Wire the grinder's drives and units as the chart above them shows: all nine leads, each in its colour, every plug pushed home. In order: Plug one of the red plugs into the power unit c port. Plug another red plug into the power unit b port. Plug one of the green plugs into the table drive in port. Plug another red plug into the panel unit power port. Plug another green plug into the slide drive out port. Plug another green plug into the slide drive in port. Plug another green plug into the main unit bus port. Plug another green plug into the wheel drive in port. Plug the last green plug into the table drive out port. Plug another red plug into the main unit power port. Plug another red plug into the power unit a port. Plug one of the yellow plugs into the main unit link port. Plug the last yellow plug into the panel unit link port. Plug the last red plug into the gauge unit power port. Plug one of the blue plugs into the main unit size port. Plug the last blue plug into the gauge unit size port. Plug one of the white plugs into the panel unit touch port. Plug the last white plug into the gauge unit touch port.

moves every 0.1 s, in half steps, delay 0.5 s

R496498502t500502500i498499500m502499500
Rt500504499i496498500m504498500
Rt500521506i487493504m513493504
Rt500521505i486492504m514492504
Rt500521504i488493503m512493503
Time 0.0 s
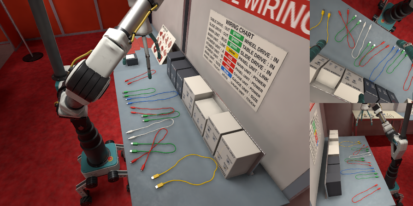C542 R483595420500600500472500596175t500404700i583548700m417548700e448564350

Rt500521502i493496500m507496500
Rt500521502i495497500m505497500
Rt500521501i494497500m506497500
Rt500521499i494496499m506496499
Rt500521498i495497499m505497499
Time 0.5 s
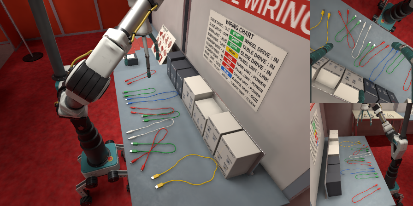C542 R483595420500600500472500596148t500423704i571541703m429541703e448564350

Rt500520497i495497499m505497499
Rt500520496i494496499m506496499
Rt500520495i494496499m506496499
Rt500519494i494497498m506497498
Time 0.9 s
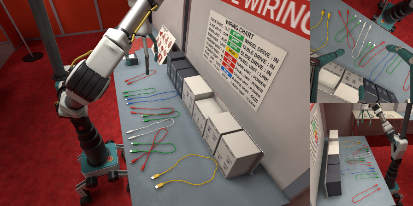C542 R483595420500600500472500596115t500451707i562536703m438536703e448564350

Rt500519493i494497498m506497498
Rt500518492i495497498m505497498
Rt500518491
R496496504t500517491
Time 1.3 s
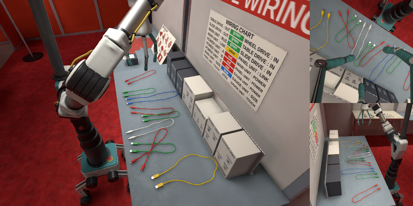C542 R483595420500600500472500596083t500480703i554531702m446531702e448564350

R494496504t500517489
Rt500516489
Rt500515488
Rt500514487
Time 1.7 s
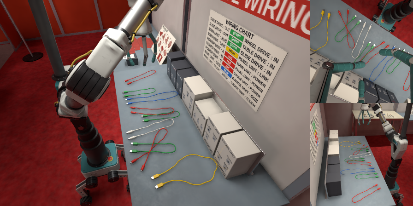C542 R483595420500600500472500596062t500507694i546526700m454526700e448564350

Rt500514486
Rt500512487
R496496502t500508489
R494488502t500504493e498494496
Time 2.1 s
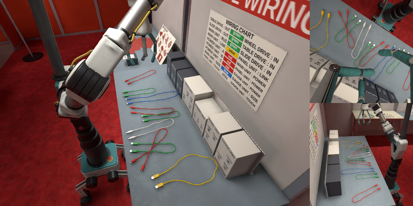C542 R483595420500600500472500596076t500530679i544525699m456525699e448564350

R494474502e494480496
R492456502500500498500e492462496
R492440502e490450500
R494426502e492444504
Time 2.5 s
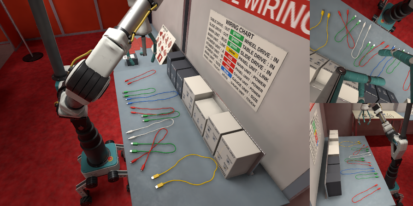C542 R483595420500600500472500596088t500550661i544525699m456525699e448564350

R496430502e494444504
R498434502e496446504
R500444502e496450500
R500446502e496452498
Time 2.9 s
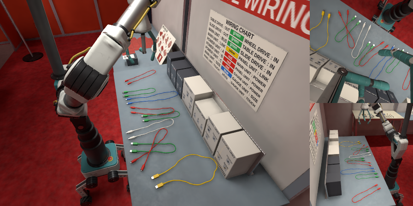C542 R483591420500600500472500596091t500553654i544525699m456525699e447561350

R500448502e498452498
R498446502e498450498
R498446502e498450498
R498448504e500450498
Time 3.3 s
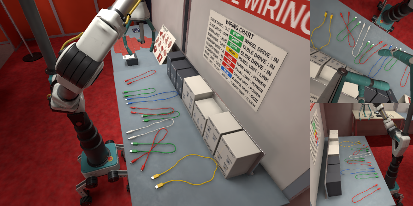C542 R482580420500600500472500596091t500553654i544525699m456525699e446551351

R500454504e500452494
R500466504500500500500e502462492
Re502478492
hold
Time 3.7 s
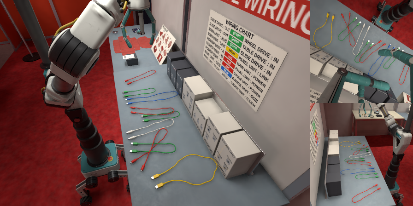C542 R483572420500600500472500596091t500553654i544525699m456525699e445543352

hold
hold
hold
hold
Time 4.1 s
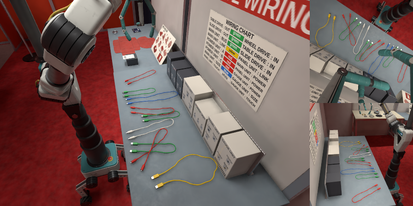C542 R483564420500600500472500596091t500553654i544525699m456525699e445534352

R496498502
R496502504502496502500
R496508508504492504500
R497514512508486506500
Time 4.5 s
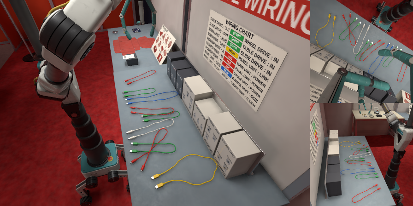C542 R483564420500600500472500596091t500553654i544525699m456525699e445533352

R497520516512482509500
R497526520516478511500e517528479
R495532524521472513500e517534475
R493536528525468513500e519540471
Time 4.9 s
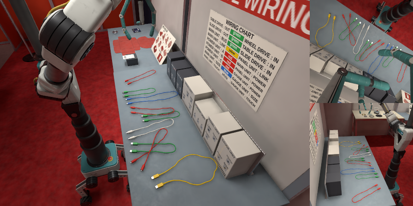C542 R483564421500600501471499596091t500553654i544525699m456525699e445533351

R491540532531462515500e524550467
R488542536537460516500e528558463
R484542537543458518500e528564459
R482540539549456516500e526570455
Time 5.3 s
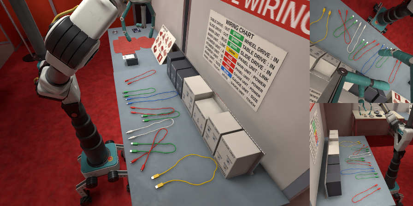C542 R483568423494600507462491592091t500553654i544525699m456525699e448536350

R480536539555456517500e524576453
R480532539561458515500e520584449
R480526539565460513500e516588447
R480520535572464511500e511594442
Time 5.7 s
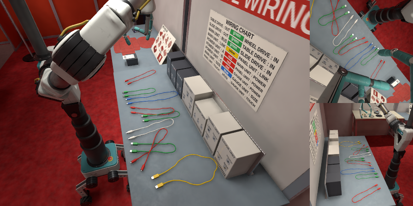C542 R481574429483596522445473579091t500553654i544525699m456525699e451543346

R485512531578470510500e505598440
R491504526582476508500e495604436
R501496518586484506500e487606435
R514492511588494502500e475604433
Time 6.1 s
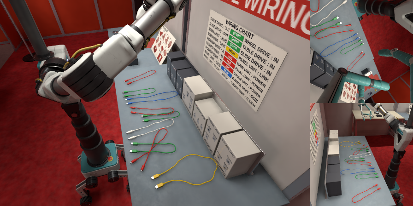C542 R477580437467584543433447552091t500553654i544525699m456525699e455554339

R526488501588506500500
R541490488586518496500
R555494476580530494500
R572504463574544493500
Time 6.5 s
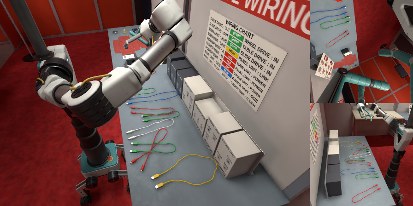C542 R475580443454558567430430513091t500553654i544525699m456525699e456568330

R584516452564554493500
R593532440552562496500
R597550432538566500500
R597570428526568509500
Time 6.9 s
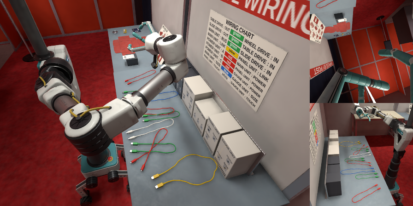C542 R479576444456520587429432480091t500553654i544525699m455525699e452584320

R593588430515564521500
R585604436506558534500
R575618443500550546500
R562630451497544556500
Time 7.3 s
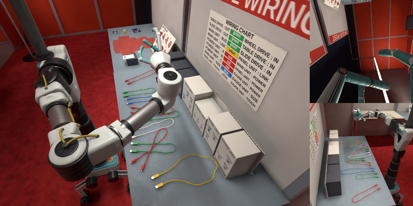C542 R495577437483488598421442480091t500553654i545525699m455525699e440597310

R550640458497536564500
R534652463499532570500
R520662467497528576500
R501674470494526578500
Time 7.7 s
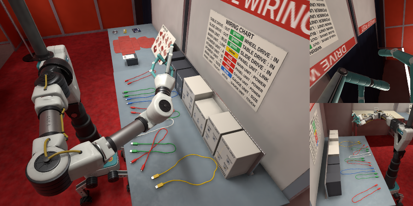C542 R513591425519480596425433501091t500553654i545525699m455525699e427602303

R481686471490524582500
R461704470484524587500
R443712473474522589500
R435694477464516582500
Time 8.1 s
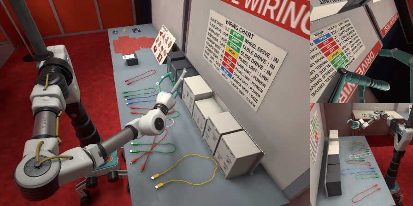C542 R523615418543492590455412514091t500553654i545525699m455525699e420603300

R436654489457504566500
R440606501456488550500
R437570513456474540500e532508507
R427538523458462536500
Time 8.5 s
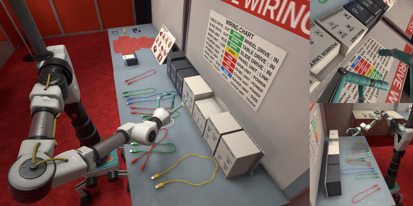C542 R522647412553519583501402522091t500553654i545525699m455525699e416603299

R427506521461456528500
R425486515465452524500
R419478512467448523500
R414474504469446525500
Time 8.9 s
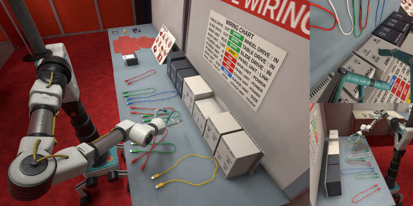C542 R513674407543553573535416541091t500553654i545525699m455525699e417600299

R410474498469446525500
R410482488467450527500
R419492478463458526500
R431506467457468524500
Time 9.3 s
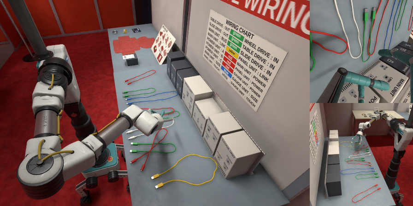C542 R500678410516573567534432565091t500553654i545525699m455525699e422602301

R448516460453480520500
R460526454449490516500
R472528449448498510500e539492520
R480528445448502506500e537472520
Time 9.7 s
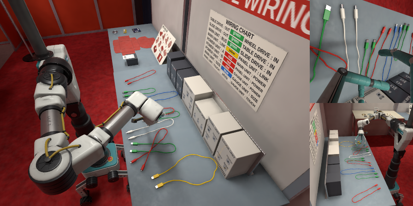C542 R484676408488583554521449583091t500553654i545525699m455525699e428603303

R491522444448506500500e535464520
R495516440448508498500e531464517
R499510442450508494500e527476517
R503504444454508492500e523478515
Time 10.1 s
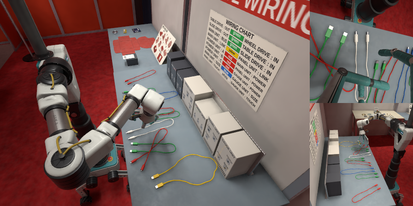C542 R474679400473592530515474595091t500553654i545525699m455525699e435604307

R504498446458508490500
R506494450460508488500
R508490452464508488500
R508488456466508488500
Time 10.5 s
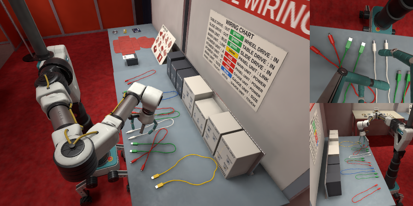C542 R473684389473596504518501598091t500553654i545525699m455525699e442600310

R508488460470506489500
R508486466474506489500
R507486470478504491500
R505488476482504491500
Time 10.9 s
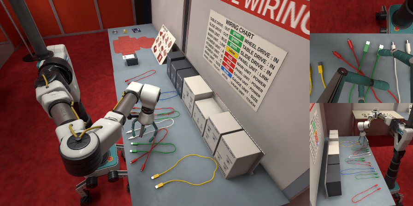C542 R474684378478596482523523595091t500553654i545525699m455525699e445597313

R505490480486504493500
R503492488490502496500
R500492492492502498500
Re502460504
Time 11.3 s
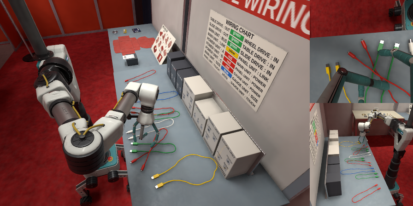C542 R476682371482593468528536589091t500553654i545525699m455525699e447597314

Re500460504
Re502452506
hold
hold
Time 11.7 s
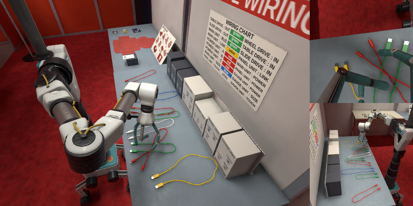C542 R477680367485591462531541586091t500553654i545525699m455525699e447597315

hold
Ri487493501m513493501
Ri489494502m511494502
R498498502i489494501m511494501
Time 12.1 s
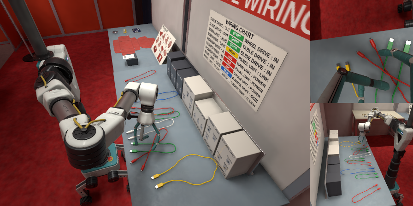C542 R478680367485590460532543585091t500553654i545525699m455525699e449593316

Ri489493500m511493500
Ri488493500m512493500
Ri488493500m512493500
Ri488494499m512494499
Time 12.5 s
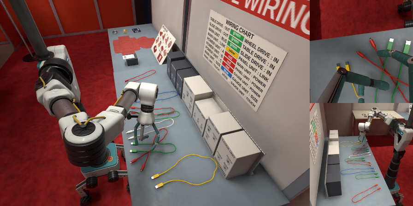C542 R477680367485590460532543585080t500553654i537522700m463522700e449591316

Ri490495499m510495499
hold
hold
hold
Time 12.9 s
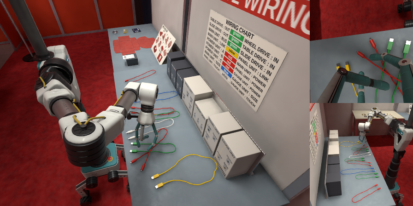C542 R477680367485590460532543585058t500553654i523513701m477513701e449591316

R498518494
R499540486
R499566476
R501582470500502498500
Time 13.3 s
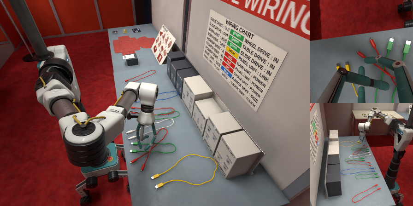C542 R477680367485590460532543585041t500553654i512507700m488507700e449591316

R499588472
R497586474
R497572482e486542489
R497554488e488538489
R494534490e485530487
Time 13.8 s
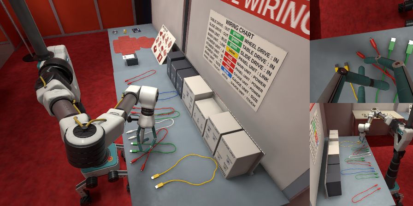C542 R478685365484590460532543585041t500553654i511507700m489507700e448593316

R494516490
R494506494
R496502498
hold
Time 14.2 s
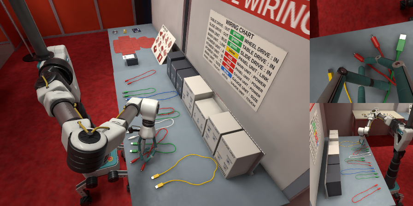C542 R478699360484590460533543584041t500553654i511507700m489507700e448598315

R498500502
hold
hold
hold
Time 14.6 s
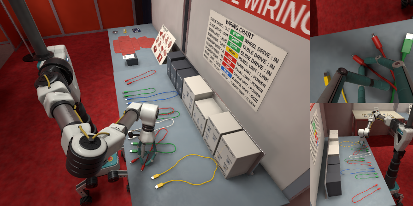C542 R477704358485591460533542584041t500553654i511507700m489507700e446602314

R498498502
hold
hold
R498500502
hold
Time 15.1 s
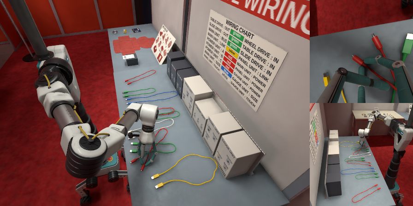C542 R477705358485591460533542584041t500553654i511507700m489507700e446602314

hold
hold
hold
R498500502
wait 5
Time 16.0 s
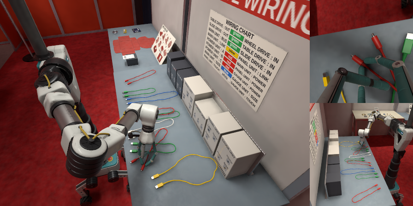C542 R477705358485591460533542584041t500553654i511507700m489507700e447602314

R496500502
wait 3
Ri501500500
R498498500i489493496m511493496
Rm512493495
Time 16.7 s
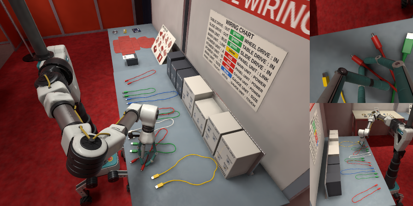C542 R477705358485591460533542584040t500553654i511507700m489507700e447602314

hold
Ri492499497m509499497
R498498502m508500498
hold
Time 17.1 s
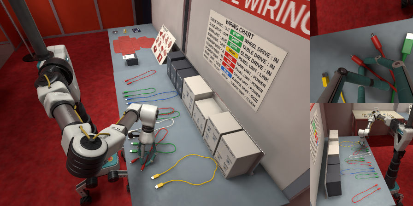C542 R477706359485591460533542584039t500553654i511506699m489506699e447602314

hold
hold
hold
hold
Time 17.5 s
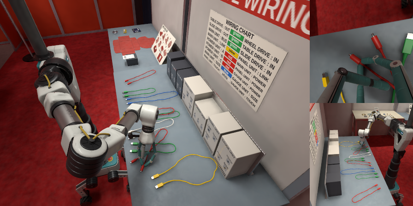C542 R477706358485591460533542584034t500553654i508501698m492502698e447602314

Ri489497497m511497497
Ri487499496m513498496
Ri485500495m515499495
Ri483501495m517501495
Ri483502494m517502494
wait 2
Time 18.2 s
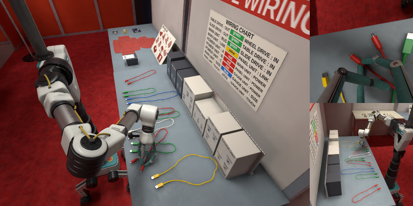C542 R477706358485591460533542584034t500553654i508502698m492502698e447602314

hold
hold
R498476502
R500456506500498500500
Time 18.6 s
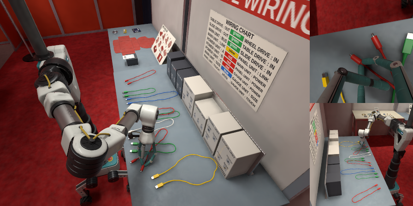C542 R477706358485591460533542584034t500553654i507504699m493504699e447602314

R505430512500484500500
R511418523500468500500
R521414533500450500500
R530416543500438500500
R542426552500432500500
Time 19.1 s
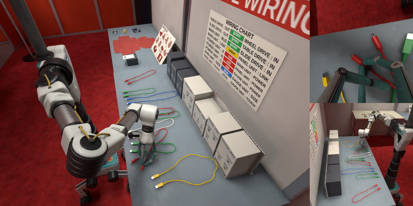C542 R477704358485591460533542584035t500553654i507506699m493506699e447602314

R553438558498428500500e529476521
R561452561498426500500e531476525
R565462561498424498500
R563470561500424500500
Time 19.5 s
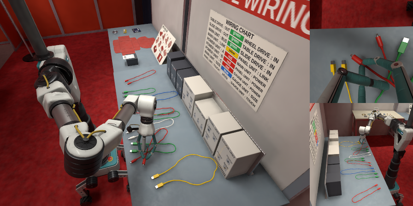C542 R480692362492591459517542589035t500553654i507506699m493506699e446600313

R561476559500424498500
R560484557500424498500
R556490553500424498500
R550494550500424500500e492500492
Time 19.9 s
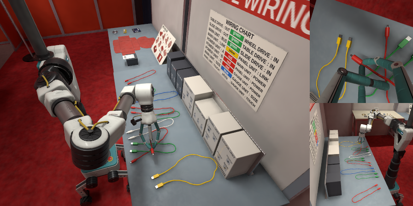C542 R490683371509591459481542589035t500553654i507506699m493506699e450596317

R546498546500422500500e486498489
R540502544500422498500e479504481
R538506544500424498500
R542512542500424498500
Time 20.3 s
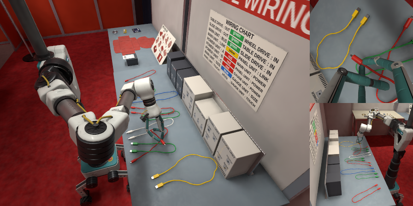C542 R502679380525591466446542573035t500553654i507506699m493506699e454594320

R556516545500424498500
R568520543500424498500
R578524542500426498500
R584528540500432500500
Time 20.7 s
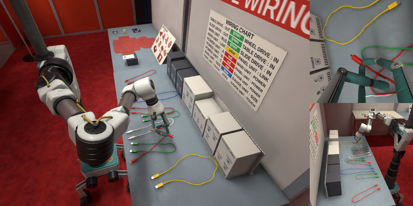C542 R510680389537591480420542543035t500553654i507506699m493506699e453594320

R588532536502438500500e521496519
R587532534502456498500
R583530530
R569524525
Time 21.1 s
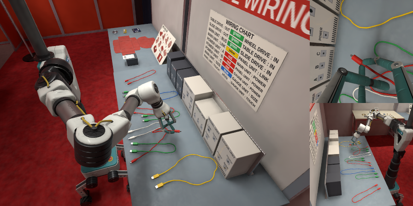C542 R520683397542591496410542507035t500553654i507506699m493506699e452596319

R555518521
R533508514
hold
hold
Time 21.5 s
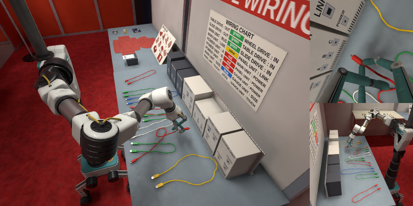C542 R535688403541591510412542478035t500553654i507506699m493506699e456595322

hold
hold
R510498500
R520498501
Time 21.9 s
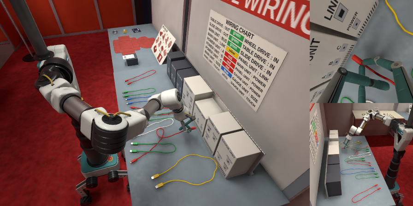C542 R543692406541591511413543477035t500553654i507506699m493506699e461596328

R526498503498502502500
R522498503
R514496503
hold
hold
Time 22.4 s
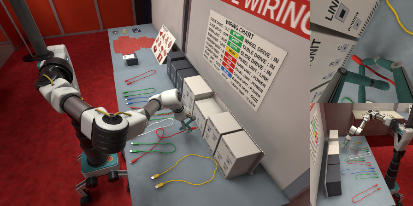C542 R544692406541590511413543477035t500553654i507506699m493506699e462596328

hold
R502496502500498498500
R506496502
R510496502
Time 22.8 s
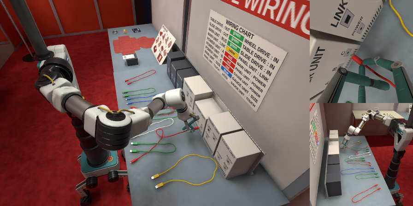C542 R548692406541591510412542477035t500553654i507506699m493506699e464596331

R512498505
R512500507
R510500506
hold
R504498504
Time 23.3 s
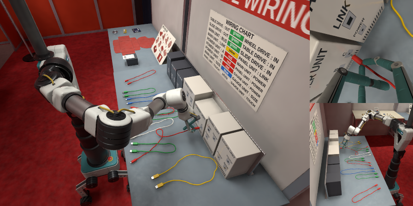C542 R549692406541591511412542477035t500553654i507506699m493506699e464596331

hold
hold
hold
R500496504i489486495
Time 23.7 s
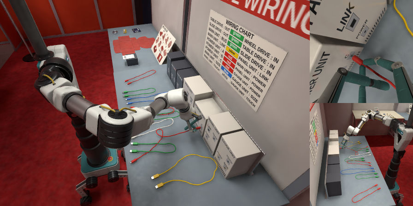C542 R551692407541591511412542477037t500553654i507507699m493508699e465596333

R498494506i490482494
R500494506i490481493
R504492506m512496496
R508494508i485489493m510496496
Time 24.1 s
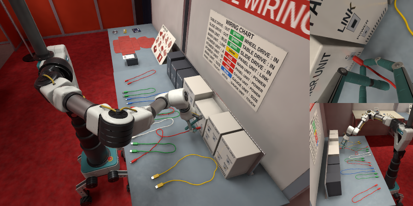C542 R551692407541591511412542477038t500553654i507508699m493509699e466596333

R512492509i483492493m509496497
R514492511
R516492511
R516494509
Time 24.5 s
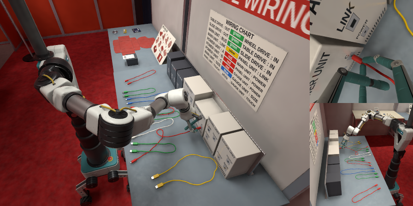C542 R551692407541591511412542477035t500553654i511502699m497506697e466596333

R516494509
R518492509i488492496
R518492511m511491495
Ri488489496
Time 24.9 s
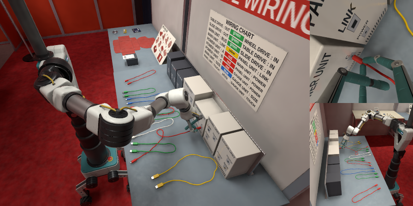C542 R552692407541591510412542477036t500553654i510504699m496507698e466596334

R514492509i488486495m510488495
Rm509488496
hold
hold
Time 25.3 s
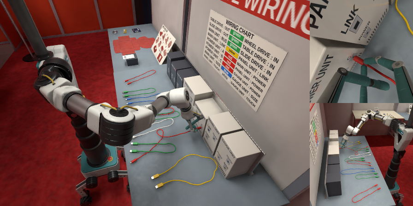C542 R553692407540591510412541477039t500553654i510508699m495510699e467596335

Ri486486494m510480493
Rm509479493
Ri487486494
Ri488489495m512485494
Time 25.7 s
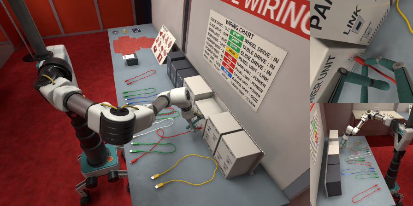C542 R553691408540591510412541477041t500553654i511511700m496512699e467595335

hold
R512492505i488488494
hold
hold
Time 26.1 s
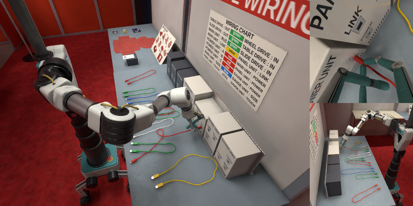C542 R553691408540591510412541477037t500553654i509508699m494508698e467595335

hold
R502496502e498496496
R494498500
R494500500
R496498502
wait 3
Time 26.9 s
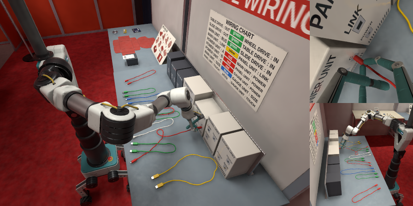C542 R553692408540591511412541476036t500553654i509507699m494507698e467595335

Ri507504500m491505500
Ri508505500m493504499
Ri508505499m493504498
Ri502502500m497503500
Ri497500501m500501502
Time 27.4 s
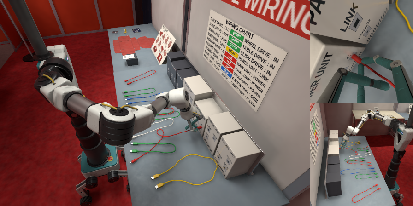C542 R552692408541591511412542476033t500553654i509502698m494502698e466595334

Ri496499502m502500503
Ri496499501
hold
hold
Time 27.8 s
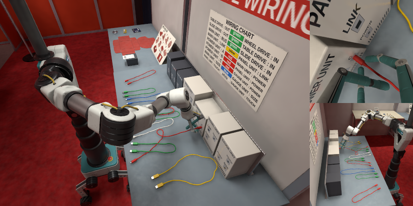C542 R553692408541591511413542476044t500553654i517507698m487506696e466595334

hold
R490478500
R478456497
R454432498500504500500
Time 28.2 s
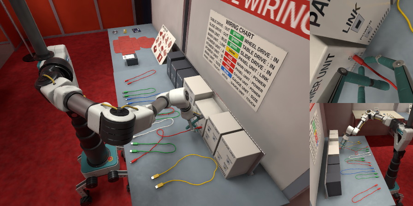C542 R553692408541591511413543477041t500553654i512506699m488507699e466595334

R430424503500512500500
R415430514500530500500
R409446524500552500500
R410464534498568500500e521482527
R416474540498576500500e538480552
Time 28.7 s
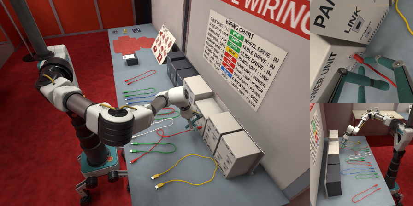C542 R551688407541590511413543477040t500553654i512506699m489507699e465594333

R422482543498578500500e547476570
R426488545500580502500
R430492545500582502500
R434494545500582502500
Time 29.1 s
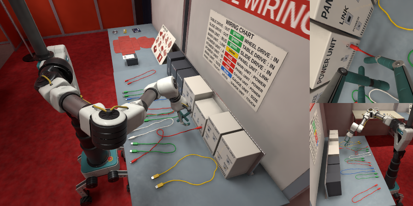C542 R538678409543590504410543493040t500553654i512506699m489507699e462591329

R438496545500582500500
R442500545500582500500
R444500546500582500500e536496592
R446502546500582500500e530496585
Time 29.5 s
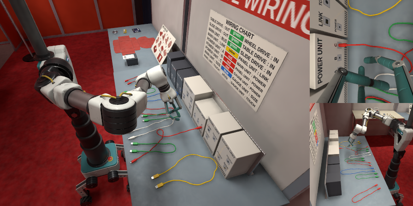C542 R526676414540590485415543531040t500553654i512506699m489507699e469588339

R448502546500582500500
R450502546500582500500
R452502546500582500500
R454504546500582502500
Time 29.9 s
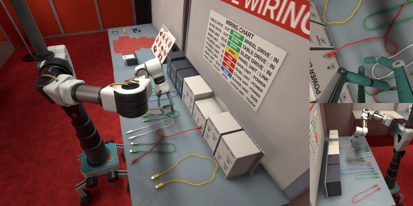C542 R516675420529591469438542566040t500553654i512506699m489507699e476586354

R454506544500582502500e512510553
R454506544500582500500e508508542
R454506542500582500500e506508534
R452506544500582500500e505510526
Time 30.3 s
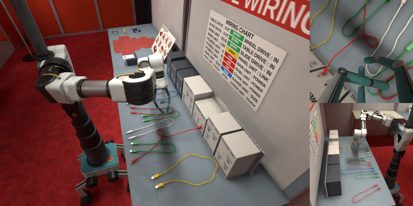C542 R507676427513591460473542587040t500553654i512506699m489507699e481586367

R452506544500582500500
R454508544500582500500
R452510544500582500500
R452512546502582500500
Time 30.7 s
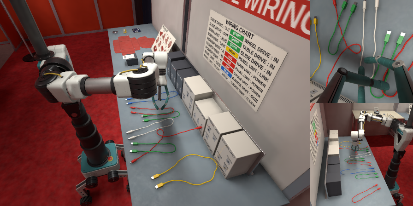C542 R498677434494590458514543589040t500553654i512506699m489507699e483587377

R450512548502582500500e501508488
R450514548502582500500
R446516550500582500500
R444520550500580500500
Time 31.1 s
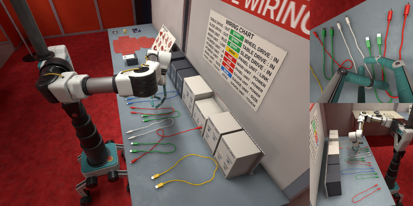C542 R490679441476590465552543574040t500553654i512506699m489507699e484589381

R444524552500578500500
R442526551502574500500e497508472
R446528548502566500500
R450530542502556500500
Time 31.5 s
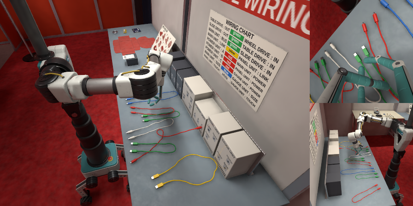C542 R481681449463591480580542543040t500553654i512506699m489507699e484590379

R458532534500538500500
R467532527
R479522517500508500500
R488512509
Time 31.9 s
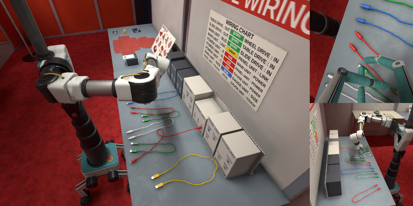C542 R472686459458591497591542506040t500553654i512506699m489507699e484592376

hold
hold
hold
hold
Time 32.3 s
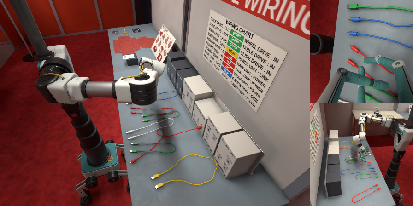C542 R466691464458591505590542487040t500553654i512506699m489507699e484594375

hold
R480510503
R464524506
R450544508
R450556508502500500500
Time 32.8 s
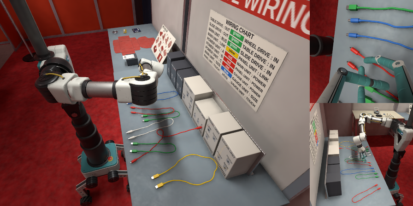C542 R465692465458591506590542487040t500553654i512506699m489507699e484595375

R460556506
R472548503e502522510
R482530503e500514504
R486516503e500508502
R490508504e500506500
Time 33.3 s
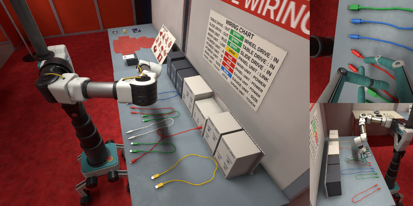C542 R461695466458591506590542487040t500553654i512506699m489507699e484596376

hold
hold
hold
hold
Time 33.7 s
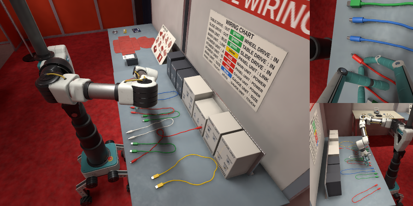C542 R456704466458591506590542487040t500553654i512506699m489507699e484600378

hold
R498500500
hold
R498502500
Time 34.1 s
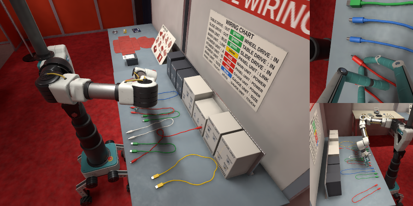C542 R455705467458591507590542487040t500553654i512506699m489507699e484601378

R498504502
R498504502
hold
hold
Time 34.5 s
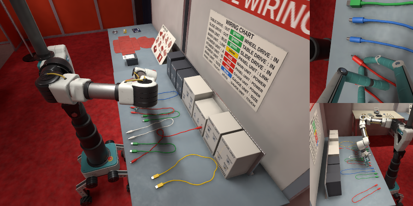C542 R455705467458591507590542487040t500553654i512506699m489507699e484601378

Ri500501501m500501501
R496502502i500502501
Rm500502502
Ri500503501
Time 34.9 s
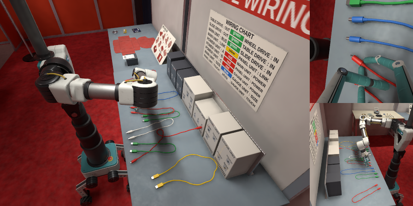C542 R455706466458591507590542487040t500553654i512506699m489506699e484601378

Rm500503502
Ri500504501m499504501
hold
hold
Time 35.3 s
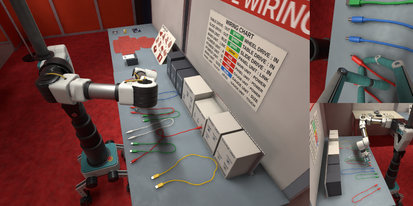C542 R455706466458591507590542487040t500553654i511506700m489506699e484601378

Ri488492495m513493495
hold
Ri491494496m510495496
Ri491500498m508501498
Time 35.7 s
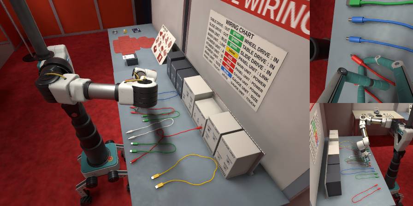C542 R455705467458591507590542487039t500553654i511507700m489506700e484601378

Ri491501498
hold
hold
hold
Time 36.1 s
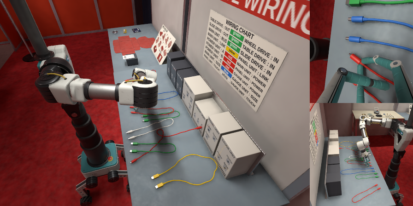C542 R455706466458591507590542487034t500553654i508501698m492501698e484602378

hold
hold
hold
R500498500
hold
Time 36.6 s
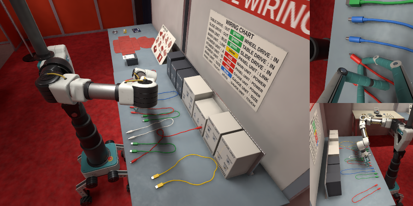C542 R455706466458591507590542487034t500553654i508503699m492503699e484602378

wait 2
Ri490496496m510497496
Ri486496495m514496495
Ri486497495m515497495
Ri484499495m516499495
Ri483501495m517501495
Ri483502494m517502494
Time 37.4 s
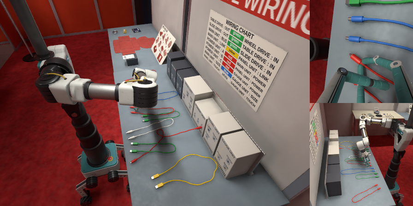C542 R455706466458591507590542487034t500553654i508503699m492503699e484602378

hold
R498500502
hold
hold
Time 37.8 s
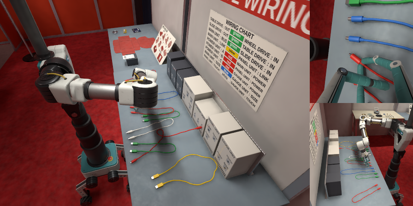C542 R455706466458591507590542487033t500553654i508503698m493502699e484602378

hold
R500478498
R502454496500496500500
R508428490500482500500
R515418483498464500500
R525416475498446500500
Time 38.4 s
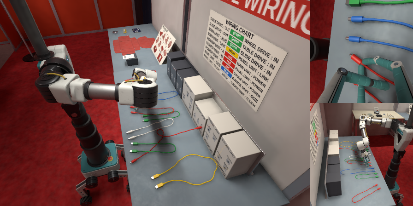C542 R455706466458591507590542487034t500553654i508505698m493504699e484602378

R535422468498432500500
R540432464500424500500e501466522
R542440460500420500500
R542450458498418500500
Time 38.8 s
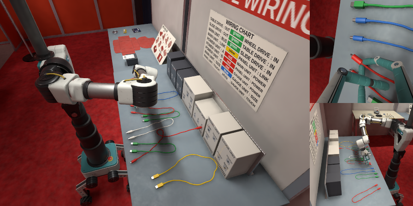C542 R456699465458591505590542491035t500553654i508506698m493505699e484599377

R544458458498418500500
R544464458498418500500
R544470458498418500500e499484514
R544474458498416500500e499486512
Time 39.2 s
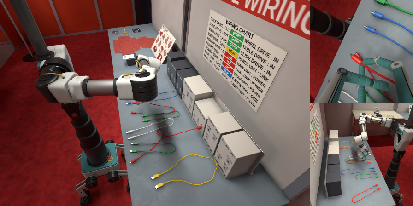C542 R462687459459591490587542524035t500553654i508506698m493505699e484593379

R544478458498416500500e498484502
R542482458498416500500
R542484458498416500500
R542488458498416500500
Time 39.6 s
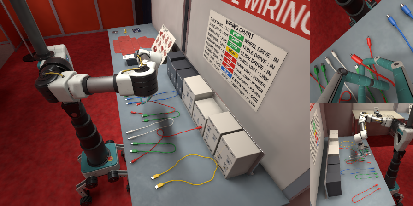C542 R470681451468591473568542560035t500553654i508506698m493505699e484590382

R542488460500416498500
R544492458500416498500e494494460
R544494458500416498500e490490448
R544496458498418500500
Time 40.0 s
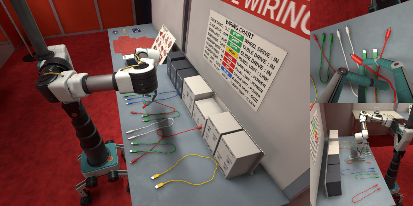C542 R479677443483591461533542584035t500553654i508506698m493505699e484587383

R546498460498418500500
R548500458498418500500
R550502458500416498500
R550504456500416498500
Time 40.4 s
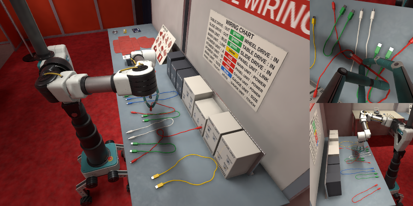C542 R487676436503591458492542590035t500553654i508506698m493505699e483586379

R552506458500416498500e465506396
R554510458500416500500
R558512461500418500500
R562516461500418500500
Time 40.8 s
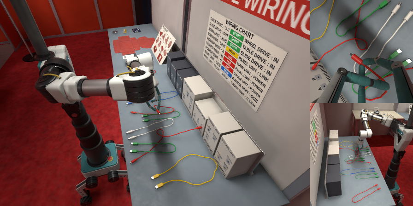C542 R497676429521591463452542577035t500553654i508506698m493505699e481585369

R568520463500418498500
R572524465500418498500
R577530469500420498500e448520420
R585534476500424498500
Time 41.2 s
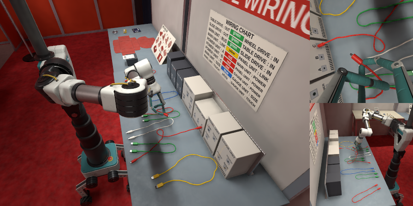C542 R507678423536591477423542547035t500553654i508506698m493505699e476586354

R593538484500434498500
R594540494500454498500
R592540504
R578532512
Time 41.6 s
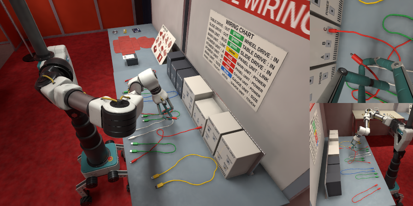C542 R518682418542591495410542509035t500553654i508506698m493505699e468590338

R561522515
R536512510
hold
hold
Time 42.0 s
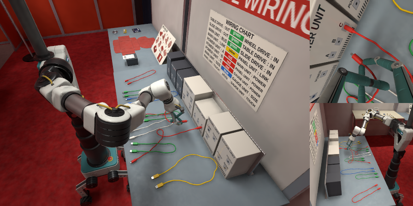C542 R533688416541591510412542478035t500553654i508506698m493505699e464593332

hold
hold
R504498504
R510498508
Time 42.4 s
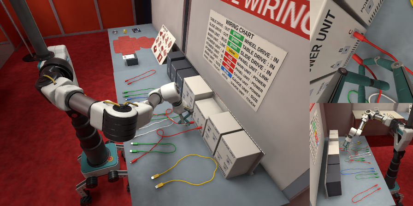C542 R543692418541591511412542476035t500553654i508506698m493505699e468594337

R514498511
R514498509
R512496507
R512496505
R512496503
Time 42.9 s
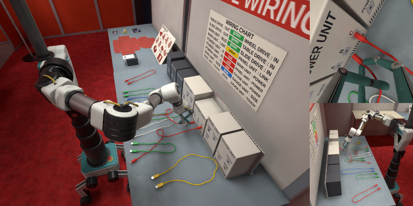C542 R544693418541591511413542476035t500553654i508506698m493505699e468595337

R510498502
R508496500
hold
hold
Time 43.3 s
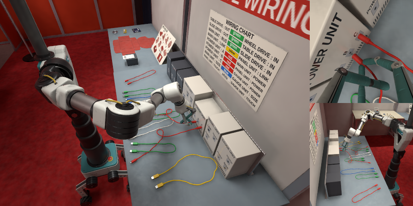C542 R546693419541591511413542476035t500553654i508506698m493505699e470595339

R500496502500500500500
hold
hold
hold
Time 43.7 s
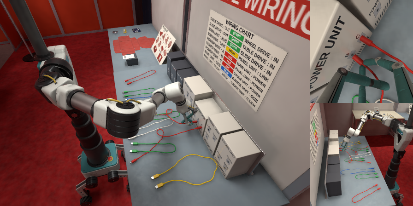C542 R548693419541591511412542476037t500553654i507508699m492507699e470595340

R500494500
R500492498
R502492498
R504494500
R506494502
R508494504
R510494504
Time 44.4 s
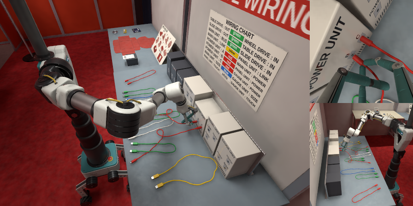C542 R548693419541591511412542476037t500553654i507508699m492508699e470594340

R512494505
R512494505e504496506
R512494505e504494506
R514494505
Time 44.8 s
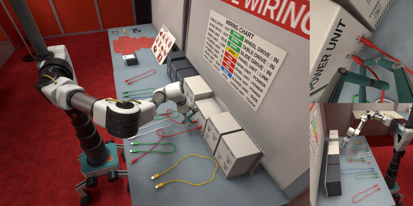C542 R548692419540591511412542476038t500553654i507509699m492508699e470594340

R514494505
R512492503
hold
R510490502
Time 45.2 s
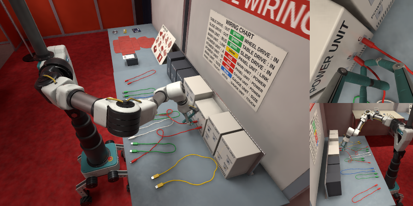C542 R549692419540591511412542476041t500553654i507511699m492511699e471594341

hold
hold
hold
Ri491484495m508486496
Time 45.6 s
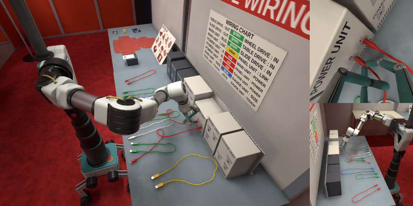C542 R550692420540591511412541476044t500553654i507514699m492513700e471593342

Ri491479494m510481494
Ri490481494m511482494
Ri490486495m512487494
Ri489488495
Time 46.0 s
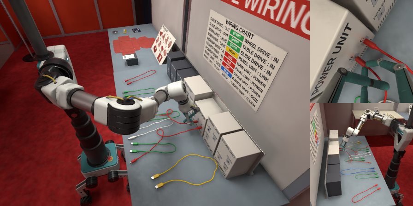C542 R550691420540591511412541476044t500553654i507514699m492514700e471593342

Ri489488494m513488494
Rm513487494
hold
hold
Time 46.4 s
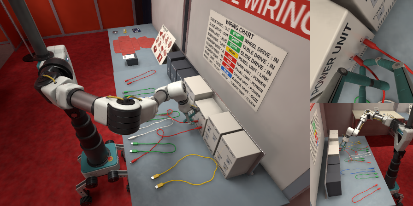C542 R550691420540591511412541476038t500553654i507508698m491508699e471593342

R500496502
R494500500
R492500500
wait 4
Ri508505500m493504500
Ri507504498m492505499
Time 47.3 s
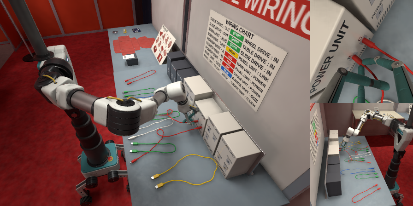C542 R549692419540591511412541476034t500553654i507504697m492504698e471593341

Ri507504498m492505499
Ri503502501m497502501
Ri499500503m503500502
Ri496499503m505499502
Ri497500502
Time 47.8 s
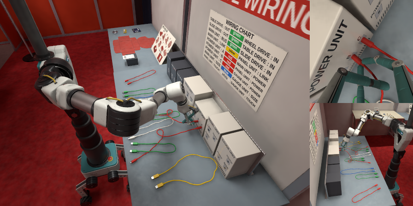C542 R549692419541591511412542476038t500553654i510504696m489504698e471594341

hold
Ri499500501
hold
hold
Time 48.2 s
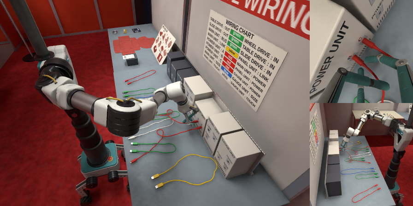C542 R550692419541591511412542476044t500553654i514507698m486507699e471594341

hold
R490476500
R480456497500502500500
R462436496500512500500
R448430498500528500500
R438438501500550500500
R436448507500566500500e509474520
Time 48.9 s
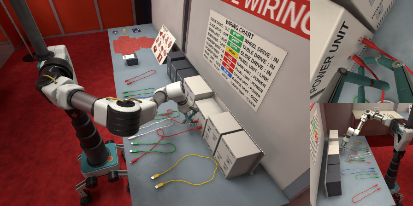C542 R549692419541591511412542476040t500553654i511506699m488506699e471594341

R435462513500576500500e522474543
R439472517498582500500
R441480519498584500500
R445484522498584500500
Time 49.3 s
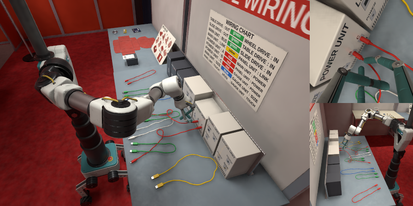C542 R544683418542591508411542484040t500553654i511506699m488506699e468591338

R447488524500584500500
R449492526500584502500e532492580
R453494526500586502500e529492575
R455496528500586500500e527496577
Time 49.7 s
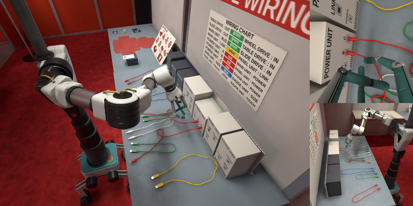C542 R534677419541591490412542521040t500553654i511506699m488506699e471586343

R457498528500586500500e523500571
R457502528500584500500
R459502530500584500500
R461504530500584500500
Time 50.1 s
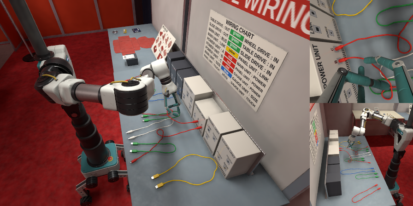C542 R525676421532591473431542559040t500553654i511506699m488506699e476585354

R461504530500584500500
R463506528500584500500e510512542
R463508528500584502500e508512536
R465510528500584502500e507510530
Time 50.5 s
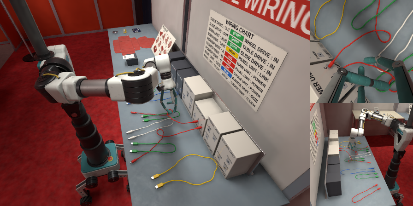C542 R518676425516591461466542584040t500553654i511506699m488506699e481584367

R465510530500584500500
R465512530500584500500
R463512530500584500500
R463516530500584500500
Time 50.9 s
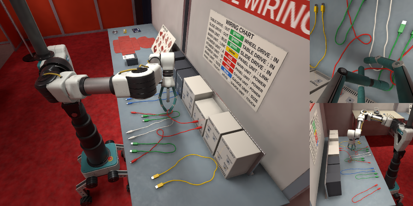C542 R510677429497591458508542590040t500553654i511506699m488506699e483586375

R463518532500584500500e499514486
R461522532500584500500e497512478
R460526534500582500500e497512476
R461528532500580500500e497516468
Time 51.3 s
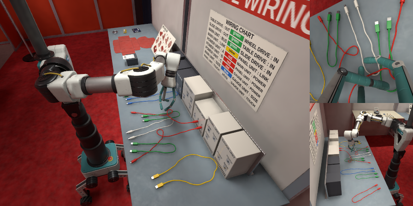C542 R504679434478591464548542577040t500553654i511506699m488506699e484587379

R463532528500570500500e497516468
R465534524502560500500e496514466
R469536519502542500500e497514474
R475534513502528500500
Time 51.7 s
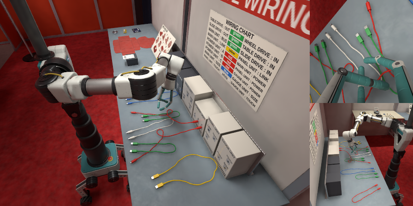C542 R497682440464591478577542547040t500553654i511506699m488506699e484590378

R484522507
R490510504500506500500
R496502502
hold
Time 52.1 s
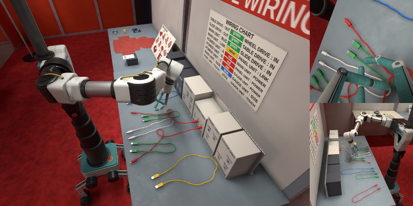C542 R491688445458591493589542515040t500553654i511506699m488506699e483592373

hold
hold
R478510501
R460526500
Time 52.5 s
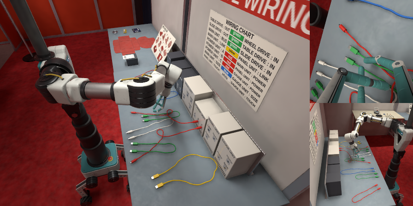C542 R489692447458591497590542507040t500553654i511506699m488506699e483593371

R448546498500498500500
R448560498
R460560498
R472550501
R480532501
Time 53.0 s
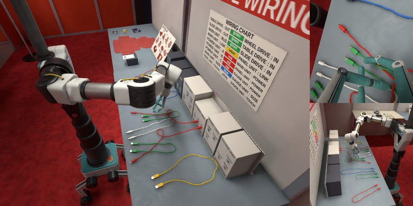C542 R488693447458591497590542507040t500553654i511506699m488506699e483594371

R484516499
R488508499
R494504500
hold
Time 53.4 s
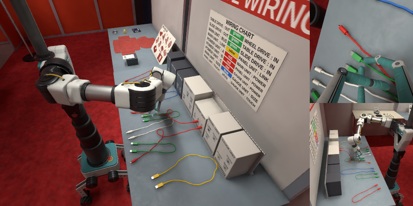C542 R480702446458591496590542508040t500553654i511506699m488506699e483598370

R498500502
hold
Ri501502500m501501500
Rm501502501
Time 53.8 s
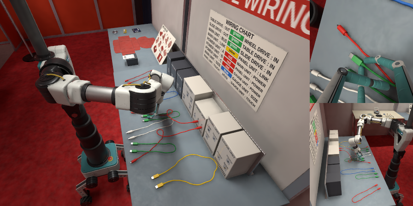C542 R478705446458591497590542508040t500553654i511506699m488506699e483600370

Ri501503501
Ri489495497m512496497
hold
hold
Ri492498497m509499497
Ri492499497
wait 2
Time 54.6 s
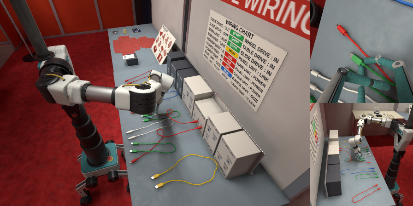C542 R478706446458591497590542508037t500553654i509506699m491506699e483600370

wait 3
Ri488495496m512494495
Ri487495495m513494495
Ri486496495m514495495
Ri484499495m515499495
Ri483502495m517501495
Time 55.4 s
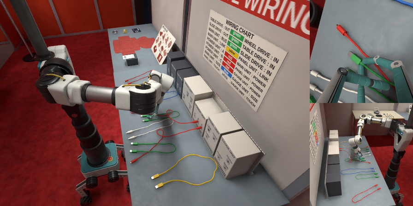C542 R478706446458591497590542508035t500553654i509504699m493504699e483600370

hold
hold
hold
hold
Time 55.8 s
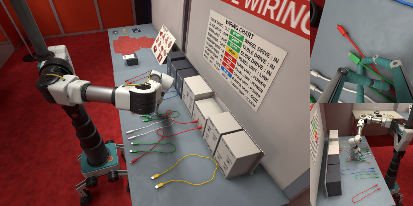C542 R478706446458591497590542508033t500553654i508501698m493501698e483600370

R498478504
R498454508500496500500e500472502
R497430518500482498500e501462518
R495420528500464498500
R494420542498444500500
R494426552498430500500
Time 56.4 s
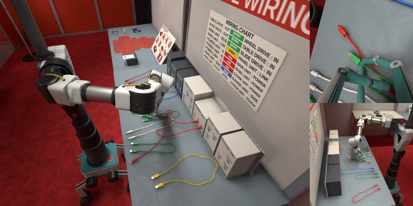C542 R478706446458591497590542508033t500553654i508503699m493503699e483600370

R495434560498422500500
R493438566498420500500
R493448566498420500500e501480610
R493456568498420500500e495478610
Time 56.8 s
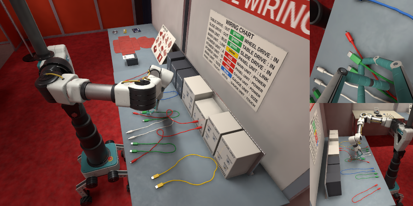C542 R478697448459591494590542515034t500553654i508504699m493504699e483595372

R495464568500418500500
R495468568500418500500
R493474568500418500500
R495478566498418500500
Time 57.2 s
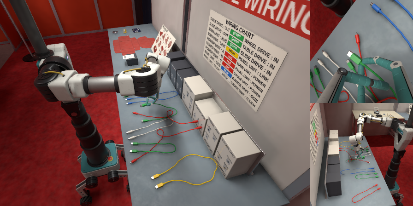C542 R478686455465591478577542549034t500553654i508504699m493504699e485591387

R495482566498418500500
R497484566500418500500e481496569
R497488564500418500500e479490565
R499490564500418500500
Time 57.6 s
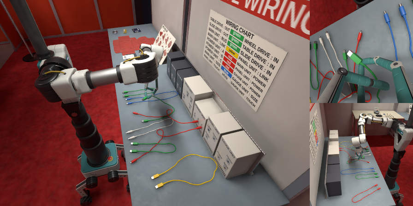C542 R479680465478591464548542577034t500553654i508504699m493504699e484588404

R501492562500416498500
R503496562500416498500
R505500560500416498500
R505502560500418500500
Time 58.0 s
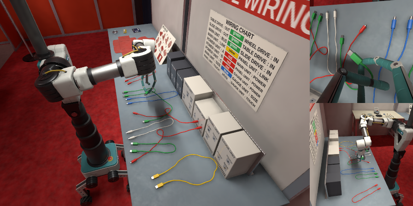C542 R480677475496590457508543590034t500553654i508505699m493503699e481588417

R509504560500418500500e493500516
R511506561500418500500e496498510
R515510561500418500500e498498504
R519514559500418500500e502504496
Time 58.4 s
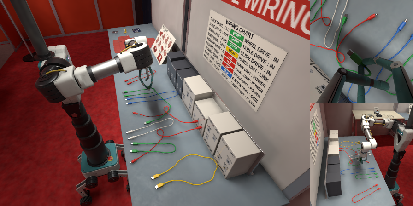C542 R482676486515590460467543584034t500553654i508505699m493503699e478587426

R523518559500418500500e504506492
R529520559502418500500e509508482
R535526558502418500500
R544530554502420500500
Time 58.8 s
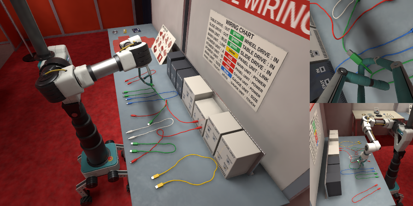C542 R484677496531590471433543561034t500553654i508505699m493503699e476587429

R554536552500424498500
R564538549500430498500
R572540543500450498500
R576540537
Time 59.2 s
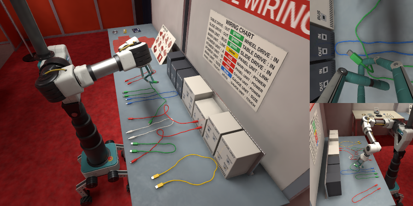C542 R489680506541591487413542525034t500553654i508505699m493503699e476587429

R571532531
R555526523502498500500
R535512514
hold
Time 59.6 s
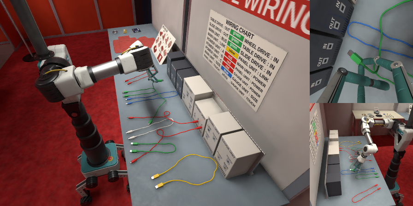C542 R497685516542591505410542486034t500553654i508505699m493504699e478591426

hold
hold
hold
R508500502512500503500e509504478
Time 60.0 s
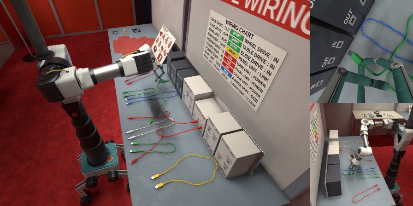C542 R509691522541591510413542476034t500553654i508505699m493504699e478596427

R518502503524500505500e516508453
R524502503530500507500e521516443
R522502503528500507500
hold
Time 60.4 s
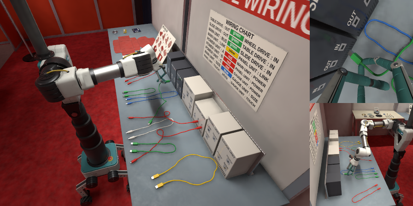C542 R511692523541591511413542476034t500553654i508505699m493504699e478597427

R506500502
hold
hold
R502498502504500502500
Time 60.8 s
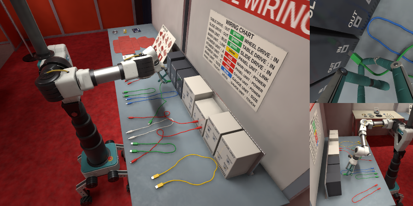C542 R514692524539590521411542481034t500553654i508505699m493504699e480598422

R508496502506500502500
R512496503506500502500
R512496503
R512498503502500500500
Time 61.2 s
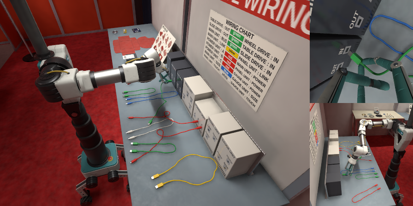C542 R515693524537589526411542483034t500553654i508505699m493504699e481600418

R510498500
R508498500
hold
hold
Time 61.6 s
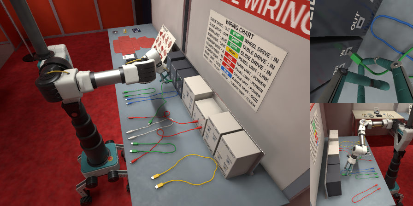C542 R517693524536589528410541484034t500553654i508505699m493504699e482600417

hold
R500498500
R500498498502500500500
hold
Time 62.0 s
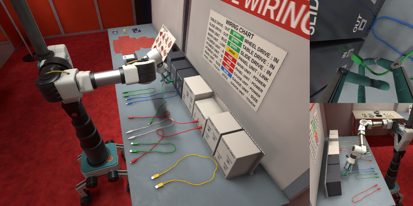C542 R519693524536589529410541485035t500553654i507506699m493505700e482601416

R502496498
R506496500
R508496502
R512496503
R514496503
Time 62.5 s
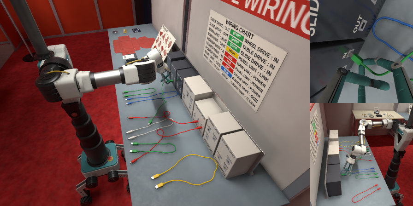C542 R519693524536589529410541485035t500553654i507507699m493505700e482601416

R518494503
R518492505
R520492505
R520492503
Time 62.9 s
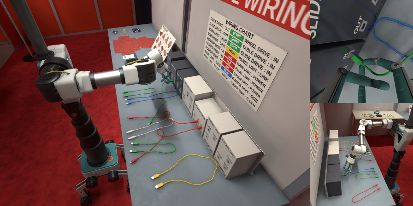C542 R519692524535589530410541485036t500553654i507508699m492506700e482601415

R518492503
R514490501
hold
hold
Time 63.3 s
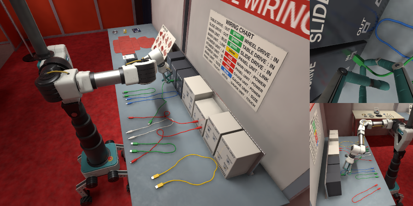C542 R521692525535589530410541485040t500553654i507511699m492510700e482601416

hold
Ri490480494m511482494
Ri490479494m511481494
Rm511483494
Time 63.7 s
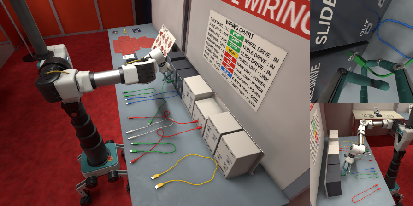C542 R522691525534589530410540485043t500553654i507514700m492513701e482601416

Ri488483493m512486494
Rm513487494
Ri488484493
hold
hold
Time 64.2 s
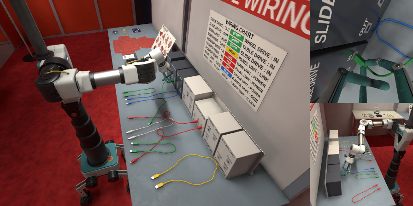C542 R521691525534589530410540484040t500553654i508511700m492510701e482601416

hold
R508498498
R500502496502502496500
R502502496
R508500498
R514496499
R518496501
R522494501
R522494501
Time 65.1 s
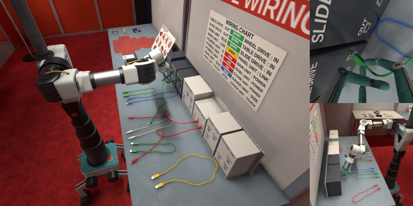C542 R521692525535589530410540485038t500553654i508508699m492507700e482601416

R522494501
R520494501
hold
hold
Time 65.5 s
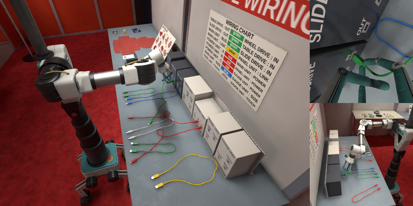C542 R521692525535589530410540485038t500553654i508508699m492507700e482602415

R518496499
R518496497
R520496497
R522496497
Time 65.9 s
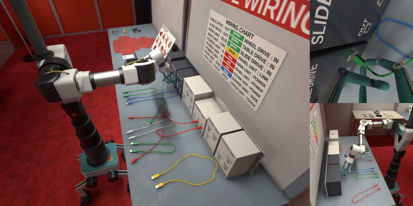C542 R521692525534589530410540485040t500553654i508510699m492509700e482602416

hold
R518496499
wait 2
R504500498
R494504496
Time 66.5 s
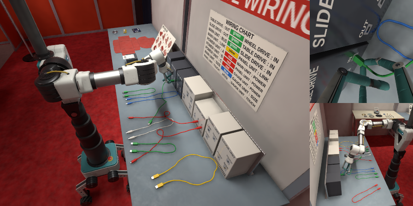C542 R522692525534589530410540485039t500553654i508509699m492509700e482602416

R492506496
hold
R500500498
hold
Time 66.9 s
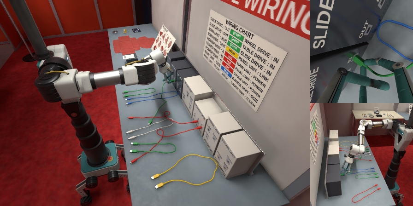C542 R523692525534589530410540485039t500553654i508510699m492510700e482602416

hold
Ri505503500m495503500
Ri508505500m491505500
Ri509505500m491505500
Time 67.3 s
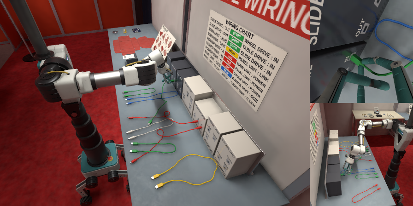C542 R521693524535588531410541485034t500553654i508503698m492503699e482602415

Ri505502500m492503500
Ri498499501m501500500
Ri496499501m505498500
Ri496499501m507498500
hold
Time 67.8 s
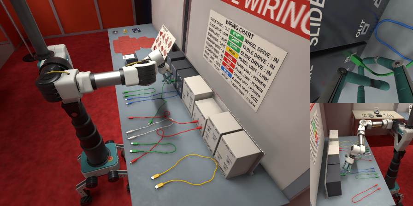C542 R522693524536588530410541486040t500553654i511505698m487506699e482602415

hold
Rm502499500
Rm503499500
Rm503498500
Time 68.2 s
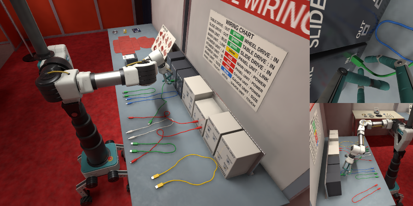C542 R522693524536588530410541486045t500553654i514507699m484508699e482602415

Rm503498499
hold
R494488496m502498498
R488468489m502498498
R473446477500504500500e505458472
R454430464500508500500m501500499e508448466
R436430453498524500500m499501501
R428442447496546500500m498502502
R426456447494564500500
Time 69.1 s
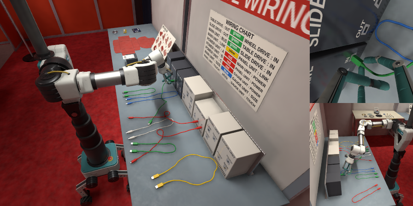C542 R521693524536588530410541485040t500553654i512506699m489506700e482602415

R430468449494576502500
R436478451494580502500
R442484449494582502500
R448490450492582502500e486488549
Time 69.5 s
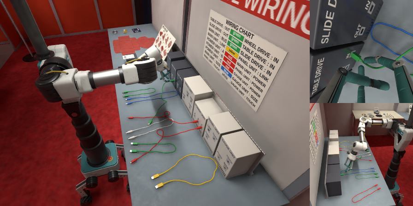C542 R516684519537588529410542490039t500553654i512506699m490505698e483595409

R452492452492582502500
R456494452494582504500
R458496452494584504500
R462498452496584504500
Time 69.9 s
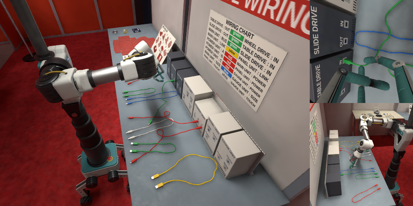C542 R506678509544589511412541523040t500553654i512506699m489507700e482591412

R464500450494584504500
R466500450496582506500
R468500451496582506500
R470502451498584506500
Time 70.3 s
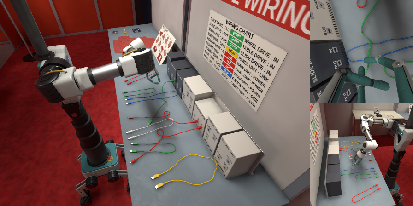C542 R498677499543589488430541558040t500553654i512506699m489507700e480589420

R472504449498584506500
R472504447498584506500
R474504445500582506500
R475506443500582506500
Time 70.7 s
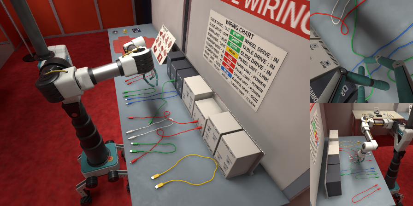C542 R492677490531590469463542583040t500553654i512506699m489507700e479592423

R475508443500582506500
R475508441500584504500
R473508439502584504500e511450426
R473510435504584504500e508446408
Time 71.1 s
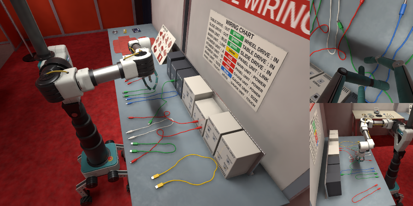C542 R486677481510590458502542591040t500553654i512506699m489507700e481595420

R473510433504582504500e507454398
R469514431504582504500e507496378
R469518427504582504500e502518360
R467520424504580504500
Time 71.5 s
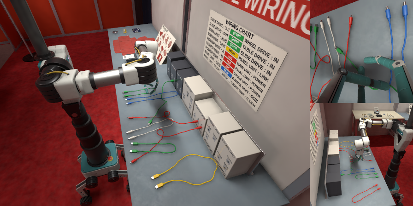C542 R481679471488590459541542581040t500553654i512506699m489507700e483597410

R465522424506578502500
R465526428506572502500
R467530434504564500500
R468534449502548502500
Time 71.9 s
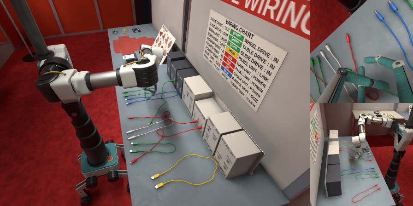C542 R475681461470591471572542555040t500553654i512506699m489507700e485590395

R474536465502530502500
R479530479
R486518491500506500500
hold
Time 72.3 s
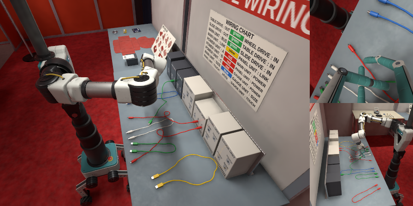C542 R470685450460591489589542520040t500553654i512506699m489507700e483594371

hold
hold
hold
R480512501
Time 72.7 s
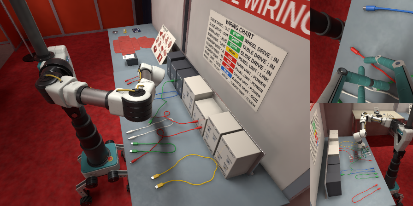C542 R465691443457590500590543501040t500553654i512506699m489507700e479597358

R462528502
R450550502
R450562502e500530498
R460560502e500530500
R472550501e500524502
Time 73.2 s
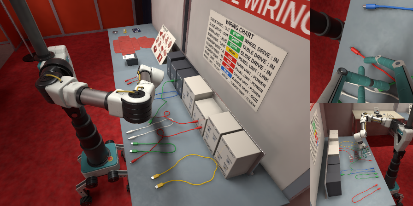C542 R465692443457591500591543500040t500553654i512506699m489507700e479598357

R482532501e500516500
R486518501
R490508502
hold
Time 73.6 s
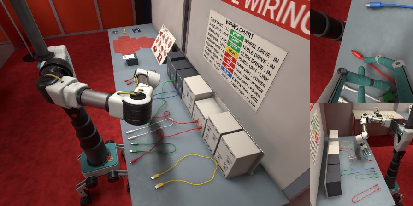C542 R459698443457591500591543500040t500553654i512506699m489507700e479601358

R496502500
hold
Rm499501500
Ri499501501
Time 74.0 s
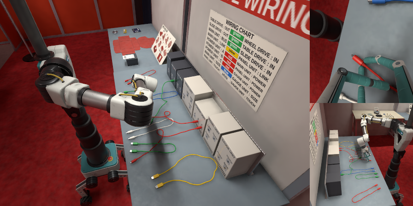C542 R455705443457590500590543500040t500553654i512506699m489507700e480604359

R496500502m498503500
Ri499502502m497503501
Ri500503502m497504502
Ri501504502
Ri502505501m499503502
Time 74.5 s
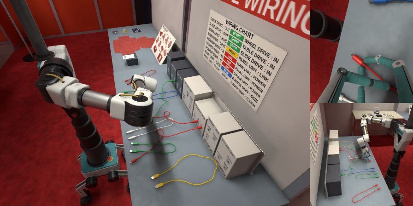C542 R455706443458591500591542500040t500553654i512506699m489506699e480604359

hold
Ri488493495m511493496
Ri488492495m512492495
Rm510494496
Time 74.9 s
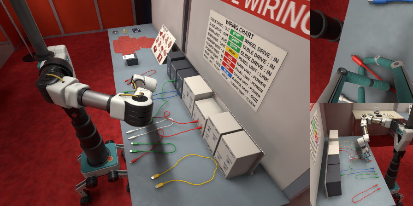C542 R454706443458591500591542500040t500553654i510506700m488507699e480604359

Ri492499497m510499497
Rm509501498
hold
hold
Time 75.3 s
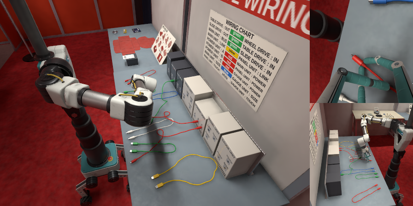C542 R454706443458591500591542500037t500553654i508506699m490506699e480604359

hold
hold
hold
Ri490497496m511496496
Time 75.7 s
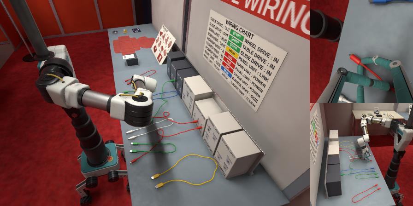C542 R454706443457591500591543500034t500553654i508502698m491502698e480605359

Ri486497495m514496495
Ri485498495m515498495
Ri484500495m516500495
Ri483502495m517502495
hold
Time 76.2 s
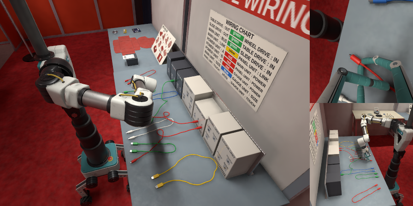C542 R454706443457591500591543500034t500553654i508502698m491503699e480604359

hold
hold
hold
R500478498
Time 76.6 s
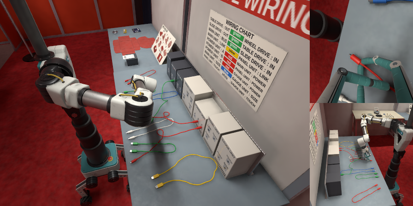C542 R454706443457591500591543500034t500553654i507503698m492503699e480604359

R502454496500498500500
R511428488500486500500
R519414481500470500500
R531414471500450500500
R540418464500436500500
R546428458500426500500e503458514
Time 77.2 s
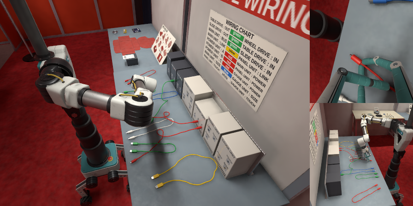C542 R454706443457590500590543500035t500553654i507505699m492505699e480604359

R548438454498422500500e503460518
R550448454498420500500
R550458454498420500500
R550464452498420500500
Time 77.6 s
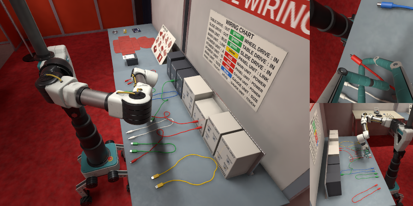C542 R457694440458591495590542512035t500553654i507505699m492505699e479598357

R548470452498420498500
R548474454498420498500
R548478454498418498500e493486484
R548482454498418500500
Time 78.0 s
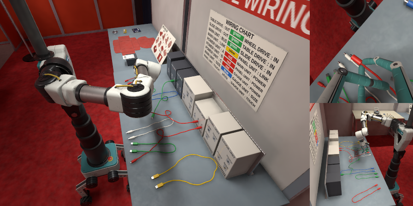C542 R466683431464591479577542548035t500553654i507505699m492505699e479592360

R548484454498418500500
R548486454498418500500
R548488454498418498500
R548492454500418498500
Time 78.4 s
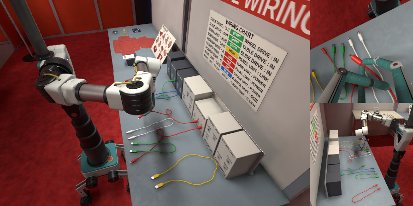C542 R475678422477591465549542576035t500553654i507505699m492505699e479589360

R550494454500418498500e469502435
R550496454500418500500e463506426
R552498454498418500500e458504420
R552500454498418498500
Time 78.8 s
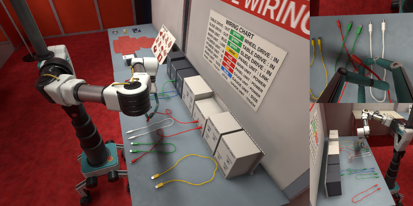C542 R485676414495591458511542590035t500553654i507505699m492505699e478588356

R554502454498418498500
R556504454500420498500
R560508455500420498500
R562510455500420498500
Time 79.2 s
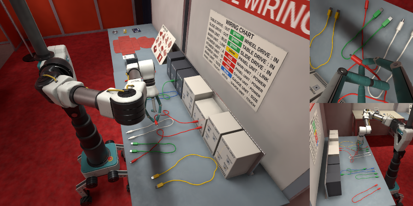C542 R494675407514591461470542586035t500553654i507505699m492505699e473588347

R566514455498418498500e422522416
R570516457498418498500
R574520459500420498500
R580524462500420498500
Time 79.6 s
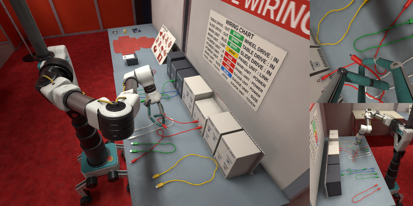C542 R505676400530591471435542564035t500553654i507505699m492505699e465591333

R586528464500424498500
R595536470500430498500
R601542481500442498500
R600544493500462498500e535498526
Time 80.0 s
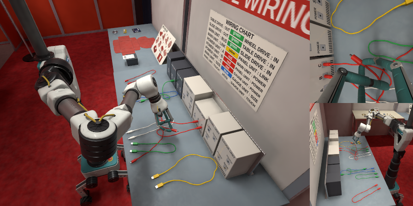C542 R516678394540591486414542530035t500553654i507505699m492505699e454594320

R594540504500480498500
R578530512
R559522513
R536510510
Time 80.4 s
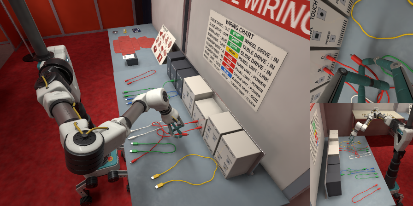C542 R530683389541591504410542492035t500553654i507505699m492505699e447597314

R516502507
hold
hold
hold
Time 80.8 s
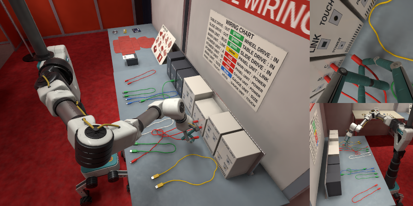C542 R546690389540591511412542477035t500553654i507505699m492505699e453597320

hold
hold
hold
hold
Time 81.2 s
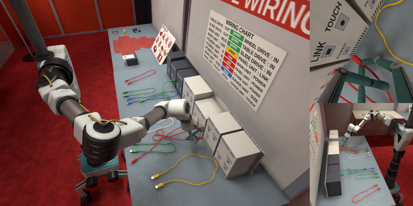C542 R551692390541591511412542477035t500553654i507505699m492505699e456597323

R502498502
R508500502
R514500505
R514500507
R514498507
R512496507
R512496505
R510496502
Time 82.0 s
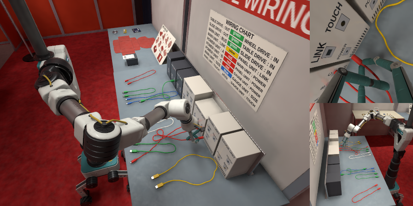C542 R552692390541591511412542477035t500553654i507505699m492505699e457597323

R506496502
hold
hold
R500496502
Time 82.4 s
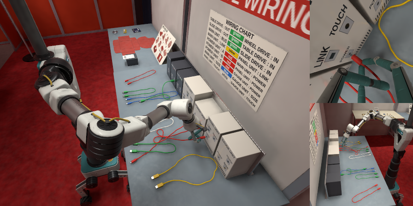C542 R554693391541591511412542477035t500553654i507505699m492505699e459597325

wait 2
R498494502
hold
R500494502
R502494502
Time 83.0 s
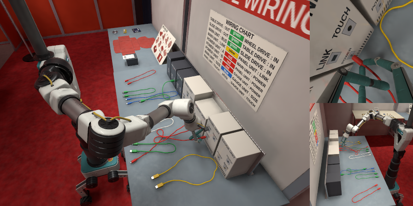C542 R555693391541591511412542477037t500553654i507507699m492507699e459597326

R504494504
R506494504
R508494506
R510494506
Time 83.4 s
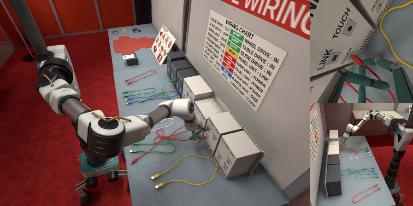C542 R555692391541591511412542477037t500553654i507507699m492507699e459597326

R512494507
R512494507
R514494505
R514494505
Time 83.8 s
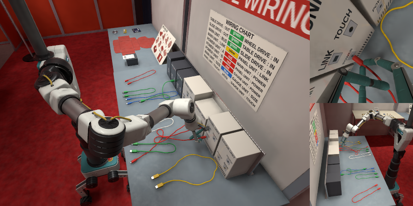C542 R556692391541591511412542477038t500553654i507508699m492508700e460597326

R512492505
hold
hold
hold
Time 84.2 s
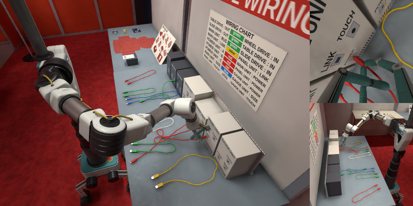C542 R557692391540591511412542477041t500553654i507511699m491511700e461597327

hold
Ri490481494m511482494
Ri490480494m511481494
Ri489482494m511483494
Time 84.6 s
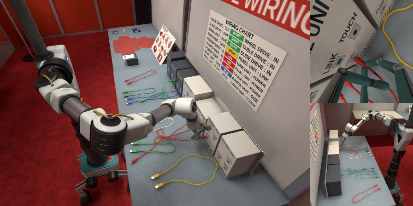C542 R558692391540591511412541477043t500553654i507513700m491514700e461597328

Ri488488494m512489494
Ri488488494m513489494
hold
hold
hold
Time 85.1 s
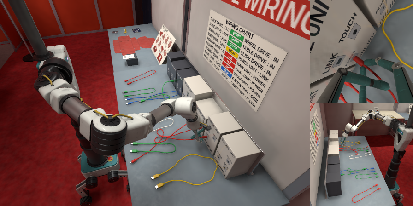C542 R558692391540591511412541477038t500553654i507508699m491508699e461597328

hold
R502496504
R494498504
R494498502
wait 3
R502494504i505503500m495503500
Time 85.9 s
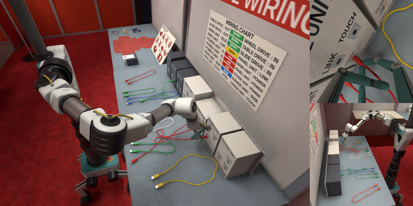C542 R557692391540591511412541477037t500553654i507507699m491507699e461597328

Ri508505500m491505500
Ri509505499m491505499
Ri505503500m496502500
Ri498500501m503499501
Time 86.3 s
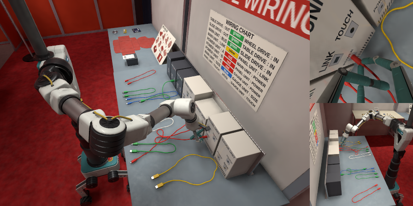C542 R556692391540591511412542477034t500553654i508503698m492503698e460597327

Ri496499502m505499502
Ri496499501
hold
Rm501499500
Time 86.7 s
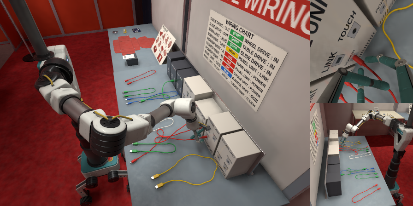C542 R557692391541591511412542477047t500553654i516508698m483508698e460597327

hold
hold
R490478500
R478458499
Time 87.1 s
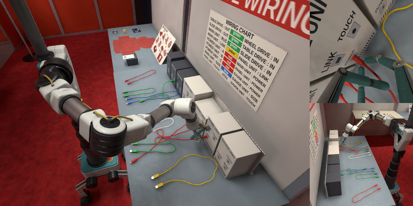C542 R557692391541591511412542477041t500553654i512507699m488507700e460597327

R456432504e469480471
R431424515500504500500e464478464
R412428534500518500500e471480473
R401444556500536500500e494484498
R403462574500552500500
R410474584500564500500
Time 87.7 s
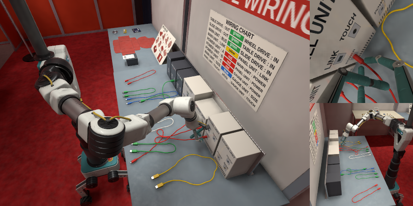C542 R556688391541591511413543477041t500553654i512507699m488506700e459596325

R420484586500570500500
R426490589500572502500
R432494587500574502500e575478606
R438496587500574500500
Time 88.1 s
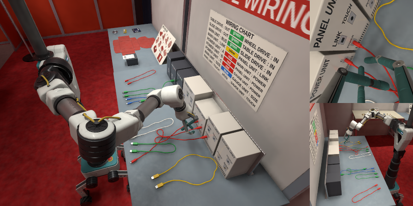C542 R542678396542590507411543487041t500553654i512507699m488506700e455593321

R442498585500576500500
R446500586500576500500
R450502584500576500500
R450504582500576502500
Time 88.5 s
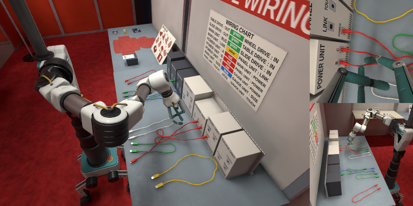C542 R530676408542590491412543521041t500553654i512507699m488506700e463591331

R454504582500576500500
R454504582500576500500e531506617
R456504582500576500500e523504611
R458504580500578500500
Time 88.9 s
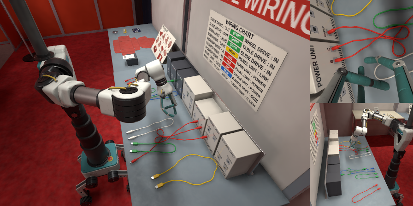C542 R520676421534590475428543555041t500553654i512507699m488506700e475588350

R458506580500578500500
R460506580500576500500
R460508580500576500500
R460508580502576500500
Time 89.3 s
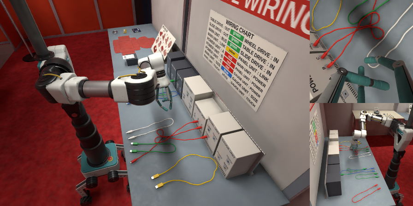C542 R512677433521590463457543580041t500553654i512507699m488506700e482589370

R460512582502576500500
R460512582502576500500e497522566
R460514584500574500500e493518564
R458514584500574500500e493518562
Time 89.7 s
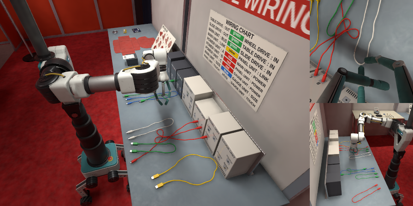C542 R505678446503590457494543590041t500553654i512507699m488506700e485590387

R456518588500572500500e491518556
R456522590502572500500
R456522590502570500500
R456524590502566500500
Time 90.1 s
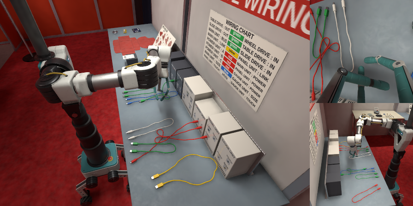C542 R498680459485591460532542585041t500553654i512507699m488506700e485594400

R456528580500556500500
R461532570500544500500
R466532553502528500500
R470532535
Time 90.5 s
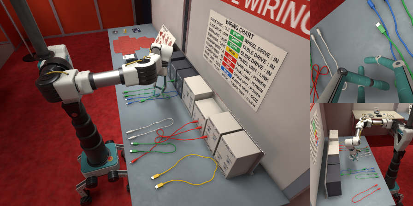C542 R490684474471590469563543565041t500553654i512507699m488506700e483597410

R481522519502506498500
hold
hold
R496500502
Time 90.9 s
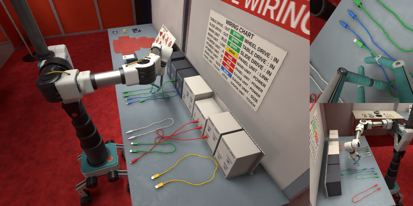C542 R483688487463590479580543543041t500553654i512507699m488506700e482601416

hold
hold
Ri505503500m494504500
hold
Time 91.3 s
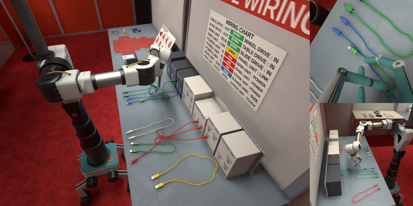C542 R481692490462591482582542540041t500553654i512507699m488506700e481604418

Rm496503500
hold
hold
hold
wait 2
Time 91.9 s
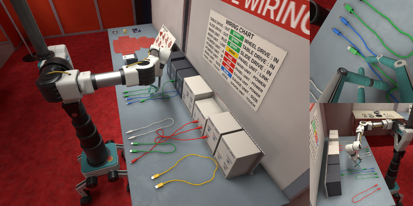C542 R480692490462591482582542540047t500553654i516509699m484509700e481604418

hold
R482504493
R465510484500498500500e505496480
R443522473
R433530469500496500500
R433540467
R443546473
R461544480
R474538489
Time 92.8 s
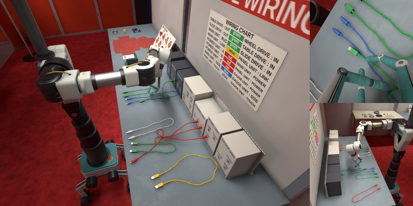C542 R479693490462591482582542540049t500553654i517510699m483510700e482604417

R486526495
R492514500
hold
R498500502
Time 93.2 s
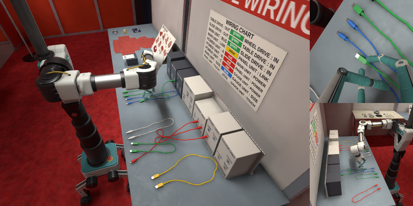C542 R469699484463591481581542541049t500553654i517510699m483510700e483605411

hold
hold
Ri491494498m510494498
hold
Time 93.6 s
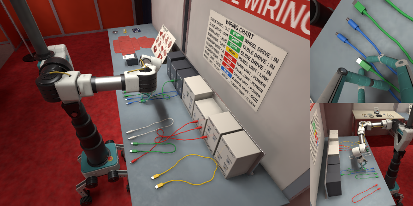C542 R466704483462591481581542541049t500553654i517510699m483510700e483609410

Ri491495498m510494498
Ri490497498m511495497
hold
Ri490498498m511498497
Rm510499497
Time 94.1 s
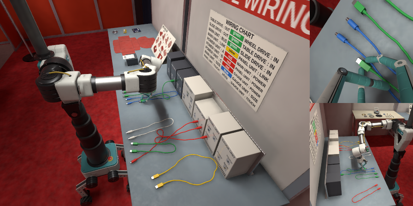C542 R466705483462591481581542541042t500553654i513507699m487507699e483609410

Ri489498497
hold
hold
R502486494498500500500
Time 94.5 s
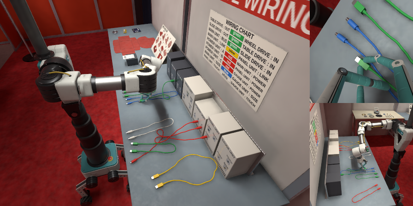C542 R466705483462591481581542541039t500553654i512504699m489503699e483609410

R507474486
R513478473
R516494465e506490466
R513512469e505500476
R509520480
R502518492
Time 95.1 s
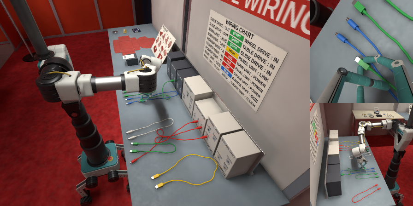C542 R466704483462591481581542541039t500553654i512504699m489504699e483609410

hold
hold
hold
hold
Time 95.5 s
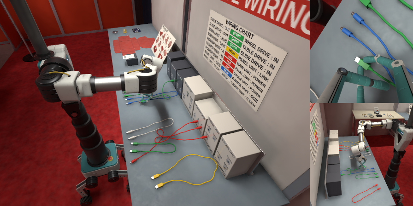C542 R469703478463591481581542541039t500553654i512504699m489504699e484607406

hold
hold
hold
R498500502
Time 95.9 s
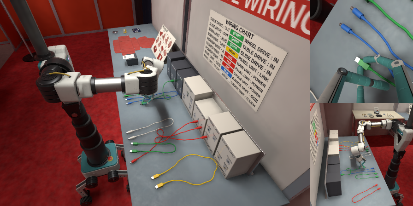C542 R469705477462591480581542541039t500553654i512504699m489504699e484608405

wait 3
Ri507504500m493504500
Ri506504499m494503499
Rm495503499
Ri504503500m497503500
Ri501502501m499503501
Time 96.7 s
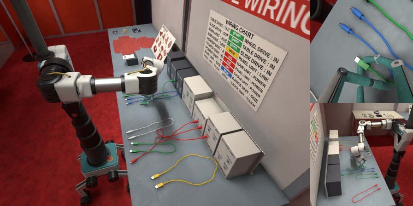C542 R469705477462591480581542541039t500553654i512503699m488503699e484608406

Ri499502501m500502501
Rm501501501
hold
hold
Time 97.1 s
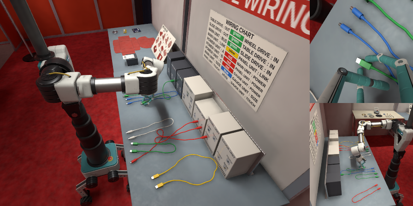C542 R469705477462591480581542541047t500553654i517507698m483507698e484608406

R506494510500490500500
R513492519500480500500
R519494527500472500500
R519500527500472500500
R511502521500480500500
hold
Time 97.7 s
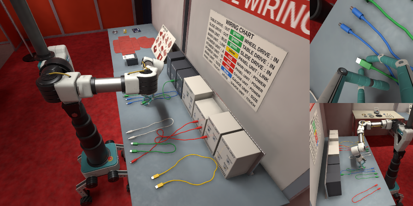C542 R469705477462591480581542541049t500553654i517509699m483510700e484608406

R502498504
hold
hold
hold
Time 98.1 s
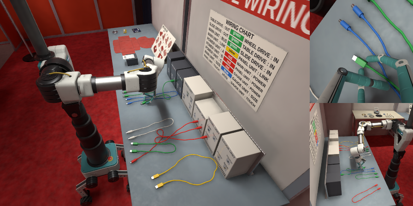C542 R472705480465590476575543551049t500553654i517509699m483510700e483608411

hold
Ri494497500m506497500
hold
hold
hold
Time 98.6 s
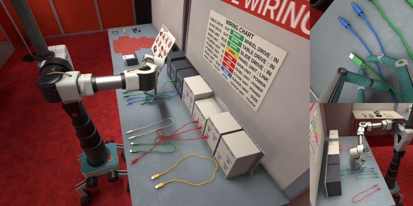C542 R473705481466590474573543554049t500553654i517509699m483510700e482609414

hold
hold
hold
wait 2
R496500502
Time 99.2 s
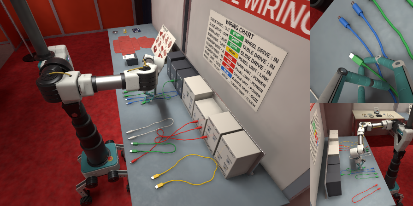C542 R473705481466590474573543554040t500553654i511506699m488507700e482609414

R496502502502498500500
R496504502
R496504500
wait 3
R496502500
Ri500501501
Rm499501501
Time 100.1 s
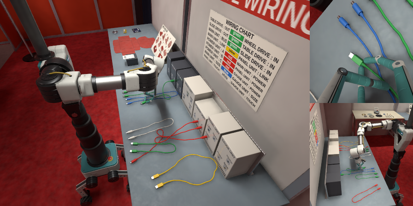C542 R473706481466591475572542555040t500553654i511506699m489506699e482609413

Rm499502501
Rm499503502
Ri501502501
hold
Ri487493495m513493495
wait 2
Ri491499497m510499497
Ri492500498m510499497
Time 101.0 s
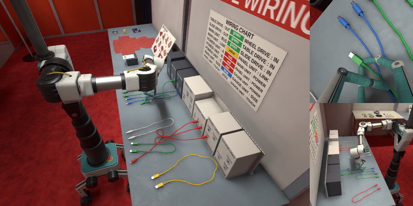C542 R473705481466591475572542555040t500553654i511506700m489506700e482609413

Rm511498496
Ri491500497m511497496
hold
hold
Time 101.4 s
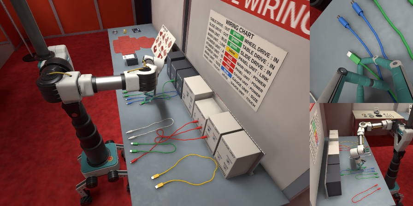C542 R473706481466591475572542555033t500553654i508501698m492501698e482610413

hold
Ri487497496m513498496
Ri485498495m515499495
Ri484500495m516500495
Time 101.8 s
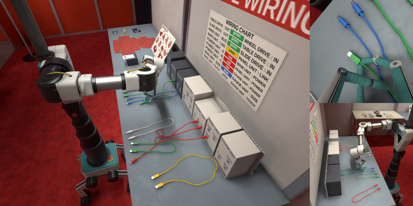C542 R473706481466591475572542555033t500553654i508502698m492502698e482610413

Ri483502494m517502494
hold
hold
hold
hold
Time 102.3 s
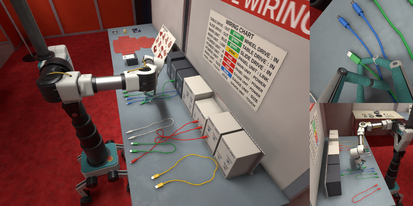C542 R473706481466591475572542555033t500553654i508502698m493502698e482610413

hold
R500480502500498498500
R502464504500492498500
R506448510500474500500
R507446514500456500500e492470540
R511448521498438500500e485472557
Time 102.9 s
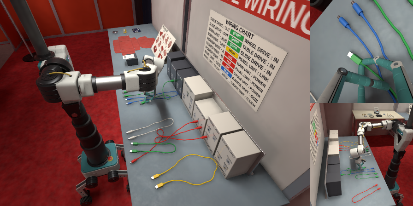C542 R473706481466591475572542555034t500553654i507505698m493504698e482610413

R515450525498428500500e481468559
R517454527498422500500
R521460527498420500500
R523466527498418500500
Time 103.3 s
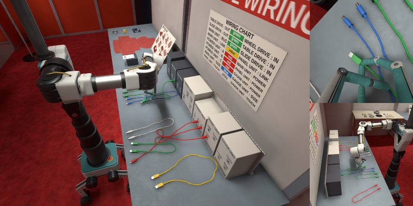C542 R474701481468591473568542560035t500553654i507505698m493505699e482607414

R523470525500418498500
R523474525500418498500e489482530
R523478525500420498500e491480520
R525482525498420500500e491482516
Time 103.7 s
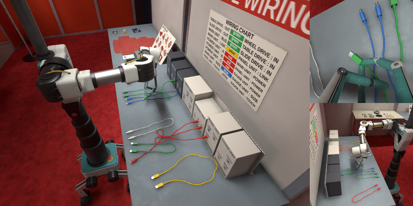C542 R478693484481591462540542582035t500553654i507505698m493505699e480602422

R527486523498420500500e494478508
R529488521500418500500
R527490521500418498500
R529494519500418498500
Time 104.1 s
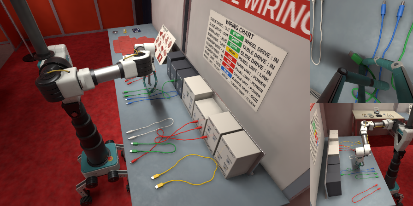C542 R483689488500591458500542591035t500553654i507506698m493505699e478600429

R529496519500418498500
R533498520500420500500
R533498518500420500500
R535500518500420500500e516486459
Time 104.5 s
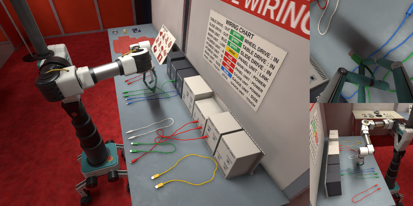C542 R489687492518591462460542581035t500553654i507506698m493505699e477596431

R537502516500418500500e514486451
R541506516500418500500e516488449
R543506516500418500500
R545510514500422498500
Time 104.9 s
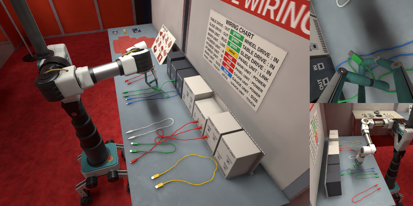C542 R495686496533591474429543556035t500553654i507506698m493505699e478594427

R547514514500426498500
R555516517502440500500
R557518517502456500500
R555518517
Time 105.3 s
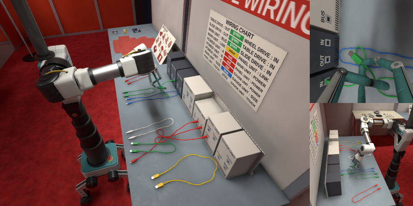C542 R503687499541591491411542519035t500553654i507506698m493505699e480592420

R547516514500488498500
R532510511
hold
hold
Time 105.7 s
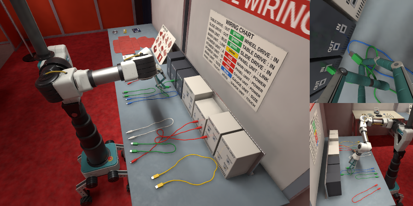C542 R511690503542591507411542483035t500553654i507506698m493505698e483592412

hold
hold
R504494502504500500500
R510492504508500498500
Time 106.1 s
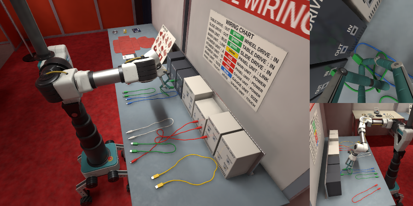C542 R519692505541591511413542476035t500553654i507506698m493505698e483595411

R514490507510500498500
R516494507510500496500
R516494507508502498500
R514498505
R514500505
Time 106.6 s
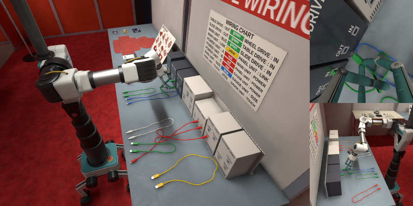C542 R519692505541590511413543477035t500553654i507506698m493505698e483595411

R510502502500500502500
hold
R504500500
hold
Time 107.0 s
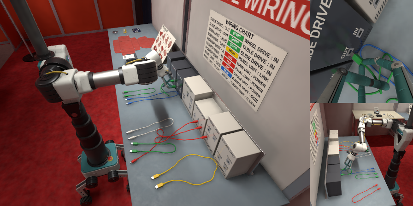C542 R522691506542589516413545480035t500553654i507506698m493505698e484596408

R502498502500500500500
hold
hold
hold
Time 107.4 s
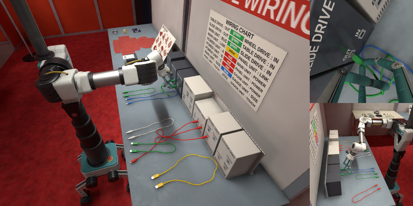C542 R524692507541590516413544480036t500553654i507507699m493507699e484597408

R500500500500500502500
R502502498
R502502498500500504500
R504500500
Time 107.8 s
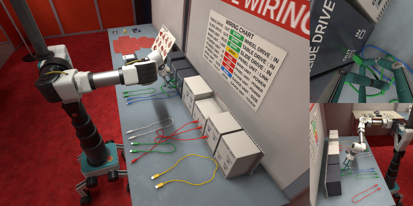C542 R524692507541590516412544480037t500553654i507508699m493507699e484597409

R506498502
R508498502
R510498504e498494506
R514496505e498494506
R514496505e500498510
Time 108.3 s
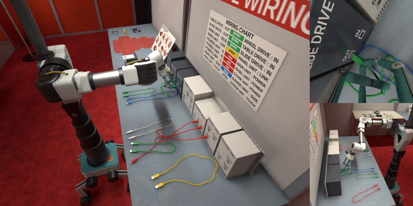C542 R524692507540590516412543480037t500553654i507508699m493507699e484597408

R514496505
R516496503
R518494503
R516492503
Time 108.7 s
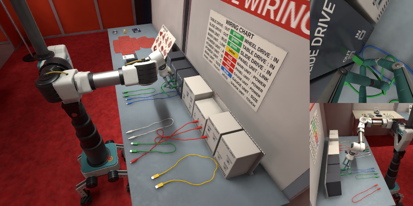C542 R525692507539591516411542480038t500553654i507509699m493508699e484597409

R514492503
R512492503
hold
hold
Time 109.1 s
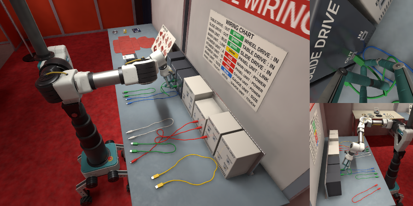C542 R526692507538591516411541479041t500553654i507512699m493511699e483596410

hold
Ri493486497m509485495
Ri491479494m510480494
Ri490480494
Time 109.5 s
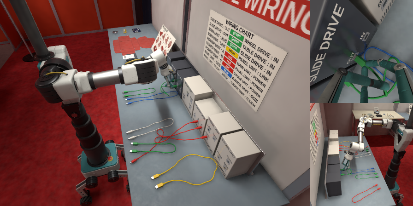C542 R527691508538591516411541479044t500553654i507514699m493513699e483596410

R512496501i489483493m511485494
Ri488486494m511488495
hold
Ri487486494m512488494
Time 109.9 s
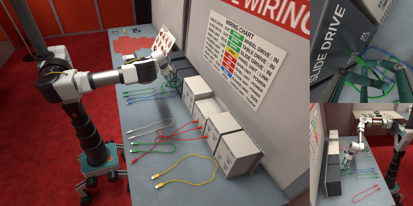C542 R527691508538591516411541479042t500553654i508513699m493512699e483596410

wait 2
R508498496
R502500492
hold
R508498494
R514496499
R516496501
R518496503
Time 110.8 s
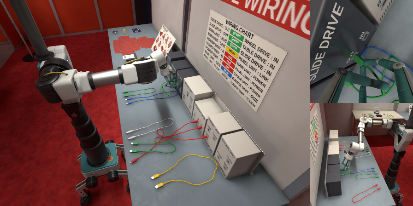C542 R526691507538591516411541479039t500553654i508510699m493508698e483596410

R518494503
R516494503
R516492503
hold
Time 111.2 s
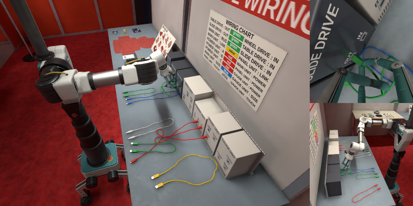C542 R526692507538591517411541479036t500553654i507506698m492506698e484596409

hold
hold
R502498498
R494500496
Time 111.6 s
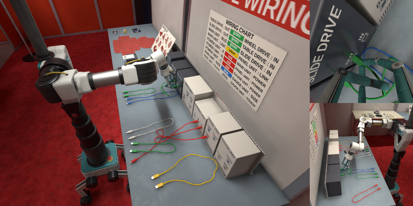C542 R527692507538591516411541479037t500553654i507507698m492507698e484596409

R492502496
hold
Ri489491494m513491494
Ri489490494m512490494
Ri489488494m512489494
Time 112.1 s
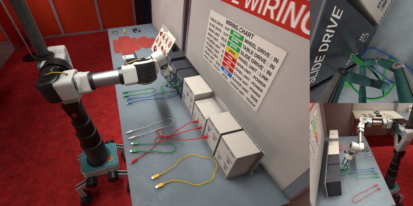C542 R527692507538591516411541479037t500553654i508508698m493508698e483596409

Ri490488494m511489494
Ri508506500m493505500
Ri506507499m493507500
Ri505508499m493508500
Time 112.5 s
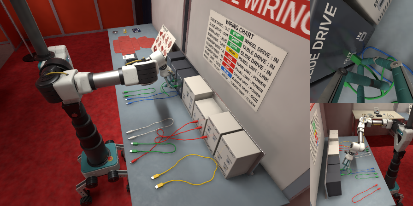C542 R526692506539591517411541480033t500553654i507502698m492502698e484597408

Ri504503500m494504500
Ri501500502m501500501
Ri499499503m504498502
Ri497499502m505498502
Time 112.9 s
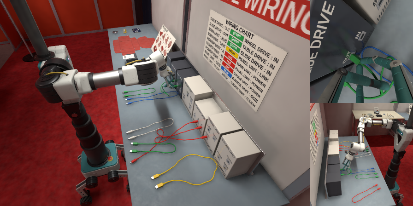C542 R525693506539591517411541480034t500553654i508501696m491501697e484597408

Ri498499501
hold
hold
R492478498
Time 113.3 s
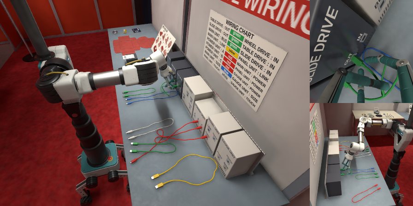C542 R526692506539591516411542480046t500553654i515508697m483508697e484597408

R482458491
R463434476
R444424457500502500500e502444448
R431428437500518500500e501444440
R427438421500534500500e498450448
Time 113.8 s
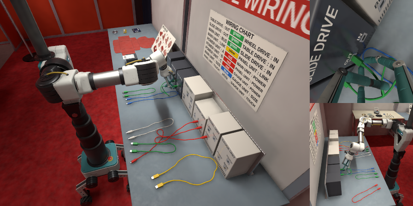C542 R526692506539591516411542480041t500553654i512506699m488506699e484596408

R430456413498552500500e498464460
R438466411498564502500e495466476
R446474413498570502500e495472486
R452480416496574502500e496480492
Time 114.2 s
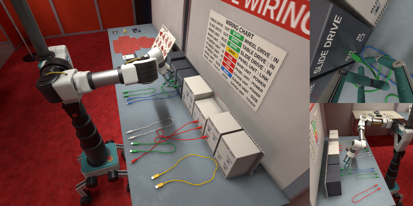C542 R522684503539590516412542480041t500553654i512506699m488506699e484591404

R458484416496576502500e498490494
R462486418496576502500e498490494
R466490420496576502500e498490492
R468492420496576500500
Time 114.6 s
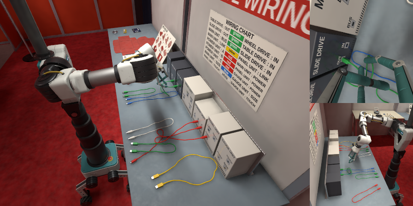C542 R511676489542590507409542501041t500553654i512506699m488506699e484584396

R471492423498578500500
R473492425498578502500
R475494425498578502500
R477496425498578502500
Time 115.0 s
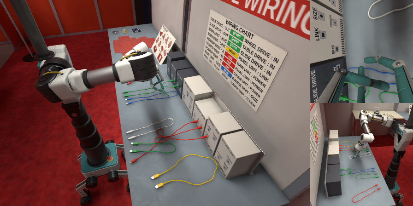C542 R504673474541591489417542537041t500553654i512506699m488506699e483581394

R479496423498578502500e500500464
R481496423498578502500e498498456
R481496423498578502500e496498448
R481498423498578502500e495500442
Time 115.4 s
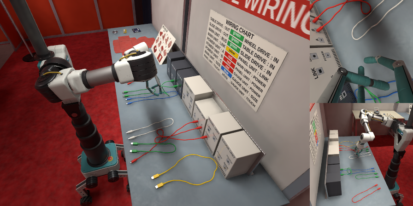C542 R499672460532591473440542568041t500553654i512506699m488506699e483580392

R482498421500578502500e493504434
R484498421500578502500e489502425
R484498419500578502500
R484500419500578502500
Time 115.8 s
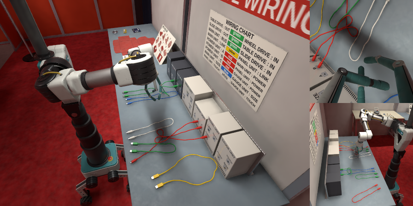C542 R495672447517591462474542587041t500553654i512506699m488506699e483580386

R484500417500578502500
R484500415500578502500
R484500411500576502500e465508396
R482502409500576502500e455508388
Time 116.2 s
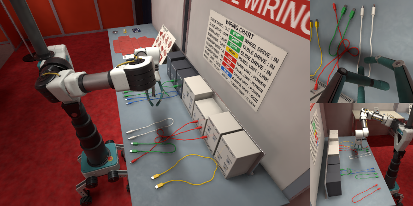C542 R491672434498591458512542590041t500553654i512506699m488506699e482580376

R482504407502576502500e447510386
R480506405502576502500
R480506401502574502500
R479508397500572502500
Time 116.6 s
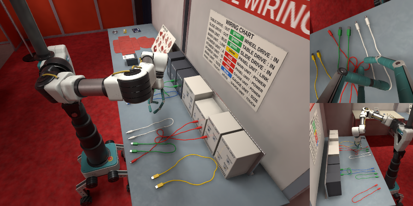C542 R488672420480591464549542577041t500553654i512506699m488506699e478581362

R477512397500570502500
R477514397500566500500
R474520405500556500500
R476524417500546500500
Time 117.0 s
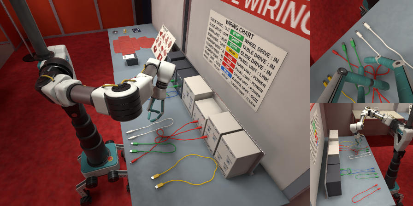C542 R485673406466591477576542550041t500553654i512506699m488506699e470582344

R477526439500530500500
R482528459
R487520479
hold
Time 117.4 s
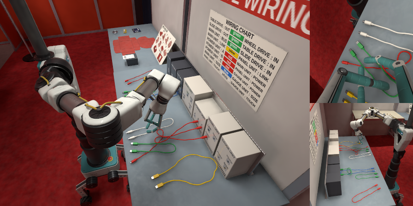C542 R481675390459591493589542516041t500553654i512506699m488506699e457587324

R496502498
hold
hold
hold
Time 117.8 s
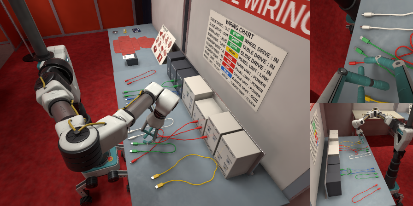C542 R478679379458591502591542498041t500553654i512506699m488506699e446593314

hold
hold
R498496502
hold
hold
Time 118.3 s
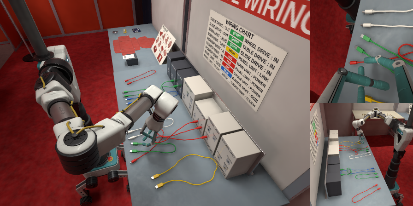C542 R477681378458591502591542497041t500553654i512506699m488506699e444594313

R488516503e500502500
R476538505e500504500
R464566506498498500500
R460580508
R460588506
R464588506
R470574505
R478558503
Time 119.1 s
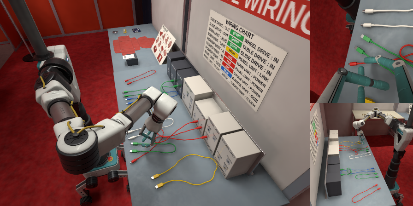C542 R475685378458591502591542497041t500553654i512506699m488506699e445594313

R482534501
R486516501e492516496
R490506502e492516496
R494504502
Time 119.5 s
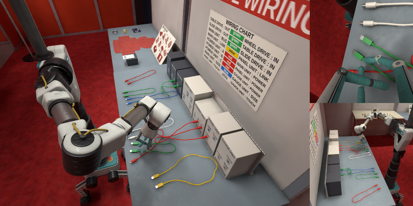C542 R469699379458591500590542498041t500553654i512506699m488506699e445597313

R496502502500500500500
hold
hold
hold
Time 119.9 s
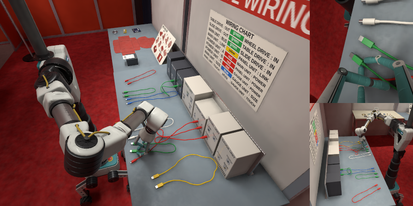C542 R467705379458591501591542498041t500553654i512506699m488506699e446599313

hold
R498498500
hold
hold
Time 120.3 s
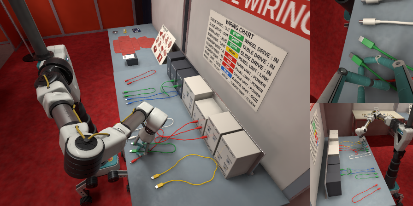C542 R466706379458591501591542498041t500553654i512506699m488506699e445601313

R498500502
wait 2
Ri499501501m501502501
hold
Ri499502502m502504501
Ri499503502
Rm501505501
Ri501504500
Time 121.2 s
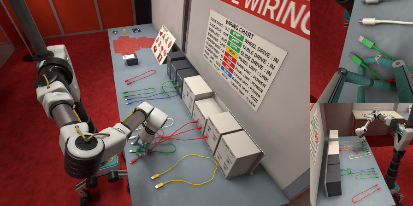C542 R467706379458591501591542498040t500553654i512506699m488506699e446601313

Ri487495495m513494495
hold
Ri488494496m510495496
Ri489498497m510499497
Rm511500497
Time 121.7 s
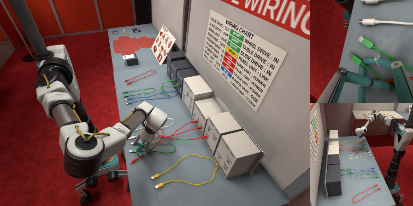C542 R467705379458591501591542498039t500553654i510506700m490507700e446601313

hold
hold
hold
hold
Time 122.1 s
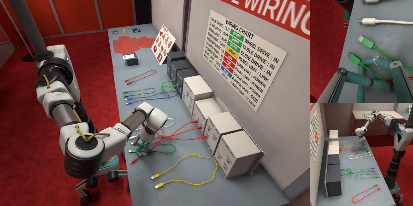C542 R466706379458591501591542498034t500553654i507503699m492504699e446601313

hold
Ri489495495m513494495
Ri487494495
Ri486495495m513495495
Ri485499495m515498495
Ri483501495m517501495
hold
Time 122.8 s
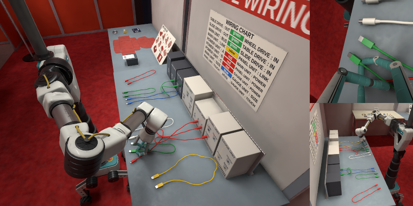C542 R466706379458591501591542498034t500553654i507504699m492504699e446601313

hold
hold
hold
R498476504
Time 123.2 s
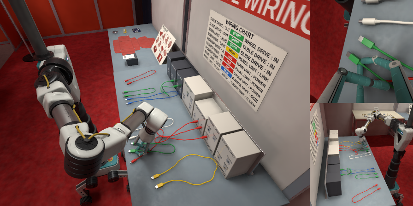C542 R466706379458591501591542498033t500553654i507501699m492501699e446601313

R500454508500498500500
R501426522500488500500
R504412538500476500500
R507410558500458500500
R511414575500442500500e573456565
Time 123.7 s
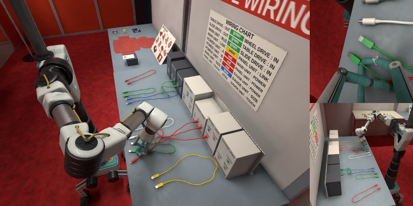C542 R466706379458591501591542498033t500553654i507503699m492503699e446601313

R512426587500432500500e588452586
R512436591498426500500e590452596
R514446591498426500500
R514454591500424500500
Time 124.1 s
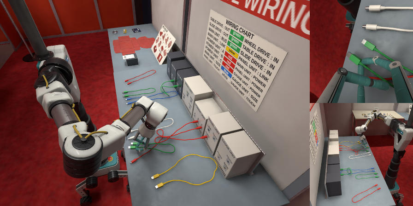C542 R467697381458591499591542503033t500553654i507503699m492503699e446599313

R514462591500424502500
R512468589500424502500
R512472589500422500500
R512476587500422500500
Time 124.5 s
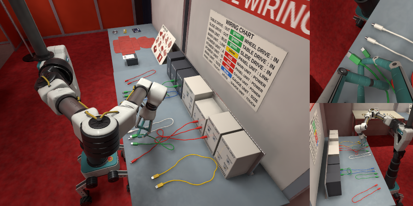C542 R469685393461591485585542533033t500553654i507503699m492503699e459591326

R512480585502422500500e538484596
R512484583500422500500e532484594
R514486583502422500500
R512488581500422498500
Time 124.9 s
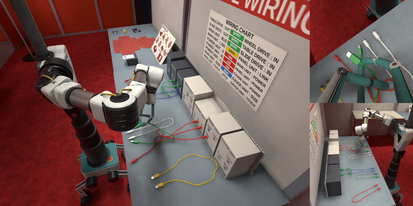C542 R473678406471591469563542565033t500553654i507503699m492503699e471586344

R514490581500422498500
R514492579500420498500
R514494579500420500500
R515496577502420500500e508500552
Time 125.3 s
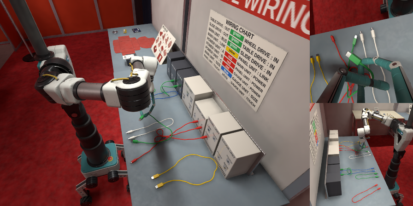C542 R476675419486591460530542586033t500553654i507503699m492503699e479584361

R517498577502422500500e504496548
R519500575502422498500
R521502575500422498500
R525504575500422498500
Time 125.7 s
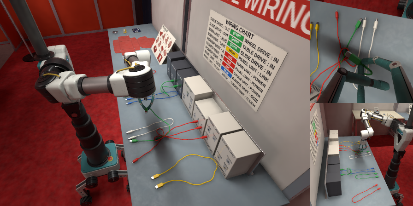C542 R480674432505591458490542590033t500553654i507503699m492503699e482583374

R527506577500422500500
R529510577500422500500
R531512577500422500500
R535516578502422498500e502510504
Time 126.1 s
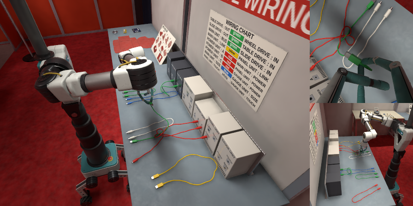C542 R485673444522591464453542577033t500553654i507503699m492503699e483582384

R539520578500422498500i498497498m503497498
R545524578500424498500
R541524568500436500500m503497498
R528516543502458500500
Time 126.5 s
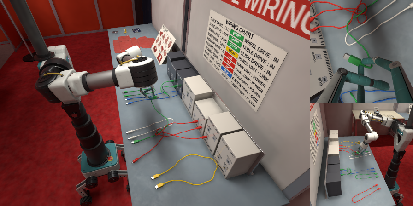C542 R490675457535591477424542550033t500553654i507503699m492503699e484584388

hold
hold
hold
hold
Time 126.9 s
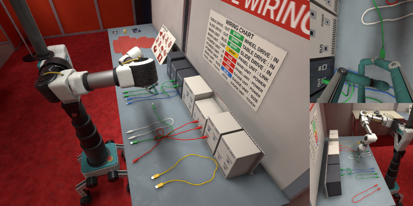C542 R497678471542591493410542514029t500554654i504500697m496502698e484585390

hold
Ri507507502m493505502
hold
hold
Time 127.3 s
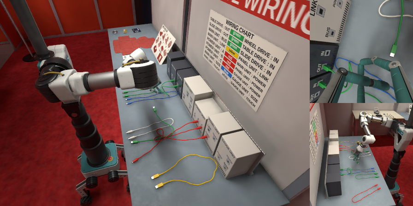C542 R501680477542591501409542497029t500554654i505500697m495502698e484587390

Ri502501501
hold
hold
hold
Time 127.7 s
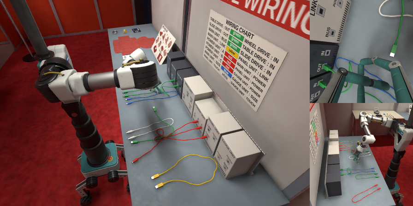C542 R501680477542591502409542497031t500554654i506502698m494503698e484587389

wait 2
R493490484
R486484463500502500500
R479482435500510500500
R474486419500522500500
R472492415498542500500
R472494419498560500500
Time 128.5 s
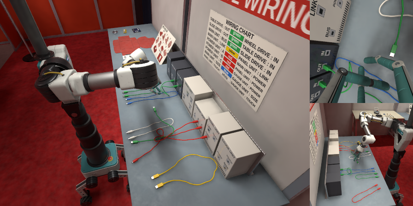C542 R501680477542591502409542498040t500554654i511507700m488506699e484587389

R475496427498572500500
R477498433498578500500e500498498
R481500437498580500500e500498502
R483500441498582500500
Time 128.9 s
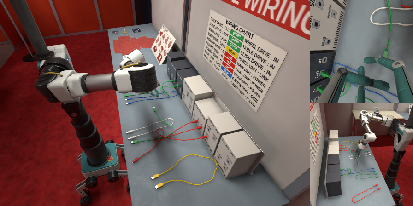C542 R498678467542591499409542504040t500554654i511507700m488506699e484586382

R483500443498582500500
R482500445498582500500
R484500445500582500500
R486500445500582500500
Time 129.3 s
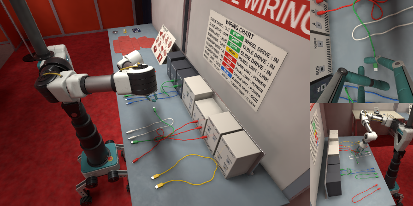C542 R494678453538591483417542538040t500554654i511507700m488506699e483586379

R486502445500582500500e495502472
R486504447498582500500e495502468
R488504447498582500500
R488502445498582500500
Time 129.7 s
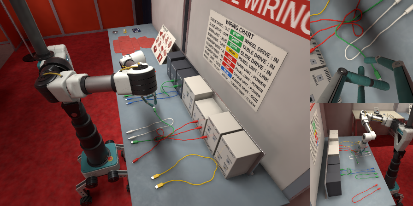C542 R491678443527591468443542570040t500554654i511507700m488506699e483586379

R489504443500582500500
R487506441500580500500
R487506441500580500500
R485508441500580500500e479510429
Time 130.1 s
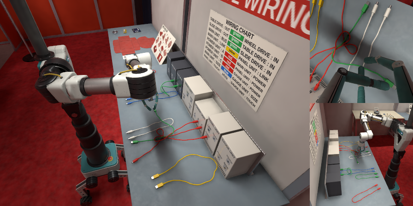C542 R488679433510591459480542588040t500554654i511507700m488506699e483587376

R485508439500582500500e473504423
R485510437500582500500
R485512433500582500500
R485514433500580500500
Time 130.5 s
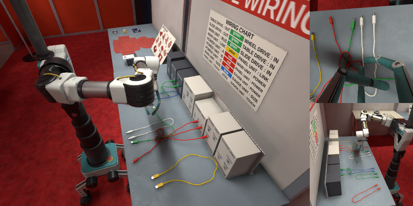C542 R485680424491591459521542588040t500554654i511507700m488506699e481588367

R483518431500578500500
R481522431500574500500
R481526435500566500500
R482530445500556500500
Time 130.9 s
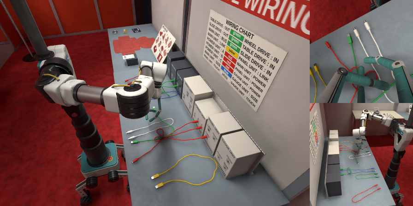C542 R482682414474591467558542570040t500554654i511507700m488506699e477589355

R486532459500538500500
R491532474500522500500e477510469
R495524486498510500500e491504486
hold
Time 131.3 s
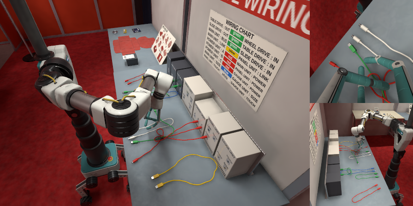C542 R479685404462591482582542539040t500554654i511507700m488506699e470592340

hold
hold
hold
R480510499502502500500
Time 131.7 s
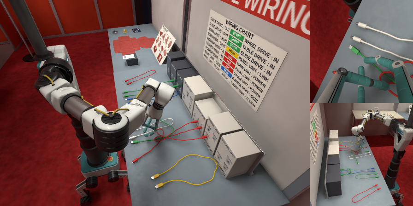C542 R477691398459591490588542521040t500554654i511507700m488506699e463595330

R462526496
R448548492502504500500
R446560490
R458560492500504500500
R470550497
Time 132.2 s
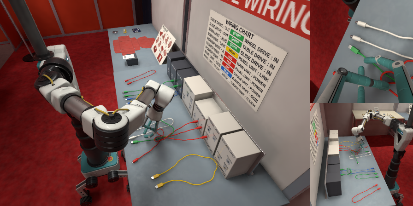C542 R477692397459591490588542520040t500554654i511507700m488506699e463595329

R482532499
R484518499
R490508500
R492504500
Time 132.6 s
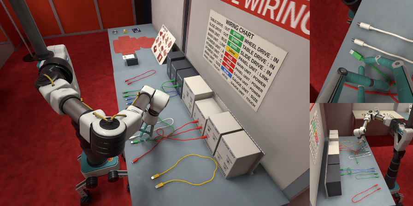C542 R469699396458591492589542519040t500554654i511507700m488506699e460598327

hold
hold
Ri489494496m511494497
Ri487494495m512494496
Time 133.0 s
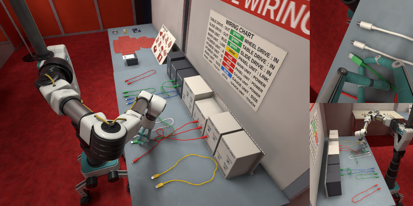C542 R466705395458591492589542518040t500554654i511507700m488506699e460601326

Ri490495496
R498498502i491498497m508499497
Ri492499497
hold
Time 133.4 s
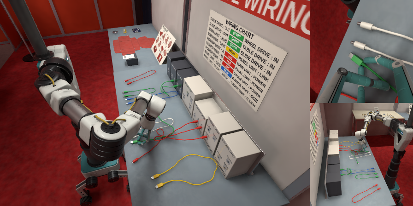C542 R466706395459591492589542518040t500554654i511506699m489506699e460602326

hold
hold
hold
Ri487497496m513497495
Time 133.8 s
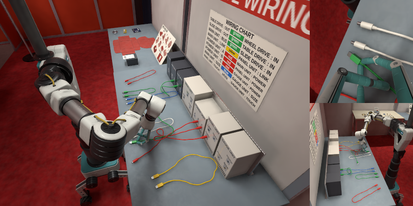C542 R466706395458591492589542518034t500554654i508502698m492502698e460602326

Ri486498495m515498495
Ri485499495m516499495
Ri484501494m517501494
Ri483502494m517502494
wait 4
R496482500500494500500
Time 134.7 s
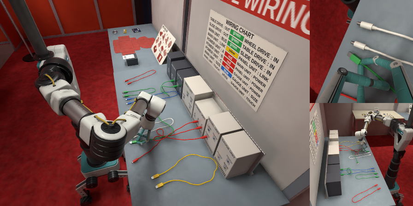C542 R466706395458591492589542518033t500554654i507503698m493503698e460602326

R498464496500484500500
R504452492500464500500
R513450489500446500500e513474515
R523456487500430500500
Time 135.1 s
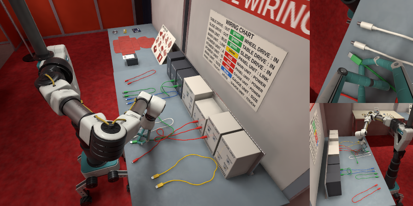C542 R466706395458591492589542518034t500554654i507505698m493505698e460602326

R529464485500422500500
R531472483498418500500
R531478483498418498500
R531482483498418498500
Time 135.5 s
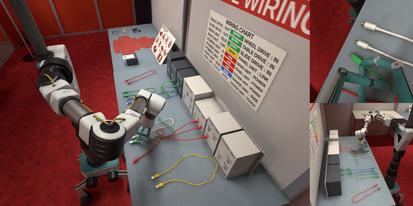C542 R466702394459591489587542524035t500554654i507506698m493506698e459600326

R533484483500418500500e506490506
R533486481498418500500e502492504
R535488480498418500500e496492496
R535490478498418498500e487500485
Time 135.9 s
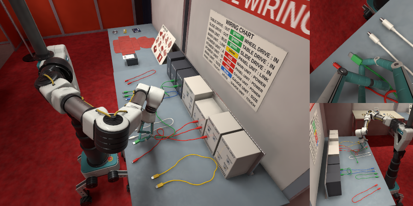C542 R471696391467591474571542557035t500554654i507506698m493506698e463597330

R539492474500420498500e479500473
R552492466500428498500
R568492459500442498500
R586492450498462500500
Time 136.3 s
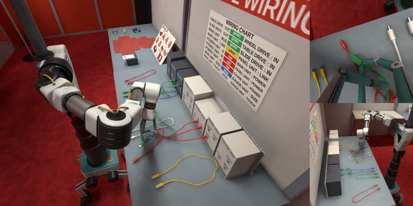C542 R478694387482591462538542582035t500554654i507506698m493506698e465596332

R597494444
R595494444
R582496452500498498500
R554496466
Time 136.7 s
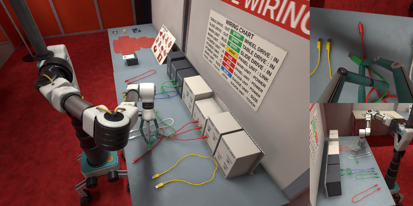C542 R486693382501591458499542591035t500554654i507506698m493506698e463595329

hold
hold
hold
hold
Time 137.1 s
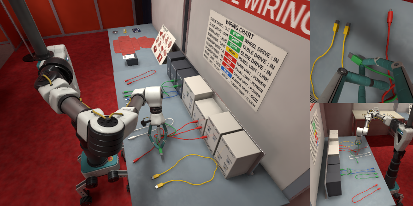C542 R501692373507591458484542589035t500554654i507506698m493506698e459595326

hold
R494476508
R489452516
R482428541500492500500e504470508
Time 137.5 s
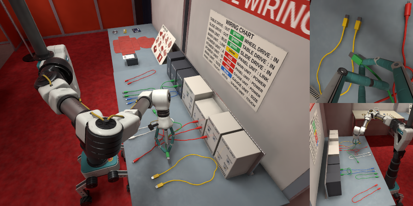C542 R508692369508591459484542589035t500554654i507506698m493506698e458596324

R475416567500484500500
R472418599500470500500
R471426621500460500500
R470442633498450502500e547466564
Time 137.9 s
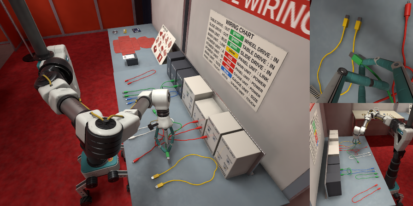C542 R508691369508591458484542589035t500554654i507506698m493506698e458596324

R472454639498444502500e549464570
R474466639500442502500e547468576
R476474639500440500500e545474578
R480480637500438500500e541480576
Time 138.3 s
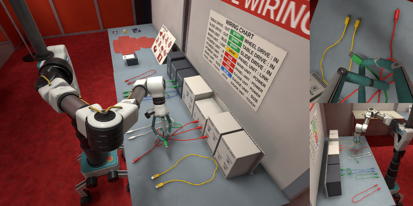C542 R505678380512591460475542587035t500554654i507506698m493506698e460590327

R482486635500436500500e537484576
R484492635500434500500
R486498636502434500500
R490502636502436500500
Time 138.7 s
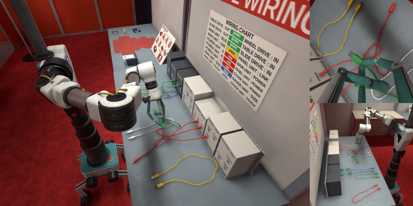C542 R501671402523591465450543575035t500554654i507506698m493506698e468584339

R494508634502436500500
R498512634500436500500
R502518634500436500500e521508575
R508524636500438500500
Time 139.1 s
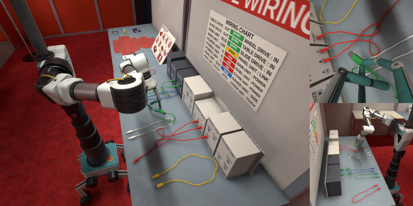C542 R500669425534590474427543553035t500554654i507506698m493506698e475581353

R516532637502440500500
R526540635502442500500
R536548630502446500500
R553558620502456500500
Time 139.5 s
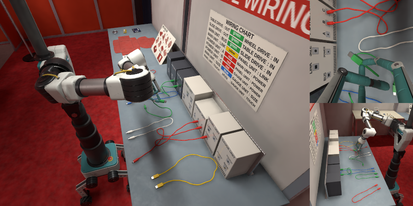C542 R500671447541590488413543524035t500554654i507506698m493506698e480582367

R565566609502466498500
R576564586502478498500
R579558564e502540546
R570542539
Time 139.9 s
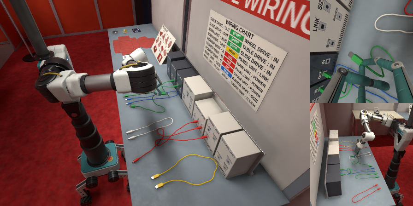C542 R503677470542591502409542494035t500554654i506506698m493506698e483584380

R557528523
R536514512
R518506505
hold
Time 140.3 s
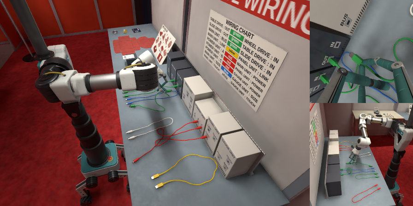C542 R513687488541591510412542477035t500554654i506506698m493506698e485592392

hold
hold
hold
hold
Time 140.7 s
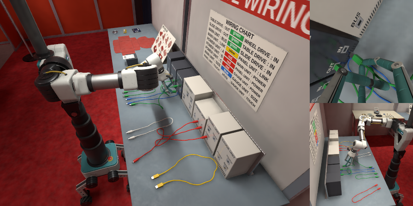C542 R523692492541591510412542476035t500554654i506506698m493506698e485596398

hold
R504496500
R510494502502500500500
R514492503
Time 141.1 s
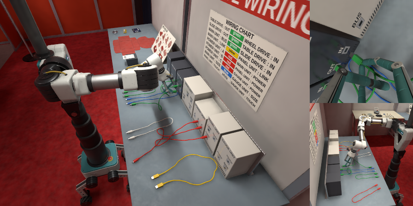C542 R523692492541591511412542476035t500554654i506506698m493506698e485596398

R514494505504502500500
R514496505
R514496505
R514498505500500500500
R510500504
hold
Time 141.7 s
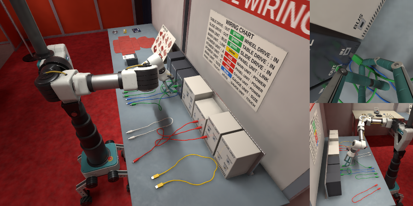C542 R524692492541591511412542477035t500554654i506506698m493506698e485596397

hold
hold
hold
R500498502
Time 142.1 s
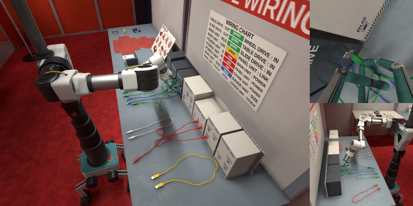C542 R527692493541591512412542478035t500554654i506506698m493506698e485597397

hold
Ri491487496m511487495
Ri492484495m511485494
R500498502i491483495m511484493
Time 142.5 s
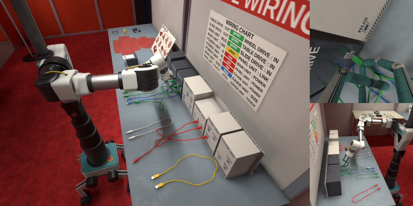C542 R528692493540591512412542478036t500554654i506508698m493508698e485597398

R504498502i488488494m514488492
R508498502i485492494m516492493
R514496505i482496493m518496493
R516496505
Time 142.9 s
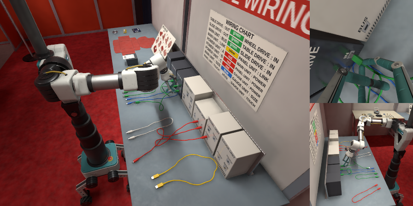C542 R527692493540591512412542478033t500554654i507503698m493503698e485597398

R516494505
R516494505i489498497m509498498
R518494505i484496495m515495496
R520494505i483494494m516494494
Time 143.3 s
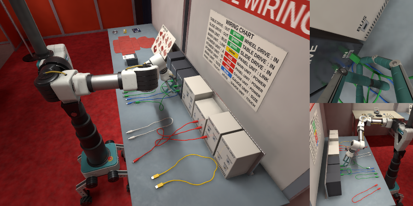C542 R527692493540591512412542478033t500554654i508499698m493499697e485597398

R520494505i484491493m516490493
R520494505i486488493m514487493
R518492505i488484493m512484493
hold
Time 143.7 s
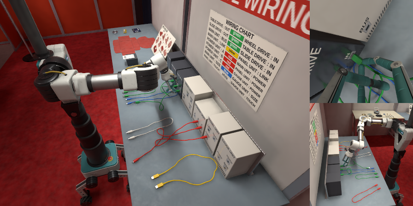C542 R529692493540591512412542478035t500554654i507506699m493505699e485597399

R512492503
hold
hold
R504496500
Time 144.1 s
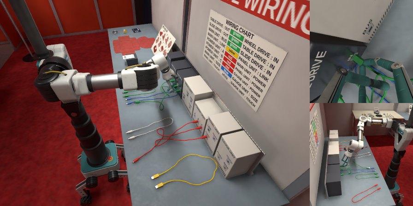C542 R530692494540591512412541477036t500554654i507508699m493507699e485597399

R496498500
R496500500
R498498500
hold
hold
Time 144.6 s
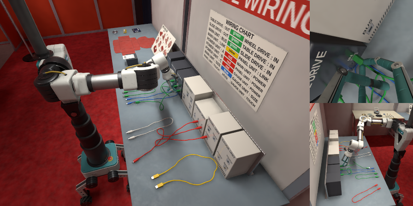C542 R530691494539591512412541477036t500554654i508507699m493506699e485597399

hold
Ri507504500m491505500
Ri509505500m493504499
Ri509505500m493504498
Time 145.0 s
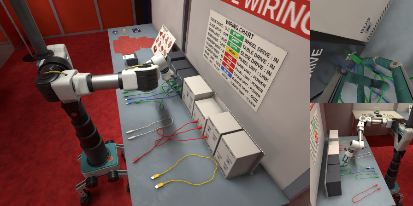C542 R529692493540591512412542478033t500554654i508502698m493502698e485597399

Rm495502500
Ri498500501m500501502
Ri496499501m502500502
Ri496499501m504500501
Rm503500501
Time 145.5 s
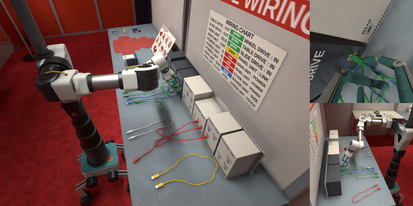C542 R530692493540591512412542478042t500554654i514506698m487505697e485597399

Ri498500500
hold
hold
R490478500
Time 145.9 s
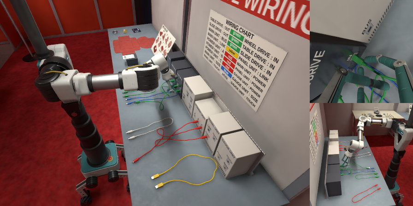C542 R530692493541591512412542478043t500554654i513506699m487506699e485597399

R482458497500502500500
R468440495500514500500
R456438492500528500500e498460506
R448444492500550500500
R446454494500566500500
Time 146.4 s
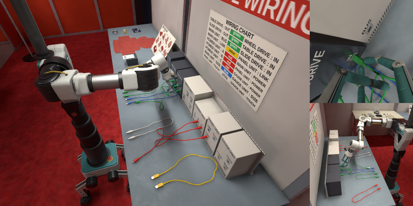C542 R530692493541591512412542478040t500554654i511506699m489506700e485597399

R446464496498576500500
R448472496498580500500
R450476498498580500500e487490569
R452482498498580500500
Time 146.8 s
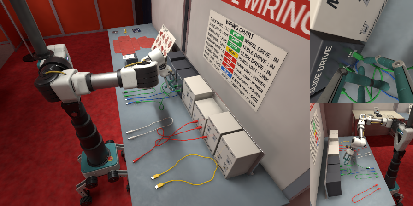C542 R525683492542591509411542486040t500554654i511506699m489506700e485593398

R454484498498582500500
R454488496500582502500
R456492496500582502500
R456494496500582502500e488512548
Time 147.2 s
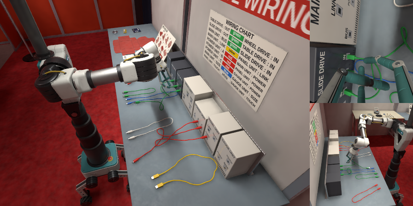C542 R517678490542591492412542523040t500554654i511506699m489506700e483589406

R458498496498582500500e488510548
R458498496498582500500e488508542
R460500496498582500500e488510534
R460502496500580500500
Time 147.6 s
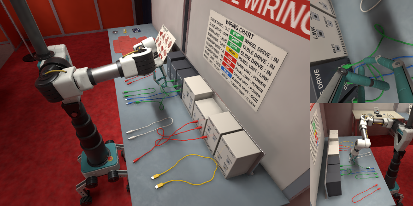C542 R509676488533591474431542559040t500554654i511506699m489506700e481589416

R462502494500582500500
R460506494500580500500
R460508492500582502500e498490508
R460510492500582502500e500486498
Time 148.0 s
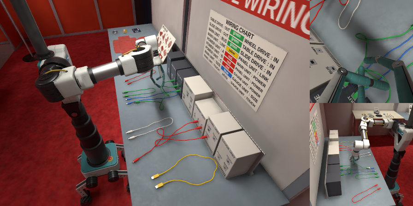C542 R502676486518591462464542583040t500554654i511506699m489506700e479590423

R462510492500582500500e505486488
R460512492500582500500
R460516492500582500500
R460518490500582502500
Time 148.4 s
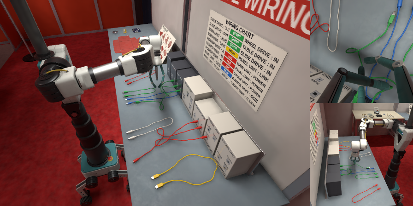C542 R495676485499591458504542591040t500554654i511506699m489506700e478593426

R458522490502580502500e518512445
R458526490502580502500e519516435
R458530490502578500500e519520427
R458534492500576500500e517526427
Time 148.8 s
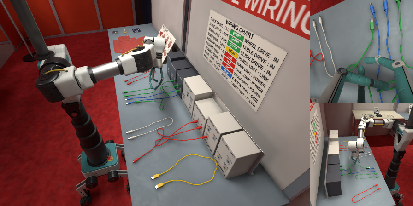C542 R487678484481591463544542580040t500554654i511506699m489506700e479591425

R462536492500568502500e513520435
R468534493500558502500e510518446
R474532495500542500500
R478534497500526500500
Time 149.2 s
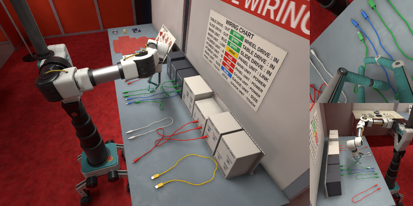C542 R480682483466591475574542553040t500554654i511506699m489506700e482592416

R486522499
hold
hold
hold
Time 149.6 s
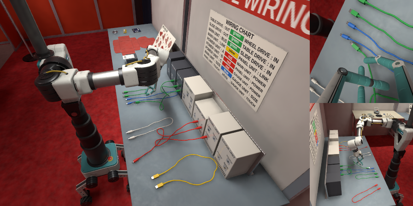C542 R475688482459591489588542522040t500554654i511506699m489506700e484595405

hold
R480512497
R462526494
R448548492
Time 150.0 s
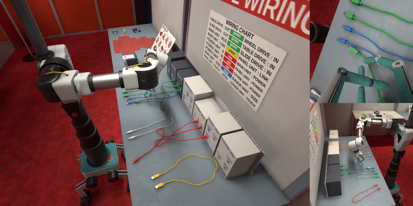C542 R472692482458591493589542515040t500554654i511506699m489506700e485597402

R446560492
R458560494e500528496
R472550497e500522502
R482532499
R486518499
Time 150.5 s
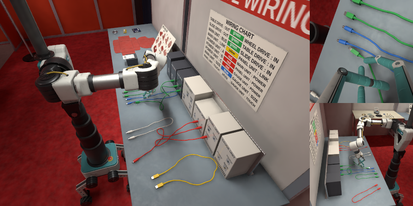C542 R469695482458591493589542515040t500554654i511506699m489506700e485598402

R488508499
R492504500
hold
Rm499501500
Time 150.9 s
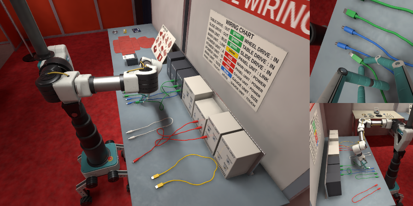C542 R463704481458591493589542515040t500554654i511506699m489506700e485602401

Ri501501501m498502501
hold
Ri502503502m497503502
Rm497504502
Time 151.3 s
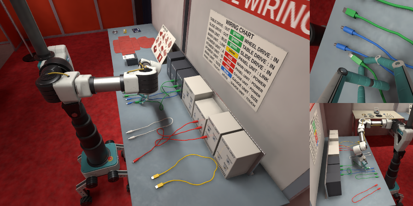C542 R462706480458591493589542515039t500554654i511506699m489506699e485603402

Ri490496497m511496497
Rm511495497
Rm509496497
Ri491499498m507499498
Rm507500498
hold
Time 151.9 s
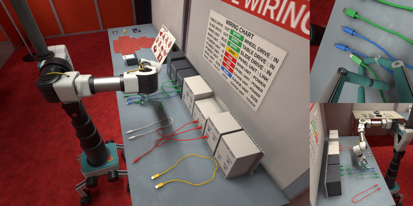C542 R462706480458591493589542515039t500554654i511506699m489506699e485603402

hold
hold
hold
hold
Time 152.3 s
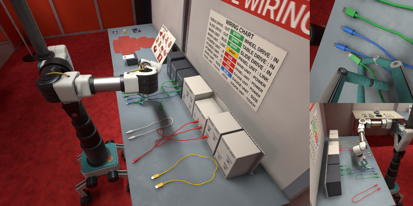C542 R462706480458591493589542515034t500554654i508503699m492503699e485604402

Ri487495495m513494495
Rm513495495
Ri486496495m514496495
Ri484499495m516499495
Ri483501494m517501494
Ri483502494m517502494
hold
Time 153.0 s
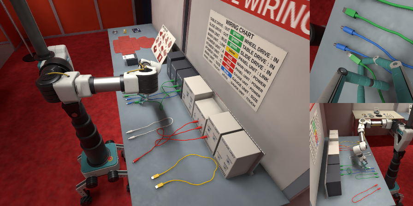C542 R462706480458591493589542515034t500554654i508503699m492503699e485604402

hold
hold
R500478500
R502458500502494498500
R506440498502478498500
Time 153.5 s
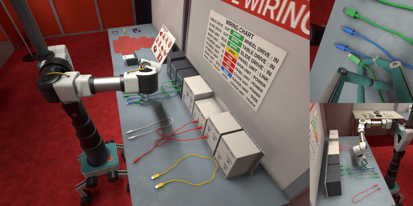C542 R462706480458591493589542515034t500554654i507504699m492504699e485604402

R510436496500456500500
R518438495498438500500
R524440495498426500500e492472550
R528446493498420500500e490470552
R530452491500418500500
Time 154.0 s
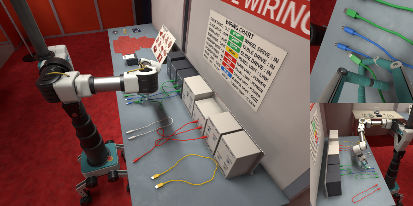C542 R462704480458591493589542516035t500554654i507505699m492505699e485602401

R535460490500418500500
R535466488498418498500
R537472488498418498500
R537476490498416498500
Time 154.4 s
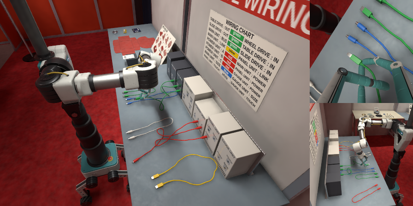C542 R465694479462591482581542541035t500554654i507505699m492505699e484598405

R537480490498416498500e495484516
R537484488498416498500e498482508
R537486488498416498500e498482498
R539488488500418500500e501482486
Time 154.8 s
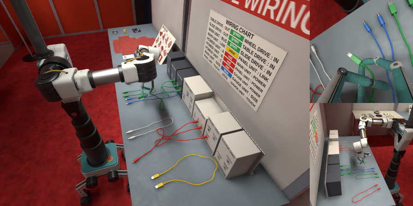C542 R472687476474591468555541573035t500554654i507505699m492505699e483594412

R539492488500418500500
R539496488500418500500
R539496488498416498500
R541498488498416498500
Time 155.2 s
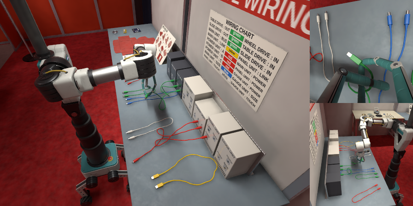C542 R479684473492591459517542589035t500554654i507505699m492505699e482592415

R540500490498416498500
R542502490500418498500e506488448
R544504490500418498500
R544506490500418500500
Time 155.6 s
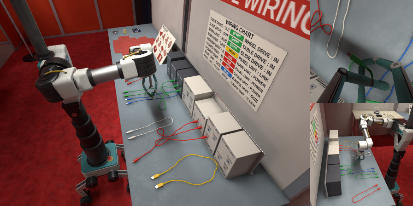C542 R487683471511591460475541588035t500554654i507505699m492505699e482589412

R546508492500416500500
R550510494500416500500
R552514494500416498500e502502418
R556514497500418498500e500504418
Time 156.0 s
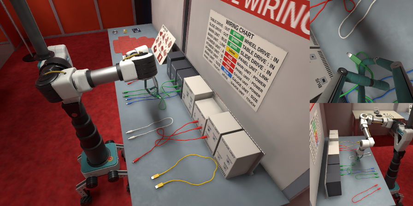C542 R495683470529591469439542567035t500554654i507505699m492505699e483588405

R558518499500420498500e495504424
R562520503500426498500
R568524507500442498500
R573522513502460498500
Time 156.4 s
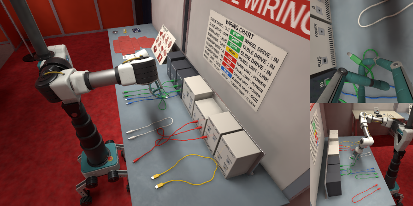C542 R504685469539591485415542532035t500554654i507505699m492505699e484587394

R567520515
R553518514
R534510512500498500500
hold
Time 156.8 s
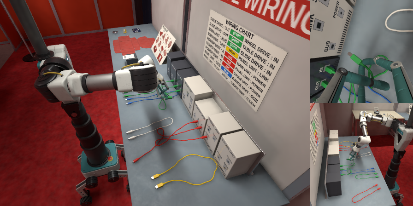C542 R514688470542591504410542493035t500554654i507505699m492505699e484587383

hold
hold
hold
R500498494518500503500
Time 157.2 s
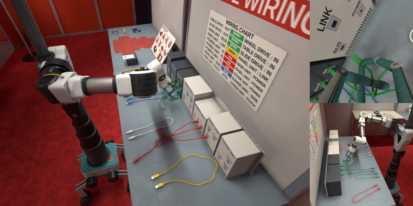C542 R525692472541590511412543477035t500554654i507505699m492505699e484590380

R502500490538500508500
R505502484555502512500
R505504482563502515500
R505504484567502515500
R503506484569500515500
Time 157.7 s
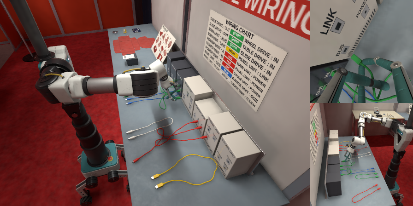C542 R527692473541590511412543477035t500554654i507505699m492505699e484591381

R503506486571500515500
R503508486571500513500
R505510486569502513500
R503512488569502513500
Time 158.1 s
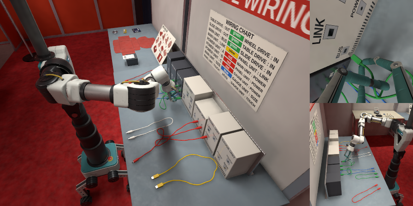C542 R528693473536587533410542488035t500554654i507505699m492505699e482597365

R503514488569502513500
R500514490568502511500
R500512492560502509500
R500510494548502508500
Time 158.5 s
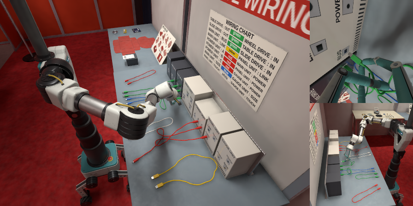C542 R529693472529572563406535504035t500554654i507505699m492505699e474610347

R500506498532500505500
hold
hold
hold
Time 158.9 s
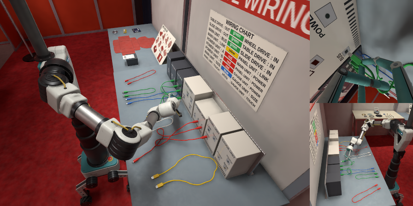C542 R529694472526545585404524516035t500554654i507505699m492505699e466626338

hold
hold
R506500504510496504500
R512502505518490507500
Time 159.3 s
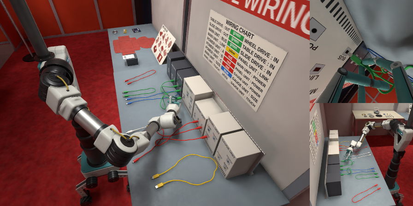C542 R530694472525527593404516521035t500554654i507505699m492505699e462635338

R514502505518488507500
R512500507e527484531
R508498504
R504496504498500500500
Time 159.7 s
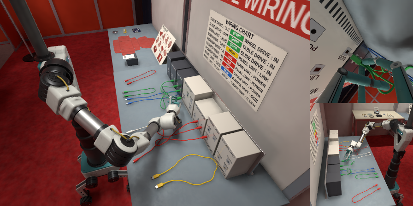C542 R530694472524526593403516521035t500554654i507505699m492505699e462635338

R504492502486500497500
R502490504470500493500
R502486506458500488500
R500484508452502488500
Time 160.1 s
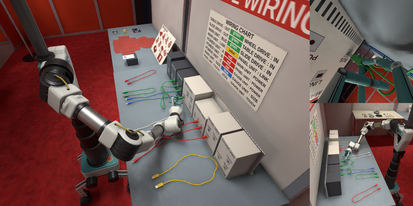C542 R531694473519519596402511517035t500554654i507505699m492505699e466633343

R500486508451502488500
R500486508454502488500
R502492504480500495500
R502500500508500502500
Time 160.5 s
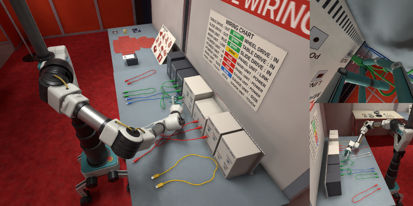C542 R532694473519527595402514515036t500554654i507507699m492507699e468630343

R502508496532500509500
R504510494544500510500
R504510494550500510500e480576503
R504508496546502510500
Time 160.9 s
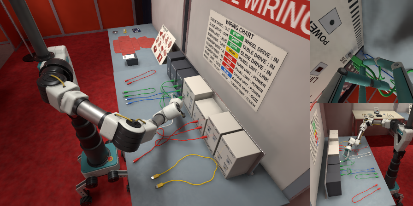C542 R532694473522548585404524511037t500554654i507507699m492508699e471619343

R504502500520502505500
R502494504490502496500
R502486506466502490500
R502484506458502488500
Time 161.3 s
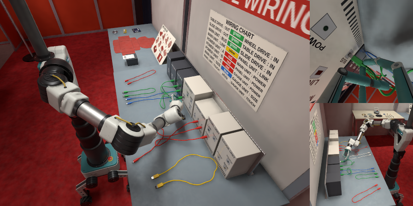C542 R532694473519536591402518514037t500554654i507508699m492508699e469623343

R502488506466502490500
hold
hold
hold
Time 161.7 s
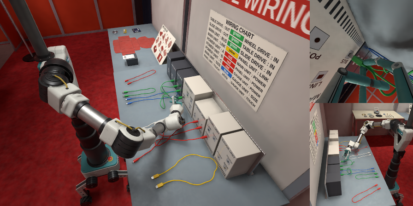C542 R533694473519527594402514515038t500554654i507508699m493509699e468629343

hold
R496496500
R490498500502502500500
R488500497510504502500
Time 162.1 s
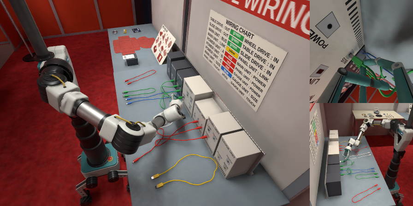C542 R533694473521542588403521513038t500554654i507508699m493509699e470622343

R488504497520506507500
R490506496528510509500
R492506496532510509500
R492506498534510510500
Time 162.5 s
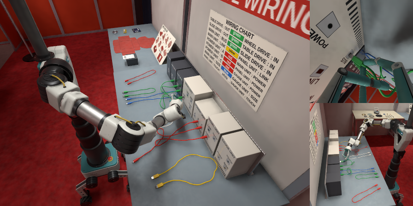C542 R533694473521542588403521513038t500554654i507508699m493509699e470621343

R494506498532510509500
R494504498522508507500
hold
hold
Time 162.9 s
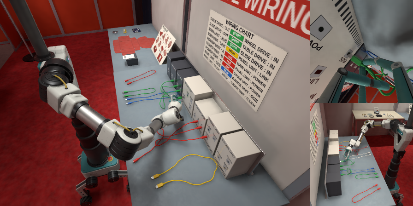C542 R531694473523534591403516518036t500554654i507506699m492507699e467628340

hold
hold
R498498502
R498498504
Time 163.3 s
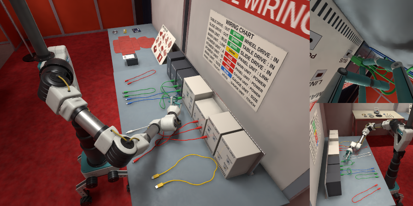C542 R531694472526521594403508525036t500554654i507506699m492507699e461639339

hold
R500498506
hold
R502498504
R504498504
R506498504
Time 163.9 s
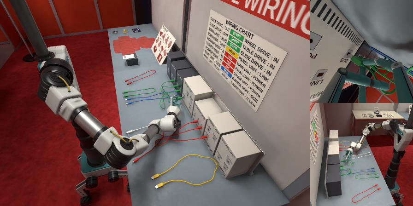C542 R531694472526520594404507525036t500554654i507506699m492507699e460640339

R506498504
hold
R504496502
hold
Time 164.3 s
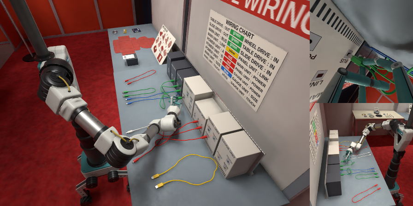C542 R531694472526520594404507525036t500554654i507506699m492507699e461640339

hold
hold
R502498504
R502498504498500498500
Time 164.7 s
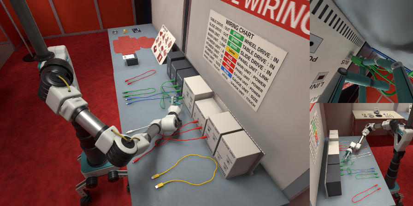C542 R532695473526520594404507525036t500554654i507506699m492508699e461640340

R504494504486500495500
R504490504470500491500
R504486506458502488500
R504486506456502488500
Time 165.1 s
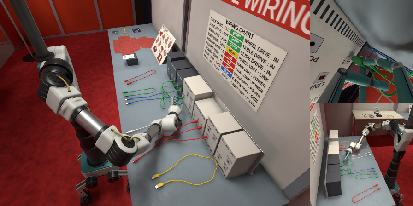C542 R533694473526520594403507525037t500554654i507507699m492508699e462639340

R504492504480502495500
R504500502510500502500
R504508500534500510500e494530508
R506510498542500510500
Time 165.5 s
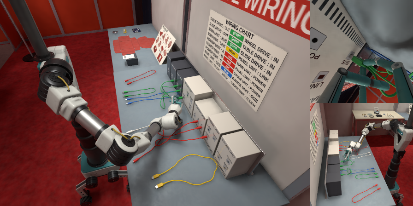C542 R533694473526527593404512524038t500554654i507508699m492509699e462638340

R506508500532502507500
Rm514494495
R504494504494502498500
R504490504476502493500
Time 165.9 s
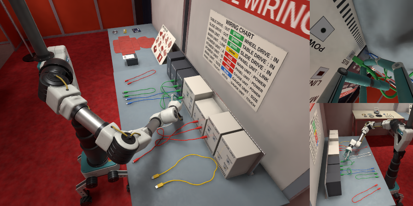C542 R533694473527534590404516523039t500554654i507509699m493510699e464633340

R504488504474500493500
hold
hold
R504498502496502498500
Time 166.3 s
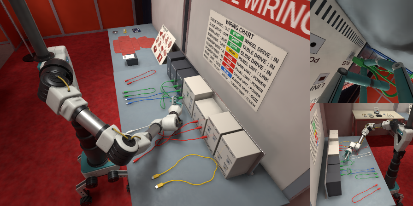C542 R533695473526521594404508525039t500554654i507509699m493511699e463638341

hold
hold
hold
hold
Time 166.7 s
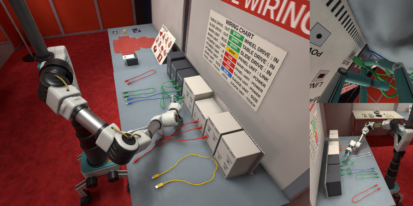C542 R533694473527530592404514523040t500554654i507510699m492511699e464635340

R504498500504500500500
R504498500510500502500
R504500500514500503500
R504500500514502505500
R504502500514502505500
R504502502514502503500
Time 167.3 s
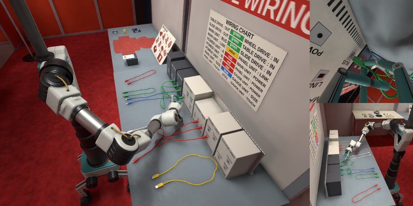C542 R533694473527531591404514524040t500554654i507510699m492511699e463635340

R504500502506502500500
R504496502498500498500
R502494502490500498500
R502492502488500495500
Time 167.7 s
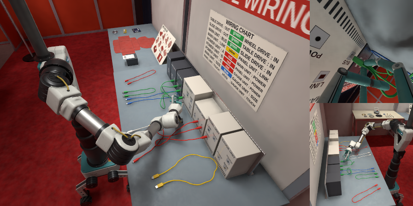C542 R534694473526526593404511524040t500554654i507510699m492511699e463636340

R502496502492502498500
R502498502500502500500
hold
R502498502
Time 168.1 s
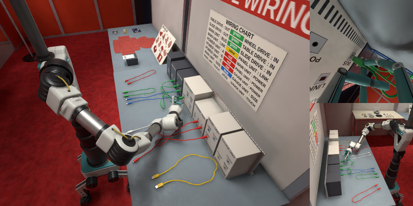C542 R534694473526522594404509525039t500554654i507509699m492510699e463638341

hold
hold
R504496504500490498500
R504496504502482496500
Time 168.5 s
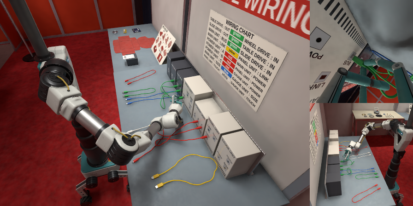C542 R534694473527526593404511525039t500554654i507509699m492510699e463637340

R506496504500482496500
R506498502500488498500
R506496502
R508496502
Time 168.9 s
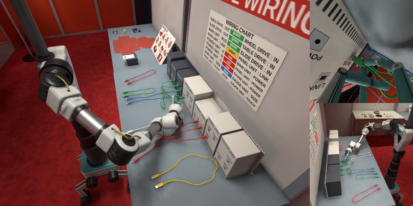C542 R534694473527525593404510525039t500554654i507509699m492510699e463637340

R510496502
R512496503
R512496503
R514496503
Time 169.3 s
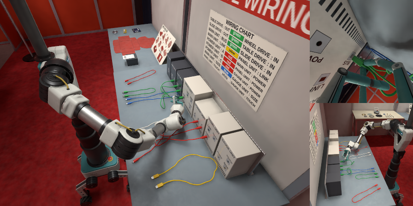C542 R534694473519524595402512517039t500554654i507509699m492510699e467632344

R516496503
R516496503
R516496501
R514494499
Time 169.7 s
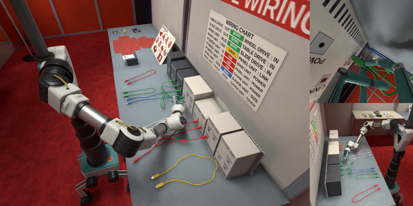C542 R535694474518524595402512516040t500554654i507511699m492511699e468631345

hold
R510494498
R510496498
Ri484488493m515489494
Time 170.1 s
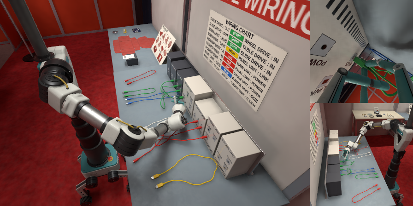C542 R536694474518524596402512515044t500554654i506514699m492514700e469631346

hold
hold
Ri491479494m511481494
Rm510480494
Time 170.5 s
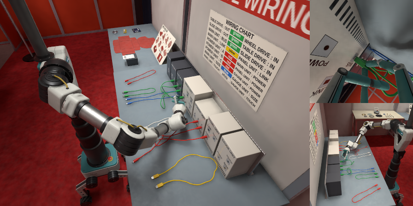C542 R536694474517524596402512515045t500554654i506515699m491515700e469630346

Ri489481494m510482494
Ri486486493m511488495
Rm512489495
hold
hold
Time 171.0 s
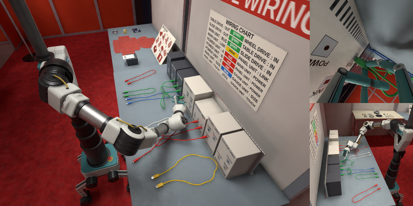C542 R536694473517524596402512515043t500554654i507513699m491513700e469630346

hold
hold
R502496500e500496498
R494496502
R492496502
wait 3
Ri505503500m495503500
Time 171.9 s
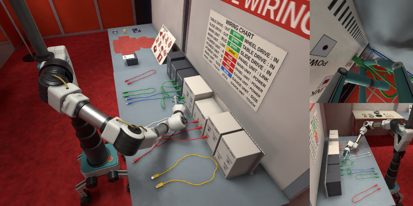C542 R536694473517524596402512515037t500554654i507507699m492508699e469630346

Ri508505500m491505500
Ri509505499m491505499
Ri505503500m496502500
Ri498499501m502499501
Ri496498502m504498502
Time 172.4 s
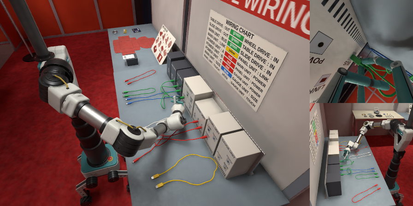C542 R535694474518524595402512516034t500554654i508503698m492504698e469630345

Ri496498501m504498501
hold
hold
R498488490496500500500
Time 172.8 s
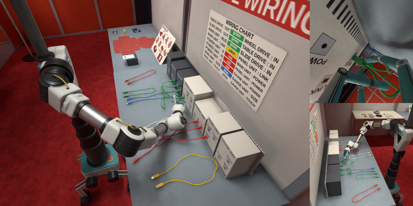C542 R535694473518524595402512516047t500554654i516509698m484509698e469630345

R499478478488500497500
R497464476470500493500
R493456484452500488500i499500500
R488450497441500483500
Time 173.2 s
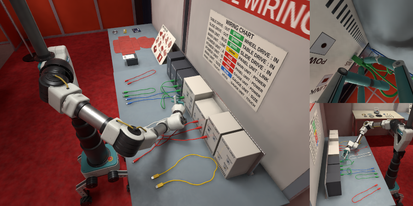C542 R535694473518524595402512516041t500554654i512506699m488506699e469630345

R486452507435500483500
R486458509439500483500
R490466508449500486500
R492474506456500490500
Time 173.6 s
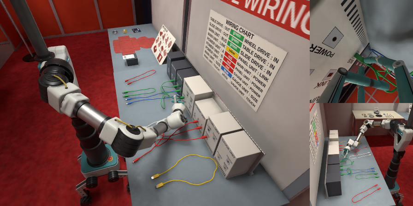C542 R535691470519532593402515515041t500554654i512507699m488506699e468626342

R494476506462500490500
R494474510462500490500e509386572
R489472516452500488500e504382592
R481468521439500485500e500374626
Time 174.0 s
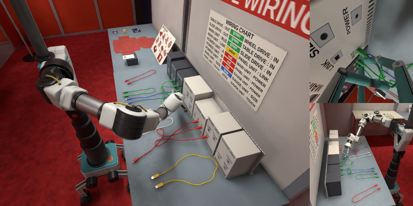C542 R534686470523558578404528508040t500554654i511507699m488506699e473603345

R475466525427500483500e493370652
R471462529421502480500e491394658
R471464529427502483500e492434640
R469466527435500485500e497470614
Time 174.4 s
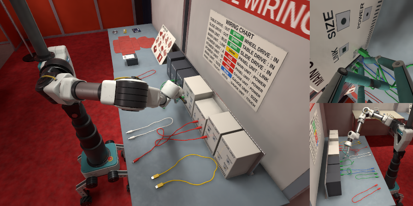C542 R534683470528572564406535502040t500554654i511507699m488506699e476582356

R463470516454500490500e501494562
R452470504e505510512
R438474493490512498500e509522478
R427476487496524500500e513532469
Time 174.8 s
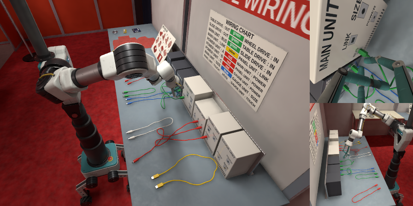C542 R532679472536587534410542487040t500554654i511507699m488506699e476564376

R422482491498544500500e516538491
R422488496500560500500e513526525
R428492501500572500500
R434494505500578500500
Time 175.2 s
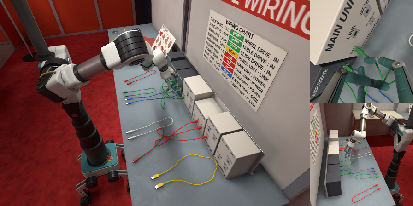C542 R526674473540591512412542477040t500554654i511507699m488506699e476560389

R440496505498580500500
R444498503498582500500
R446498504498582500500e493500574
R448498504498582500500e491500568
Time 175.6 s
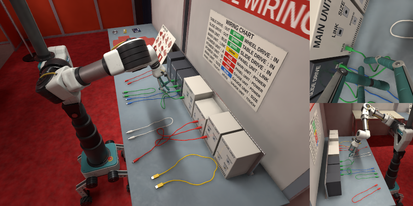C542 R514672470542591501409542499040t500554654i511507699m488506699e478564386

R450498504500580500500e491504564
R452500504500580500500e491504556
R454502504500580500500
R456502504500582500500
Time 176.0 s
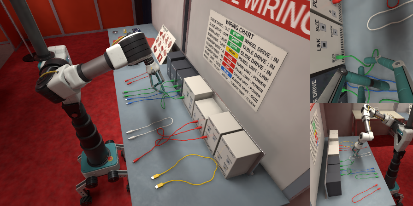C542 R505671469538591483418542538040t500554654i511507699m488506699e477564398

R456502502500582502500
R456502502500582502500e497510528
R456504502500580502500
R456504502498580500500
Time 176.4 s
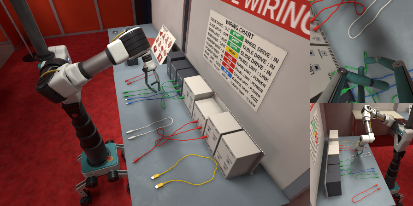C542 R496672468527591468442542570040t500554654i511507699m488506699e476564409

R456504502498580500500
R458506502500582500500
R458508502500582500500e504506492
R456510502500582500500e505502486
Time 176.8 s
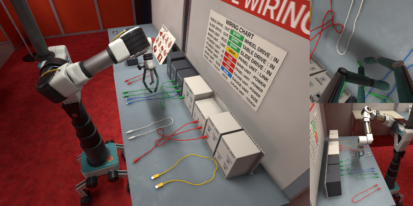C542 R488672468509591459479542588040t500554654i511507699m488506699e475566414

R456510502500580500500e505498480
R454510502500580500500e507500472
R452514500500580502500e508498464
R450518498500580502500e506494460
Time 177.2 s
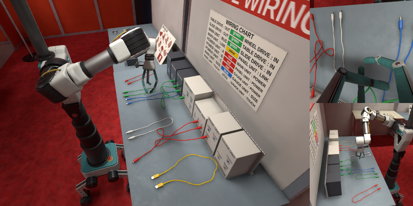C542 R480673468491591459520542588040t500554654i511507699m488506699e475567416

R448522500500580500500
R448524500500576500500e510502450
R452528500500568500500e517518445
R458530498500558502500
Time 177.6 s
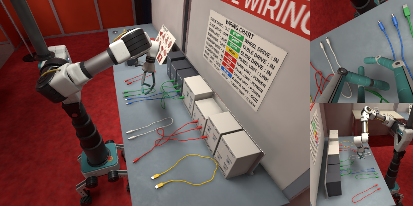C542 R472676469474591467556542571040t500554654i511507699m488506699e476567414

R466532498500544500500
R472532499500528500500
R480522501500514500500
R488512501502506500500
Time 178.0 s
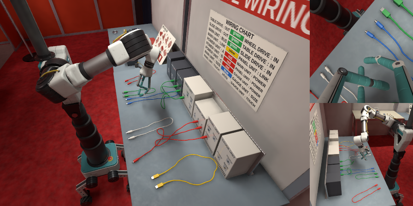C542 R464679470462591481581542540040t500554654i511507699m488506699e477565407

hold
hold
hold
hold
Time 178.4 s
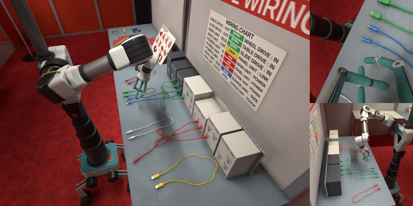C542 R458685470459591490588543520040t500554654i511507699m488506699e478568401

B500507500
B500520500
B501537500
B501550500
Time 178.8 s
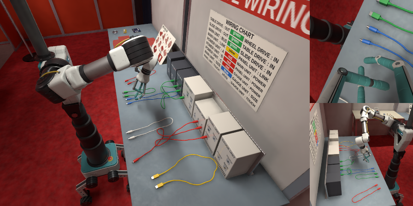C542 R458686470458591492589542519040t500554654i511507699m488506699e479568401

B502557500
B501555500
B501545500
R500498490500500500500 B501529500
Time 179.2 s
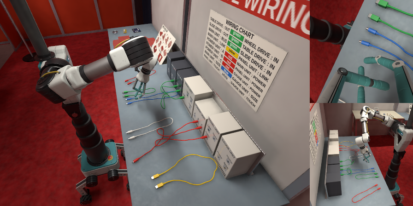C542 R457686473458591493589543519040t500554654i511507699m488506699e478568404

B501512500
hold
hold
hold
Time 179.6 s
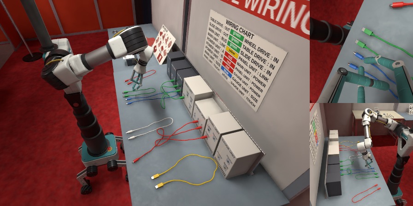C542 R450686498459591491589542519040t500554654i511507699m488506699e472568427

hold
hold
R486514507 B500500500
R474530503
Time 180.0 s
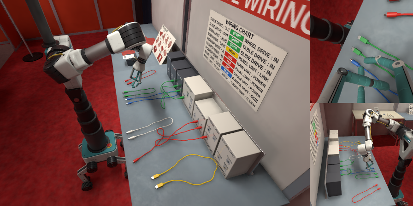C542 R449686502458591491589542518040t500554654i511507699m488506699e471568431

R462552498500498500500
R456566496500496500500
R456574500e506534534
R462572500
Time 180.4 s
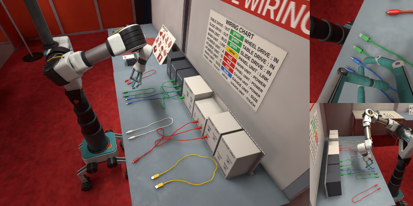C542 R449686500458590492589543519040t500554654i511507699m488506699e471568431

R472562499500498498500
R482546499
R486528499
R488514499
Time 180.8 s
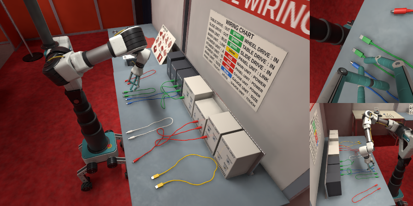C542 R444694500458590491588543520040t500554654i511507699m488506699e472571434

R490506500
R494504500
hold
hold
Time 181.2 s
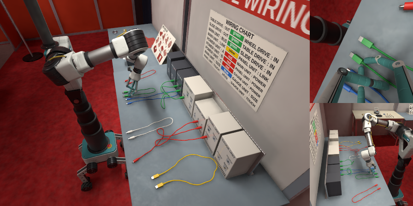C542 R440704500459591490588542521040t500554654i511507699m488506699e472576439

Rm501501501
Ri501501501
Rm501502501
Ri501502502m501503501
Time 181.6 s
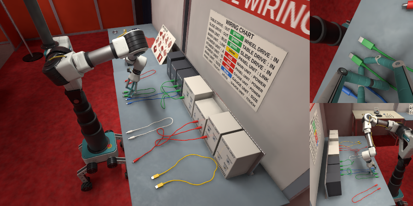C542 R439706499459591490588542521040t500554654i511506699m488506699e472577439

Ri489495497m513496496
hold
hold
Ri492499498m509498497
Rm509499497
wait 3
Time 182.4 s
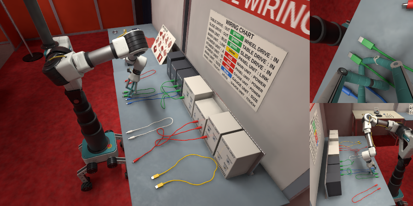C542 R439706499459591490588542521035t500554654i509504699m493504699e472577439

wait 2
Ri486495495m511494495
Ri486496495m512493495
Ri485498495
Ri483501495m515497495
Rm516500494
Ri483502494m517502494
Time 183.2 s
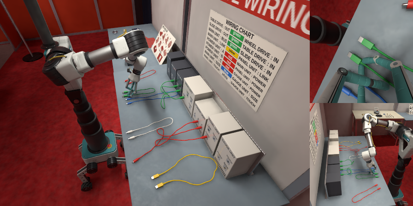C542 R439706499459591490588542521034t500554654i509503699m493504699e472577439

hold
hold
hold
R498476504
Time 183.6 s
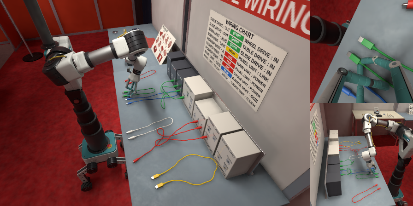C542 R439706499459591490588542521033t500554654i507502699m492501699e472577439

R500454506500498500500
R505430516500482500500
R509422524500462500500e489476518
R516422539498440500500e486486543
R520426549498428500500e481490565
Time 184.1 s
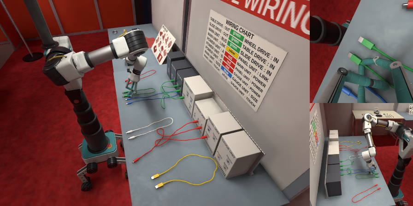C542 R439706499459591490588542521034t500554654i507504699m493504699e472577439

R523434557498422500500
R525444559498418500500
R527454561500418500500
R527462561500416500500e474516581
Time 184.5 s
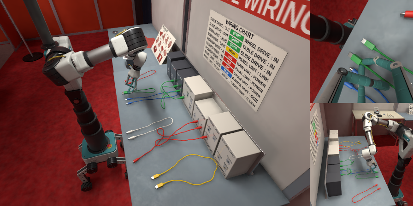C542 R440697501460591487587542528034t500554654i507505699m493505699e471574439

R527468559500418500500e473514577
R529474557498416500500e469512575
R529480557500416500500e471514567
R530484555500416500500e471512561
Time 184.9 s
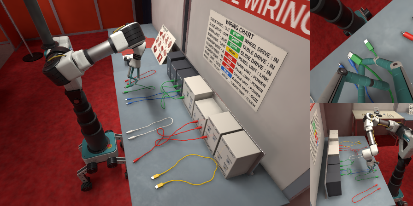C542 R445686508469591472568542560034t500554654i507505699m493505699e468573450

R530488553500416500500e474510551
R532490551500416498500
R532494551500416498500
R534496550500416498500
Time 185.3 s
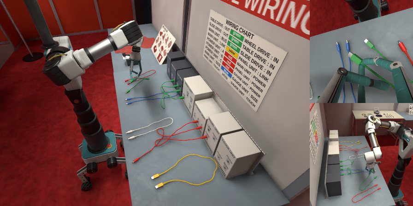C542 R451681517484591461534542584034t500554654i507505699m493505699e464575462

R534498550500416500500e489506518
R536500548500416500500e491500512
R538504546500416500500
R540506544500416498500
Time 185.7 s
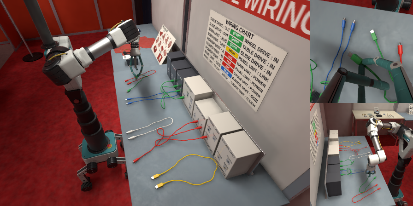C542 R457679525503591458492542590034t500554654i507505699m493505699e460576471

R544508544500416498500
R546512542500416498500e513502481
R550514540500416500500
R552518540502418500500
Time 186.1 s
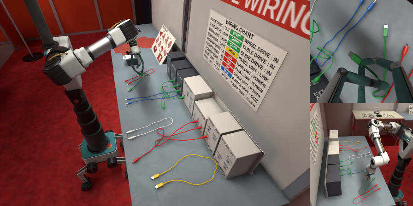C542 R464679533521591464452542577034t500554654i507505699m493505699e458577475

R556520541502418500500
R562524539502418500500
R568528537500420498500e528522459
R574532535500426498500e526526463
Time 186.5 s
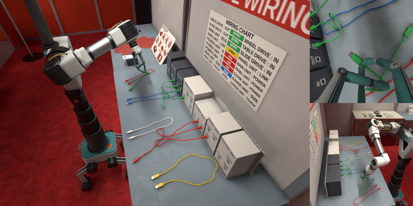C542 R473680541536591477422542547034t500554654i507505699m493505699e458578474

R583534534500448498500e517534483
R585534532502470500500e512546497
R575530527e504542508
R559524519
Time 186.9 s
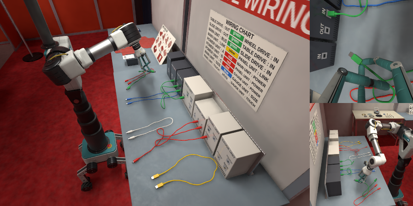C542 R482684549542591496409542508034t500554654i507505699m493505699e462580469

R536512512
hold
hold
R498498502
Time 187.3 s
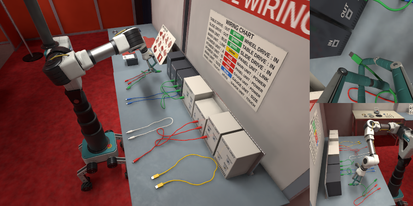C542 R495689556541591509412542478034t500554654i507505699m493505699e465585465

hold
hold
R502496506488500489500e489514528
R507496512479500481500
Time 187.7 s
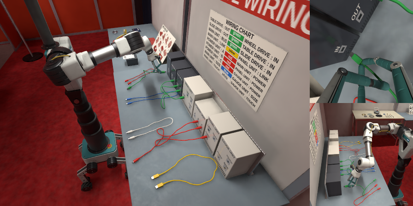C542 R503693558540591511412542477034t500554654i507505699m493505699e465589466

R507494516475500477500e472542555
R507496516477500479500e474548547
R504496510485500487500e485540527
Re491524516
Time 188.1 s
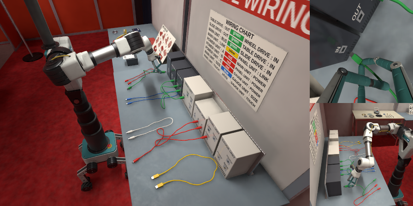C542 R504693558541591511412542477034t500554654i507505699m493505699e465589466

hold
hold
R498496500500500498500
hold
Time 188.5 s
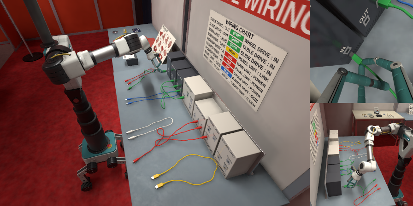C542 R506692560550587500417548471034t500554654i507505699m493505699e462594474

hold
R502498500500500500500
R508496500498498502500
R512498503
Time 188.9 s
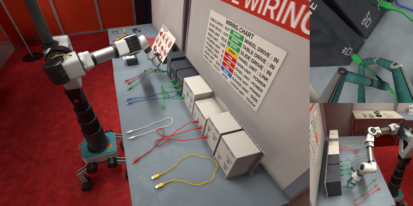C542 R506692560552586498418548470034t500554654i507505699m493505699e461596475

R514498503
R512500503500500504500
R512500503500502508500
hold
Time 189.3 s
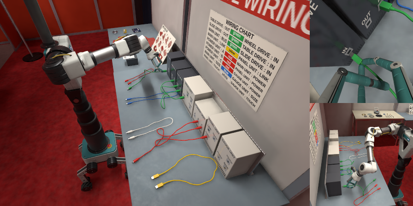C542 R507691560552585498418549470034t500554654i507505699m493505699e461596476

hold
hold
hold
R500500500498500502500i490490495
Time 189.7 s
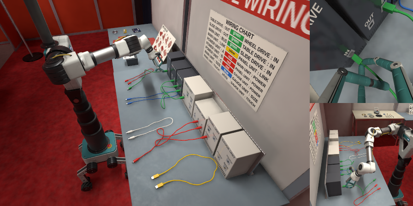C542 R509692560550586497418547469035t500554654i507506699m493505699e460597476

R502500500498502506500i487486493
Ri487486493
R506498502m512497495
R508498502i484491493m511496496
R510498504i482494493m510496496
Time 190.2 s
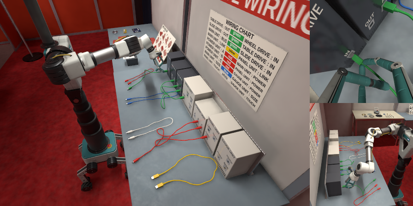C542 R509692560548588497416545469036t500554654i507507699m493506699e460598476

R512496505
R514496505
R516496505
R518496505
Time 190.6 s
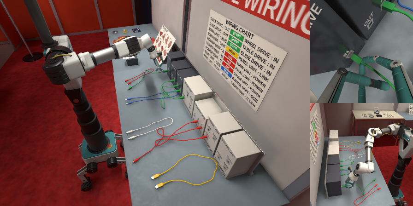C542 R509692560545589495414542469034t500554654i510502699m495504697e460599477

R520494505
R522494505
R520492503
R516492503i488486494
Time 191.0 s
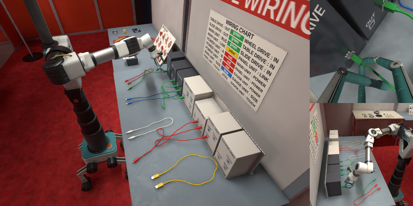C542 R510692561545589495414541469035t500554654i508505699m494505698e459600478

Ri488483493
Ri490481493
Ri490480493
Ri490480493m511493496
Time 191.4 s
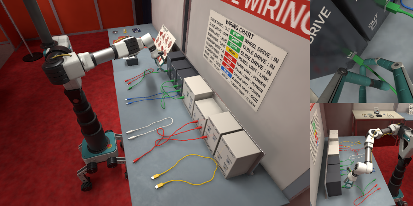C542 R512692561544589495414541469037t500554654i507508699m493508698e459600479

Ri490480493m509493496
hold
R508496500
R500500498
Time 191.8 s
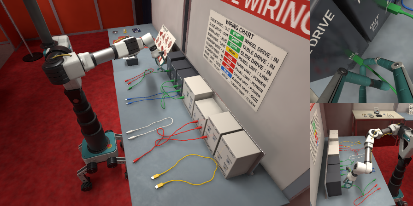C542 R512692561544590495414541469037t500554654i508507699m493508698e458601479

R498500496
R498500496
hold
hold
hold
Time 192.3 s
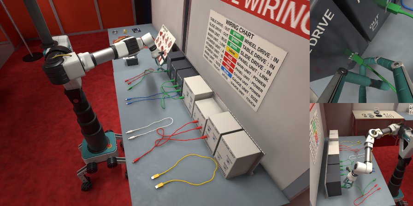C542 R512692561544590495414541469036t500554654i509506699m494507698e458601479

Ri505503500m493504500
Ri509505500m492505499
Ri509504499m493504498
Ri506502500m496502500
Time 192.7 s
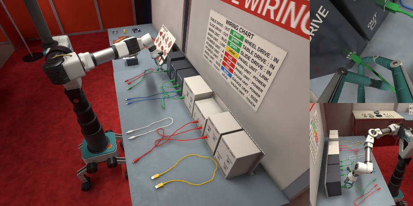C542 R511692561545589495414541469033t500554654i509501698m494503697e459600478

Ri498501501m500500502
Ri495500501m502499503
Ri494500501
hold
Rm501500501
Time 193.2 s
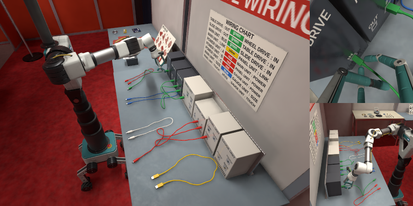C542 R512692561545589495414542470044t500554654i517505698m487507696e459600478

Ri499500500
hold
hold
R490478502
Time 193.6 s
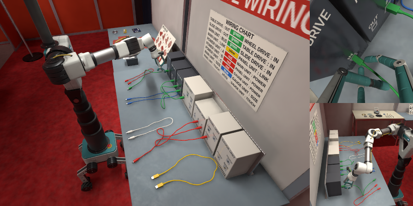C542 R512692561545589495415542469042t500554654i513506699m488506699e459600478

R478458503500502500500e498470498
R460436500502512500500e498456500
R442428497502526500500e490452510
R430436493504546502500e481462523
R426448489504562502500
R429460481504574500500
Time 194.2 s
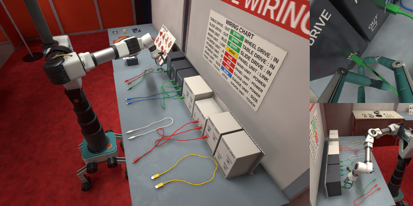C542 R511691561545589495415542469041t500554654i512506699m488506700e459600478

R431472471504580500500
R434482461504582500500
R434486453504582498500e487496515
R434492453504582498500e492494508
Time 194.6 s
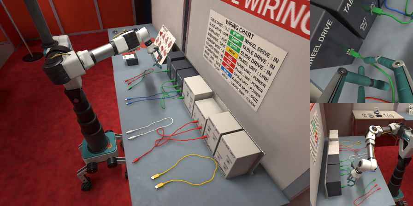C542 R503681560544589490411542484040t500554654i512506699m488506700e458592478

R436494455502584498500
R438496459502584498500
R439500465502584496500
R439504469502582496500
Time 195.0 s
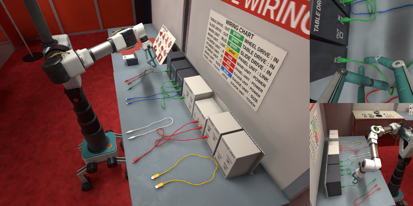C542 R492676554536590475412542525040t500554654i512506699m488506700e455590483

R443506475502582496500
R445508482502584496500e500510504
R449510486502584496500e500508502
R452512494500584494500e498508504
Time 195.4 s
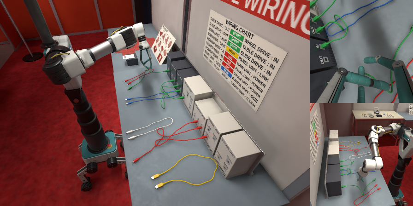C542 R481676547523590463433542562040t500554654i512506699m488506700e454589483

R452516496500582494500e502514500
R452520490500582494500e513510487
R449524480500582494500
R447530468498580496500
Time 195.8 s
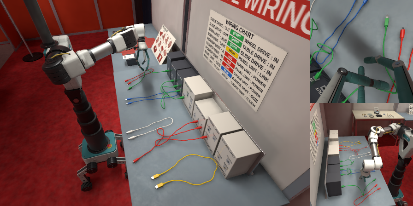C542 R471677542507590458469542585040t500554654i512506699m488506700e454591483

R448534462498576496500
R452538464498568498500e536502448
R459540466498558498500
R467540473498542498500
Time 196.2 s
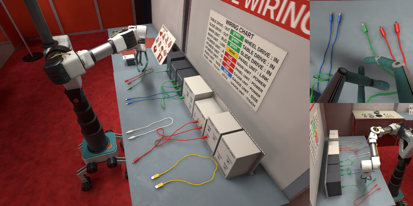C542 R462680541490591459512542590040t500554654i512506699m488506700e455592483

R475536479500526500500
R484526489500512500500
hold
R496504498
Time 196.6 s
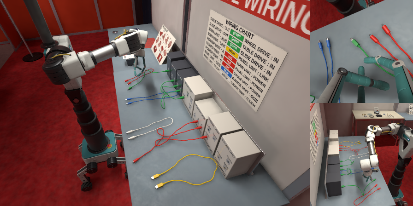C542 R453686536477591465548542577040t500554654i512506699m488506700e461593475

hold
hold
hold
hold
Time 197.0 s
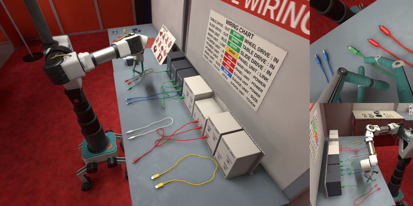C542 R449692533472591468559542569040t500554654i512506699m488506700e464594470

Ri508505500m492505500
hold
hold
hold
hold
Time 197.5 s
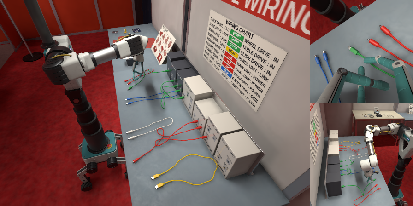C542 R449692533472591468559542569040t500554654i512506699m488506700e464594470

hold
hold
hold
hold
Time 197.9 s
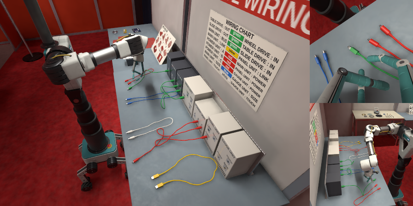C542 R449692533472591468559542569052t500554654i519511699m481511700e464594470

R486504489
R473510477
R458520462500502498500
R450528454
R452538456
R460544462500502500500e511514480
R471544475e504516494
R481536483
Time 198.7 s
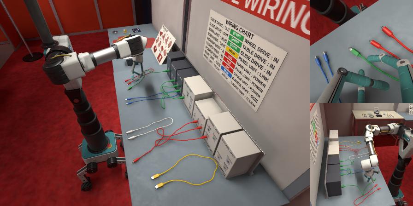C542 R447693531472591468559542569053t500554654i520511699m480511700e465594469

R488522491
hold
hold
R498500502
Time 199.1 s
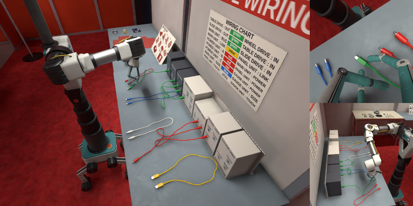C542 R440699524473591468560542568053t500554654i520511699m480511700e467595464

hold
hold
R496498504
R494498504
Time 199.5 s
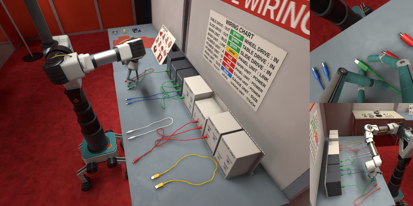C542 R439703522472591469560542568053t500554654i520511699m480511700e468596463

R492498506
R490496508
R490494508
R490494510
R490496508
R490496510
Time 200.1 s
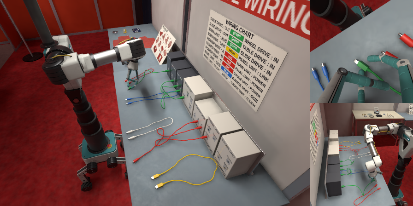C542 R438703523472591469560542568053t500554654i520511699m480511700e468596464

R490498508
R490498510
hold
hold
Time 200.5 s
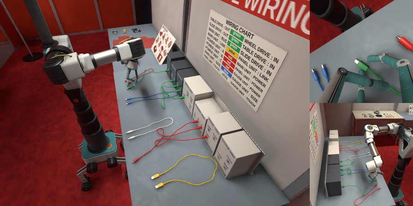C542 R437703524472591469560542568053t500554654i520511699m480511700e467596464

hold
hold
R488494501
R478490501
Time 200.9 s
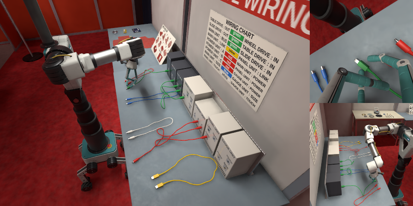C542 R436703525472591469560542568053t500554654i520511699m480511700e467596466

R476488505
R478490509
R483496511
R487500511
R490502508
R494504504m501500500
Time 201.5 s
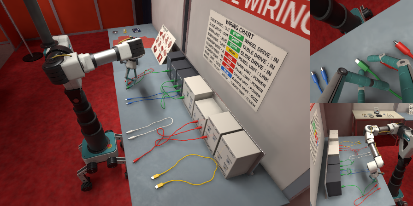C542 R434702525472591469560542568053t500554654i520511699m480511700e466596466

R496504502
Rm502501500
R494502504m501503500
R492500506m500505501
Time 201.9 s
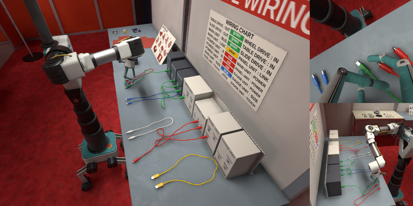C542 R432701527472591469561542568053t500554654i520511699m480511700e466596467

R490500508500500502500m499507502
R490500510m499508502
R487502511m499509502
R487504511m499510503
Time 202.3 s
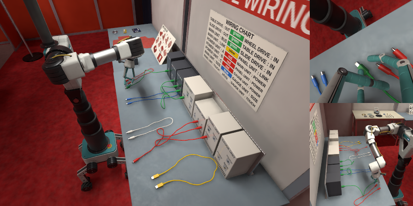C542 R431702527472591469561542568052t500554654i520511699m481509699e465596468

R487504511m495508503
R490504510m491505503
R490506510m488501502
R490504510m487497500
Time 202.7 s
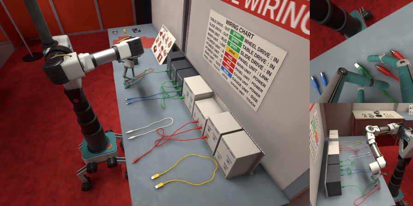C542 R430701528472591468560542568052t500554654i520511699m481510699e465597469

R492498508m488495499
R494490506m494495498
R494488504m505498498e496490508
Rm509501500e496488508
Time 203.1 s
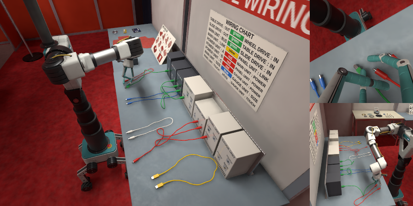C542 R429702530472591469560542568053t500554654i520511699m483515700e464597470

Rm508503501
hold
Rm502501500
hold
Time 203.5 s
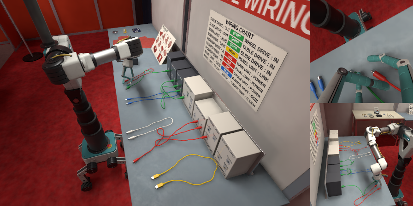C542 R427702531472591468560542568058t500554654i520511699m470509699e463598472

hold
hold
hold
hold
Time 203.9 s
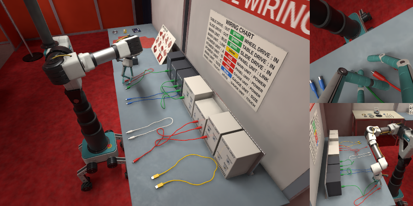C542 R427701531472591468560542568053t500554654i520511699m480511700e463596472

Ri492495500m508495500
hold
Rm506497500
Ri498499500
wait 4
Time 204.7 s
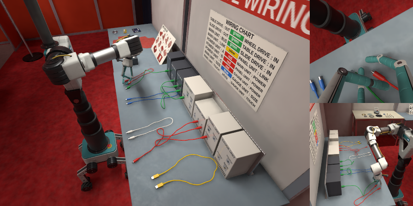C542 R427701531471591468560543568043t500554654i513508700m487507700e463596472

hold
R520492495500504498500
R544490490500506498500
R567496485500510498500
R575508481500510500500
R557524485
R533532487
R508528490
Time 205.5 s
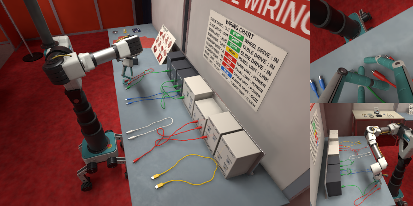C542 R428701531472591469561542567041t500554654i512506700m488507699e463596472

R496516492
R494508496
R494504498
hold
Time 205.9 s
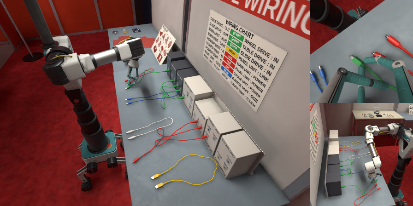C542 R439702528470591470564542564041t500554654i512506700m488507699e466597467

hold
Ri489494497m511494497
Ri488494496m512494496
hold
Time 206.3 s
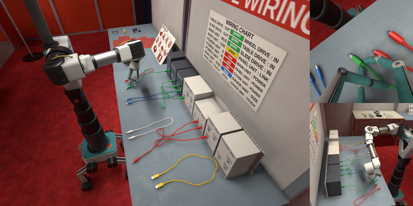C542 R440705527470591470564542564041t500554654i512506700m488507699e467599466

Ri492499497m508499497
Ri492500497
hold
hold
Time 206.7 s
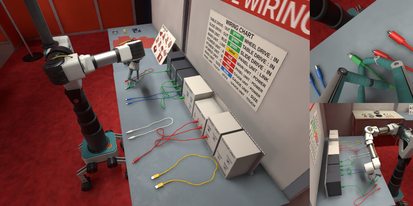C542 R439706527470591470564542564035t500554654i508503699m492504699e467599466

hold
hold
Ri487497496m513496496
Ri486498495m514497495
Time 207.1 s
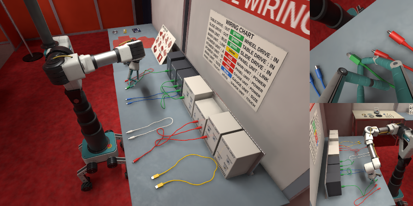C542 R439706527470591470564542564034t500554654i508502698m492503698e467600466

Ri484499495m515499495
Ri483501494m516500494
Ri483502494m517501494
Rm517501494
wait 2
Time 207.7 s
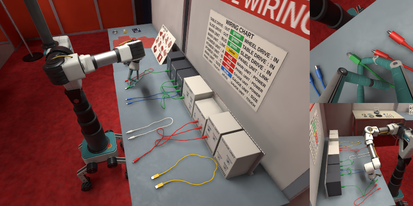C542 R439706527470591470564542564033t500554654i508502698m492502698e467600466

hold
R502490496492492492500
R504482492485482483500
R506474490477468473500
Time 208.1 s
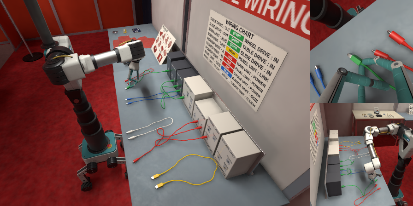C542 R439706527470591470564542564035t500554654i507505698m492505698e467600466

R507472488474460465500e457472566
R507474484472456461500e455488568
R509478482472454457500e459498556
R507484480476454455500e464512550
R507488478478452453500
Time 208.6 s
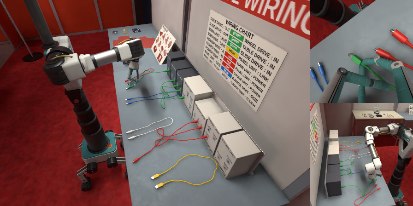C542 R441704526476591465563542566035t500554654i508505698m493506698e465598468

R507492474482452451500e464502544
R509494472484452449500e468510539
R511500468488452447500e475512529
R514508465492454450500e479526525
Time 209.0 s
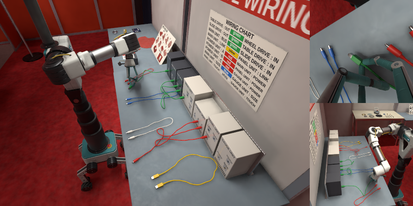C542 R444700522506586449555540574035t500554654i507506698m493506698e459595478

R516518463496458454500e485540517
R516530465498464460500e494556508
R513536473499474472500e498554502
R509536482e500544498
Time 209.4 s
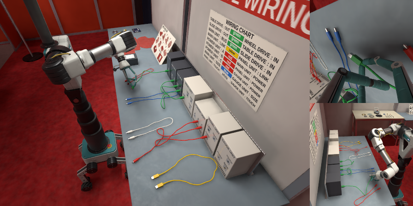C542 R448698518542574447544535583035t500554654i507506698m493506698e453596485

R504524490
hold
Ri492500497m519498493
Rm518498494
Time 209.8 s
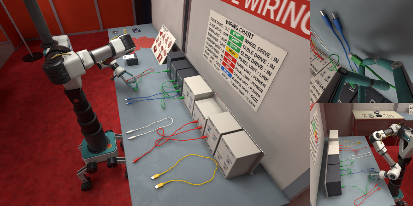C542 R453701513570559458532527591035t500554654i507506698m493506698e451601488

Ri492500497m516498495
hold
Ri506503499m497502500
Ri505503498m495503499
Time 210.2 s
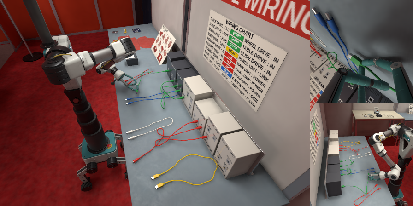C542 R454704512574556462528525592035t500554654i505505698m490506699e451606488

Rm496504499
Ri510505502m501502499
Ri513505504m502499500
Ri514505504m503498500
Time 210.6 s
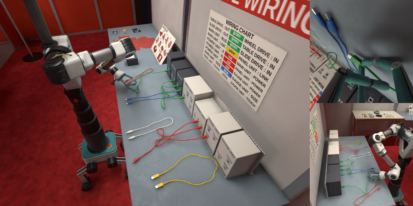C542 R454704512574556462528525593035t500554654i505505698m490506699e451606488

Ri514504504
Ri514504504m501499501
Ri515503504
hold
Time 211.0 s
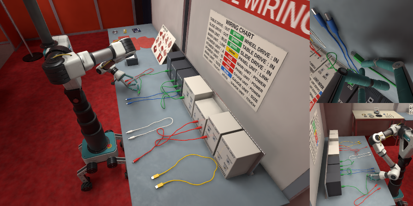C542 R454704512574556462528525592038t500554654i503504694m486510698e451606488

hold
R490492502498502504500
R484480505498502510500i514504504
R485468513495502528500i514505504
R495460518494500548500i512507504
R507458522495500562500i503505502
R515460523497500570500i495499500m500499500
R519464523497500572500i492496499
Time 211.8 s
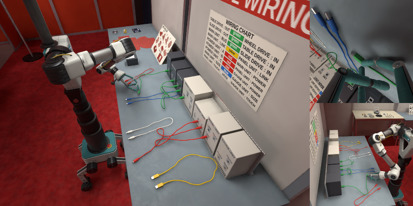C542 R454704512573556462529525592036t500554654i505504695m488507699e451606487

R521468525497500572500
R523472525497502570500i497498500
R523476523497502566500
R521480521497500556500i499499500
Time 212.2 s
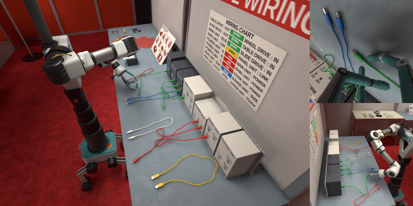C542 R452700514560569460523533591047t500554654i520511700m488507699e457601481

R517482519498500542500
R509488512499500526500
hold
hold
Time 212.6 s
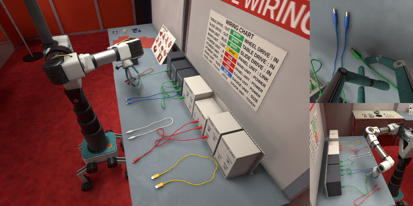C542 R454696518528586458508541591041t500554654i512508699m488507699e465599468

R498498502
hold
hold
hold
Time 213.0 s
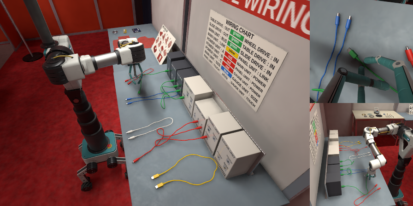C542 R455693521504590457497543590041t500554654i512507699m488507699e467602464

R507508486500508498500
R517522469500518498500e513504471
R524542455502526500500
R524556453502528500500
R516556465502520500500
R507548476
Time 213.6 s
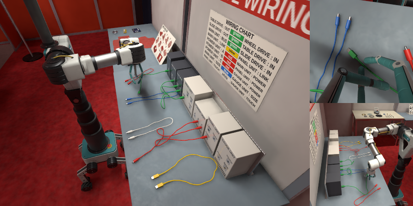C542 R455693521502590457496543590041t500554654i512507699m488507699e467603464

R503532486
R498518490
R496508494
R496504496
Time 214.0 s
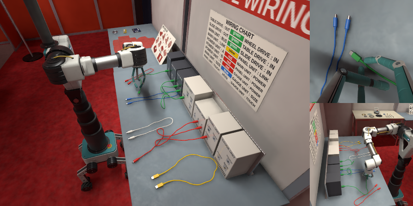C542 R459700514496591458508542590041t500554654i512507699m488507699e470604459

hold
hold
Ri500500501
Rm501500501
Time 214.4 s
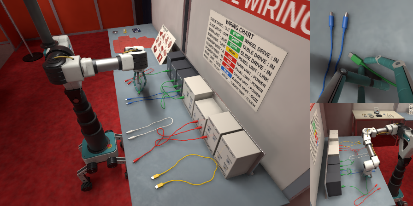C542 R460705512495591458511542590041t500554654i512507699m488507699e471608456

Ri500500502
Ri501501502m501501502
Ri501502501
Ri487494495m512494496
Rm512494495
Ri489495496
R498498502i491499497m510500497
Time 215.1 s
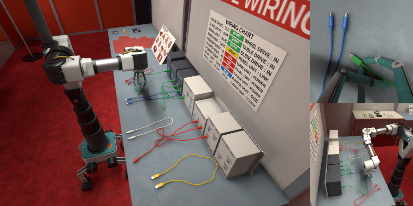C542 R459705511496591458511542590039t500554654i511506700m489506700e471608455

Ri491500498
hold
Ri491499497m510499497
hold
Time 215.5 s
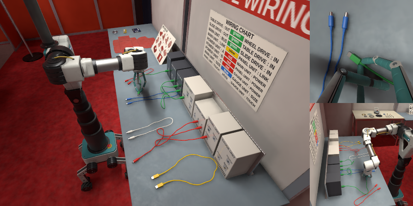C542 R459706511495591458511542590034t500554654i507502699m492502699e471609455

hold
hold
Ri488496495m512496495
Ri486496495m514496495
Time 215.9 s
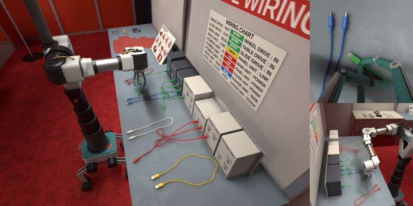C542 R459706511495591458511542590034t500554654i508503699m492503699e471609455

Ri485497495m515498495
Ri484499494m516500494
Ri483501494m517502494
Ri483502494
hold
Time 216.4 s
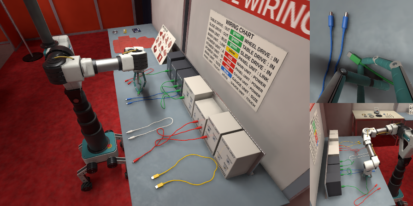C542 R459706511495591458511542590033t500554654i507502699m492502699e471609455

hold
hold
R500480502500498500500
R502460504500494500500
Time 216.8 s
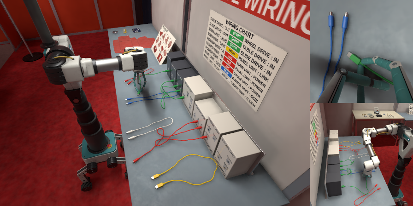C542 R459706511495591458511542590033t500554654i507503699m492503699e471609455

R508440510500478500500
R511432515500462500500
R521430521498444500500
R529436525498432500500e493452518
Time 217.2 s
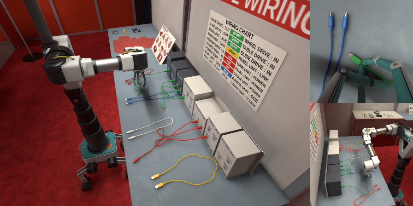C542 R459706511495591458511542590034t500554654i507505699m492505699e471609455

R537444532498426500500
R541454532498424500500
R545462532500422498500
R547470530500422498500
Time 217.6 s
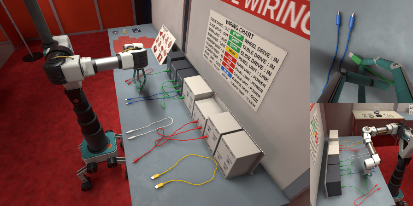C542 R461698512499591458502542591035t500554654i507505699m492505699e471604455

R549478530500422498500
R549484530500422500500e505476484
R551490528500422500500
R553492528500422500500
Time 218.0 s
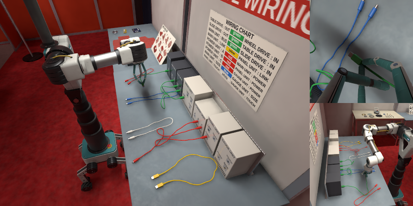C542 R468689517515591461467542585035t500554654i507505699m492505699e470597458

R553500526500422500500
R557502527500420498500
R561508525500422498500
R565510523500422498500
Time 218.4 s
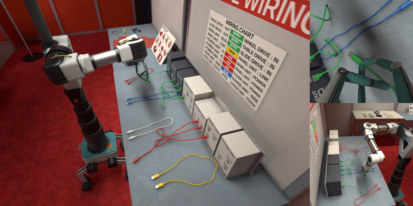C542 R477685522530591471435542563035t500554654i507505699m492505699e470594457

R567514523500426500500
R571518523500430500500
R573522523500446500500e507510468
R571524521500462498500
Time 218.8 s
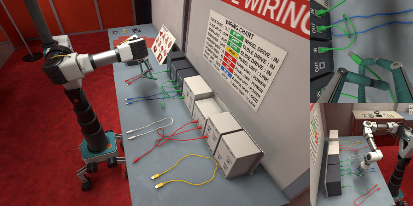C542 R486685528540591486414542529035t500554654i507506699m492505699e472591451

R563522519
R551516516
R532510511
hold
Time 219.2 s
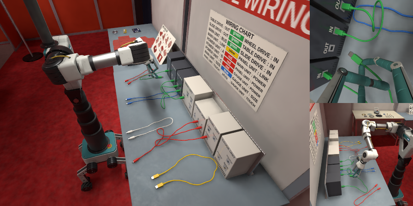C542 R498688532542591503410542492035t500554654i507506699m492505699e474592443

hold
R498498500502500500500
hold
R498498500
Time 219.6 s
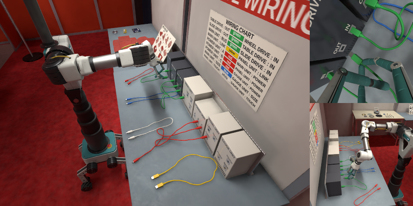C542 R509691536541591510412542477035t500554654i507506699m492505699e475594442

hold
R500496504496498500500
R504496506490498498500
R510494510486498497500
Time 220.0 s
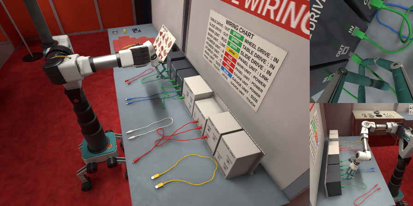C542 R511692537541590510412543477035t500554654i507506699m492505699e475595443

R510494510486500495500
R510494510488500497500
R512496507
R512498507496500498500
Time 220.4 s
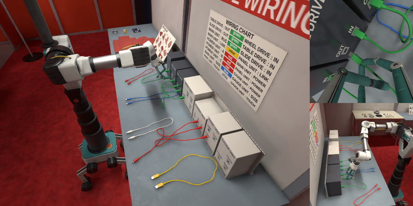C542 R511692536541591511412542477035t500554654i507506699m492505699e475595442

R512500505
R508500502
hold
hold
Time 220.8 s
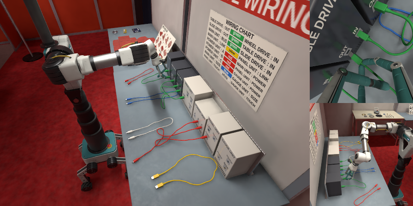C542 R513692537542590504413542473035t500554654i507506699m492505699e473595448

hold
Ri488487494m514488494
Ri488484493m513486493
R500498502i488484493m513486493
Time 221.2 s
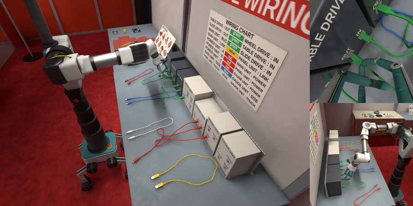C542 R515692538543590503413542473036t500554654i507507699m492506699e473595450

R504498502i486489492m516491492
R510496502i483493492m518495492
R514496505i481497492m520499492
R516494505
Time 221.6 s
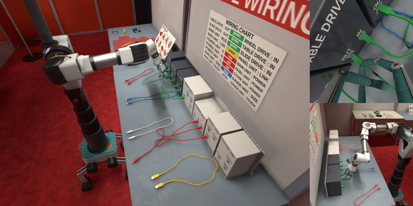C542 R515692538543590503414542473035t500554654i507506699m492505699e473595450

R518496505
R518494505
R518494507
R520494507i490493497m510493497
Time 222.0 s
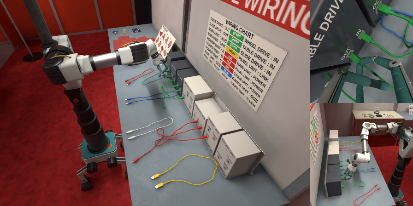C542 R515692538543590503413542473033t500554654i507500698m493500698e473595450

R522494507i488489495m511488495
R520494505i488486494m511485494
R516492503i489483493m511483493
Ri490481493m511482493
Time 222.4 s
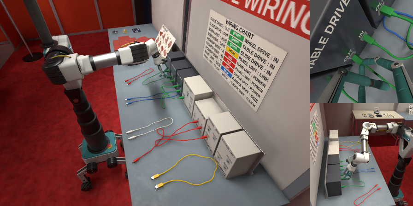C542 R517692538542590503413542473035t500554654i507506698m493506698e473596450

Ri491480493m510481493
hold
hold
hold
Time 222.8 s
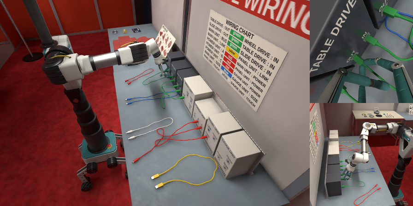C542 R518691539542591503413541472036t500554654i507508699m492506699e472596451

R508496500
R502498498
R500498498
hold
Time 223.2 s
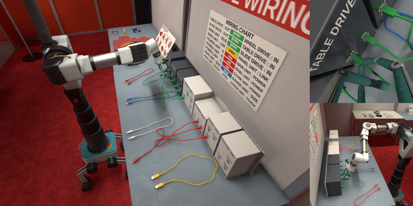C542 R518691539542591503413541472035t500554654i508505699m493504698e472596451

hold
hold
Ri507504500m493504500
Ri508505499m492505499
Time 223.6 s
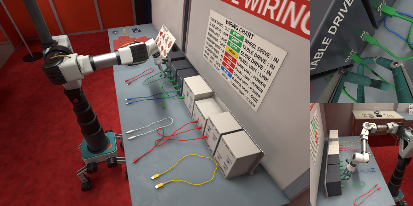C542 R517692539542591503413541472033t500554654i508502698m493501698e472596451

Ri508504499m492504499
Ri507502499m493503499
Ri500501501m500501501
Ri496501502m504501502
Ri494501502m505501502
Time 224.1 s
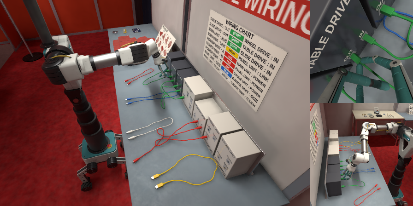C542 R517692538542591503413541472034t500554654i508501697m492500697e473596450

Rm503501502
Ri498500501m502500501
hold
Rm501500500
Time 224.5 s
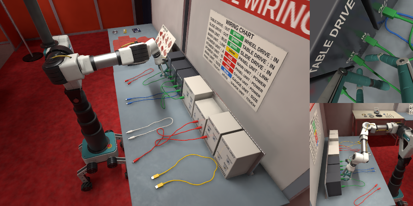C542 R518691539543590503414542473047t500554654i518505697m483505697e473596450

hold
hold
R490478502
R478456501500502500500
R458434500500510500500
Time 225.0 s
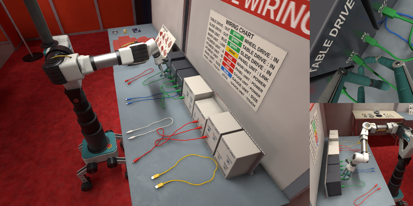C542 R518691539543590503414542473041t500554654i512506700m488506700e473596450

R438428499500524500500e492452510
R422436502500544500500e482454533
R416446506502562500500
R415460510502574500500
R417472512502578500500
R421482512500580500500
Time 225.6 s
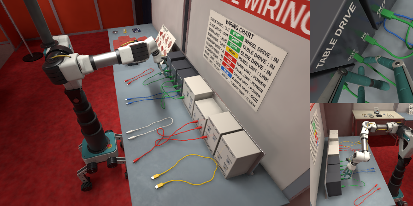C542 R516686538543590503413542474040t500554654i512506699m488506700e473592450

R423490515500582500500e462508578
R427494517502582500500
R429496519502584498500
R431500519502584498500
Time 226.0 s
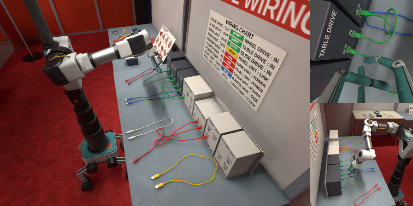C542 R503677538542590492409542500040t500554654i512506699m488506700e470586456

R433502519500582498500
R435506519500582498500e463526558
R437506519500582498500e464522550
R437510517502582496500e468522547
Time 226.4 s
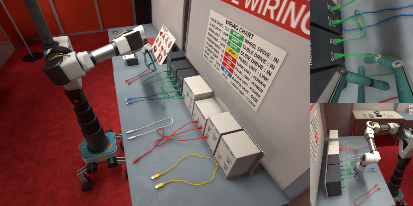C542 R491675539534590475419542540040t500554654i512506699m488506700e464587468

R435512515500582496500e472526537
R433514511500582496500e481520523
R430518507500582498500
R430520509500582498500
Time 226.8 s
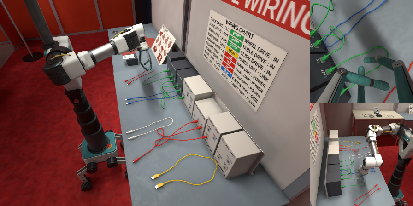C542 R479676541521590463446542573040t500554654i512506699m488506700e458591478

R429522513500582498500
R431528517500580498500
R433534521500576498500e500520504
R441540521498568498500
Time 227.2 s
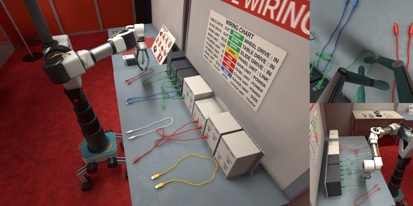C542 R468678543504590457485543589040t500554654i512506699m488506700e454594484

R449542522498556498500
R461544516500540498500
R474538509500524498500
R486526503
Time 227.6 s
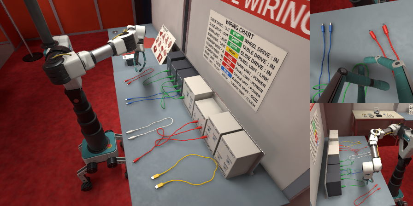C542 R456682546486590460526543587040t500554654i512506699m488506700e454597485

R492514502
R496504500502502500500
hold
R498498498
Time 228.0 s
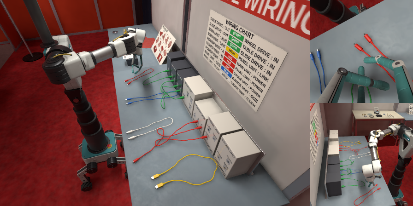C542 R446688550475590465554543573040t500554654i512506699m488506700e453601486

R498496500500500500500
hold
R498498500
hold
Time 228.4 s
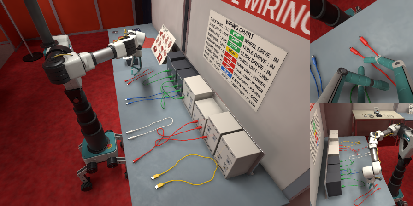C542 R445692550473590467558543570040t500554654i512506699m488506700e453603485

hold
hold
R498498498
hold
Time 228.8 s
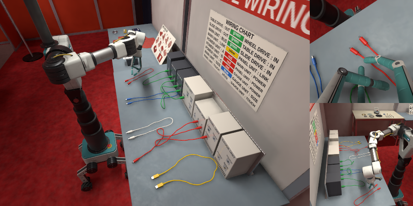C542 R445692550473591467558542570040t500554654i512506699m488506700e453603485

hold
R498498498
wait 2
R487512485
R475526471
R468548461500498500500
R470560461e519522475
R475560469
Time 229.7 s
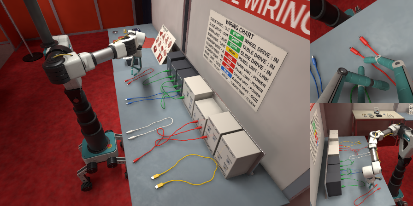C542 R445692550473590467558543570040t500554654i512506699m488506700e454603485

R483550479
R487532485
R488518489
R492508494
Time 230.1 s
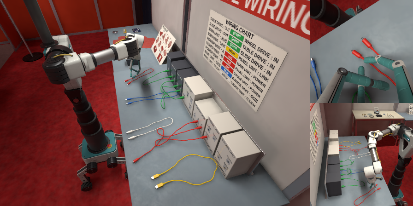C542 R442697546473591467557542570040t500554654i512506699m488506700e456604482

hold
R498502498
hold
Ri499501500m500501500
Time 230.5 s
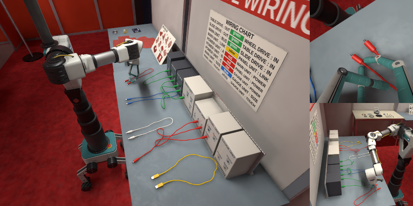C542 R439705542473590467557543570040t500554654i512506699m488506700e458607480

Ri499502500
Rm500502501
R498500500i499503501
Ri488496497m511495497
hold
Rm509496497
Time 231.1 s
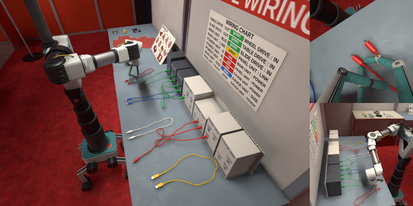C542 R438706542473591467557542570040t500554654i512506699m489506699e458608479

Ri492499497m509499497
hold
hold
hold
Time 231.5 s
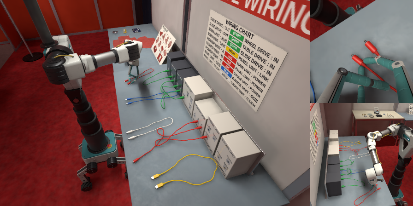C542 R438706542473591467557542570037t500554654i509506699m491506699e458608479

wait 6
R498498502
hold
hold
hold
hold
Ri488494495m513495495
Rm514496495
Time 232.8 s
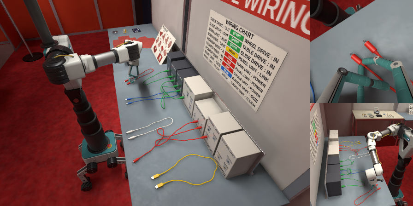C542 R438706542473590467557543570035t500554654i508504699m492504699e458608479

Ri487495495m514497495
Ri485498495m516500495
Ri484500494m517501494
Ri483501494m517502494
hold
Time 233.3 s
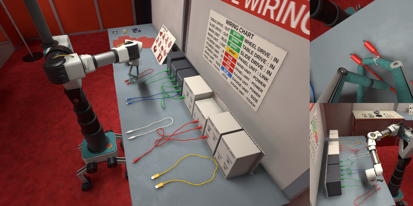C542 R438706542473590467557543570034t500554654i508503698m492503699e458608479

hold
hold
R498476496
R502452492500498500500
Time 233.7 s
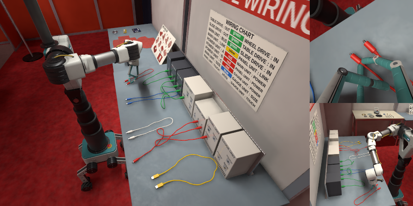C542 R438706542473590467557543570033t500554654i508503698m493502698e458608479

R509420478500490500500
R520404463500480500500e524432467
R531396443500466500500e528426457
R539400426500452500500
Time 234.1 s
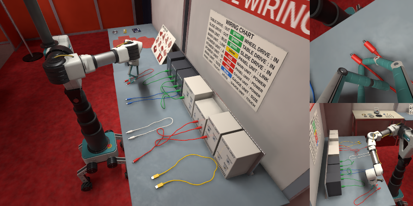C542 R438706542473590467557543570034t500554654i508505698m493504698e458608479

R546414414500442500500
R550426406498436500500
R554440402498432500500
R554450402498430500500e527454423
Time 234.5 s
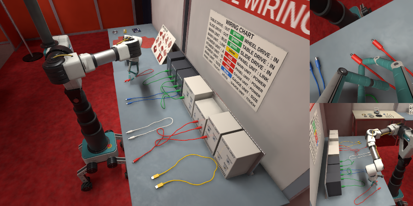C542 R441694538475591466553542574035t500554654i508505698m493504698e461602476

R554460402498428500500
R554466404498428500500
R554472404498426500500
R556476406498426498500
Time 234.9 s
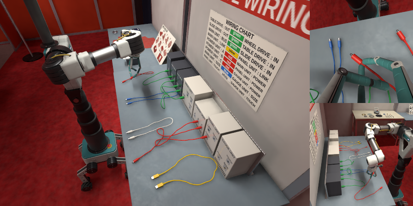C542 R449680524487591460527542587035t500554654i508505698m493504698e466591466

R556482404498426498500
R558486407498426498500e515478385
R558490407498426500500e509480380
R560492407498426500500
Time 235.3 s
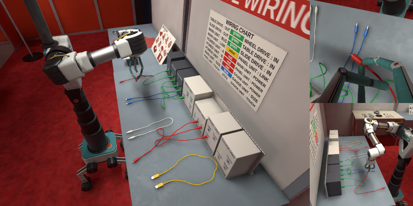C542 R459674508504591459491542590035t500554654i508505698m493504698e471584453

R560496407498426500500
R562498407498426500500
R564504407498426498500
R568506407498426498500
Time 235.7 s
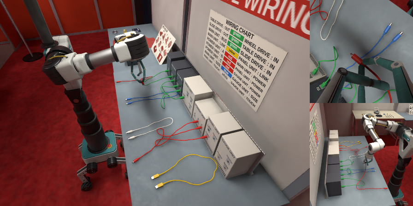C542 R470672493521591464455542579035t500554654i508505698m493504698e474580435

R572510407498428498500
R576514407498428500500e446526329
R582522410500430500500e433532335
R588528412500430498500e425536344
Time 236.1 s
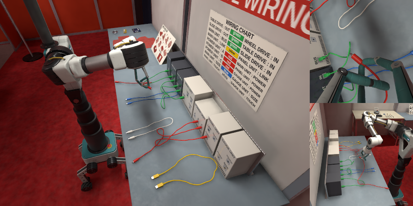C542 R482671478534591475427542554035t500554654i508505698m493504698e474579414

R594536416500434498500
R602542420500438498500
R611550433500448498500e451546426
R616558447500462498500e474552457
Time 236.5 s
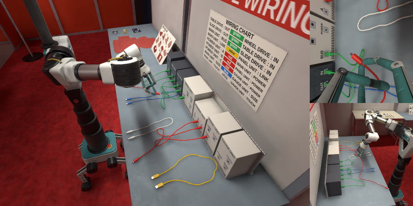C542 R495673464541591490412542521035t500554654i508505698m493504698e469582387

R611558471500478498500
R601552489
R580538506500496498500
R560524511
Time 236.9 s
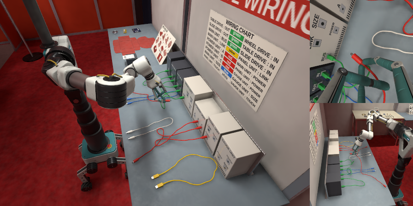C542 R510680452542591505410542489035t500554654i508505698m493504698e458587365

R534512510
R516504505
hold
hold
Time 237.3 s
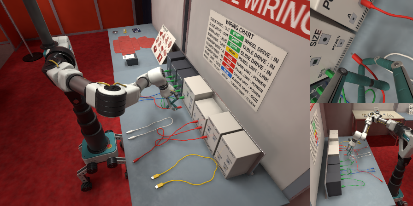C542 R528689447541591511412542477035t500554654i508505698m493504698e456594362

hold
hold
hold
hold
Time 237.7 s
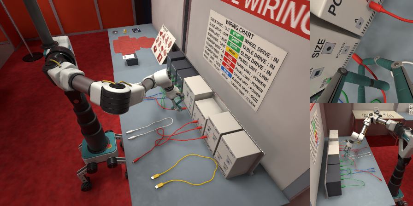C542 R535692448541591511412542477035t500554654i508505698m493504698e459595366

R496496502
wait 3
R504500506
R510502510
R515502515
R517500513
R516498509
R514498507
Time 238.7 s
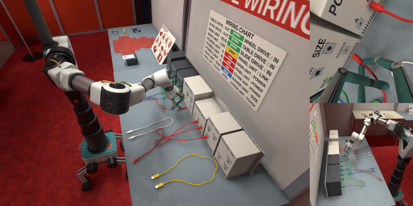C542 R535692448541590511413543477035t500554654i508505698m493504698e459596366

R512498503
R510498500
R508496498
R504496500500500500500
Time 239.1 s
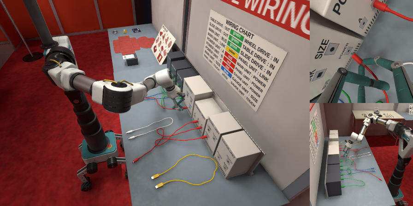C542 R537692450541591511412543477035t500554654i508505698m493504698e461596368

hold
hold
hold
R500496500
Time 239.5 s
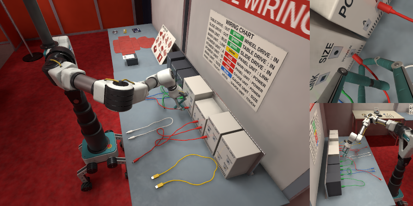C542 R539693450541591511412542477036t500554654i508507699m493505699e462596370

R500494498
hold
R502494498
R506494500
R508494502
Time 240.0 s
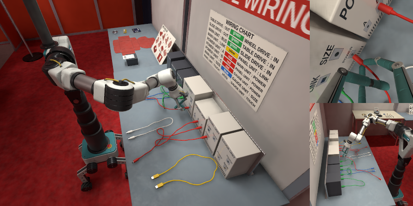C542 R540693450541591511412542477036t500554654i507507699m493506699e462596370

R510494504
R510494504
R512494505
R512494505
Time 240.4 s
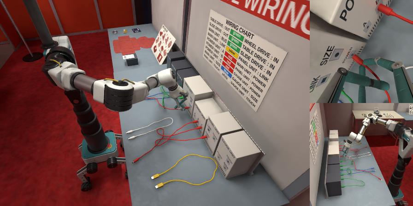C542 R540692450541591511412542477036t500554654i507507699m493507699e462596370

R514494507
R514494507
R512492507
hold
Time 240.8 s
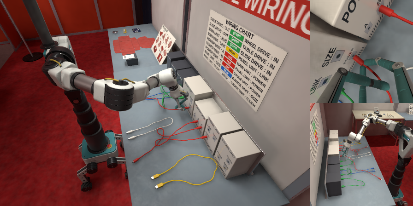C542 R541692450540591511412542477038t500554654i507509699m493509699e462596370

hold
hold
hold
Ri489481493m511482493
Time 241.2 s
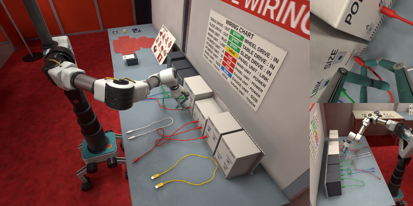C542 R542692450540591511412542477042t500554654i507512699m492512699e463595371

hold
Ri489483494m511484494
Ri489488495m512488495
R510492504i489487494m512488494
hold
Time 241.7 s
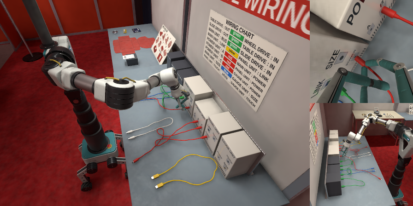C542 R542692450540591511412541477043t500554654i507513699m492513699e463595372

hold
hold
hold
R504496500
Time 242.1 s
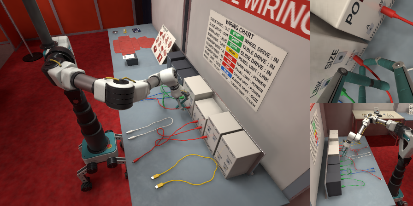C542 R542692450540591511412541477037t500554654i508508698m492507698e463595372

R500498498
hold
R506496500
R510494504
R514494505
hold
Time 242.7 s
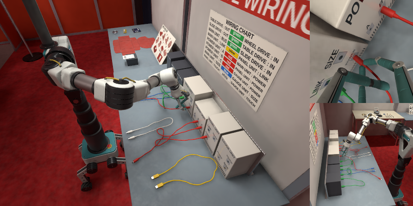C542 R542692450540591511412541477037t500554654i508507697m492507698e463595371

R516492505
hold
hold
R512492505
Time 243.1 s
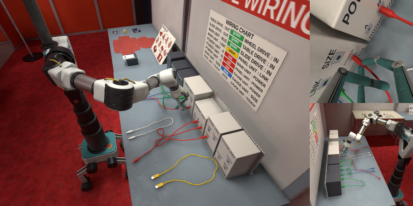C542 R541692449540591511412542477035t500554654i507505697m491505697e462596371

hold
hold
R504494504e500492500
R496498502e498494496
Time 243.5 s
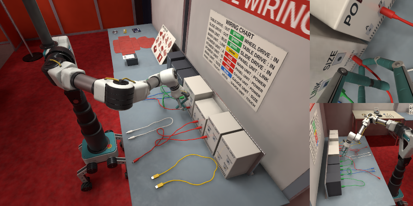C542 R542692449540591511412541477036t500554654i507505697m492506697e463596371

R494498502e496498494
hold
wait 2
Ri507504500m495503500
Ri508505499m492505500
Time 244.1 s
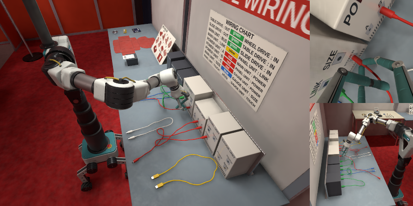C542 R541692449540591511412542477035t500554654i508504697m492504697e463595371

Ri507504498m491505499
Ri504502500m495503500
Ri499500503m502500502
Ri495499503m505499503
Ri496500503
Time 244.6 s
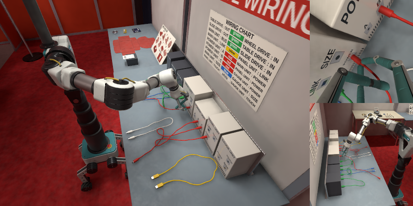C542 R541692449541591511412542477035t500554654i509503696m491503697e462595371

hold
hold
Ri499500500
hold
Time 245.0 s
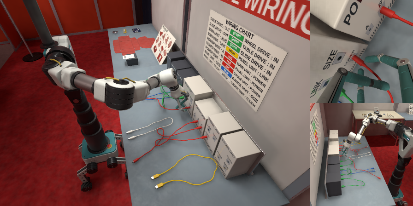C542 R542692449541591511412542477046t500554654i516507697m484508697e462595371

hold
R490478500
R478456497
R452432498500502500500
R426422501500508500500
R407430512500528500500
R401446522500550500500
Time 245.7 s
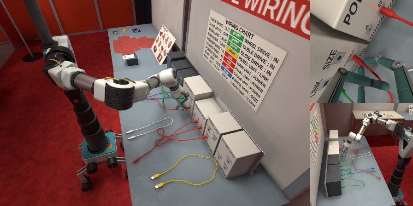C542 R542692449541591511412542477041t500554654i511507699m488507699e462595371

R405464530498566502500e522480537
R410478536498576502500e535476558
R418484538498580500500
R420488538500582500500
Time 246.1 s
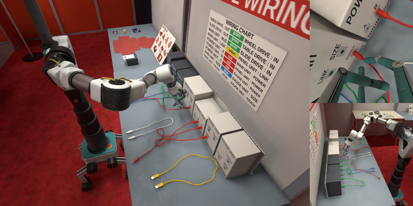C542 R536684449541591511412542478041t500554654i511507699m488507699e459592367

R426490539500582500500
R428494539500582500500
R434496539498582500500
R436498539498582502500e532492592
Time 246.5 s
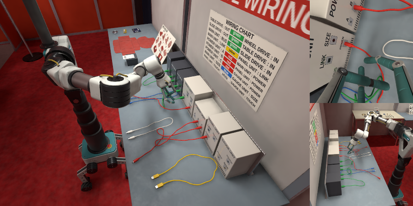C542 R521677452542591498409542506041t500554654i511507699m488507699e461589370

R438498539500582502500
R440498539500584500500
R442500539500584500500
R444502540500584500500
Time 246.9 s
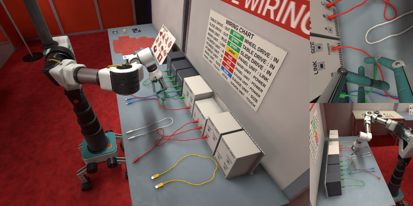C542 R509676456537591480421542545041t500554654i511507699m488507699e468586384

R446502538500584500500
R446502538500584500500e508506546
R448502536500582500500e506506540
R448502538500582500500e505506532
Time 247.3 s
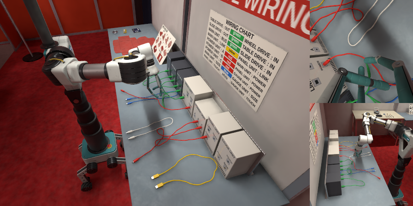C542 R498676462524591465449542575041t500554654i511507699m488507699e473586399

R448504536500582502500e503506522
R448506536500584502500
R450506536500584500500
R450506536500584500500
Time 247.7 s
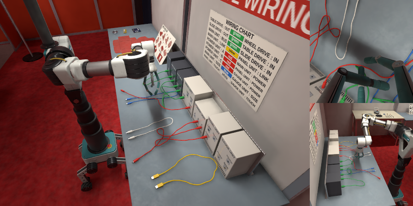C542 R488676467506591458489542590041t500554654i511507699m488507699e475587409

R448506536500582500500
R448506536502582500500
R446508536502582500500
R444508536502584500500e497502468
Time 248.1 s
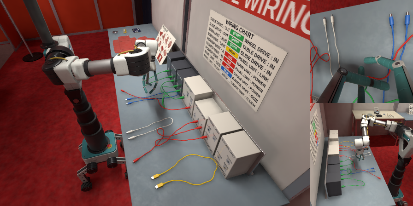C542 R479677473486591460530543586041t500554654i511507699m488507699e476588414

R444510536500584500500e496500464
R442510537500584500500e494498460
R442510539500582500500e494500460
R438512541502582500500e494504458
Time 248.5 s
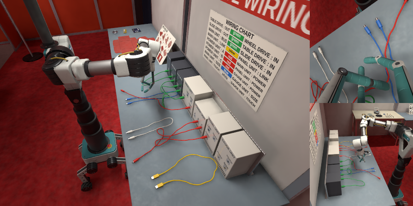C542 R470679479470591470565542563041t500554654i511507699m488507699e476589413

R436516543502582502500e494502462
R434518545502582502500
R432522547502580500500
R434524547500576500500
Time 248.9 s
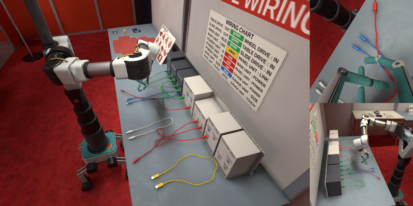C542 R461681486460591487587542527041t500554654i511507699m488507699e476589409

R436526545500566500500
R442528541502556502500
R452530536502538500500
R461530528
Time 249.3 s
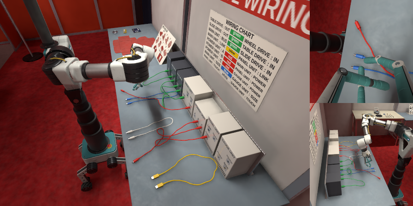C542 R451683494458591506590542487041t500554654i511507699m488507699e475589403

R475522519e503508514
hold
hold
hold
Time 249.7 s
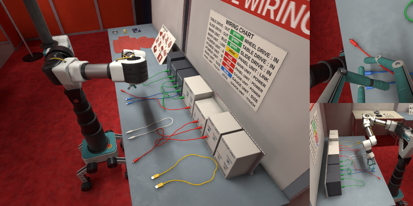C542 R442688502464591521578542454041t500554654i511507699m488507699e474589402

hold
R485512511
R471528523
R461550532
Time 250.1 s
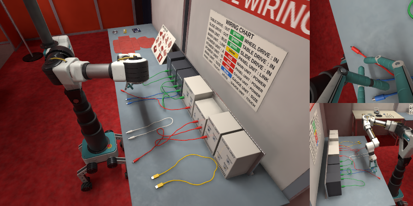C542 R437692506466591525574542447041t500554654i511507699m488507699e475591405

R463562532
R471560525
R479550515
R485530511
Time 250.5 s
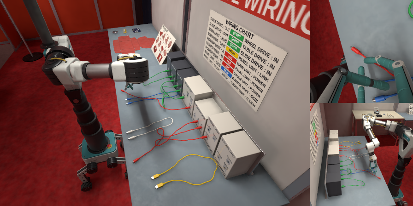C542 R436693507466591525574542447041t500554654i511507699m488507699e475591405

R488516507
R490508506e500504506
R494506504e500502502
Re500500498
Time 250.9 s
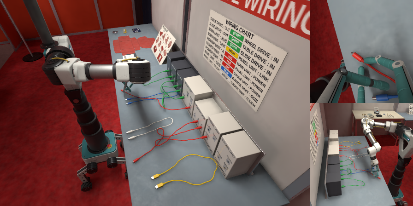C542 R431702511466591524574542447041t500554654i511507699m488507699e477597412

hold
Ri501501501m501501501
hold
Ri502502501m501503501
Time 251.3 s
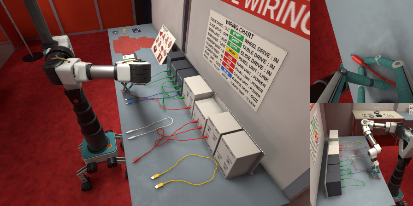C542 R429705512466591525574542447041t500554654i511507699m488507699e477601415

hold
Ri503503501m501504501
Ri489495496m513496496
Ri488494496
Ri490495497
Ri491499498m509499497
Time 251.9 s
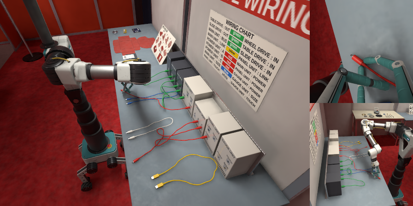C542 R429706512466591525574542447039t500554654i511506699m489506700e477600415

Rm509500497
hold
hold
hold
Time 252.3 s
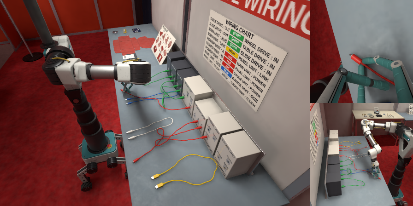C542 R430706512466591525574542447034t500554654i509503699m493504699e477601415

hold
hold
Ri487495495m512493495
Ri486496495
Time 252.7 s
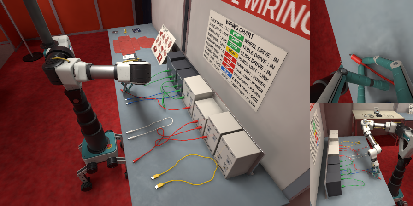C542 R430706512466591525574542447035t500554654i509504699m493504699e477601415

Ri485497495m513494495
Ri484500495m515497495
Ri483502494m516500494
Rm517502494
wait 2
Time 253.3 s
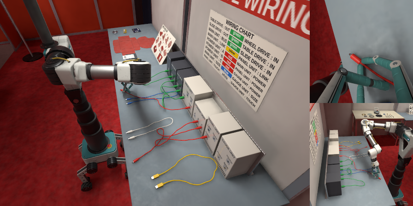C542 R430706512466591525574542447033t500554654i508501698m493501698e477601415

hold
hold
hold
hold
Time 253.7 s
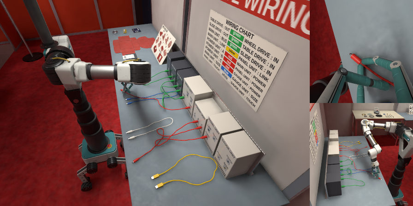C542 R430706512466591525574542447034t500554654i507504699m492503698e477601415

R498500502
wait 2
R500478498
R502454494500498500500
R513426485500488500500
R523412473500474500500
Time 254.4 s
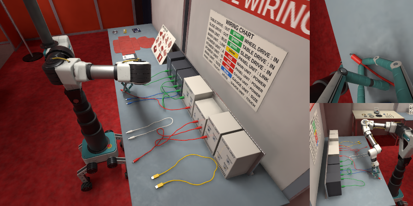C542 R430706512466591525574542447034t500554654i507504699m493504698e477601415

R536410460500456500500
R544414450500440500500
R549426444498428502500
R551436444498424502500
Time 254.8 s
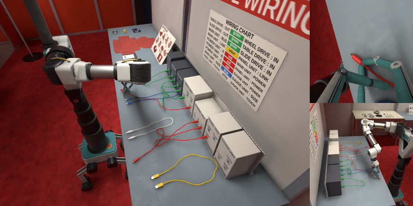C542 R430704512466591525574542447034t500554654i507505699m493504699e477599414

R553446444498420502500e498482502
R553454444498420500500
R553462442498418500500
R551468444498418500500
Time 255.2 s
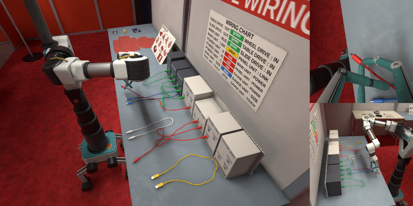C542 R435690506462591518583542463034t500554654i507505699m493504699e476591408

R551474444498418500500
R548476446500418500500
R548478446500418500500e500492508
R548482446498418500500e500490508
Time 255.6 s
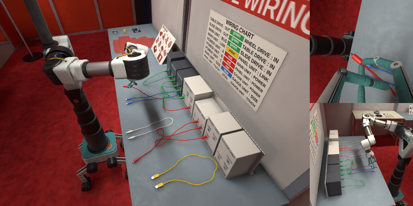C542 R443681495458591501591542500034t500554654i507505699m493504699e475588407

R546484448498418498500e500492506
R546486448498418498500e498492496
R544488448500416498500e498498490
R546490446498416500500e497498480
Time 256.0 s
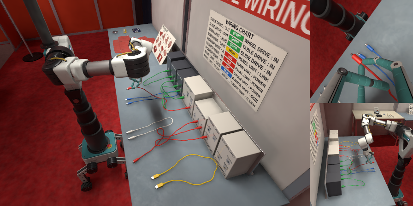C542 R452676485462591482581542540034t500554654i507505699m493504699e475587409

R546490448498418500500e495496470
R546494448498418500500e494496464
R546494448500418498500
R544496446500418498500
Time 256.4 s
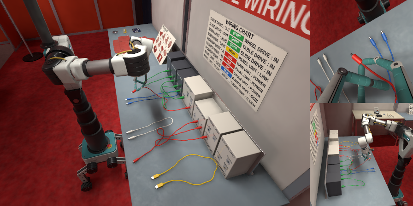C542 R461674475474591467555542572034t500554654i507505699m493504698e475585410

R547498444500418498500
R548498446498418500500
R549500444498418500500
R551502444498418500500e470506407
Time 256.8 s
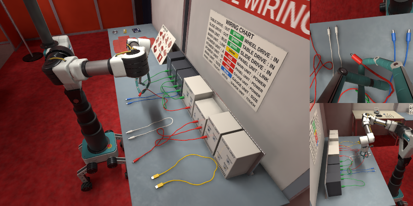C542 R470673466491591459517542589034t500554654i507505699m493504699e475585406

R553504444500418498500e462512400
R555506442500418498500e453512388
R555508442500418498500
R559510443500418498500
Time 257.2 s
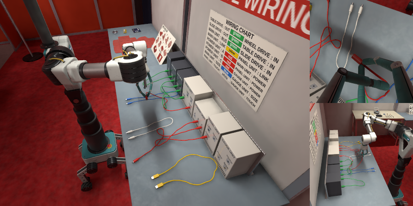C542 R480673457510591460476542588034t500554654i507505699m493504699e473585397

R563514443500418498500
R567516443500418500500
R571520443500420500500
R575522443500420498500
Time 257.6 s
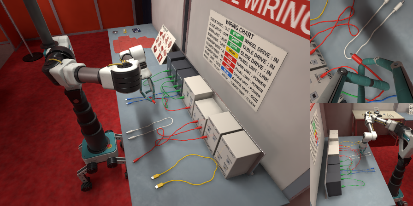C542 R490673448527591468440542568034t500554654i507505699m493504699e467587382

R581530446500422498500e424524418
R588534448500424498500e439518441
R600542454500436498500
R608548465500452498500
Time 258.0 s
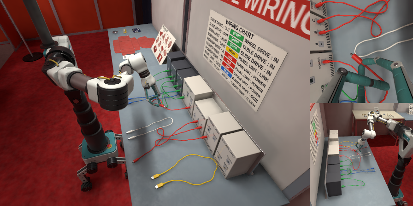C542 R501676439538591484416541535034t500554654i507505699m493504699e457591363

R607552481500472498500
R598548494
R580536506
R560526511
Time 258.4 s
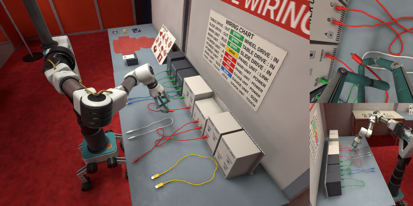C542 R514681432541591502409541497034t500554654i507505699m493504699e445595350

R536512510
hold
R504498502
R498496500500500498500
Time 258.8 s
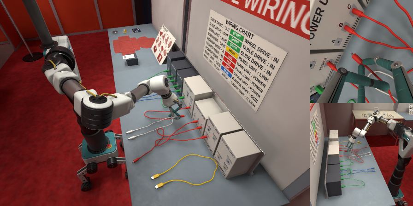C542 R531689428540591510412541478034t500554654i507505699m493504699e447596352

hold
hold
R504496508
R509494512500498498500
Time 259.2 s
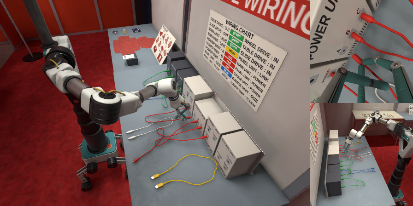C542 R539693429540591510412541477034t500554654i507505699m493504699e452597357

R515494515e513492515
R517494513
R516494509
R514496507
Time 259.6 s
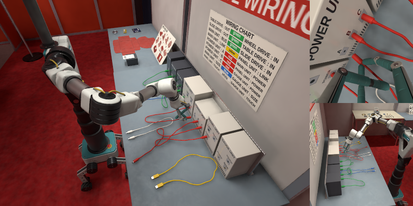C542 R540693429541591511412542477034t500554654i507505699m493504699e452597356

R512498505
R510498502
hold
R504496500
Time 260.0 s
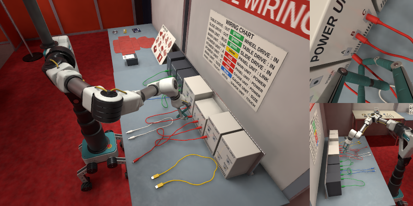C542 R542693430541591511412542477034t500554654i507505699m493504699e453596358

hold
hold
R500494500
R500494498
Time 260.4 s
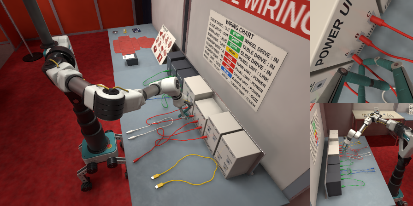C542 R544693431541591511413542476035t500554654i507506699m493505699e455596360

hold
R502494500
R506494502
R508494502
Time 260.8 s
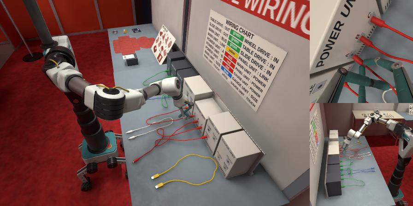C542 R545693431541591511412542477036t500554654i507507699m492506699e455596360

R510494504
R512494505
R512494505
R514494505
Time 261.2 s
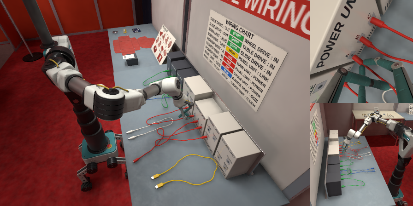C542 R545692431541591511412542477036t500554654i507507699m492507699e455596360

R514494505
R514492507
R512492507
hold
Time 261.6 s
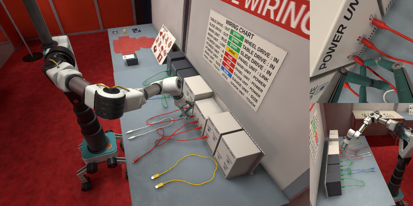C542 R546692431541591511412542477039t500554654i507510699m492509699e455596361

R510492504
hold
hold
hold
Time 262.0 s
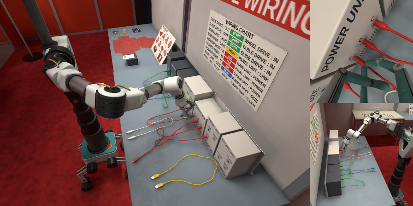C542 R547692431540591511412542477042t500554654i507513699m492513699e456596362

Ri491485495m507487497
Ri490480494m510480494
Rm511481493
Ri490486495m512486494
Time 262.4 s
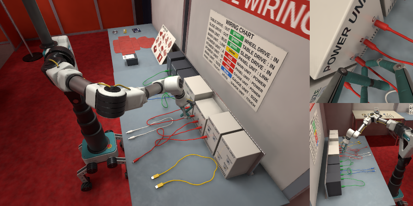C542 R547691431540591511412542477043t500554654i507514699m492513699e456596362

Ri489488494
Ri489487494m512487494
hold
hold
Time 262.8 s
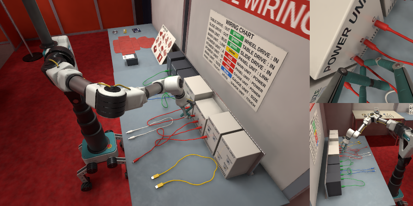C542 R547691431540591511412542477038t500554654i507508698m491508699e456595362

hold
R502496502
R494498502
R494500502
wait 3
Ri505503500m495503500
Ri508505500m492505500
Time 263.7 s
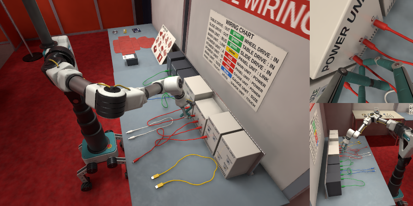C542 R547692431540591511412542477035t500554654i507505698m492506698e456596362

Ri509505499m491505499
Ri505503500m495502500
Ri499500501m502500501
Ri496499502m505499502
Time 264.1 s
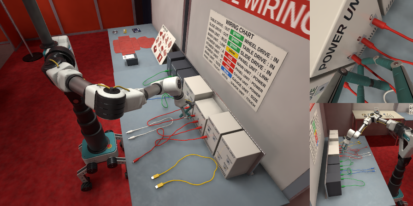C542 R546692431541591511412542477034t500554654i508503697m492503698e456596361

hold
Ri497499501
hold
hold
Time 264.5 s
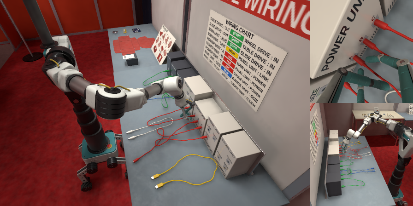C542 R547692431541590511413543477047t500554654i516508697m483508697e456596361

hold
hold
hold
R496494500
hold
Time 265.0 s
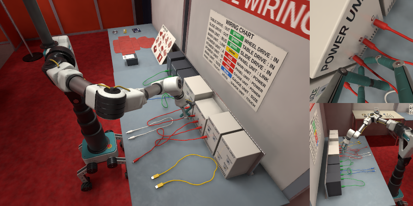C542 R547692431541590511413543477041t500554654i512507699m488507699e456596361

hold
hold
R498498502
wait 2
R488476499
R480456497500502500500
R464436494500516500500
R452434492500534500500
R446440492500554500500
R444450491500570500500e500482502
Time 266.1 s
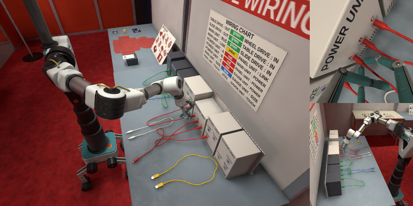C542 R547692431541590511413543477041t500554654i511506699m488507699e455596361

R444460489500580500500e511480517
R446466490498584500500
R446474490498584500500
R450478490498584500500
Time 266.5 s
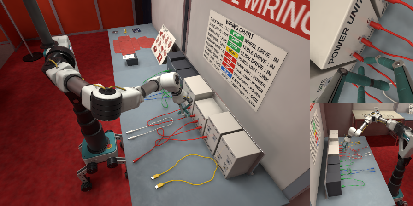C542 R543684430542590508411543483040t500554654i511506699m488507699e453594358

R451484488500584502500
R452486488500586502500
R455488486500586502500e526488539
R457490486498586500500e524488537
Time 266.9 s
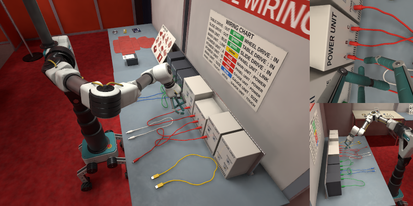C542 R534677427542590491412543520040t500554654i511506699m488507699e453591359

R459492484498586500500e521488533
R457494484500586500500
R459496482500586500500
R459498480500586500500
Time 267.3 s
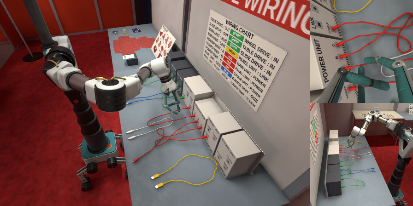C542 R526674423533591474430542557040t500554654i511506699m488507699e457589364

R459502478500584500500
R459504478500584500500e502504502
R457506476500584502500e498504496
R457506474500586502500e494504490
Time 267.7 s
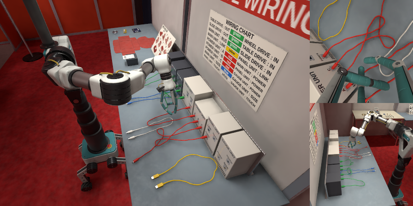C542 R518674420517591461464542583040t500554654i511506699m488507699e461587370

R457510472500586500500
R457516470500584500500
R455522468500582500500
R455528470500580500500
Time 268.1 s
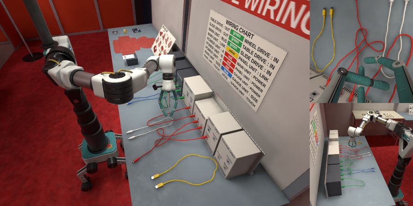C542 R510674416498591458506542590040t500554654i511506699m488507699e462588372

R461532472500572500500
R467534476500560500500e477518467
R473534481500544500500e483514475
R477532487500528500500
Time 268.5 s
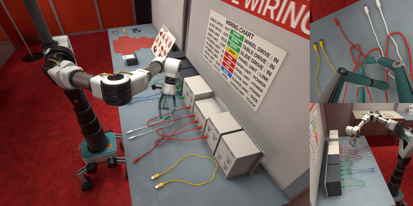C542 R503676412478591464547542577040t500554654i511506699m488507699e461589369

R484522493
hold
R496502502
hold
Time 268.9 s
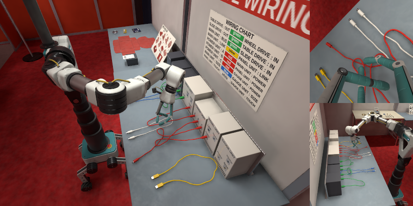C542 R496681408466591476574542552040t500554654i511506699m488507699e457592363

hold
hold
B500497500
B500490500
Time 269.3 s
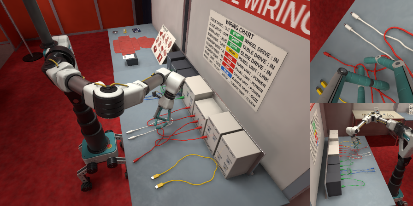C542 R493686406463591480580542542040t500554654i511506699m488507699e455594361

B500479500
B499467500
B499456500
B499448500
B499442500
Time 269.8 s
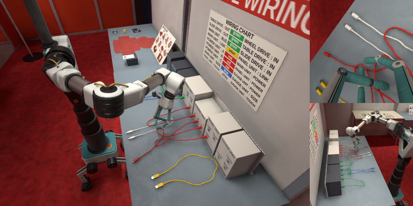C542 R493686406463591480580542542040t500554654i511506699m488507699e455594360

B498439500
B498437500
B498437499
B499439499
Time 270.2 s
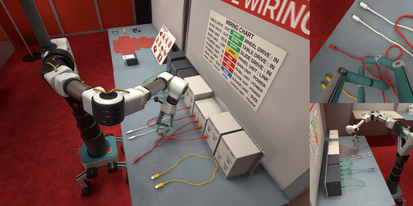C542 R496685393463591480580542542040t500554654i511506699m488507699e458594348

B499443500
B499449500
B499458500
B499468500
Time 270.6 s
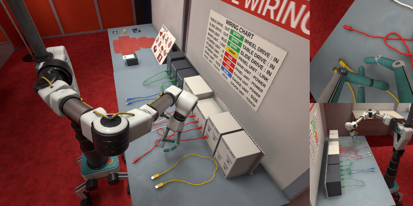C542 R503686367463591480580542542040t500554654i511506699m488507699e464594324

B499479500
B500490500
hold
hold
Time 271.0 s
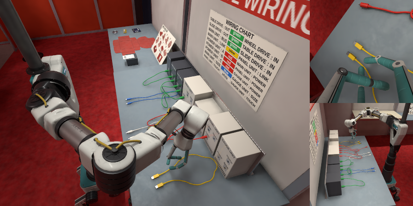C542 R509686345463591481580542542040t500554654i511506699m488507699e470594302

hold
hold
hold
hold
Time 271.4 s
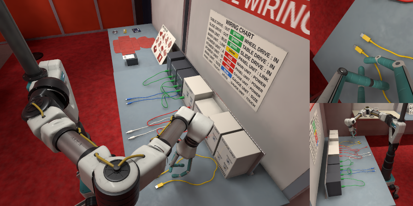C542 R511686338463591480580542542040t500554654i511506699m488507699e473593293

hold
hold
hold
R488512497500502500500
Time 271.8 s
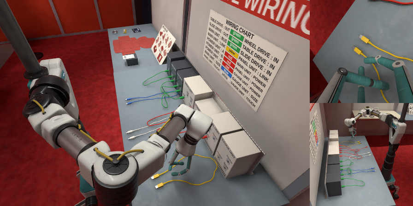C542 R511686339463591480580542542040t500554654i511506699m488507699e473593293

R478530493
R467552487500506500500
R461566484500508500500
R463570486
R466570489
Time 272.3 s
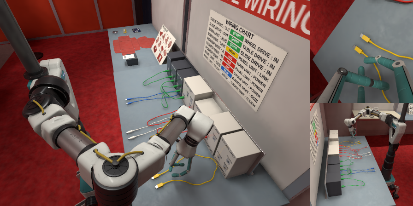C542 R511686338463591480580542542040t500554654i511506699m488507699e473594293

R476558493
R482546495
R486528497
R488514497
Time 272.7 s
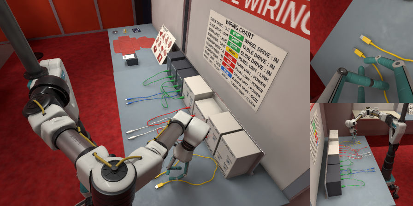C542 R507693337462591481581542540040t500554654i511506699m488507699e471596290

hold
R494502500
hold
hold
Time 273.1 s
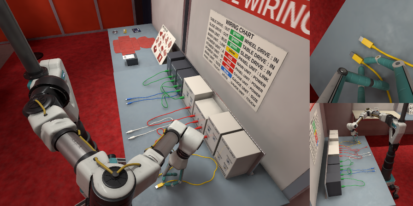C542 R503703335461590482582543539040t500554654i511506699m488507699e470601289

Ri500500501m500500501
Ri500501501m501500501
Rm501501502
Ri501502501
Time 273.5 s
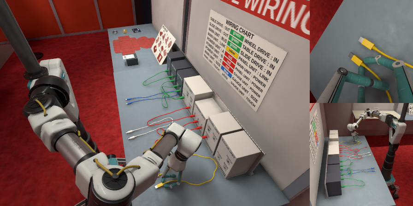C542 R502705334462591482582542539040t500554654i511506699m488507699e469601289

Ri488495496m512495496
Ri488494496
Rm510496496
Ri492499497m509499497
Ri492500498
hold
Ri492499498
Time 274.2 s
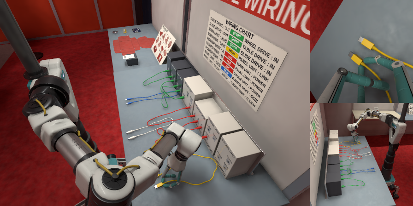C542 R502706334462591482582542539036t500554654i509506699m492505700e469602289

hold
hold
hold
Ri487494495m512496495
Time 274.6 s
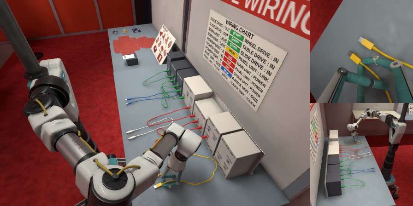C542 R501706334462591482582542539034t500554654i508503699m492503699e469602289

Ri487495495m514496495
Ri486496495m515498495
Ri485499494m517501494
Ri484500494
Ri483502494m517502494
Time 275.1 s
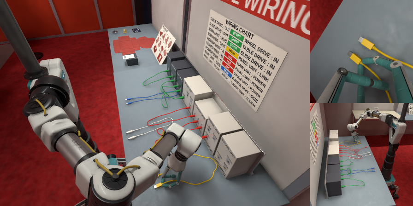C542 R502706334462591482582542539034t500554654i508503699m492503699e469602289

hold
hold
hold
R498476504e498488498
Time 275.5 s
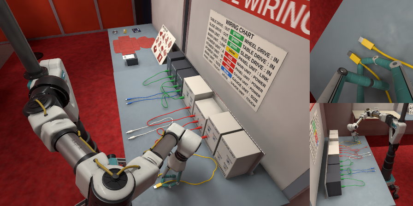C542 R502706334462591482582542539033t500554654i507502698m493502699e469602289

R498452510e496480496
R495424528500490500500e502470502
R492408548500478500500
R491404574500458500500
R490408590498444500500
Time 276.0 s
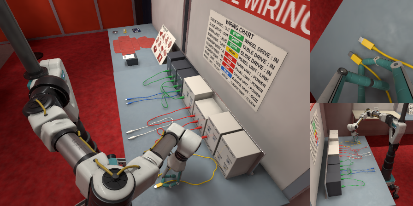C542 R502706334462591482582542539034t500554654i507505699m493504699e469602289

R488422602498434500500
R487432606498430500500e551468572
R489444606500426500500e551466580
R489450606500424502500
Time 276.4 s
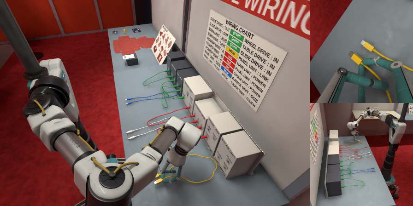C542 R501697337463591481580542543035t500554654i507506699m493505699e470598289

R489458604500424502500
R490462602500424502500
R490466600500424500500
R490470598500422500500
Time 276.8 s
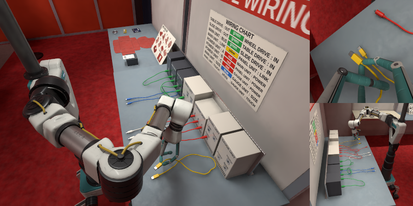C542 R501683352472591469562542566035t500554654i507506699m493505699e477592298

R490474598500422500500
R492478598500422500500e523484573
R492480596500422500500e519486571
R494480596500422500500e515484565
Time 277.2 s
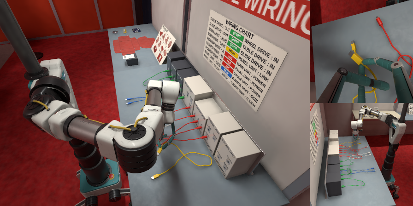C542 R500676368486591460529542586035t500554654i507506699m493505699e484587312

R494484596502422500500e511490559
R496484596502420500500
R498488596502420500500
R502488594500422498500
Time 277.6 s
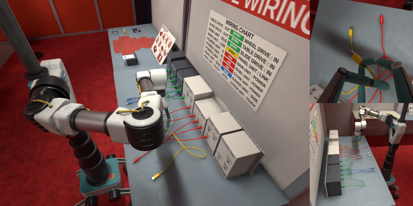C542 R501672383505590458490543590035t500554654i507506699m493505699e489585325

R502490596500422498500
R504492596500422498500
R508496598500422500500
R512498601500424500500e503500530
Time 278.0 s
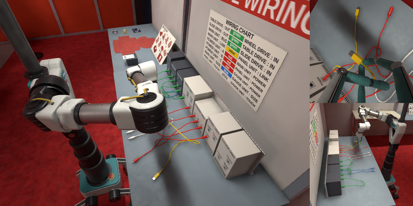C542 R501670399522591464452542577035t500554654i507506699m493505699e492582336

R517500605502424500500
R521502607502426500500
R531506609502426500500
R539512610502430498500
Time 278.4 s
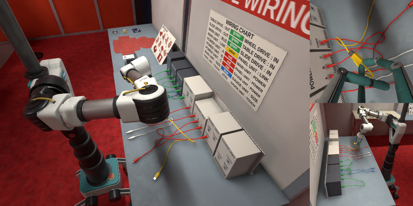C542 R503668415536590477424543549035t500554654i507506699m493505699e493582344

R557520609502440498500
R569528605502454498500
R580532588
R581532568502486500500e500524546
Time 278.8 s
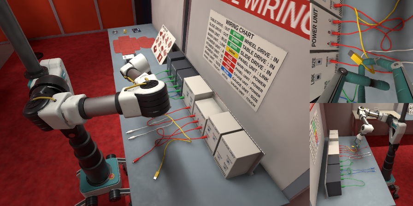C542 R506669433541591493410542514035t500554654i507506699m493505699e493582350

R572528543
R559520525
R535510514
R516504505500500498500
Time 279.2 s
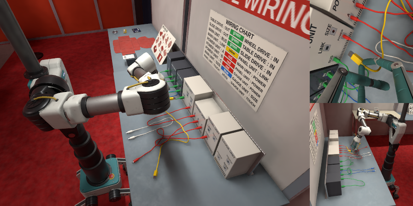C542 R515672451541591508411542482035t500554654i507506698m493505699e494586357

hold
R498498502500500498500
hold
hold
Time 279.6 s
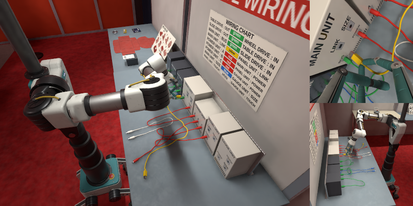C542 R527677460540591510412542477035t500554654i507506698m493505699e494589363

R506494500508500502500
R512492501518500503500
R518490501522500505500
R516492501520500505500
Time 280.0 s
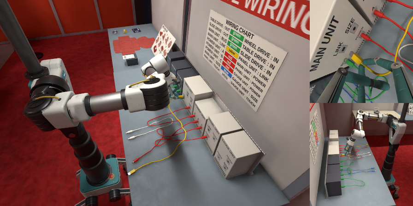C542 R529677461541591511412542477035t500554654i507506698m493505699e494590364

hold
hold
hold
R498498502502500500500
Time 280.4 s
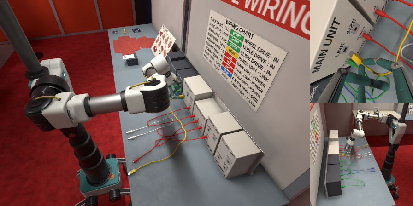C542 R531677461540590515412543479035t500554654i507506698m493505699e494591362

hold
hold
hold
R502498502
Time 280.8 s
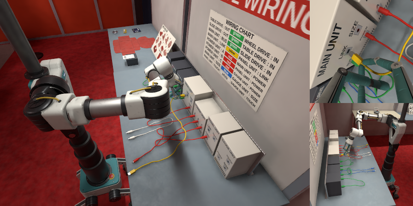C542 R533676462538590521411542482035t500554654i507506698m493505699e495593357

R506498502
R510498504
R510498504
R510500504
R510502502
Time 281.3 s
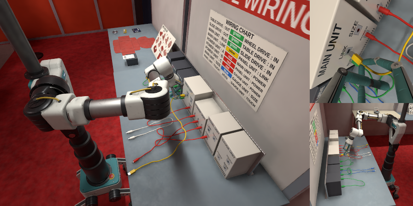C542 R533676462538590522411542482035t500554654i507506698m493505699e495593356

hold
R504500502
hold
hold
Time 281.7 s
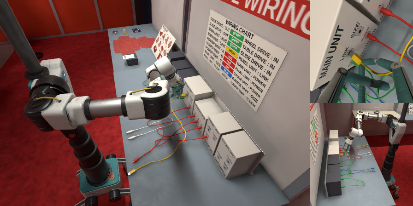C542 R534676462538590522411542482035t500554654i507506698m493505699e495593357

hold
R500498500m513488494
Rm513486493
Rm513486493
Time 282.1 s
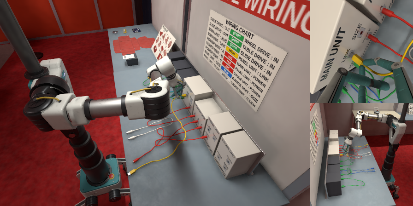C542 R535677462538590522411542482036t500554654i506507698m492506699e495594357

R504498500i488497495m515489493
R508498500i490496496m517492493
R512498501m518495493
R512496503
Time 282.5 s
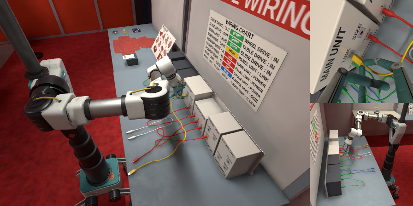C542 R536677462538590522411542482036t500554654i506507698m492506699e495594357

R514494503
R516494505
R518494505
R520494505
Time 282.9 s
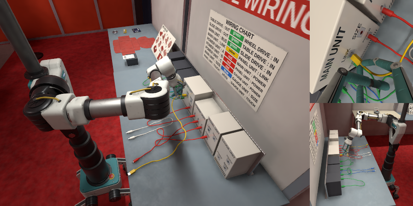C542 R536677462538590522411542482034t500554654i504505697m490502699e495594357

R520494505500500498500
R518492503
R516492503
Rm511487495
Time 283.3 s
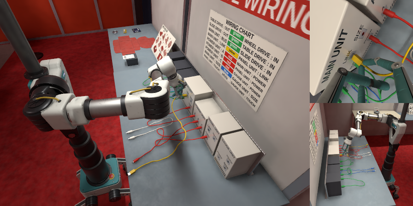C542 R537677462537590522411542482036t500554654i507507698m492506699e495594357

Rm511485495
hold
R510494500m512485494
hold
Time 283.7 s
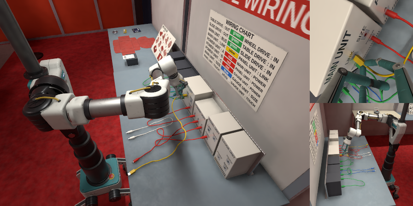C542 R538676463537590522411541482039t500554654i507511699m492509699e495594358

hold
Ri489482493m513485493
Rm512484493
hold
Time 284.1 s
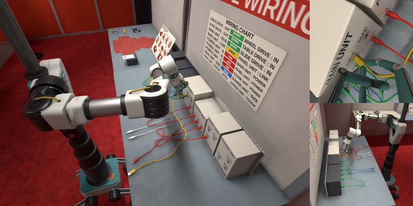C542 R538676463537590522411541481039t500554654i506511699m492509699e495594358

Ri488486494m512486494
hold
hold
hold
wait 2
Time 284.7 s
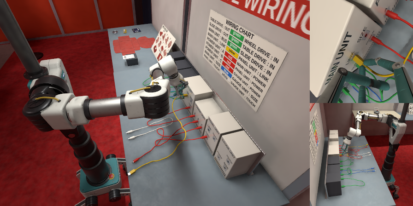C542 R538676463537590522411541481037t500554654i507508698m492507699e495594358

R502498502
R494500500
R494500500
hold
hold
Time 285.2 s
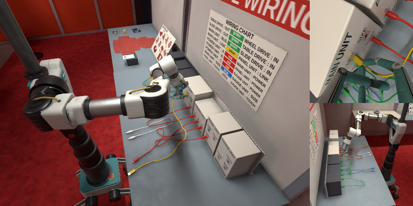C542 R538676463537590522411541481037t500554654i507508698m492507699e495594358

R502496502
hold
hold
Ri507504500m493504500
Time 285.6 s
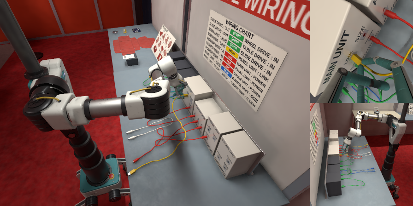C542 R537677462537590522411541482033t500554654i507503698m492502698e495594358

Ri508505500m492505500
Ri509505499m491505499
Ri503502500m495502500
Ri498500501m502500501
Ri496499502m505499502
Ri497499502
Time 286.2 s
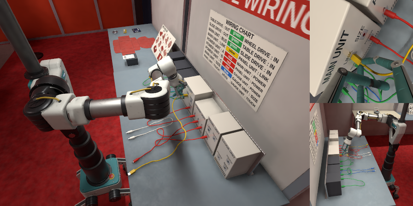C542 R538677462538590522411542482037t500554654i509504697m490504698e495594357

hold
Rm501500500
hold
hold
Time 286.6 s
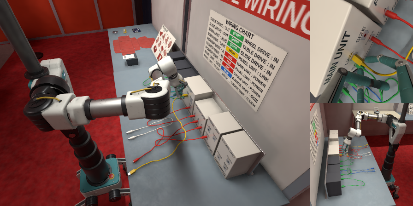C542 R538677462538590522411542482044t500554654i514507698m485507699e495594357

R490478496
R480458489
R461436474
R440430457500504500500
R423438439498518500500e492452448
R413452426498536500500
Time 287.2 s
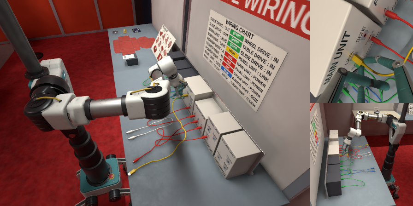C542 R538677462538590522411542482041t500554654i512506699m488506699e495594357

R413472418496554500500
R417486418496564502500
R425496419496570502500
R433502419496572502500
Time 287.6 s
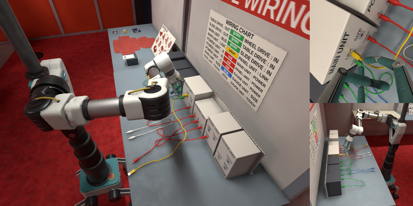C542 R532668458539590522411542483041t500554654i512506699m488506699e494589353

R439506421494574502500
R443510421494574502500
R447512424494574502500e499494512
R451514426496576502500
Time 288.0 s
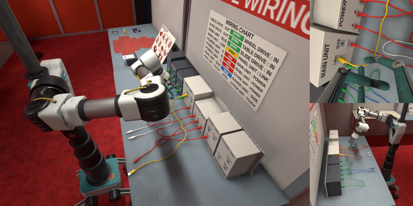C542 R519663444543590510410542508041t500554654i512506699m488506699e493583347

R455514426496576504500
R455516426496576504500
R459518424496576504500e496488490
R461518424496576504500e495478482
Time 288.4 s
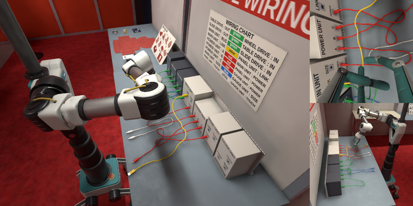C542 R509664430542590491420542542041t500554654i512506699m488506699e493582347

R463518424498576504500e493480472
R463520424498576504500e496496462
R465522422498576504500e496510450
R465522420498576504500e495514442
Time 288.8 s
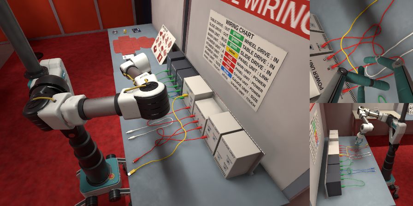C542 R501667416533591473443542571041t500554654i512506699m488506699e493582348

R465524420500576504500e491518432
R466526418500576504500e486516417
R466528414500574504500
R466528412500574504500
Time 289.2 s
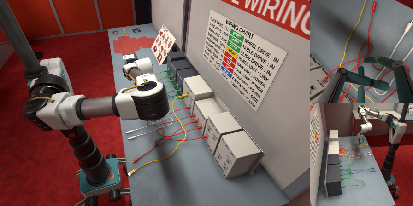C542 R495671403517591461476542588041t500554654i512506699m488506699e492580344

R466530410500572504500
R464534406500572504500
R462540404502568504500
R464542406502564502500
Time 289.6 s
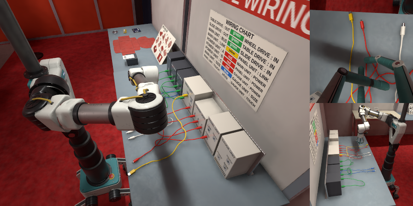C542 R488675389498591458514542590041t500554654i512506699m488506699e491582334

R466544414502554502500
R469542427500544500500
R474540445500528500500
R478536463
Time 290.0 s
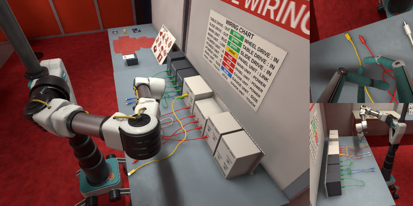C542 R482680375479591463547542577041t500554654i512506699m488506699e487586317

R485524479500506500500
hold
hold
R498500502
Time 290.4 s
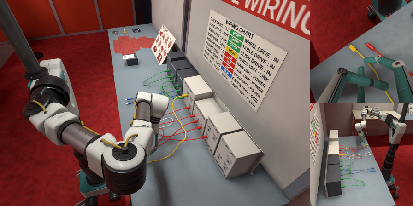C542 R476688361468591472568542560041t500554654i512506699m488506699e478591299

hold
hold
R484512491
R471528483
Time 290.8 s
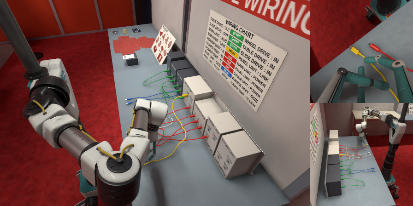C542 R474692358467591473570542557041t500554654i512506699m488506699e474594294

R459548474
R461560474
R469560479
R479550487
R484532491
R488516495
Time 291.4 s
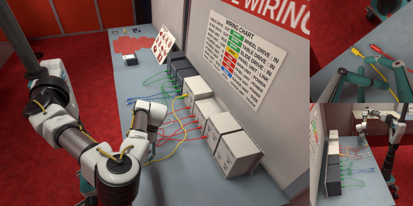C542 R472694356467591473570542557041t500554654i512506699m488506699e473596293

R490506498
R494504498
hold
Ri500501500m501501500
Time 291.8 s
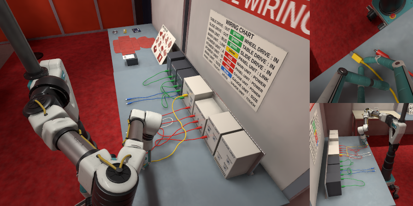C542 R467703353467591473570543557041t500554654i512506699m488506699e471600291

R498500500i499502501m501502501
Ri499503501
Ri499505501m500504502
Ri499506501
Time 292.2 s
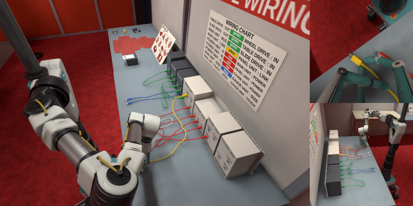C542 R466706352467591473570542557040t500554654i512506699m488506699e471602290

Ri487497496m512496496
Rm512496496
Ri492496497m509497497
Ri493499498m509500498
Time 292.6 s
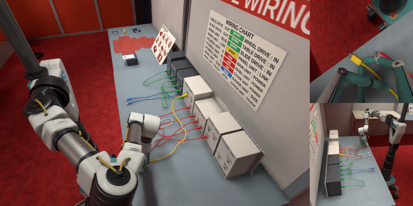C542 R466706352467591473570542557039t500554654i511506699m489506700e471602290

hold
hold
hold
hold
hold
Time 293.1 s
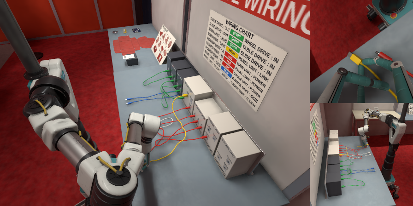C542 R466706352467591473570542557035t500554654i507505698m492504699e471602290

hold
Ri489493496m513494495
Ri488492495
Rm513495495
Ri486496495m516499495
Ri484499494m517502494
Ri483502494
hold
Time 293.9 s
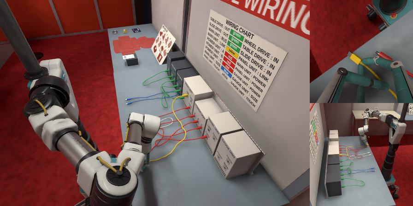C542 R466706352467591473570542557033t500554654i508502698m493501699e471602290

hold
hold
hold
R500478504
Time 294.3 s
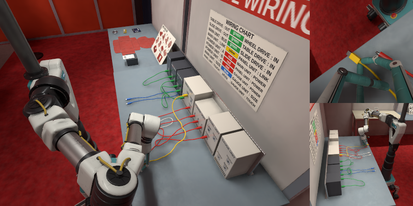C542 R466706352467591473570542557033t500554654i508502698m493501699e471602290

R504456506500498500500
R513432513500484500500
R523420519500468500500
R533418527498448500500e530458535
R543420534498436500500e536458548
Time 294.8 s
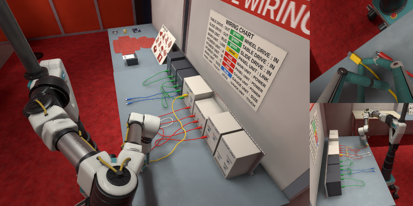C542 R466706352467591473570542557033t500554654i507504698m493503699e471602290

R546428536498428500500e538458554
R550436538500424500500e534466554
R550446536500422500500e528470547
R552450536500422500500e522472541
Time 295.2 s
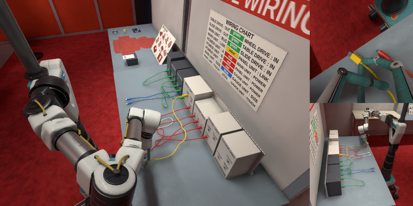C542 R468698353469591472566542562034t500554654i507504698m493503699e471599290

R553456534498422500500
R555460534498422500500
R558464537498422500500
R560468537500422500500
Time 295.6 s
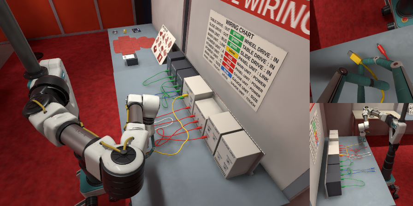C542 R476686357482591462539542582034t500554654i507504698m493503699e477592299

R564472537500420500500
R566474537500420498500e496488494
R567476535500420498500
R565478535500420498500
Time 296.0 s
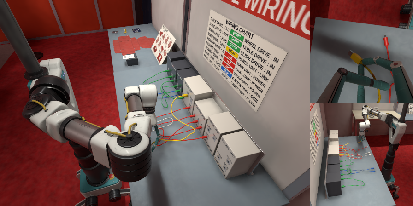C542 R487679363499591458501542591034t500554654i507504698m493503699e481587306

R563482531500420500500
R561486529500420500500
R559488525500422498500
R555490522500422498500e470506449
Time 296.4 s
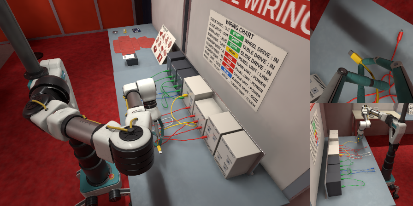C542 R498674368517591461462542582034t500554654i507504698m493503699e482586308

R555492520500422498500e468508451
R557496521500420500500e466508448
R567502523500422500500e470512453
R577508525500424500500
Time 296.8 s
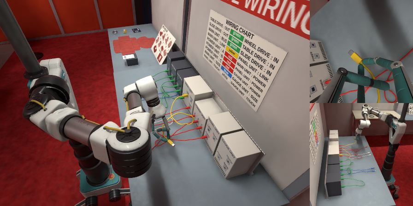C542 R510672374532591473430542558034t500554654i507505698m493503699e481585305

R587512528500428498500
R593516530502436498500
R593522530502454498500
R589524528
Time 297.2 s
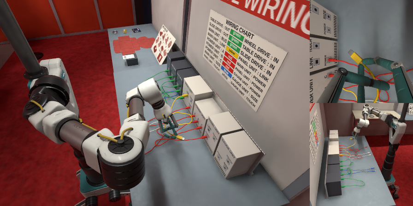C542 R520671379540591489412542523034t500554654i507505698m493503699e477586299

R573522523
R557516519e521504529
R534508511e513500521
hold
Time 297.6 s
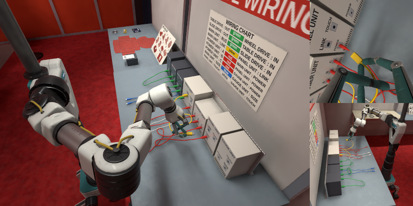C542 R534673384541591505410541486034t500554654i507505699m493503699e475588296

hold
hold
hold
R500496506486490495500
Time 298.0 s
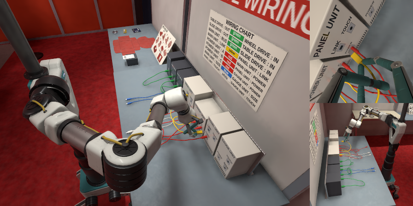C542 R547677388540591510412541477034t500554654i507505699m493503698e478589301

R503498512472482495500
R505498514466478493500
R505498514468480493500
R504498508478486495500
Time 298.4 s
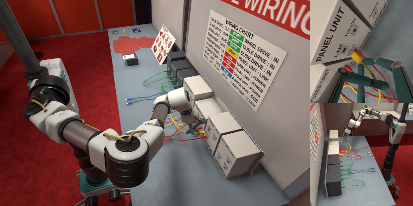C542 R549678389540591511412542477034t500554654i507505699m493503698e479589302

R500496504
hold
hold
hold
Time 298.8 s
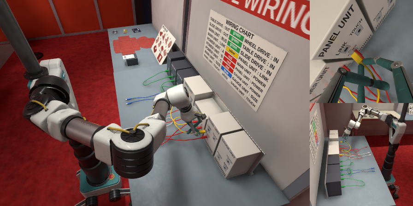C542 R550678390542591503416540464034t500554654i507505699m493503698e482587307

hold
R500498504498498498500
R504498506
R508498506
R510498506498500500500
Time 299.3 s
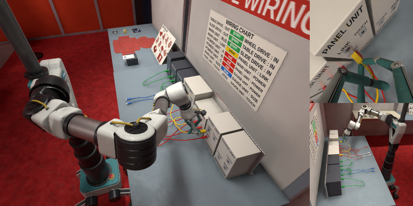C542 R551678390544590498418539457034t500554654i508505699m494503698e484586311

R510496506500506498500
R510496504500514496500
hold
hold
hold
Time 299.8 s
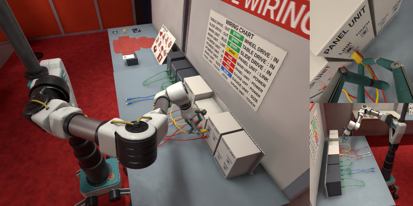C542 R552678391544590498419539456034t500554654i508505699m494503698e484586312

R500498502500502500500
hold
hold
hold
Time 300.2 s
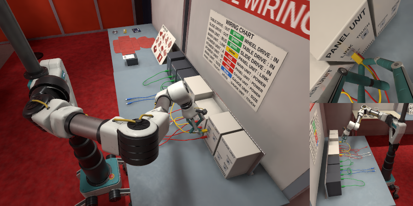C542 R554678391545589495417540461034t500554654i507506699m493504698e485586314

R500496500
hold
R498490500500504498500i488488495m512493495
R496480502500512496500i487486493m516490493
R496476502502514496500i487486493
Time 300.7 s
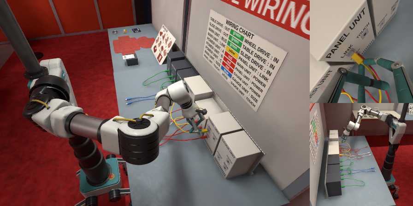C542 R554678391545589495417540462035t500554654i507507699m493504698e485586315

R500480504502512496500i485489492m518495492
R504490502i482494493m520499492
R506494502i479499493m522502492
R510494502
R512494505
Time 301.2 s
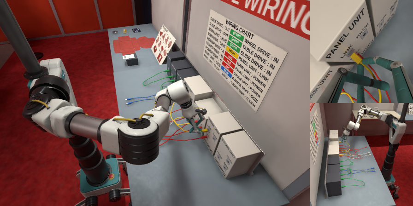C542 R553677391545589494416540463033t500554654i508502698m493500698e485586315

R516492505
R518492507
R520492507i485494494m510493496
R522492507i484491493m513488494
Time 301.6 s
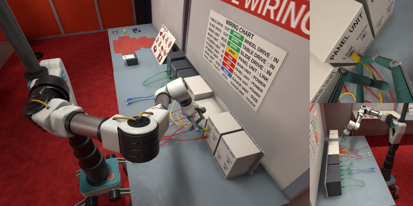C542 R554675391546588492415542468032t500554654i509500698m495500697e486586315

R522492507i485490493m512484493
R520492507i486487493m512483493
R516492505i487485493m511482493
Ri489482493m510480493
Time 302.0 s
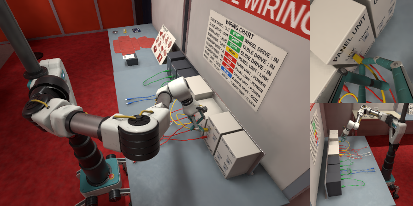C542 R555674392546589492415541468035t500554654i508505699m495506698e486585316

hold
hold
Ri496503500m505508501
R496496502
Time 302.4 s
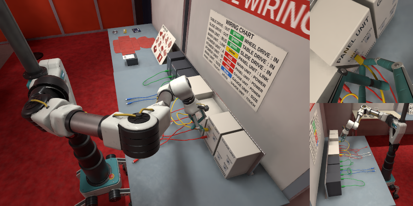C542 R556674392545589492414541468037t500554654i507508699m492507699e487585318

Ri499503500
hold
hold
Ri508502502m490510504
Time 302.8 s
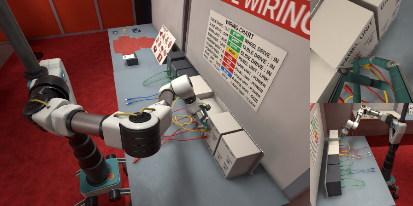C542 R559673393546588492415541468036t500554654i503494695m497487693e487585318

hold
hold
hold
hold
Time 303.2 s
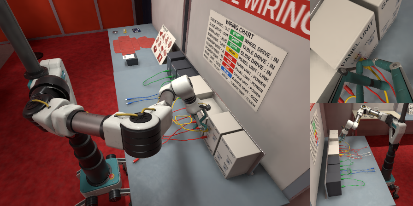C542 R559673393546588492415542468029t500554654i503504698m498496696e487585318

hold
hold
hold
hold
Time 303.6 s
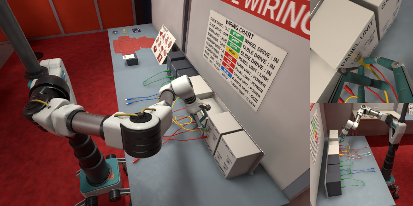C542 R559673393546588492415542468039t500554654i511506699m489506700e487585318

R486490499
R476484497504500500500
R468482489516500505500
R469486483528500509500
R473496479534500509500
R481502481530500509500
R486504489520498505500
hold
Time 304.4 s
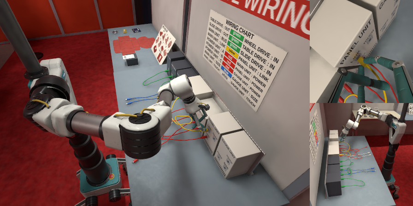C542 R557672392546588493415542469040t500554654i511506699m489506700e486584317

hold
hold
hold
hold
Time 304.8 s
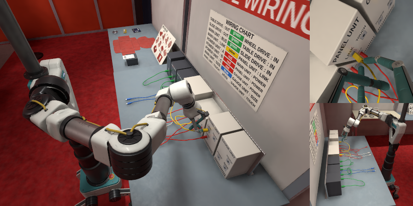C542 R553671390542590508413543476040t500554654i511506699m489506700e481587306

R502510504500502502500
R506522508
R507530512
R507528512
R504518508
hold
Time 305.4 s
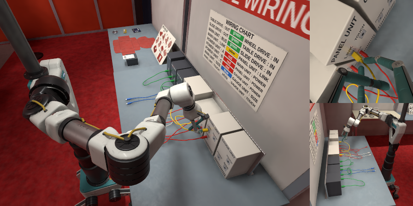C542 R552672390541590511413543476040t500554654i511506699m489506700e480588303

hold
hold
hold
Ri489494496m511494496
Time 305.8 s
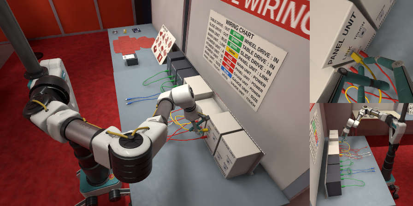C542 R554676391540591510412542477040t500554654i511506699m489506700e481589305

hold
Ri489494496m509495497
Ri488494495m512495495
Ri487495495m514496495
Ri486496495
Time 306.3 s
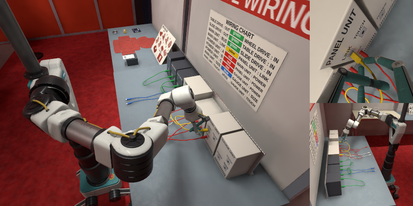C542 R554677392540591510412542477040t500554654i511506699m489506700e482590306

Rm515498495
Ri485497495
Ri485498495m516499495
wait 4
R500496502
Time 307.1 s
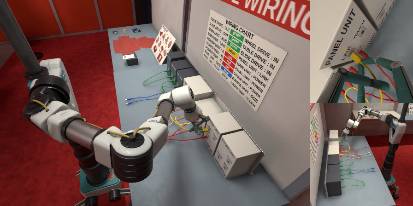C542 R554677392540591510412542477034t500554654i508504699m493504699e482590306

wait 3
R500500498i489493496m509494496
R502502494502498498500i485490493m514490493
R504502494i485489493m515489493
R506500496i484490493m516491493
R510498500i484492493m517493493
R514496503i483493493m518495493
R516494505
R518492505
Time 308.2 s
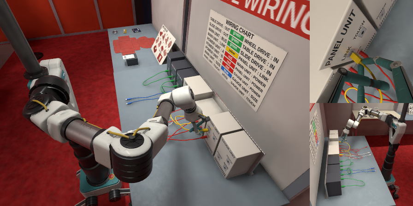C542 R554677391540591511412542477033t500554654i507503698m493502698e481590306

R520490507
R520490507
R522490507
R520492507
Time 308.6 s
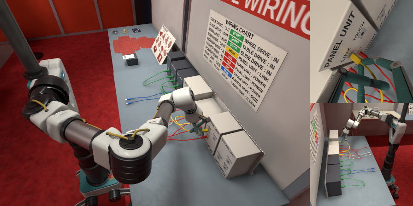C542 R555678391540591511412542477034t500554654i507505698m493504698e481591305

R518490507
R514488507500500498500
Ri488486494m512485494
Ri488483493m511481493
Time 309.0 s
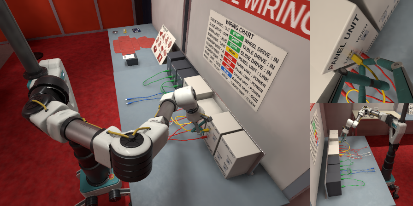C542 R557677391540591511412542476036t500554654i507507699m493507699e482590306

Rm510479493
Rm510480493
Rm510480492
Rm510480492
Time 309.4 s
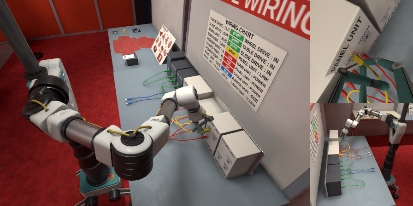C542 R558676391540591511412541476038t500554654i508509699m494509699e482590307

R508492504
R500496502e496494496
R498496502e494494492
Re496498494
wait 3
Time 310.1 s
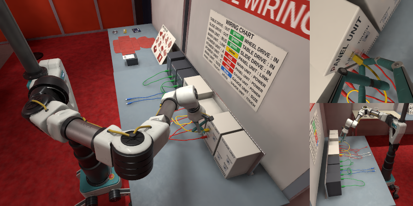C542 R557677391539591511412541476036t500554654i508506699m493506698e482590307

hold
Ri505503500m493504500
Ri508505500m492505499
Ri509504499m492503498
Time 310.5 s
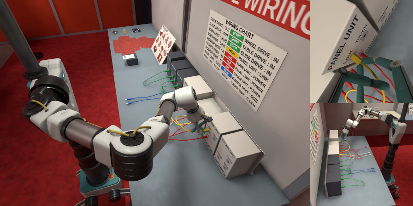C542 R556677391540591511412541476033t500554654i508502698m492501698e482589307

R498498502i508501499m494502499
Ri501499500m500500501
Ri496499502m503500503
Ri494499502m505500503
hold
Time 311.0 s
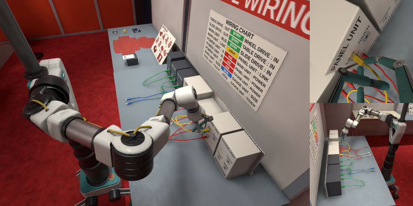C542 R558676391541591511412542476043t500554654i514507698m486505697e482589307

Ri497500500
Ri496500500
Ri495500500
Ri494500500
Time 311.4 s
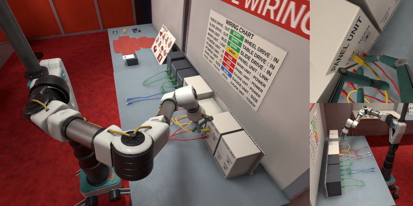C542 R557676391541591511413542477044t500554654i515506699m485506698e482589306

Rm502500500
Ri495499498m503501499
R492486502i496499497m504501499
R486466499i497498497m505500499
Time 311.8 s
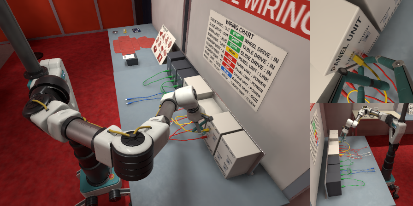C542 R557676391541591511413542477041t500554654i512507700m487506700e482589306

R468444495500506500500i499497497m502499499
R444430490500514500500i503499500m499499500
R425434487500528500500i504501502m497499501
R438452489500528500500
R462476494
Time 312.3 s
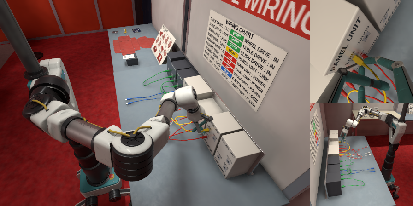C542 R557676391541591511412542477040t500554654i509507699m489508699e482589306

Ri500501501
hold
hold
R474490497500516500500
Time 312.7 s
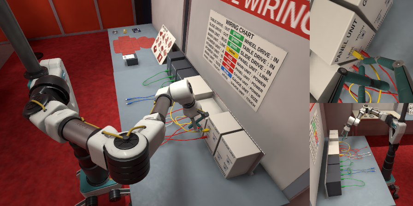C542 R550667390542590509411543482038t500554654i510505698m490506699e479586303

R452486494500534500500
R430486491500556500500m500501500
R420490491498570500500
R418496492498578500500
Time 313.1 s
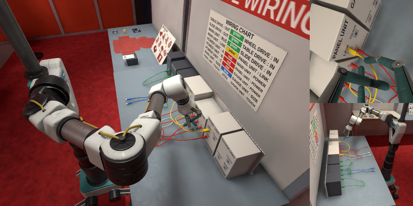C542 R546664388542591506410542490040t500554654i512507700m489506700e478585302

R420502493498580500500e524486547
R422508493500582500500e524486551
R426510491500582500500
R428514493500584500500
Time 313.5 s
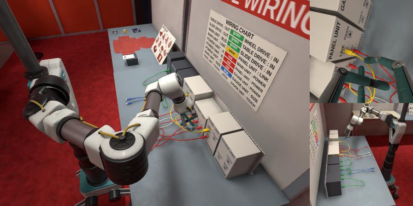C542 R541663387542591500409542503040t500554654i511507700m489506700e478584302

R432516493500584502500
R434518493500584502500
R436520493500584502500e515504533
R434522491498582502500
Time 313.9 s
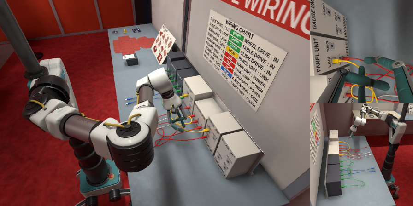C542 R528663384538590482419543541040t500554654i511507700m489507700e482582309

R436524491498582500500
R436526491500582500500
R438528489500584500500
R438530489500584500500e500516492
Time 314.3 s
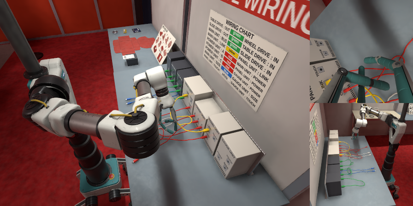C542 R516666382526591467446542573040t500554654i511507700m489507700e486582317

R438534487500584500500e497516484
R434538487500582502500e493518474
R433542485500580502500
R433546485502578500500
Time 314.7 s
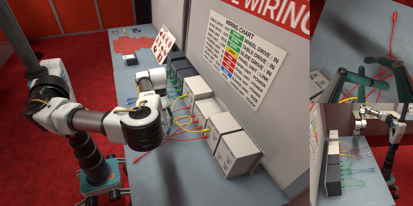C542 R505670380508591458484542589040t500554654i511507700m489507700e488583321

R435550485500576500500
R441552483500568500500
R449550486500556500500
R458546488502538500500
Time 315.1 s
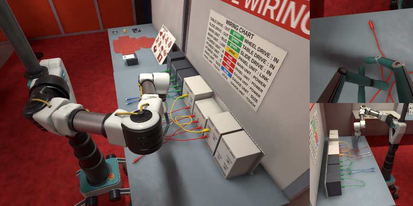C542 R494676378489591459526542587040t500554654i511507700m489507700e488585320

R468540491502524500500
R480528493
hold
hold
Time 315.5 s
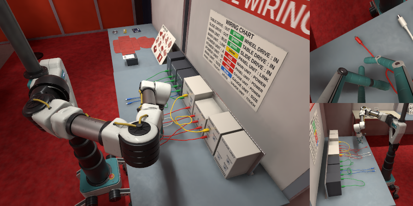C542 R483684375473591468559542569040t500554654i511507700m489507700e486590313

hold
hold
R482510493e494500490
R469526483
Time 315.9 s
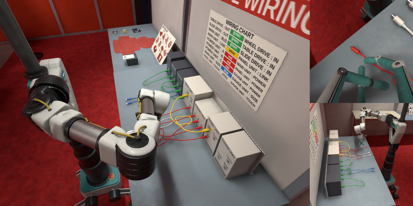C542 R477691374467591473570542557040t500554654i511507700m489507700e483595308

R459546474498498500500
R459560474
R469560481
R480550489500500500500
R486530491
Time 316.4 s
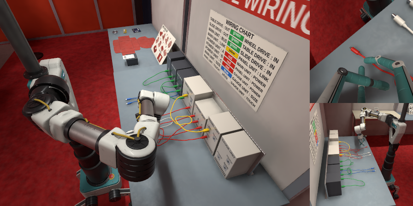C542 R476692373467591474571542557040t500554654i511507700m489507700e483595308

R488516493
R492506496
R494504498
hold
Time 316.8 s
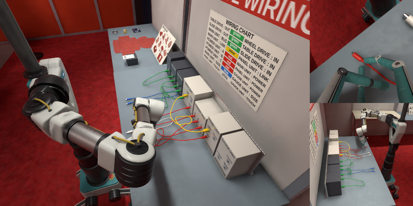C542 R470701369467590473570543557040t500554654i511507700m489507700e482599306

hold
Rm499500500
hold
hold
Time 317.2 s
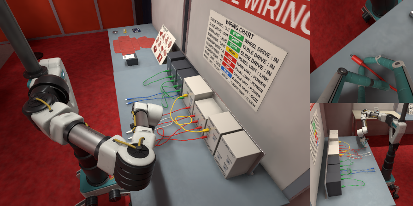C542 R469705368467590473570543557040t500554654i511507700m489507700e482601305

Ri488494496m511493496
hold
Rm509495497
Ri492499497m508500498
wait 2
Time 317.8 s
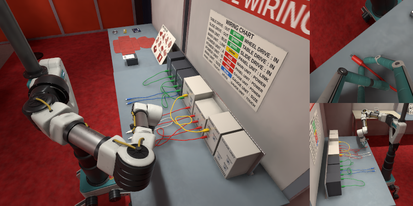C542 R469706368467591473570542557039t500554654i511506699m489506699e481602305

hold
hold
hold
Ri487496495m513496495
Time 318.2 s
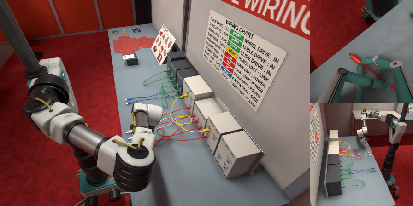C542 R469706368467591473570542557034t500554654i507502698m492502698e481602305

Ri486497495m515498495
Ri485498495m516499495
Ri484500494m517501494
Ri483501494m517502494
Ri483501494
hold
R498498502
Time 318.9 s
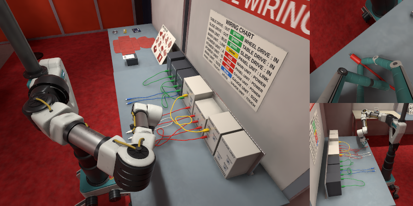C542 R469706368467591473570543557033t500554654i507502698m492502698e481602305

hold
hold
R500478502
R504456500500498500500
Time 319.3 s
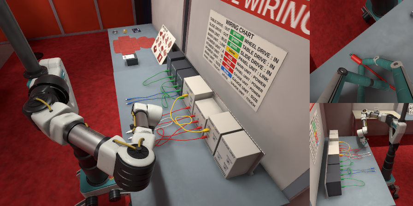C542 R469706368467591473570543557034t500554654i507504698m493504698e481602305

R512432497500484500500
R520418495500468500500e498454498
R534418489500448500500e502452506
R547422488498436500500
R555432484498428500500
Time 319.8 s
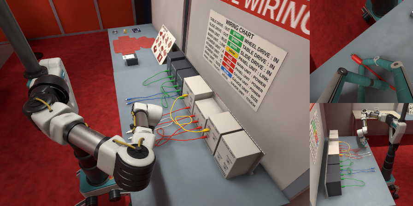C542 R469705368467590473570543557034t500554654i507505698m493505698e481602305

R559442483498424500500
R561452483498422500500
R563462481498422500500
R563470483498422500500e491488486
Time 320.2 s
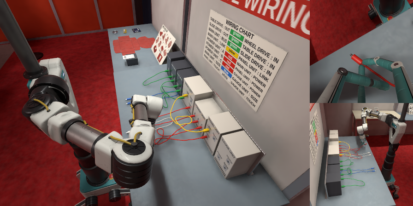C542 R473693366473591468559542569035t500554654i507505698m493505698e481595304

R563476481500422500500e483488475
R563480481500420500500e479490469
R563484483500420498500
R563488483498420498500
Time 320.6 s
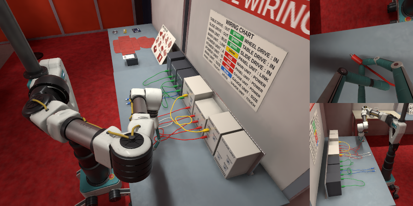C542 R484684363488591460525542587035t500554654i507505698m493505698e481590306

R563492483498420498500
R565494483498420500500
R567496483500420500500
R567500483500420498500
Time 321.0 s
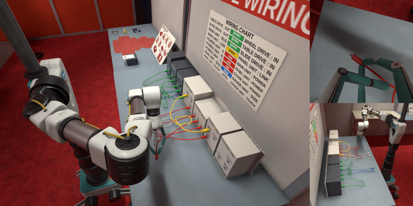C542 R496680359506591459486542590035t500554654i507506698m493505698e480588303

R567504485500420498500e445516434
R569506485500420498500e444518442
R571508487500420498500e443524439
R575512487500422498500e444532442
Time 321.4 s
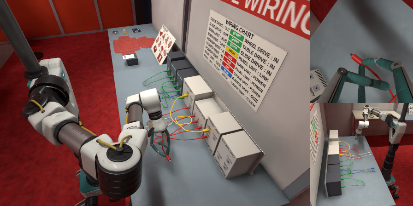C542 R508679357523591465448542575035t500554654i507506698m492505698e475589297

R577514489500422498500e450530450
R580520491500422498500
R586522496500422498500
R592526498500428498500
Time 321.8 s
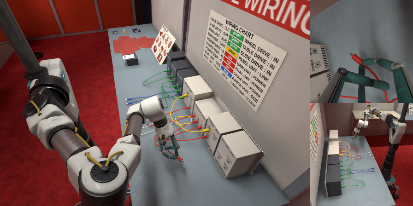C542 R520680355536591479421542545035t500554654i507506698m492505698e468591287

R594530504500436498500
R594532510500456498500
R589530516
R575526517
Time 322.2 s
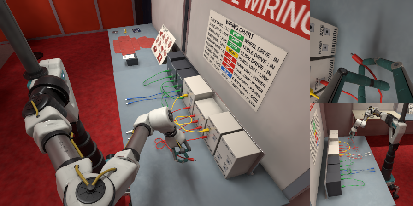C542 R534683354542591496410542508035t500554654i507506698m492505698e461595280

R557518517
R534508511e523496523
hold
hold
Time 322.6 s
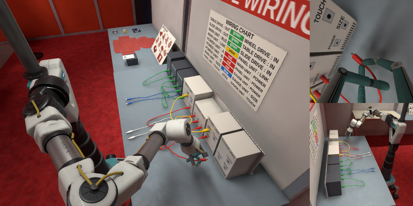C542 R549689356541591510412542479035t500554654i507506698m492505698e461596281

hold
hold
R504500506
R512500511500498500500
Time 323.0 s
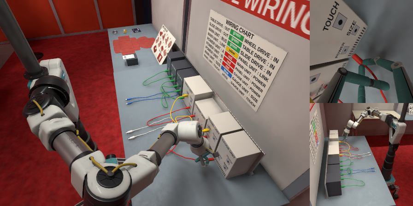C542 R558692358541591511412542477035t500554654i507506698m493505698e468596287

R515500513
R517498513
R516498509
R514498507
R512498503
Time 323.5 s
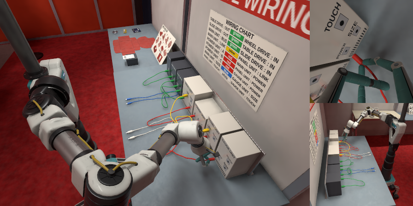C542 R559692358541591511412542477035t500554654i507506698m493505698e469596288

R510496500
R508496500
hold
hold
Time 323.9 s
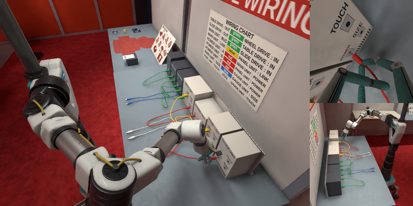C542 R562692360541591511413542476035t500554654i507506698m493505698e471596290

hold
hold
R500492500
R500490498
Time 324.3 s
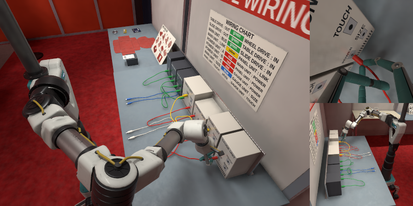C542 R564693360541591511412542476037t500554654i506508698m492507699e472596291

hold
R502492500
R506494502
R508494504
R510494504
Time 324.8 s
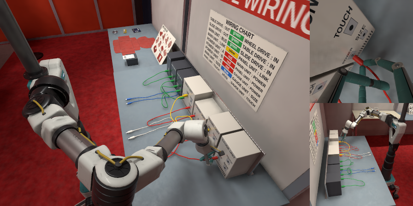C542 R564693360541591511412542476037t500554654i506509698m492508699e472596292

R512494505
R512494505
R514494505
R514492507
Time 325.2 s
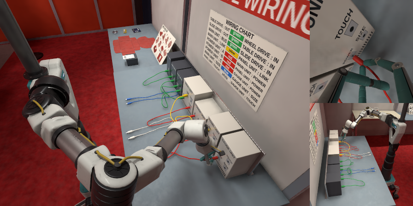C542 R564692359541591511412542476037t500554654i506509698m492508699e472595291

R514492507
hold
R510492504
hold
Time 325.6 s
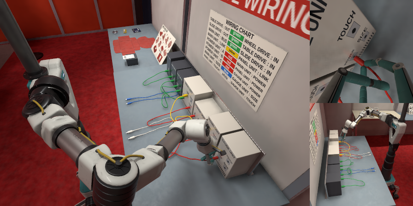C542 R565692360540591511412542476040t500554654i506511698m492511699e473595292

hold
Ri491479493m510480493
hold
Ri490483494m510483494
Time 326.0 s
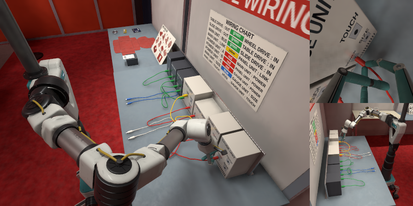C542 R566692360540591511412541476043t500554654i506514699m492514699e473595293

Ri489489495m511489495
Ri489488495m511489495
Ri489487494m512488494
hold
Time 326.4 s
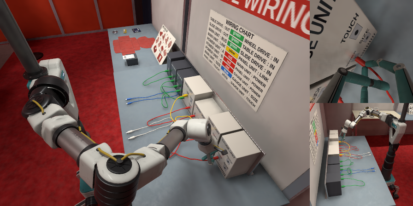C542 R566691360540591511412541476041t500554654i506512698m492512699e473595293

hold
hold
R502496504
R494498502
R494498502
R496496502
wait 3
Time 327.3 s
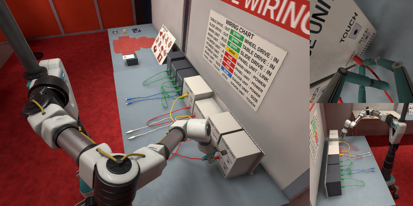C542 R566692360540591511412541476035t500554654i507506697m492506697e473595293

Ri508505499m492505499
Ri507504498m493504498
Ri507505499m493505499
Ri503503502m497503502
Ri499500503m502500503
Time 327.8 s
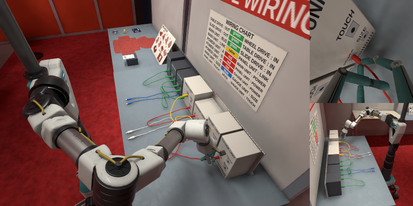C542 R565692359540591511412542476033t500554654i507502697m493502696e472596292

Ri497499503m504499503
Ri497499502m503499502
hold
Rm500500501
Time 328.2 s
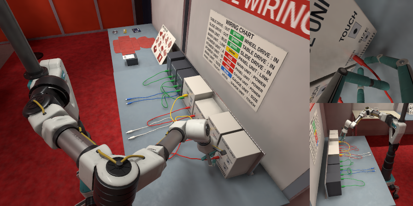C542 R566692360541591511413542476043t500554654i514507695m486506695e472595292

hold
hold
R488478499
R476456499
R452432508
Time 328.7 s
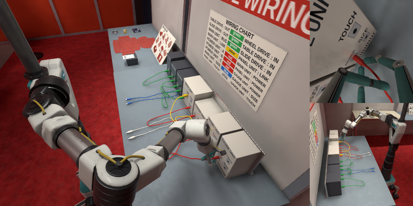C542 R566692360541591511413542476040t500554654i512506699m488506699e472596292

R423424521500502500500e466478464
R400430546500512500500e473478473
R385444567500524500500e492482494
R384462585500540502500e521486525
R390474597500552502500e544482550
R397484602500560502500e563480577
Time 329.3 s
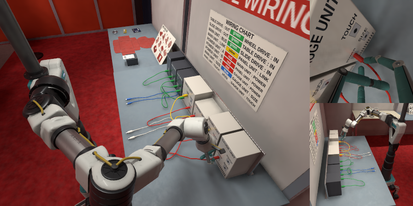C542 R563687360541591511413542476040t500554654i512506699m488506699e470594289

R403490602500566500500e574478603
R412494600500570500500
R416496600500572500500
R420498601500572500500
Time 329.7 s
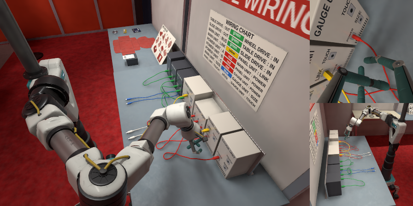C542 R546677368542590507411543486040t500554654i512506699m488506699e468591288

R424500599500574502500
R426502599500574502500
R430502597500576502500e540502646
R432502597500574500500e528500643
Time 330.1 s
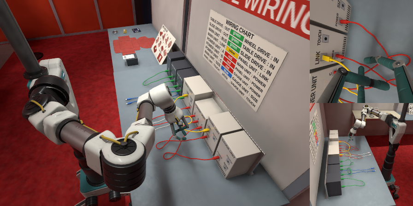C542 R531675383542591492411543517040t500554654i512506699m488506699e479587303

R434502595500576500500e520506637
R436504593500576500500e510512629
R438502593500576500500
R438508593500576500500
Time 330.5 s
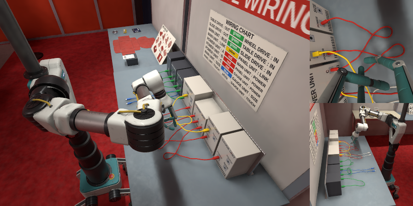C542 R518676398535591477425542551040t500554654i512506699m488506699e490586326

R438506593500576500500e493504610
R440506593500576500500e485492603
R440506593500576500500e482490601
R440512593502574500500
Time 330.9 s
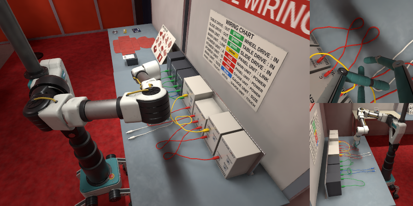C542 R507676412522591464453542577040t500554654i511506699m488506699e494587350

R440510595502574500500
R440510595502574500500
R438512595500574500500
R438512597500572500500e479524563
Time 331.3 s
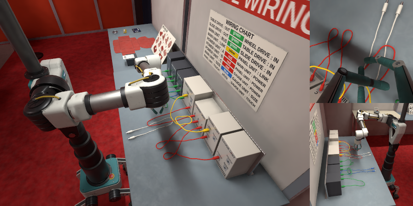C542 R496677427505590458489543590040t500554654i511506699m488506699e493588369

R436516599502572500500e477520563
R434516601502570500500
R433518603502568500500e478532555
R431524605502566500500e478542551
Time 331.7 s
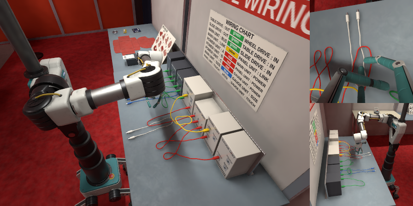C542 R486680442488591459526542587040t500554654i511506699m488506699e490590383

R431526603500560500500e474540553
R434528595500552500500
R440530581500540500500
R451532562502526498500
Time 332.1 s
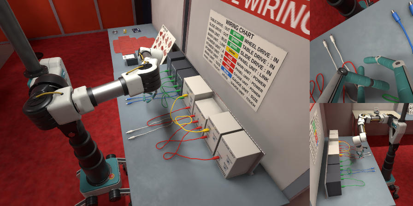C542 R475682458473591467558542569040t500554654i511506699m488506699e486593393

R464532540
R477522521
R488512509
hold
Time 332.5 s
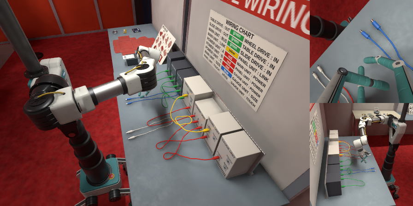C542 R464686475463590478578543545040t500554654i512506699m488506699e482599402

hold
hold
hold
hold
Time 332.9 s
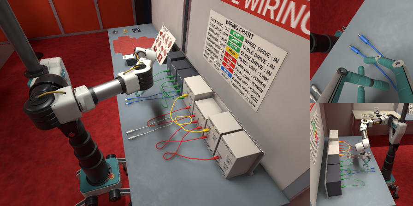C542 R457691484462591483583542537040t500554654i511506699m488506699e479603407

R498498498
hold
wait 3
R480512491
R465526484500498502500
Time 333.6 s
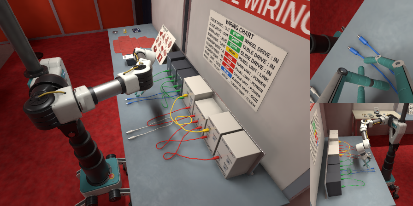C542 R457692484462591483583542537040t500554654i511506699m488506699e479603407

R453548478e504520494
R453560478e502526498
R463560482500498500500e500528498
R474550489
R482532493
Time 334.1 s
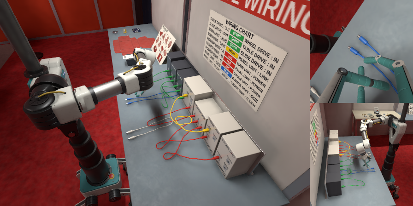C542 R456692484462591483583542537040t500554654i511506699m488506699e479603407

R488518495
R490508496
R494504498
hold
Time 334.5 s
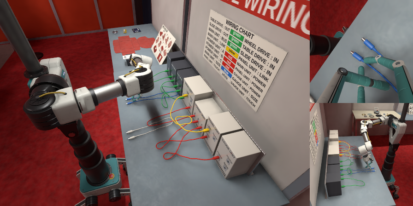C542 R449701481461590482582543537040t500554654i511506699m488506699e480607406

hold
Rm500501501
Rm501502501
Rm501503501
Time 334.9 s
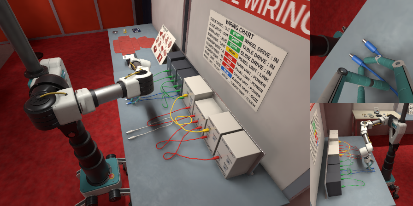C542 R447705480461591482582542538040t500554654i511506699m488506699e480609406

Rm500504501
hold
Rm499505501
R498502500
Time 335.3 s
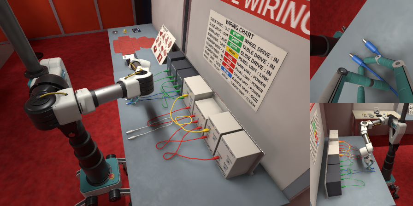C542 R447706480461591482582542538040t500554654i511506699m488506699e480609405

Rm499506501
hold
Rm498506501
R498502502
Rm497506502
R498500502i500500501m497507503
R498494502i500501501m497507503
R498490500
R498490500
Rm498503500
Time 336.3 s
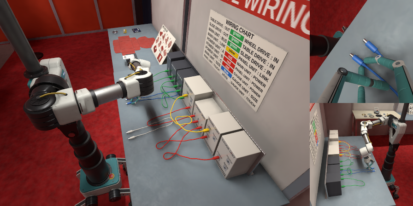C542 R447706479461591482582542538040t500554654i511506699m489506699e480609405

Rm500498499
Rm501494498
Rm502496499
hold
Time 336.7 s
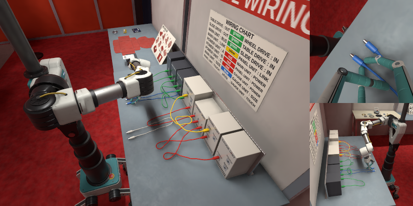C542 R447705480461591482582542538042t500554654i511507700m488509701e480609405

Rm505497500
hold
hold
hold
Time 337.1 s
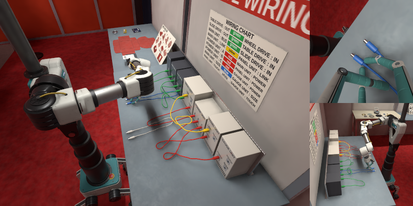C542 R447704479461591482582542538042t500554654i511507700m487509700e480609405

hold
hold
hold
hold
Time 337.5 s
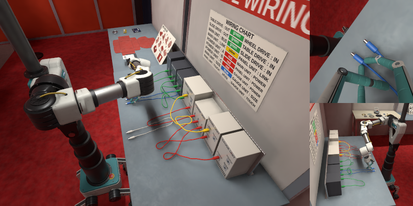C542 R447704480461591482582542538038t500554654i511507700m492505700e480609405

hold
hold
R502488502500502500500
R506484502498504500500
R506492502
R500510500
R496516500
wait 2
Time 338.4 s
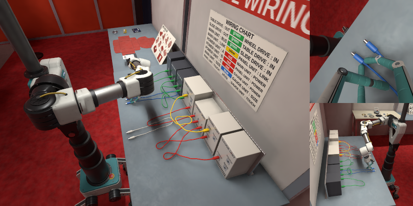C542 R447704480461591483582543538038t500554654i511507700m492504700e480609405

hold
hold
hold
Rm496502500
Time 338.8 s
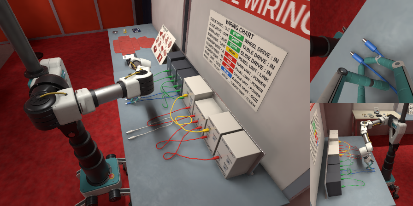C542 R448705480461590482583543536038t500554654i511507700m492504700e480609405

hold
hold
hold
hold
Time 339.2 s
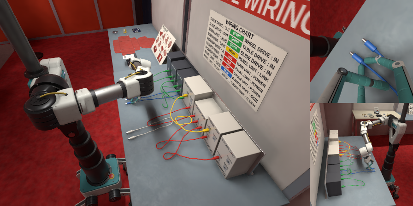C542 R447705480461590482583543536038t500554654i511507700m492504700e480609405

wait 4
R494500498502502498500
R492502496
R492504496
hold
R496502500i500499500
R496502500i500499500
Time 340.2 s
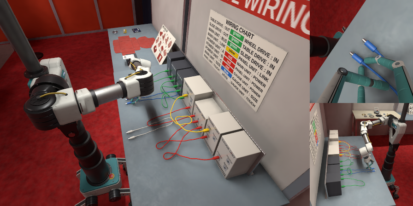C542 R447705480461590482583543536040t500554654i511507700m489506700e480609405

Rm500501500
Ri501501500m500502500
Rm499503500
Ri502502500
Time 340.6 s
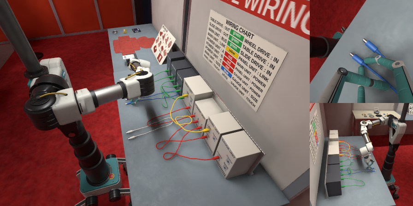C542 R447705479462591484583542536040t500554654i511507700m489506700e480609404

Ri488494496m512495496
hold
hold
Ri491500497m509499497
hold
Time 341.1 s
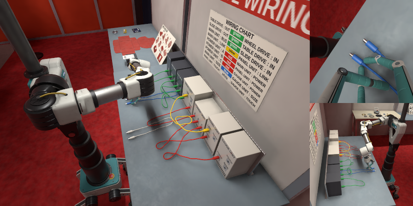C542 R447706479462591484583542536040t500554654i511506699m489506699e481609404

hold
hold
hold
hold
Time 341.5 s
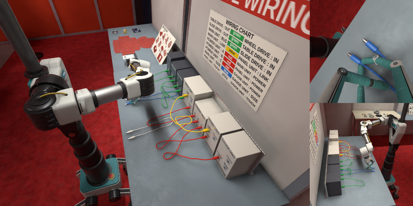C542 R447706479461591484583542536034t500554654i508502698m492503698e480609404

hold
Ri489497497m510496497
Ri487498496m511496497
Ri486498495m512496496
Ri484500495m515497495
Ri483501494m516499494
Rm516500494
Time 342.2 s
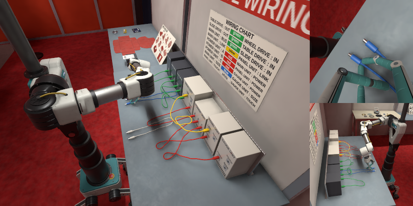C542 R447706479461591484583542536034t500554654i508503698m492503698e480609404

hold
hold
hold
R500478498
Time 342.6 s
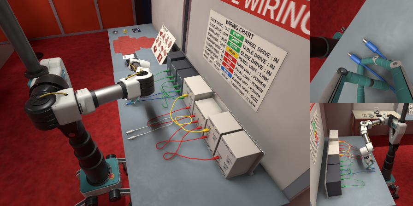C542 R447706479461591484583542536033t500554654i507502698m492503698e480609404

R504454496500498500500
R512430491500484500500e506460494
R521418483500466500500e502452500
R531416475500448500500e495450512
R537420472500434500500
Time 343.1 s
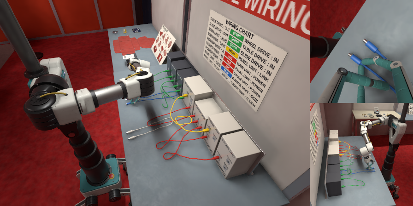C542 R447706479461591484583542536034t500554654i507504698m492504698e480609404

R543428468498426500500
R546436466498422500500
R548446464498420500500
R548452464498420500500
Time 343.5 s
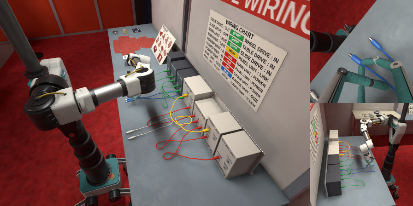C542 R449696477463591480579542544034t500554654i507504698m492504698e481604403

R548458462498420500500e500470496
R550462462498420498500
R550466462498420498500
R550468464498418500500
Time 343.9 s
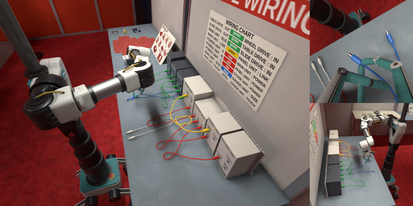C542 R457684471474591468555542572034t500554654i507504698m492504698e481597405

R550470464498418500500e511466470
R552474464500418500500e509444468
R552478462500420498500e512442460
R554480462500420498500e516450451
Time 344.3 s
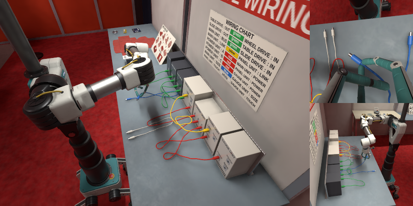C542 R467678464491591459519542589034t500554654i507504698m492504698e481593404

R554482462498420500500
R556484462498418500500
R558486462498420500500
R560488463500420500500
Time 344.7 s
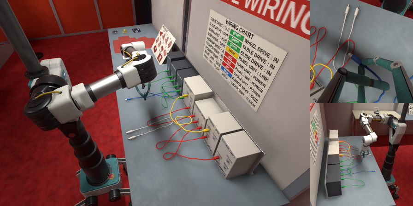C542 R476674458510591459478542588034t500554654i507504698m492504698e482587400

R564490465500420500500e526486405
R568494467500420500500e527498397
R571498467500420498500e525508393
R575500469500420498500
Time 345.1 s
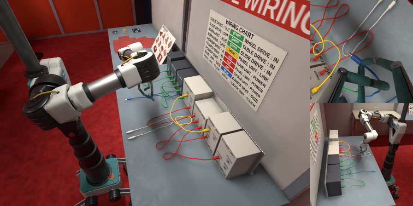C542 R487671453527591468441542569034t500554654i507504698m492504698e485580391

R581504472500420498500
R587508476500422498500
R593516482500428498500
R599522490500436500500
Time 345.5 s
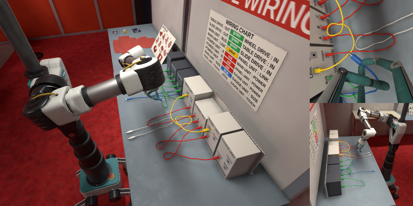C542 R498670448538591482417542537034t500554654i507504698m492504698e490578377

R598526500500456500500
R596526508
R579522513
R559518515
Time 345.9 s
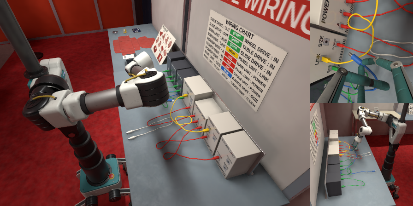C542 R512671445542591501409542499034t500554654i506504698m492504698e493580359

R536510512
hold
hold
hold
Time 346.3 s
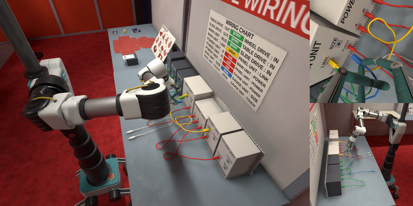C542 R528675445540591510412542477034t500554654i506504698m492504698e494584349

hold
hold
hold
R496498504
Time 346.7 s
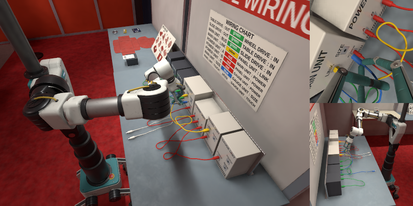C542 R535677446540591510412542477034t500554654i506504698m492504698e494587351

hold
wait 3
R504498502500498500500
R510498504
R514498507e500498504
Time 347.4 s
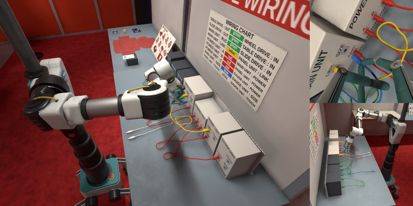C542 R535677447541591511412542477034t500554654i506504698m492504698e494587351

R514498509
R514498507
R512498507
R512498505
R510498502
hold
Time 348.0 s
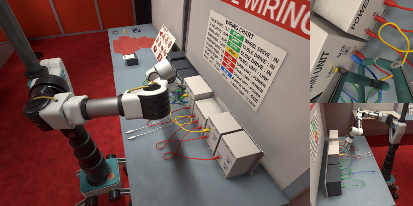C542 R536677447540591511412542476034t500554654i506504698m492504698e494587351

hold
hold
hold
Ri489489495m512491495
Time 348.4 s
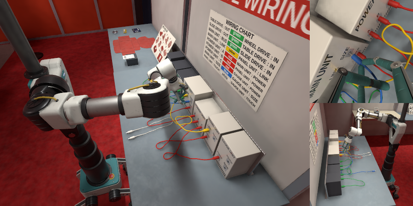C542 R539678448540591511412542476034t500554654i506504698m492504698e494587353

R498494500i489487494m513489495
R500494500i488486493m514489494
R504494500500500498500i485489493m517492493
R508496502i483493493m519496493
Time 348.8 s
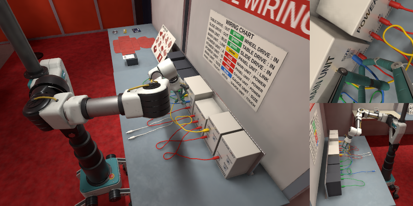C542 R539678448540591511412542476035t500554654i506506698m492506698e494587353

R512496505i481497492m521499492
R514496505
R516496505
R516494505
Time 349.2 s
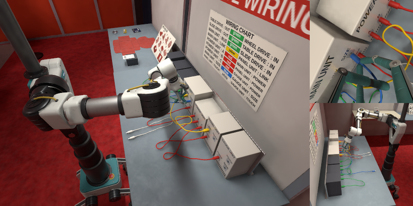C542 R539677448540591511412542476033t500554654i507499697m492500698e494587353

R516494505
R518494507i488493497m512490496
R520494507i488491496m512487494
Ri488489495m512484493
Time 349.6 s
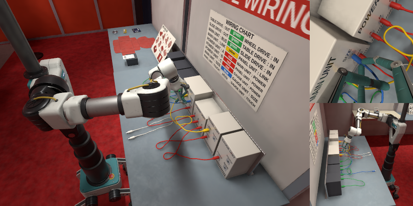C542 R540677448541591511412542476034t500554654i508503698m493504698e494587353

R516494503i488485493m511483493
R512494503i488483493m511483493
Ri489482493m511483493
hold
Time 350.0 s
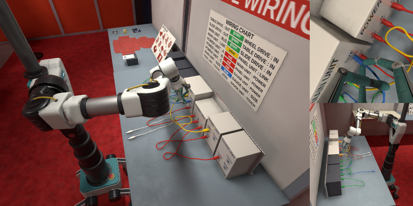C542 R541677448540591511412542476037t500554654i508508699m493507699e494587354

hold
R506496500
R500498500
R500498498
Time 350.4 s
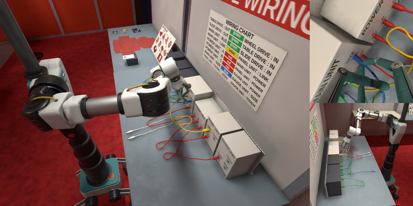C542 R542677449540591511412541476035t500554654i507505698m492504698e494587354

hold
hold
hold
Ri507504500m493504500
Ri508505499m492505499
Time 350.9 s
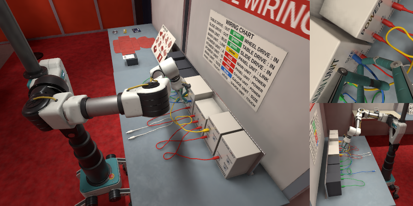C542 R541677448540591511412541476033t500554654i507502698m492501698e494587354

R506496502i508504499m493504499
Ri504504501m496504501
Ri499502502m501503502
Ri497502502m503502502
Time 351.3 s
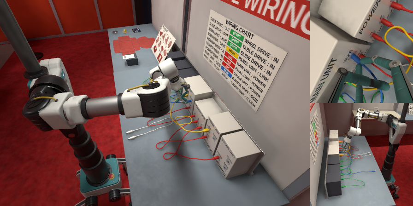C542 R541677448540591511412542476033t500554654i507499697m492498697e494587353

Rm504501501
Ri498500501m503501501
Ri499500501
hold
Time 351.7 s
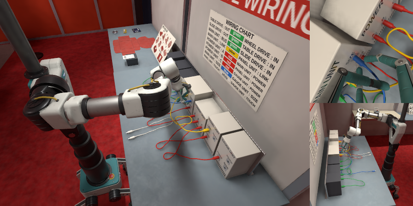C542 R542677448541591511413542476045t500554654i515505697m484504697e494587353

hold
R488478499
R476456499
R452434500500506500500e492456490
R428426501500514500500
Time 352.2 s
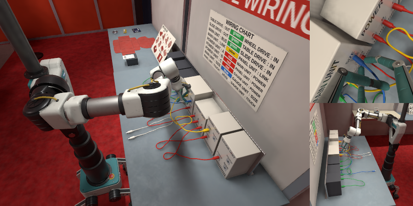C542 R542677448541591511413542476041t500554654i512506699m488507699e494587353

R407436510500534500500
R399454522498554500500
R399474532498570502500
R406488538498578502500e487486612
R412496540500580500500e483494615
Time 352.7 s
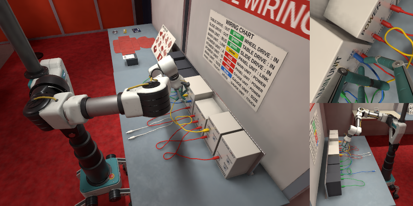C542 R539672448541591511412542477041t500554654i512506700m488507699e494584352

R418502542498582500500e477498617
R422506543500582500500e475510615
R428510543500582500500e471514611
R432512543500582500500e470520603
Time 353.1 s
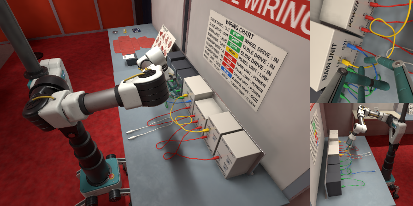C542 R525663449542591501409542499041t500554654i512506700m488507699e492578359

R436514543500582500500e468526599
R438514543500582500500e466528593
R440516543500584500500e464530587
R442516544500584500500
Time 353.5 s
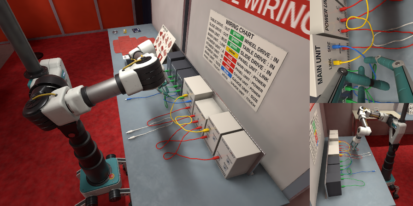C542 R511664455538591482418542538041t500554654i512506700m488507699e489577378

R444516544500584500500
R444518542500582500500
R446520542500582500500
R446522542500582500500e470532551
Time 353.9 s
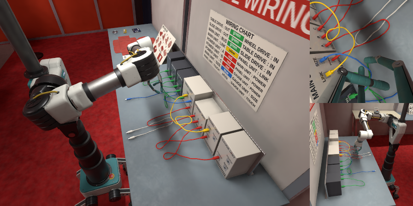C542 R500666461526591467443542571041t500554654i512506700m488507699e484580394

R446524542500582500500
R442524536500582500500
R439526529500582500500
R439526529500582500500e500518502
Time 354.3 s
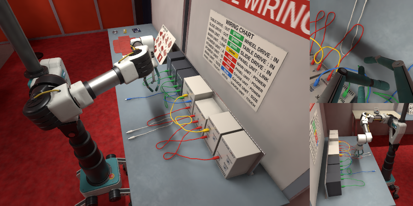C542 R490669467508591459482542589041t500554654i512506700m488507699e478585406

R440528533502582500500
R442530542500582500500
R444534550500582500500
R446538554500580500500
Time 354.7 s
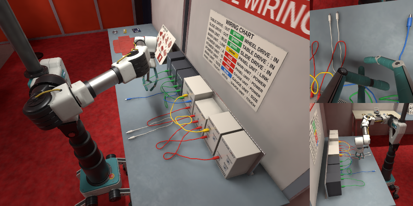C542 R480673474489590459523543588041t500554654i512506700m488507699e474590413

R446542556502576500500e504522498
R448544550502568500500e504516498
R452544540502556500500
R459542528502538500500
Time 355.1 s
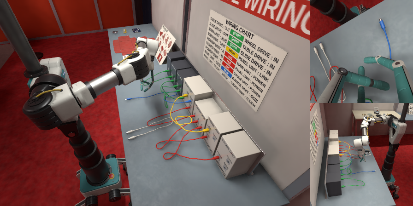C542 R470678479472591468559542569041t500554654i512506700m488507699e474593414

R467540517502522500500
R478528509
R488514503
hold
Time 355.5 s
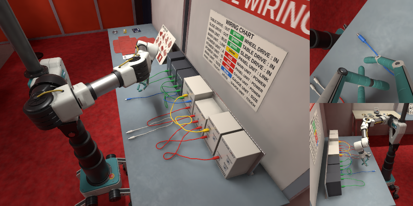C542 R460685489462591482582542538041t500554654i512506700m488507699e474597414

R498500498500500500500
hold
hold
R482512495
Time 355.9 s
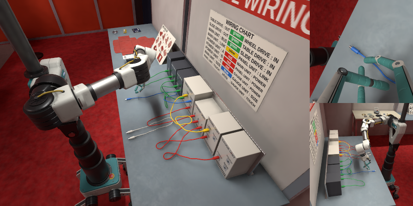C542 R455691494459591489588542523041t500554654i512506700m488507699e475599413

R464526490
R451548486498498500500
R451560486
R460560488e494528508
R474550493
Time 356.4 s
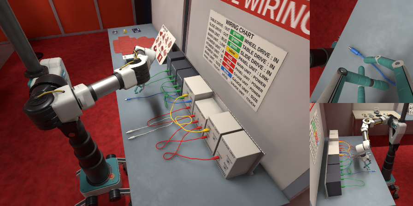C542 R454692494459591490588542523041t500554654i512506700m488507699e475600413

R482532495
R486518495
R490508498
R494504498
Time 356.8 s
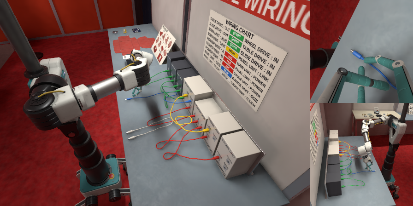C542 R448698492459590489587543523041t500554654i512506700m488507699e475603413

R498502500
hold
Ri499501500
Ri499502500
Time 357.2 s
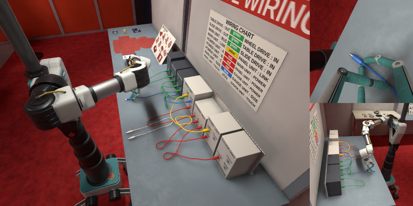C542 R445705491459590488587543523041t500554654i512506700m488507699e474605413

Ri499503501m501502501
Ri500504501
Ri488496497m512495497
Ri488495496
Ri490496497m509496497
Ri491499497m509500497
Ri492500497
hold
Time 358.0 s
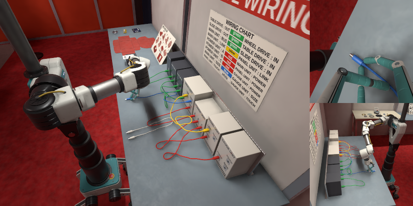C542 R444706491459590488587543523039t500554654i510507699m489506700e474606413

hold
hold
Rm508499497
hold
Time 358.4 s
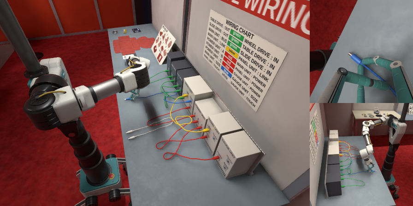C542 R444706491459590488587543523035t500554654i508504699m492503699e474606413

hold
hold
hold
R498498498
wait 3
Ri490495496m510495496
Ri488494495m513494495
Ri487494495m514495495
Ri485497495m515499495
Ri484500494m517501494
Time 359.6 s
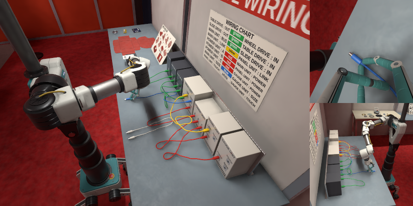C542 R444706490459590488587543523035t500554654i508504699m492504699e475606413

Ri483502494m517502494
hold
hold
hold
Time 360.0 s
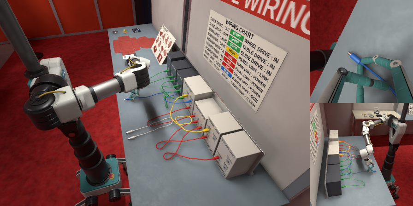C542 R444706490459590488587543523033t500554654i508501698m493500698e475606413

R496480496500498500500
R494458492500494500500
R491434482500480500500
R489422468500466500500
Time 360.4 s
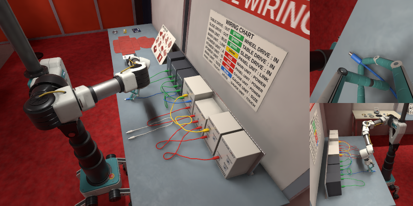C542 R444706490459590488587543523034t500554654i508504698m493503698e475606413

R488422453500450500500e506450490
R491430442500440500500
R491442432500434500500
R493452426500430500500
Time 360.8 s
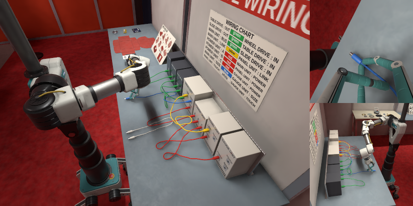C542 R444702490459590488587543525034t500554654i508504698m493504698e475604413

R495462422500430500500
R495468420498430500500
R498474418498430500500e511470476
R496480414498430500500e513470471
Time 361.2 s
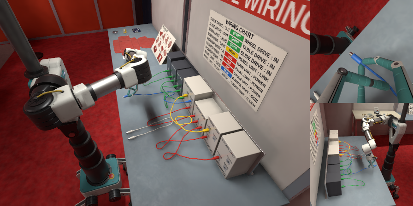C542 R443691482464591478577542547034t500554654i508505698m493504698e477597411

R498482408498434500500e518470463
R498486400498440500500e522472455
R501486390498454500500e529470437
R501488380500470500500
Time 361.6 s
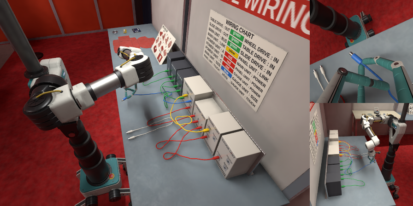C542 R443685468475591466554542573034t500554654i508505698m493504698e479592407

R501492374
R502494372
R502496372
R499498376498500500500
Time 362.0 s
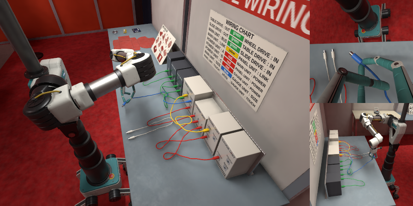C542 R444682453489591460524542588034t500554654i508505698m493504698e481587402

R499498390e520482409
R500494408
R507480432
R518464451498498500500
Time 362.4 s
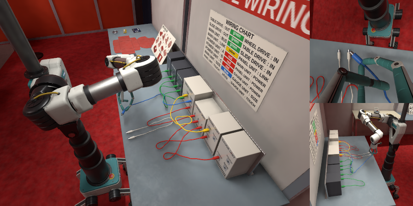C542 R445681433493591459516541590034t500554654i508505698m493504698e487582387

R540454452498492500500
R561452441498480500500
R581458425498466500500
R598464420498454500500
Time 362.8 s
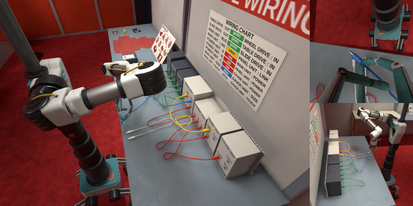C542 R446681415493591459516541590034t500554654i508505698m493504698e491579372

R611474425498446500500
R621482433498440498500e489496395
R629488440498436498500e484500399
R631492442498432498500
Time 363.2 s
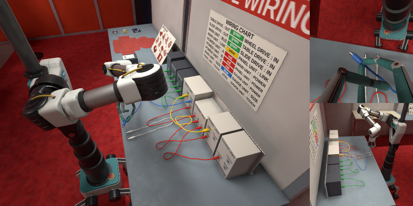C542 R453674406495591459510542590034t500554654i508505698m493504698e492575361

R631494440498430498500
R629496436498430498500
R625500427498430498500
R622504419500428498500
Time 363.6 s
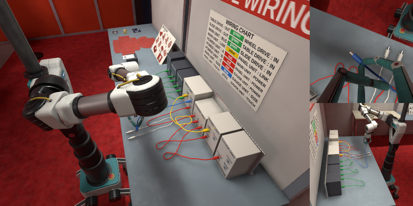C542 R472670394507591459483541589034t500554654i508505698m493504698e491573343

R614506411500428498500e434536351
R604510404500428496500e422538354
R590512402500428496500e408548352
R574514401500428496500e396568355
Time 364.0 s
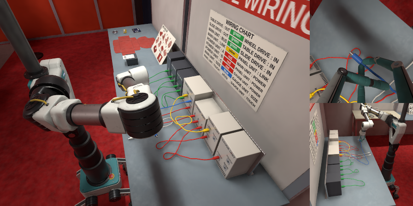C542 R495670384522591465451542577034t500554654i508505698m493504698e487575325

R556518400498430498500e388578363
R542520404498430498500e379570375
R542526414498432498500
R551530424500434496500
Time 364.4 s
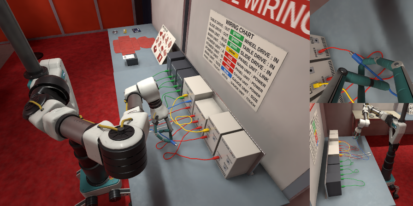C542 R514671370534591476425541552034t500554654i508505698m493504698e478580303

R577536435500436498500
R601542442500440498500
R618548453500450498500
R620550465500462498500
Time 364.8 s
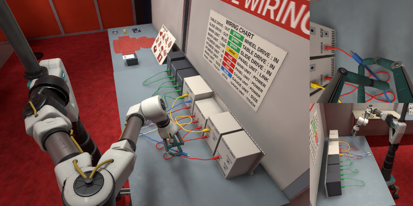C542 R524675355540591491411541520034t500554654i508505698m493504698e462590282

R587536480
R548518490
R514504499500496498500
hold
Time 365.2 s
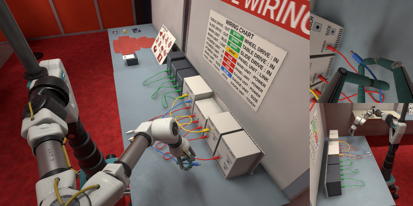C542 R537681345541591506410542488034t500554654i508506698m493504698e450596273

hold
hold
R526512503
R552524506
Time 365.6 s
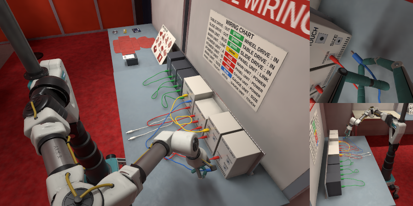C542 R551687342540591511412542477034t500554654i508506698m493504698e455596276

R566528511
R560524513
R536510510500500498500
hold
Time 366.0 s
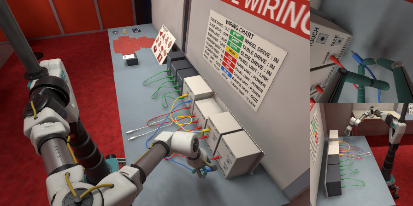C542 R551687342541591511412542477034t500554654i508506698m493504698e455596276

R504498504
hold
hold
hold
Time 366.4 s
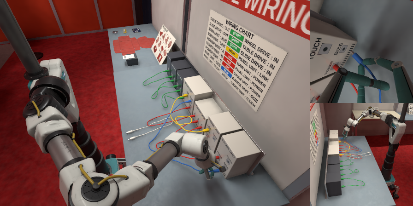C542 R561692343540591511412542477034t500554654i508506698m493504698e462596281

hold
hold
R494496502
hold
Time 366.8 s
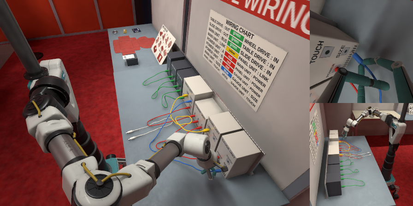C542 R563692344541590511413543477034t500554654i508506698m493504698e463596283

hold
hold
R498496502
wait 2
R502496508
R505496514
R509496518
R511496517498500502500
R513496513
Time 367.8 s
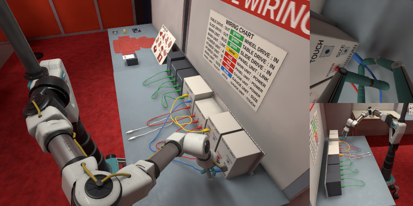C542 R562692344541590511413543477034t500554654i508506698m493504698e463596282

R514496509
R512498503
R510498498
hold
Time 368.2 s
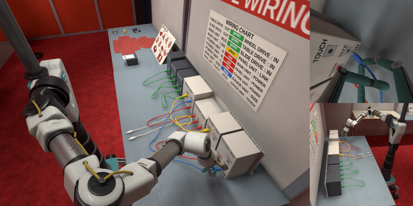C542 R564692346541590511413543477034t500554654i508506698m493504698e464596284

hold
R502498500500500498500
hold
hold
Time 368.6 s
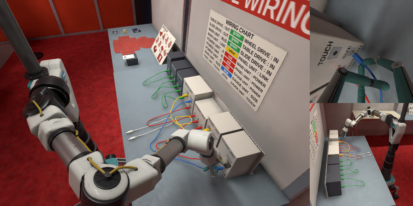C542 R566692347540591511412542476035t500554654i508506698m493504698e467596286

R500496502
hold
R500494500
R500494498
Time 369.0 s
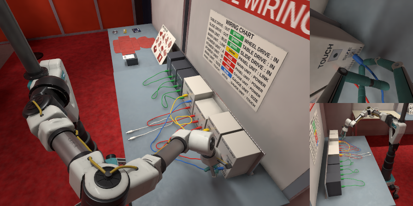C542 R567692346540591511412542476036t500554654i507507698m493506699e467596287

R502494496
hold
R504496500
R506496502
R510494504
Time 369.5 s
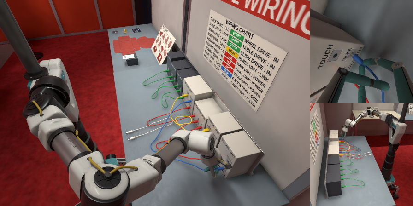C542 R567692346541591511412542476036t500554654i507507698m493506699e467596286

R512494505
R514494505
R514494505
R514492505
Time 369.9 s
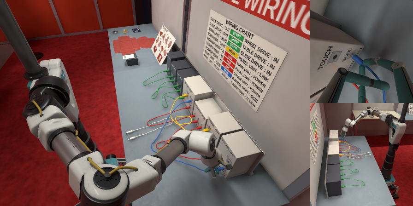C542 R567692345541591511412542476036t500554654i507507698m493506699e467596286

R514492507
R514492507
R512492507
R510492504
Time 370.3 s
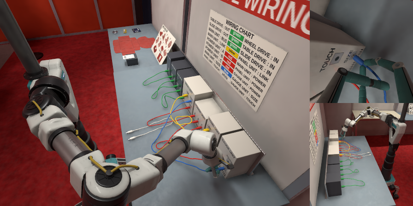C542 R568692346540591511412542476038t500554654i507509698m493509699e468596287

hold
R508492504
hold
hold
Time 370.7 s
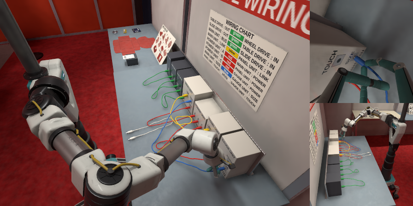C542 R569692346540591511412541476042t500554654i507512699m493512699e469596288

Ri489482493m511482493
Ri490481493m510481493
Ri489483494m511483494
Ri489490495m512489495
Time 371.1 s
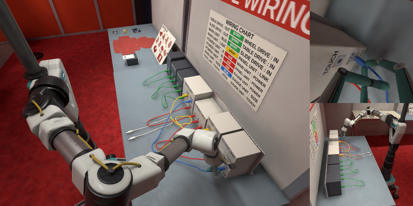C542 R570692346540591511412541476042t500554654i507513699m493513699e469595289

Ri489490495m512489495
Ri489489495m512488494
hold
hold
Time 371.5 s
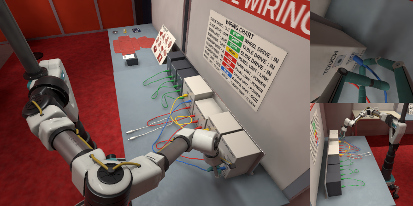C542 R570692346540591510412541476036t500554654i508506697m492507698e469595289

hold
R502494504
R496496502
R496498502
hold
R500494504
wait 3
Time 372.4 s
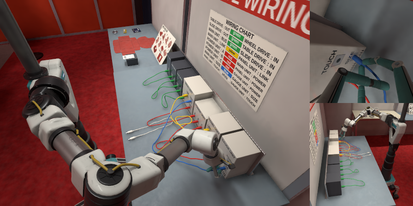C542 R569692346540591511412541476034t500554654i508504697m492504697e469596288

Ri507504500m493504500
Ri508505499m492505499
Ri508505499m491505499
Ri503502501m497502501
Ri498500502m502500502
Ri496499503m504499503
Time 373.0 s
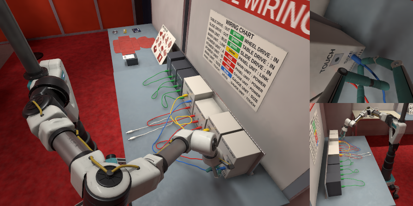C542 R569692346540591511412542476034t500554654i508502697m492502697e468596287

Ri496499502m504499502
hold
hold
hold
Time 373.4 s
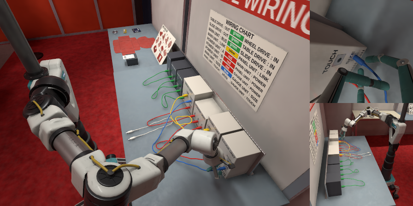C542 R569692346541591511412542476046t500554654i516508697m484508697e468596288

R490478500
R478456499
R452432500500502500500
R424422505500508500500
R403428518500526500500
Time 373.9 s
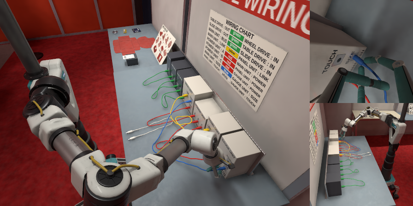C542 R569692346541591511412542476041t500554654i512507699m488506700e468596287

R391444531500546500500
R392462543500562502500e496490498
R398474552500572502500e521486521
R406484554500576502500e538482536
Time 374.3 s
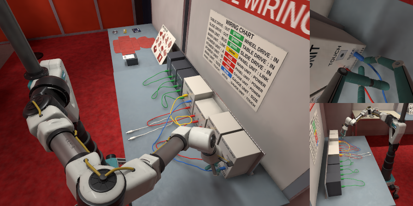C542 R565685346541591511412542477040t500554654i512506699m489506700e466595285

R409490556500578500500e552484552
R415494556498580500500e561482563
R419496557498580500500e565482571
R423498559500580500500e566482583
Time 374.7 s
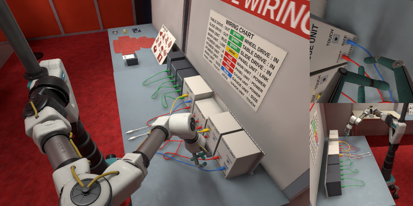C542 R549677349542591501409542499040t500554654i512506699m489506700e460594280

R427500557500580500500
R429502557500582500500
R431502557500582502500
R433504557500582502500
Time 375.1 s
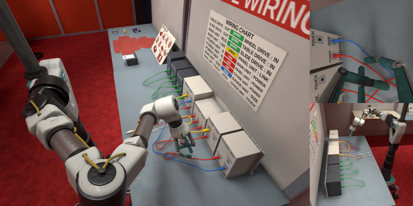C542 R534675357539591483417542537040t500554654i512506699m489506700e467591287

R435504557500582502500
R435506557500582500500e537500578
R438506555500582500500e531502571
R438506555500580500500e525504563
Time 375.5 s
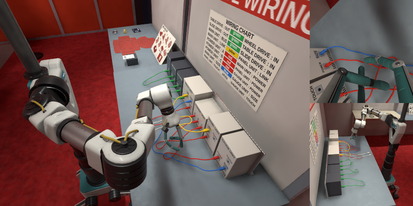C542 R522676365528591468442542569040t500554654i512506699m489506700e478588301

R437508557500580500500e520504551
R437510557500580500500
R437512557500582500500
R435514559500580500500
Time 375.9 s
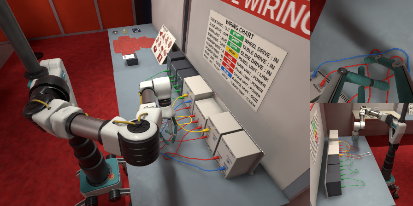C542 R511677373510591459478542588040t500554654i512506699m489506700e486588315

R433516559502580502500
R433516561502578500500e507514518
R431518563502578500500e504512510
R427522563500576500500e504516508
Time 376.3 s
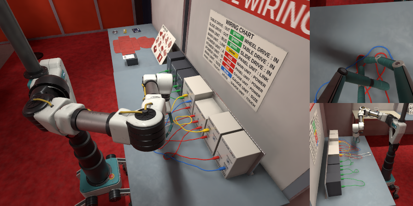C542 R500679382492591458518543589040t500554654i512506699m489506700e490588325

R427528563500572502500e504518506
R429532557500564502500
R438534551500552500500
R448534538502534500500
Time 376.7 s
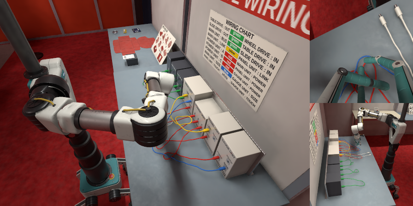C542 R489682392475591466555542572040t500554654i512506699m489506700e491590330

R459534524502518500500
R475524513502508500500
hold
hold
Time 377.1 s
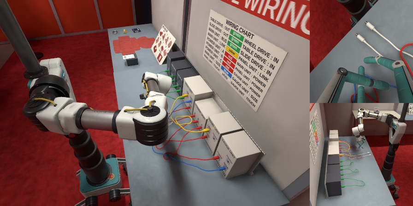C542 R477686403463590478578543546040t500554654i512506699m489506700e492592332

hold
hold
hold
hold
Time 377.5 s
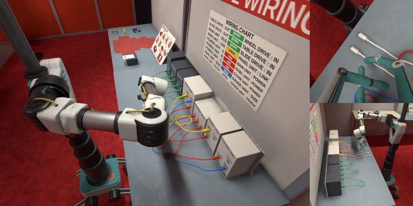C542 R471692407461591483583542537040t500554654i512506699m489506700e493596333

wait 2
R482512493
R465528486500498500500
R451550480
R451560482500496500500
R461560484
R474552491
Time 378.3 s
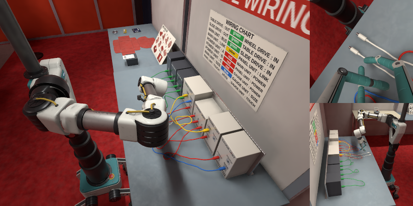C542 R471692407461591483583542537040t500554654i512506699m489506700e493596333

R482534495e500512502
R486518495e498506496
R490506500
R494504500
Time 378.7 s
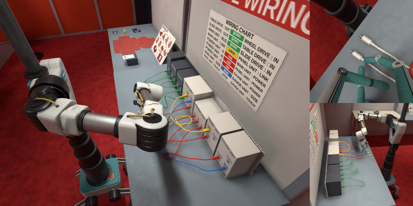C542 R464700404461591482582543538040t500554654i512506699m489506700e492600331

R496502500
hold
Ri500501501m500502501
Ri500502501
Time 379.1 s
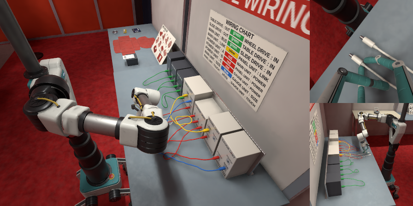C542 R461705403461591482582543538040t500554654i512506699m489506700e492603332

Ri500503501m500503501
Rm499504501
Ri488496496m513495496
hold
Rm510496497
Rm508499497
Ri490499497
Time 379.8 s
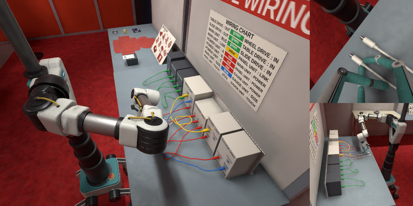C542 R461706403462591482582542538040t500554654i511506700m489506700e492604331

hold
hold
hold
hold
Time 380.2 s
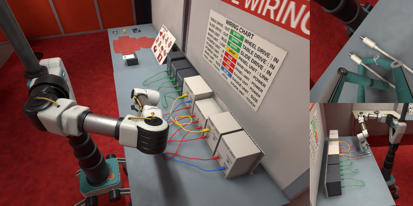C542 R461706403461591482582542538035t500554654i509504699m492504699e492604331

hold
Ri488494496m512494496
Ri487494495m513494495
Ri487495495m514496495
Ri485499495m516499495
Ri483501494m517502494
Ri483502494
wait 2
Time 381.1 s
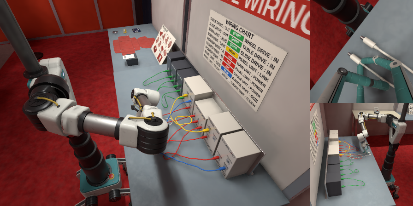C542 R461706403461591482582542538033t500554654i508501698m492501698e492604331

hold
R500478500
R504456498498498500500
R512430493498484500500
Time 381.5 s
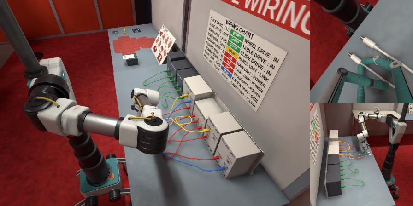C542 R461706403461591482582542538034t500554654i507504698m493503699e492604331

R523418487500468500500
R535414481500448500500
R543418476500436500500
R549428472498426500500
R551436470498424500500e499456514
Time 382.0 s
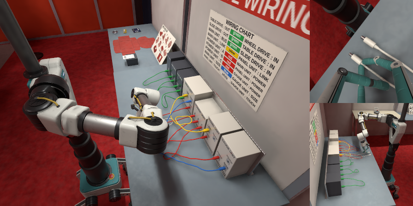C542 R461704402461591482582542538034t500554654i507504698m493504699e492602331

R553444470498422500500e498458508
R553450468498422500500
R553456468498420500500
R553462468498420500500
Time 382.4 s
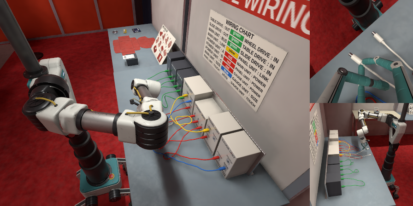C542 R467691399467591474571542556034t500554654i507505699m493504699e492595331

R553466470498420500500
R553468470498420500500
R553472470498418500500e488484459
R553474468500418500500
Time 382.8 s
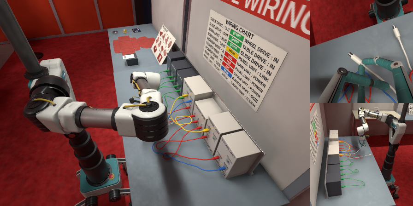C542 R476682393480591463541542581034t500554654i507505699m492504699e492588333

R555476468500418498500
R557480468500420498500
R559482469498420498500
R561484469498420500500
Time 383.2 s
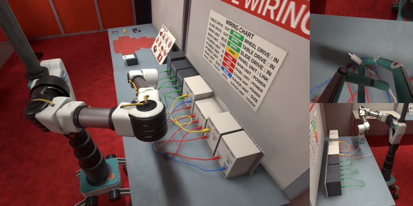C542 R487676388498591458502543590034t500554654i507505699m492504699e491586330

R563486471498420500500e462504416
R567486471500420500500e454508410
R569488471500418498500e446510406
R569492471500418498500
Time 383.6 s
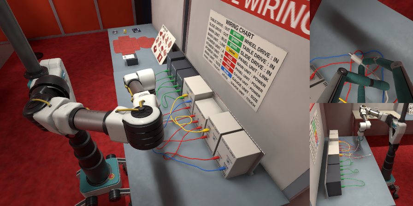C542 R497672383517591462462542582034t500554654i507505698m492504699e488584322

R571496471500420498500
R575498473500420498500
R583504476500422500500
R589508480500422500500
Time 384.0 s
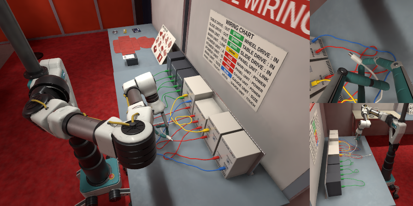C542 R509670378532591472430542558034t500554654i507505698m492504699e483584309

R597514486500428498500
R602518492500438498500e483508479
R602524502500456498500
R596524510
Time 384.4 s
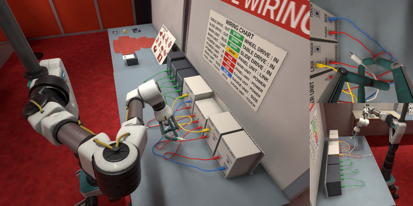C542 R522670375540591489412542522034t500554654i507505698m492504699e474587295

R579522515
R559516515
R534508509
R516502505
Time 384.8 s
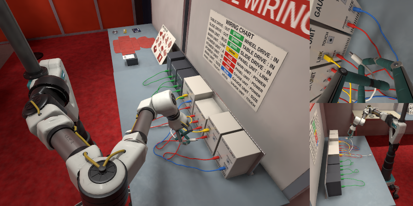C542 R537672373541591506410541486034t500554654i507505698m492504699e468590288

hold
hold
hold
hold
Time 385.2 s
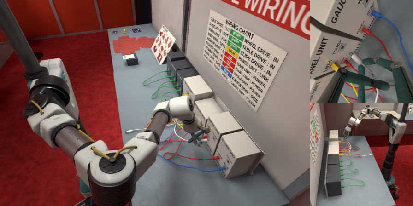C542 R551677375540591510412541476035t500554654i507505699m492504699e472590293

R502500506
R508502510500500498500
R513502513
R513502513
R514498509
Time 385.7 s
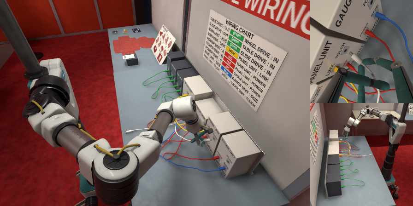C542 R554677375541591510412542476035t500554654i507505699m492504699e473591294

R512498507502500500500
R512496505
R510496500
R508496500
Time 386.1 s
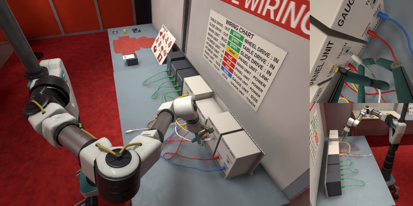C542 R555678376541591510413542477035t500554654i507505699m492504699e474591295

R504496500
hold
hold
R500494500
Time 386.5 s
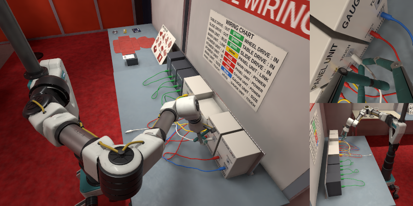C542 R558678377541591511412542477035t500554654i507505699m492504699e476591297

R500492498
hold
R502492500
R504494502
R508494502
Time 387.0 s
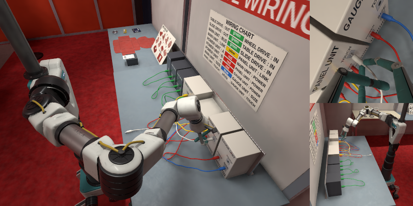C542 R558678377541591511412542477036t500554654i507507699m492506699e476591297

R510494504
R512494505
R514494505
R514494505
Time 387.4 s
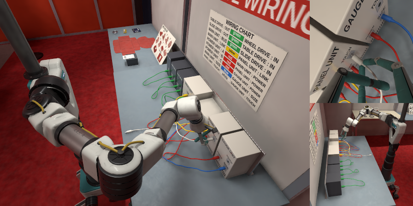C542 R559677377541591511412542477036t500554654i507507699m492506699e476591297

R516494507
R516492507
hold
hold
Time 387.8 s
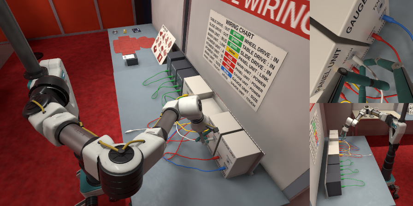C542 R560677377541591511412542477038t500554654i507508699m492508699e476591297

R510492504e500496500
Re502494504
hold
hold
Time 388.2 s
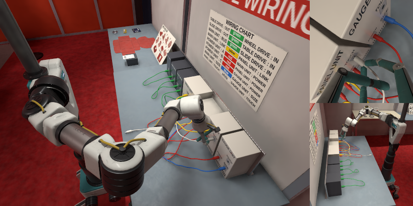C542 R561677377540591511412542477042t500554654i507512699m492512699e477591299

hold
hold
hold
Ri489482494m512484494
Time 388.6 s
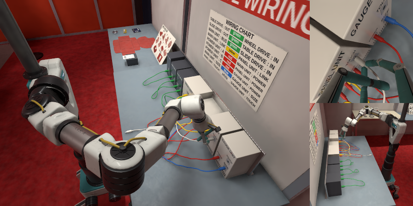C542 R561677377540591511412542477043t500554654i507513699m492513699e477590299

Ri490479494m511481494
Ri490482494m511483494
Ri489486494m512488494
Ri488487494m512488494
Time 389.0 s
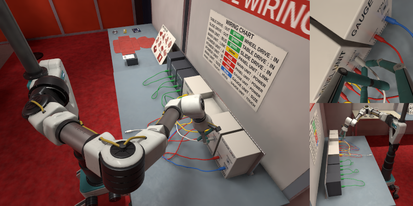C542 R562676377540591511412542477044t500554654i507514699m492513699e477589299

Ri488486494
Rm512487494
hold
hold
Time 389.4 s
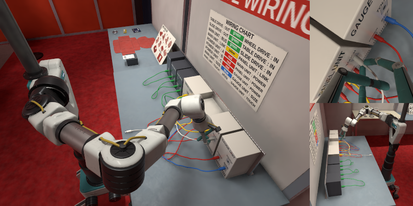C542 R561677377540591511412541477038t500554654i508508698m492508699e477589299

R500496502
R494498500
R494500500
hold
hold
R502494504
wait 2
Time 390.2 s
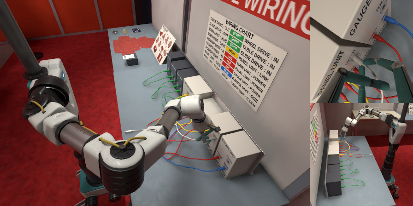C542 R561677377540591511412542477036t500554654i508506698m492505698e477590299

Ri507504500m493504500
Ri509505499m492505499
Rm492505499
Ri503502501m497502501
Ri498500502m503499502
Ri496499502m505499502
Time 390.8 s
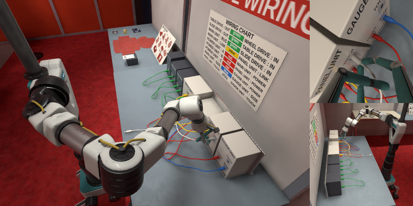C542 R560677377541591511412542477034t500554654i507503698m491503698e476590298

Rm504499501
hold
Rm501500500
hold
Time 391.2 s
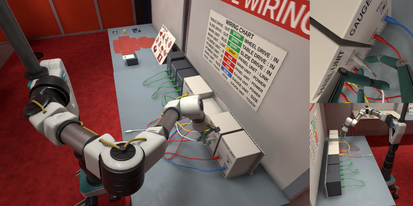C542 R561677377541590511412543477047t500554654i516508697m483508697e477590298

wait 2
R490478500
R478458497
R454436498500502500500
R430428499500508500500
R410436506500528500500
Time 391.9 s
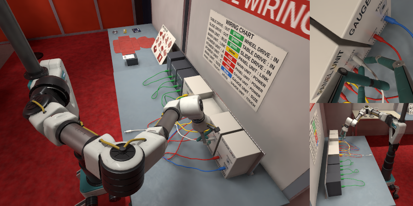C542 R561677377541590511412543477041t500554654i512507699m488507699e476590298

R399450516500548500500e494478498
R397472526500564500500e513476523
R403484532500572500500
R408496534498576502500
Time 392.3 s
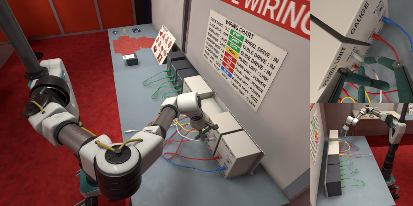C542 R557671377541590511412543477041t500554654i512507699m488507699e475588296

R414500534498578502500
R420504537498578502500
R424506537500578500500e544484586
R428508537500578500500e542488590
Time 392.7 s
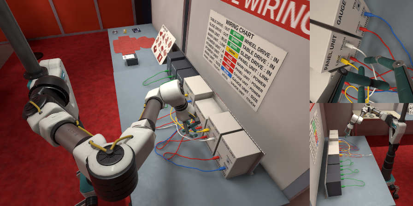C542 R542663378543590501410543500041t500554654i512507699m488507699e473585294

R430510537500580500500e538488590
R434512537500580500500e534496586
R436514537500580500500e529496579
R438516537500580502500
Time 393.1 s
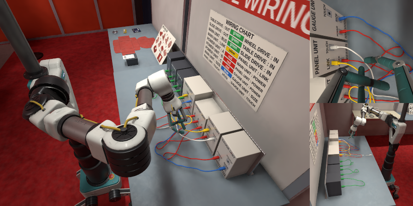C542 R528664382539590483418543538041t500554654i512507699m488507699e480582305

R438516537500580502500
R440516537500580500500
R440516535500580500500
R442516536500580500500
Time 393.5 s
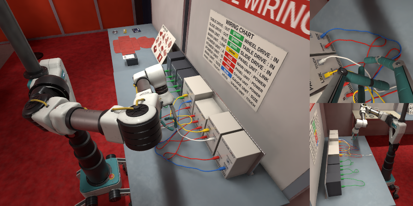C542 R517666387528590468442543569041t500554654i512507699m488507699e486579320

R442518536500580500500e508508536
R442520538500580500500
R442522538500578500500
R440522537502578500500
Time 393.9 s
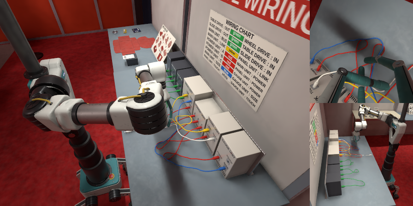C542 R506669392511590459477543587041t500554654i512507699m488507699e490580333

R442524536502578500500
R440526537502580500500
R438528537500580500500e502518494
R436532539500578502500e501514488
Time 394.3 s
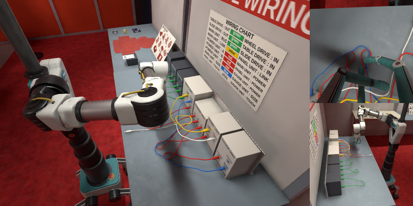C542 R496672398493590458517543589041t500554654i512507699m488507699e492581340

R434534539500576500500
R434536539502574500500
R432540539502570500500
R438542535502562500500
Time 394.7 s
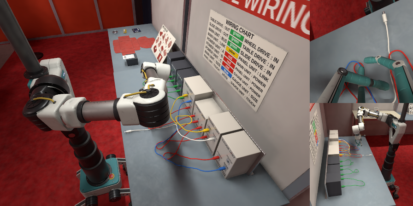C542 R486677404476591466553542573041t500554654i512507699m488507699e493584342

R443542530502552500500
R455540522500536500500
R463536514
R478526509
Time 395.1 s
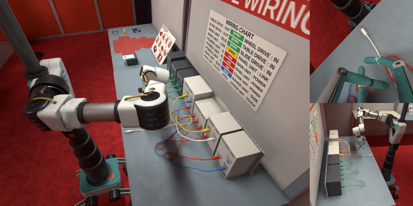C542 R475682411464591478579542545041t500554654i512507699m488507699e493586341

R488514505
hold
hold
hold
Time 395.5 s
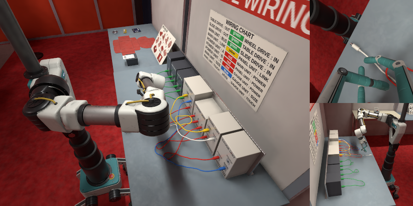C542 R466689416459591489588542522041t500554654i512507699m488507699e493590338

R480510497e500502494
R464526492502500500500e500506492
R450546490e500522494
R450558490e502530494
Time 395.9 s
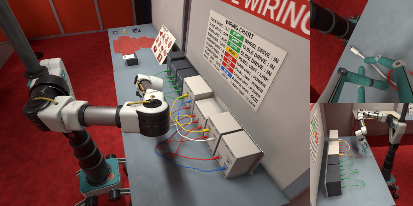C542 R464692417459591490588542520041t500554654i512507699m488507699e494593339

R460556492
R472552495
R482532499
R486518499
R488508499
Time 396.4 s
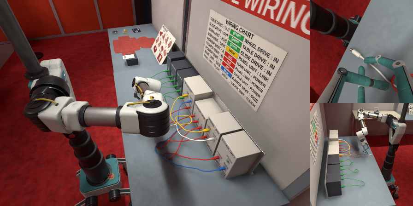C542 R460696416459591491588542520041t500554654i512507699m488507699e494594339

hold
hold
R498500502
Rm500500501
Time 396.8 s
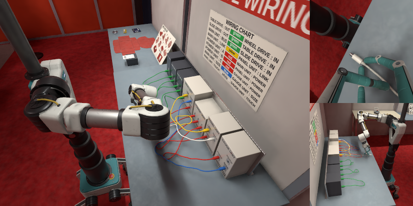C542 R455704415459591491588542520041t500554654i512507699m488507699e494599340

hold
hold
Ri500500501m500501501
Rm500502501
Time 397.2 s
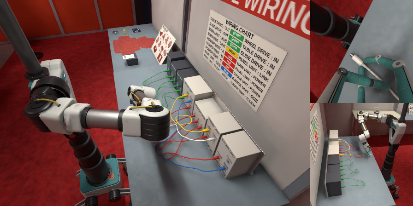C542 R454706415459591491588542520041t500554654i512507699m488507699e494599340

Rm500503501
R498498500m500504501
R498494500i500501500m500505500
R498492500500520500500
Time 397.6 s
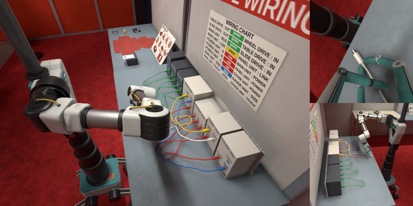C542 R454706415459591491588542520040t500554654i512506699m489506700e494599340

R496492498500554500500m499504499
R494494496498568500500m499500499
R492496494500552500500m500497500
hold
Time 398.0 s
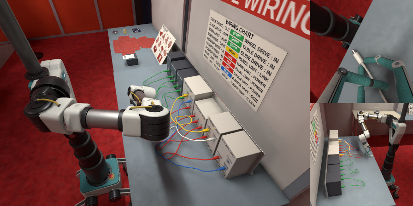C542 R454705415459591491588542520040t500554654i511506700m489506700e494599340

R496498502500508500500m500498500
Rm500499500
Rm500499500
hold
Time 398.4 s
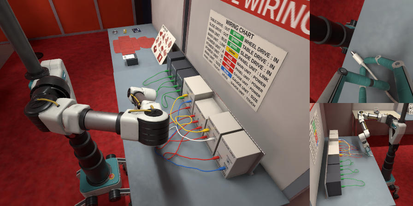C542 R454705415458591499591542502042t500554654i511507700m489510699e493599333

hold
R496502500
R496504502
R496506500
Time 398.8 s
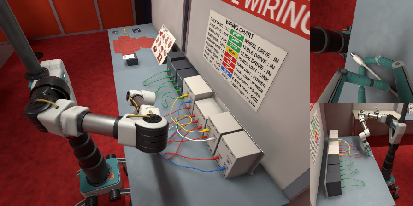C542 R453705415458591504590542491041t500554654i511507700m488507699e492599330

R498504502
hold
Ri500499500
hold
Ri501500500
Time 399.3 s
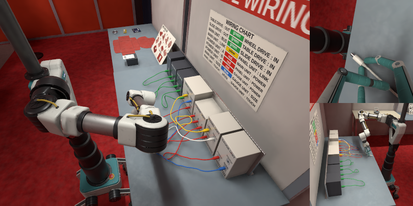C542 R453705415458591504590542491041t500554654i511507700m488507699e492600330

Rm501500500
Rm501501500
hold
Rm501501501
hold
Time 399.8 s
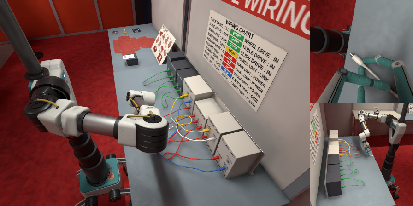C542 R453706415458591504590542491040t500554654i511506700m488506699e492600330

R498500502m500502501
hold
Rm499502500
Rm498503499
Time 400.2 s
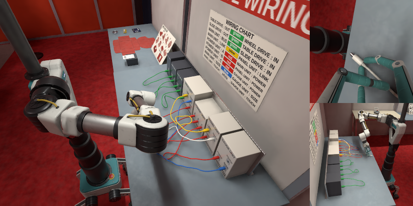C542 R453706415458591504590542491040t500554654i512506699m489506699e492600330

hold
Ri500501500m498503500
Rm498502501
Ri500502501m499501502
Rm500499502
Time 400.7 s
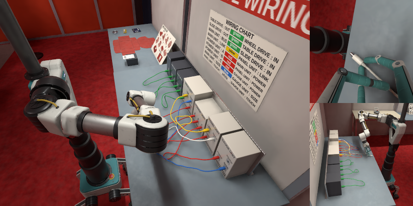C542 R453706415458591504590542491040t500554654i512506699m489506700e492600330

Rm501498502
R496502500i500502501
hold
hold
Ri501500500m499503499
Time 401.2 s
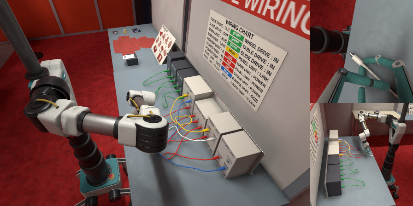C542 R453706415458591504590542491041t500554654i511506699m488508699e492600330

Ri488493495m511496496
Rm513495495
hold
Ri491499497m510499497
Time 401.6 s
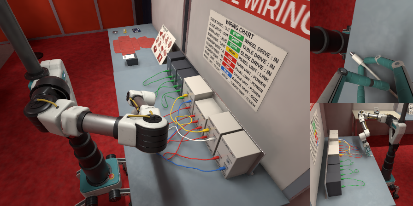C542 R453706415458591504590542491039t500554654i511506700m489505700e492600330

hold
R498498502
hold
hold
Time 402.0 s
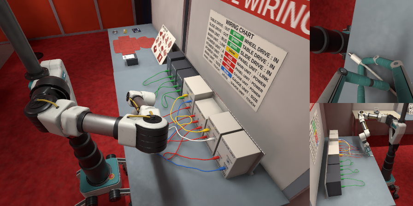C542 R453706415458591504590542491034t500554654i508502698m492503699e492600330

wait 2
Ri488498497m511496496
Ri486499496m514496495
Ri484501495m515498494
Ri483502494m516500494
Rm517501494
Ri483501494m517501494
hold
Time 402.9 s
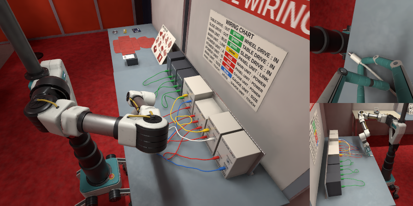C542 R453706415458591504590542491034t500554654i508502698m493502699e492600330

hold
hold
R500478498
R504454494500498500500
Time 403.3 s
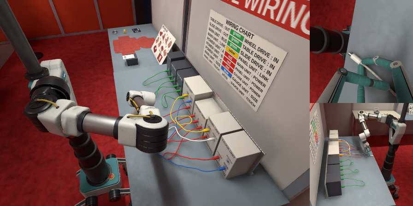C542 R453706415458591504590542491034t500554654i507503698m493503699e492600330

R515428485500488500500
R523414473500474500500
R538412462500456500500
R546416452500440500500e492452492
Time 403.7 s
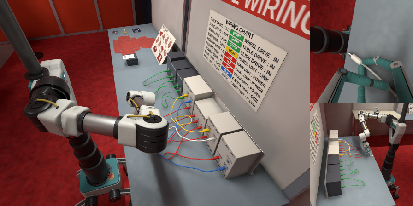C542 R453706415458591504590542491034t500554654i507504698m493504699e492600330

R554426446498430500500e494454498
R554436446498424500500
R554446444498424500500
R554454446498422500500
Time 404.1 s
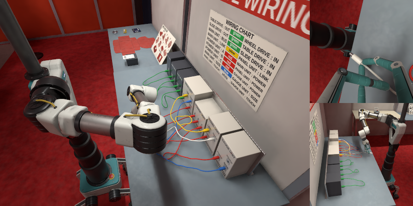C542 R456695412458591501591542499035t500554654i507505698m493505699e491595327

R554460444498422500500
R554464446498420500500
R552468446498420500500e496486498
R552472448498420500500e494484492
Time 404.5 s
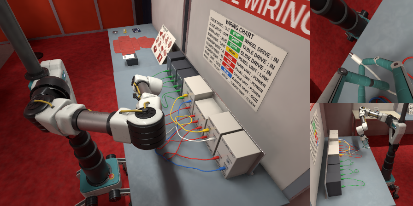C542 R465684402461591486585542532035t500554654i507505698m493505699e490588326

R550474448498420498500e491484482
R550476448498420498500e489488474
R550478448498418498500
R550480448498418500500
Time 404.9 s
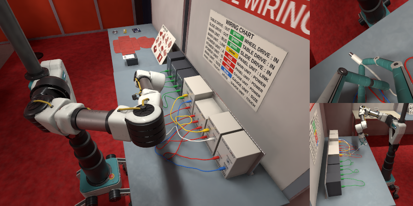C542 R475678392470591471563542565035t500554654i507505698m493505699e490585326

R550482448498418500500
R550482446498420500500
R550484446500420498500
R552486446500420498500e461508422
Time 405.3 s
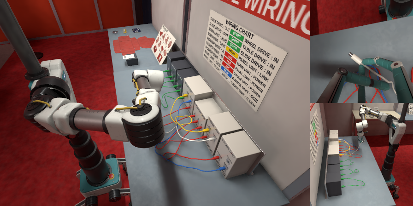C542 R484674383486591461529542586035t500554654i507505698m493505699e488582324

R556488448500420498500e456510418
R564488451498420498500e450510412
R572490451498420498500
R578490449498420498500
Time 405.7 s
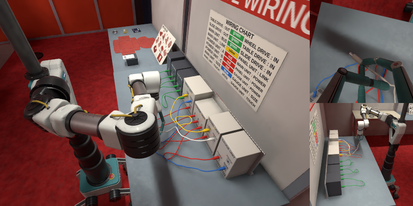C542 R494671374505591458488542590035t500554654i507505698m493505699e486582317

R578492447498420500500
R573494443498420500500
R561496441500420498500
R553498438500420498500
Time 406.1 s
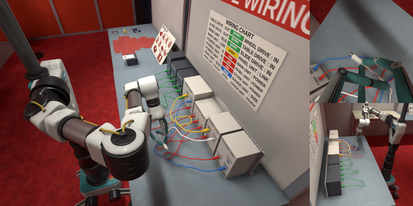C542 R506669365523591465451542576035t500554654i507505698m493505699e479584304

R555500438500420498500
R567502441500422498500
R582506446500424498500
R594510450500426498500
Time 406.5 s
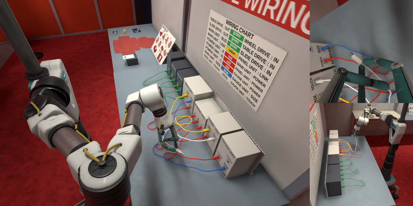C542 R519669358535591478423541548035t500554654i507505698m493505699e469588289

R606518459500438498500e486506491
R613524469500450498500e516492511
R613528483500470496500
R604526499
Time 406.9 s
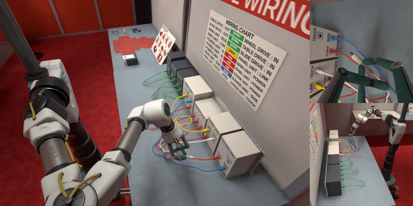C542 R529669349541591495410541511035t500554654i507505698m493505699e454594275

R584522508
R562516513
R536508510
hold
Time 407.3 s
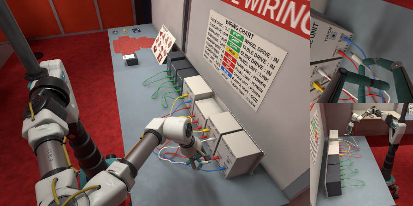C542 R547673343540591510411541480035t500554654i507506698m493505699e451596273

hold
hold
hold
R502498504
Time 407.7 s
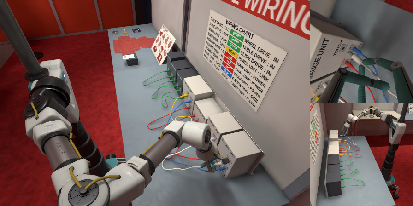C542 R561677344541591511412542477035t500554654i507506698m493505699e459594279

R508498508
R514498511498500500500
R516498509
R514496507
R512496507
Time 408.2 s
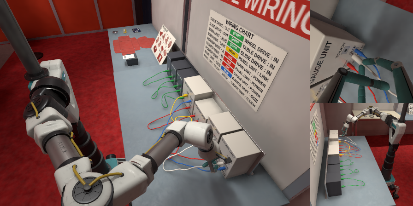C542 R562677344541590511413543477035t500554654i507506698m493505699e461594280

R512496505
R510496502
hold
hold
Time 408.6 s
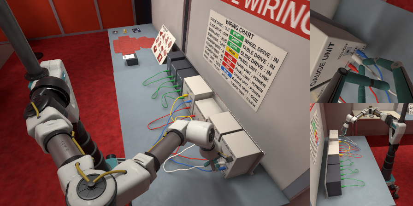C542 R564678345541591511412542477035t500554654i507506698m493505699e463593282

hold
hold
R500496500
R498494500
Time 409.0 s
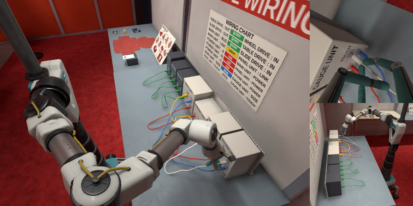C542 R566678346541591510412542477035t500554654i507506698m492506699e464593284

R500494500
R502494502
R504494502
R506496504
R510496504
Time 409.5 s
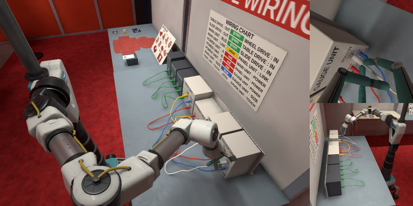C542 R567677345541591510412542477036t500554654i507507698m492507699e464593284

R512496507
R514494507
R514494507
R514492507
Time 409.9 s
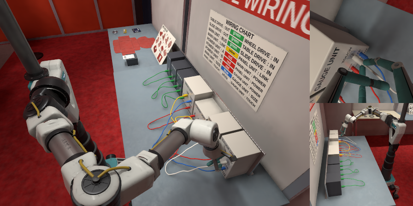C542 R567677345541591510412542477037t500554654i507507698m492508699e464593284

R514492507e510494510
R512492507e510492510
R510492506
R508492506500498498500
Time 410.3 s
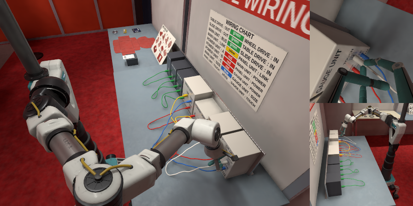C542 R568677345541591510412542477039t500554654i507510699m492510699e466593285

hold
hold
R508496504500500498500
hold
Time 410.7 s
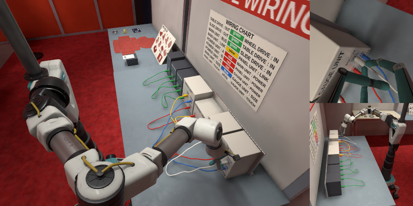C542 R570677346540591510412542477043t500554654i507513699m492514699e467592286

hold
Ri490480494m510481494
Rm510480494
Rm510483494
Ri489488494m512488494
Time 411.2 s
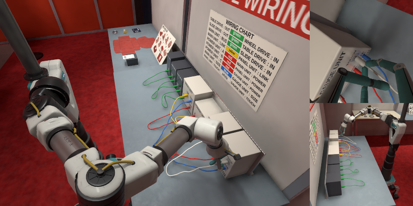C542 R570676346540591510412541476044t500554654i507514699m492514699e467591287

R508494506i489488494m512488494
Ri489487494m512487494
hold
hold
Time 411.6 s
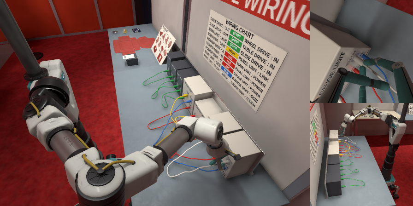C542 R570676346540591510412541476037t500554654i507507698m492508699e467591287

hold
R500496504
R494498502
R492498502
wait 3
R502494504i507504500m495503500
Ri508505499m492505500
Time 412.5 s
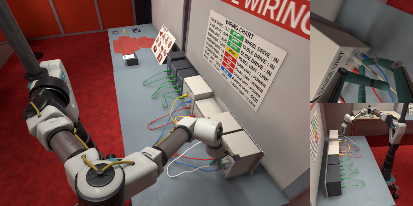C542 R569677345540591510412541476035t500554654i507505698m492505698e467592286

Ri507505498m491505499
Ri504503500m496503500
Ri499500502m502500501
Ri496499503m504499502
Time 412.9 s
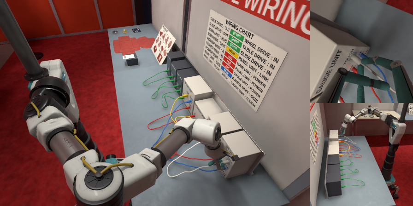C542 R569677345540591510412542476034t500554654i507502697m492502698e466592285

Ri496499502
Ri498500501m502499501
hold
hold
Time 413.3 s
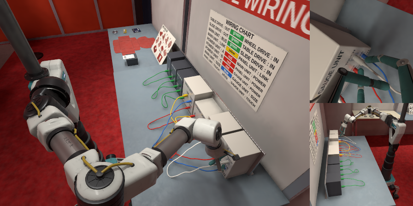C542 R569677346541591510412542476046t500554654i516507696m484508697e466592286

hold
R490476502
R480454503
R460422508
R437404513
R413394524
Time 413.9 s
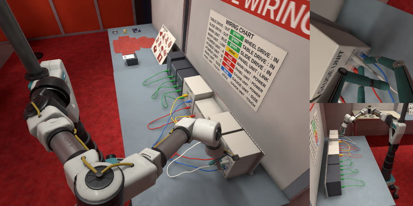C542 R569677346541591510412542476041t500554654i512507699m488506699e466592286

R392394533
R376402543e453488466
R366412548e455490468
R364422552e461488474
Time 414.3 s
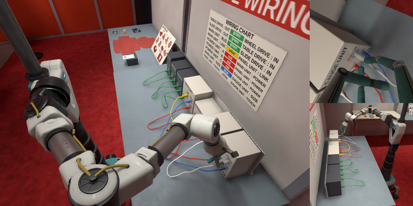C542 R566670346541591510413542476041t500554654i512507699m488506699e464591284

R364432552
R376444551
R390456543
R412468536
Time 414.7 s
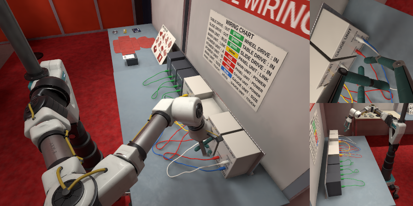C542 R549653351542590511413543476041t500554654i512507699m488506699e457589278

R435478527
R459486518
hold
hold
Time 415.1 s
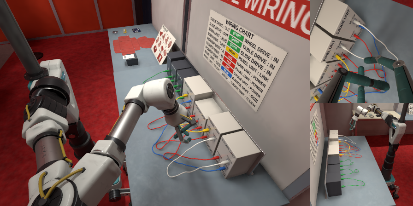C542 R528643359542590510413543476041t500554654i512507699m488506699e451587274

hold
hold
hold
hold
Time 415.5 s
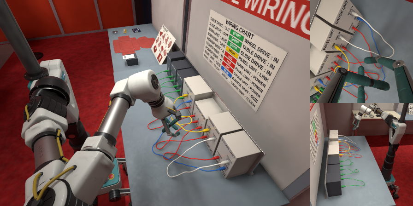C542 R518639363541590510413543476041t500554654i512507699m488506699e450586274

hold
hold
hold
hold
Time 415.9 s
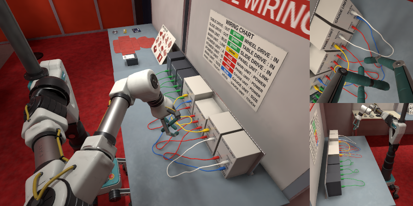C542 R518639363541591510412542476041t500554654i512507699m488506699e450586274

hold
hold
hold
hold
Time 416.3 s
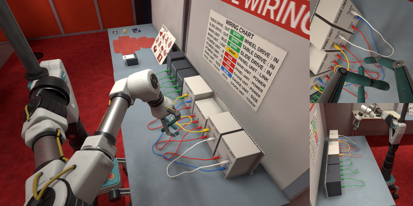C542 R518639363541591510412542476041t500554654i512507699m488506699e450586274

done
